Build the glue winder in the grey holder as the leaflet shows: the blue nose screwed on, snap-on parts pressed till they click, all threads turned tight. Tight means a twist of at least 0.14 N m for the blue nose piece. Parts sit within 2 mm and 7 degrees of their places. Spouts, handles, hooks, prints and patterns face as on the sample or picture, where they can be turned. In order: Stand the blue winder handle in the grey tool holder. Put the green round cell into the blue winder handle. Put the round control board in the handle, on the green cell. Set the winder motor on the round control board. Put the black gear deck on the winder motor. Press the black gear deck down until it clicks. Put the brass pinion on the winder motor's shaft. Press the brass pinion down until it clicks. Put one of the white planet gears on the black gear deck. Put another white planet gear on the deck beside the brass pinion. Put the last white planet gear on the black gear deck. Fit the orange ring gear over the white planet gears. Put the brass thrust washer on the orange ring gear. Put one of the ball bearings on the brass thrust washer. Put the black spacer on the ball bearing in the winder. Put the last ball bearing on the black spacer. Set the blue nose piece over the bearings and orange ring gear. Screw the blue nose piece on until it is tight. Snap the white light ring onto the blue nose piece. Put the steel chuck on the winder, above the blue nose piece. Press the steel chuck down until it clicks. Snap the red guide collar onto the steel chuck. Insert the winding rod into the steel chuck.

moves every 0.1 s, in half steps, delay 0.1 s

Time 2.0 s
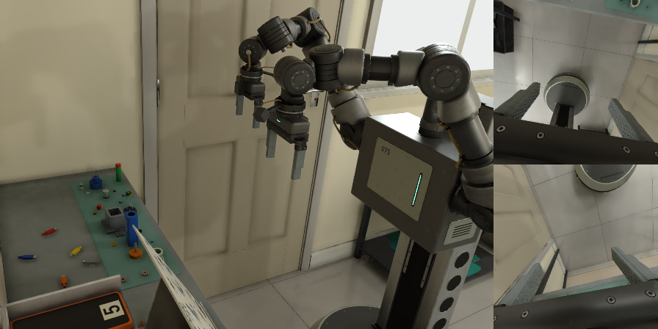C525 R508616582500600500543500410110e551549629 L528611490500600500457500590110e604546485

hold
R500496500 L500498500
R500490500e500490500 L500490500e500490500
R500480500e500480500 L500480500e500478500
R502468500e498468502 L502468500e500466500
R502458500e500460500 L502458500e500460500
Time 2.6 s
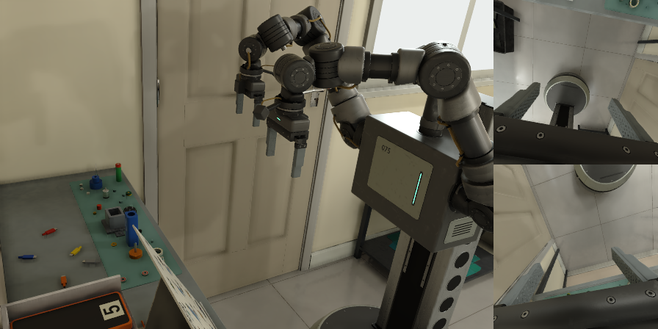C525 R508614582500600500543500410110e551547629 L528609490500600500457500590110e604544485

R500448500e502452498 L500448500e500454502
R500442498e506446494 L500440498e502452504
R500446498e504450496 L500446500e502452502
R502452500e500454498 L502452500e500454500
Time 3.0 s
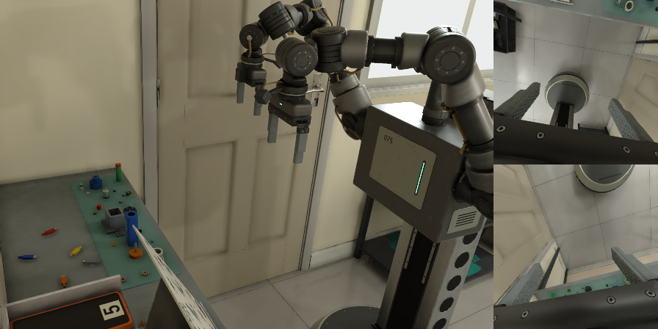C525 R508605582500600500543500410110e551538629 L528599490500600500457500590110e604536485

R500456500e498456500 L500456500e500454500
R500454500e500454500 L500454500e500454500
R500456500e500454500 L500456500e500454500
R502454500e500454500 L502454500e500454500
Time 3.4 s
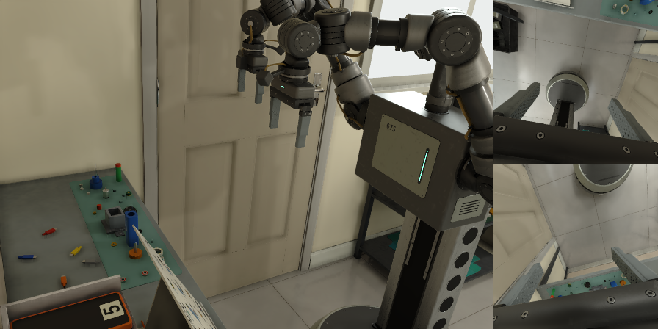C525 R508596582500600500543500410110e551529628 L528590490500600500457500590110e604527485

R500454500e500454502 L500454500e500454500
R500452500e500452500 L500452500e500454500
R500454500e500454500 L500456500e498454500
R500454500e500454500 L500454500e500454500
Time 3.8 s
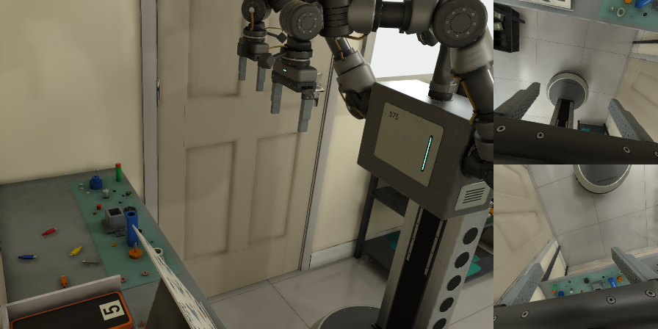C525 R508587582500600500543500410110e551520628 L528581490500600500457500590110e604518485

R500454500e498454502 L500454500e500454500
R500454500e500454500 L500452498e500452500
R500454500e500454500 L502454500e500454500
R500454500e500454500 L502454500e500454500
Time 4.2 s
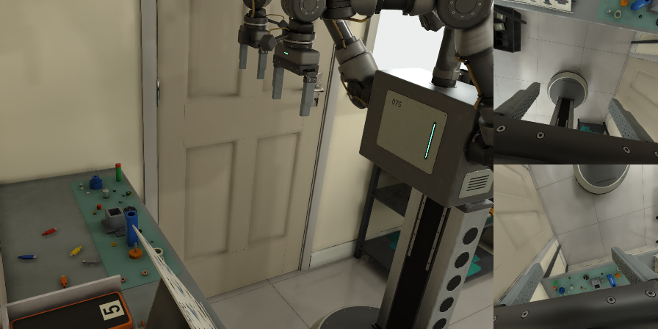C525 R508578582500600500543500410110e551512629 L528572490500600500457500590110e604509485

R500454500e500454500 L500454500e500454500
R502454500e500454500 L500452500e500452500
R502454500e500454500 L500454500e500454500
R500454500e500454500 L500454500e500454500
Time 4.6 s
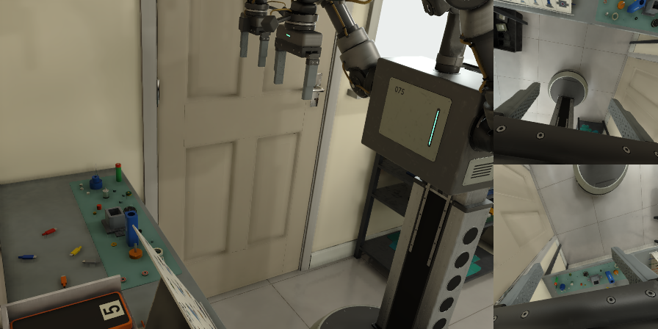C525 R508569582500600500543500410110e551503628 L528563490500600500457500590110e604500485

R500454500e500454500 L500456500e500454500
R500456500e498456502 L500456500e500454498
R500462498e496458504 L500462500e498454496
R500472500e494466506 L502470500e498460496
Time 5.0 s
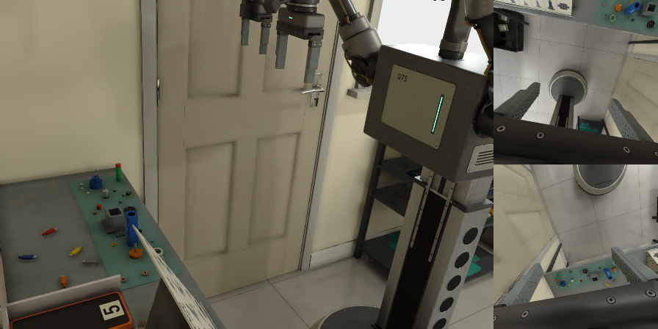C525 R508560582500600500543500410110e551494629 L528555490500600500457500590110e604491485

R500482500e496478504 L502484500e498476496
L500494498e500492498
hold
hold
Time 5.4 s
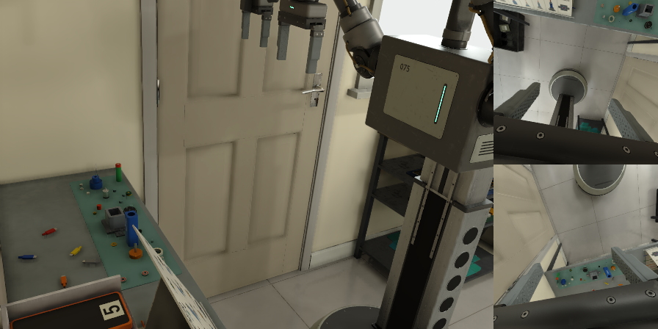C525 R508556583500600500543500410110e550489629 L528551490500600500457500590110e603486484

hold
hold
B502500500
B508500501
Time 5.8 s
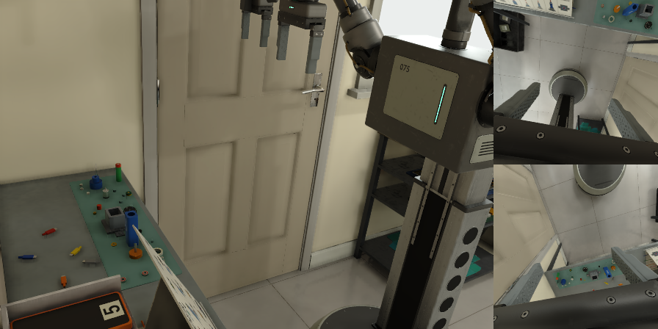C525 R508556582500600500543500410110e551489629 L528551490500600500457500590110e603486485

R500500498 B517500503
B528500505
B539500506
B548500507
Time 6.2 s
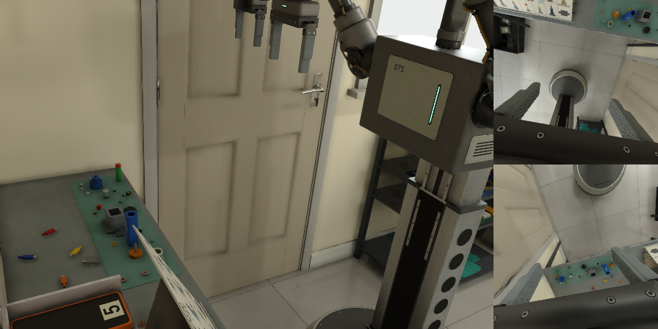C525 R501556578500600500544500410110e544489626 L522550486500600500456500590110e598486482

B556500509
B562501510
B567501511
B570501510
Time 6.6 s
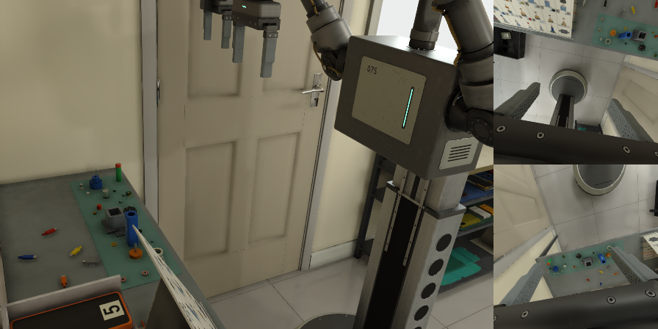C525 R478556563500600500547500412110e523489614 L502551472500600500454500589110e580486471

B571501509
B570501510
B568501509
B564500508
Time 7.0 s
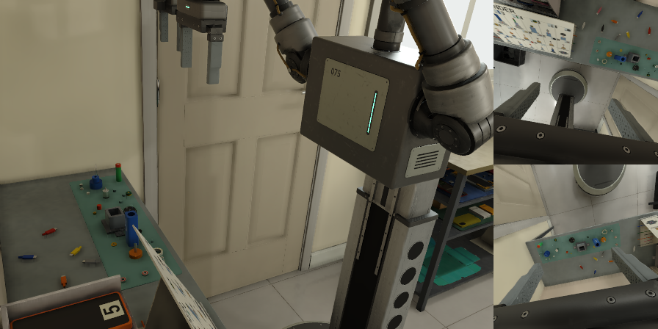C525 R451556545500600500549500413110e495489597 L477551454500600500451500587110e556486456

B558500508
B552500508
B544500508
B534500505
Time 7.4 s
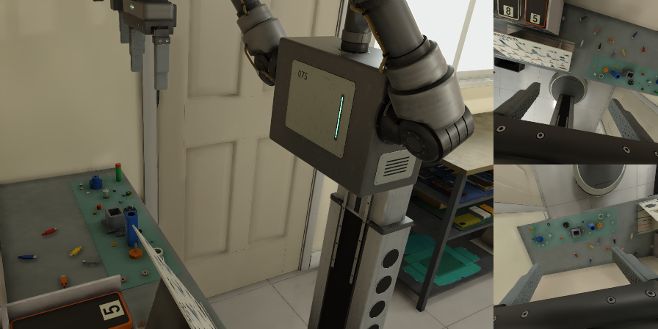C525 R430556530500600500551500414110e471489582 L458551440500600500449500586110e536486442

B524500505
B513500503
hold
hold
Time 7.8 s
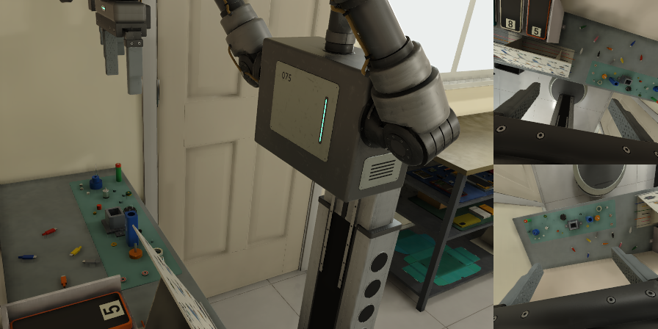C525 R422557524500600500552500415110e461489575 L451551434500600500448500586110e528486436

hold
hold
hold
hold
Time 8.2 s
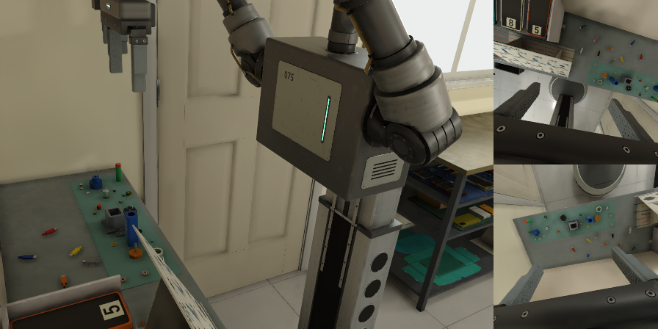C525 R424556525500600500552500415110e461489575 L452551435500600500448500586110e528486436

hold
hold
hold
hold
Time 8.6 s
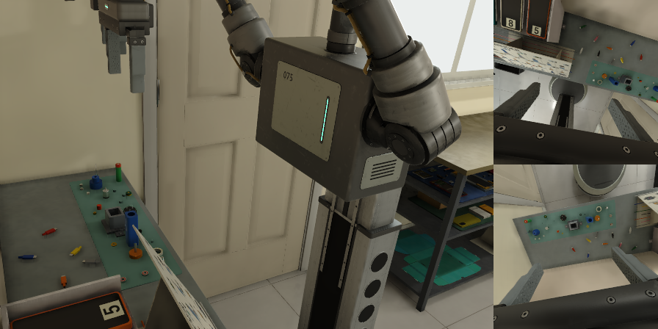C525 R423556524500600500552500415110e461489575 L452551434500600500448500586110e528486436

hold
E493509
E474532
E450562
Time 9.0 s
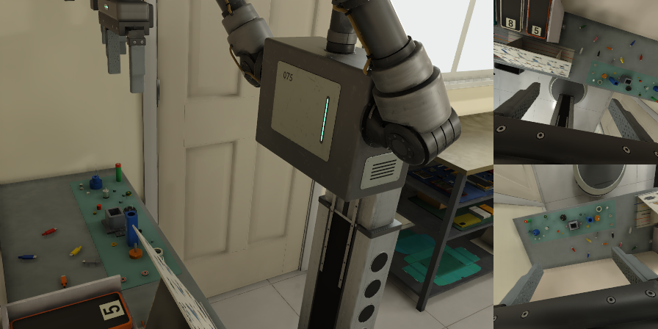C525 R423556524500600500552500415110e461489575 L452551434500600500448500586110e528486436

E432584
E430587
E446567
hold
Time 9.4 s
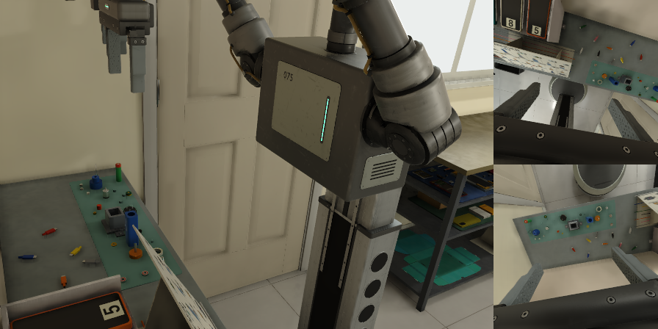C525 R423556524500600500552500415110e461489575 L452551434500600500448500586110e528486436

hold
hold
hold
hold
hold
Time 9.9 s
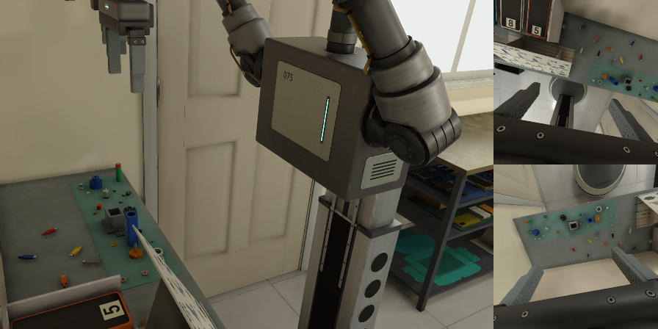C525 R423556524500600500552500415110e461489575 L452551434500600500448500586110e528486436

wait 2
R499498504
R496496513498504502500
R494492522496506503500
R491490530495508505500
R489488539493508505500e518504543
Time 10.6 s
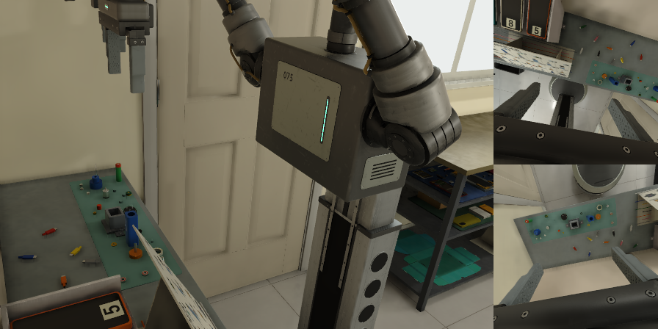C525 R422555527499600499550499413110e462489577 L452551434500600500448500586110e528486436

R487488549491510508500e524504552
R486488556489512508500e528508560
R485488562487516509500e529514568
R486492568485516509500e530522574
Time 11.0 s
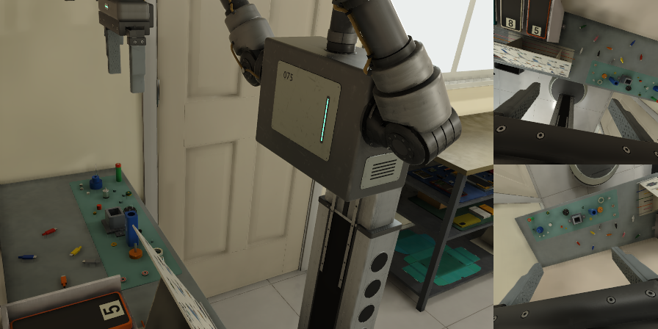C525 R420553536494600493544496410110e466490587 L452551434500600500448500586110e528486436

R487496572483516509500e531528580
R488502576483516507500e532536582
R490506575481516508500e532544583
R491514573479516508500e531554586
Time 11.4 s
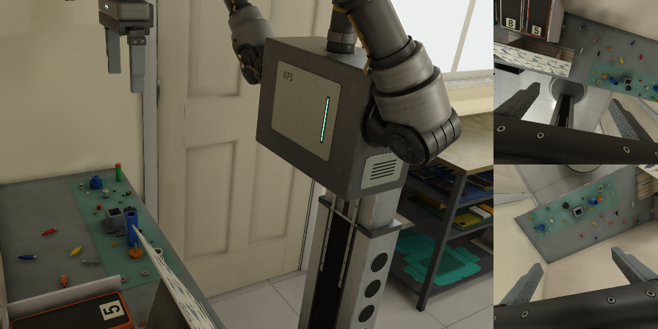C525 R417553551487598482534488407110e472496602 L452551434500600500448500586110e528486436

R490524567477516506500e529566586
R491532561476514504500e522574581
R491540551474512505500e516584576
R491546536474508505500e511592571
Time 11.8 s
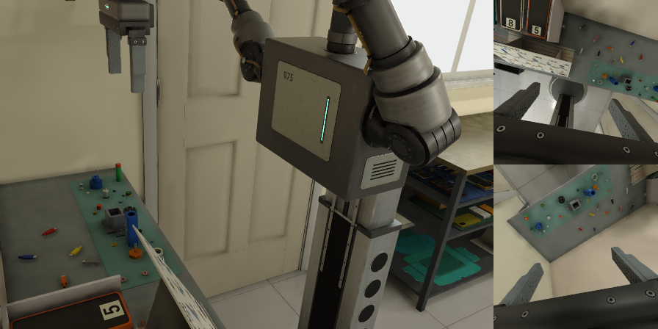C525 R415557563481593469525474407110e477508619 L452551434500600500448500586110e528486436

R490554520474506503500e502602563
R488556502474502501500e491604551
R487558484474500501500e481606538
R487556464474494503500e473608528
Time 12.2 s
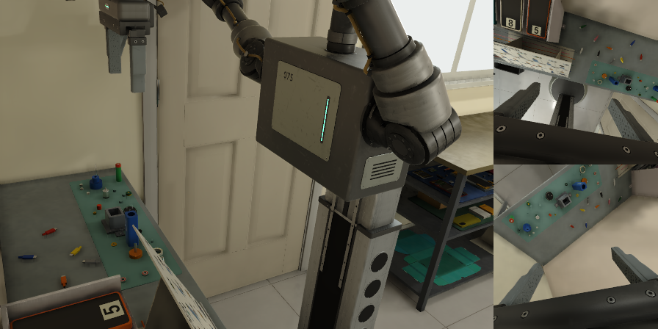C525 R413568567478585453523458412110e478527631 L452551435500600500448500586110e528486436

R487554443474490505500e460612514
R488560425478484504500e446604496
R489580410486474503500e431598480
R498606403496464503500e422588464
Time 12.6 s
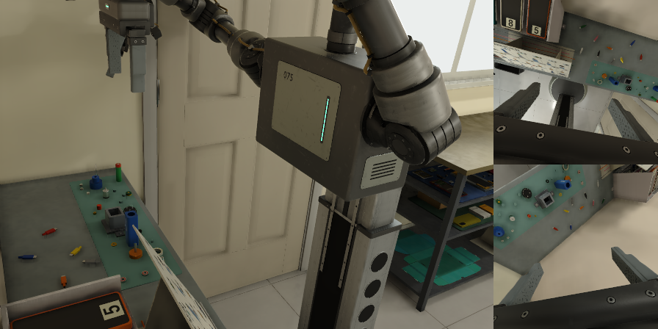C525 R411579555480576438531445422110e470548634 L452551435500600500448500586110e528486436

R509620397503456504500e422584452
R522620392507450507500e420572444
R534610390510446508500e420554434
R543600392510444512500e421540427
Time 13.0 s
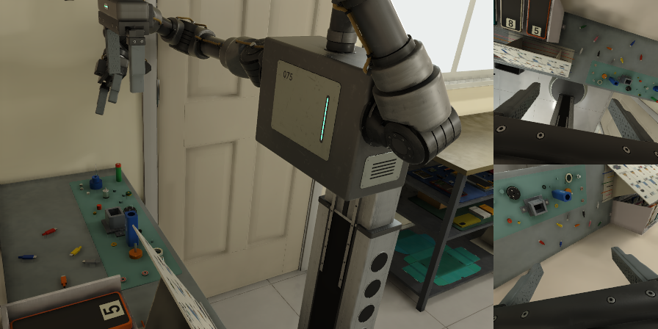C525 R413602535497577436554447434110e455565626 L452551434500600500448500586110e528486436

R548592399513444514500e426528422
R553586404513444516500e429518418
R555578414514442518500e433510413
R553570427516444519500e441498413
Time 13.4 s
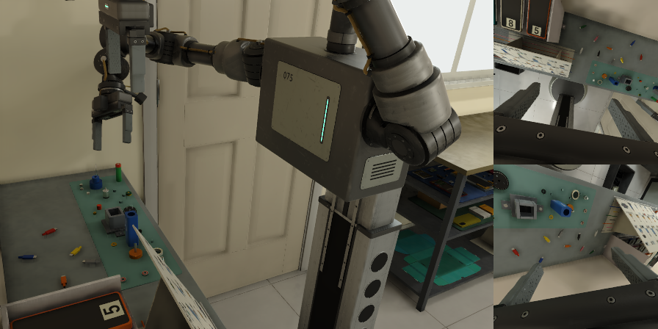C525 R422619516512582445580459456110e441571611 L452551434500600500448500586110e528486437

R552564439516444521500e442490409
R548558450516444521500e451478414
R542554464518446521500e460476416
R534546477518450521500e462472420
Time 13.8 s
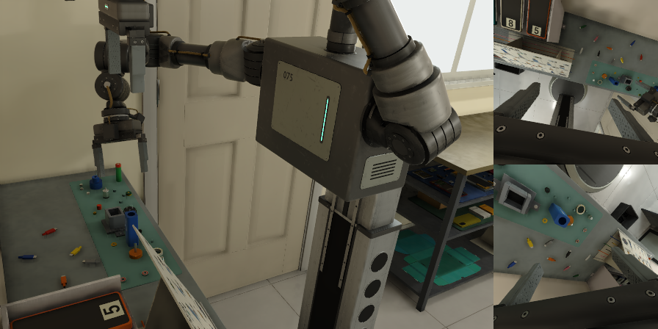C525 R431632504519590460596474487110e430569594 L452551434500600500448500586110e528486436

R526542487519452523500e471466422 Le500498500
R519536494518454521500e476462427
R514532501518456521500e481460430
R507526507518462519500e486464437
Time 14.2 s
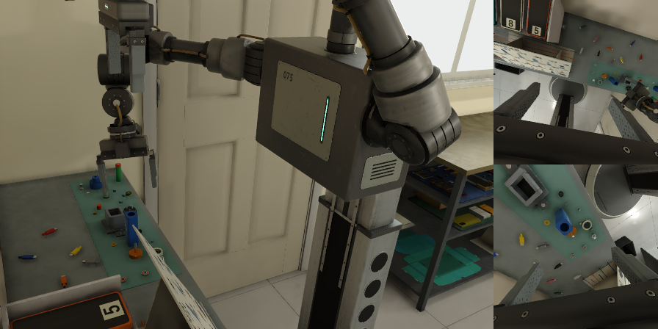C525 R436640502516596477598488516110e424563579 L452551434500600500448500586110e528486437

R500520512518464519500e488462447
R497516515515470515500e495464450
R493512516515472513500e496466456
R493510516512478512500e499472462
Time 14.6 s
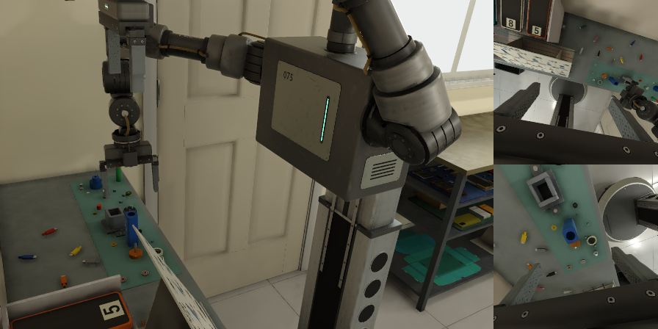C525 R436644504508599491593496537110e421556568 L452551434500600500448500586110e528486436

R492506514512480512500e498476468
R492504510510484510500e499480472
R494504509507488507500e500486480
Re500490492
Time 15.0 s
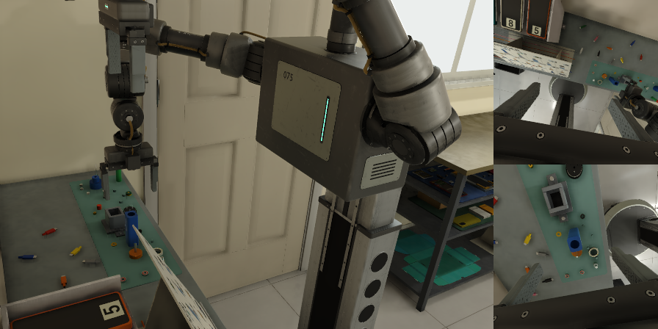C525 R435645506501600499587499549110e421551562 L452551434500600500448500586110e528486436

R499500504502498502500
hold
hold
hold
R500508500500500500460
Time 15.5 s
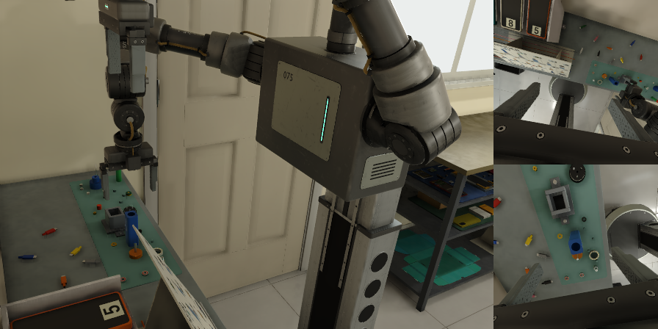C525 R434645507500600500587500550110e421550560 L452551434500600500448500586110e528486436

R500516500500498500460
R500528500500498500460
R500536500500500500460
R500546500500500500463
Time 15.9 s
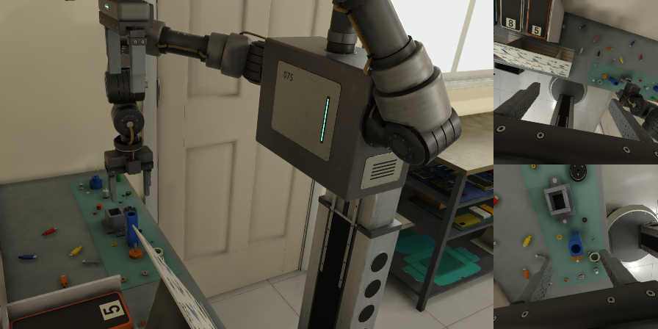C525 R434649507500600500586500551070e421552560 L452551434500600500448500586110e528486436

R502550500
R502552500
R500550500
R500548500
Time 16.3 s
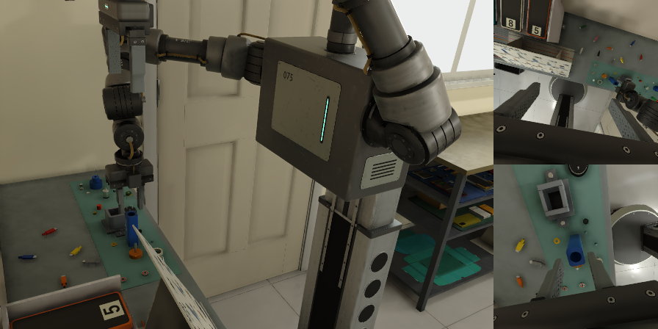C525 R434658507500600500586499551039e420559558 L452551434500600500448500586110e528486436

R500542500
R500532500
R500522500
hold
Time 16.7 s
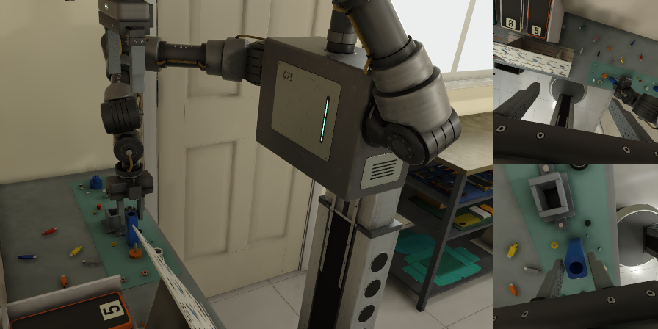C525 R434666507500600500586500551039e420565557 L452551434500600500448500586110e528486436

hold
R500500500
R500500500498500500478
Re500494500
hold
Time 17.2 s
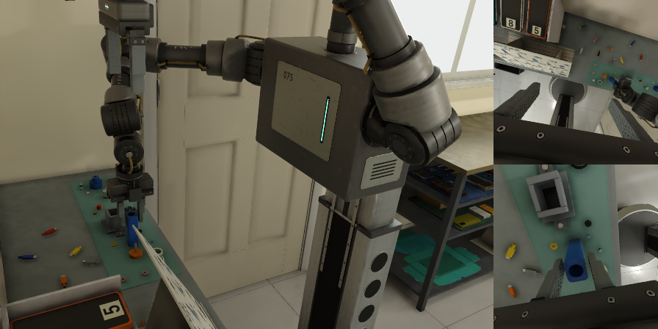C525 R434667507500600500586500551039e420566557 L452551434500600500448500586110e528486436

hold
hold
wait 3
R500488500
R498474502
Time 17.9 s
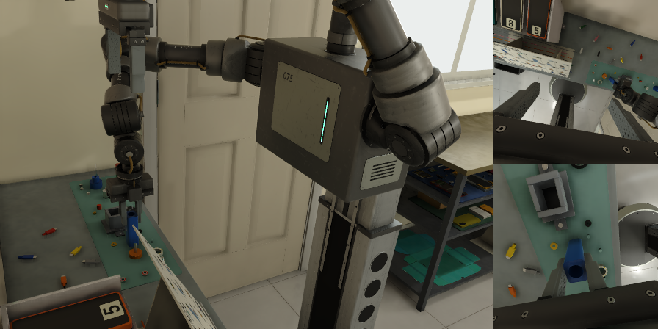C525 R434667507500600499586500551027e420565557 L452551434500600500448500586110e528487437

R493452507
R487440515
R475432531
R462432546502502500500
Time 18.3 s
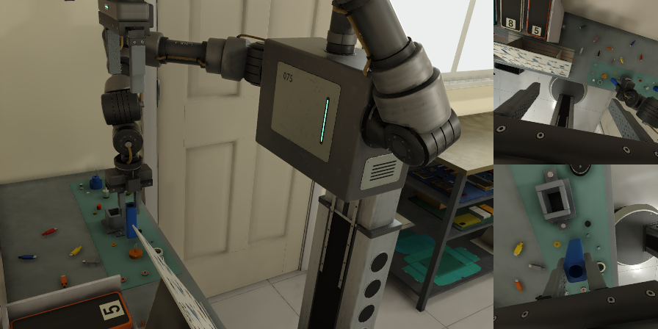C525 R433659508500600499586500551027e420560560 L452551434500600500448500586110e528487437

R448446561
R444466568e517476570
R447494563e515492560
R455514551
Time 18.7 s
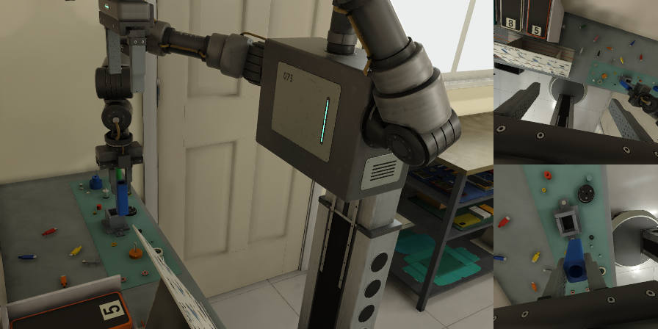C525 R424649519500600500586500550027e423553573 L452551434500600500448500586110e528486437

R473528532500502502500
R487526515
R497516505
R500506500
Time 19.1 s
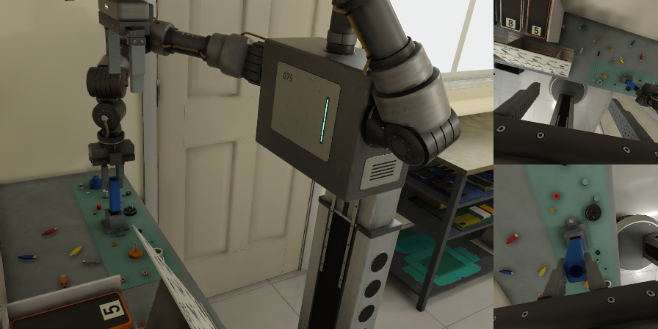C525 R418653526500600500587500550027e424555580 L452551434500600500448500586110e528487437

hold
hold
hold
R499502496
R499504494
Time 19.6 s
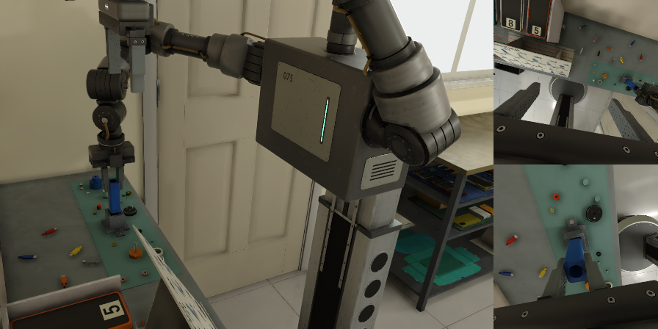C525 R418654526500600500587500549027e424556580 L452551434500600500448500586110e528487437

R499506496500498500500
R502506498
hold
hold
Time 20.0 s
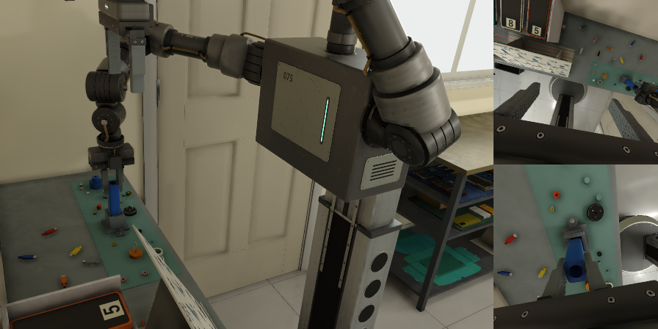C525 R418655526500600500586500550027e424557579 L452551434500600500448500586110e528487437

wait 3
R499500504
R497502507
R499504506
hold
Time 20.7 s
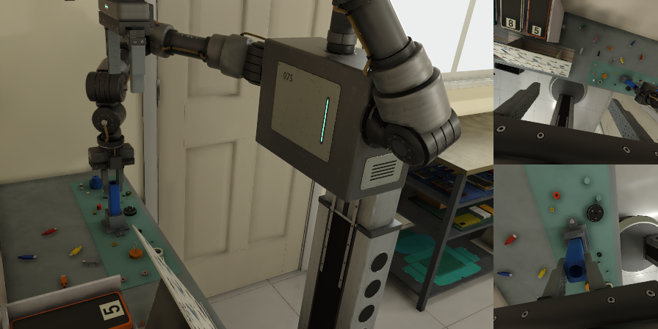C525 R418655526500600500586500550027e424557579 L452551434500600500448500586110e528487437

R502504500
hold
hold
R500500500
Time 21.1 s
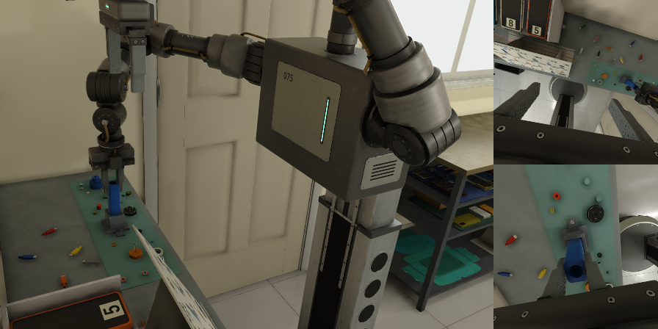C525 R418655526499600500587501550027e424557579 L452551434500600500448500586110e528486437

R500498500
hold
hold
hold
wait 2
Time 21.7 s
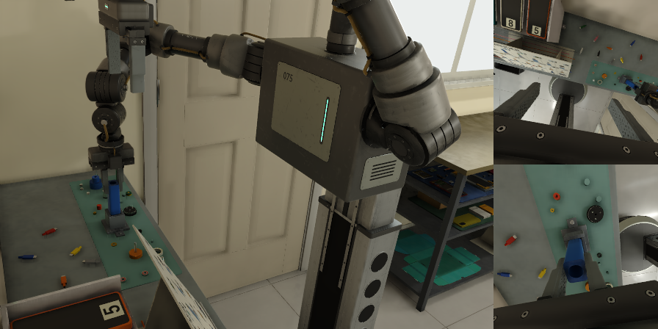C525 R418655526500600500586500550027e424557579 L452551434500600500448500586110e528487437

R499500496
R499502494
R499504496
hold
hold
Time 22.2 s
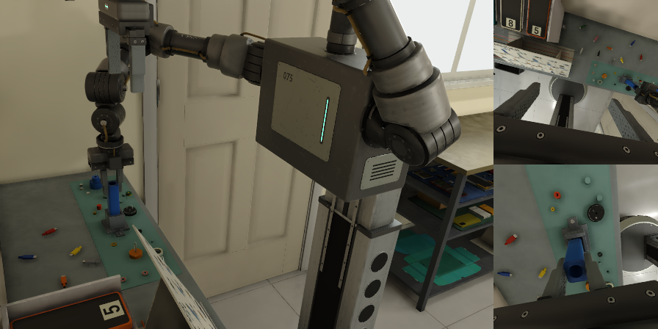C525 R417655526500600500586500550027e424557579 L452551434500600500448500586110e528487437

hold
hold
R500500500
R500498500
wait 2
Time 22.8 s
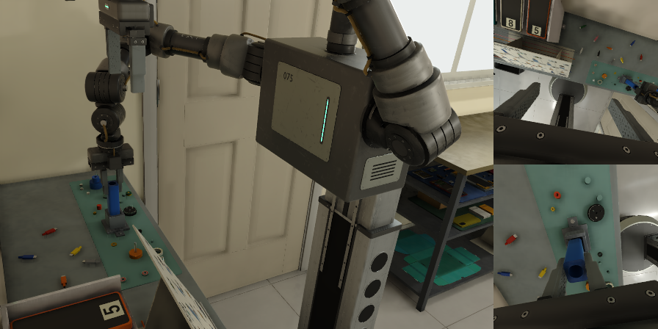C525 R417655526500600500586500550027e424557579 L452551434500600500448500586110e528487437

hold
hold
R500498500
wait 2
R503502504
R505502505
R505504505
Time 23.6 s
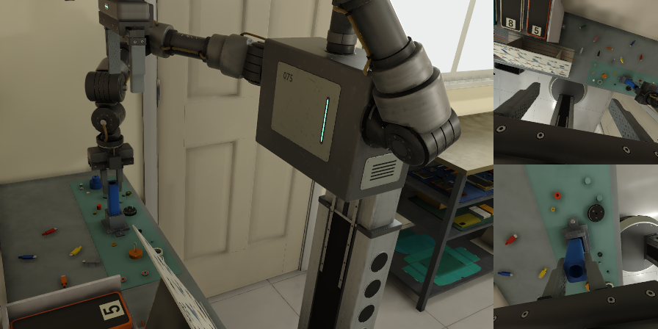C525 R417655526500600500586500550027e424557579 L452551434500600500448500586110e528487437

R500504500
hold
hold
hold
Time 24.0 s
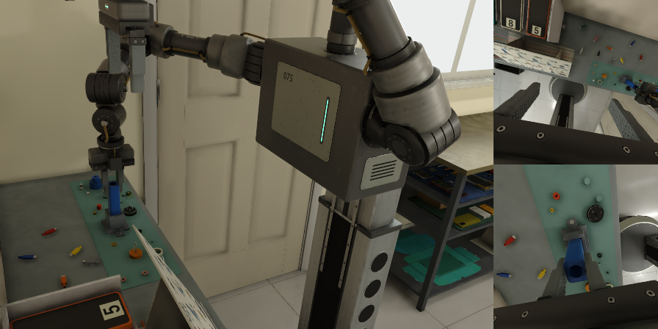C525 R418656526500600500586500550027e424557579 L452551434500600500448500586110e528487437

hold
R500504500
R500512500
R500522500
R500530500
R500534500
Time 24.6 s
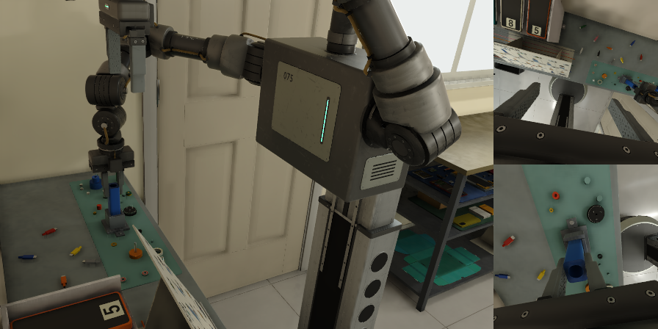C525 R418658526500600500586500550027e424559579 L452551434500600500448500586110e528487437

R500532500
R500524500
R500518500
hold
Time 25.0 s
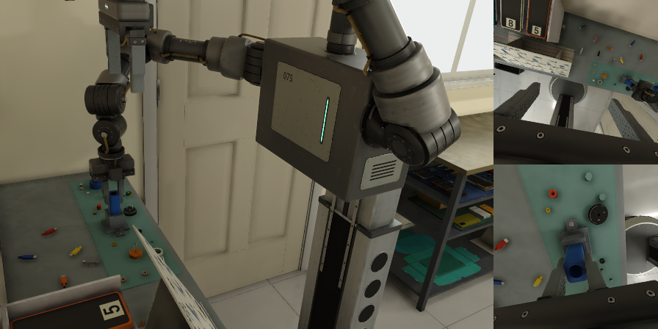C525 R418664526500600500586500550027e423562578 L452551434500600500448500586110e528487437

hold
hold
R500500500500500500510
R500500500500500500508
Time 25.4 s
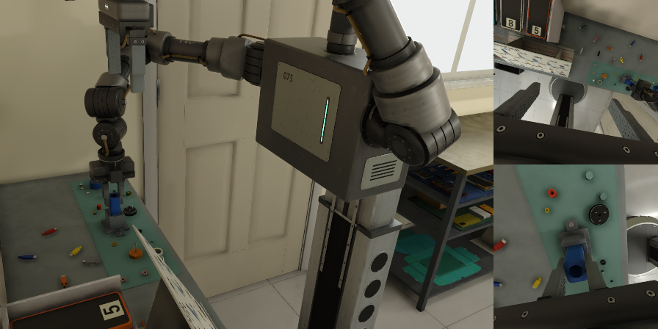C525 R418665526500600500586500550027e423563578 L452551434500600500448500586110e528487437

hold
hold
hold
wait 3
R500488500
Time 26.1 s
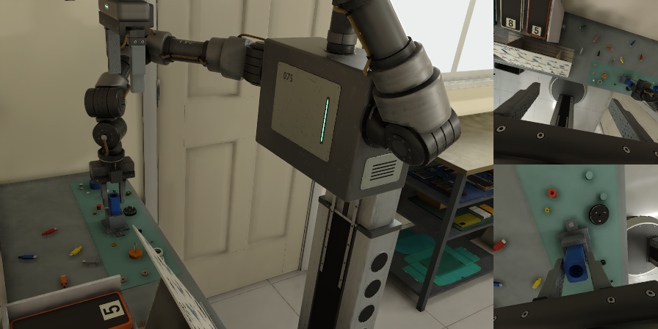C525 R418665526500600500586500550035e423563578 L452551434500600500448500586110e528487437

R500476500e501478504
R500460500
R502454502
R499460516500502500500
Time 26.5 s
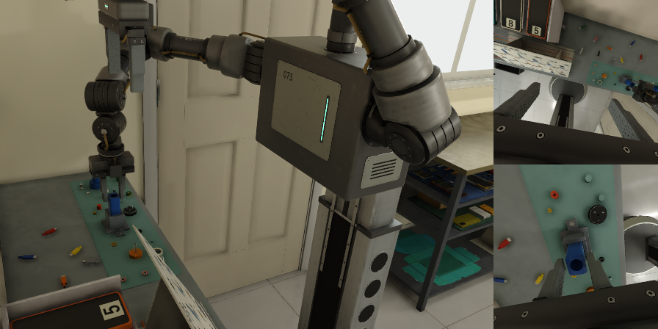C525 R417660526500600500587500550035e424560578 L452551434500600500448500586110e528486436

R493472538500504500494
R484484568500508500500
R479492594500510500500
R476498608500514500500
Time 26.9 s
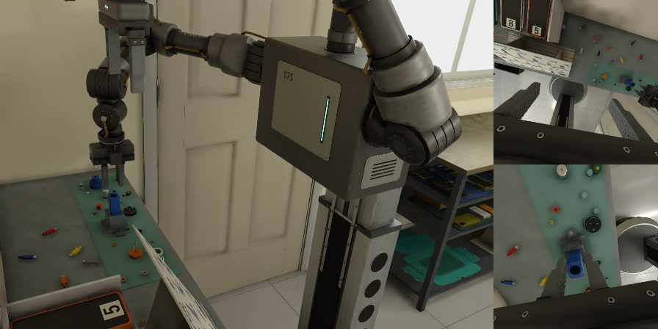C525 R416655535500600500588500547029e426557586 L452551434500600500448500586110e528486436

R477504614500516500500
R476508612502518500500e545506579
R477510612502520500500
R474512611500520500500
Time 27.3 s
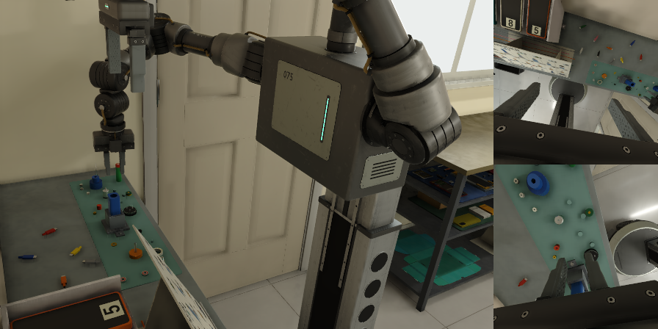C525 R411656557500600500593500537029e435559603 L452551435500600500448500586110e528486436

R476514612500520500500
R476518612500520500500
R478520610502518500500
R480522599502516500500
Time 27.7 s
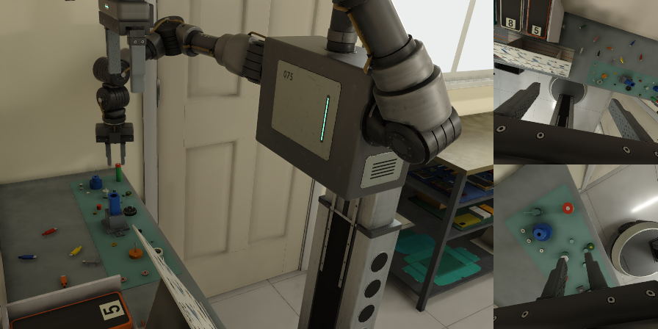C525 R406659578500600499597500524029e444562615 L452551434500600500448500586110e528486436

R482522579500512502500
R486522556500510502500
R492520534
R497512517502504500500
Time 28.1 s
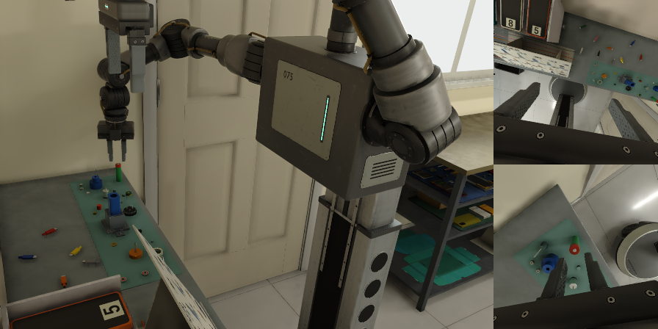C525 R403663593500600500599500517029e449564620 L452551434500600500448500586110e528486436

R499504504
hold
hold
hold
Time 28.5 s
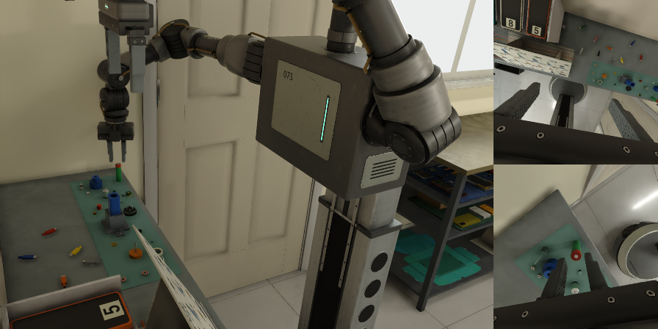C525 R403664594500600500599500515029e449565620 L452551434500600500448500586110e528486436

hold
R500508502
R503516504
R503520504e502512498
R500518500e500514498
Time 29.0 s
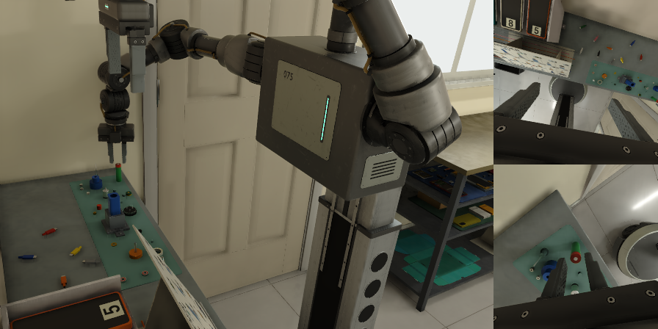C525 R403666595500600500599500515029e448565620 L452551434500600500448500586110e528486436

R500512500
hold
hold
R502500500500500500479
hold
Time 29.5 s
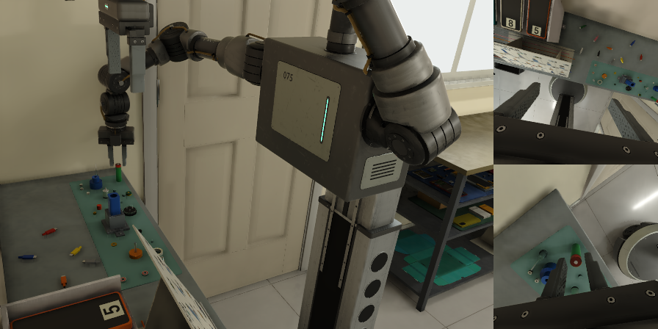C525 R403668595500600500599500515029e448567620 L452551434500600500448500586110e528486436

hold
hold
hold
R500498498
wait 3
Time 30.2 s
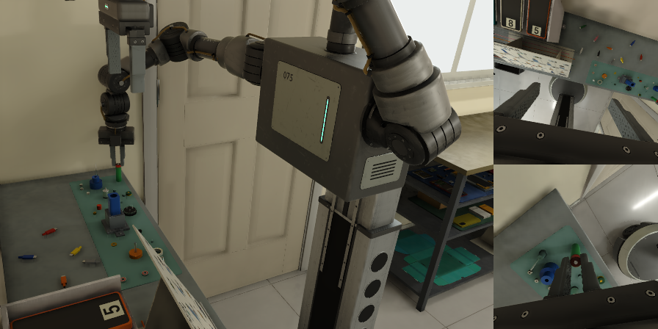C525 R403668594500600500599500515016e448567620 L452551434500600500448500586110e528486436

R503488493500498500500
R505478483500496500500
R507464462500494500500
R512456443500492500500
R516446422500488500500
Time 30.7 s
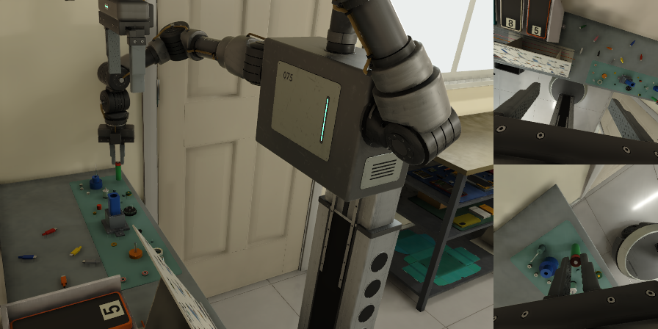C525 R404665591500600500598500517016e449566620 L452551435500600500448500586110e528486436

R521442408500486500500
R522442400500484500500
R523446396500484500500
R523448394500484498500e458472451
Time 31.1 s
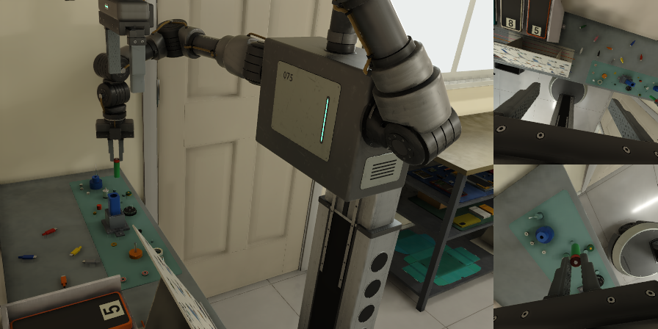C525 R407654575499600500597500526016e445563616 L452551434500600500448500586110e528486437

R525452394500482498500e454466441
R524452392500482498500e455456433 Le500500500
R524458392498482500500e458448427
R524462390498484500500e458448416
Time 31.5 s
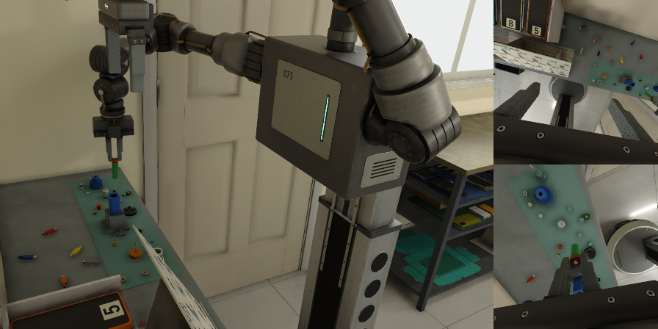C525 R412645555500600500593500537016e437557606 L452551434500600500448500586110e528485436

R523468394500486500500e459456414
R522482402500488498500e464472415
R520498415500490498500
R514512442500492500500
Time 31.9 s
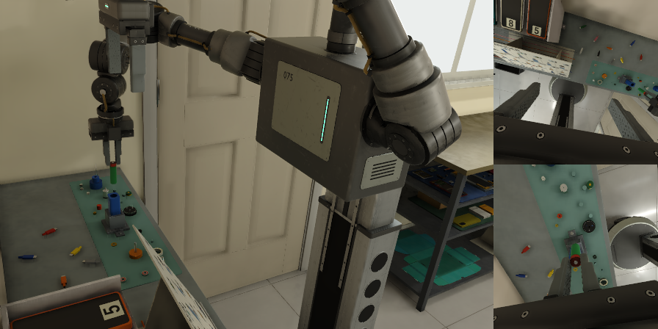C525 R416639534500600500589500546016e429549589 L452551434500600500448500586110e528486437

R506520468500494500500
R502518489
hold
R500500500498500500500
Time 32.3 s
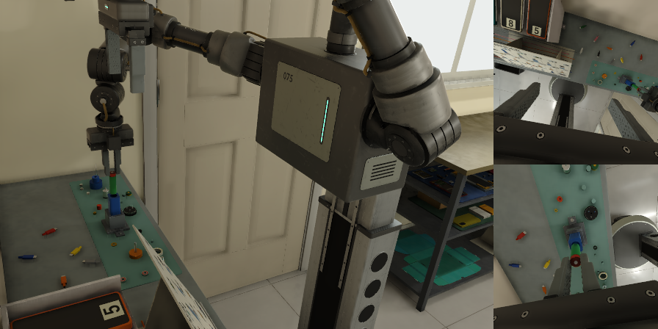C525 R418642526500600501587499550016e426549581 L452551434500600500448500586110e528487437

hold
hold
R500502502
R501504504
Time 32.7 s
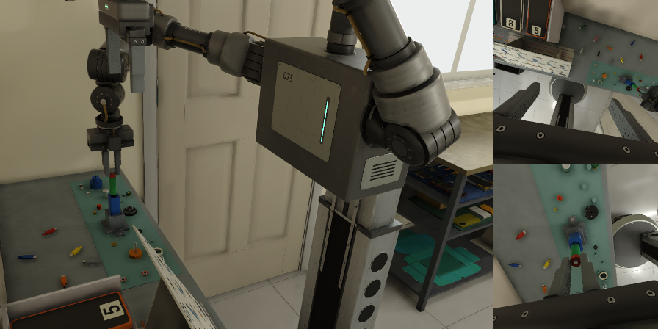C525 R418642526500600500587500550016e426550582 L452551434500600500448500586110e528487437

R501506504
R500506502
R502506500
R502506500
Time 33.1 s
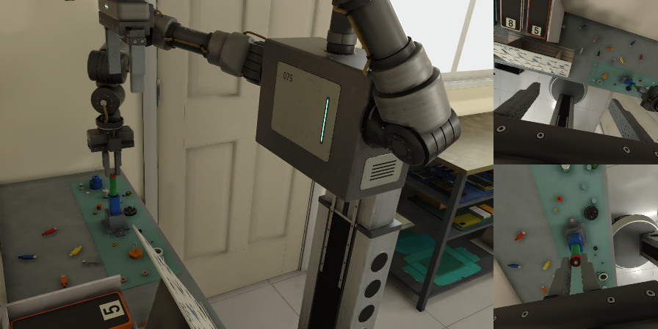C525 R418643527500600500587500550016e426550582 L452551434500600500448500586110e528487437

hold
R500502500
hold
hold
hold
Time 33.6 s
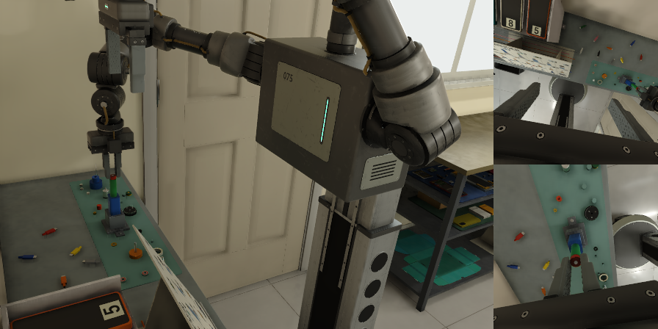C525 R418644527500600500587500550016e426551582 L452551434500600500448500586110e528487437

R500506500
R500514500
R500526500
R500532500
R500536500
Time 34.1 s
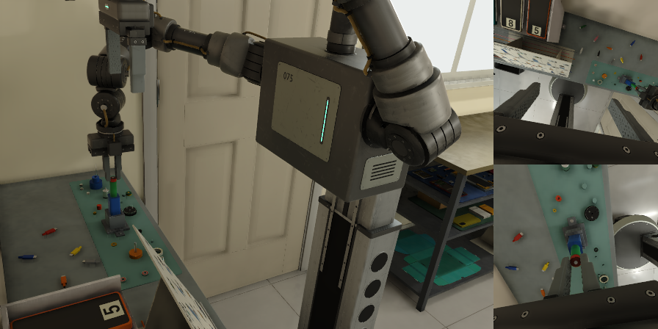C525 R418646527500600500587500550016e425552581 L452551434500600500448500586110e528487437

R500534500
R502534500
R502532498
R502528500
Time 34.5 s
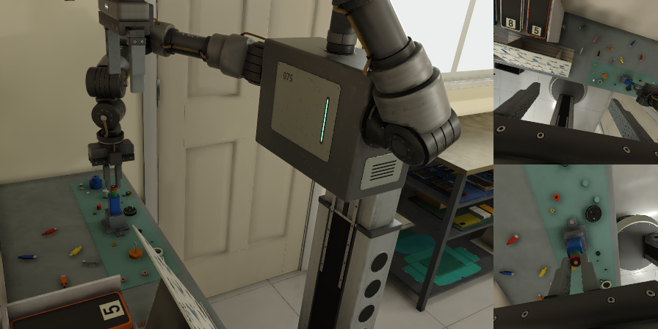C525 R418653527500600500587500550016e424556580 L452551434500600500448500586110e528487437

R500520500
R500512500
hold
hold
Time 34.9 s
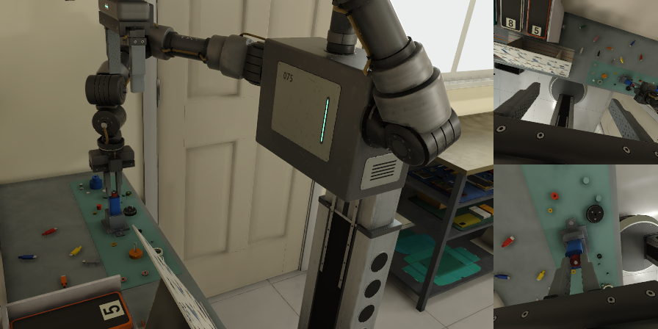C525 R418657527500600500587500550016e424559580 L452551434500600500448500586110e528486437

hold
R500502500
R500500500500500500510
R500498500500500500508
hold
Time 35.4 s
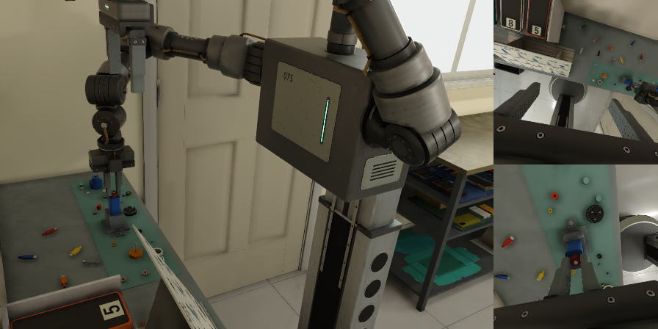C525 R418657527500600500587500550018e424559580 L452551434500600500448500586110e528487437

hold
hold
hold
hold
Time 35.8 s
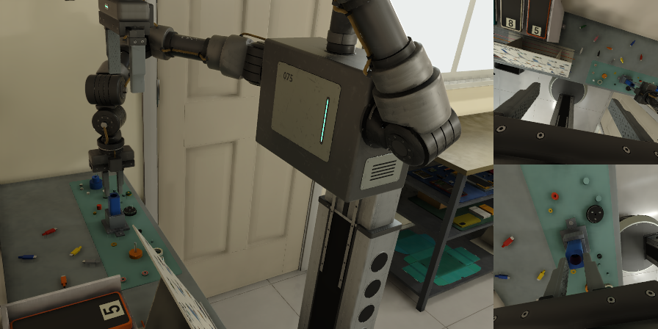C525 R418657527500600500587500550024e424559580 L452551434500600500448500586110e528487437

hold
R501492504500516500505
R500486508500532500500e503490507
R500486522500540500500e508492521
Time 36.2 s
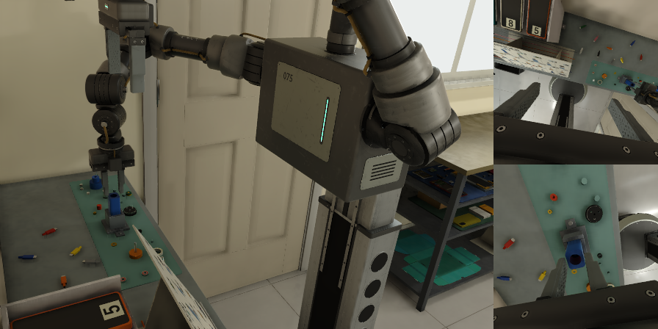C525 R418656527500600500590500544029e424559580 L452551434500600500448500586110e528487437

R499492539500542500500e513494536
R499502557500542500500
R497510570500542500500
R499522580500542500500
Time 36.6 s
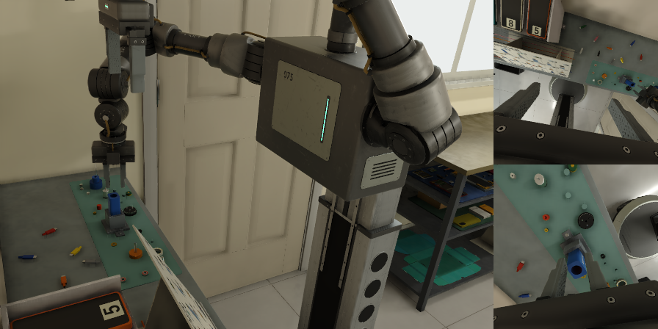C525 R417655535500600500598500518029e427558586 L452551434500600500448500586110e528486436

R500528584500542500500
R498534584500542500500
R497538582500540500500
R497540580500540500500
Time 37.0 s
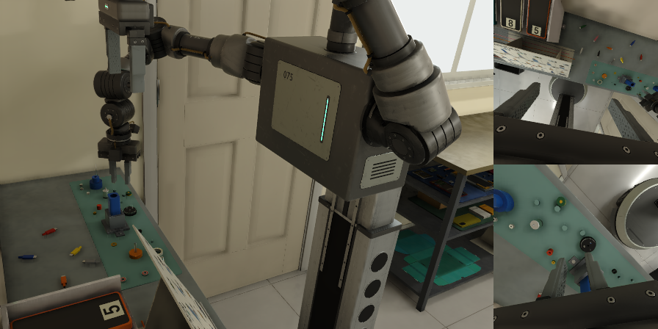C525 R417661551500600499599500490029e433562600 L452551434500600500448500586110e528486436

R498544578502540500500
R497546570502542500500
R498548564500542502500
R498544551500542502500
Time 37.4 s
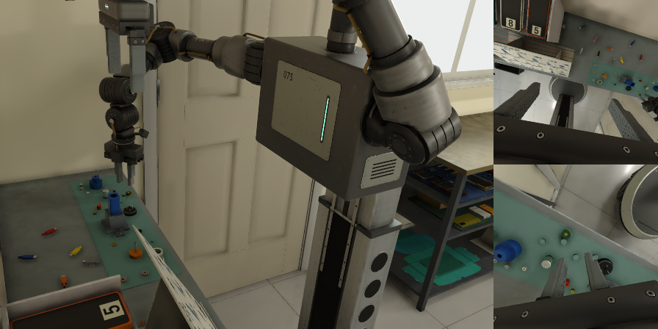C525 R416669565500600500593500463029e439566609 L452551434500600500448500586110e528486436

R499540539500542502500
R500532520500542500500
R500524510500538500500
R500512502500526500500
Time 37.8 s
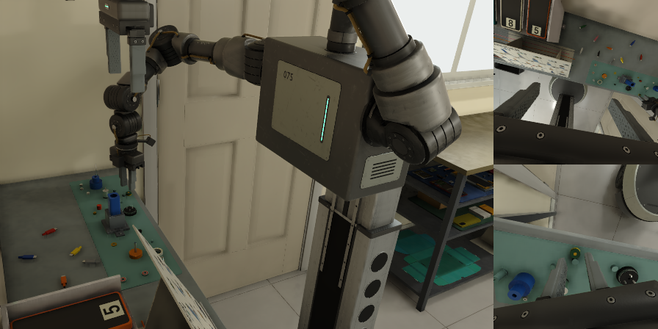C525 R416677572500600500579500439029e442569613 L452551434500600500448500586110e528486436

hold
hold
hold
hold
R500508500500502500500
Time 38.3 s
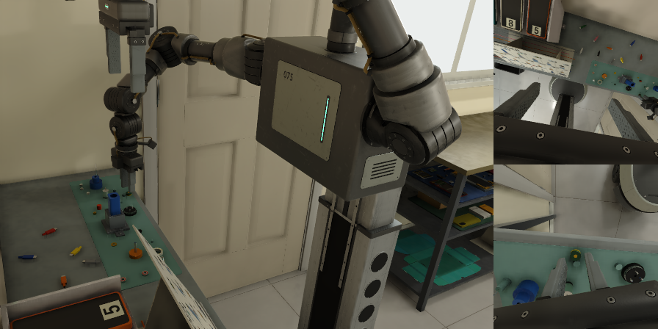C525 R416678572500600500574500432029e442570612 L452551434500600500448500586110e528486436

R502516502500506500500
R502522502500508500500
R502520502500506500500
R500512500500504500500
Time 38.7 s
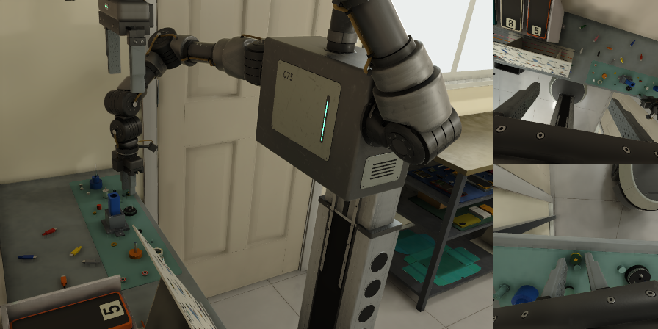C525 R416681572500600500571500430029e441571612 L452551434500600500448500586110e528486436

hold
hold
R500500498500500500479
hold
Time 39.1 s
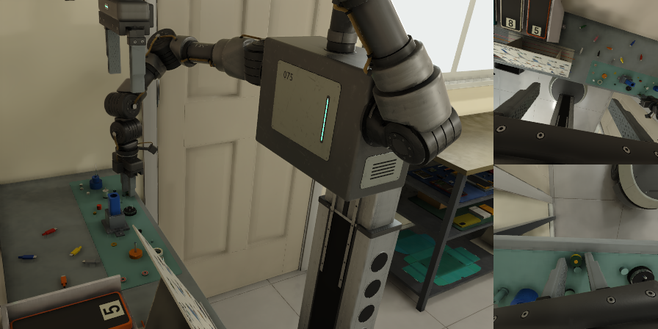C525 R416682572500600500570500429029e441572611 L452551434500600500448500586110e528486436

hold
R502498500
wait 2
R500500500
hold
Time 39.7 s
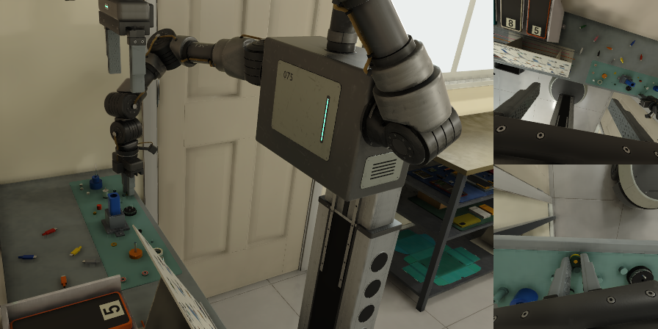C525 R416682572500600500570500429017e441572611 L452551434500600500448500586110e528486436

hold
R500486500
R500472498500498500500
R502458487500488500500
R503452473500478500500
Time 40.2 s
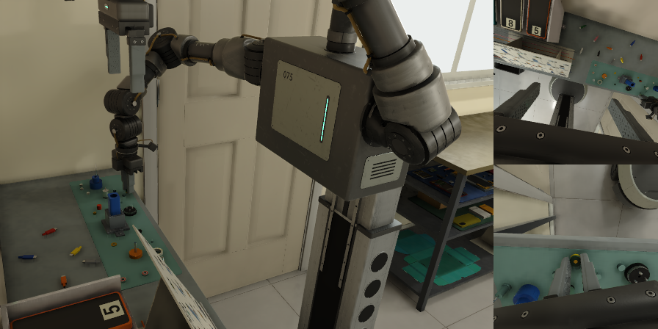C525 R416679572500600500571500430017e442571612 L452551434500600500448500586110e528486436

R502442449500470500500
R501436429500470500500
R502434414500470500500
R503436408500470500500
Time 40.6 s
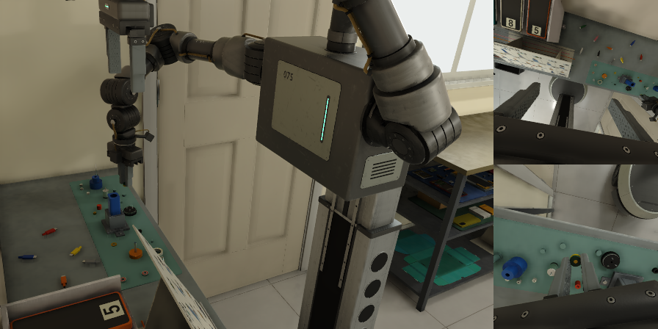C525 R417668562500600500583500444017e440568610 L452551435500600500448500586110e528486436

R503442406500470500500
R502446404500468500500e458468427
R504452402500468498500
R504460402500470498500
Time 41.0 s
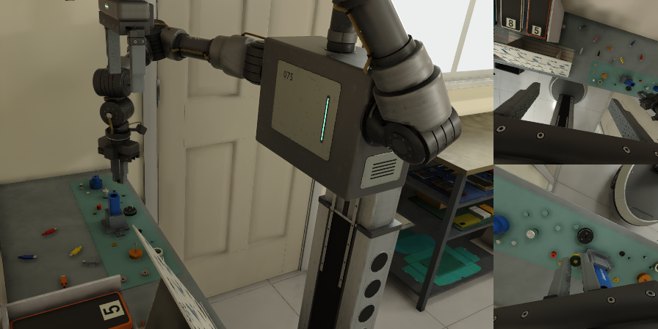C525 R417656544499600500593500463017e432563599 L452551434500600500448500586110e528486436

R504480414500470500500
R501498429500470500500
R502516457500470500500
R502524477500472500500
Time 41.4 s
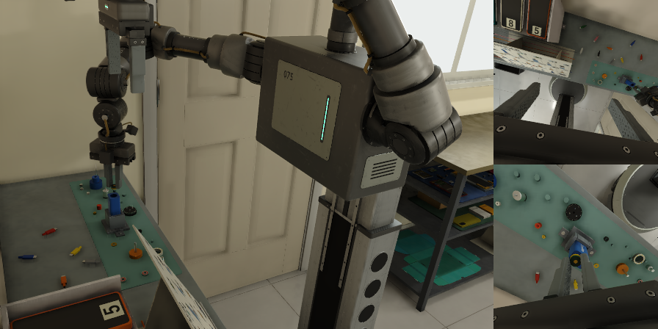C525 R418653528500600500598500482017e425560584 L452551434500600500448500586110e528486436

R501522494500480500500
R500512500
hold
hold
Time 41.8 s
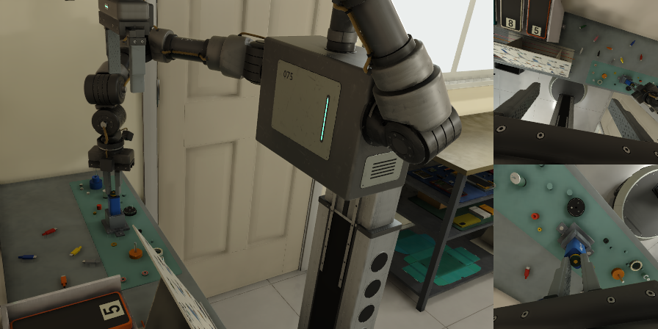C525 R418657526500600500600500493017e424562580 L452551434500600500448500586110e528486436

hold
R500500500
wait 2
R502504498
R502506498
hold
R500502500
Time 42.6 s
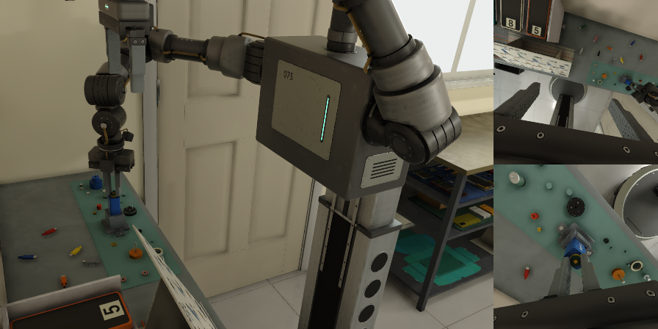C525 R418657526500600500600500493017e424562580 L452551434500600500448500586110e528486436

hold
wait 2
R500500500500500500510
R500500500500500500508
hold
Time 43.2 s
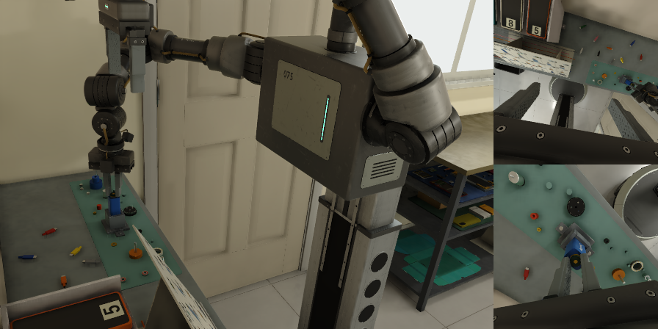C525 R418658526500600500600500493017e424562580 L452551434500600500448500586110e528486436

hold
hold
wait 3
R500498500
R500494502500500500505
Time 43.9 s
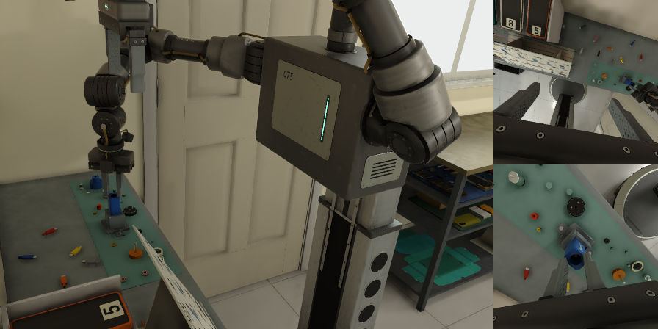C525 R418658526500600500600500493025e424563580 L452551434500600500448500586110e528486436

R496484511
R490478524
R477482551
R465496576e524492565
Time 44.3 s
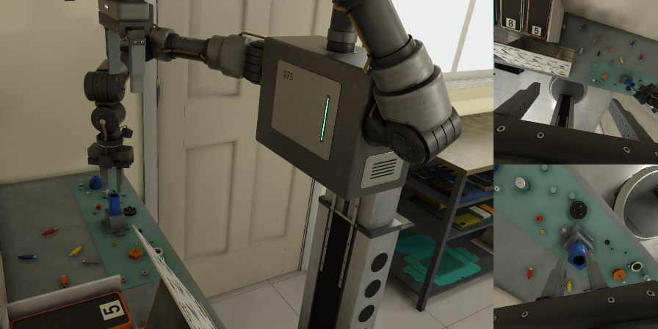C525 R416655529500600500600500493030e425561583 L452551434500600500448500586110e528486436

R455516598e530500574
R453530605
R453540607
R456548602
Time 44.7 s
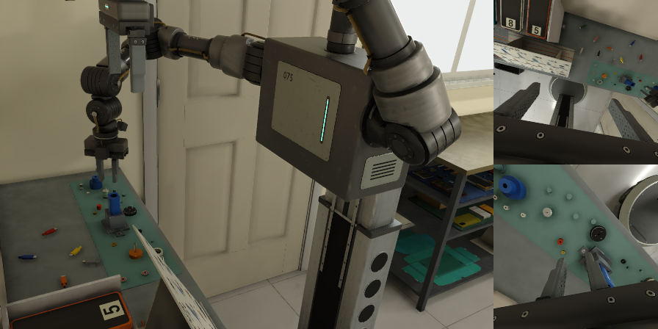C525 R408658547500600500600500493030e430561595 L452551435500600500448500586110e528486436

R460554589
R469556571
R480548545
R488538525
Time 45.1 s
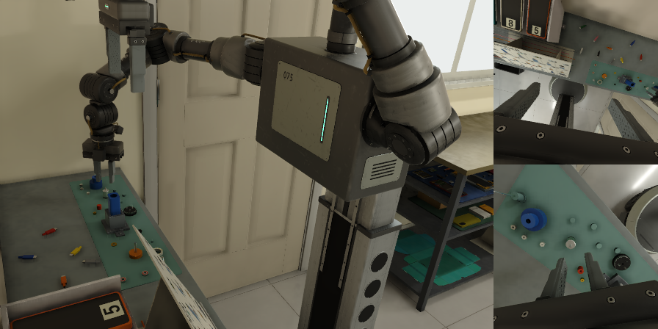C525 R401668563501600500600499493030e434566602 L452551434500600500448500586110e528486436

R496520509
hold
R500500500
hold
hold
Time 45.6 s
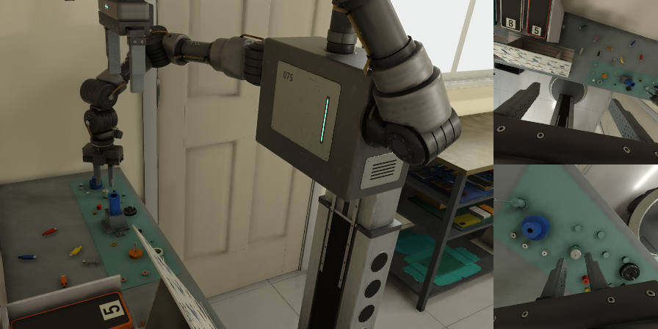C525 R400672565500600500600500493030e435569603 L452551434500600500448500586110e528486436

R500506500
R502514500
R502524500
R502530500
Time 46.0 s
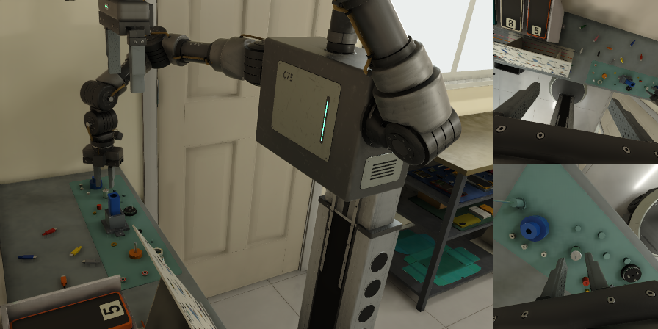C525 R400674566500600500600500493030e434569602 L452551434500600500448500586110e528486436

R500526500
R500520500
R500510500
hold
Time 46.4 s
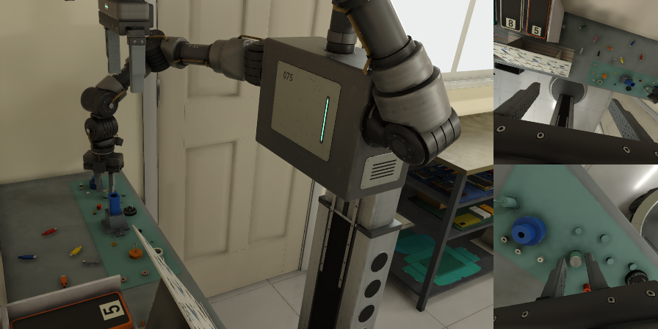C525 R400679566500600500600500493030e434572601 L452551434500600500448500586110e528486436

hold
R500500500500500500479
Re497494496
hold
hold
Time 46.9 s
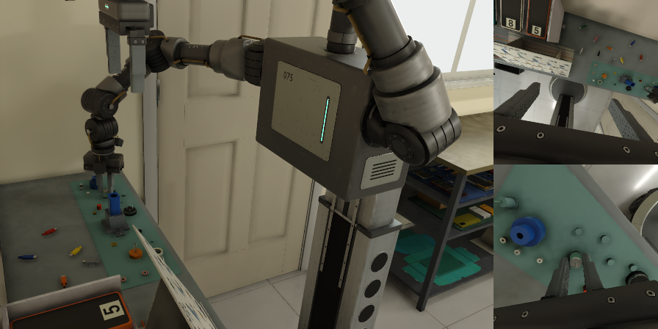C525 R400679566500600500600500493018e433572600 L452551434500600500448500586110e528486436

hold
hold
R503486493500490500500
R508472486500482500500
R513454471500476500500
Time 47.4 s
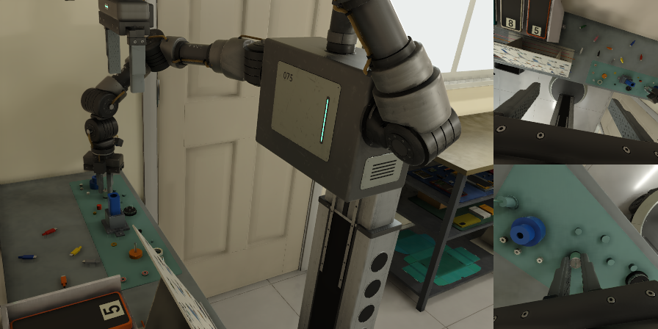C525 R400679565500600500600500495017e433571600 L452551434500600500448500586110e528486437

R520442455500474500500
R529432436500474500500
R536426422500474500500
R539426413500476500500
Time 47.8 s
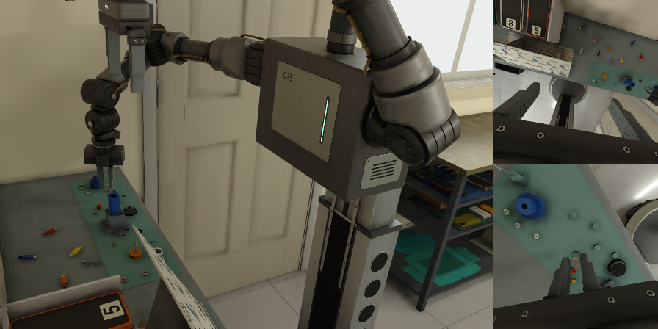C525 R404668558500600500599500511017e433566600 L452551434500600500448500586110e528486437

R540428411500476500500e478460457
R541436407500474498500
R542446409500474498500
R537466418500474498500
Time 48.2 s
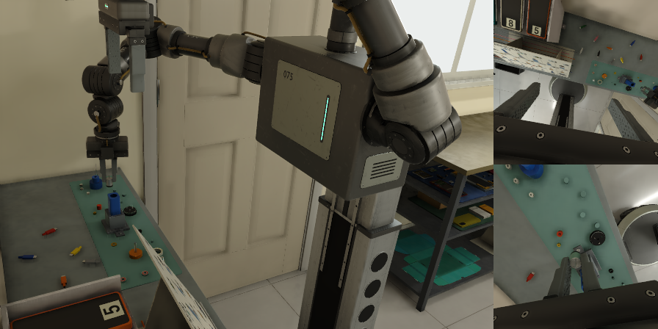C525 R411654541499600500596501528017e429559593 L452550434500600500448500586110e528485436

R530486431500476500500
R520508455500476500500
R512522475500476500500
R505522493
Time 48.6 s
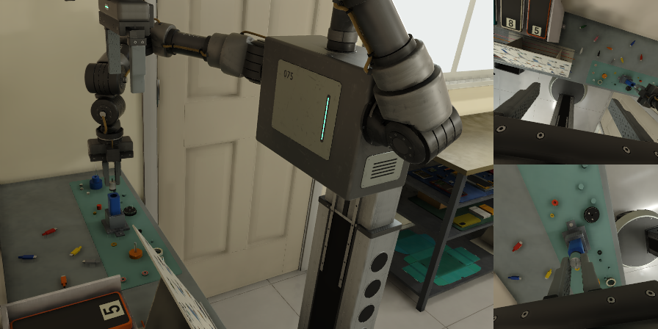C525 R417651527500600500590500543017e425557582 L452551434500600500448500586110e528485436

R502514500500494500500
hold
R500500500
hold
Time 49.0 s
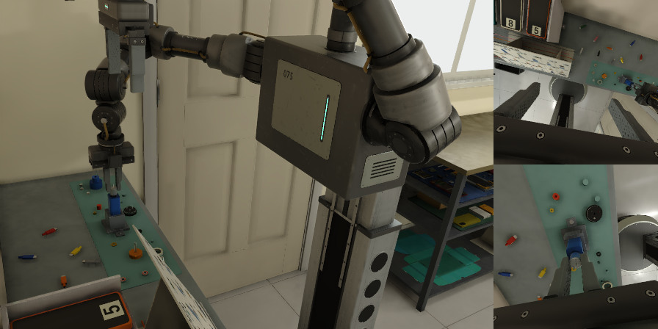C525 R418654526500600500587500549017e424559581 L452551434500600500448500586110e528485436

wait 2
R500502500
R500504500
R502504500
hold
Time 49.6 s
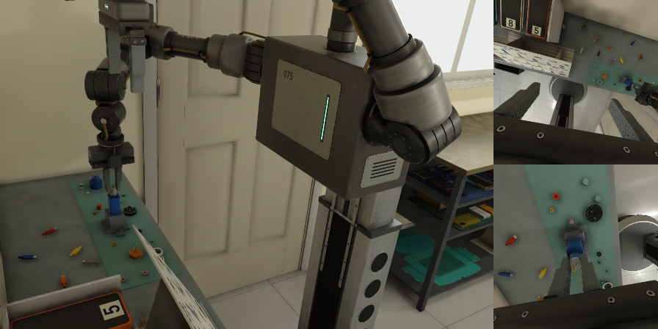C525 R418654526500600500587500549017e424559581 L452551434500600500448500586110e528485436

hold
R500500500
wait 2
R500506500
R500512500
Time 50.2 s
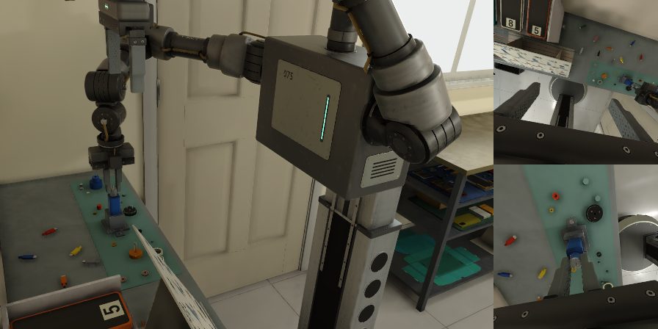C525 R418655526500600500587500549017e424560580 L452551434500600500448500586110e528485436

R500516500
R500516500
Re499500496
hold
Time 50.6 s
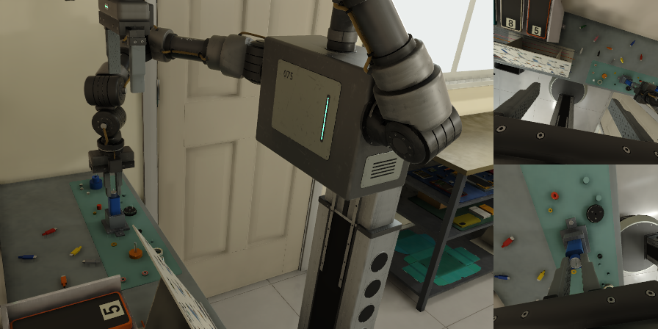C525 R418658526500600500587500549017e424561580 L452551434500600500448500586110e528485436

hold
hold
hold
R500500500500500500510
R502500500500500500507
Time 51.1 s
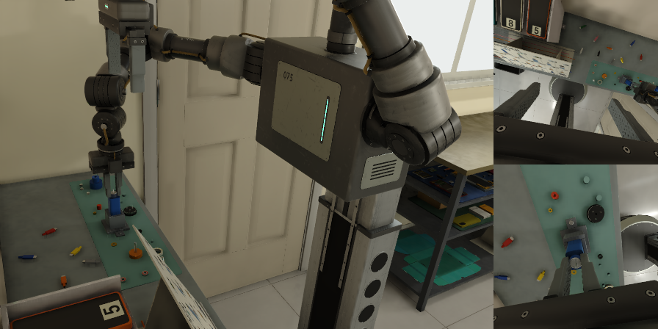C525 R418658526500600500587500549017e424561580 L452551434500600500448500586110e528486436

hold
hold
hold
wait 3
R500482500
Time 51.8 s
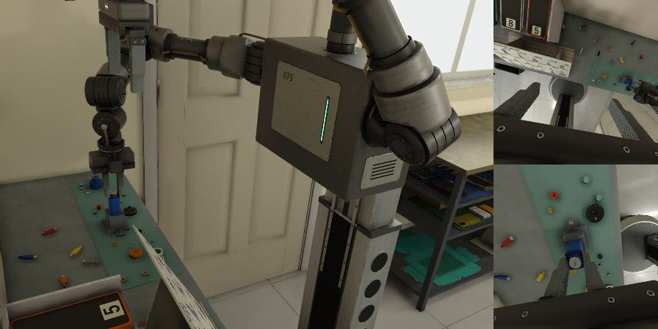C525 R418658526500600500587500549024e424561580 L452551434500600500448500586110e528486436

R500462502500502500527
R501448506500512500500
R507450515500522500500
R510470529500530500500
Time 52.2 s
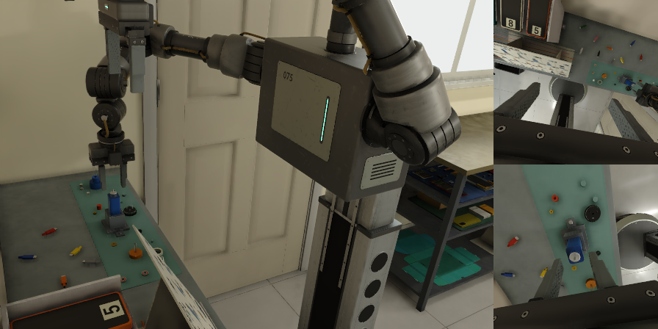C525 R418651527500600500589500545049e425558581 L452551434500600500448500586110e528486436

R514498542500532500500
R517534556500532500500
R520562561500532500500
R519582557500532500500e517542537
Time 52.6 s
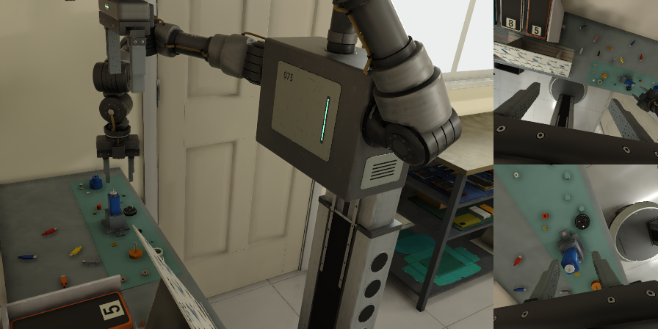C525 R421652535500600500597500526051e428558589 L452551434500600500448500586110e528486436

R516590550500532500500e513540526
R511586535500532500500e507542513 Le500500500
R506578521500532500500e503540504
R504558509500532500500
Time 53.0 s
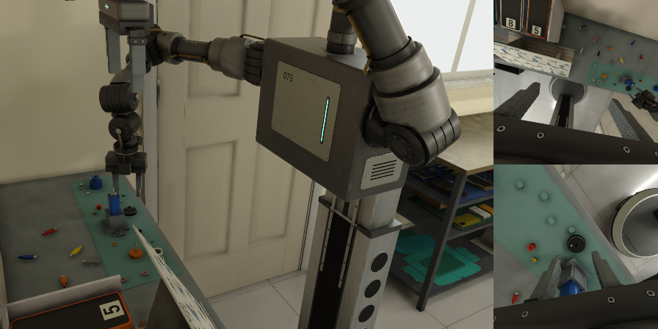C525 R423669544500600500600500504051e430566595 L452551434500600500448500586110e528486437

R501542506500530500500
R500520502500520500500
R500508500
hold
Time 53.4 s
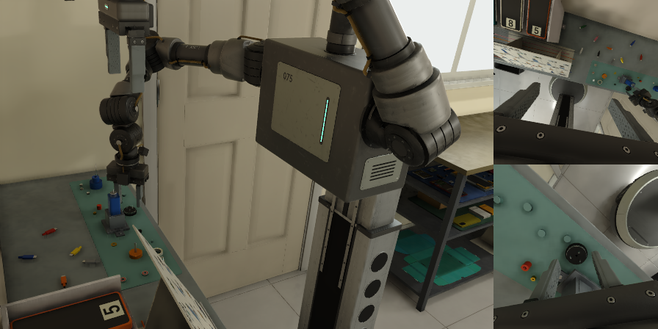C525 R423676545500600500599500487051e430571594 L452551434500600500448500586110e528487437

R502500500
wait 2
R502506500
R502514500
R502524500
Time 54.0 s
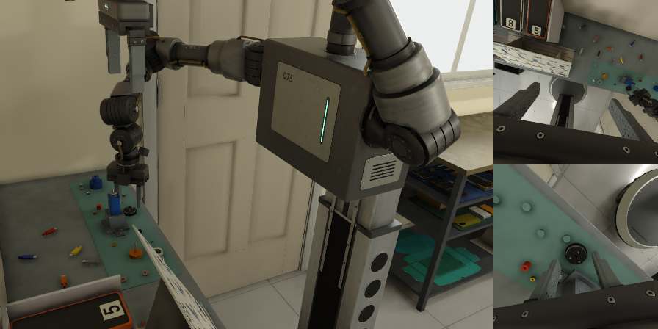C525 R424677545500600500599500487051e430571594 L452551434500600500448500586110e528487437

R500528500
R500526500
R500520500
hold
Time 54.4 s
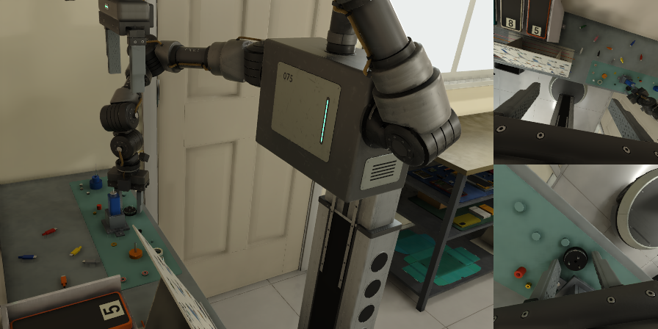C525 R424682545500600500599500488051e430574593 L452551434500600500448500586110e528487437

hold
hold
R500500500500500500478
hold
hold
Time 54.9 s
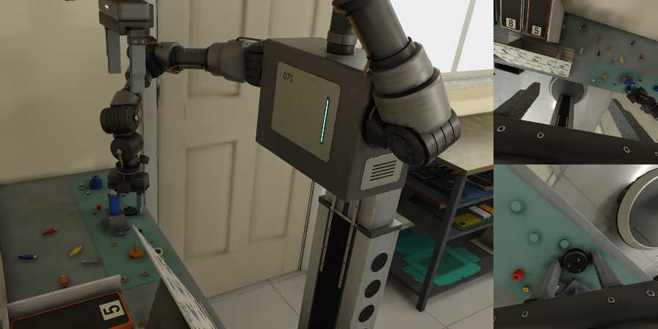C525 R424683545500600500599500487051e430575592 L452551434500600500448500586110e528487437

hold
hold
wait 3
R502484500500488500500
R502464500500476500500
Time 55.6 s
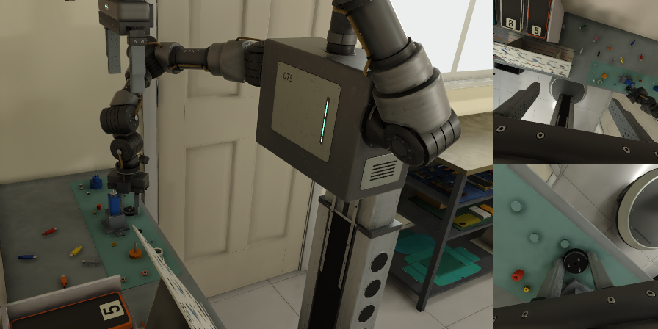C525 R424683545500600500599500488038e430575592 L452551434500600500448500586110e528487437

R499438496500468500500
R499418494500466500500
R495402487500466500500e502446510
R494390479500466500500e501438504
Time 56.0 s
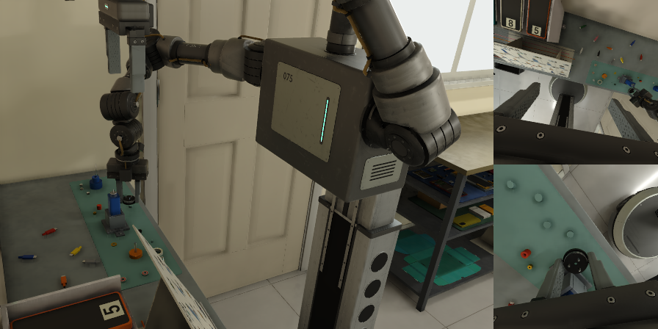C525 R424670544500600500600500509038e430570595 L452551434500600500448500586110e528487437

R489392465500468500500e493438487
R485402454502468500500
R481432441502468500500
R479462435500466500500
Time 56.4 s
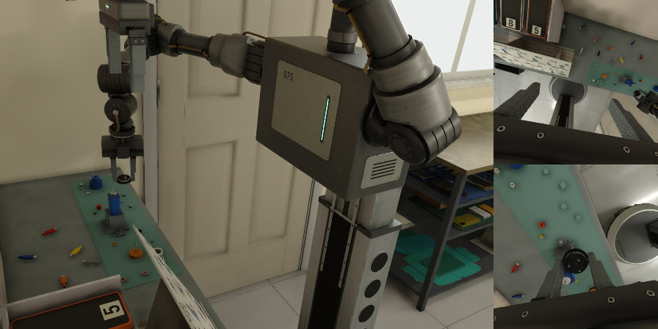C525 R421651538500600500595500530038e430559594 L452551434500600500448500586110e528486436

R481500441500466500500
R485524452500468500500
R490536471500468500500
R496534489500470500500
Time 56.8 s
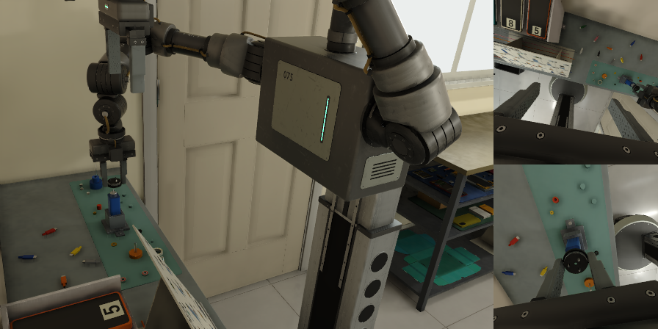C525 R418651527500600500586500550038e425556582 L452551434500600500448500586110e528486436

R500524498498480500500
R500512500
R502504502500498500500
hold
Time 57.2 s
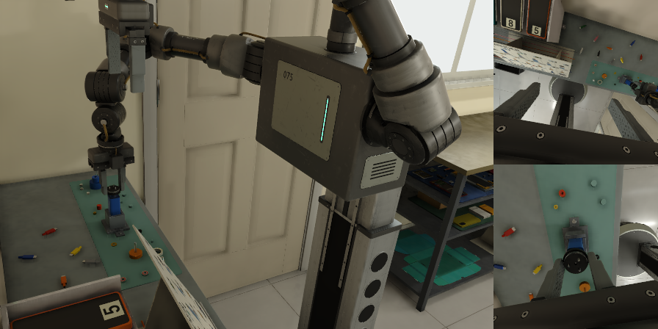C525 R418655526500600500580500560038e424559580 L452551434500600500448500586110e528486436

hold
R500500500
hold
R500500500
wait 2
R500502498
R500504498
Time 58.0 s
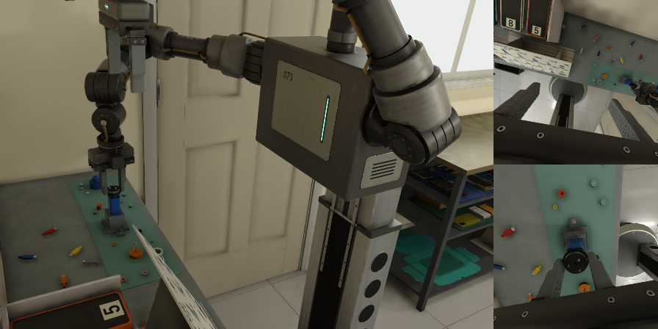C525 R418655526500600500580500560038e424559580 L452551434500600500448500586110e528486436

hold
R500502500
hold
hold
hold
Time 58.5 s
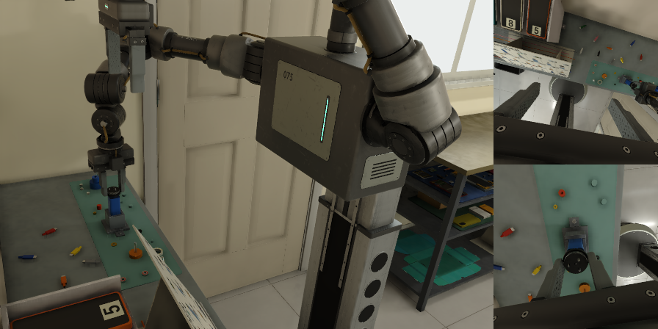C525 R418656526500600500580500560038e424560580 L452551434500600500448500586110e528486436

R502506500
R502510500
R500510500
hold
hold
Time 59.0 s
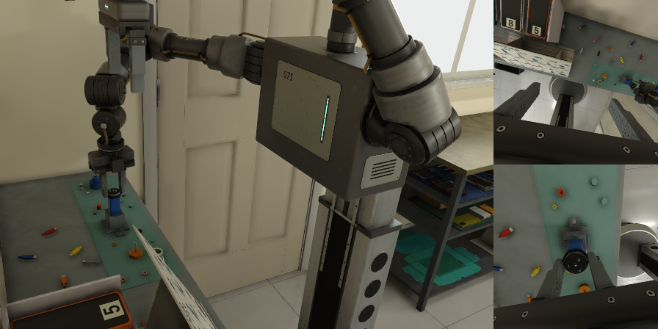C525 R418657526500600500580500560038e424561580 L452551434500600500448500586110e528486436

hold
R502500500500500500510
R502500500500500500507
hold
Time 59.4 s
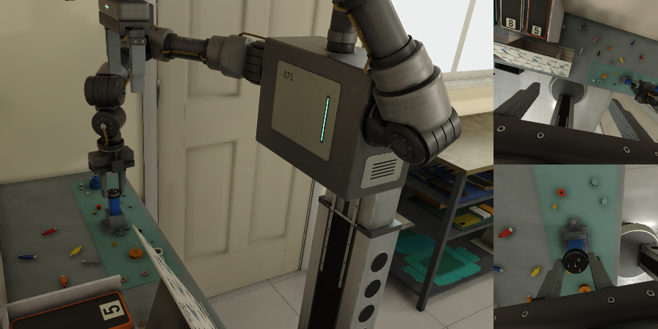C525 R418658526500600500580500560041e424561580 L452551434500600500448500586110e528486436

hold
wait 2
R500486500
R500476500
R500476500
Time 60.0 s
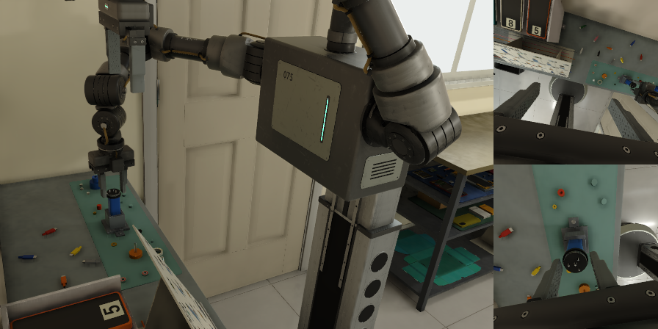C525 R418656526500600500580500560045e424561580 L452551434500600500448500586110e528486436

hold
hold
hold
R498500500500500500480
R500500500
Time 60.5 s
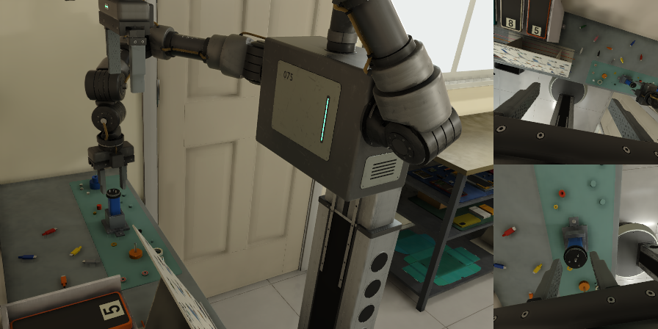C525 R418654526500600500580500560045e424559580 L452551434500600500448500586110e528486436

hold
hold
hold
hold
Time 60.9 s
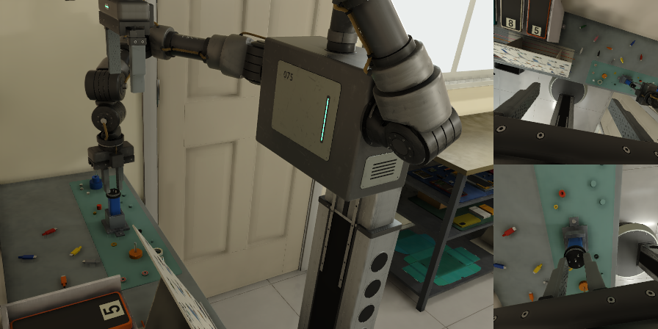C525 R418654526500600500580500560025e424559580 L452551434500600500448500586110e528486436

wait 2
R500502500
R500506500
R500510500
R500512500
R500514500
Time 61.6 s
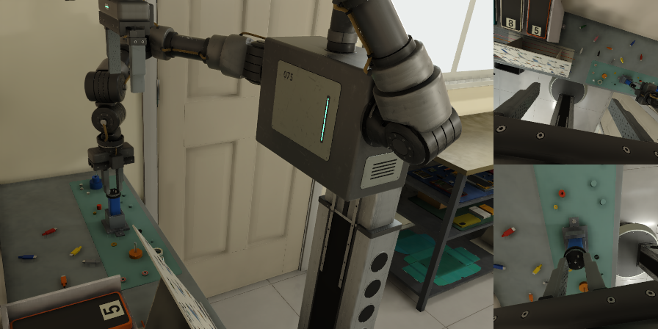C525 R418655526500600500580500560025e424560580 L452551434500600500448500586110e528486436

R500520500e499506492
R500526500e497506496
R500528500
R500530500
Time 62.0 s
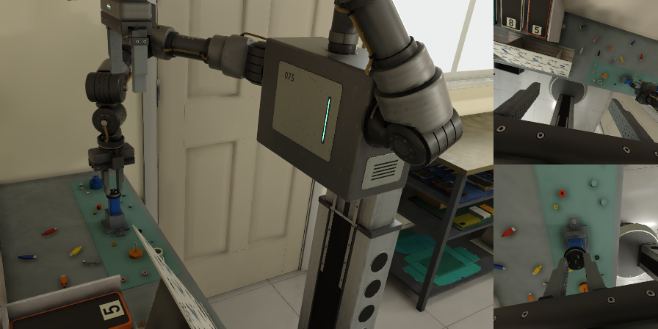C525 R418655526500600500580500560025e424559580 L453551434500600500448500586110e528486436

hold
hold
R500504500
R498480502
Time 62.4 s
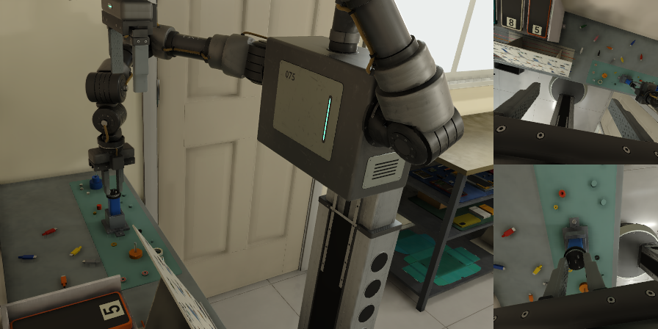C525 R418655526499600500580500560025e424559580 L453550434500600500448500586110e528486436

R489466506
R480462514498502500496
R465482529
R449504540500504500500
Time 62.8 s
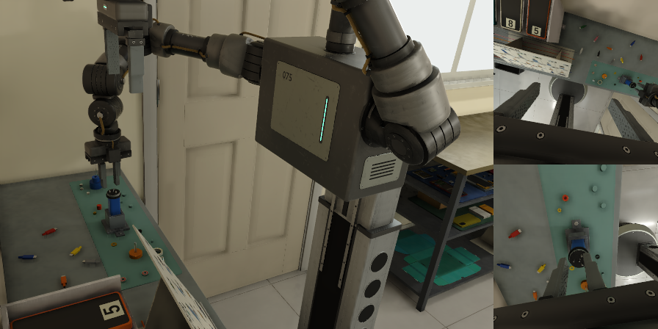C525 R415650528500600500580500560025e425557582 L452551434500600500448500586110e528486436

R435536545
R435562543500504500500
R448582536500504502500e497534496
R462590527500506502500
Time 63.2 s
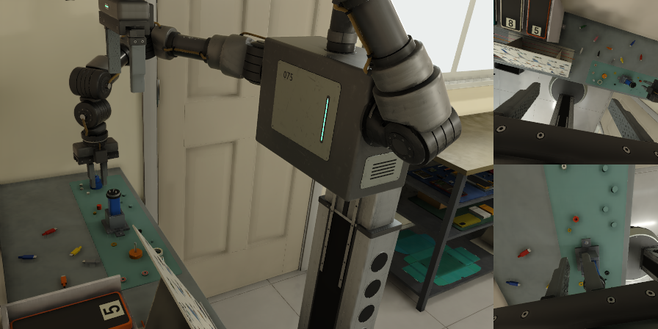C525 R403658536501600500581499558021e426560585 L452551434500600500448500586110e528486436

R477588517
R488578510500504502500
R495562505
R498544500
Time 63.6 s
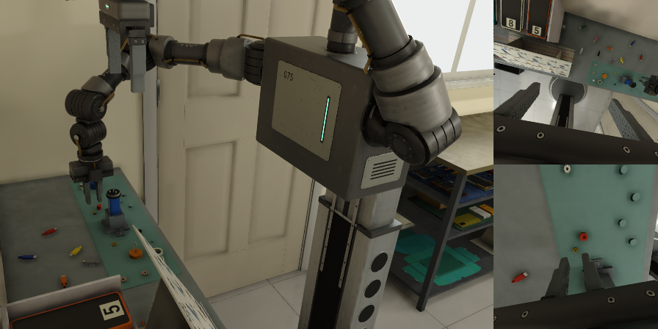C525 R399674540500600500583500556021e425568582 L452551434500600500448500586110e528486436

R500524498500502500500
hold
hold
hold
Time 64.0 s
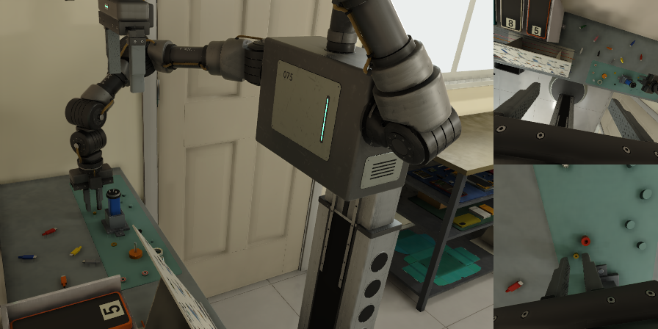C525 R399679539500600500584500555021e425572581 L452551434500600500448500586110e528486436

hold
R500508502
R500516502
R502520500
R500518498
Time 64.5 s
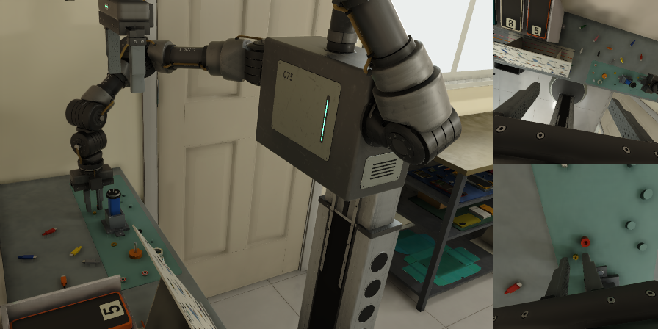C525 R399680540500600500584500555021e425573581 L452551434500600500448500586110e528486436

R500512500
R500506500
hold
R502500500500500502479
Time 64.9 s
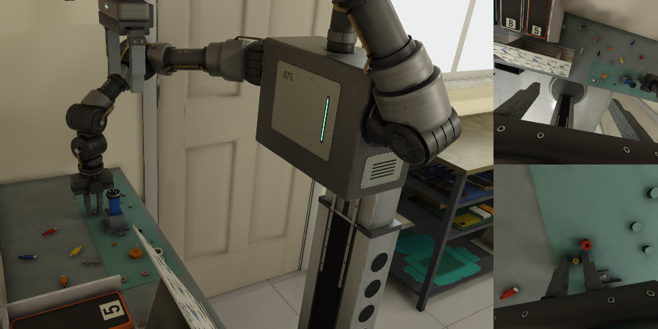C525 R399683540500600500584500555021e425574580 L452551434500600500448500586110e528486436

hold
hold
hold
hold
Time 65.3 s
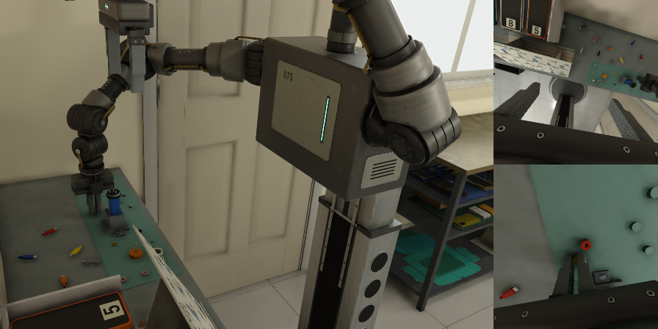C525 R399683540500600500584500555008e425574580 L452551434500600500448500586110e528486436

hold
R500484500
R502466498
R505440495500502500500
R511422492500504498500e503452518
R520404486500504498500
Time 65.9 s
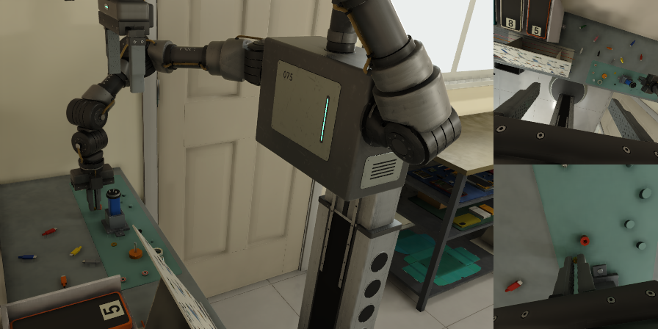C525 R399677539499600500584500555008e425571582 L452551434500600500448500586110e528486436

R532398476500504498500
R548402464500504500500
R559414456500504500500
R564440453500504500500
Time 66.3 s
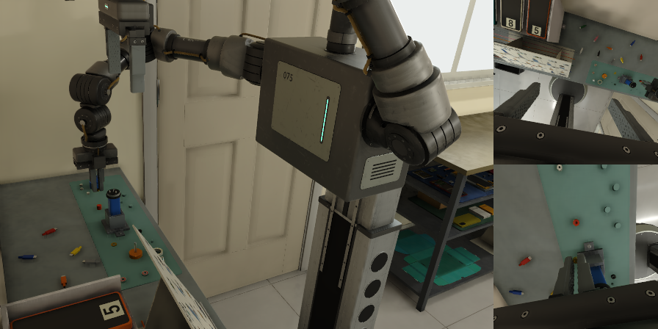C525 R405658535500600499585501552008e426561585 L452551434500600500448500586110e528486436

R562464454500504498500e493478473
R546494465
R528512478
R513516492
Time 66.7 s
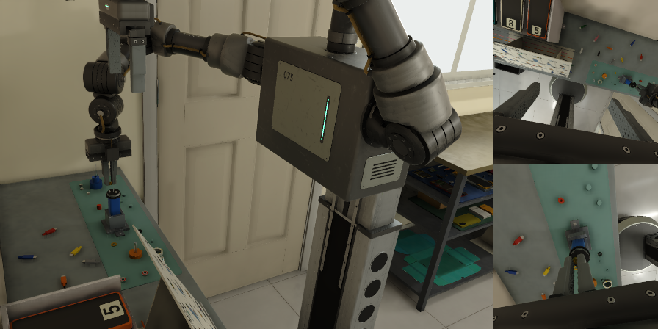C525 R416650527500600500587501550008e425556582 L452551434500600500448500586110e528486436

R504512497
hold
hold
hold
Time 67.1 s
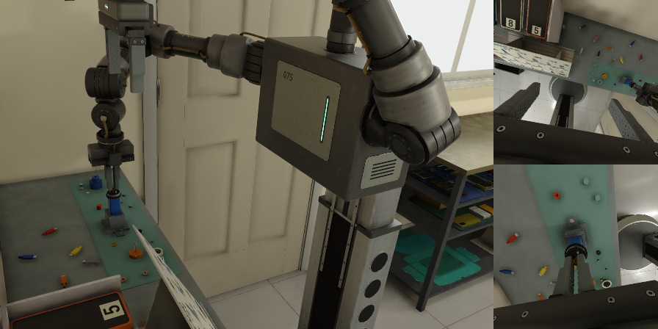C525 R418653526500600499587500550008e424558581 L452551434500600500448500586110e528486436

hold
hold
hold
R500504502
R500506502
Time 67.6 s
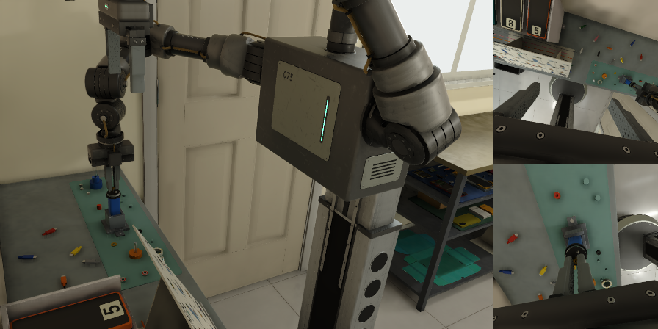C525 R418653526500600499587500550008e424558581 L452551434500600500448500586110e528486436

hold
R502506500
hold
hold
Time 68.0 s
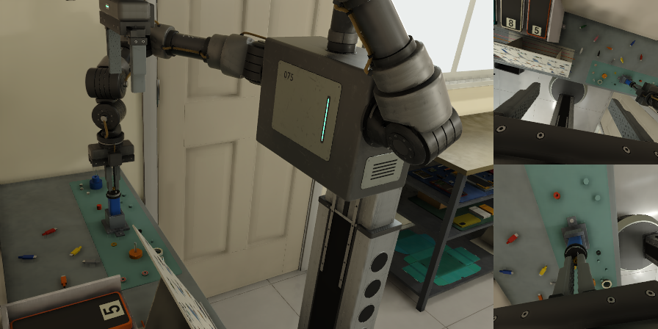C525 R418653526500600499587500550008e424558581 L452551434500600500448500586110e528486436

hold
R500502500
R500498500
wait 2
R500498500
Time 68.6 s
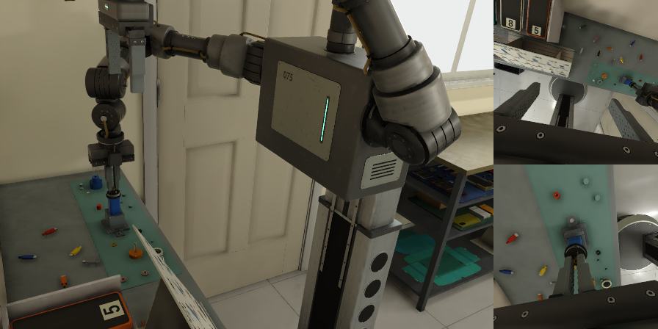C525 R418653526500600499587500550008e424558581 L452551434500600500448500586110e528486436

hold
hold
R500500500
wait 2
R500504500
R500506500
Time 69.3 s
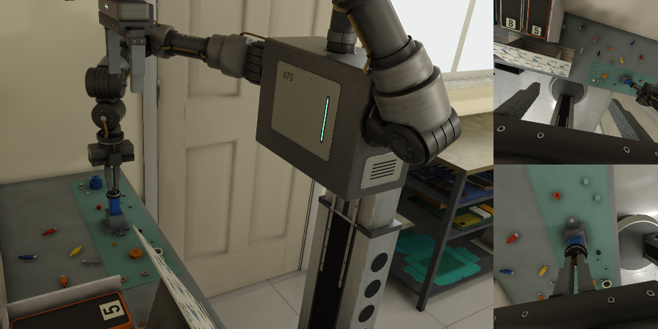C525 R418652526500600499587500550008e424558581 L452551434500600500448500586110e528486436

R500506500
hold
hold
hold
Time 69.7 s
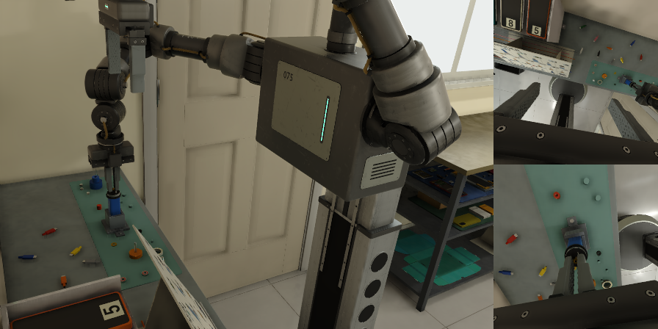C525 R418653526500600499587500550008e424559581 L452551434500600500448500586110e528486436

R502500500500502500510
R502500500500502500505
hold
hold
hold
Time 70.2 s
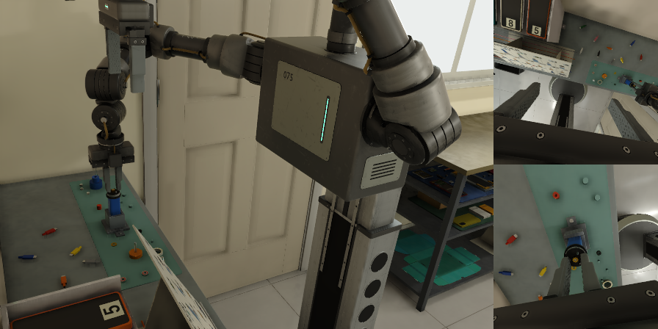C525 R418653526500600499587500549018e424559581 L452551434500600500448500586110e528486436

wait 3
R500496500
R500494500500496500500
R502494498500484500500
R504498497500472500500
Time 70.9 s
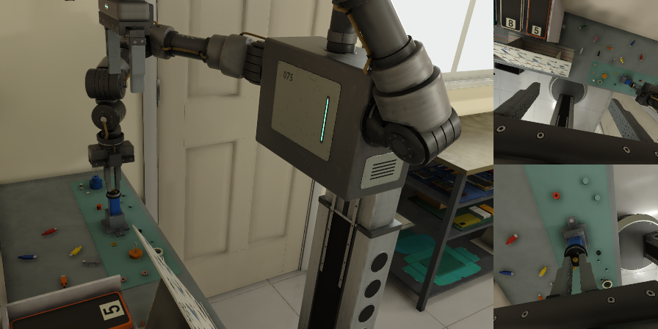C525 R418653526500600499587500550013e424558581 L452551434500600500448500586110e528486436

R506500497500464500500
R506500497500462500500
R506500497500460500500
R506498497500460502500
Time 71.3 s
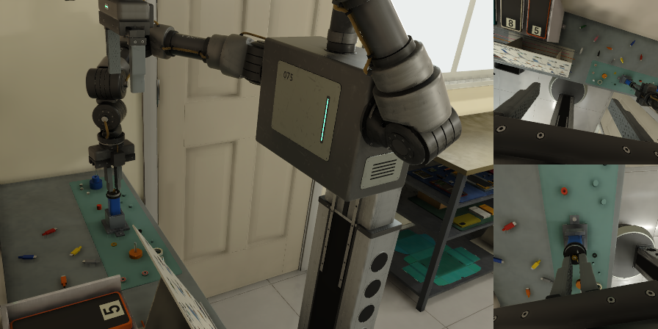C525 R419653525500600499574500567013e424558580 L452551434500600500448500586110e528486436

R504498497500460502500e499490494
R504498497500464500500
R502500500500476500500
hold
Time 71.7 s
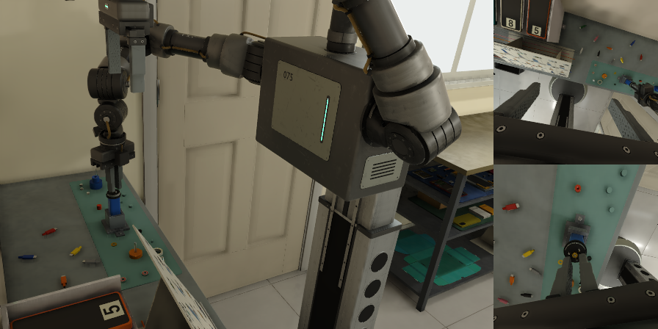C525 R419653525500600500554500584013e424557579 L452551434500600500448500586110e528486436

R500500500500498500500
R500500500500500500495
hold
hold
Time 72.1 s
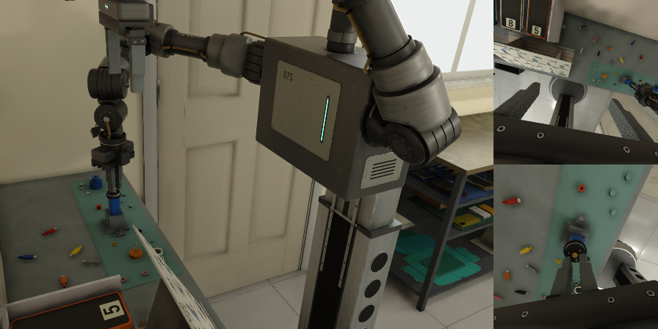C525 R419653525500600500550500586012e424557580 L452551434500600500448500586110e528486436

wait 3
R500502500
R500506500
R502508500
R502512500
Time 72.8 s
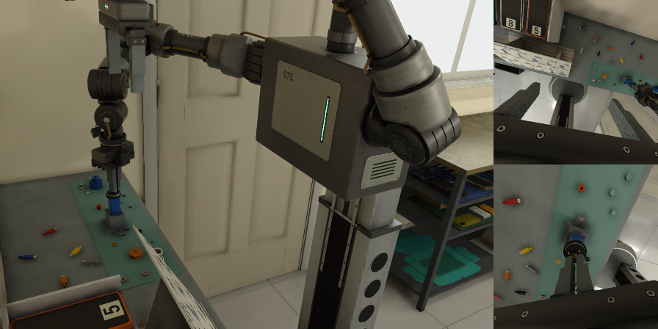C525 R419653525500600500550500586005e424557580 L452551434500600500448500586110e528486436

R502512500
R500516500
R500516500
hold
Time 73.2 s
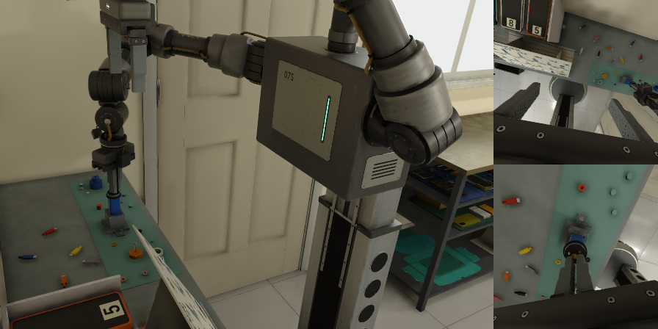C525 R419654525499600500550501586005e424558579 L453550434500600500448500586110e528486436

hold
R500502502
R500490502500500498516
R493476507500500498500
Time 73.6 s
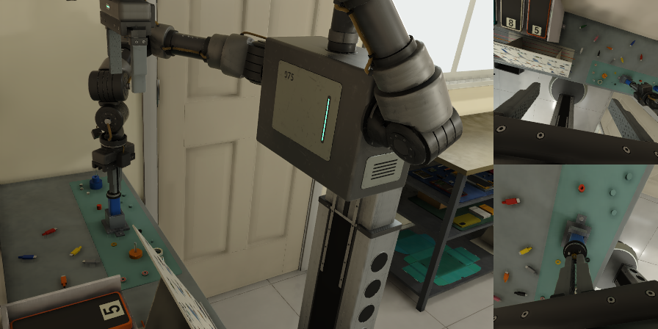C525 R420654525499600500550500586005e424558579 L452551434500600500448500586110e528486436

R487468517
R473478538
R460498556500498500500
R444520572
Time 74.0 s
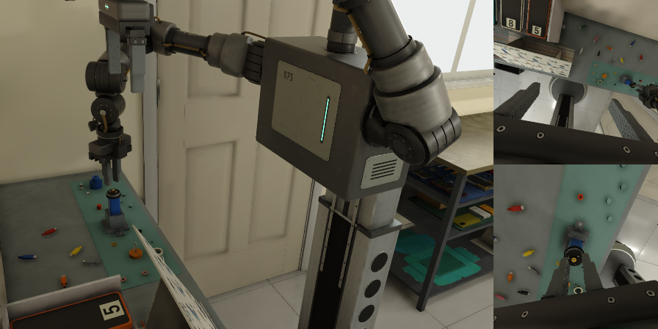C525 R416649529500600500550500586021e425556583 L452551434500600500448500586110e528486436

R438536579e516512544
R436548581500498500500e515518536 Le500502500
R440550579500496500500
R443556576
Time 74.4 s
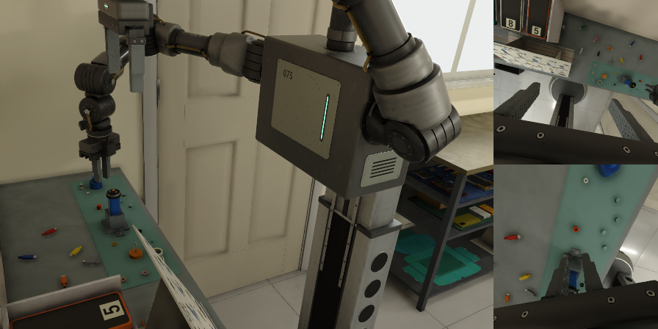C525 R404657544501600499549500587021e429558592 L452551435500600500448500586110e528485436

R443556574500498502500
R444560572500498502500
R446562569
R452558560500498502500
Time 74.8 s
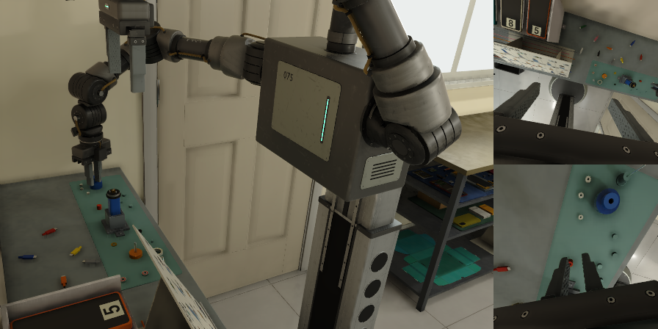C525 R393668559501600499547500588021e430564595 L452551434500600500448500586110e528486436

R462552546500498502500
R475540529
R487530517500498500500
R496516509
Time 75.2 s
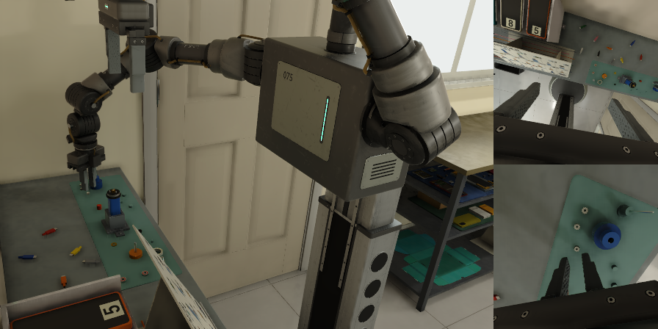C525 R386677567500600500546500589021e429570593 L452551434500600500448500586110e528486436

R498506502
hold
hold
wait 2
R502508500
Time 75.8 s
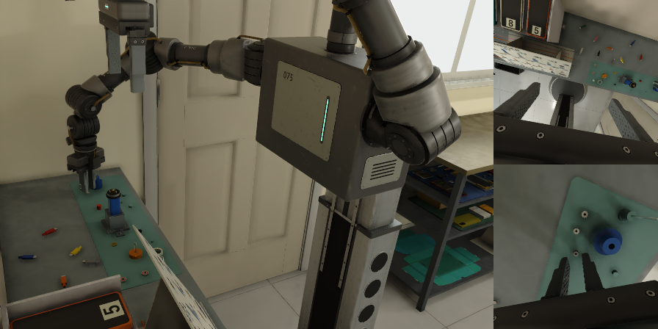C525 R386679568500600499546500589021e429571592 L452551434500600500448500586110e528486436

R502516502
R502520502
R500518500
R500512498
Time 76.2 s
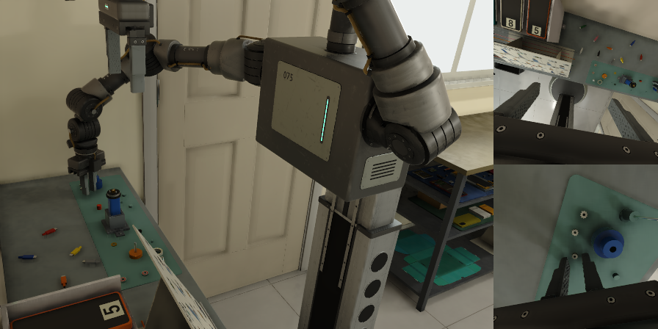C525 R386682568500600500546500589021e429573591 L452551434500600500448500586110e528486436

hold
hold
R500498500500500500479
hold
hold
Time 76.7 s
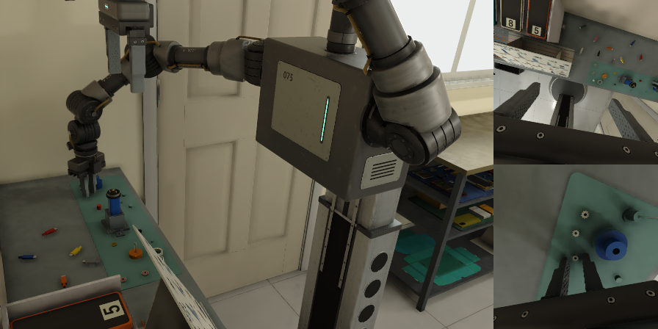C525 R386683568500600499546500589021e429574591 L452551434500600500448500586110e528486436

hold
hold
hold
R504488497
R508472490
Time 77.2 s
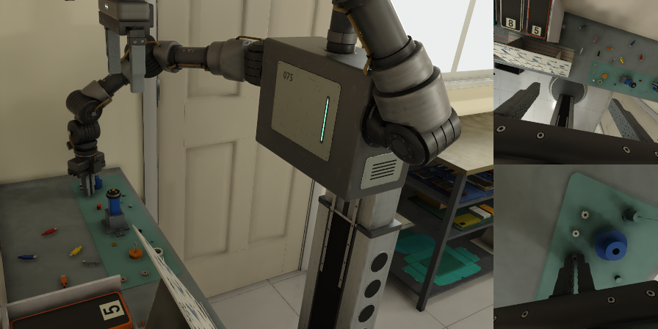C525 R386683568500600499546500589007e429574591 L452551434500600500448500586110e528486436

R520452476500502502500
R533442459500502500500
R546432442
R554426431500502498500
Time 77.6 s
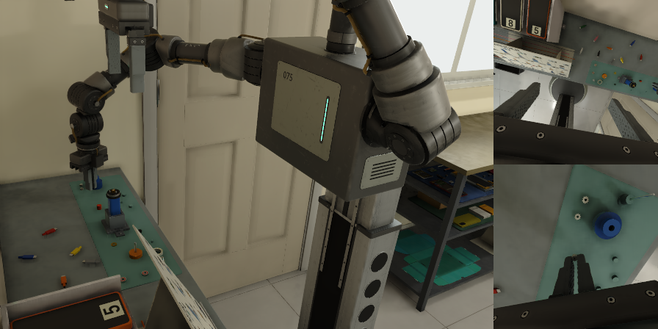C525 R390674562500600499547501588007e430569594 L452551434500600500448500586110e528486436

R559428426
R563430423502502500500
R566436418500502500500
R568440416500502498500
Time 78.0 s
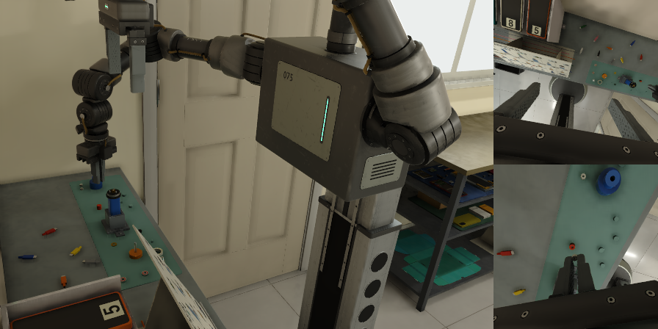C525 R402660548499600500548500588007e430563595 L452551434500600500448500586110e528486436

R570448416500502498500
R567454414500502498500
R562472421e479482441
R554490431500502498500
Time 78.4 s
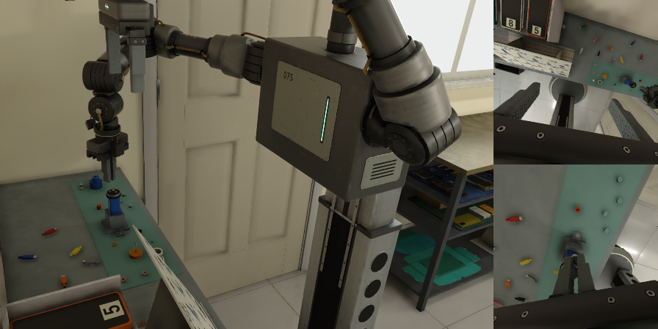C525 R415650532499600500549501587007e427559589 L452551434500600500448500586110e528486436

R536510454
R522522476
R509520492
R502514500
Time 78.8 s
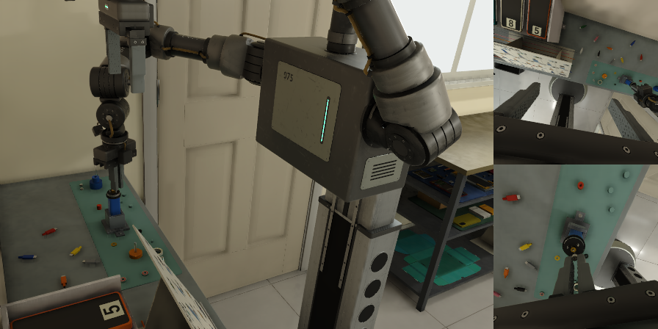C525 R421652524500600500550500587007e424559580 L452551434500600500448500586110e528486436

hold
hold
hold
hold
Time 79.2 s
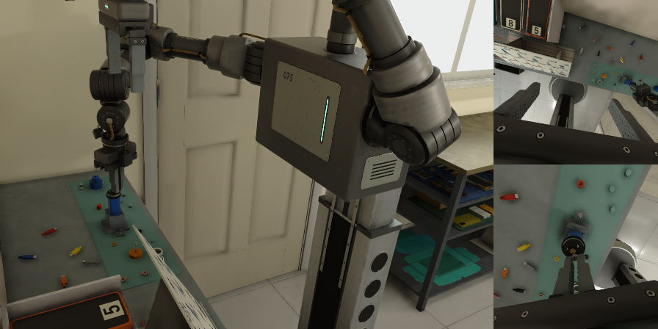C525 R421653524500600500550500587007e424560580 L452551434500600500448500586110e528486436

hold
R498504500
R498506500
R500506500
R502502500
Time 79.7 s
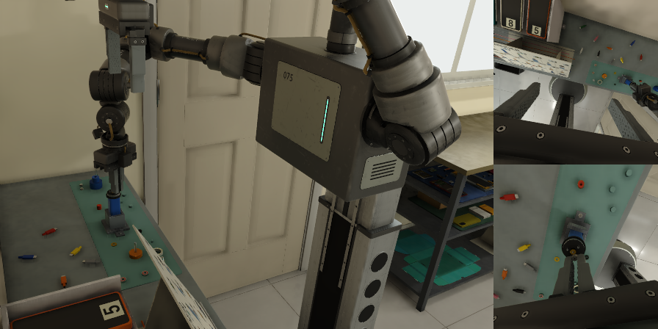C525 R421654524500600500550500587007e424560580 L452551434500600500448500586110e528486436

hold
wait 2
R500502500
R500506500
hold
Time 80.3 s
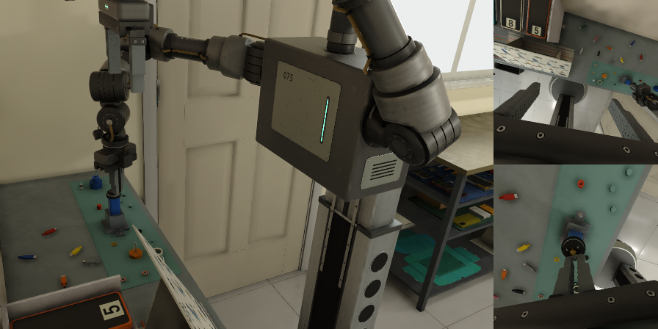C525 R421654524500600500550500587007e424561580 L452551434500600500448500586110e528486436

hold
hold
R502500500500500500510
R500500500500500500505
hold
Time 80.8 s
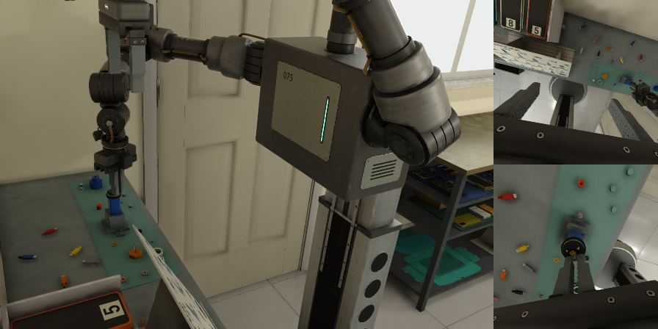C525 R421655524500600500550500587007e424561580 L452551434500600500448500586110e528486436

hold
hold
hold
R502492500
R500484502500504500509
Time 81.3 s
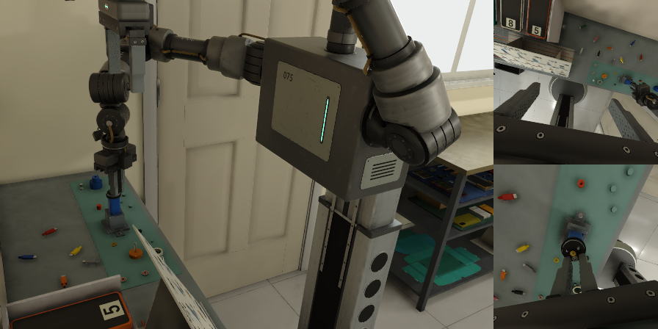C525 R421655524500600500550500587012e424561580 L452551434500600500448500586110e528486436

R488476514500516500500
R475476531500530500500
R456482555500538500500
R441490574500540500500
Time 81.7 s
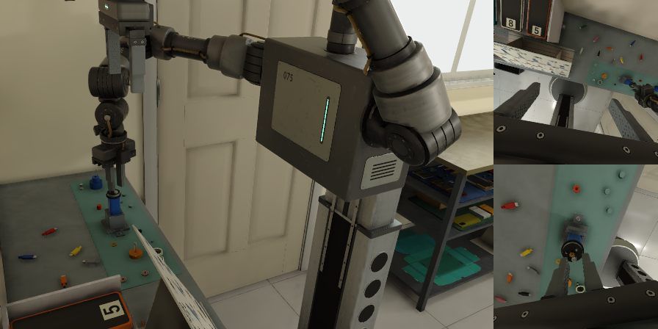C525 R419651527500600500558500582021e425559583 L452551434500600500448500586110e528486436

R431498588500542500500e526496562
R426502593500542500500
R424508594502542502500
R426516593502540500500
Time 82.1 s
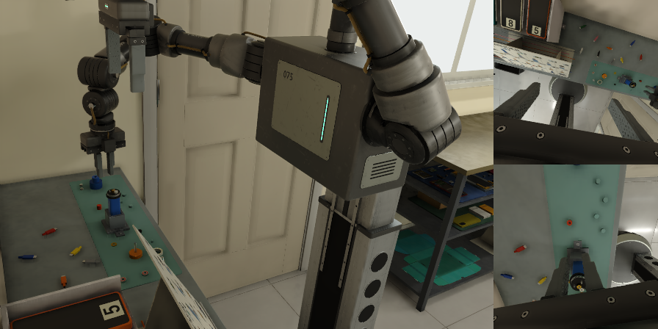C525 R407650542500600499578500563021e430559594 L452551435500600500448500586110e528486436

R428522593500540502500
R428528593500540502500
R429536589500540502500
R431544586500540500500
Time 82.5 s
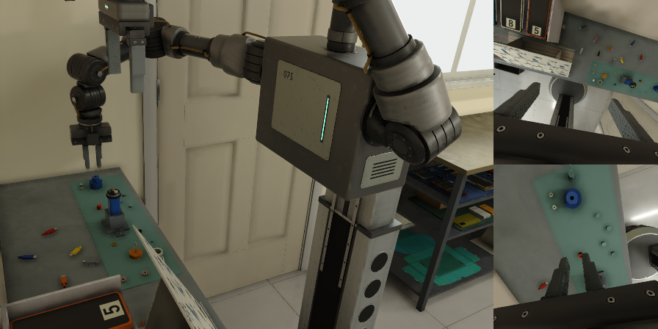C525 R392654561500600499592500539021e433562600 L452551434500600500448500586110e528486436

R436558581502542500500
R442570572502540502500
R454578556502540502500
R467578539500540502500
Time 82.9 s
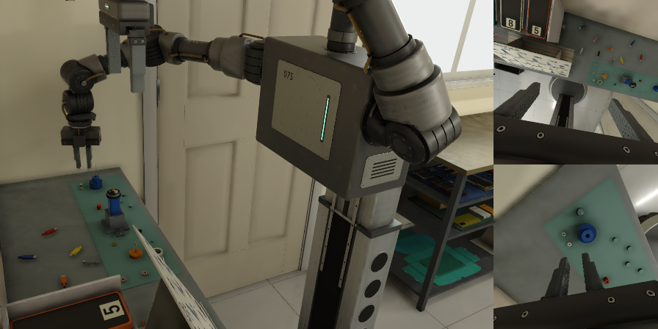C525 R380664576501600500599499513021e431568596 L452551434500600500448500586110e528486436

R483566519500540502500
R493550507500538502500
R498528500500526502500e494514489
Re497502496
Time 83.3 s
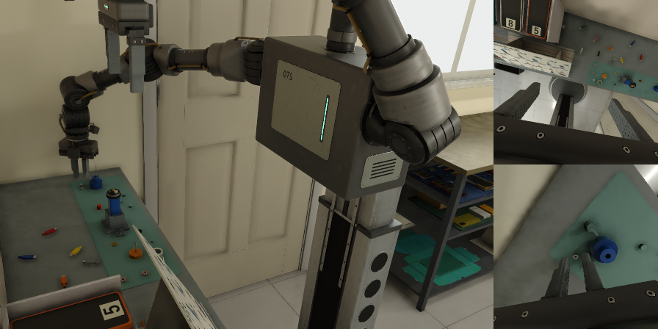C525 R375677582500600500599500486021e429577590 L452551434500600500448500586110e528486436

hold
R500498500500500500500
R502500500
R502504500
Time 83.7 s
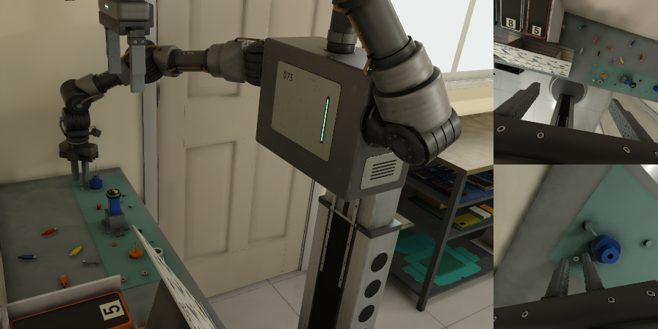C525 R375679582500600500598500481021e429578589 L452551434500600500448500586110e528486436

R500512500
R500518502
R500520500
R500514500
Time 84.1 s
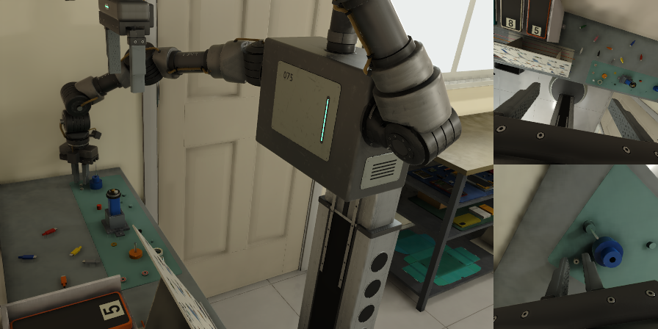C525 R375681582500600500598500481021e428579588 L452551434500600500448500586110e528486436

R500508500
hold
hold
R500498500500500500479
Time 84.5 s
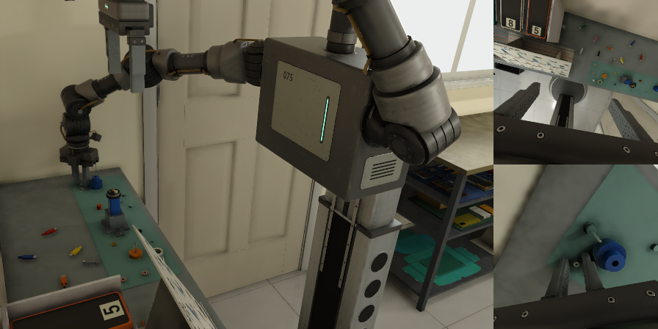C525 R375683582500600500598500481021e428581588 L452551434500600500448500586110e528486436

hold
hold
hold
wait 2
R502482498500498500500
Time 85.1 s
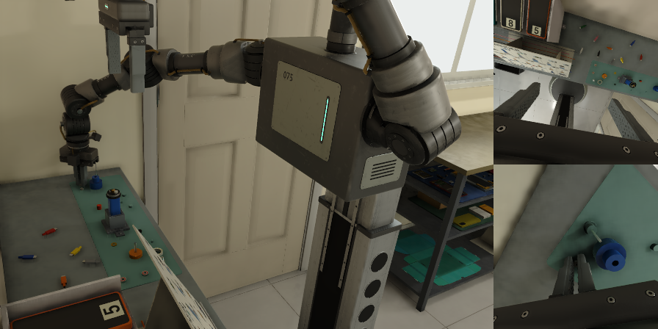C525 R375683582500600500598500481008e428581587 L452551434500600500448500586110e528486436

R503464495
R510436490500498500500
R518420478500496500500
R531410461500494500500
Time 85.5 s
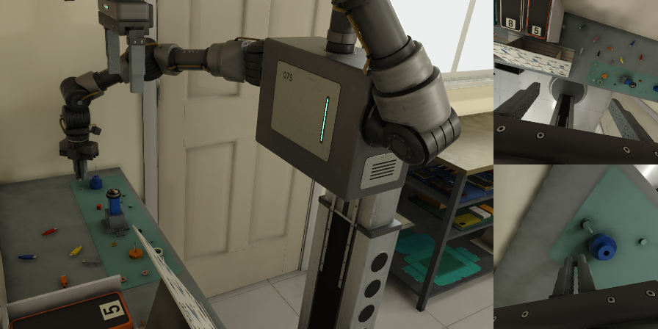C525 R376675581500600500598500482008e429576591 L452551434500600500448500586110e528486436

R544410445500494500500
R556420432500492498500
R565432423500492498500e510464521 Le500500500
R571446413500492498500e504470509
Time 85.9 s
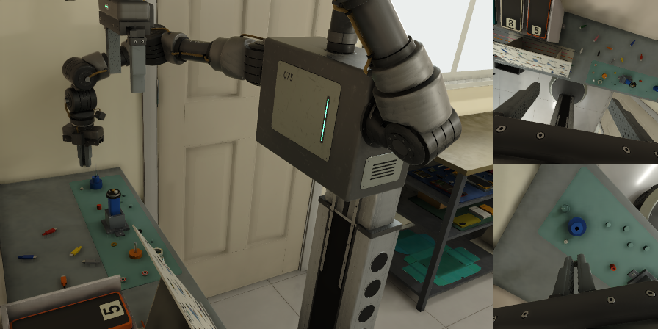C525 R385658570499600500599501487008e433567600 L452551434500600500448500586110e528486436

R574458409500492498500e497472494 Le500500500
R576470404500492498500e490476479
R577478402500492498500e484472468 Le500500500
R579488402500492498500e478474459
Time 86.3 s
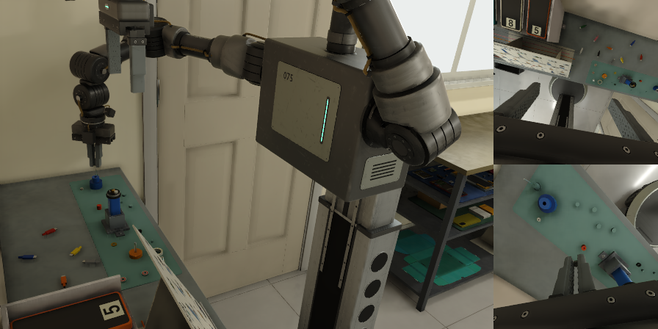C525 R399650553499600500600501493008e433561600 L452551434500600500448500586110e528487437

R577494404500492498500e475480452
R573504411500494498500e474492448
R561510425500496498500
R543516447
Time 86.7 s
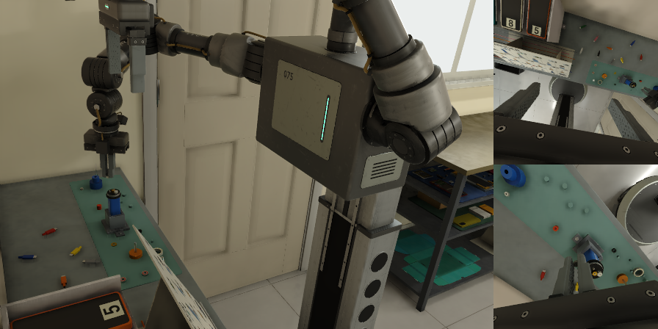C525 R413650536499600500600501497008e428557591 L452551434500600500448500586110e528486436

R528518466500498498500
R513514485
R503510495
hold
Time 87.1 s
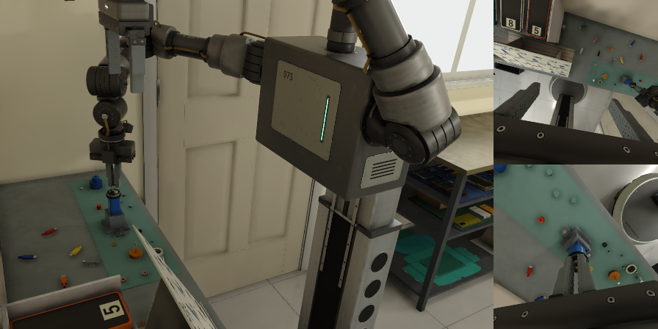C525 R418652530500600500600500498008e426559584 L452551434500600500448500586110e528486436

hold
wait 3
R502502500
R504506499
R502506500
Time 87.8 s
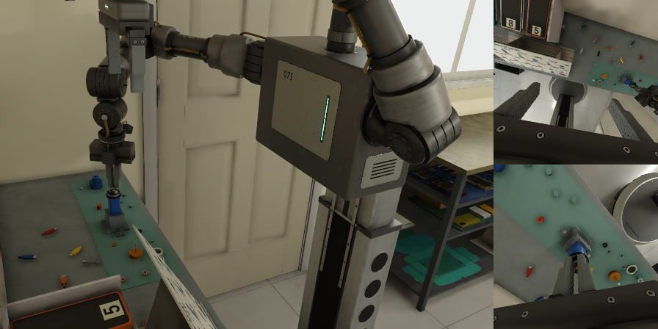C525 R418653530500600500600500498008e426560584 L452551434500600500448500586110e528486436

hold
hold
hold
R500502500
R500506500
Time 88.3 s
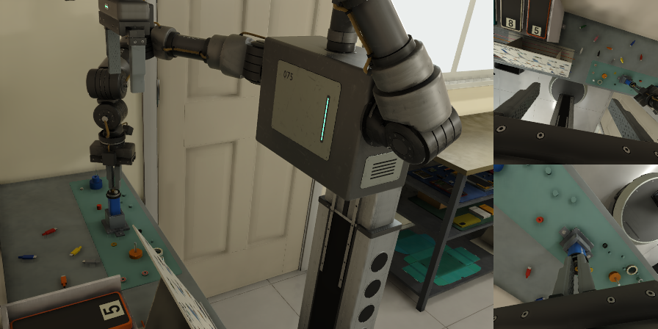C525 R418654530500600500600500498008e425560584 L452551434500600500448500586110e528486436

hold
hold
hold
R500500500500500500510
R500500500500500500505
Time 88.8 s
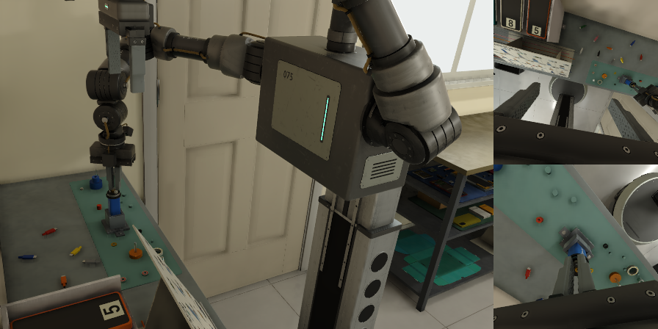C525 R418655530500600500600500498008e425561584 L452551434500600500448500586110e528486436

hold
hold
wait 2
R502490500
R500484502500502500508
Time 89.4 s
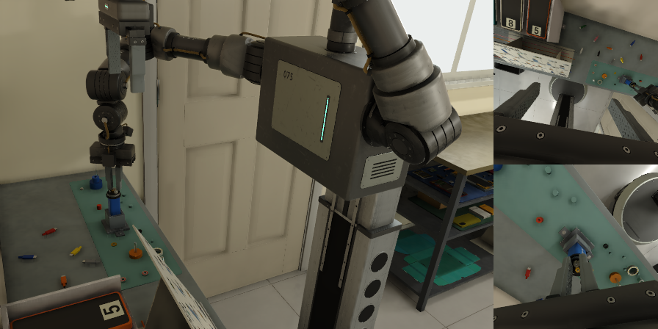C525 R418655530500600500600500498013e425561584 L452551434500600500448500586110e528486436

R492478510500512500500
R480482522500524500500
R461494542500532500500
R446510561500534500500
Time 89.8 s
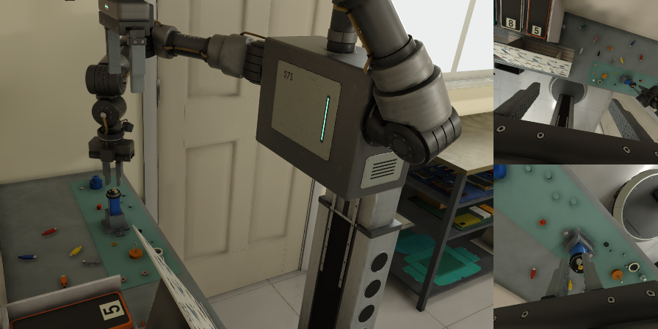C525 R416651531500600500600500491021e426559586 L452551434500600500448500586110e528486436

R435526573500534500500e517512537
R429536579500532502500e515510534
R425542579500532502500
R429544577500532502500
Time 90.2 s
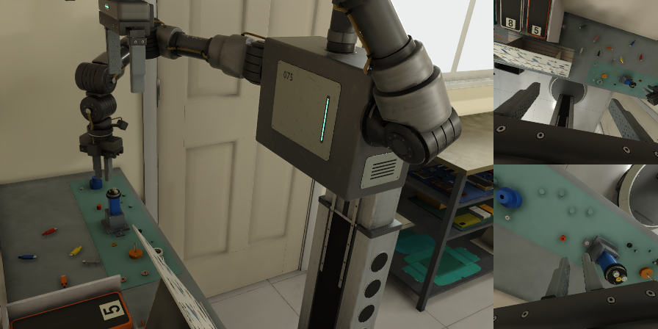C525 R405655544500600500595500469021e429561593 L452551435500600500448500586110e528486436

R431548576500534500500
R431550576500534500500
R431554574500534502500
R434554570500534502500
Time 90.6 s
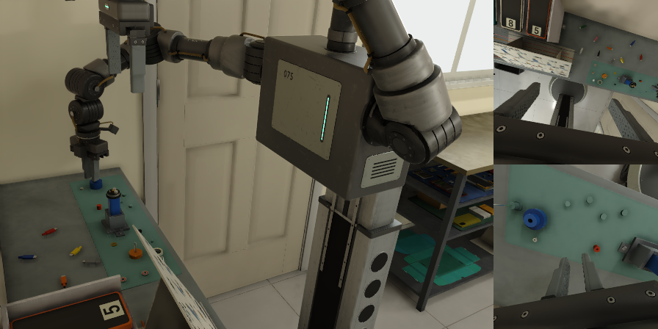C525 R391665559501600500586499449021e430566595 L452551434500600500448500586110e528486436

R443552564500534502500
R453548552500532502500
R468540533500532502500
R481530518500530500500
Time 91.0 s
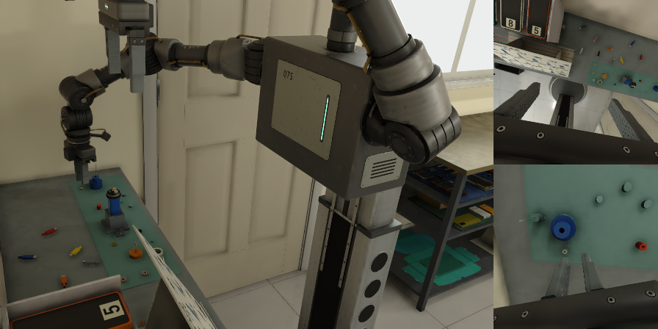C525 R380675572500600500572500431021e429573591 L452551434500600500448500586110e528486436

R491516508500522500500
hold
hold
hold
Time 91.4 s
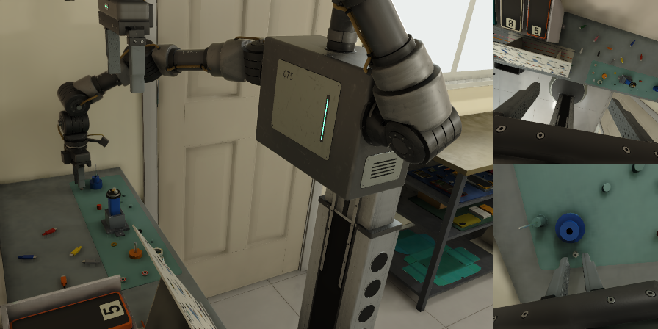C525 R377679574500600499561499421021e428577588 L452551434500600500448500586110e528486436

hold
R500508498
R500516498
R500520498
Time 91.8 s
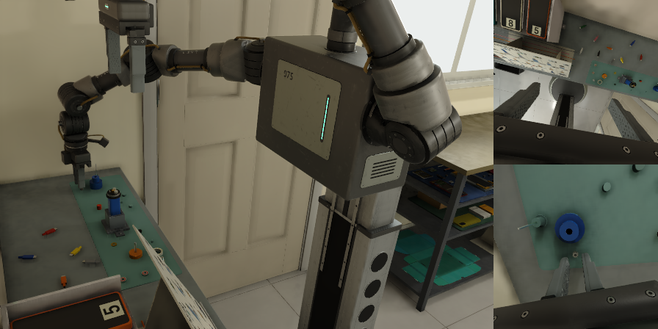C525 R377680574500600500561500421021e428577588 L452551434500600500448500586110e528486436

R498518500
R500512500
hold
hold
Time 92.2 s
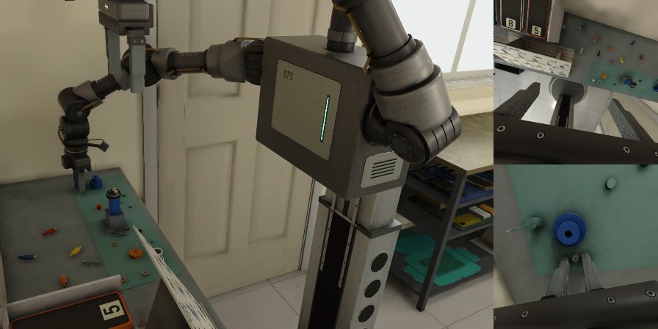C525 R377683574500600500561500421021e428580586 L452551434500600500448500586110e528486436

R500498500500500500479
hold
hold
hold
hold
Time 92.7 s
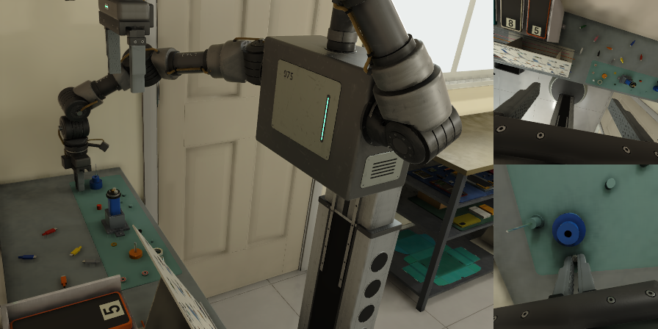C525 R377683574500600500561500421008e428580586 L452551434500600500448500586110e528486436

hold
R505486495
R510472486500502500500
R523454469500504500500e505462528
R536442454500504500500e506454531
R551434435502504500500
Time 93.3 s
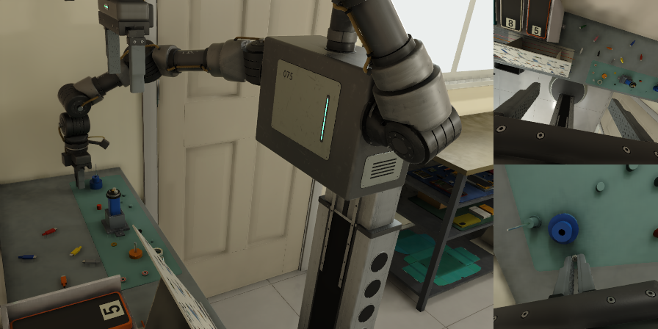C525 R378678572500600499560500420008e428576589 L452551434500600500448500586110e528486436

R559432424500506500500
R566436416500508500500
R567440414500508498500
R568444410500506498500
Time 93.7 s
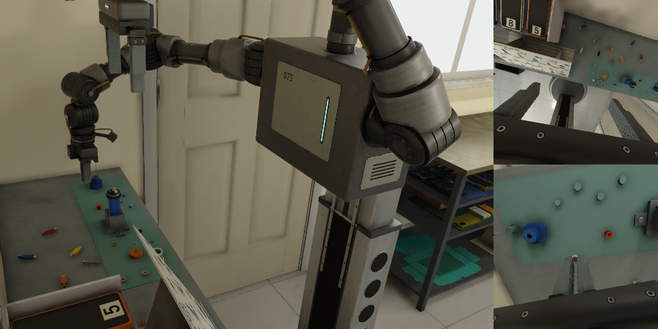C525 R389666558499600500557500418008e430568594 L452551434500600500448500586110e528486436

R568446408500506498500e487474476
R570450405500508498500e483472465
R570456405500508498500e479462453
R567468414500506498500e480472449
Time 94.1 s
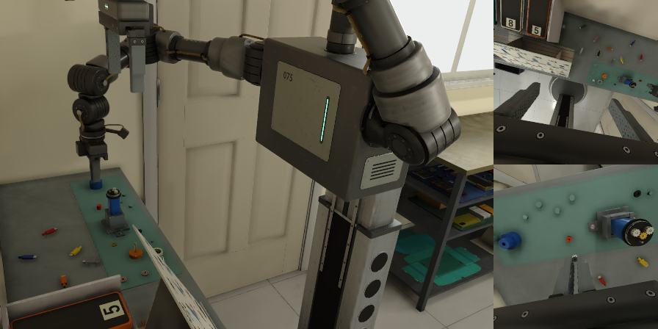C525 R402655541499600500553500415008e428564591 L452551434500600500448500586110e528486436

R559480424500504498500e481474444
R543498447e486480456
R524510467500502500500
R512514486
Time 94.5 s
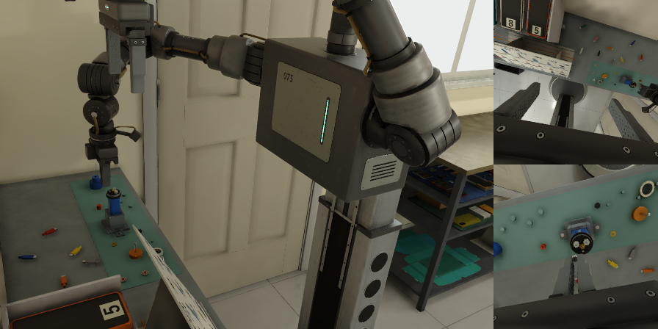C525 R413651526500600500551500414008e424558581 L452551434500600500448500586110e528487437

R505512495
hold
hold
hold
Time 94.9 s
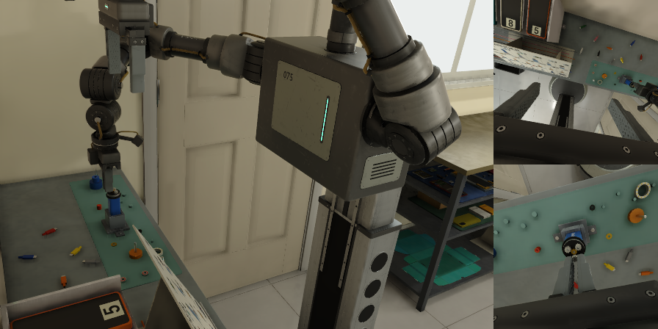C525 R415653524500600500550500413008e424559579 L452551434500600500448500586110e528486436

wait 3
R498504500
R498506500
R500506500
hold
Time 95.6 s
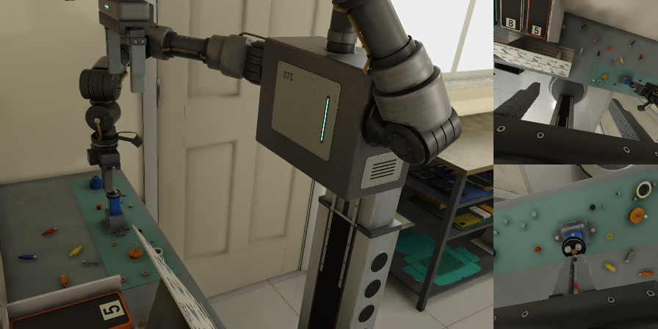C525 R414654524500600500550500413008e424559579 L452551434500600500448500586110e528486436

hold
hold
R500502500
R500504500
hold
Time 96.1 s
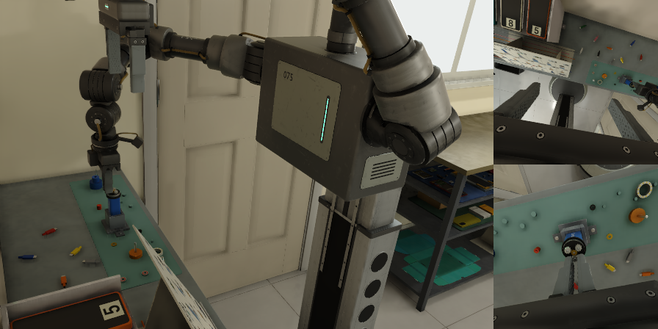C525 R415654524500600500550500413008e424559578 L452551434500600500448500586110e528486436

hold
hold
R502500500500500500510
R502500500500500500505
hold
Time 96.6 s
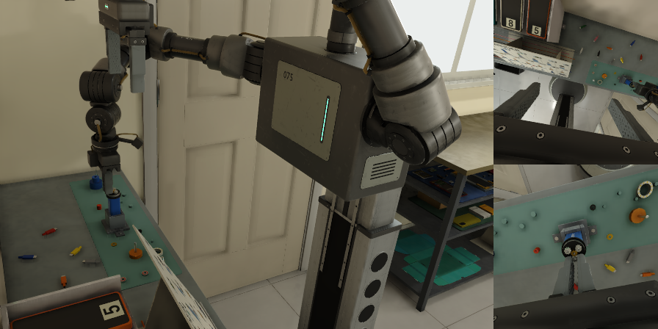C525 R415655524500600500550500413010e424560578 L452551434500600500448500586110e528486436

hold
hold
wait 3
R500492500
R500482498500498500533
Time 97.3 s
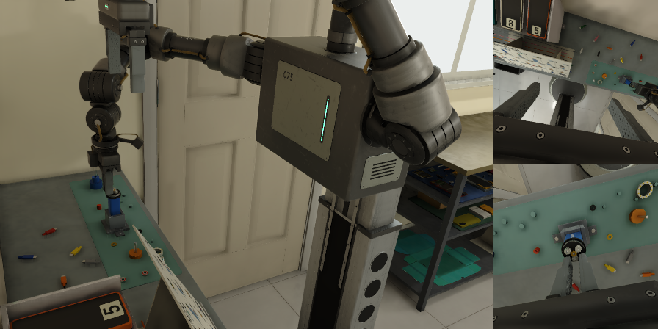C525 R415655524500600500550500413013e424560578 L452551434500600500448500586110e528486436

R506470491500488500500
R517464481500478500500
R535474459500470500500
R549494438500470500500
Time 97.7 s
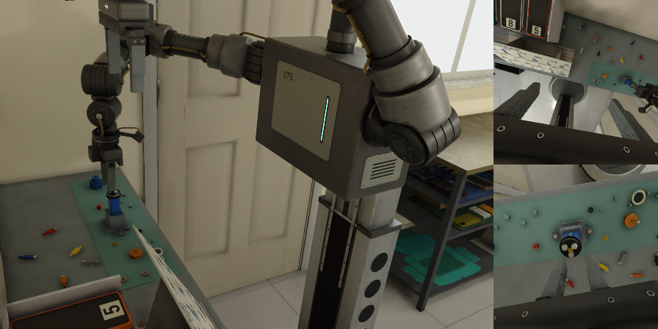C525 R416649522500600500558500418037e424557578 L452551434500600500448500586110e528486436

R564522421500468500500e482508418
R570542416500468500500e483518401
R570558416500468500500
R566566420500470498500
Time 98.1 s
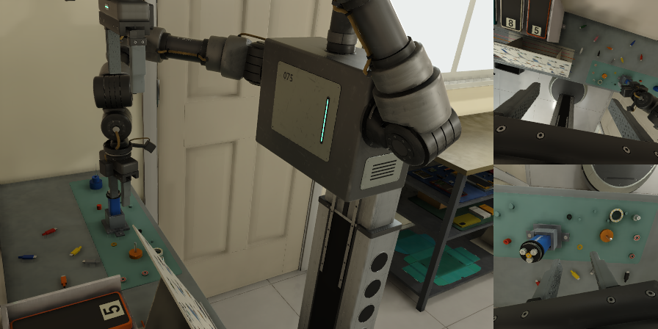C525 R428654507499600500574500433046e421558564 L452551434500600500448500586110e528487437

R556568432500470500500
R545566447500468500500
R528554466500468500500
R515542481500470500500
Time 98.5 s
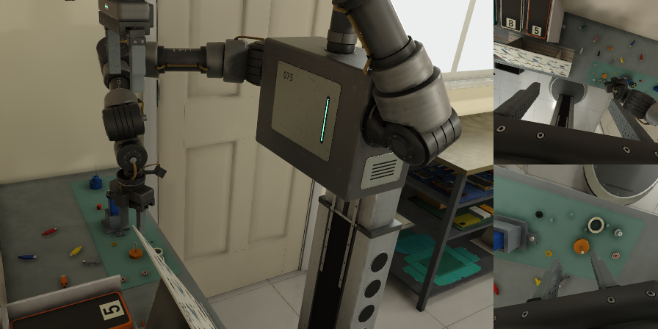C525 R439667495500600501586500449046e420567546 L452551434500600500448500586110e528486436

R505522493498482500500
hold
hold
R500500500500500500500
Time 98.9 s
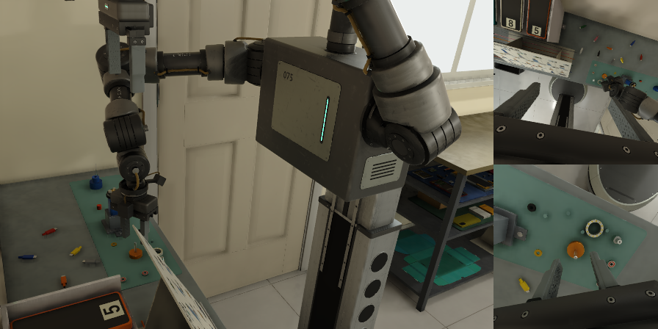C525 R440671494500600500591500459046e420572543 L452551434500600500448500586110e528486436

R500500500
R500504500
R500510500
R500522500
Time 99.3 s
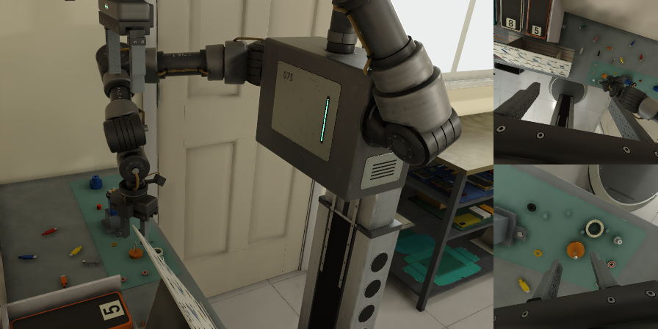C525 R440671494500600500591500459046e421572543 L452551434500600500448500586110e528486436

R500534500
R500540500e504526491
R500542500e504524491
R500536500
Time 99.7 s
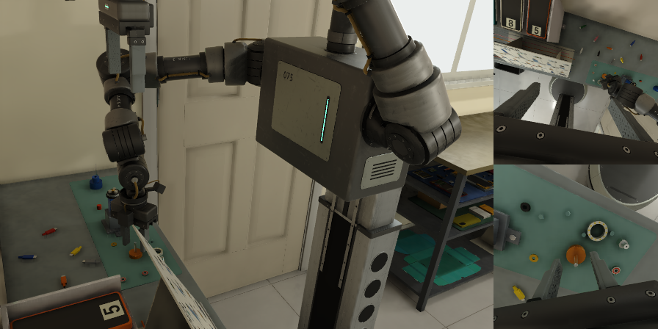C525 R440678494500600500591500459046e421576542 L452551434500600500448500586110e528486436

R500528500
R502518500
hold
hold
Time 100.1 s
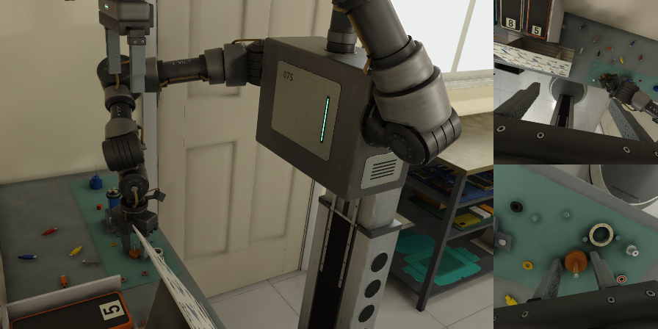C525 R440683494500600500591500459046e422579541 L452551434500600500448500586110e528486436

hold
R500498500500500500477
hold
R500500500
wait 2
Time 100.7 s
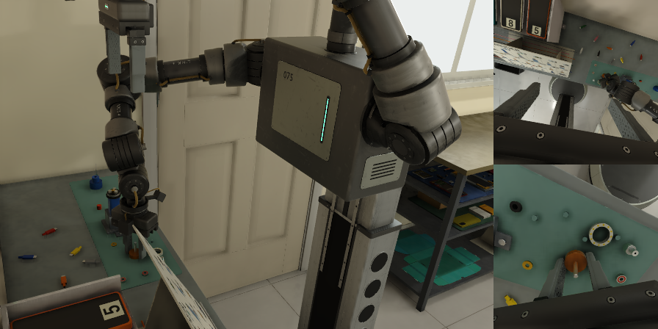C525 R440683494500600500591500459033e422580541 L452551434500600500448500586110e528486436

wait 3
R498488500500496500500
R497472505500492500500
R492452512500486500500
R486438523500482500500
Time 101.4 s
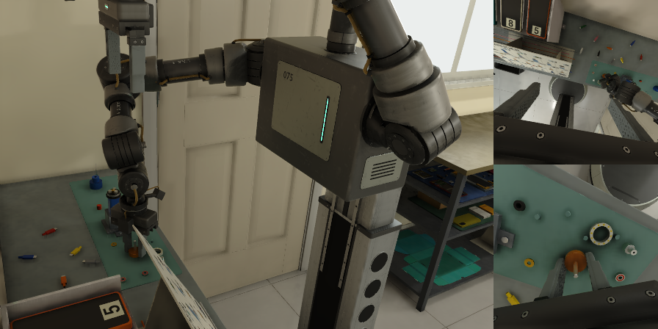C525 R439680494500600500592500461033e421578542 L452551434500600500448500586110e528486436

R475424537500474500500
R469416549500470500500e493428560
R462414558502466500500
R459418563502466500500
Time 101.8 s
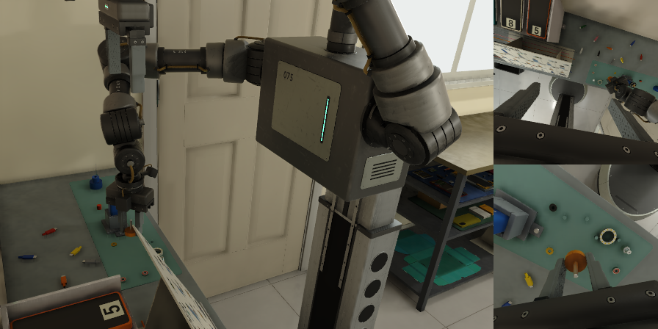C525 R435667500500600499597500476033e420567551 L452551434500600500448500586110e528486436

R454424568502464500500
R453430572500464500500
R451444574500466500500
R453462572500468500500e520472576
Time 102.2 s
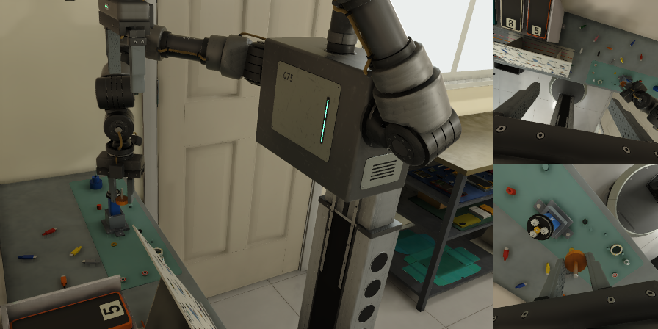C525 R427652513500600500600500500033e421555567 L452551434500600500448500586110e528486436

R461490560502472500500
R469512542502476500500
R482528524502482500500
R492530510500488500500
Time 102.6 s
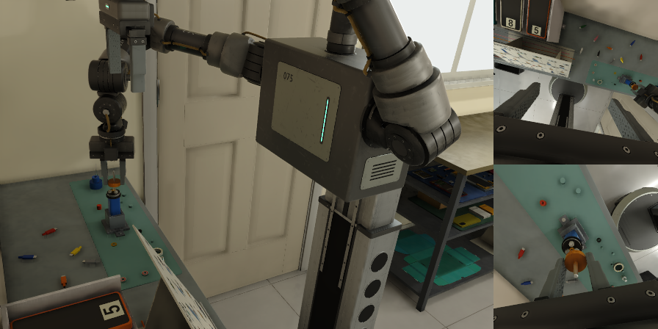C525 R419648525500600500598500519033e424553579 L452551435500600500448500586110e528487437

R498524502
R500514502
R500504500500498502500
hold
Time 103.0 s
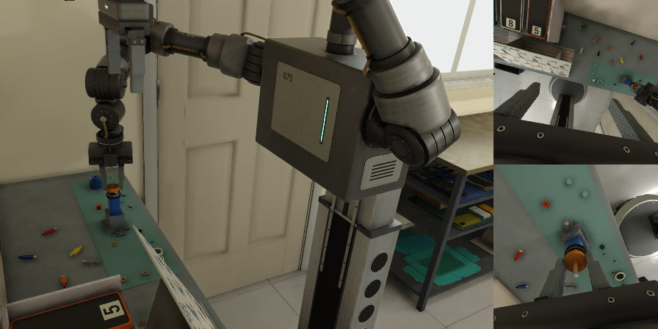C525 R418653526501600500597500524033e424556580 L452551434500600500448500586110e528487437

hold
hold
hold
R502504500
R502506500
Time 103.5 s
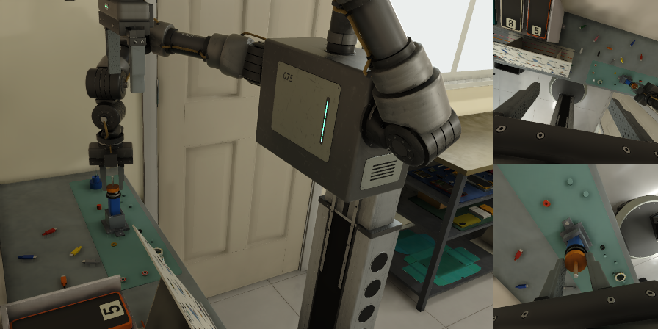C525 R418653526500600500597500525033e424556579 L452551434500600500448500586110e528487437

hold
R500502500
hold
hold
hold
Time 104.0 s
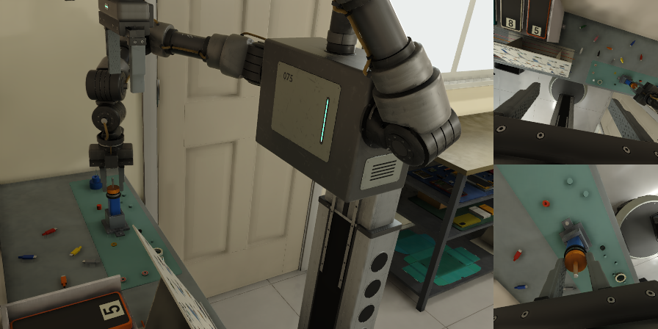C525 R418654526500600500597500525033e424556579 L452551434500600500448500586110e528487437

R500502500
R500506500
hold
hold
hold
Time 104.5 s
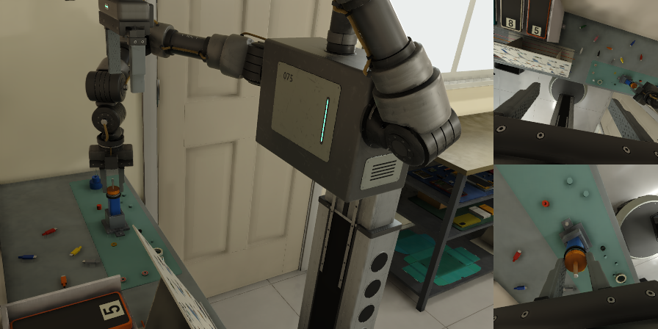C525 R418655526500600500597500525033e424557579 L452551434500600500448500586110e528487437

R500500500500500500510
R500500500500500500507
hold
hold
hold
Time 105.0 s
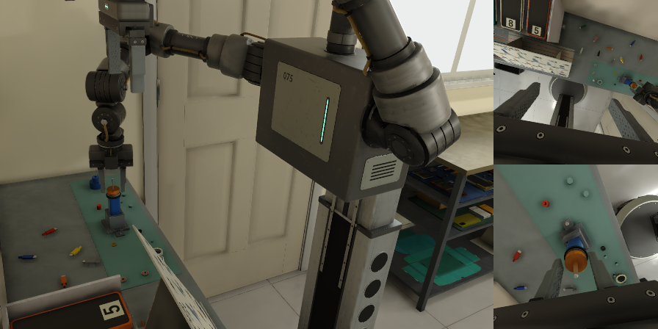C525 R418655526500600500597500525040e424557579 L452551434500600500448500586110e528487437

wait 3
R500488500
R500476500
R502458500
R502448500500502500488
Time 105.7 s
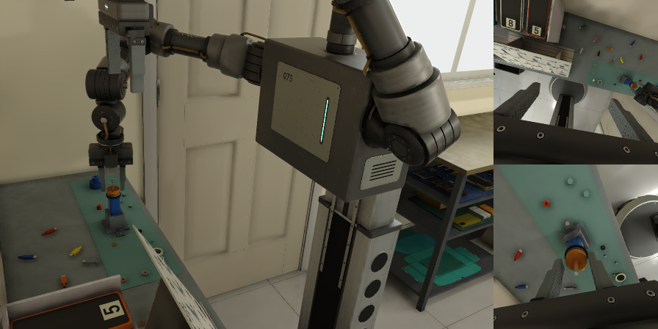C525 R418653526500600500597500525040e424556580 L452551434500600500448500586110e528487437

R503442493500504500500
R504448487500506500500e503466493
R505476475500512500500
R507508464500516500500
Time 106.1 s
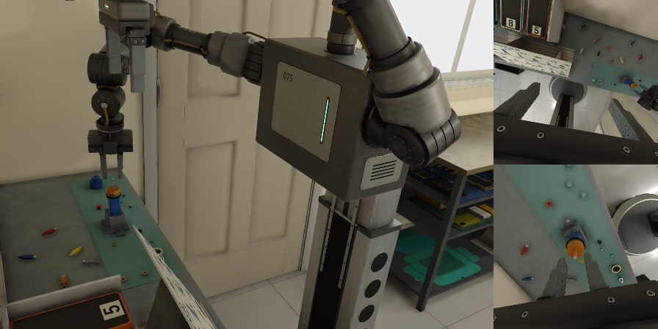C525 R418643525500600500597500523028e425550580 L452551434500600500448500586110e528487437

R511544453500522500500
R512568445500526500500
R512586445500528498500
R512592447500528500500
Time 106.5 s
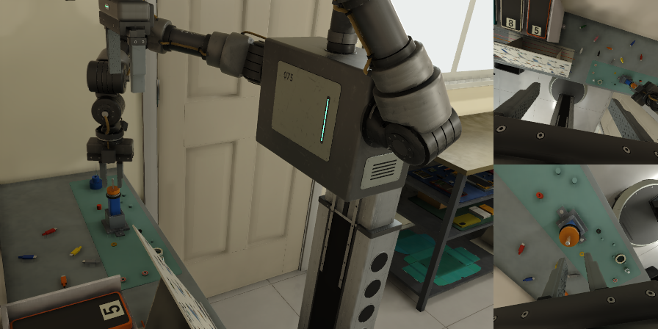C525 R420649517500600500600500509028e422553571 L452551434500600500448500586110e528486436

R511594453500528500500e488562437
R510594457498528500500e494560444
R508586466498526500500
R507574474500522500500
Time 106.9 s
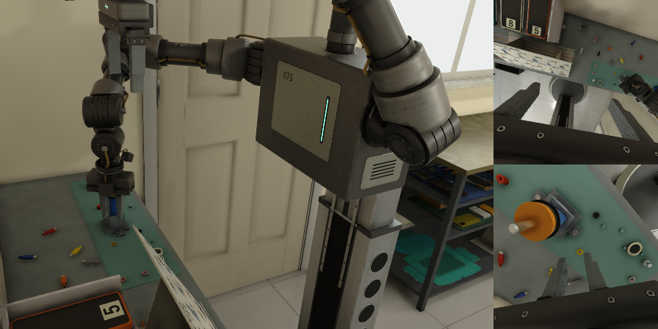C525 R422667507500600500600500490028e420565559 L452551434500600500448500586110e528486437

R503554483500516502500
R502538491500510502500
R502518498
hold
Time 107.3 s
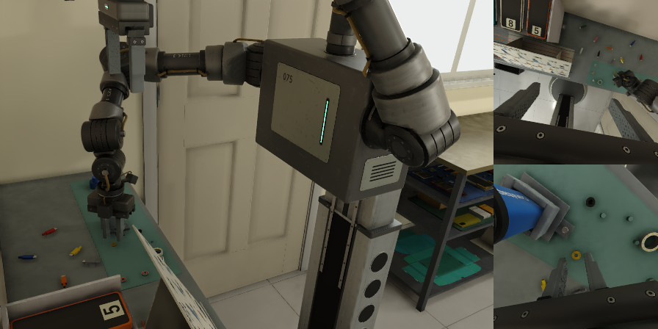C525 R423679504500600501598500479028e420574553 L452551434500600500448500586110e528487437

hold
hold
R500500500
R500504500
R500512500
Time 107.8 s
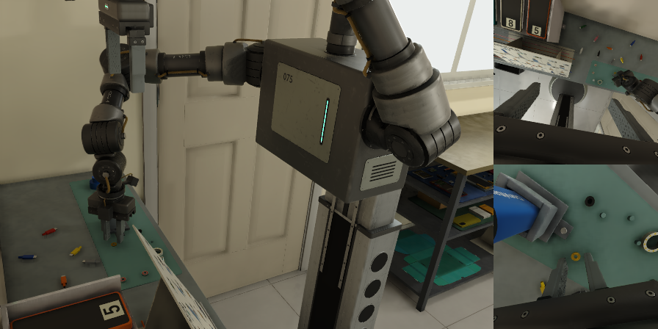C525 R423680504500600500598500478028e420575553 L452551434500600500448500586110e528487437

R500518500
R500520500
R500516500
hold
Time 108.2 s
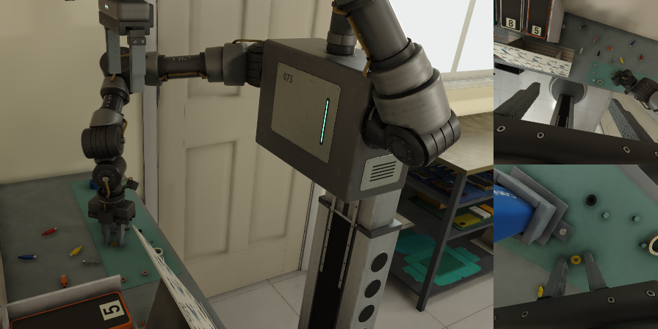C525 R423683503500600500598500478028e420577552 L452551434500600500448500586110e528487437

hold
R500502500498500500480
hold
hold
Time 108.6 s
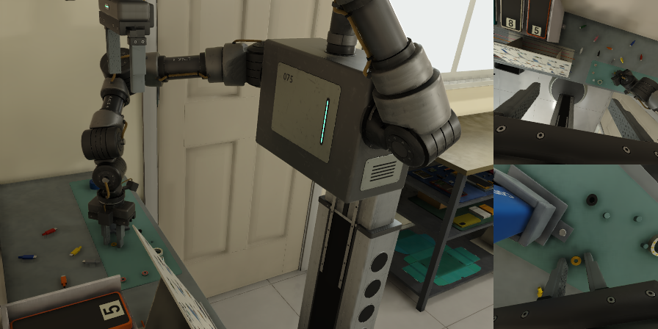C525 R423683503500600500598500478024e421577552 L452551434500600500448500586110e528487437

hold
hold
hold
R500486500500498500500
R500468500500492500500
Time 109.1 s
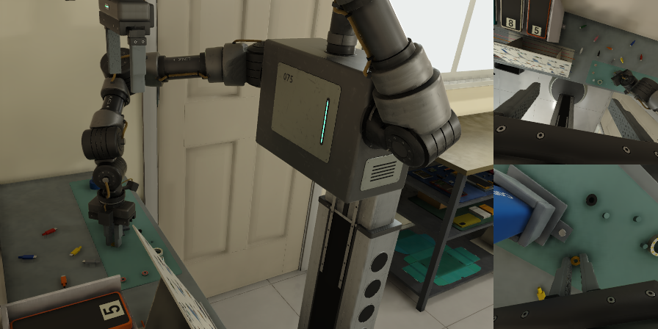C525 R423683503500600500598500478015e421577553 L452551434500600500448500586110e528487437

R498442502500486500500
R499424506502480500500e496438511
R498406511502474500500
R497394517500468500500
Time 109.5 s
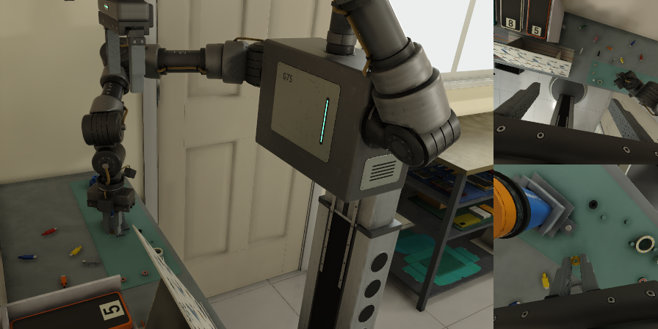C525 R422672504500600500599500488015e420571555 L452551434500600500448500586110e528487437

R495392527500466500500
R491394540500466498500
R488404555502466498500
R486418566502468500500
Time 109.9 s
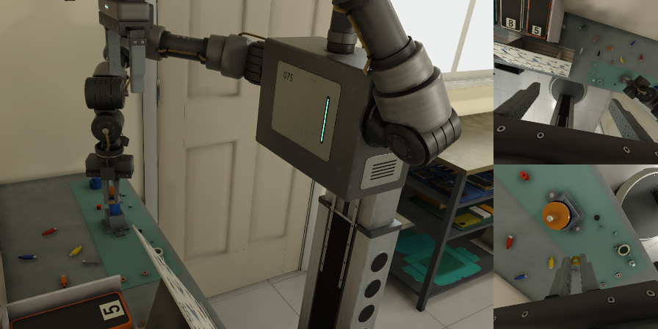C525 R421651510500600499599500511015e421556563 L452551434500600500448500586110e528486436

R485446572502470500500e520462574
R485474570500474500500e521478567
R488502553500482500500e514500550
R492516532500488500500e507510527
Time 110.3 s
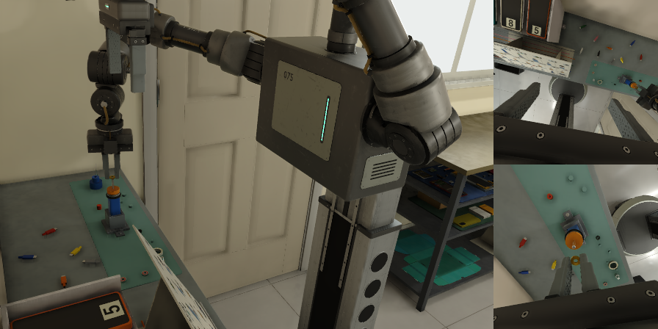C525 R418642523500600500596500530015e424549577 L452551434500600500448500586110e528486436

R496518513
R498512502
hold
hold
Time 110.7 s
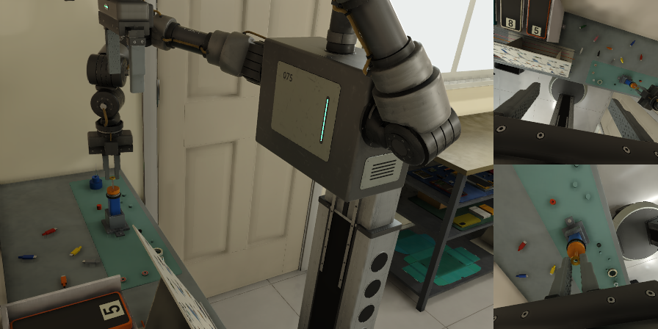C525 R418645526500600500594500533015e425550581 L452551434500600500448500586110e528486436

hold
hold
hold
hold
R502502500
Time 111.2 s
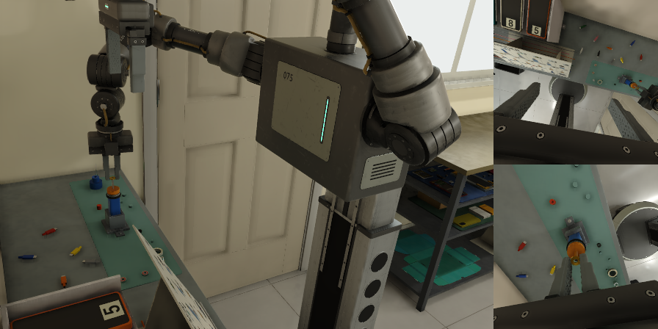C525 R418645526500600500594500533015e425550581 L452551434500600500448500586110e528486436

R502506500
hold
hold
hold
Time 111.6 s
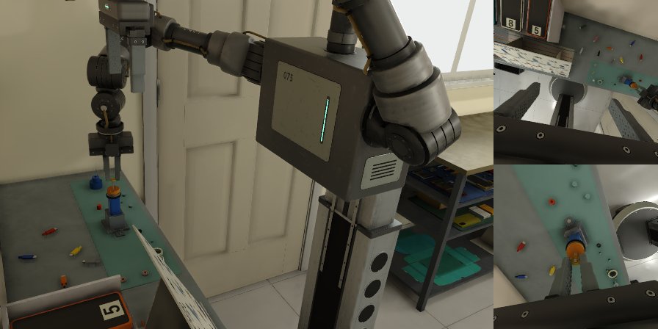C525 R418646526500600500594500533015e425551581 L452551434500600500448500586110e528486436

R500506500
R500514500
R500524500
R500530500
R500528500
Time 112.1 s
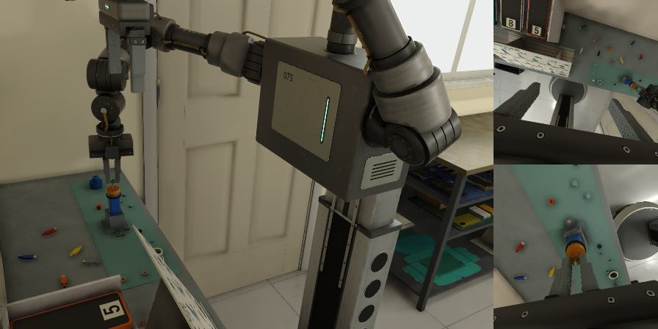C525 R418648526500600500594500533015e425552580 L452551434500600500448500586110e528486436

R500520500
R500510500
hold
hold
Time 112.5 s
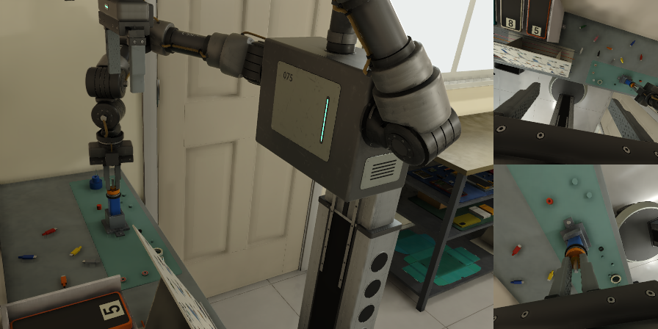C525 R418652526500600500594500533015e424555580 L452551434500600500448500586110e528486436

hold
R500500500500500500510
R500500500500500500507
hold
hold
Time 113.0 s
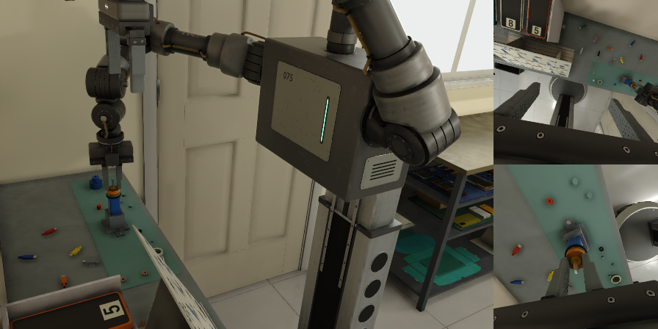C525 R418653526500600500594500533022e424555580 L452551434500600500448500586110e528486436

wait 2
R502474498
R502448498500500500506
R505422493500498500500
R512418486
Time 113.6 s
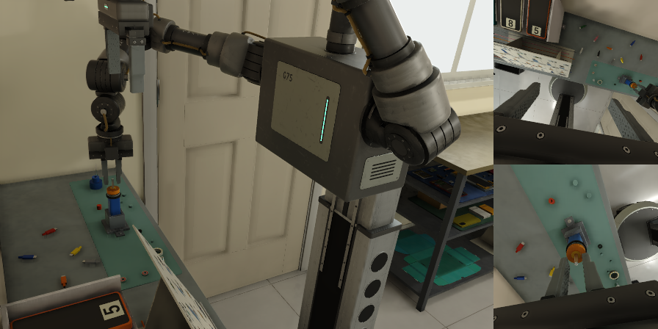C525 R418646526500600499594500533022e425553580 L452551434500600500448500586110e528486436

R520432468500498500500e502454477
R530458452502496500500
R542494433502494500500
R552524419500494500500
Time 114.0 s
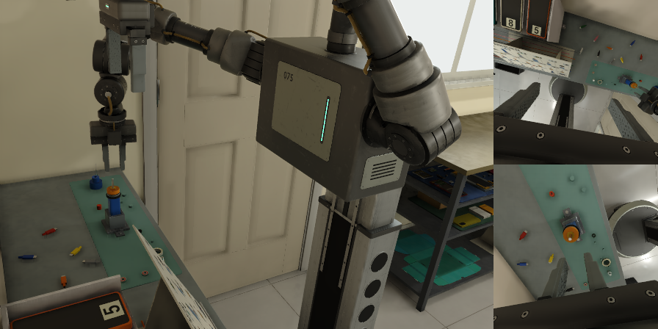C525 R422635519500600500594500535028e425544577 L452551435500600500448500586110e528486436

R555548412500494500500
R553562415500494500500
R551570417500492500500e486542393
R552576419498492498500e493548398
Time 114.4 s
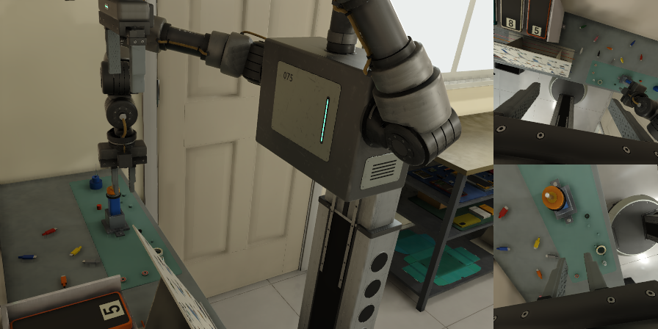C525 R432644503500600501592500539028e421548559 L452551434500600500448500586110e528486437

R551580423498492500500
R547584426500492500500
R543586429500492500500
R542588433
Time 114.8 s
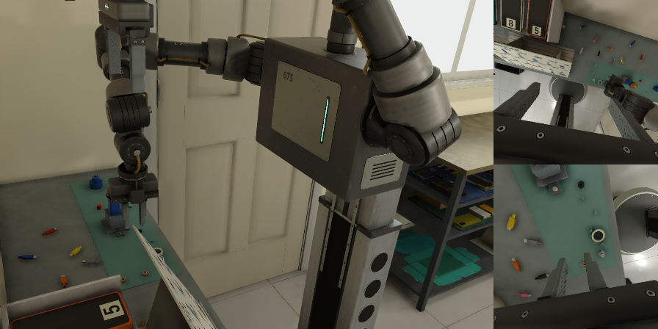C525 R441660488500600500590500544028e421559539 L452551434500600500448500586110e528486436

R538582442498496500500
R531570451498496500500
R522554467
R512538479500498500500e513528471
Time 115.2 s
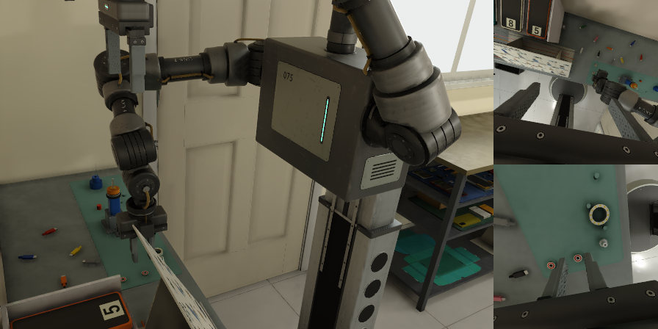C525 R448675477500600500588500547028e424572524 L452551434500600500448500586110e528486436

R504520491500498500500e506510487
R502508498e503502493
hold
hold
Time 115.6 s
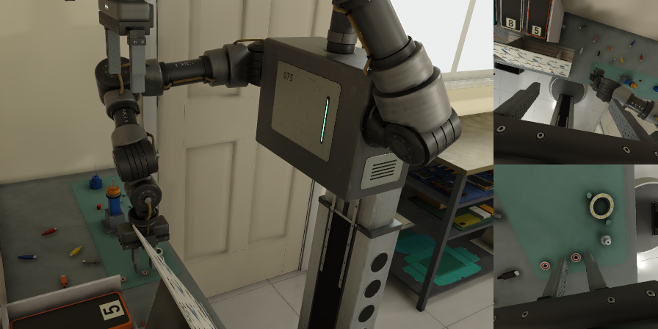C525 R449679475500600500588500548028e426576520 L452551434500600500448500586110e528486436

hold
R502508498
R502516498
R502520498
R500518500
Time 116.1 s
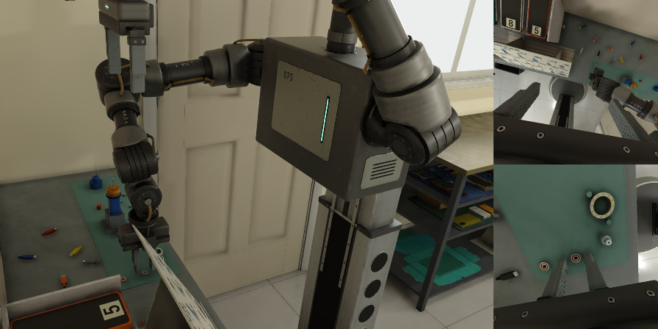C525 R450681475500600500588500548028e426577520 L452551434500600500448500586110e528486436

hold
hold
R500500500
R500500500500500500480
hold
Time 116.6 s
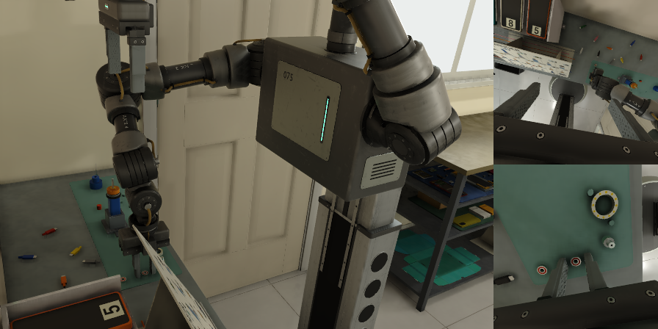C525 R450683475500600500588500548028e427579520 L452551434500600500448500586110e528486436

hold
hold
hold
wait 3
R497488507
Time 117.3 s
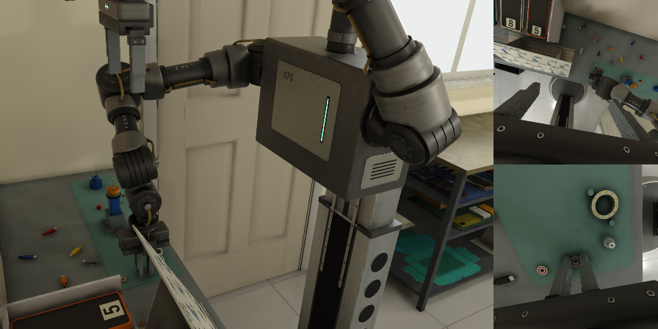C525 R450683475500600500588500548014e427579520 L452551434500600500448500586110e528486436

R491472516
R478454533
R469440549
R458430567500498500500e474434578
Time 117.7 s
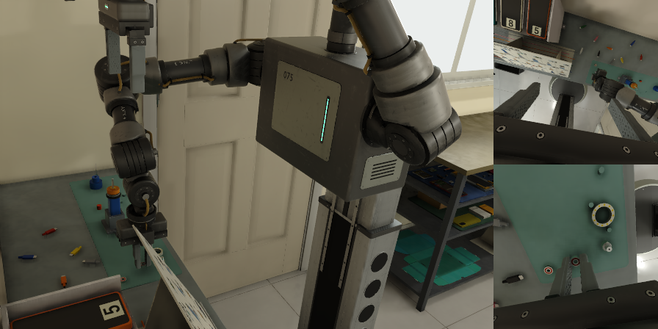C525 R447677479500600500588500548014e425576523 L452551434500600500448500586110e528486436

R452424578
R447424585
R447426587
R447428587
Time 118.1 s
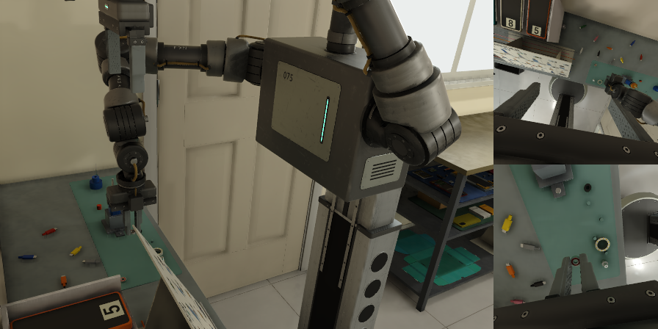C525 R438663494500600500588500548014e420563541 L452551434500600500448500586110e528486436

R444428590
R444432592500498500500e513448613
R444438590e520452604
R447448585
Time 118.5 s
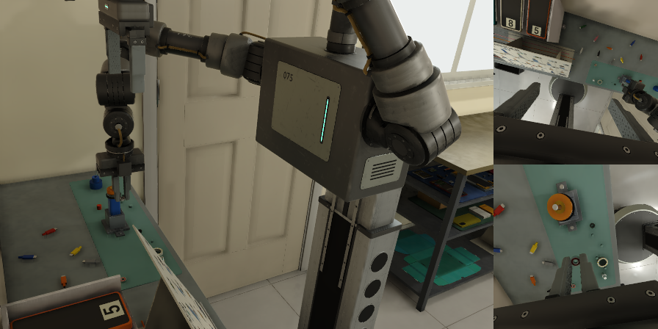C525 R427649512500600499587500549014e421553563 L452551434500600500448500586110e528486436

R451460576
R464482558
R476500537
R489510516
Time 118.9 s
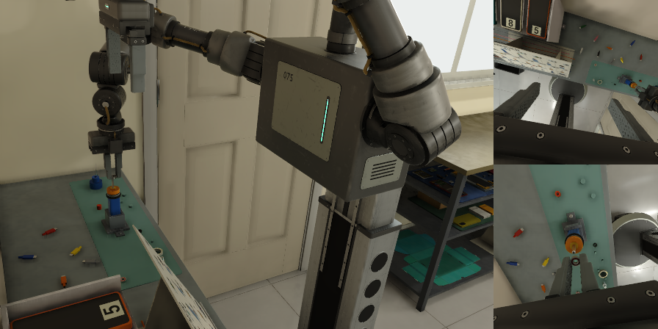C525 R419643525500600499587500549014e425548579 L452551435500600500448500586110e528486436

R497510505
hold
hold
hold
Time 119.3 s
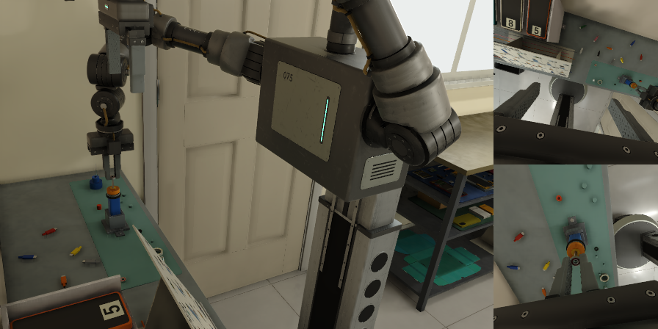C525 R418645526500600500587500549014e425550581 L452551434500600500448500586110e528486436

hold
hold
R500504498
R500506498
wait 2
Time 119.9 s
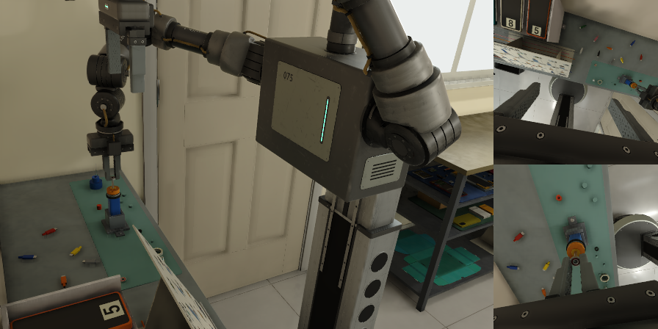C525 R418645526500600500587500549014e425550581 L452551434500600500448500586110e528486436

hold
R500504500
R500506500
hold
hold
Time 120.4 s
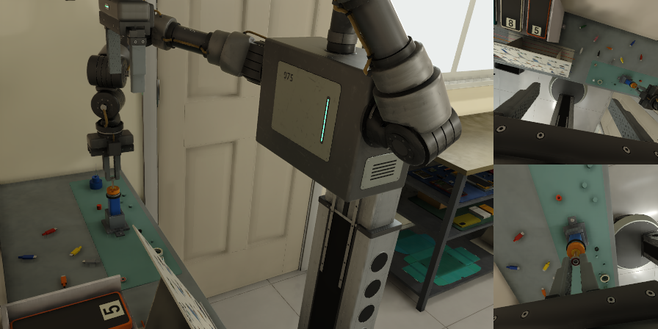C525 R418645526500600500587500549014e425550581 L452551434500600500448500586110e528486436

hold
R500512500
R500520500
R500528500
R500530500
R500526500
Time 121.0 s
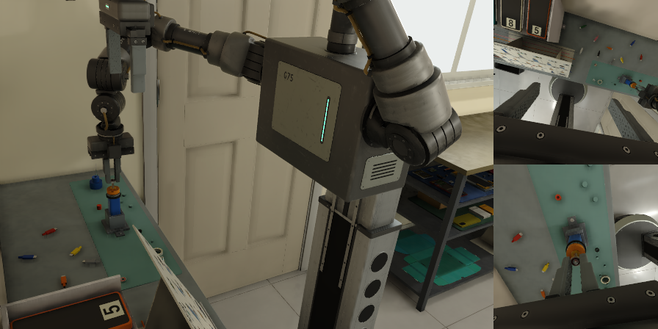C525 R418648526500600500587500549014e425552580 L452551434500600500448500586110e528486436

R500520500
R500516500
R500514500
R500514500
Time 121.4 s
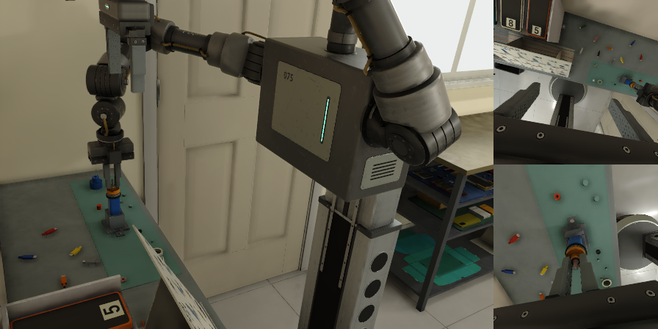C525 R418651526500600500587500549014e424554579 L452551434500600500448500586110e528486436

R500514500
R500514500
hold
hold
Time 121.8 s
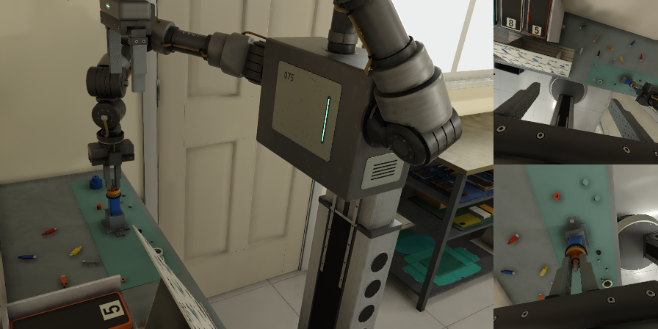C525 R418652526500600500587501549014e424554579 L453550434500600500448500586110e528486436

R500506502
R500500502500500500510
R500500502500500500507
hold
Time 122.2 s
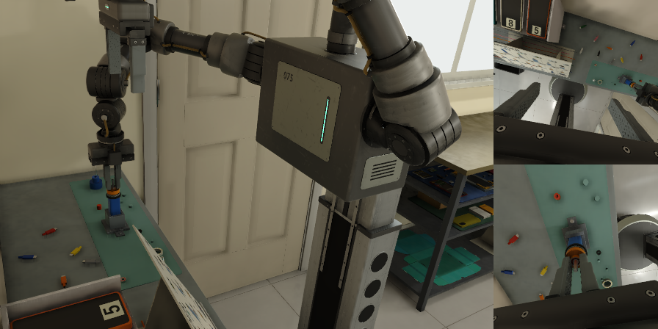C525 R418652526500600500587501549014e424554580 L452551434500600500448500586110e528486436

hold
hold
hold
hold
R500476500
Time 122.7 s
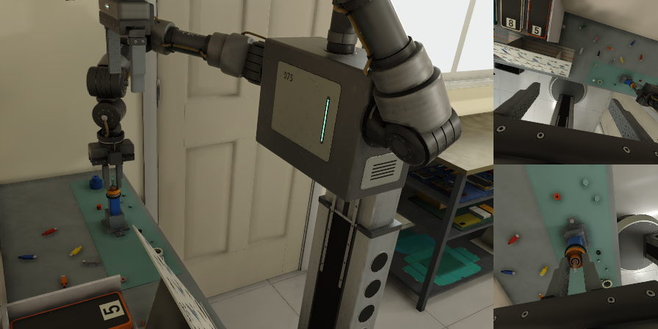C525 R418652526500600500587501549021e424554580 L452551434500600500448500586110e528486436

R502452500500500500503e506466501
R506430497
R511428496
R521448494
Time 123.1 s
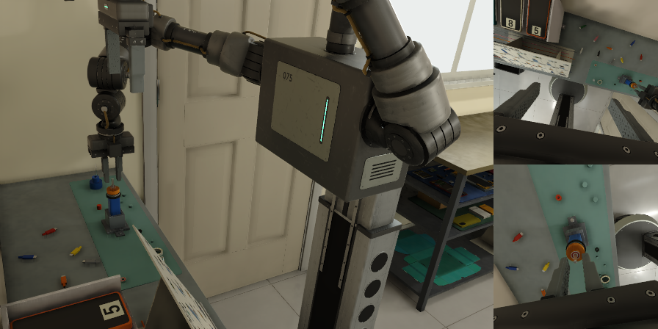C525 R418645526500600500587501549024e425549581 L452551434500600500448500586110e528487437

R531480490
R542524488
R550558484
R552588484
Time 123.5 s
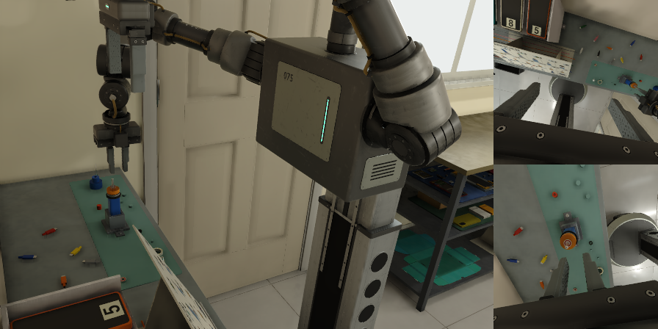C525 R423639524499600499587501549024e426546580 L452551434500600500448500586110e528487437

R548602485
R541610488e484570456
R533610492e487570464
R523602494
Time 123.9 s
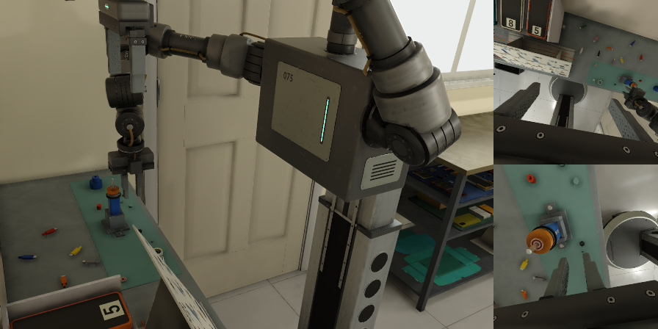C525 R433658522500600500587500549024e422558573 L452551434500600500448500586110e528486437

R515590495
R508568499500498500500
R504548499
R502524500
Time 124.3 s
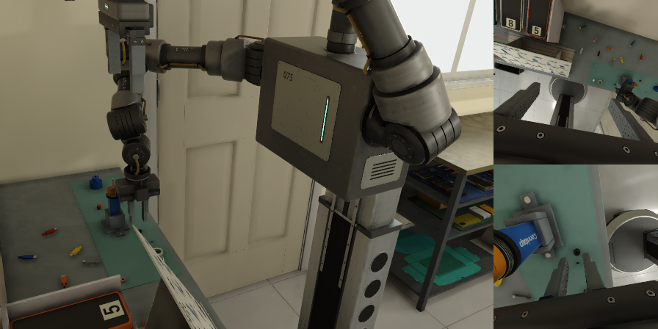C525 R436676521500600500587500549024e421570568 L452551434500600500448500586110e528486436

hold
R502500500
hold
hold
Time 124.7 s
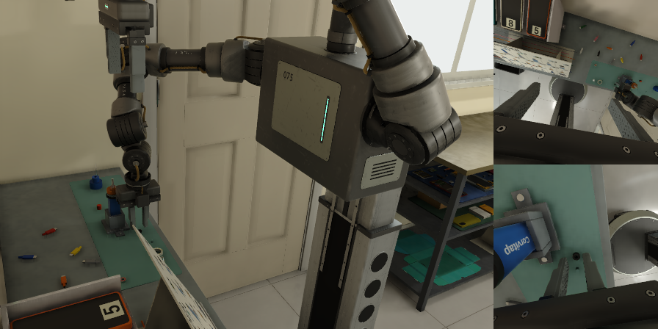C525 R436679520500600500587500550024e421573567 L452551434500600500448500586110e528486436

R500508500
R500516500
R500520500
R500518500
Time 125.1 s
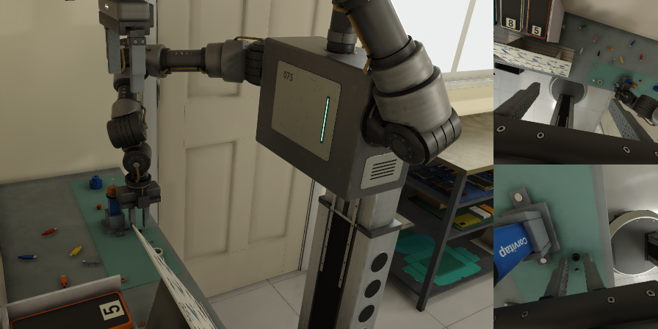C525 R436680521500600500587500550024e422574567 L452551434500600500448500586110e528486436

R502512500
R502506500
hold
R500500500500500500476
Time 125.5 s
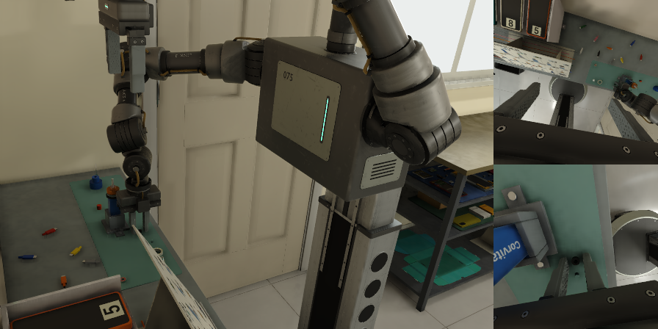C525 R437683521500600500587500550024e422576567 L452551434500600500448500586110e528486436

hold
hold
hold
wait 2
R500484500
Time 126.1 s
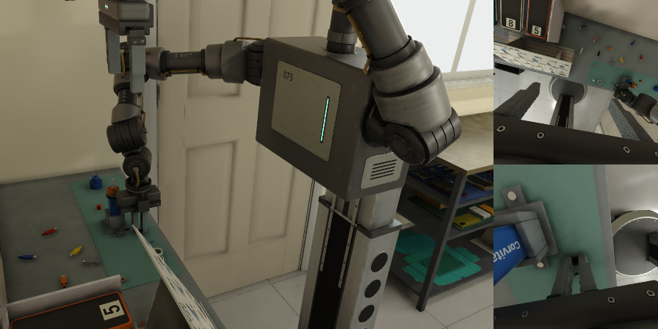C525 R437683521500600500587500550011e422576567 L452551434500600500448500586110e528486436

R500466500
R498442500e497454507
R496426501
R490406502
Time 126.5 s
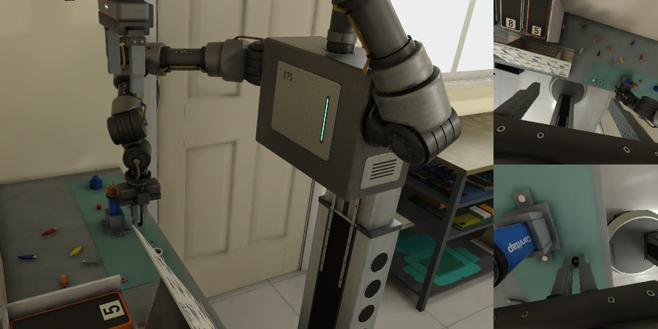C525 R436676521500600500587500550011e421572568 L452551434500600500448500586110e528486436

R487398505
R477392506
R469394508
R454404513e515432538
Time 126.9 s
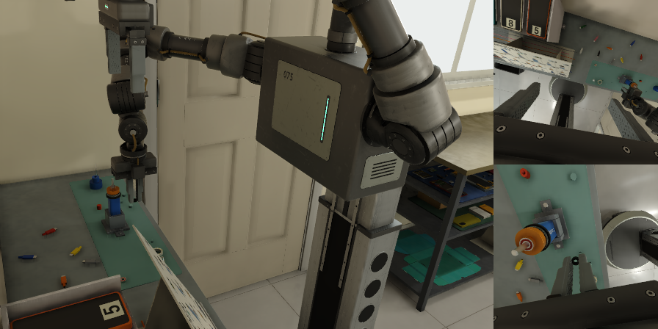C525 R433656522500600500587500550011e422559573 L452551434500600500448500586110e528486436

R444416517e517442535
R439446520e514464530
R442474517
R456504514
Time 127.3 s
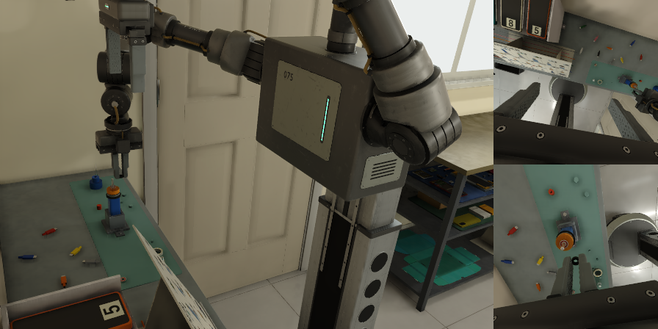C525 R423642525500600500587500550011e425548579 L452551434500600500448500586110e528486436

R473516507
R488518502
R498510500
R502504500
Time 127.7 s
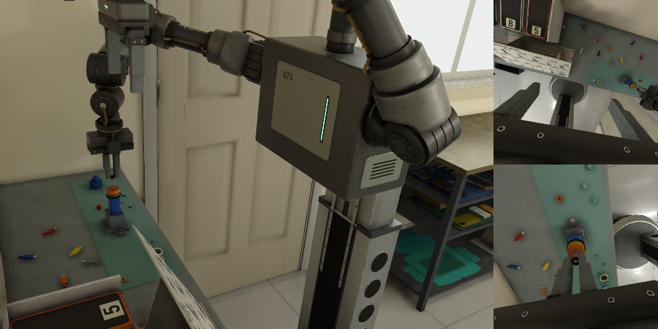C525 R417644526500600500587500550011e425549580 L452551434500600500448500586110e528486436

R502502500
hold
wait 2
R502502500
R502504500
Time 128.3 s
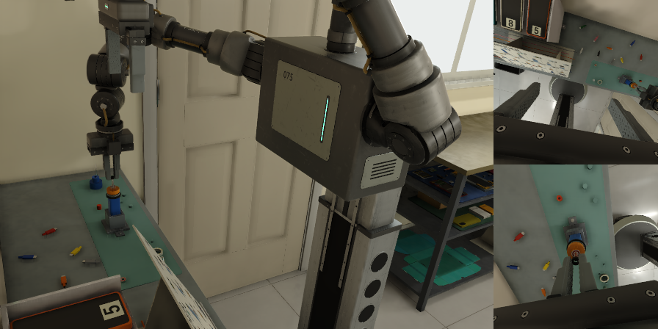C525 R418645526500600500587500550011e425550580 L452551434500600500448500586110e528486436

hold
R500502500
hold
hold
R500500500
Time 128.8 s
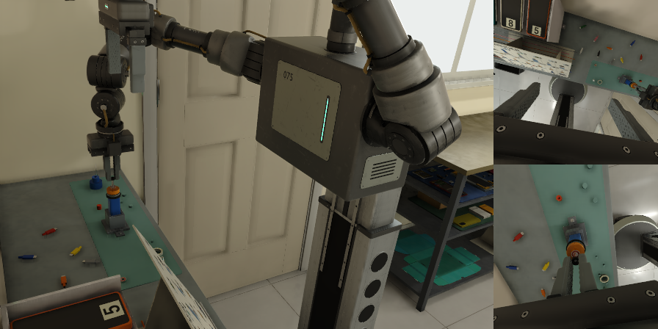C525 R418645526500600500587500550011e425550580 L452551434500600500448500586110e528486436

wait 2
R500506500
R500512500
R500518500
R500520498
R500520500
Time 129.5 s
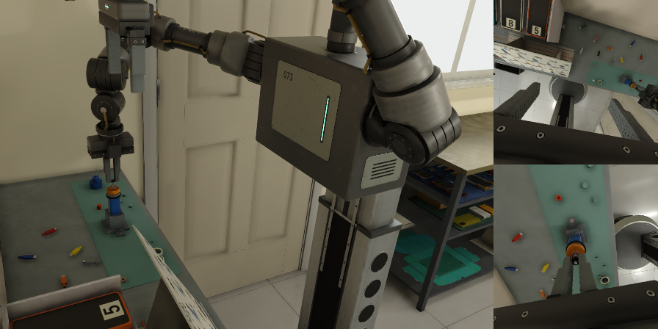C525 R418647526500600500587500550011e425551580 L452551434500600500448500586110e528486436

R502516500
hold
R500502500
R500500500
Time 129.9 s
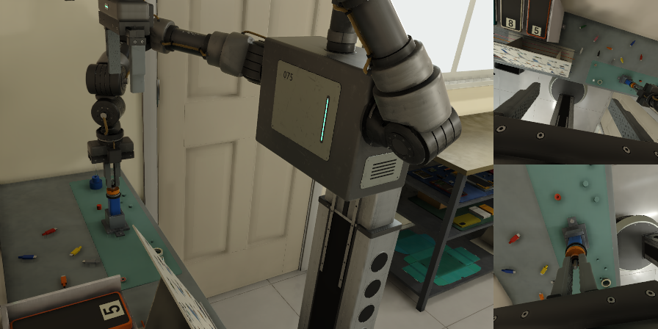C525 R418650526500600500587500550011e424553579 L452551434500600500448500586110e528486436

hold
hold
R500500500500500500510
R500500500500500500508
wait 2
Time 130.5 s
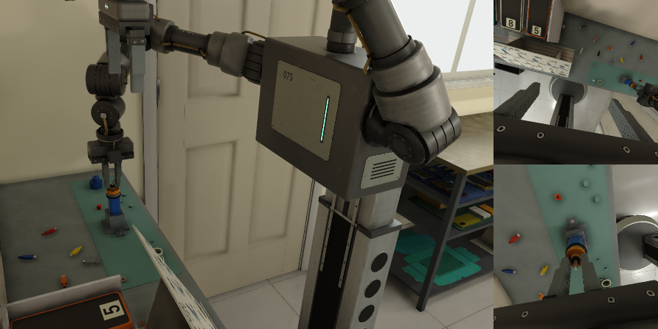C525 R418651526500600500587500550021e424553579 L452551434500600500448500586110e528486436

hold
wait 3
R502482500
R502462498500500500508
R504438491
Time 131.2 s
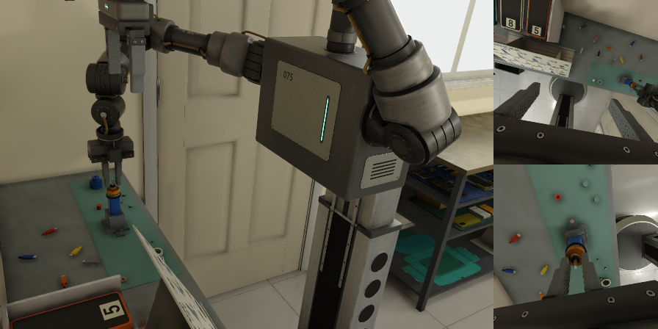C525 R418649526500600500587500550019e425553580 L452551434500600500448500586110e528486436

R508430480e505454495
R513440461e500454467
R519464439e492468445
R527494418
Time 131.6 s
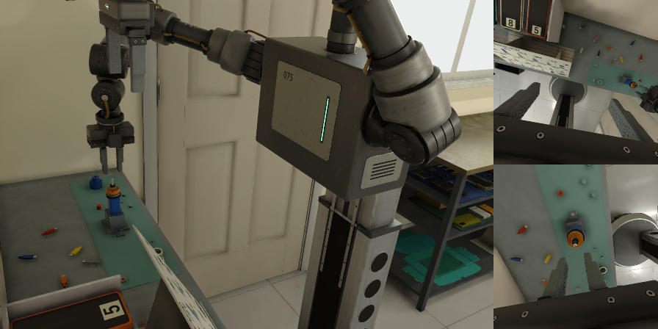C525 R419637521500600500587500550027e425545578 L452551435500600500448500586110e528486436

R534520402
R537542395
R536554398
R534562402
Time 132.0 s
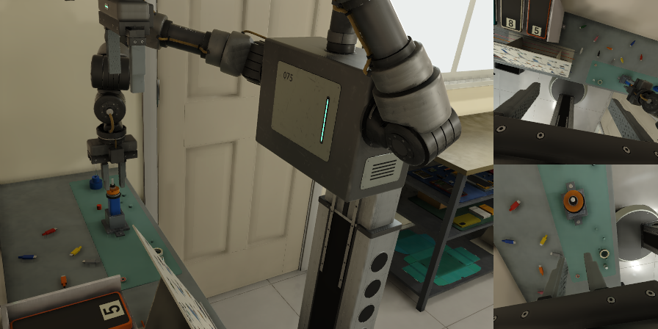C525 R426642503500600500587500550027e422546560 L452551434500600500448500586110e528486437

R534568408e497546397
R532574411e505550395
R530578413e510556400
R529584417e515564406
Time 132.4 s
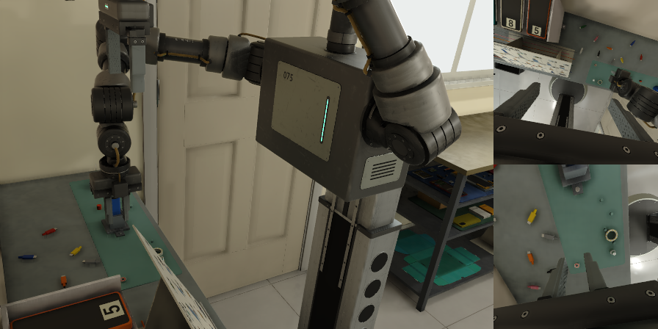C525 R432655485500600501587500550027e421555539 L452551434500600500448500586110e528486436

R526586424e520566415
R523584437
R517578450
R511560470
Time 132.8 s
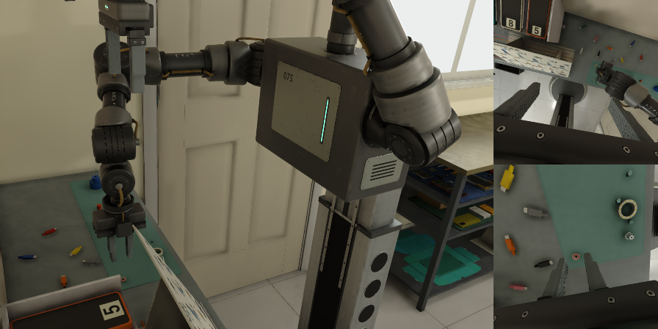C525 R437671471500600501587499550027e425567522 L452551434500600500448500586110e528487437

R505542485
R503522493
hold
R500500500
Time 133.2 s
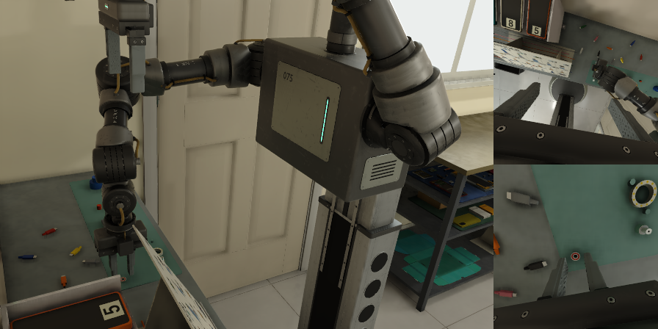C525 R438679468500600500587500550027e427575517 L452551434500600500448500586110e528487437

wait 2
R498508500
R498516500
R500522500
R502518500
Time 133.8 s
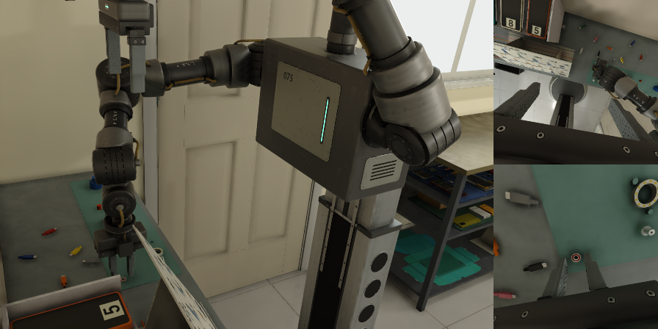C525 R438680468500600500587500550027e427576517 L452551434500600500448500586110e528487437

R502512500
hold
hold
R500500500500500500480
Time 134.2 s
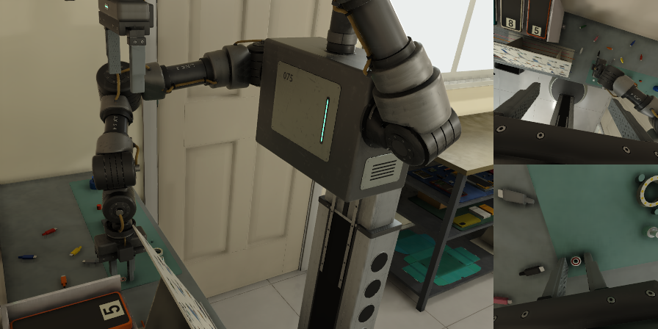C525 R438683468500600500587500550027e428578516 L452551434500600500448500586110e528487436

hold
hold
hold
hold
hold
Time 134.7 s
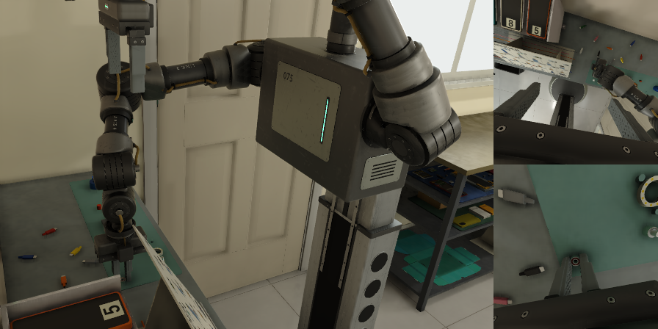C525 R438683468500600500587500550015e428578516 L452551434500600500448500586110e528487437

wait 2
R497488507
R495476515
R489460530
R486452545e479456551
R477440563e475446564
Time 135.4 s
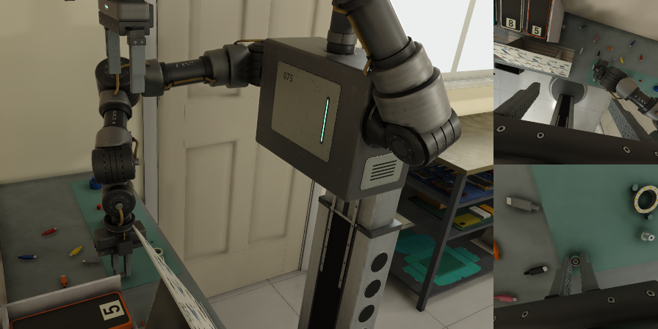C525 R437679470500600500587500550015e426575519 L452551434500600500448500586110e528487436

R474434576e474442580 Le500498502
R471432585e477444592
R472432587e483444595
R472434587
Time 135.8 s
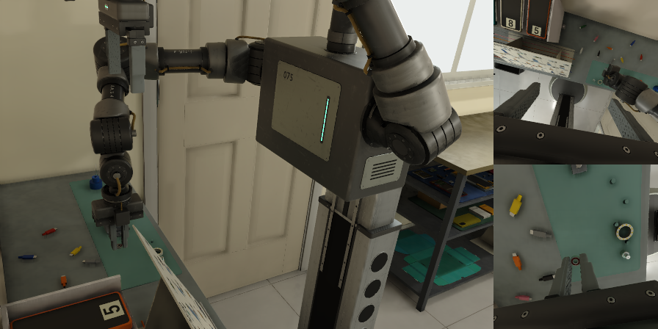C525 R432667484500600500587500550015e421564534 L452551434500600500448500586110e528486436

R472436589
R468436589
R468440591
R467444594
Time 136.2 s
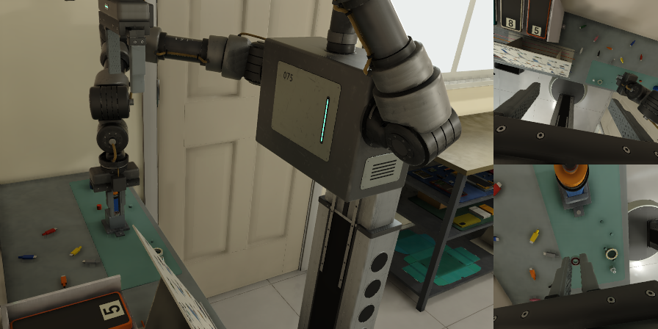C525 R426654501500600500587500550015e420555553 L452551434500600500448500586110e528486436

R468448591e519462598
R473458582
R475470572
R483490552
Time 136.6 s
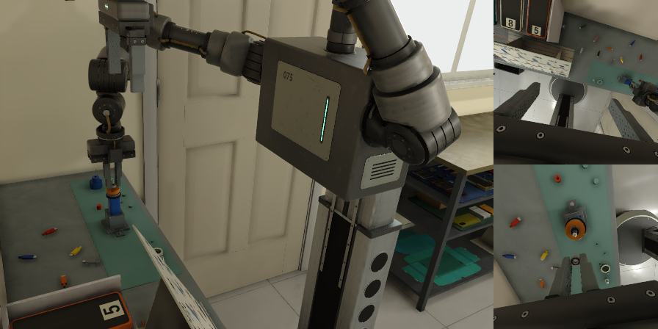C525 R420644518500600500587500550015e423548573 L452551435500600500448500586110e528486436

R488504533
R495512515
R499510504500502500500
hold
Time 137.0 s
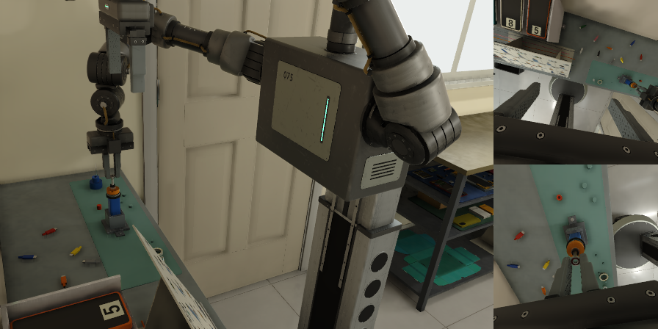C525 R418644526500600500587500550015e425549580 L452551434500600500448500586110e528486436

hold
hold
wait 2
R498504500
R498506500
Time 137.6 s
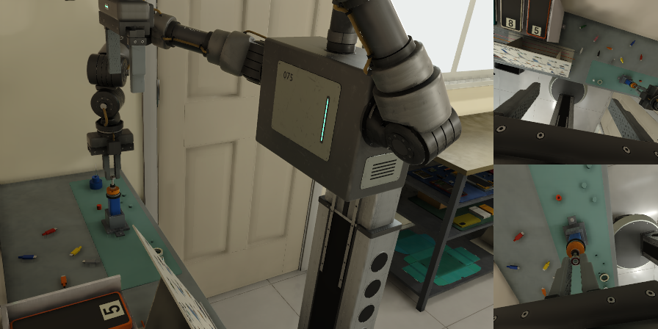C525 R418645526500600500587500549015e425549580 L452551434500600500448500586110e528486436

hold
R502502500
hold
hold
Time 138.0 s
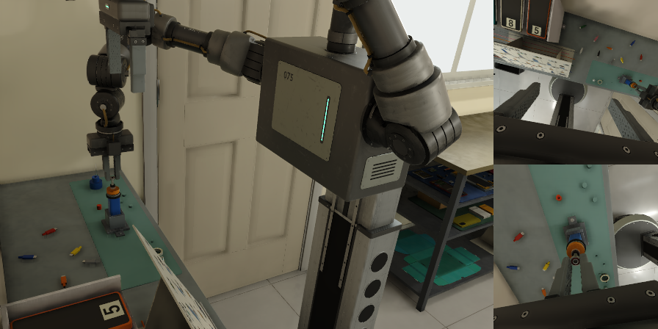C525 R418645526500600500587500549015e425549580 L452551434500600500448500586110e528486437

hold
R500504500
R500506500
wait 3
R500508500
R500512500
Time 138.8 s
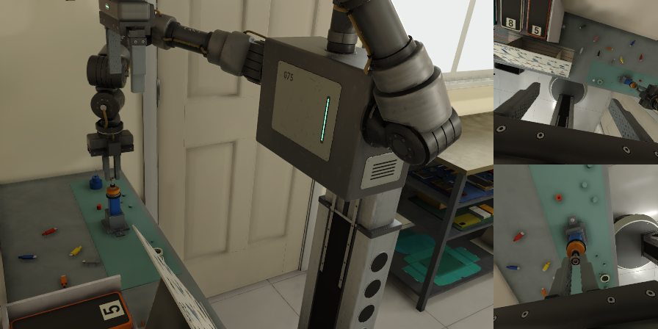C525 R418645526500600500587500549015e425550580 L452551434500600500448500586110e528486436

R500516500
R500516500
R500516500
R500516500
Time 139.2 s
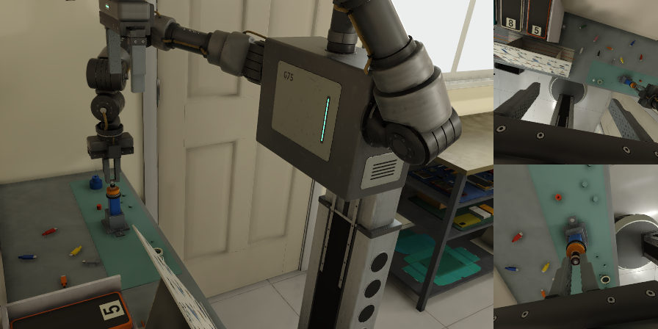C525 R418647526500600500587500549015e425551580 L452551434500600500448500586110e528486436

R500516500
R500516500
R500516500
R500514502
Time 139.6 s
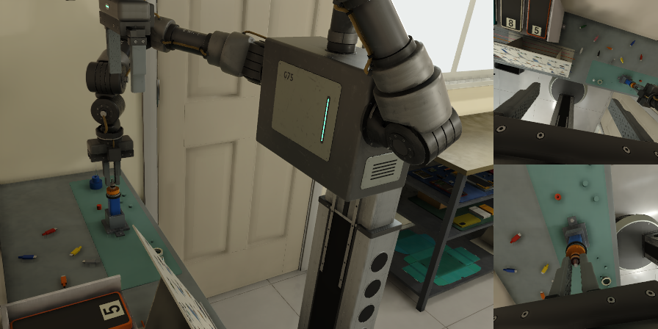C525 R418649526500600500587500549015e425552579 L452551434500600500448500586110e528486436

R502514502
hold
hold
hold
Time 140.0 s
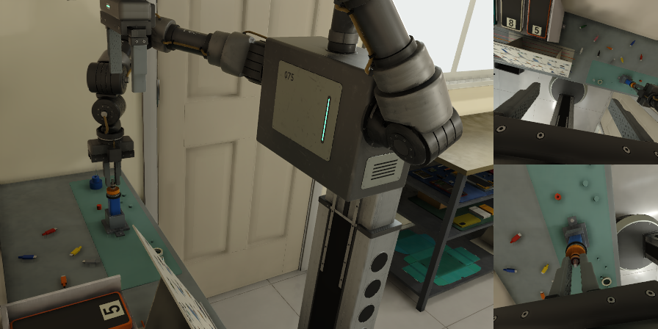C525 R418650526499600500587501549015e425552579 L452551434500600500448500586110e528486436

R500506500
R500500502500500498510
R500498500500500500507
hold
hold
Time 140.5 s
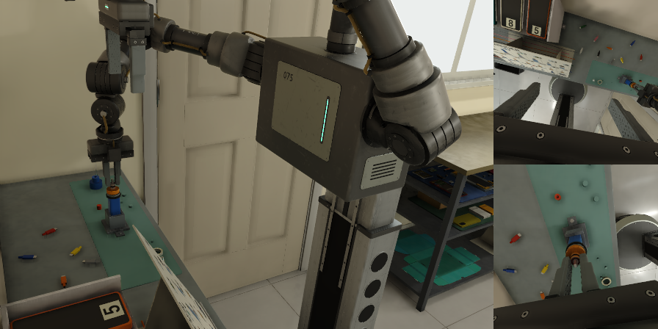C525 R417649526500600500587500549020e425552580 L452551434500600500448500586110e528486436

hold
hold
hold
R500488500
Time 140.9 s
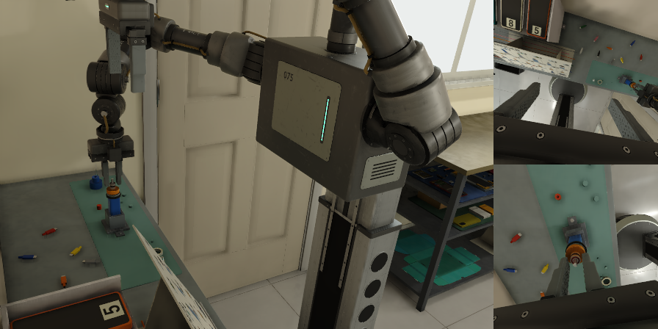C525 R418649526500600500587500549022e425552579 L452551434500600500448500586110e528486437

R500472502500500500530
R496452509500498500500e509470517
R488444523e515464526
R476456545500496500500
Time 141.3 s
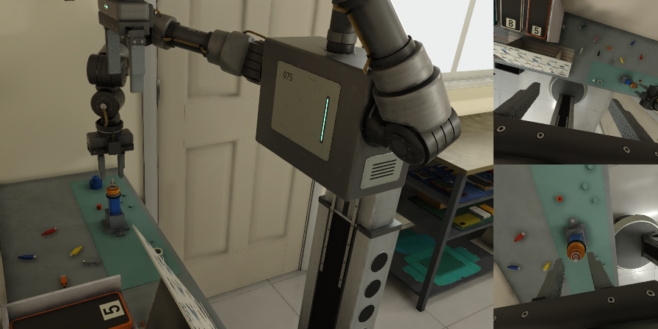C525 R417643527500600500587500550044e425549581 L452551434500600500448500586110e528486437

R464480570500494500500
R452508589500492498500
R444530600500490500500
R444548604502490500500
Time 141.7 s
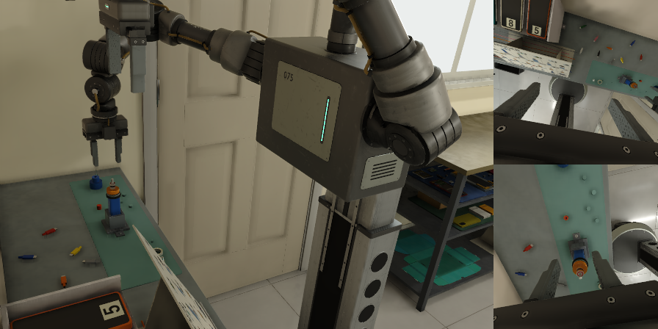C525 R410640540500600499585500553052e430548591 L452551434500600500448500586110e528486436

R446556602502490500500
R447560598500488502500
R449566595500488502500e517546535
R450570593500490502500e510548520
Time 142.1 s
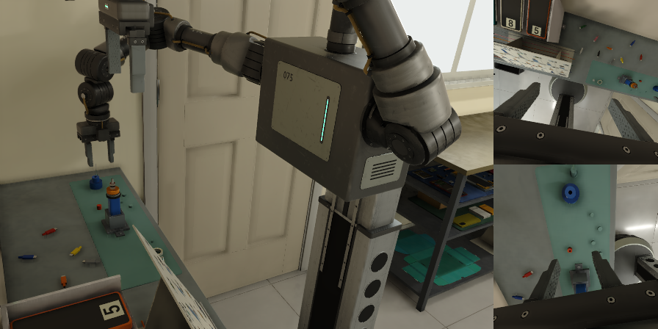C525 R399651560501600499580500560052e434555601 L452551434500600500448500586110e528486436

R450572589500490500500e502544512
R454570580500490502500e498538502
R464566566500492502500e497540496
R476552543500494502500e495532493
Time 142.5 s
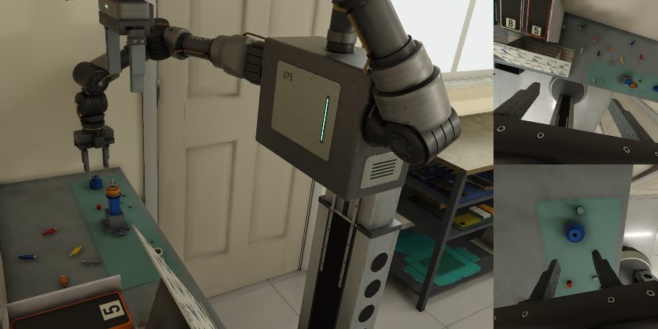C525 R390665577501600500576500565052e435563604 L452551435500600500448500586110e528486436

R484538525e497524493
R492520510
hold
hold
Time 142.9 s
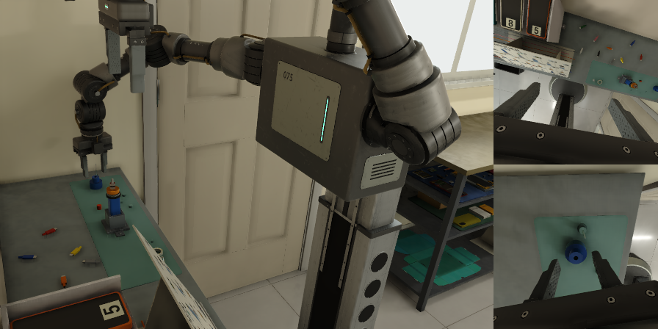C525 R387672582500600499575500566052e434568602 L452551434500600500448500586110e528486436

hold
hold
R502506500500496500500
R502514500500492500500
R502524500500486500500
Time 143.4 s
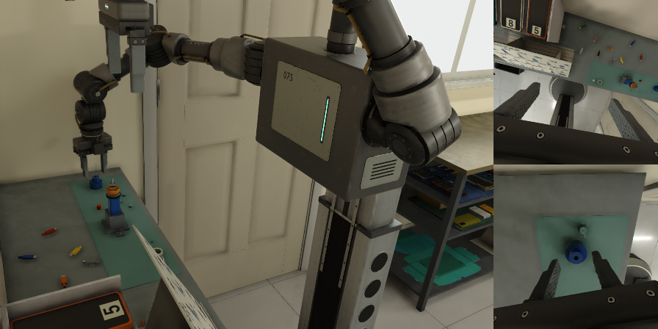C525 R387672581500600500574500567052e434568602 L452551434500600500448500586110e528486436

R500530500500482500500
R500536500500478500500
R500534498500478500500
R500528500500482500500
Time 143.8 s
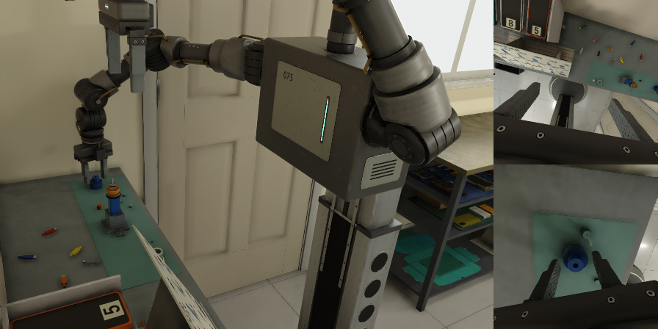C525 R387678581500600500565500576052e433571600 L452551434500600500448500586110e528486437

R500518500500488502500
R502510500
R502504500500498500500
hold
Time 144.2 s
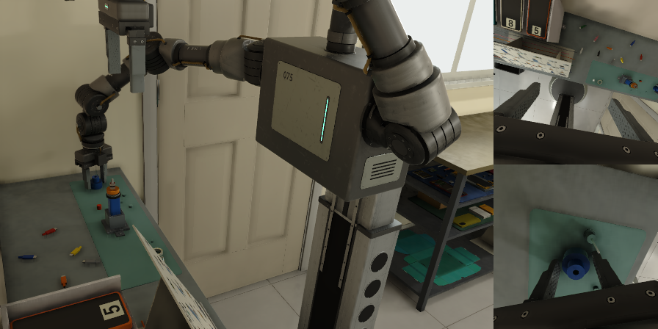C525 R388682581500600500559500580052e433573599 L452551434500600500448500586110e528486436

R500498500500500500478
hold
hold
hold
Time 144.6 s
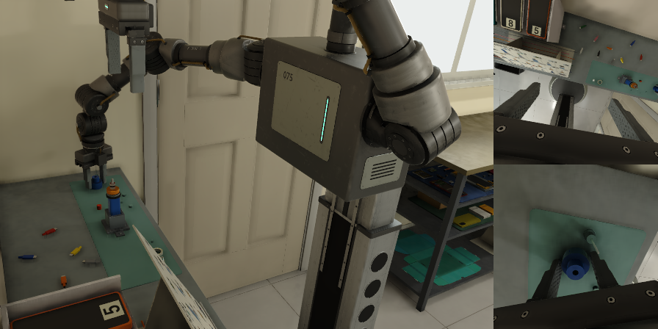C525 R387682581500600500559500580040e433573599 L452551434500600500448500586110e528486436

hold
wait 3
R501486496500498500500
R504470491500496500500
R514448475500492500500
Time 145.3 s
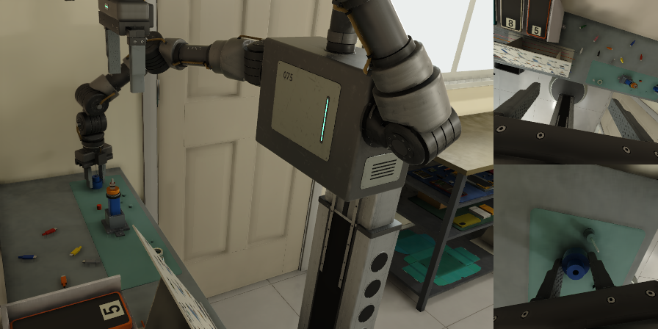C525 R388680581500600500559500581039e433573599 L452551434500600500448500586110e528486436

R523436459500488500500
R532426441500484500500
R539422427500482500500
R546424418502480498500e497462496
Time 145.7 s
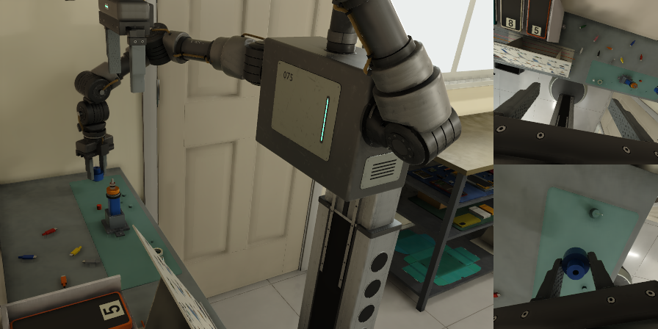C525 R392668573499600500552501586039e435567603 L452551434500600500448500586110e528486436

R547426414500478498500e493462487
R548432411500476498500 Le500498500
R550434409500476498500
R551438405500474498500
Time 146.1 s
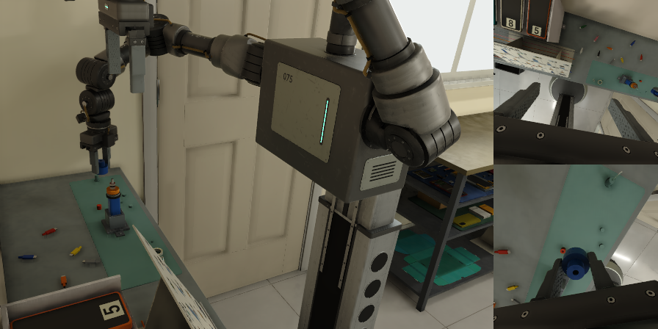C525 R401654556500600500539500592039e434560602 L452551434500600500448500586110e528487437

R553444404500474498500
R553448402500474500500
R553456404500476500500
R545472416500478500500
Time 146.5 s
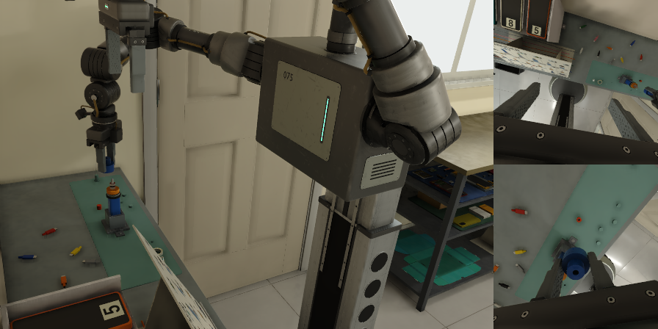C525 R411643538499600500522500597039e430553593 L452551434500600500448500586110e528486436

R538492432500480498500
R523520459500482498500
R509540482500486498500
R501548496500490500500
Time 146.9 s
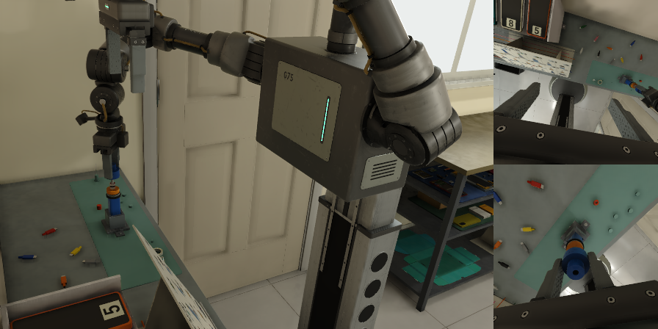C525 R417643526500600500509500600039e426552583 L452551434500600500448500586110e528486437

R500544500500494500500
R500530500
R500516502
hold
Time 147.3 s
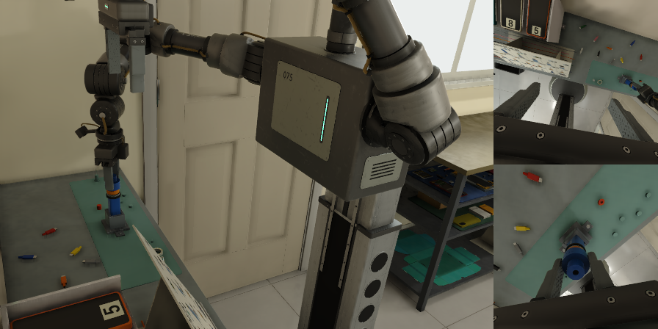C525 R417651526501600500506500600039e425556581 L452551434500600500448500586110e528486437

R500500500
hold
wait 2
R502502500
R502504500
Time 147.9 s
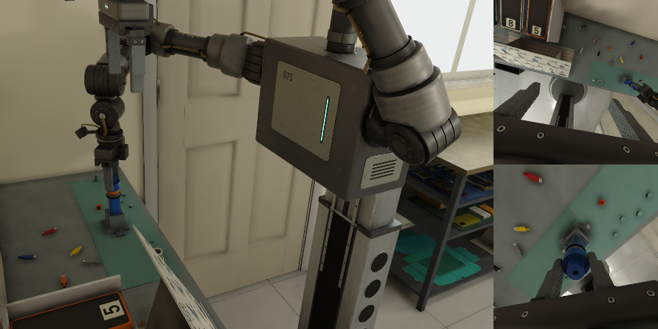C525 R417651526500600500506500600039e424557581 L452551434500600500448500586110e528486436

hold
R500502500
hold
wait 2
R502506500
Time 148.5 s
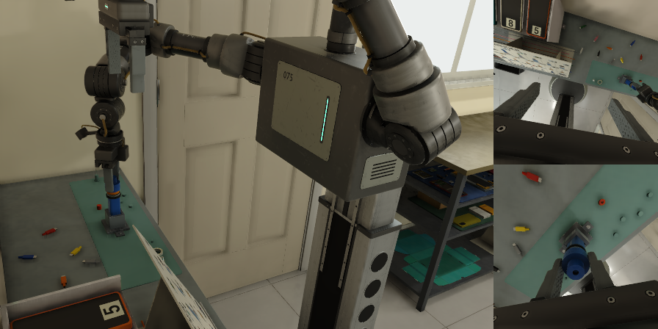C525 R417652526500600500506500600039e424557581 L452551434500600500448500586110e528486436

R504510499
R504514499
R502514500
Re499498496
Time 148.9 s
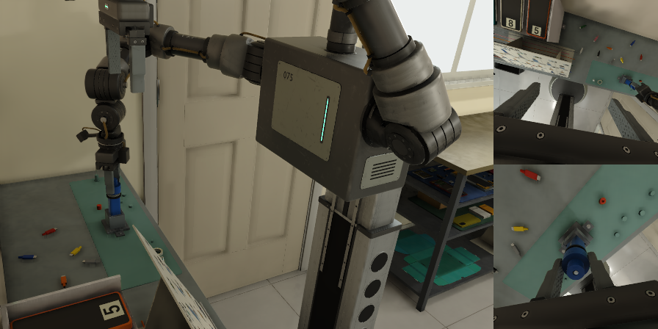C525 R418654526500600500506500600039e424558580 L452551434500600500448500586110e528486436

hold
hold
hold
hold
R500502500500544500500
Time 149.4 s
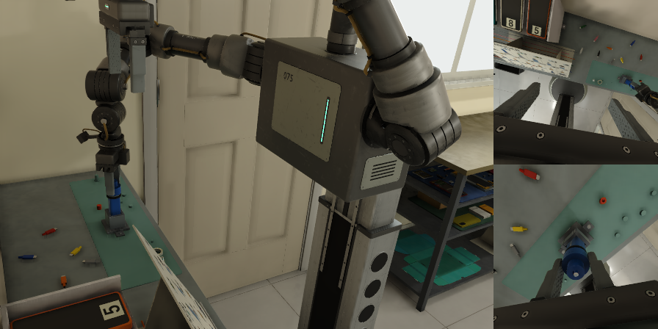C525 R418654526500600500506500600039e424558580 L452551434500600500448500586110e528486437

R500502500500588500500
R500502500500618500500
R500502500500622500500e500506502
R500502500500624500500
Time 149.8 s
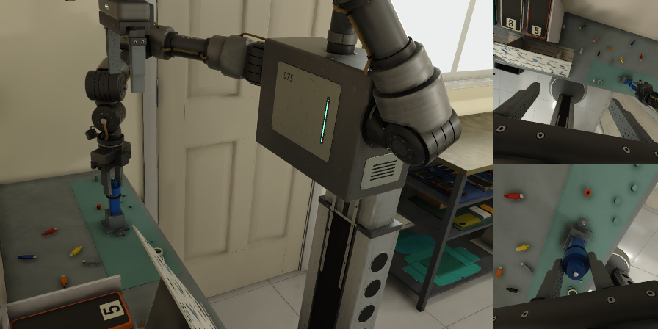C525 R418654526500600500549500587039e424559581 L452551434500600500448500586110e528486437

R500502500500622500500
R500502500500620500500
R500502500500620500500e500506502
R500502500500622500500
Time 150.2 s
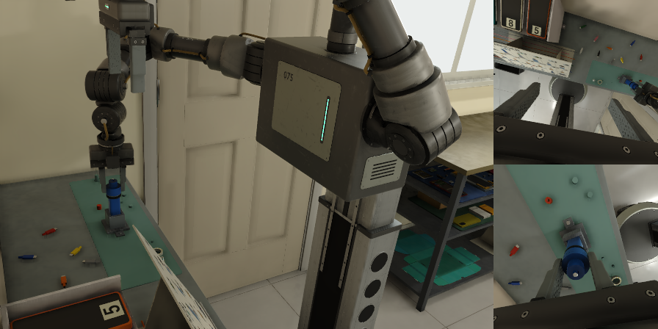C525 R418654526500600500597500524039e424561581 L452551434500600500448500586110e528486436

R500502500500622500500
R500502500500622500500
R500502500500622500500e500508502
R500502500500622500500
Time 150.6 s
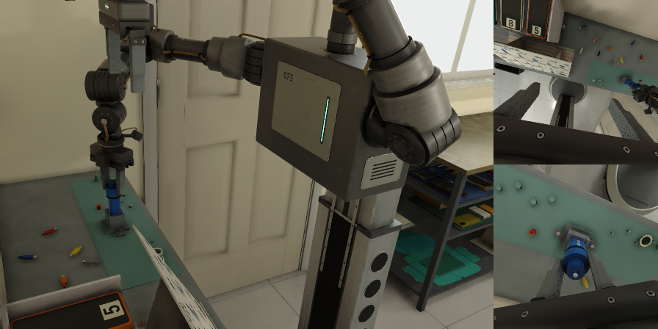C525 R418654526500600500585500447039e425563582 L452551434500600500448500586110e528486437

R500502500500614500500
R500502500500576500500
hold
hold
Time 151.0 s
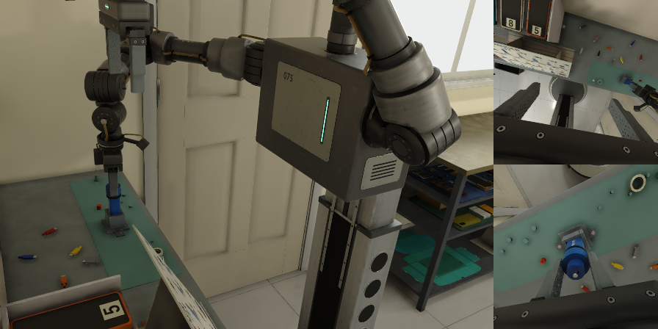C525 R418654526500600500529500404039e425564582 L452551434500600500448500586110e528486437

R500502500500500500500
hold
R500500500500500500510
R500500500500500500509
R500498500500474500500
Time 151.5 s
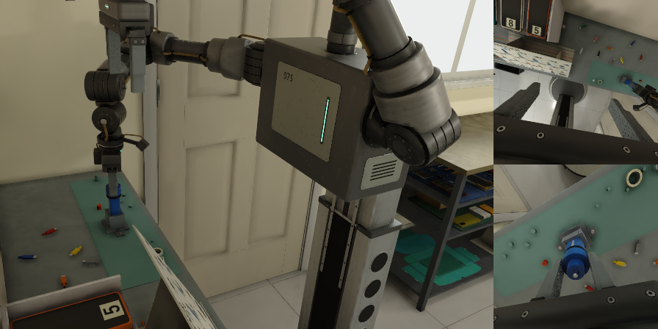C525 R418654526500600500526500403043e425564582 L452551434500600500448500586110e528486437

R500498500500432500500e498490500
R500498500500394500500
R500500500500380500500
R502500500500376500500e500492498
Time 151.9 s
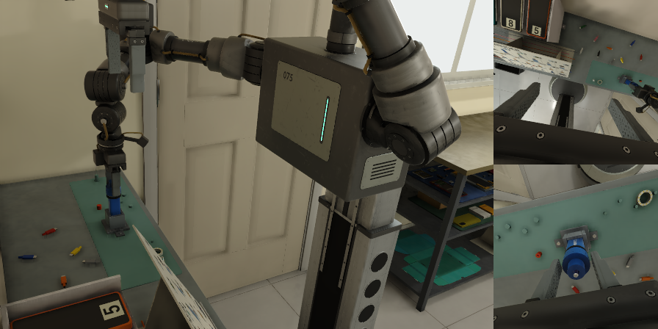C525 R418654526500600500559500419048e425563582 L452551434500600500448500586110e528486437

R500500500500378500500
R500500500500376500500
R500498498500376500500e499488494
R502498500500378500500
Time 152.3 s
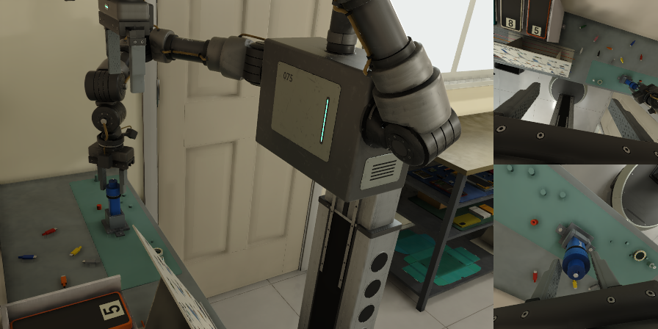C525 R418654526500600500599500488048e425562581 L452551434500600500448500586110e528486437

R502498500500378500500
R500500502500378500500
R500500500500378500500e499488494
R500500500500378500500
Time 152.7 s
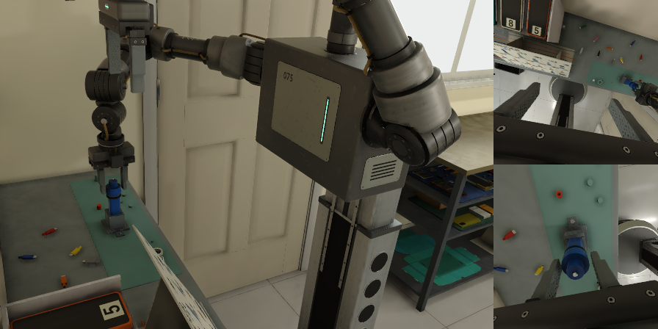C525 R418654526500600500577500564048e424560581 L452551434500600500448500586110e528486437

R500500498500378500500
R500500500500378500500
R500500500500376500500e499488496
R500500500500378500500
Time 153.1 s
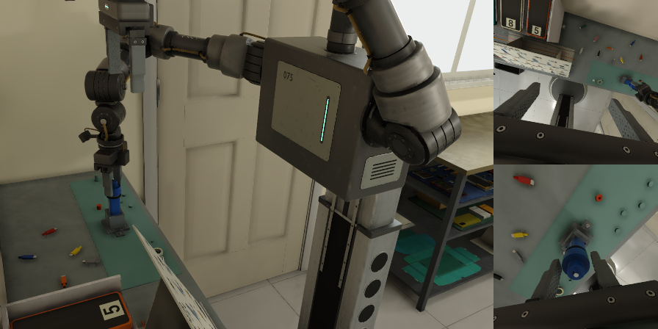C525 R418654526500600500506500600048e424558580 L452551434500600500448500586110e528486437

R500498500500376500500
R502498500500378500500
R502500500500378500500e499488496
R500500500500376500500
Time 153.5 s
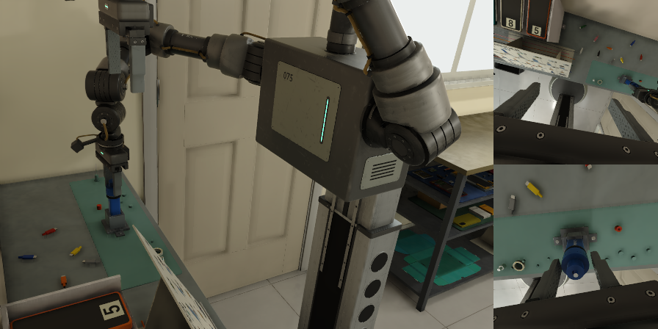C525 R418654526500600500432500573048e424557579 L452551434500600500448500586110e528486437

R500500500500376500500
R500500500500378500500
R500500500500378500500e500504502
R500498500500378500500
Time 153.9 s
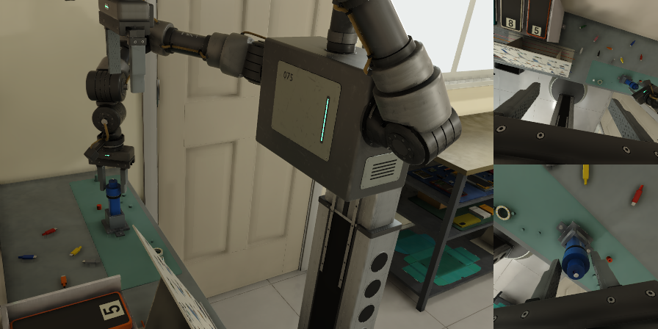C525 R418654526500600500400500500048e424555578 L452551434500600500448500586110e528486436

R500500500500378500500
R500500500500376500500
R500500500500376500500
R500498500500402500500
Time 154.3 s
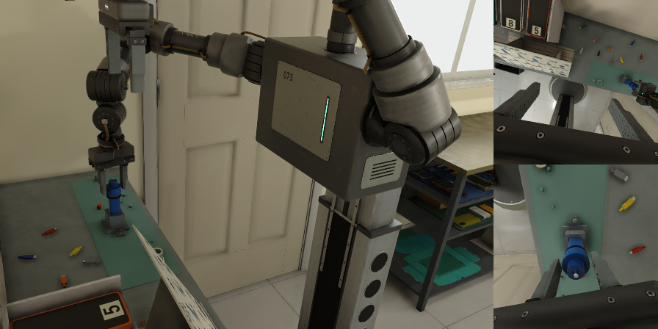C525 R418654526500600500431500427048e424555579 L452551434500600500448500586110e528486436

R500500500500446500500
R500500500
hold
R500500500500502500481
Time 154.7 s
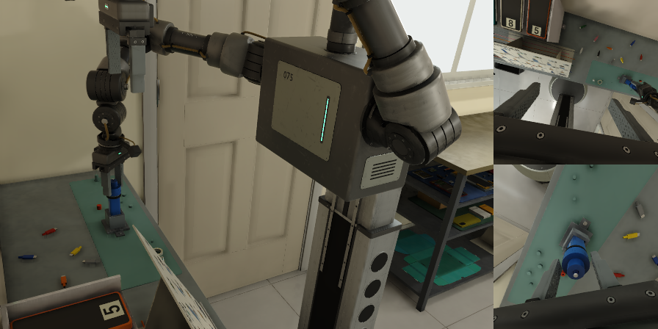C525 R418654526499600500470500405048e424555579 L452551434500600500448500586110e528486436

hold
hold
hold
hold
hold
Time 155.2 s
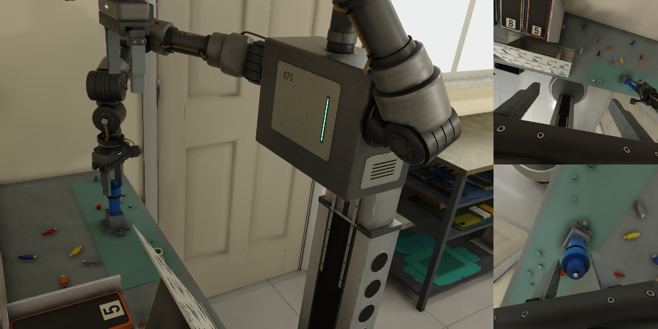C525 R418654526500600500469500405048e424555579 L452551434500600500448500586110e528486436

hold
hold
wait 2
R502498500500544500500e500494498
R502500500500590500500
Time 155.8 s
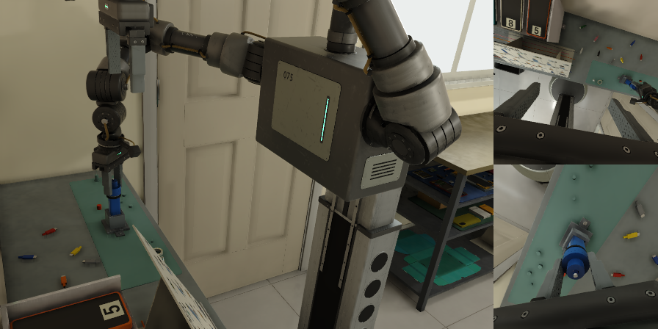C525 R418654526500600500469500405038e424555579 L452551434500600500448500586110e528486436

R502500500500618500500
R500500500500620498500
R500500500500622498500
R500500500500624500500e500508502
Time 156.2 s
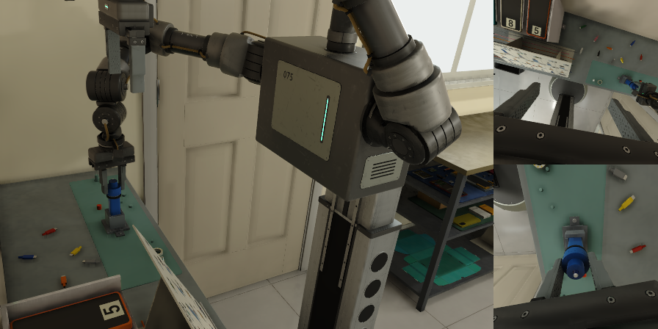C525 R418654526500600500417500444038e424556579 L452551434500600500448500586110e528486436

R502500500500622500500
R502500498500622500500
R500500498500622500500
R500500498500624500500e500508500
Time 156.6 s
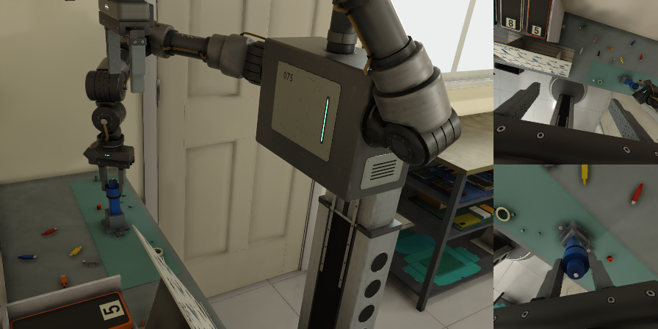C525 R418654526500600500402500522038e424558580 L452551434500600500448500586110e528486437

R500500500500622500500
R500500500500622502500
R500500500500622502500e501504504
R500500500500624502500
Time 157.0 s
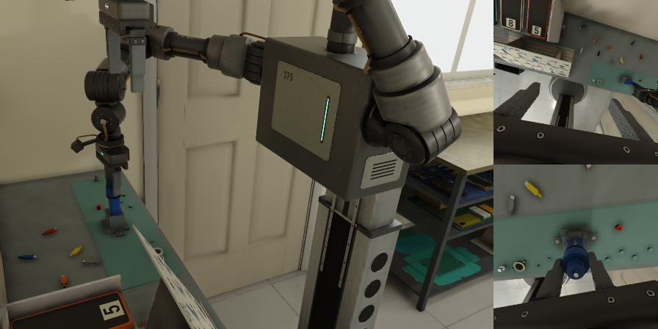C525 R418655526501600500449500586038e424560580 L452551434500600500448500586110e528486436

R500500500500624500500
R498500500500624500500
R498500500500622502500
R500500500500622502500e500504502
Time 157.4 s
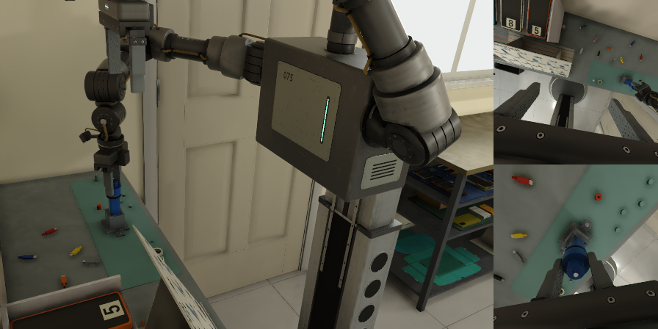C525 R418655526501600500528500596038e424561581 L452551434500600500448500586110e528486436

R500500500500622502500
R498500500500624500500
R498500500502624500500e498504500
R500500500502622500500e497490496
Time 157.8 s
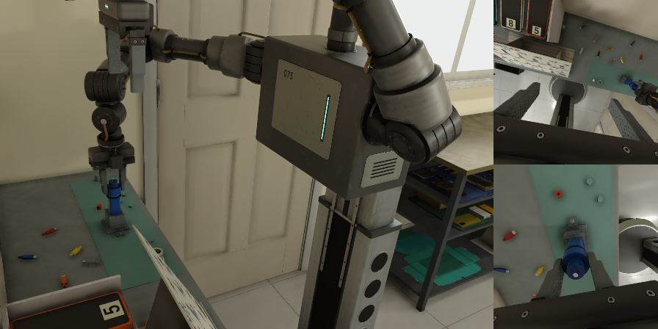C525 R418655526500600499589500546038e425563582 L452551434500600500448500586110e528485436

R500500500502622502500
R500500502500622502500e500496498 Le500500500
R500500502500624500500
R500500502500624500500
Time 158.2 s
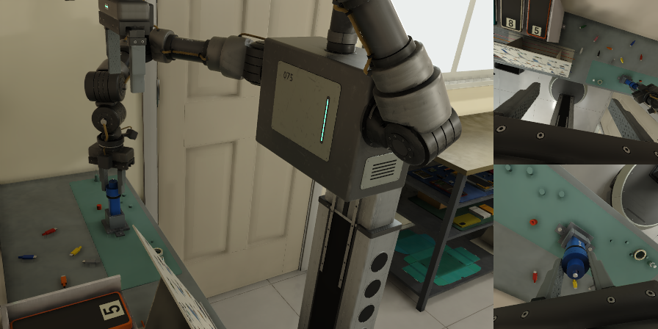C525 R418655526500600500595500467038e424562581 L452551434500600500448500586110e528486436

R500500502502622500500
R500500500502614500500e499504496
R500500500500576500500
R502500500500534500500
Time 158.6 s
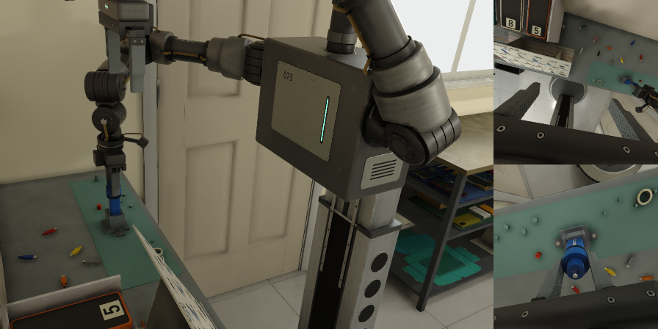C525 R418655526500600500542500409038e425564582 L452551434500600500448500586110e528486436

R502498502500508500500
hold
hold
R500500500502500500510
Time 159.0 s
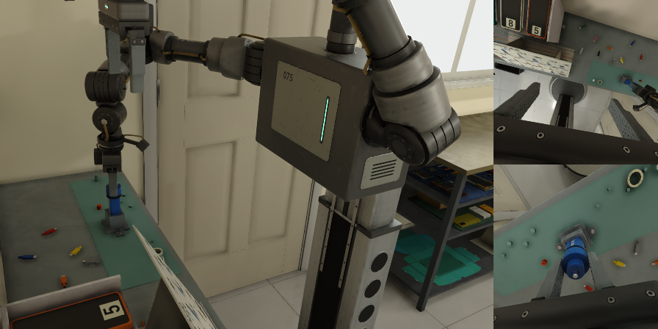C525 R418655526499600499528500404038e425563582 L452551434500600500448500586110e528486436

hold
hold
hold
R500498500500476500500
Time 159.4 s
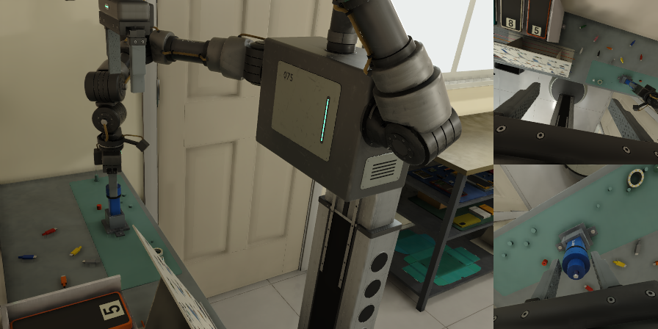C525 R418655526500600500527500404048e425563582 L452551434500600500448500586110e528486436

R502498500500432500500
R502498500500396500500
R502500500500380500500e500490498
R500500500500378500500
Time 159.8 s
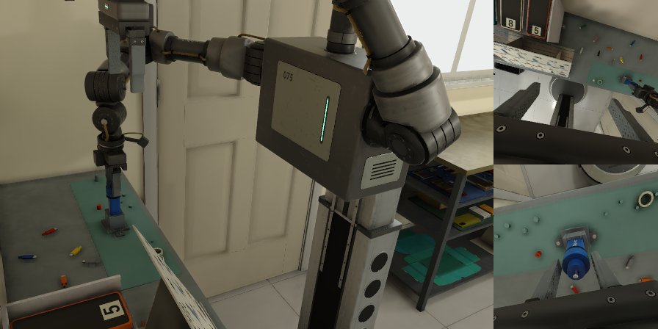C525 R418655526500600500560500420048e425563582 L452551434500600500448500586110e528486436

R500500500500376500500
R500500500500376500500e500490498
R500500500500376500500
R500500500500378500500
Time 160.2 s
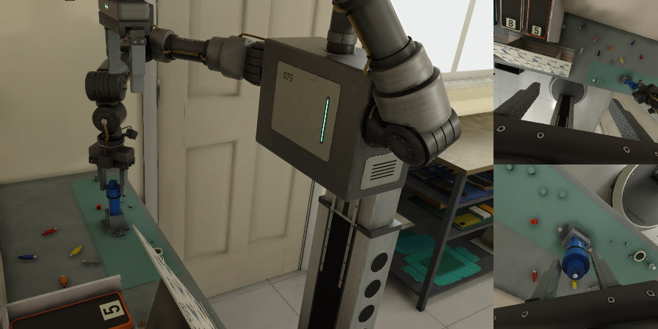C525 R418655526500600500599500489048e425561582 L452551434500600500448500586110e528486437

R500500500502378500500
R500498500500378500500e499490496
R500498498500378500500
R500500500500378500500
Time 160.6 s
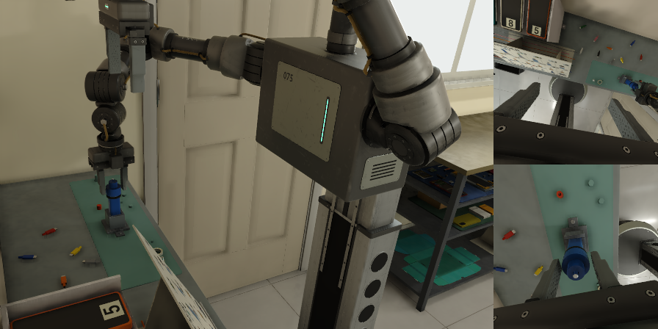C525 R418655526500600500576500565048e424560581 L452551434500600500448500586110e528486437

R502502500500378500500e499490494
R502500500500378500500
R500498500500378500500
R500498500500378500500
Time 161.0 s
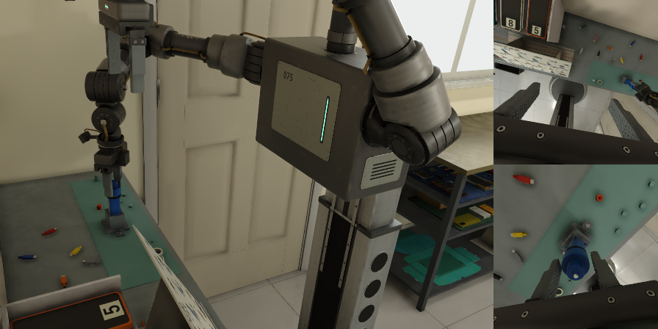C525 R418655526500600500505500600048e424558580 L452551434500600500448500586110e528486436

R500500500500376500500e499488496
R500500500500378500500
R500500500500378500500
R502500500500378500500e499488496
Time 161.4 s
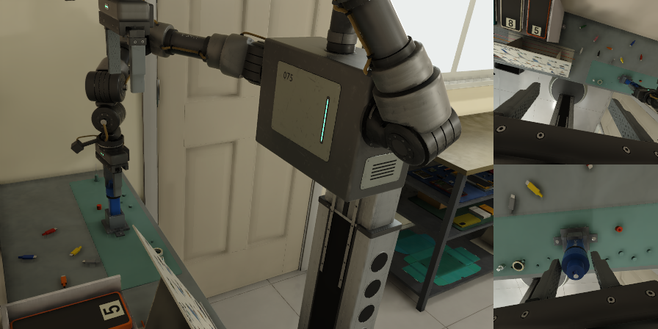C525 R418655526500600500431500572048e424556579 L452551434500600500448500586110e528486437

R502500500500378500500
R500498500500378500500e500506502
R500498500500378500500
R500500502500378500500
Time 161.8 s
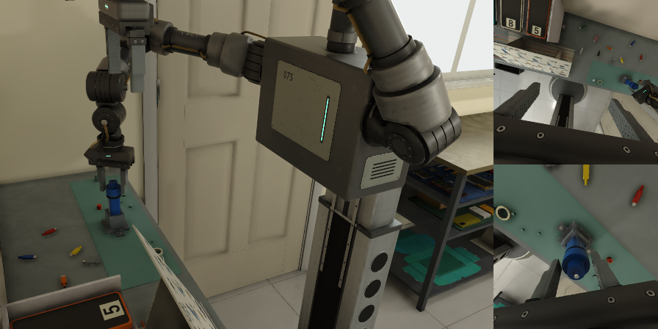C525 R418655526500600500400500500048e424555578 L452551434500600500448500586110e528486436

R500500500500378500500
R500500500500378500500e500488498
R500500500500378500500
R500500500500402500500
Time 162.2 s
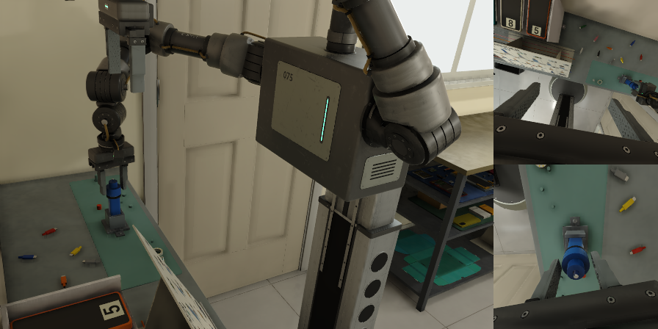C525 R418655526500600500431500427048e424555578 L452551434500600500448500586110e528486436

R500500500500446500500
hold
hold
R500500500500500500481
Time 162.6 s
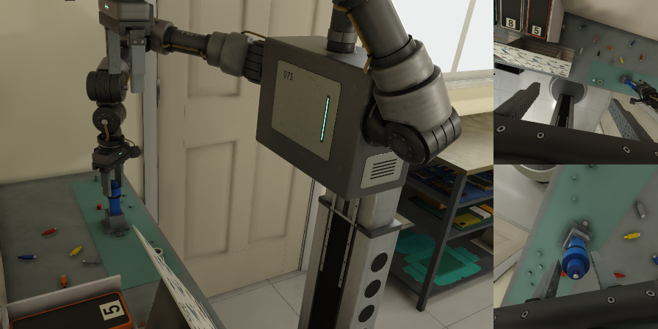C525 R418655526500600500470500405048e424554578 L452551434500600500448500586110e528486436

hold
hold
hold
hold
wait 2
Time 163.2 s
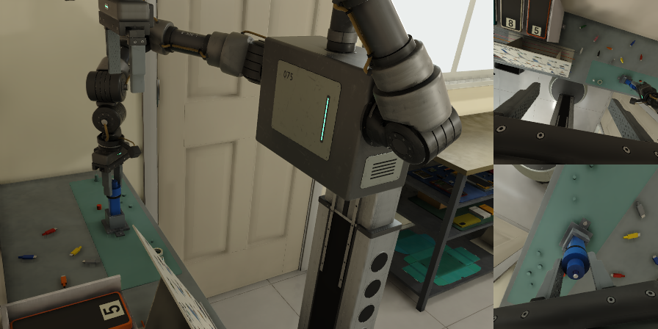C525 R418655526500600500470500405039e424554578 L452551434500600500448500586110e528486436

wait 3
R502498500500546500500
R502498500500590500500e500502502
R500500500500620500500
R500500500500620500500
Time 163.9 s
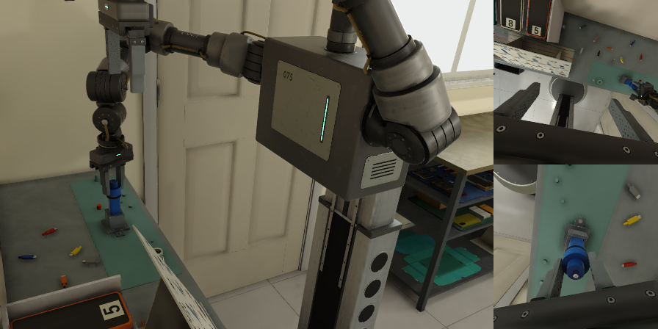C525 R418655526500600500437500422039e424555578 L452551434500600500448500586110e528486436

R500498500500624500500
R500500500500622500500e500506502
R500500500500622500500
R500500500500622500500
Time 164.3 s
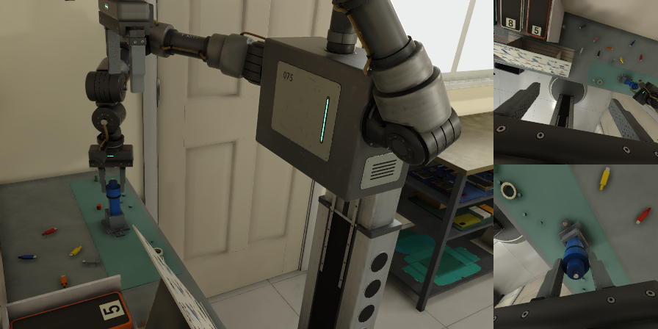C525 R418655526500600500400500492039e424557579 L452551434500600500448500586110e528486436

R500500498500624500500
R500500500500622500500e500506502
R500500500500622502500
R500500500500622502500
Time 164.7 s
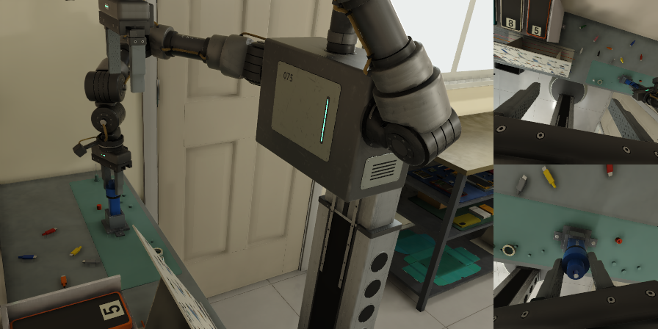C525 R418655526501600500426500567039e424558580 L452551434500600500448500586110e528486437

R500500500500622502500
R500500500500622500500
R500500500500624500500e501504504
R500500500500624502500
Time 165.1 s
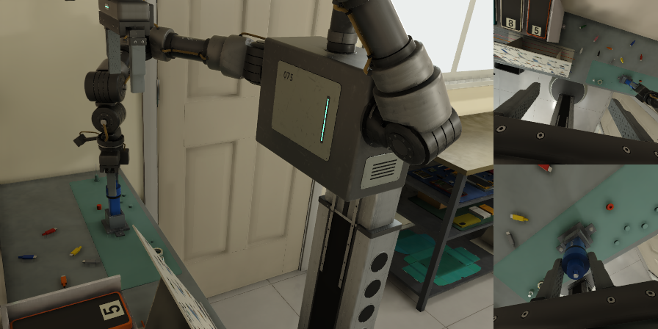C525 R418655526501600500497500600039e424560581 L452551434500600500448500586110e528486436

R500500500500624502500
R500500500500624500500
R498500500500622500500
R498500500500622500500e500504498 Le500500500
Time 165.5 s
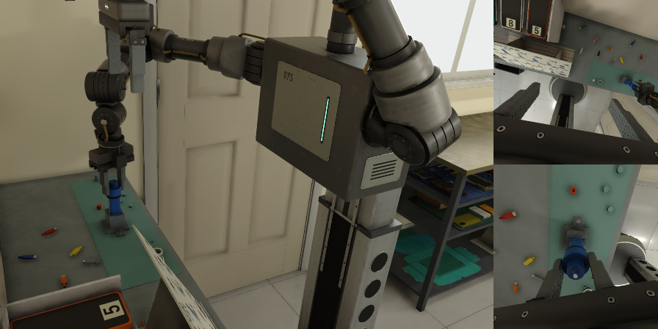C525 R418655526500600499571500570039e425562582 L452551434500600500448500586110e528486436

R500500500502622500500
R500500500502624500500e498498498
R500500500502624502500e497492496
R500500502500622502500
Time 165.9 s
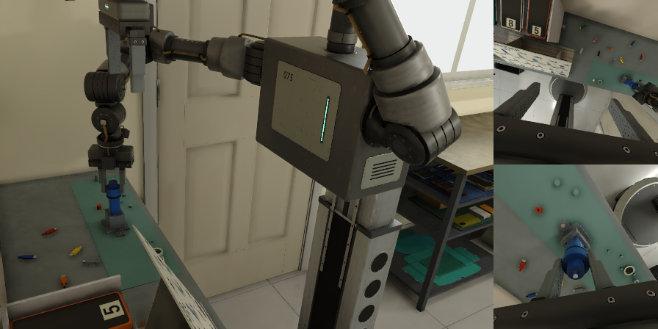C525 R418655526500600500600500496039e425563582 L452551434500600500448500586110e528486436

R500500502500622500500e500496498 Le500500502
R500500502500622500500
R500500500502622500500
R500500500502616500500
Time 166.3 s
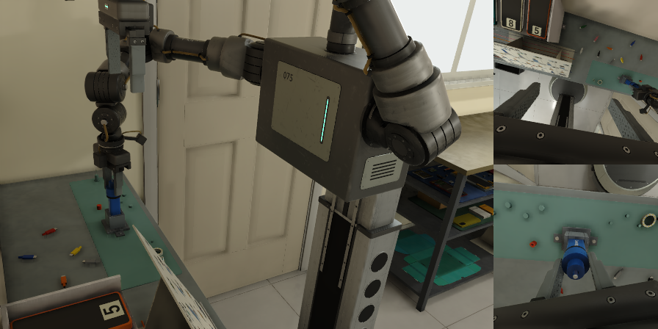C525 R418655526500600500567500425039e425562582 L452551434500600500448500586110e528486437

R500500500500578500500
R500498502500536500500
hold
hold
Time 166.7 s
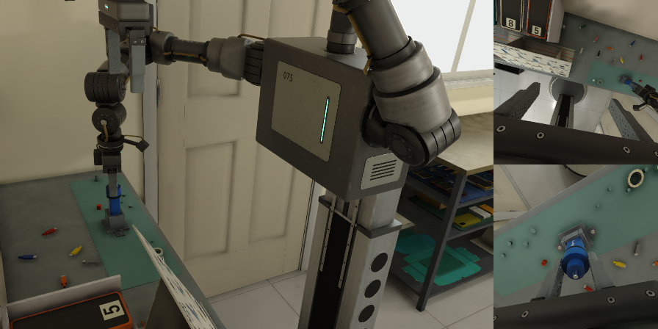C525 R418655526500600500527500404039e425564582 L452551434500600500448500586110e528486437

R502500500500500500510
R502500500500500500509
hold
hold
R500500500502492500500
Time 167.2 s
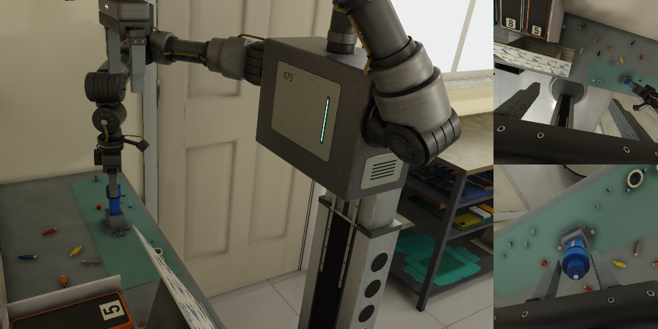C525 R418655526500600499527499404048e425564582 L452551434500600500448500586110e528486437

R500498500502456500500e497488494
R500498500500416500500
R500498498500392500500
R502500500500384500500
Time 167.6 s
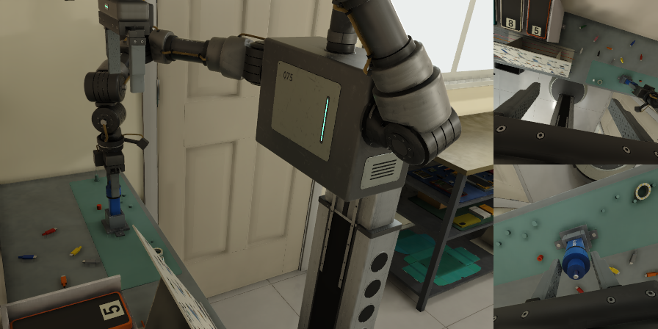C525 R418655526500600500551500414048e424563581 L452551434500600500448500586110e528486437

R500500500500384500500e499492496
R500500500500384500500
R500500500500384500500
R500500500500384500500e499488496
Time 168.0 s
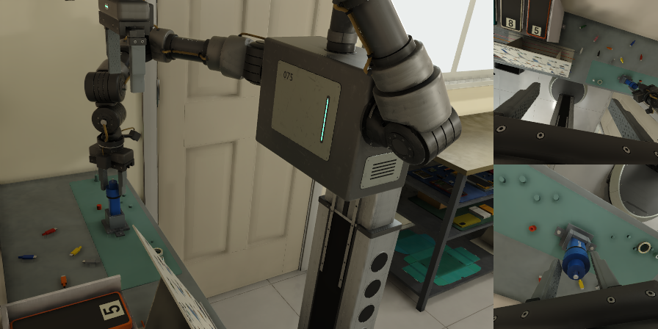C525 R418655526500600500597500474048e424561581 L452551434500600500448500586110e528486436

R500500500500382500500
R500498500500382500500
R502498500500384500500
R502500500500384500500
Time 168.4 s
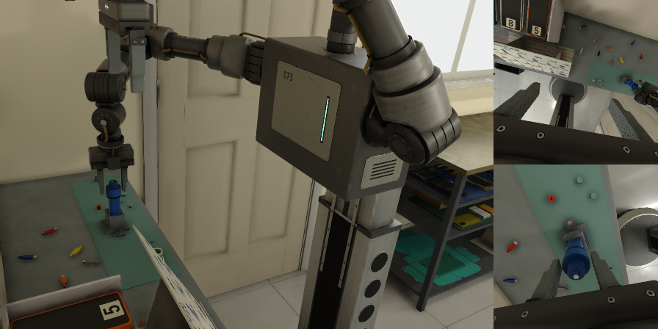C525 R418655526500600500587500549048e424560580 L452551434500600500448500586110e528486436

R500500500500384500500e499490496
R500500500500384500500
R500498500500382500500
R500500500500382500500e499490496
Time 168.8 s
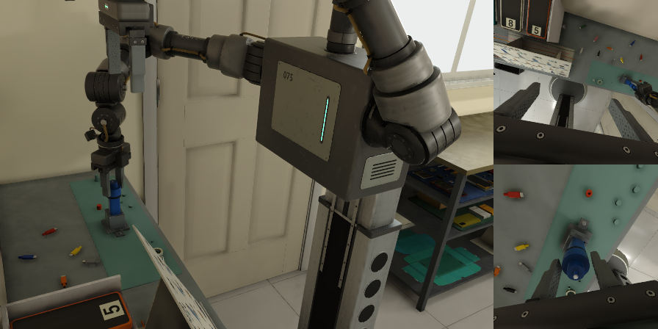C525 R418655526500600500528500596048e424558580 L452551434500600500448500586110e528486437

R500500500500384500500
R500500500500384500500
R502500500500384500500e499490496
R500500500500382500500
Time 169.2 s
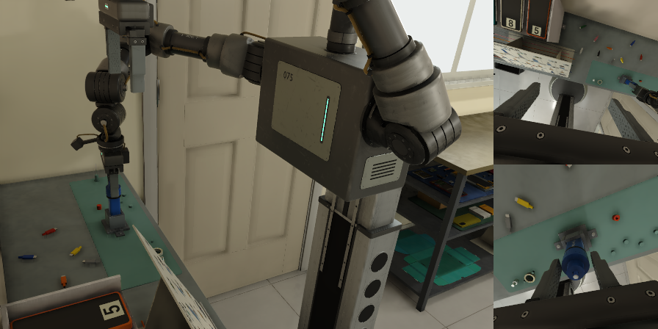C525 R418655526500600500453500588048e424557579 L452551434500600500448500586110e528486437

R500498500500384500500
R500500500500384500500e500504502
R500500500500384500500
R500500500500384500500
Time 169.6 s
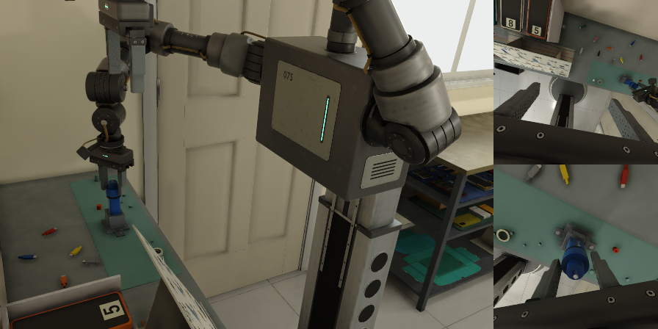C525 R418655526500600500405500530048e424555578 L452551434500600500448500586110e528486436

R500498500500384500500
R502500500500384500500
R502500500500382500500
R500500500500390500500
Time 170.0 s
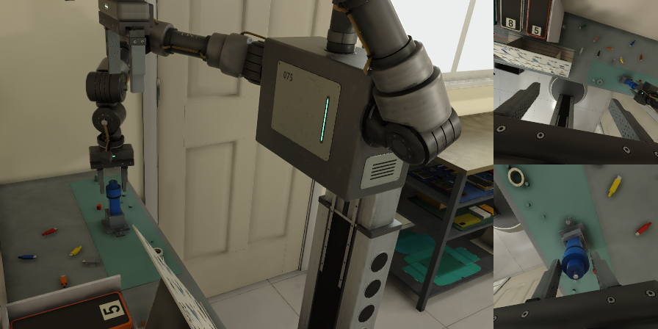C525 R418655526500600500411500455048e424555578 L452551434500600500448500586110e528486437

R498498500500426500500
Re500492498
hold
R502500500500500500481
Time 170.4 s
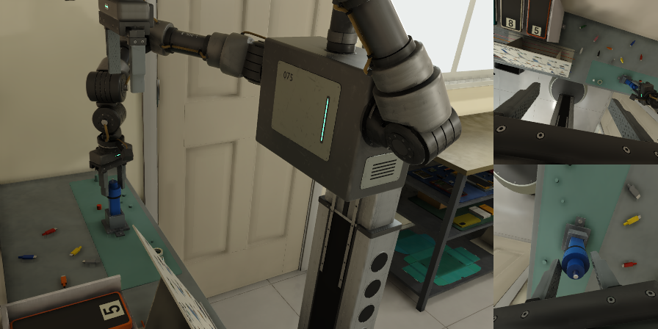C525 R418655526500600500445500416048e424555578 L452551434500600500448500586110e528486437

hold
hold
hold
hold
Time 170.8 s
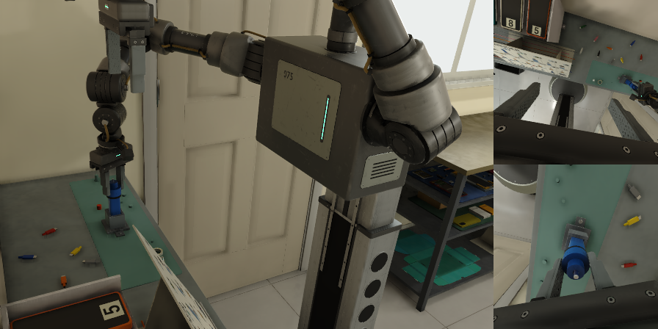C525 R418655526500600500446500416039e424554578 L452551434500600500448500586110e528486436

hold
R500500500500546500500
R500500500500592500500
R500500500500622500500
R500500500500626500500e500506502
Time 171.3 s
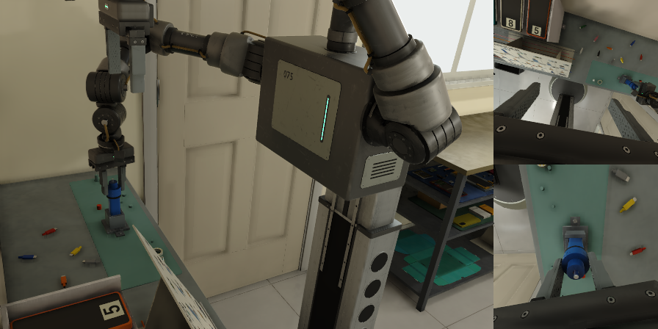C525 R418655526500600500419500442039e424555578 L452551434500600500448500586110e528486436

R500500500500626500500
R500500500500626500500
R500500500500626500500
R500500500500624500500e501508504
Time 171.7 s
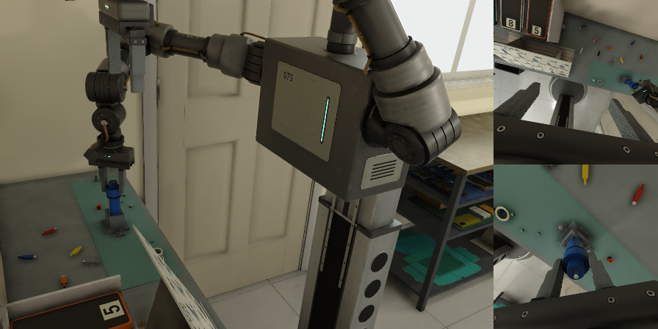C525 R418655526500600500402500521039e424557579 L452551434500600500448500586110e528486437

R500500500500624500500
R500500500500624502500
R500500500500626502500e501508504
R500500500500626500500
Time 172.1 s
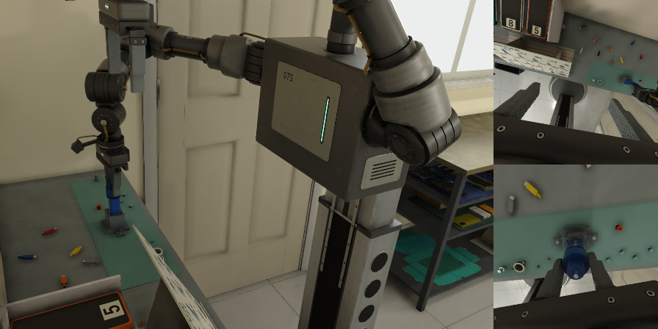C525 R418655526500600500449500586039e424559580 L452551434500600500448500586110e528486437

R500500500500626500500
R500500500500624500500
R500500500500626502500e500504502
R500500500500624500500
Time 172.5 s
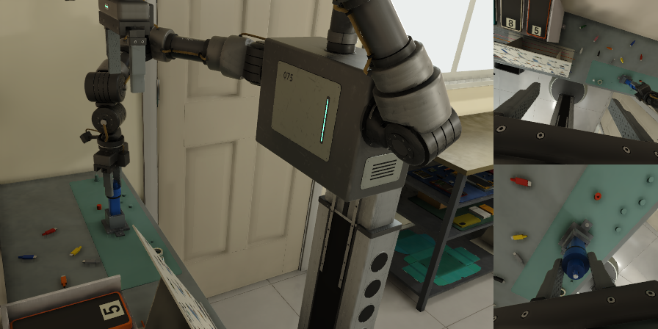C525 R418655526501600499530500595039e424561581 L452551434500600500448500586110e528486437

R500500500502626500500
R500500500502624500500
R500500500500624500500e500506500 Le500500498
R500500500500618500500
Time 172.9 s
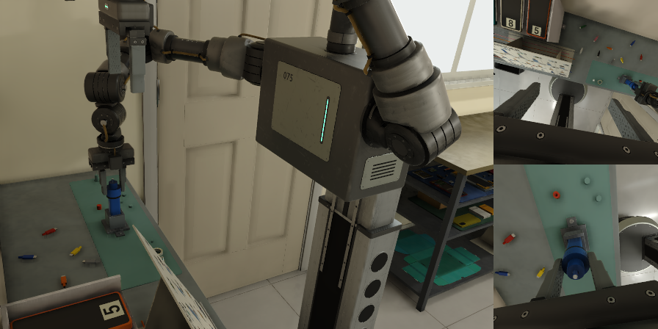C525 R418655526500600500590500543039e424563581 L452551434500600500448500586110e528486437

R500500500500580500500
R500500500502536500500
hold
hold
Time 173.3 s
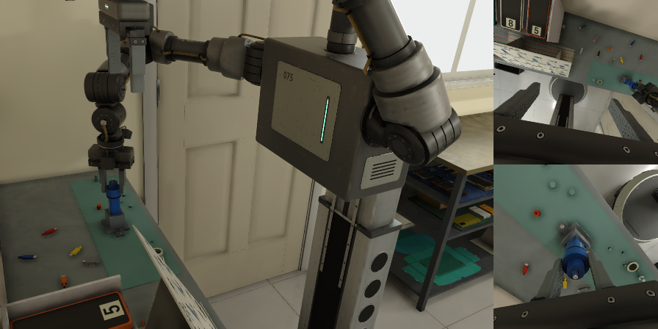C525 R418655526500600500600500498039e425563582 L452551434500600500448500586110e528486436

hold
R500500502500538500500
R500500502500570500500e500496502
R500500502500564500500
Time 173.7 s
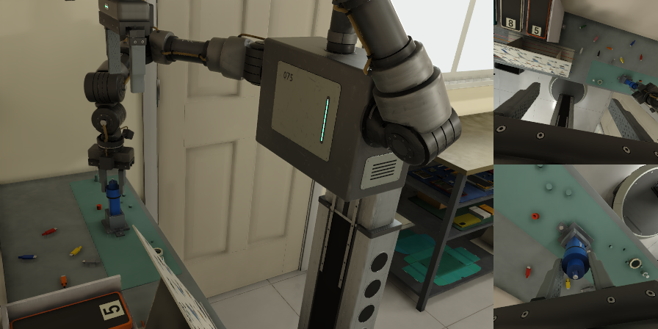C525 R418655526500600500599500484039e425563582 L452551434500600500448500586110e528486436

hold
hold
hold
R500500500502514500500
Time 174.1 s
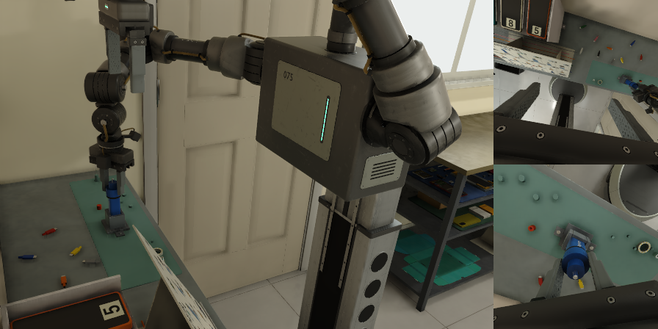C525 R418655526500600499594500465039e425563582 L452551434500600500448500586110e528486436

R500500500502524500500
R500500500500520500500
R500500502500510500500
hold
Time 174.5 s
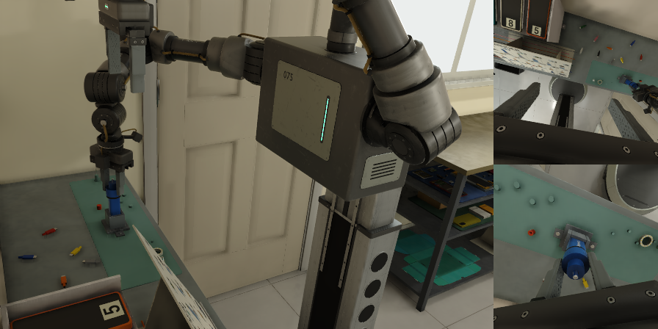C525 R418655526500600499589500455039e425563582 L452551434500600500448500586110e528486436

hold
R500500500500502500510
R500500500500502500507
hold
hold
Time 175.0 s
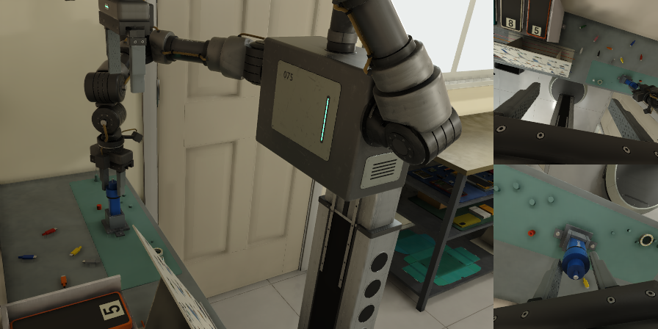C525 R418655526500600499589500454049e425563582 L452551434500600500448500586110e528486436

hold
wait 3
R500488500e500484500
R500474500e500468500
R502454500e502454502
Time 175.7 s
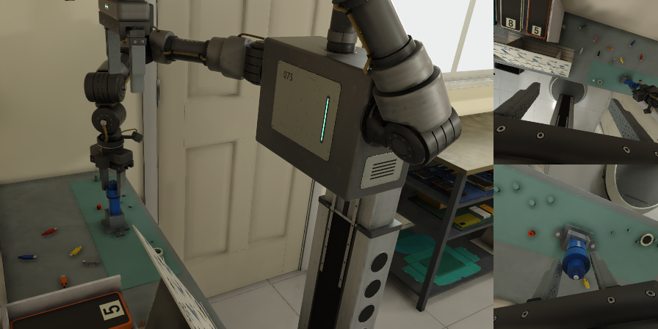C525 R418655526500600499589500454046e425563582 L452551434500600500448500586110e528486436

R504442497500498500500e504456499
R509440494502486500500e503452495
R516446487502472500497e502450487
R532468474500464500500e497462474
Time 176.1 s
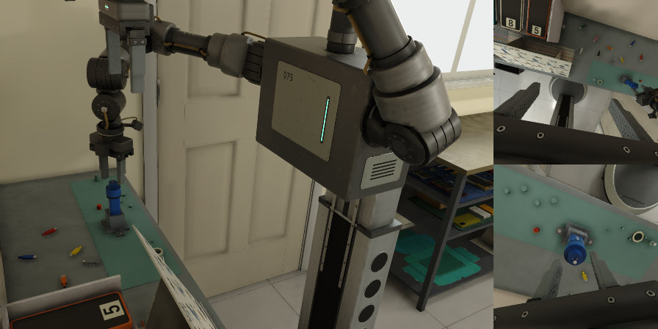C525 R418645526500600499590500456046e425554582 L452551434500600500448500586110e528486436

R547492459500464500500
R563520447500462500500
R570542440500462500500
R570558440500462500500
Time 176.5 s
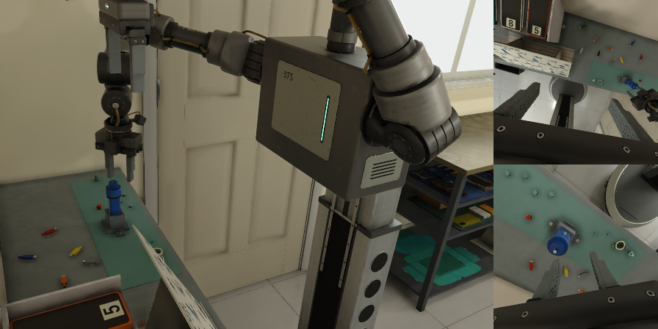C525 R426642519500600500598500480043e424550574 L452551434500600500448500586110e528486436

R568564440500464500500
R567570445500464498500
R563574447500464498500e493552410
R560582450500464500500
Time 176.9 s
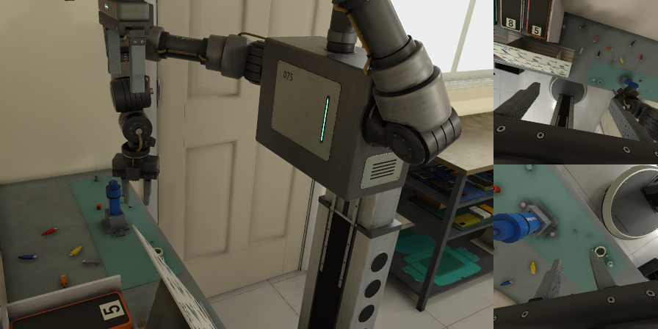C525 R440654508500600500600500504043e420558558 L452551434500600500448500586110e528486436

R553584455498462500500
R544580463498462500500
R532570474498462500500
R519554484500464500500
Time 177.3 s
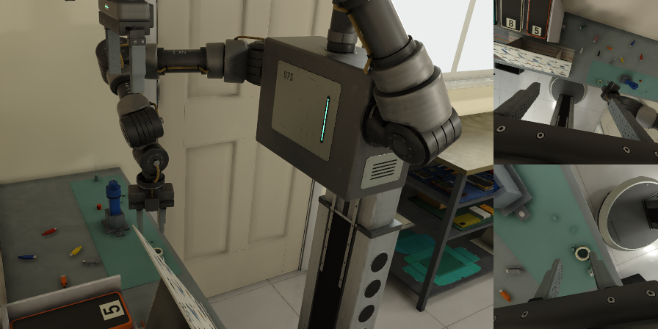C525 R450670499500600500596500529043e420570543 L452551434500600500448500586110e528486436

R509540494500466500500
R504522497500478500500
hold
hold
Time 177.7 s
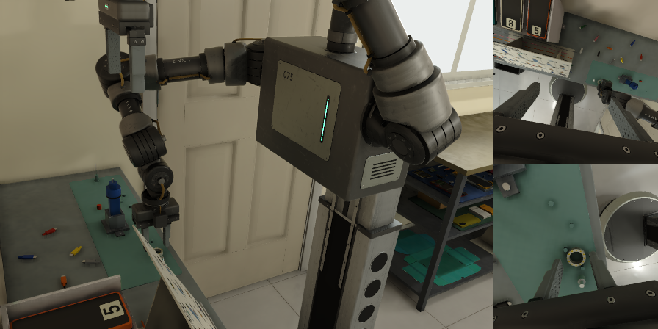C525 R453679497500600500587500549043e422577538 L452551434500600500448500586110e528486436

hold
R500506500500484500500
R502514498500470500500e501504494
R502520498500462500500e502506489
R502520500500464500500
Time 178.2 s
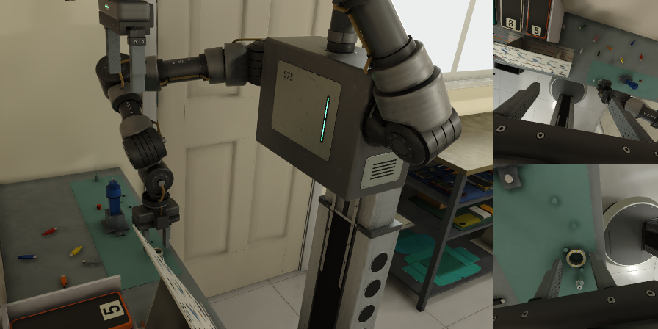C525 R453680497500600500582500557043e422578538 L452551434500600500448500586110e528486436

R500512502500476500500
hold
R500500500
R500500500500500500478
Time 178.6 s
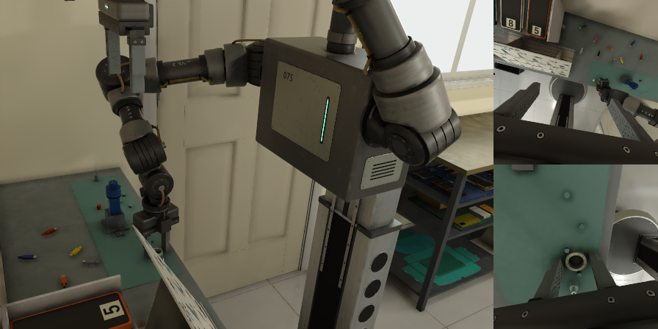C525 R453683497500600500571500570043e422579537 L452551434500600500448500586110e528486436

hold
hold
hold
hold
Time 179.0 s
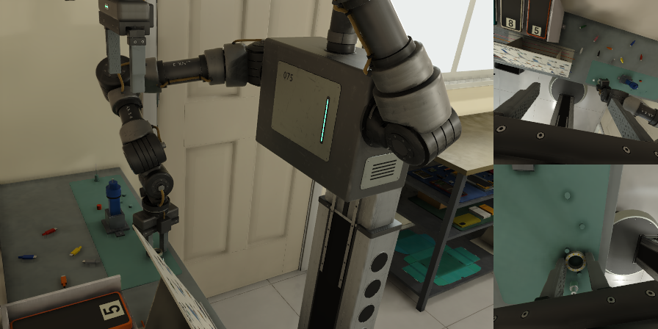C525 R453683497500600500571500570031e422579537 L452551434500600500448500586110e528486437

hold
R502486500
R500470500
R498448502
R493430505500502500500
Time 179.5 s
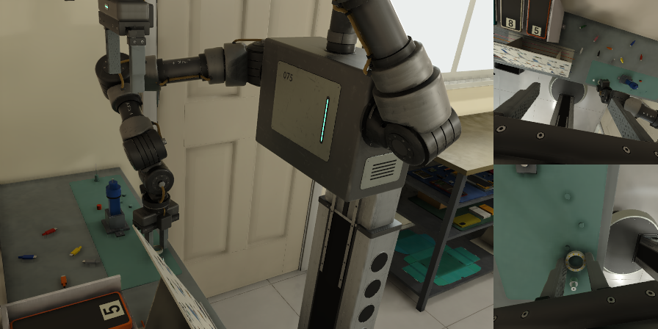C525 R453679497500600500571500570031e422577537 L452551434500600500448500586110e528486436

R482414514500506500500
R470406524500508500500e492418544 Le498500500
R458406536500510500500e494416566
R450414546500512500500e499422580
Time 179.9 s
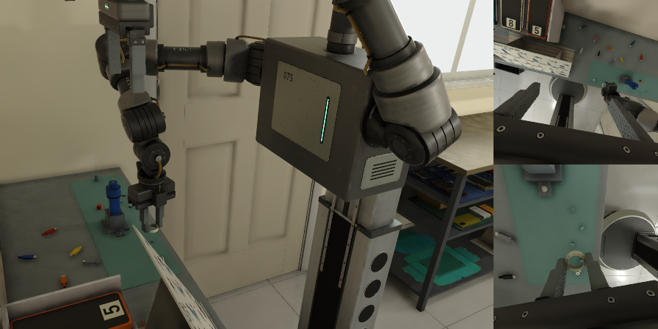C525 R449663500500600500574500568031e420565543 L452551434500600500448500586110e528486436

R439424552500514500500
R432434558502514500500
R426444563502514500500
R425454565500514500500
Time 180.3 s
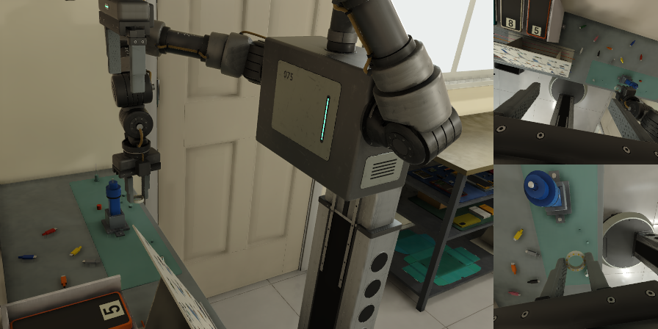C525 R437648510500600500579500561031e421552559 L452551434500600500448500586110e528486436

R423464566500514500500
R424476563500514500500
R437492553502512500500
R454508539500510500500
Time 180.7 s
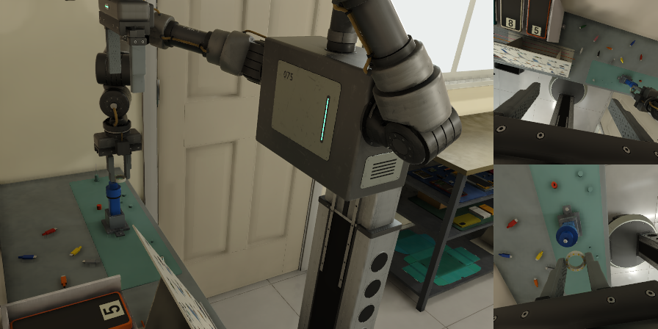C525 R422642522500600499585500553031e424549577 L452551434500600500448500586110e528486436

R475520521500506502500e504508509
R491526508500504502500
R500520500
R502512498
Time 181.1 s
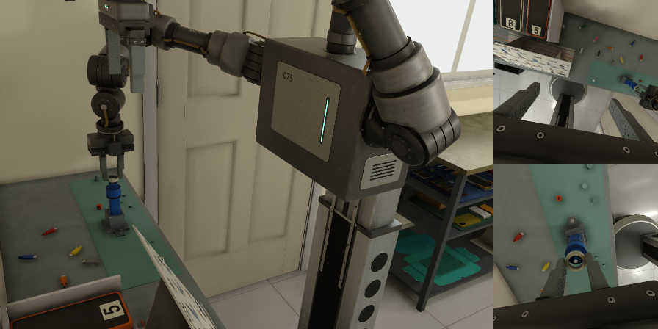C525 R418646526500600500587500549031e425550581 L452551434500600500448500586110e528487436

hold
hold
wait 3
R502502498
R502506498
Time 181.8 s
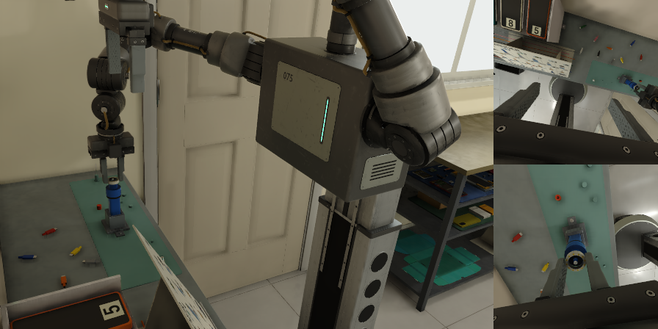C525 R418647526500600500587500549031e425551580 L452551434500600500448500586110e528487437

hold
R500504500
hold
hold
R500502500
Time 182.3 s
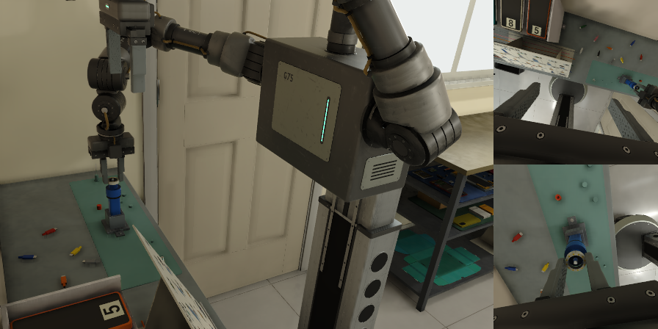C525 R418647526500600500587500549031e425551580 L452551434500600500448500586110e528487436

R500498500
hold
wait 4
R502502502
R502506502
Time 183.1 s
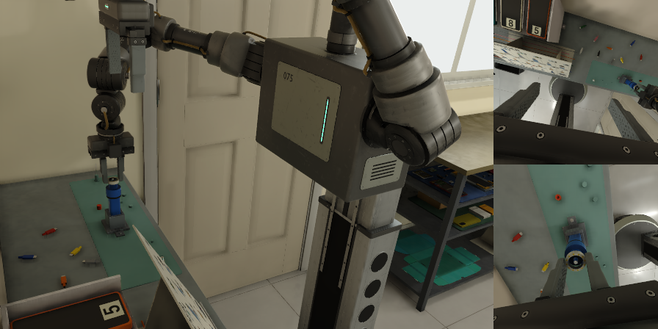C525 R418647526500600500587500549031e425551580 L452551434500600500448500586110e528487436

hold
R500502500
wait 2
R500506500
R500512500
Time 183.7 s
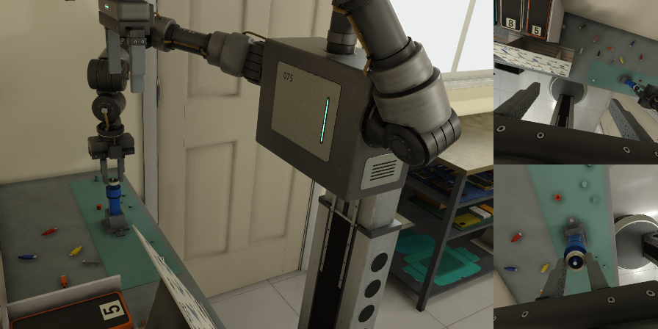C525 R418648526500600500587500549031e425552580 L452551434500600500448500586110e528487436

R500518500
R500524500
R500528500
R500532502
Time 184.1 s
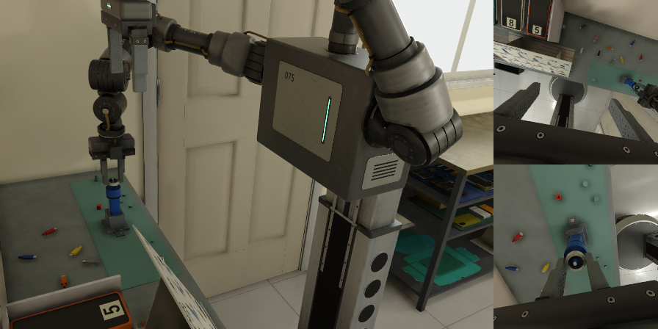C525 R418648526499600500587501549031e425552580 L453550434500600500448500586110e528487436

R498520500
R502518502
hold
hold
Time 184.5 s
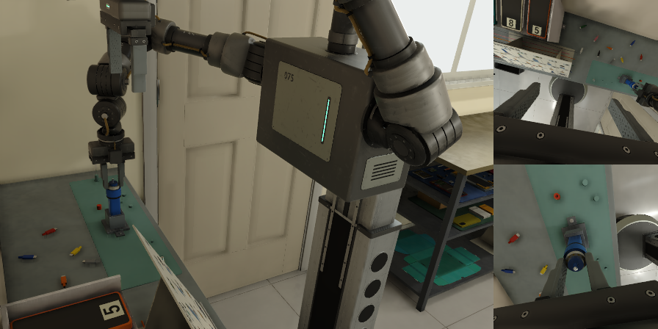C525 R418651526499600500587501549031e425554580 L453550434500600500448500586110e528487436

hold
hold
hold
R500508502
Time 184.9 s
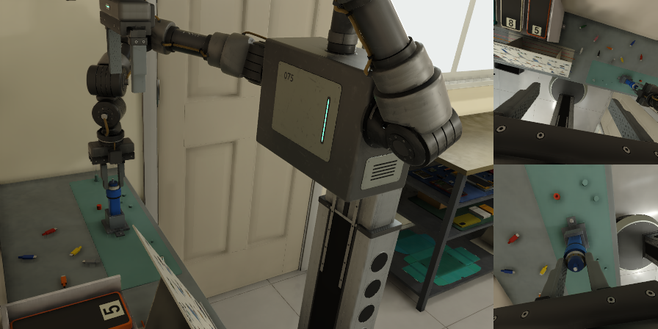C525 R418651526500600500587500549031e424554580 L452551434500600500448500586110e528487436

R500500502500500500510
R498500500500500500508
hold
hold
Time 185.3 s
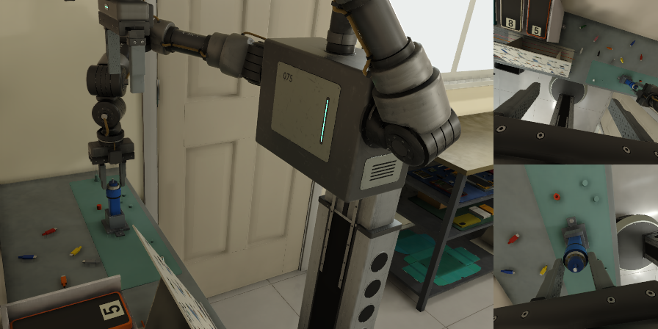C525 R418651526500600500587500549039e425554580 L452551434500600500448500586110e528487436

R502496500
hold
hold
R500500500
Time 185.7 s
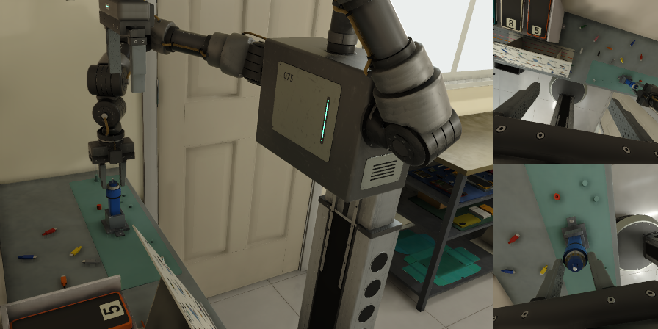C525 R418651526500600500587500549039e425554580 L452551434500600500448500586110e528487437

hold
hold
R502480500
R502462498
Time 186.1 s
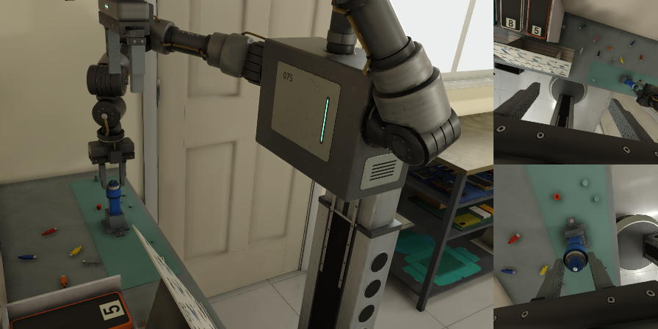C525 R418651526500600500587500549039e425554580 L452551434500600500448500586110e528487437

R506454491
R519464482500500500486
R538484464e493482463
R555506447
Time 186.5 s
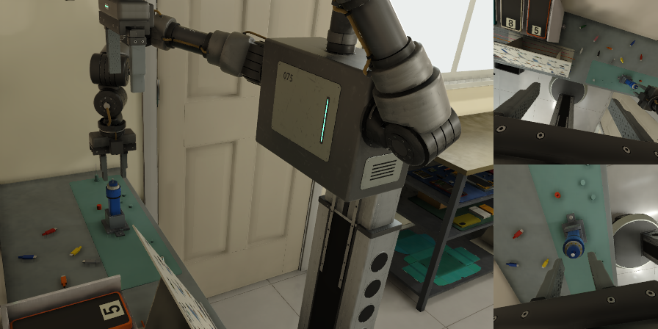C525 R420643524499600500587501549037e425550580 L452551434500600500448500586110e528487437

R567526432
R572540427
R573550425500500498500
R574558427
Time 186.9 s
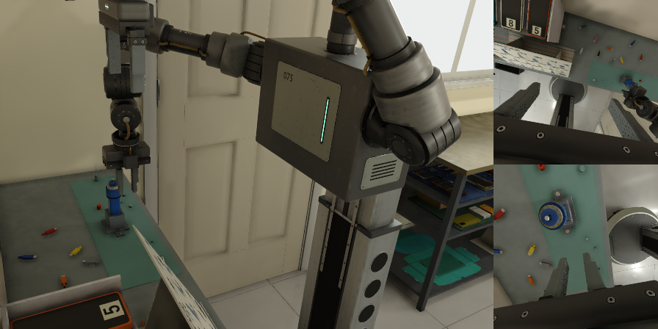C525 R433648511499600500587501549025e422551566 L452551434500600500448500586110e528487437

R572562429e493544389
R571562432
R569564432
R567566436
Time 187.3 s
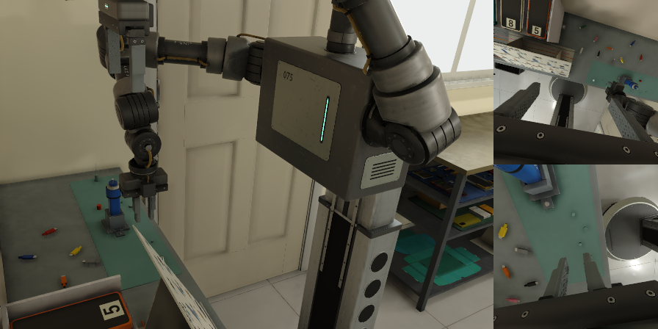C525 R446660498500600500587500549025e420559546 L452551434500600500448500586110e528486436

R556562443
R546556455
R531546470
R519532482
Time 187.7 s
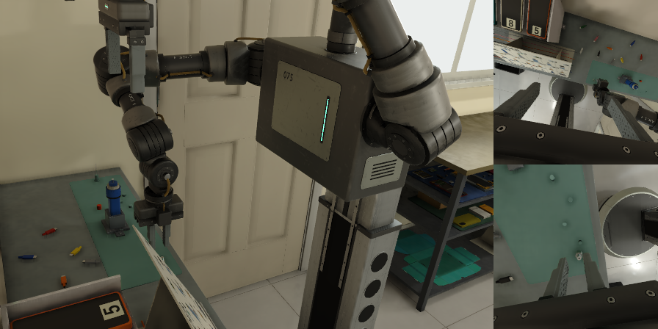C525 R457672487500600500587500549025e423571529 L452551434500600500448500586110e528486436

R509518492
hold
hold
hold
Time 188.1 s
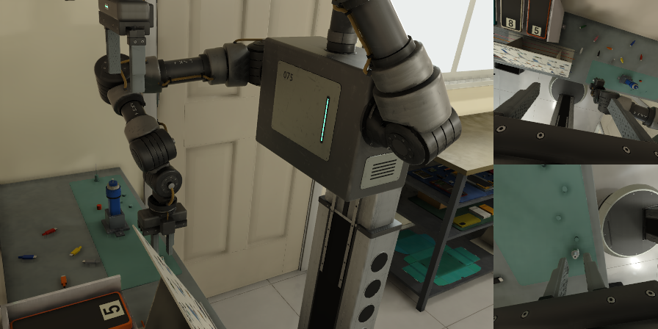C525 R459675486500600500587500549025e424575525 L452551434500600500448500586110e528486436

R498506502
R498516502
R498526502e504516497
R498530500e504518497
R500528498e505520495
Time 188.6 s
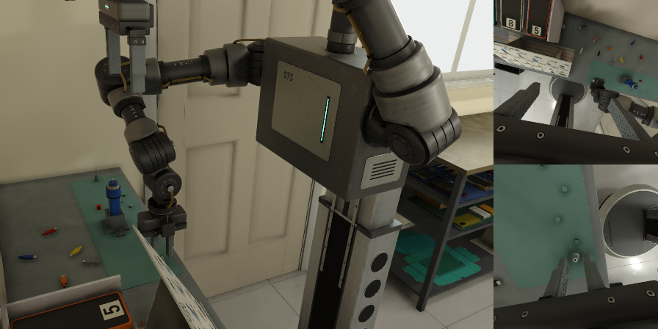C525 R458678486500600500587500549025e424577526 L452551434500600500448500586110e528486436

R500522500e504514497
Re502508500
R500504500
hold
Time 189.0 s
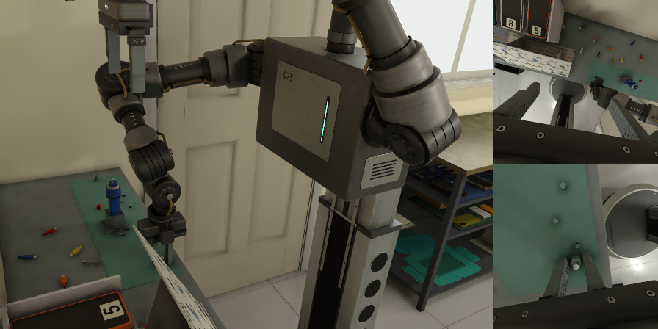C525 R458682486500600500587500549025e425580525 L452551434500600500448500586110e528486436

R500500500500500500482
hold
hold
hold
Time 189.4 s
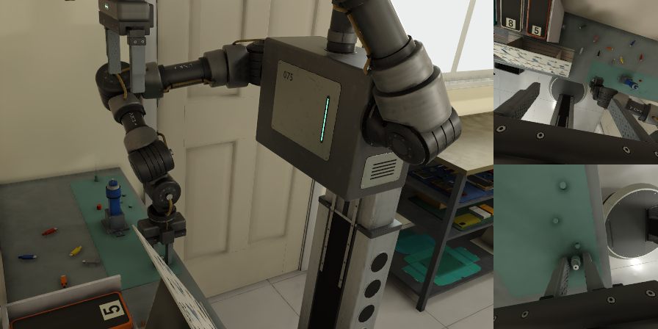C525 R458683486500600500587500549016e425580525 L452551434500600500448500586110e528486436

hold
hold
R500484500
R498464502
R495438505
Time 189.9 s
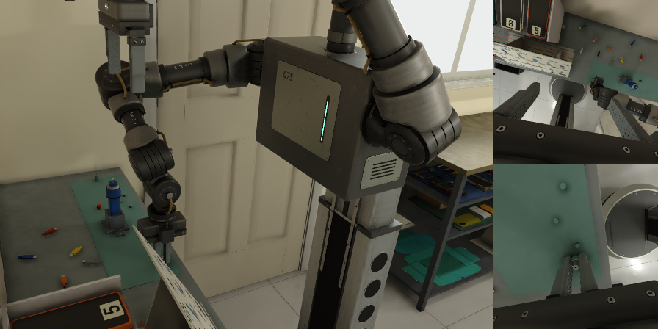C525 R458681486500600500587500549012e425579525 L452551434500600500448500586110e528486436

R490420510
R479404520
R469398530e487410549
R457402543
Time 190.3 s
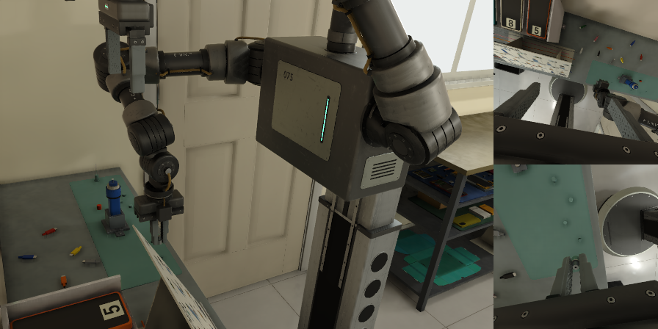C525 R455665489500600499587500549012e423568529 L452551434500600500448500586110e528486436

R447412553
R437424563
R431434568
R425448575
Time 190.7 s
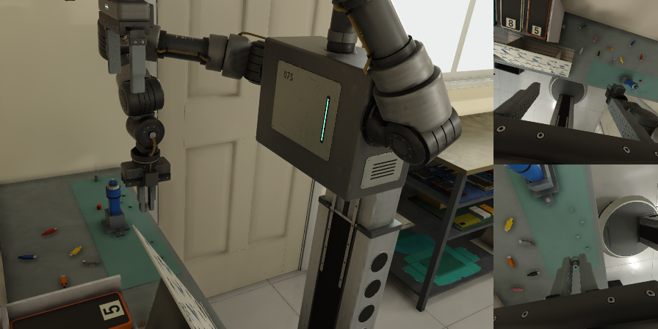C525 R445649499500600499587500549012e421553545 L452551434500600500448500586110e528486436

R423460578e512470608
R420472580e516480605
R419482578e518490596
R424494573e518502582
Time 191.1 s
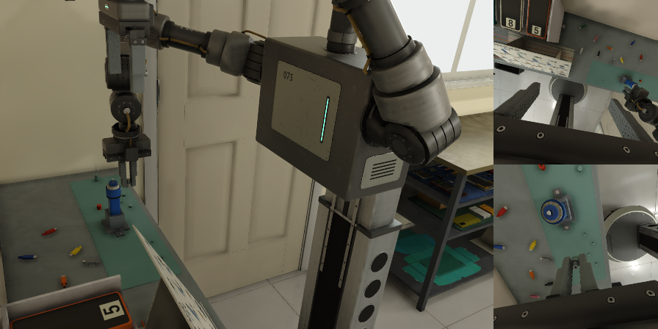C525 R430641514501600499587500549012e422547567 L452551434500600500448500586110e528486436

R437504563e515506558
R456512545
R473516528
R488516510
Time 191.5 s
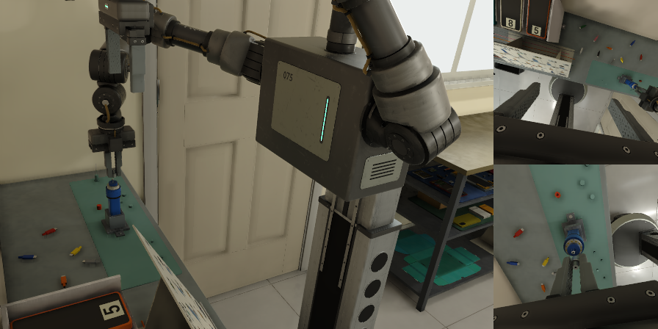C525 R419642525501600499587500549012e425548580 L452551435500600500448500586110e528486436

R496510501
hold
hold
hold
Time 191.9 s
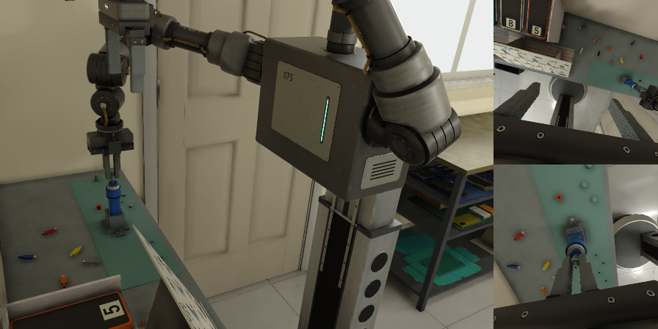C525 R418644526500600500587500549012e425550581 L452551434500600500448500586110e528486436

hold
R500500500
hold
hold
R500502502
R500506502
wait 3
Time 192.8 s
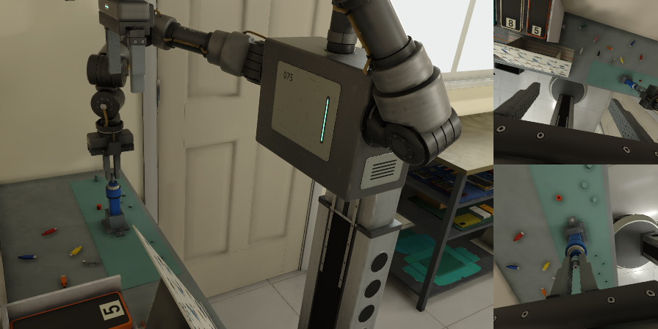C525 R418645526500600500587500549012e425550581 L452551434500600500448500586110e528486436

R502504498
R502510498
R500514500
R500512500
R500514500
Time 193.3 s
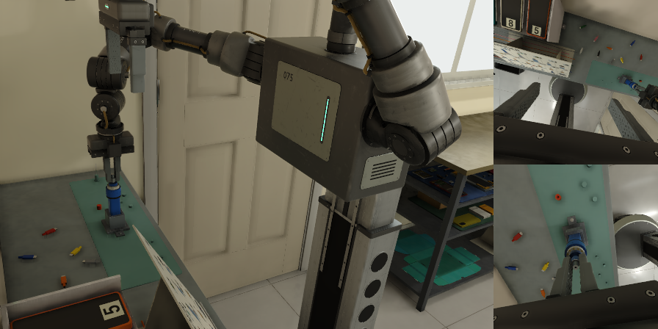C525 R418646526500600500587500549012e425551580 L452551434500600500448500586110e528486436

R500518500
hold
hold
hold
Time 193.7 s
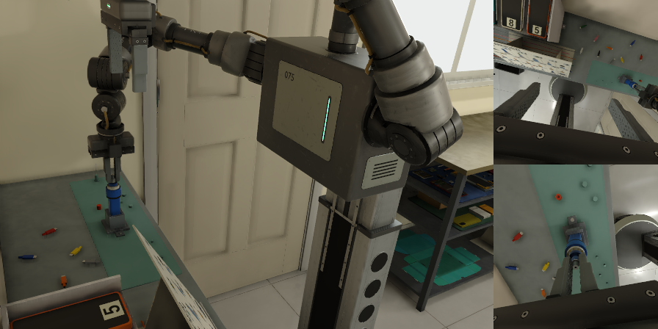C525 R418646526500600500587501549012e425551580 L453550434500600500448500586110e528486436

R498510502
R500502502500500500510
R500500500500500500507
R500500500
R500498500
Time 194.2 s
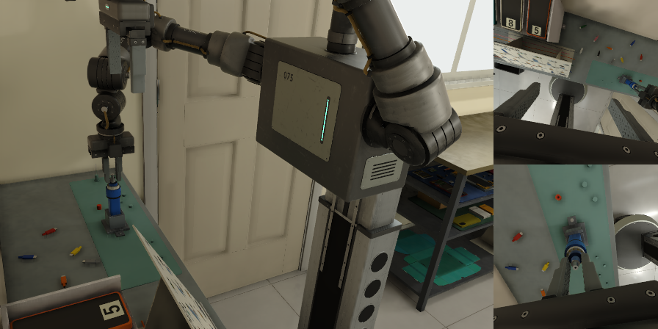C525 R418647526500600500587500549022e425551580 L452551434500600500448500586110e528486436

hold
hold
hold
hold
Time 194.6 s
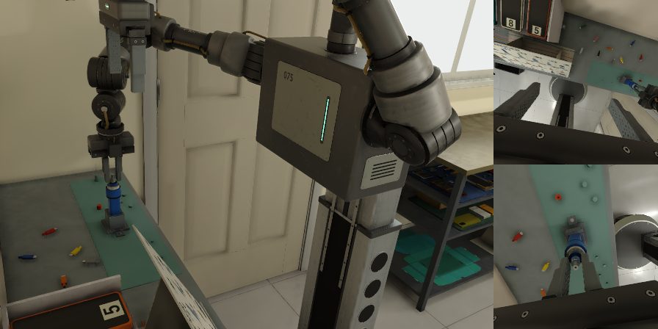C525 R418646526500600500587500549019e425551580 L452551434500600500448500586110e528486436

hold
hold
hold
R500488500
R500478500
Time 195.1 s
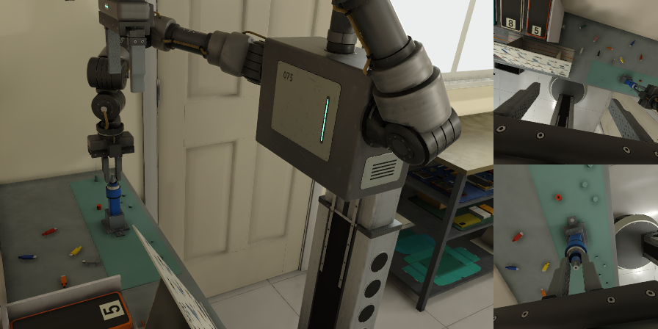C525 R418646526500600500587500549019e425551580 L452551434500600500448500586110e528486436

R500478500
hold
hold
hold
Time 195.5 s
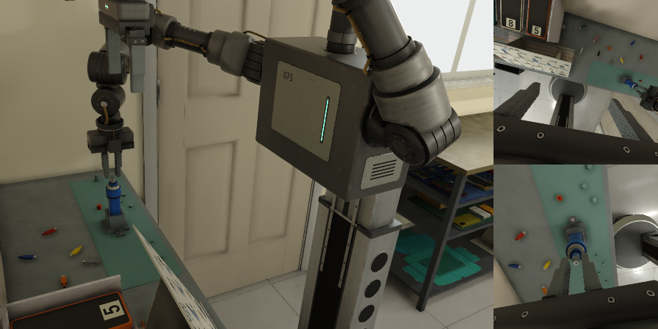C525 R418643526500600500587500549019e426549581 L452551434500600500448500586110e528486436

R500500498500500500491
hold
hold
hold
hold
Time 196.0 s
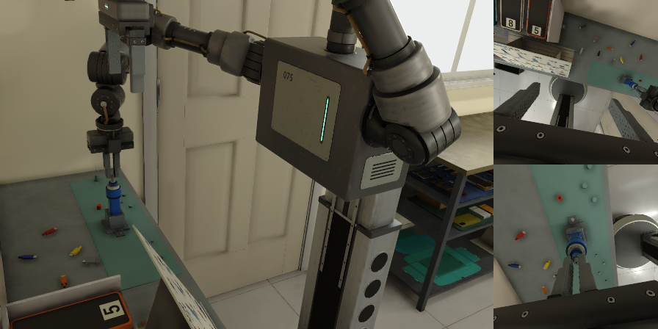C525 R418643526500600500587500549010e425549581 L452551434500600500448500586110e528486436

hold
R500504500
R500506500
R500510500
R500512500
R500514502
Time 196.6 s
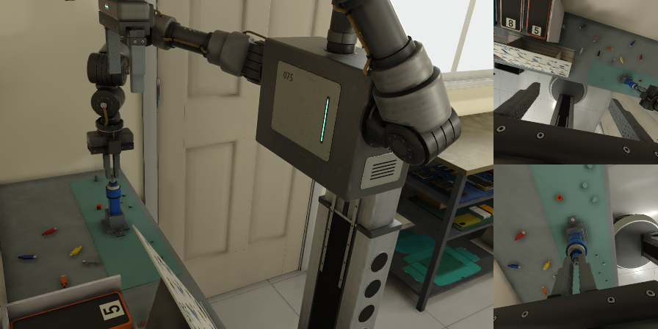C525 R418644526500600500587500549010e425550581 L452551434500600500448500586110e528486436

R500520502
R500526502
R500530502
hold
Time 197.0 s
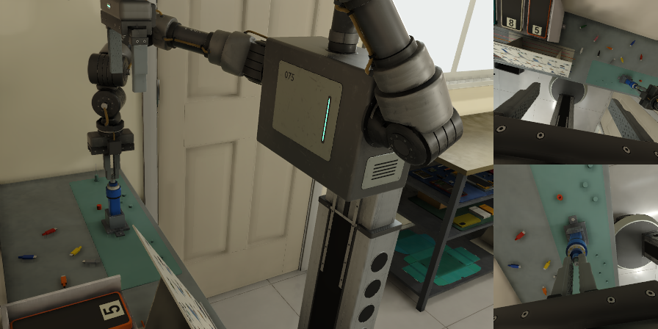C525 R418644526499600499587501549010e425551581 L453550434500600500448500586110e528486436

hold
hold
R500518502
R500506502
R500488502
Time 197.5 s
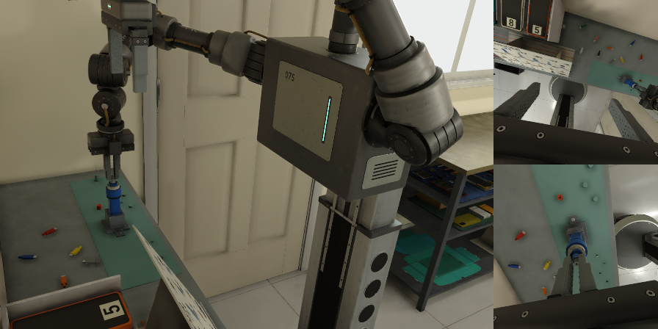C525 R418644526499600500587501549010e425551581 L453551434500600500448500586110e528486436

R499472504500500498515
R490466512e509476515
R481478526
R464508546
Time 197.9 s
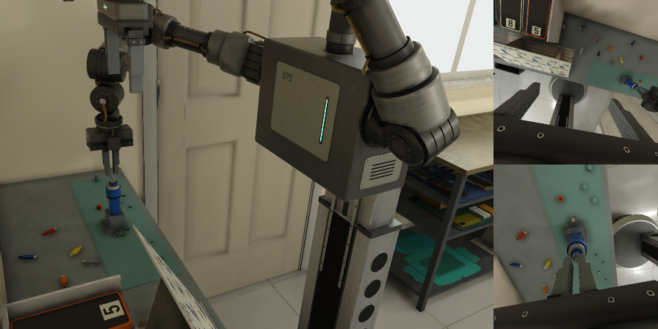C525 R417641527500600500587500549016e426548582 L452551434500600500448500586110e528486436

R449540563
R442570570
R444588568
R455600555
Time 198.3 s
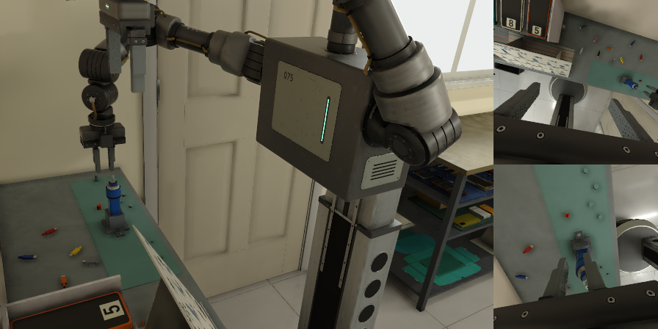C525 R408646537500600499587500549025e428552589 L452551434500600500448500586110e528486436

R465606543
R477604529
R483596519
R492576510
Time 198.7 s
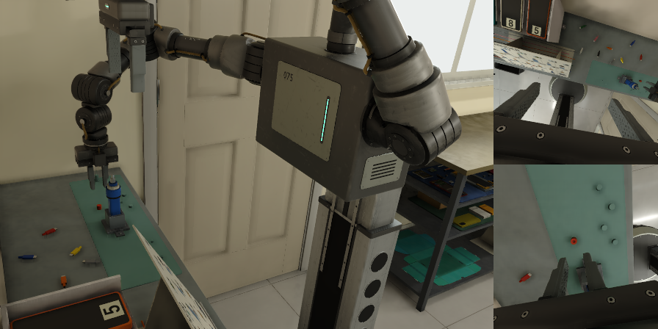C525 R401666546501600500587500549025e428563590 L452551434500600500448500586110e528486436

R497556505
R500528500
R502510498
hold
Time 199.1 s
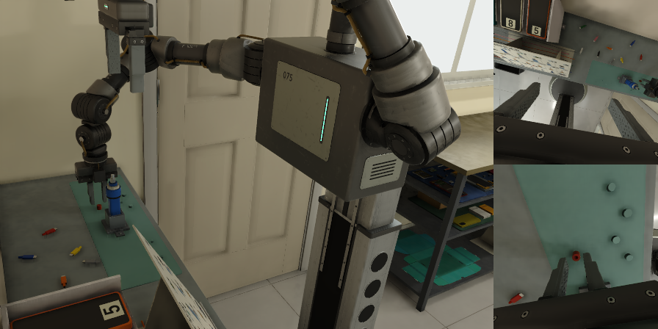C525 R400678548500600500587500549025e427569587 L452551434500600500448500586110e528486436

hold
hold
R500510500
R500518500
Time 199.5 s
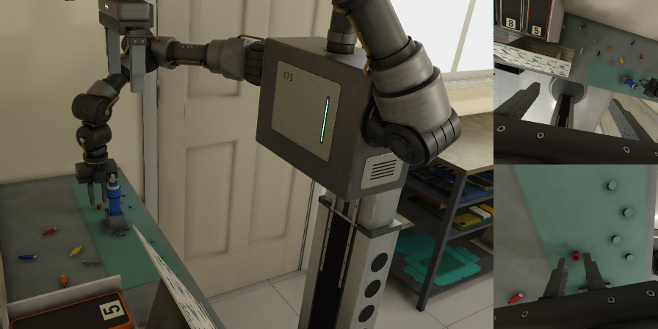C525 R400678547500600500587500549025e427570587 L452551434500600500448500586110e528486436

R502524500
R500522500
R500514500
hold
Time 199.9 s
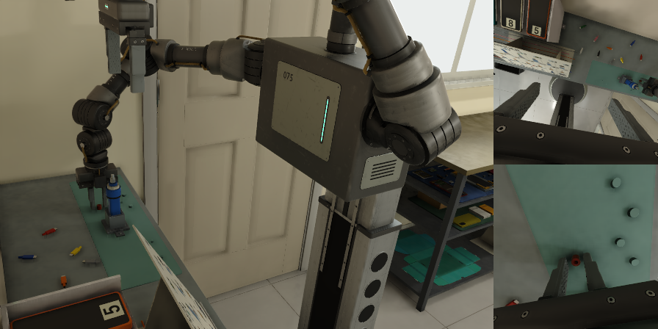C525 R400682547500600500587500549025e426572586 L452551434500600500448500586110e528486436

hold
R500500500500500500481
hold
R500500500
hold
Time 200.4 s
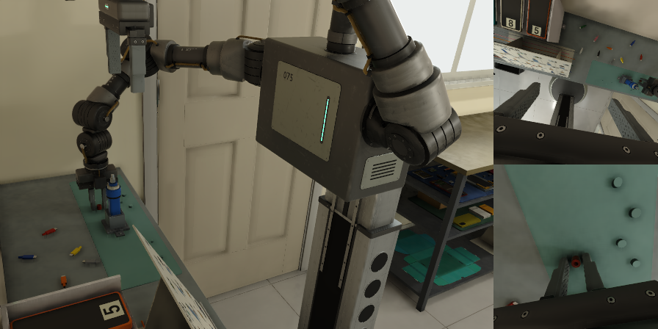C525 R400683547500600500587500549016e426572586 L452551434500600500448500586110e528486436

hold
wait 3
R502484500
R502466498
R505442493
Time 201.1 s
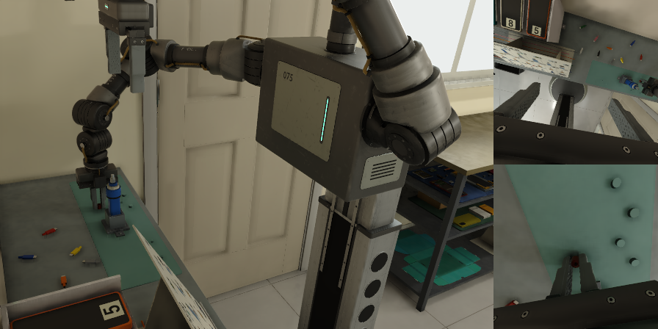C525 R400681547500600499587500549013e426572586 L452551434500600500448500586110e528486436

R512424488
R520406478
R527396468
R533394459
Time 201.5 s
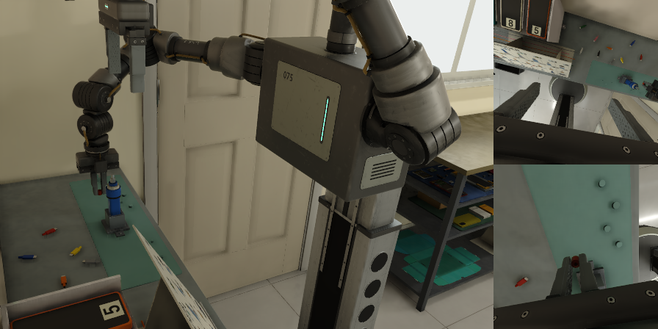C525 R403666544500600499587501549013e428565590 L452551434500600500448500586110e528486436

R540398452e499446492
R545404445e496444478
R548414442
R548432444
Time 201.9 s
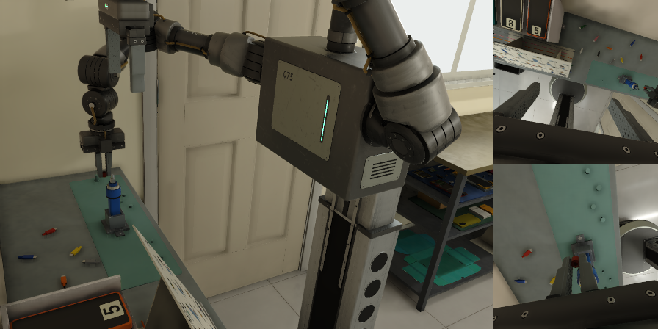C525 R410646535499600499587501549013e428555589 L452551434500600500448500586110e528486436

R543452447e491458463
R532484463e492470467
R518506478e493486475
R508516490
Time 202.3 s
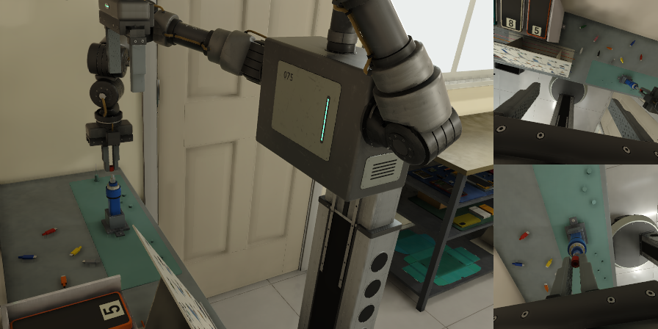C525 R418639527500600500587500549013e426547583 L452551434500600500448500586110e528486436

R502512498
hold
hold
hold
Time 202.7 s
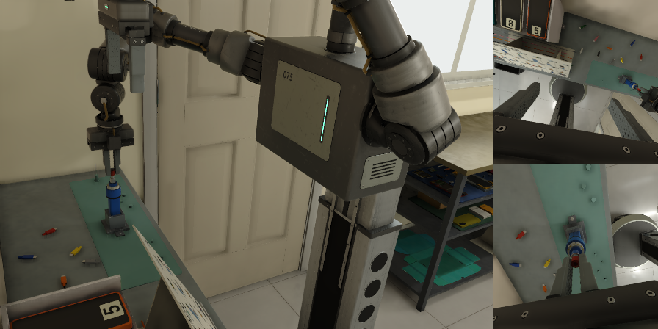C525 R418641526500600500587500549013e426548581 L452551434500600500448500586110e528486436

hold
hold
hold
R498502500
R498504500
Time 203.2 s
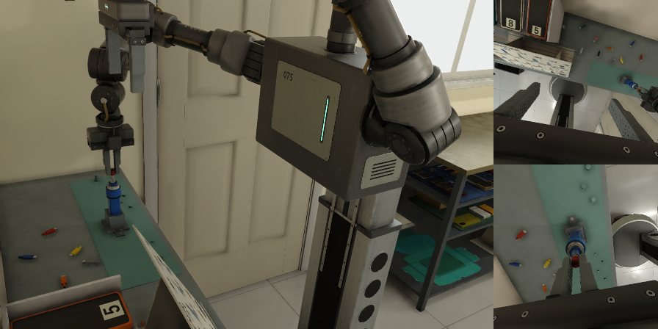C525 R418641526500600500587500549013e426548581 L452551434500600500448500586110e528486436

R500504500
hold
hold
hold
R500506500
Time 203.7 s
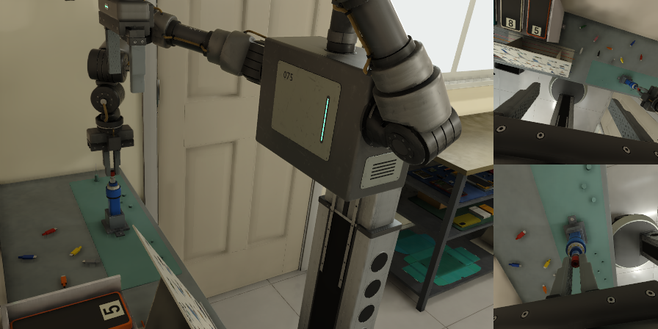C525 R418642526500600500587500549013e426548581 L452551434500600500448500586110e528486436

R500512500
R500516500
R500514500
R502514500
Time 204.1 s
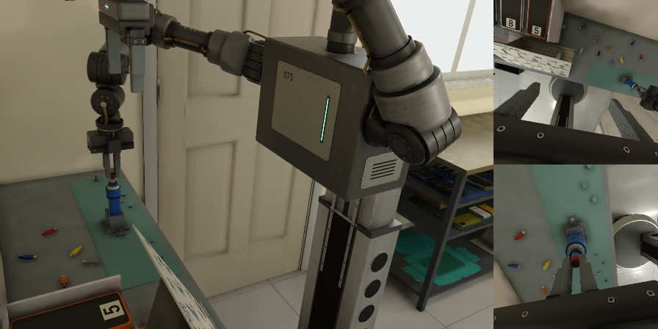C525 R418643526500600500587500549013e425549581 L452551434500600500448500586110e528486436

R502518500
R500518500
hold
hold
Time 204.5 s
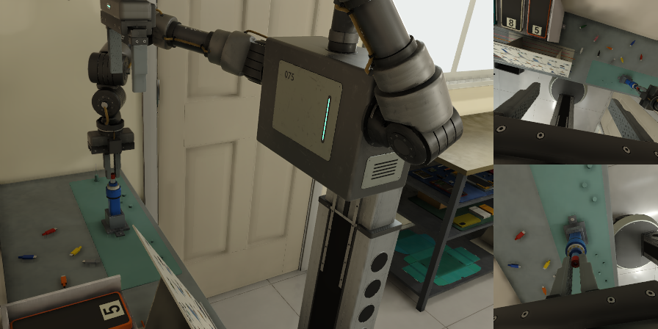C525 R418644526499600500587501549013e425550581 L453550434500600500448500586110e528486436

R500508502
R500502502500500498510
R500500502500500500508
hold
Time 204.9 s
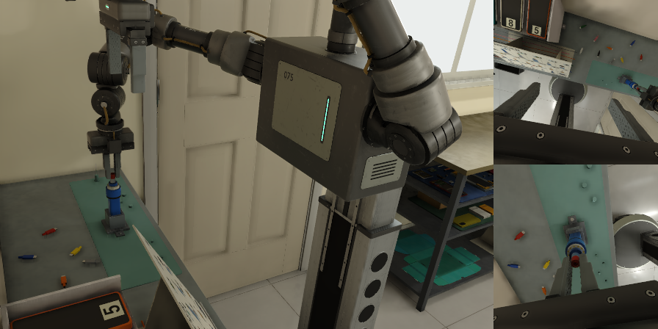C525 R418644526500600499587500549021e425550581 L452551434500600500448500586110e528486436

hold
hold
hold
hold
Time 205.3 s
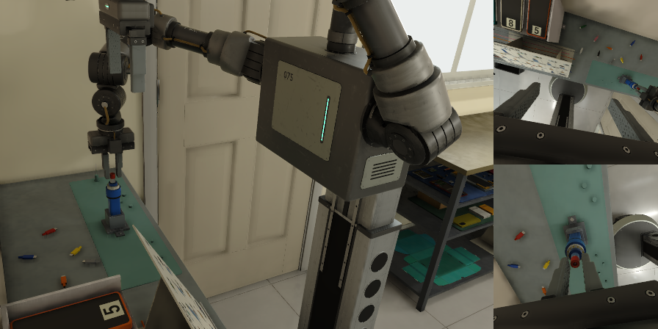C525 R418644526499600500587501549020e425550581 L452551434500600500448500586110e528486436

hold
hold
hold
R500488500
R498478500500502500500
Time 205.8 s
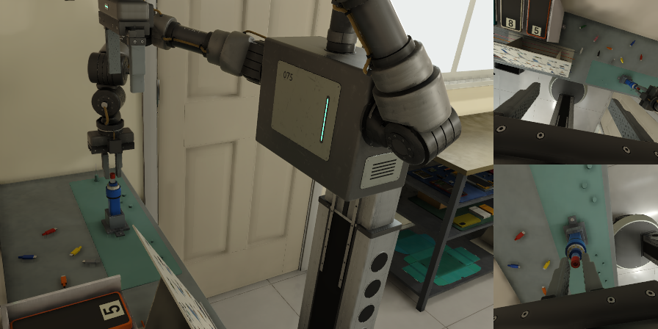C525 R418644526500600500587501549020e425550581 L452551434500600500448500586110e528486436

R494468509500512500500
R488468525500522500500
R475478552500528500500
R464494576500528500493
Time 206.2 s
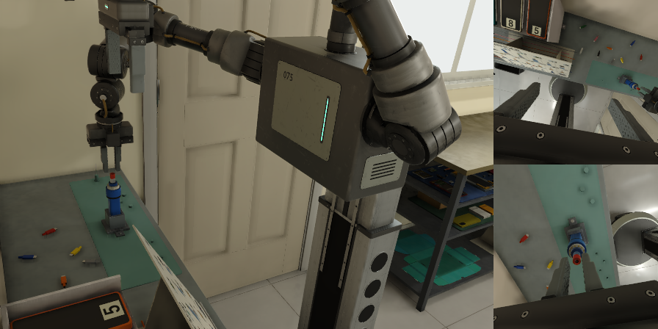C525 R417639528500600500590501543020e427547584 L452551434500600500448500586110e528486436

R455512594500530498500e529514568
R450524601500530500500
R450530601500530500500
R450536601502530500500
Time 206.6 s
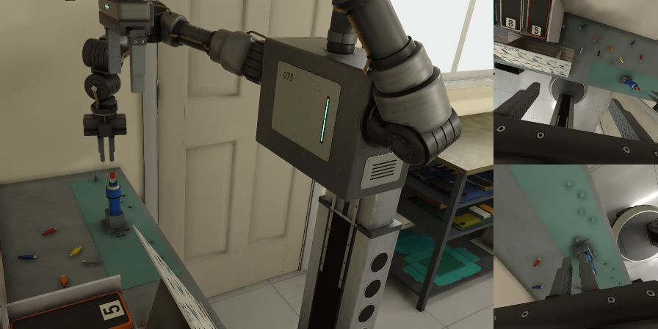C525 R409640544500600499597500525013e432550596 L452551435500600500448500586110e528487436

R452540599502528500500
R451542597502528502500
R453544598500530502500e518524529
R453546596500530502500e512518518
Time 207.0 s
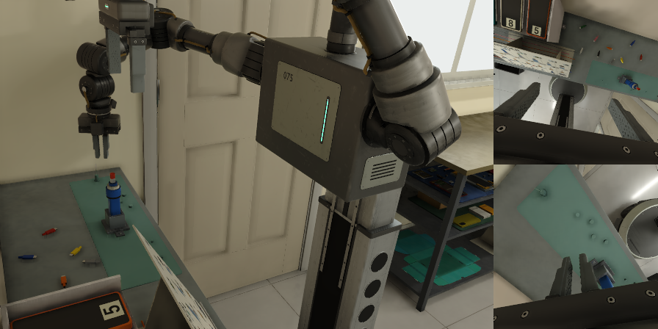C525 R399647563501600500600499506013e437556605 L452551434500600500448500586110e528486436

R453550594500528502500e506522511
R454552590500528502500e503534506
R460550581500530502500
R468546567500530500500
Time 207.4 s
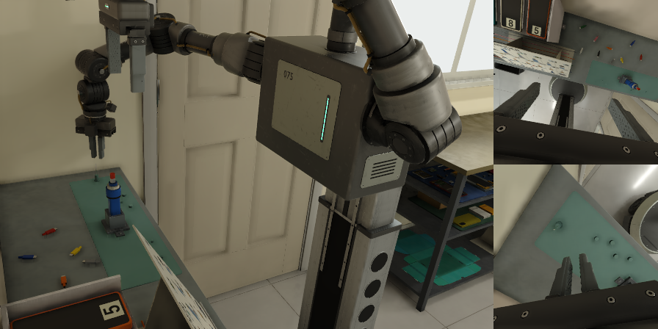C525 R390656582500600500599500486013e438560608 L452551434500600500448500586110e528486436

R476536545500530500500
R485528527500528502500
R494514509500518502500
hold
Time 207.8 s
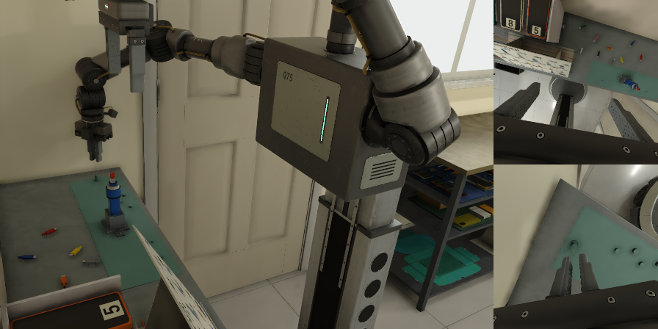C525 R385664592500600499594500467013e437565607 L452551435500600500448500586110e528486436

R500500500
hold
hold
R500506498
R500514498
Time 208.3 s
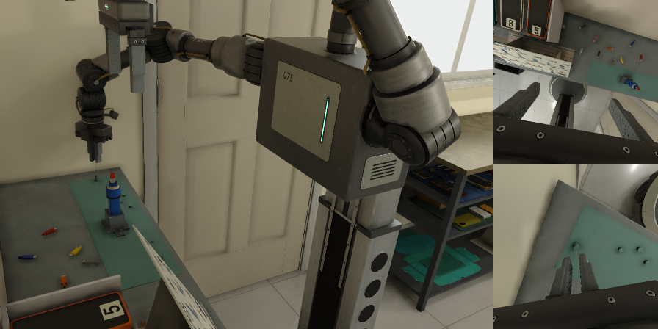C525 R385665592500600499593500464013e437566606 L452551434500600500448500586110e528486436

R500526498
R500532498
R502528498
R502522500
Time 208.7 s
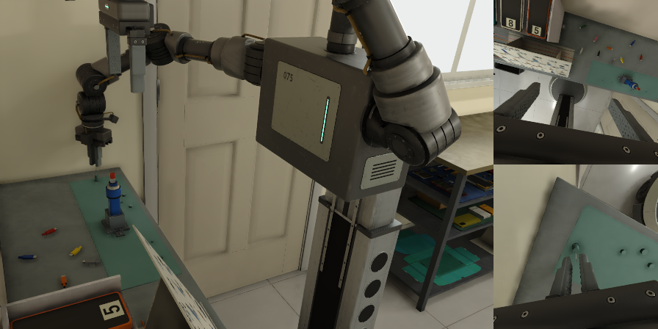C525 R385669592500600500593500464013e436568605 L452551434500600500448500586110e528486436

hold
hold
hold
R500500500502500500487
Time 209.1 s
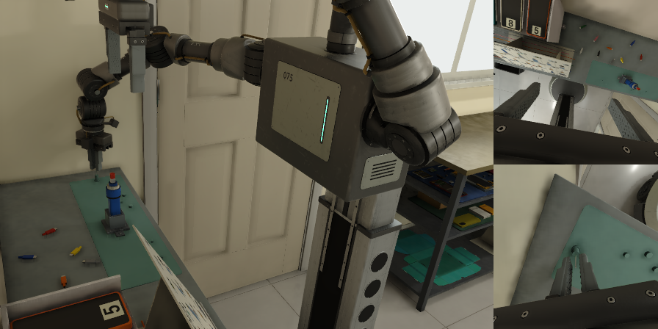C525 R385672592500600499593500464013e436569604 L452551434500600500448500586110e528486436

hold
hold
hold
hold
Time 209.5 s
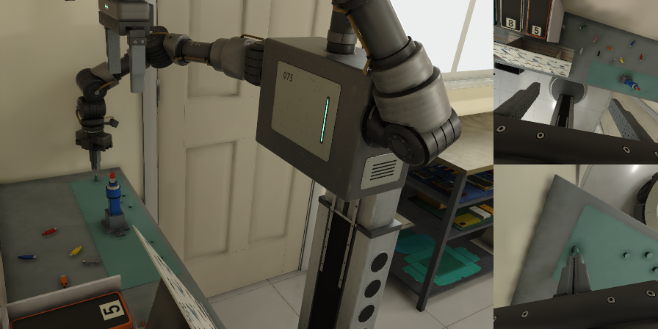C525 R385672592500600500593500464000e435569604 L452551434500600500448500586110e528486436

hold
R500470500
R502444498
R507432484498490500500
R516442468500478500500
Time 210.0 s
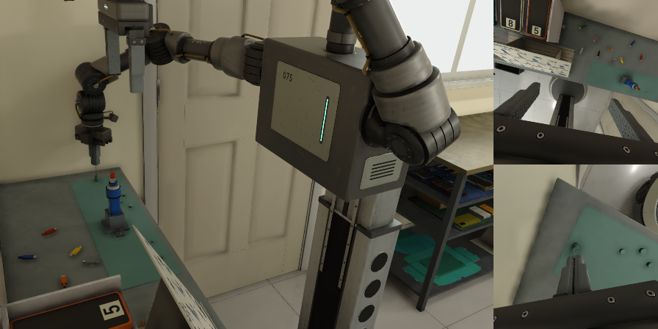C525 R385666592500600500593500464000e436567606 L452551434500600500448500586110e528486436

R528446444500470500500
R537444426500470500500
R542440413500470500500
R546442410500472500500
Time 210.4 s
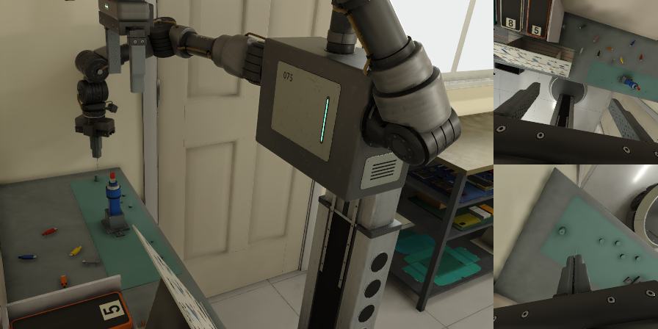C525 R390655581499600500598500482000e439562609 L452551434500600500448500586110e528486436

R546444408500472498500
R548446408500470498500
R545446404500470498500e479464465
R547448404500470500500e478456459
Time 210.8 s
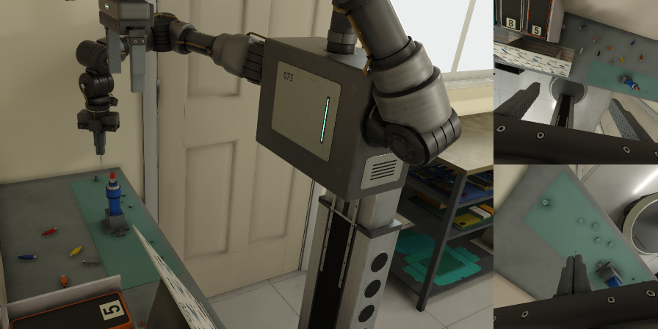C525 R399644563499600500600501502000e438558607 L452551434500600500448500586110e528486436

R547450404500470498500e477446453
R549452405500470498500e476452448
R547452404500472498500e477446441
R547456406500472500500e477446433
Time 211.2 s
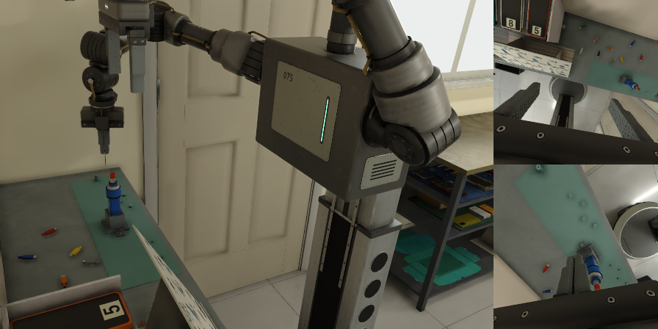C525 R408634545500600500598500521000e433549599 L452551434500600500448500586110e528486436

R543466415500470500500e481452434
R537474426500470498500
R528486446500470498500
R518496464500472498500
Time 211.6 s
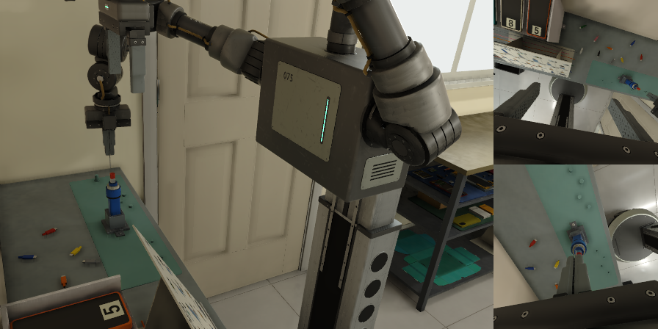C525 R416628529500600500592500540000e429540586 L452551434500600500448500586110e528487436

R509502484500482500500
hold
hold
hold
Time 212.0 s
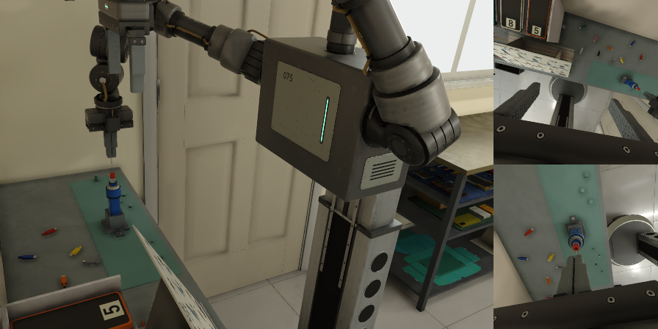C525 R418628526500600500587500549000e428539582 L452551434500600500448500586110e528487436

R502512498498500498500
R502522500
R500522500498500498500
R498512500
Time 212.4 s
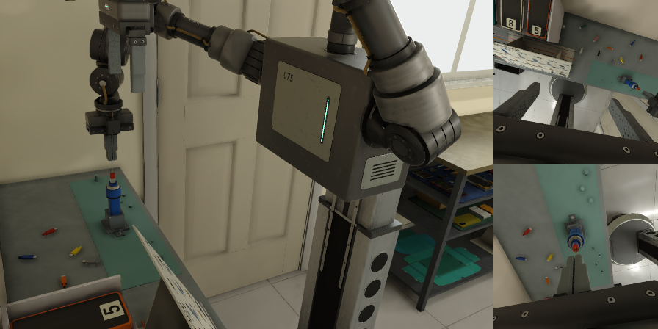C525 R418631526501600499587500549000e428540582 L452551434500600500448500586110e528487436

R500504500
hold
hold
hold
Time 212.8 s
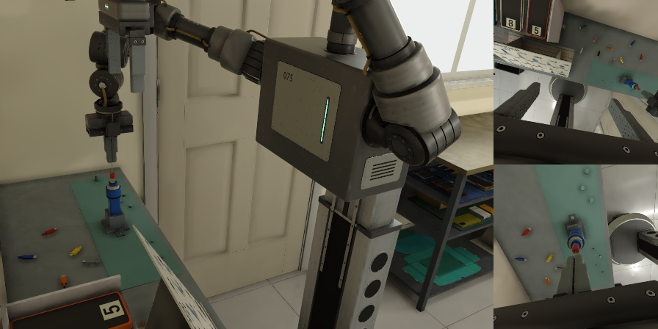C525 R418632526501600499587500549000e428541582 L452551434500600500448500586110e528487436

hold
R500502500
R500504502
hold
R500506500
hold
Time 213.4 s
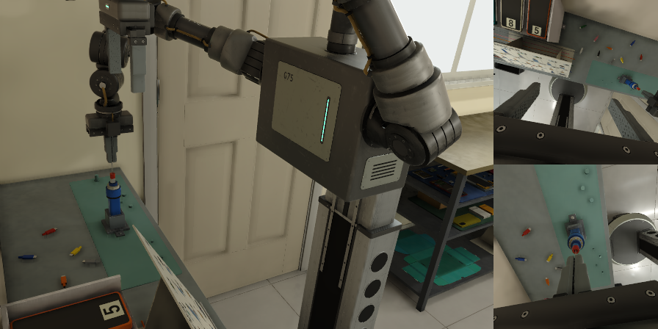C525 R418632526501600499587500549000e428542583 L452551434500600500448500586110e528487436

hold
hold
R500502500
R500500502
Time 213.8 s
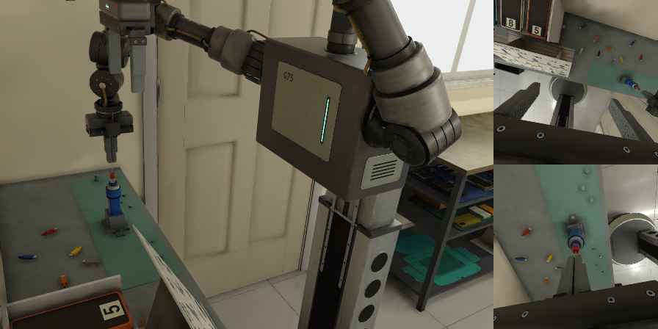C525 R418632526501600499587500549000e428542583 L452551434500600500448500586110e528487436

R500498500
hold
hold
hold
hold
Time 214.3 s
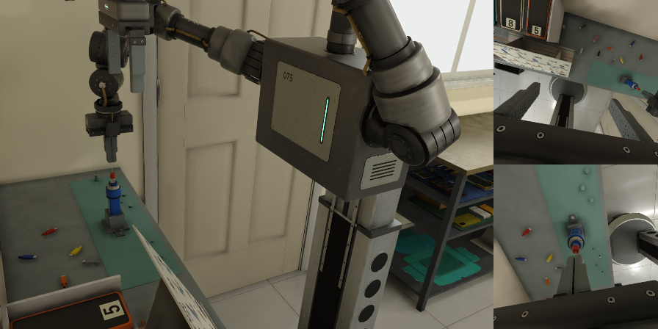C525 R418632526501600499587500549000e428542583 L452551434500600500448500586110e528487436

R502504500
R502506502
hold
R500504500
hold
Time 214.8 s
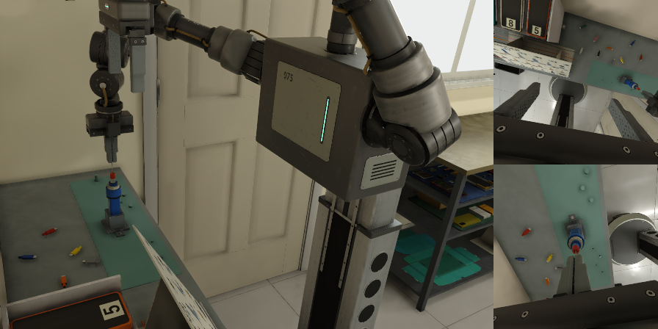C525 R418632526501600499587500549000e428542583 L452551434500600500448500586110e528486436

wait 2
R500502500
R500500500
R500498500
hold
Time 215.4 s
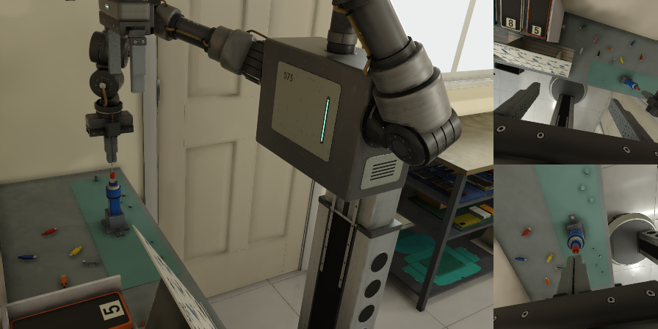C525 R418632526501600499587500549000e428542583 L452551434500600500448500586110e528487436

hold
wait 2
R500502502
R500506502
hold
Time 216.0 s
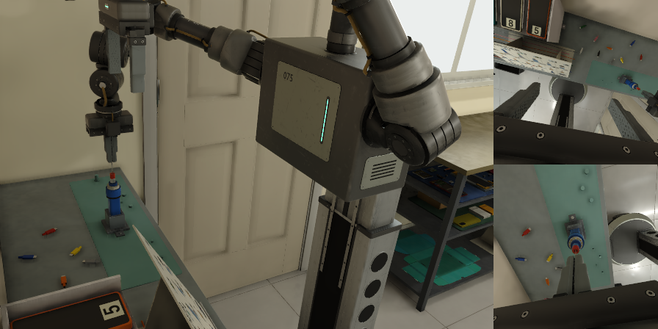C525 R418632526501600499587500549000e428542583 L452551434500600500448500586110e528487436

R500504498
hold
hold
hold
R500506500
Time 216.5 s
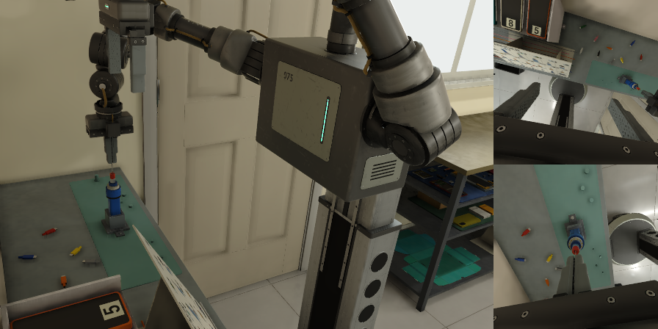C525 R418632526501600499587500549000e428542582 L452551434500600500448500586110e528487436

R500512500
R500514500
R500516500
R500518500
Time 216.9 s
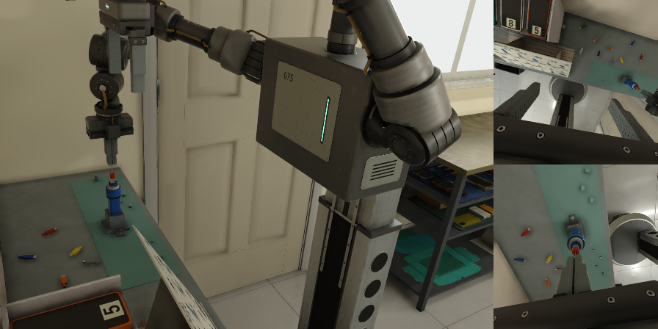C525 R418633526500600499587500549000e427543582 L452551434500600500448500586110e528487436

R500518500
R500514500
hold
hold
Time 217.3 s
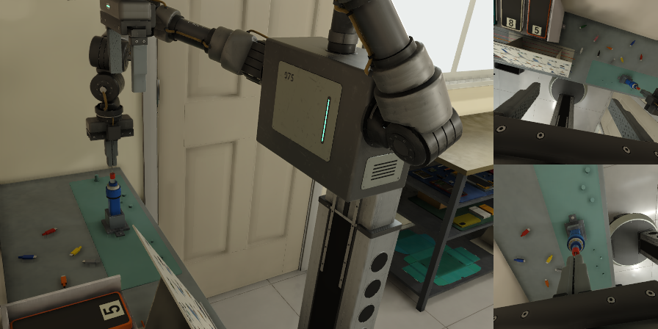C525 R418634526500600499587500549000e427543582 L453550434500600500448500586110e528486436

R500508502
R500502502500500498512
R500500502
R500500500
hold
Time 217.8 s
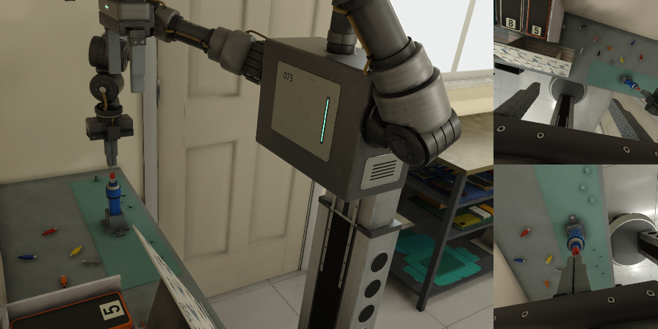C525 R418634526501600499587500549006e427543582 L452551434500600500448500586110e528487436

hold
hold
hold
R500476500
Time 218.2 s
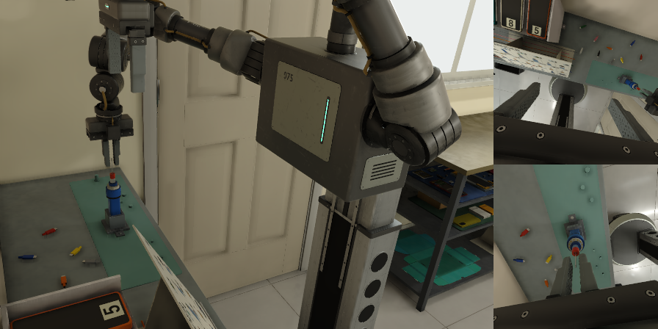C525 R418634526501600499587500549012e427543582 L452551434500600500448500586110e528487436

R502450500500500500540
R514432499500500502540e514458510
R535434502500500502540e517456513
R566442504500500500540e522444510
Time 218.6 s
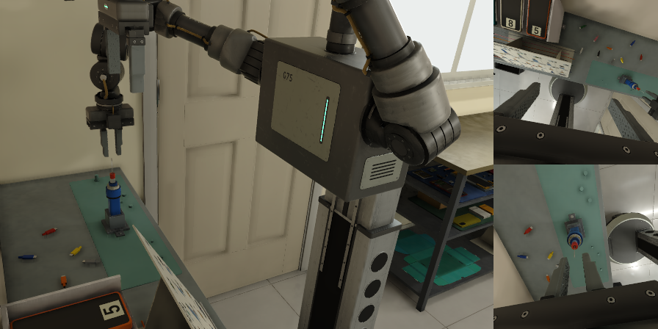C525 R419625526500600499587500549030e429539584 L452551434500600500448500586110e528486436

R591456507502500500540e522448510
R603472507502500500529
R599486506
R578494504
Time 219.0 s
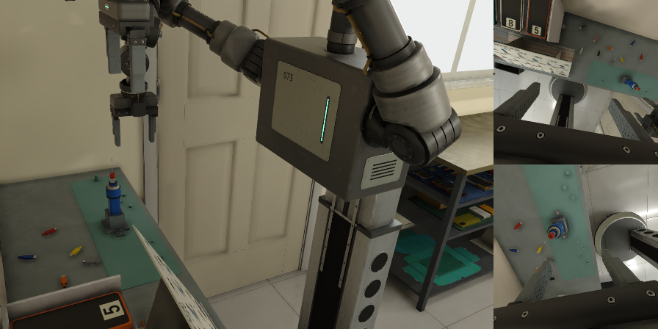C525 R436617527499600499587501549080e433530585 L452551434500600500448500586110e528486436

R556498504
R531500500
hold
hold
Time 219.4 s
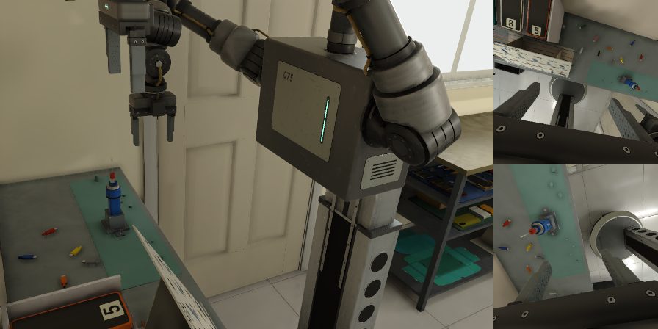C525 R446617528500600499587501549080e433528584 L452551434500600500448500586110e528486436

hold
hold
hold
hold
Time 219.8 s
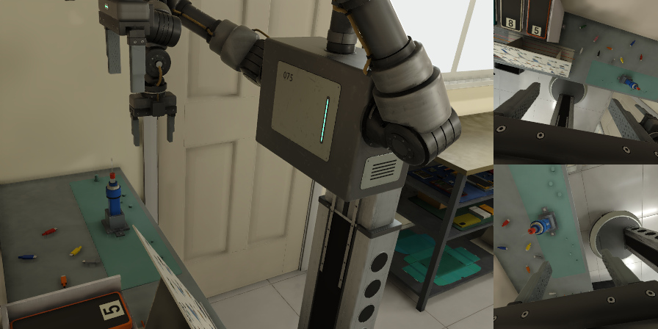C525 R446617528500600499587500549080e433528584 L452551434500600500448500586110e528486436

hold
hold
hold
hold
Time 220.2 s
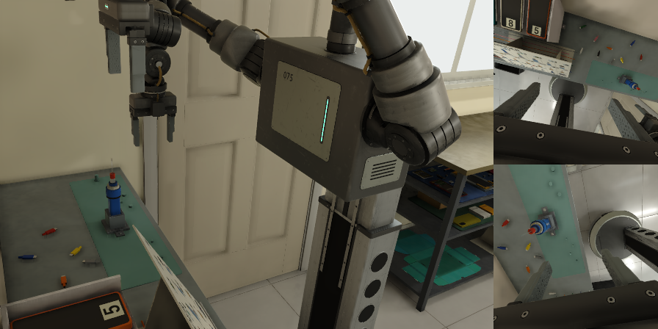C525 R446617527500600499587500549080e433528584 L452551434500600500448500586110e528486436

done
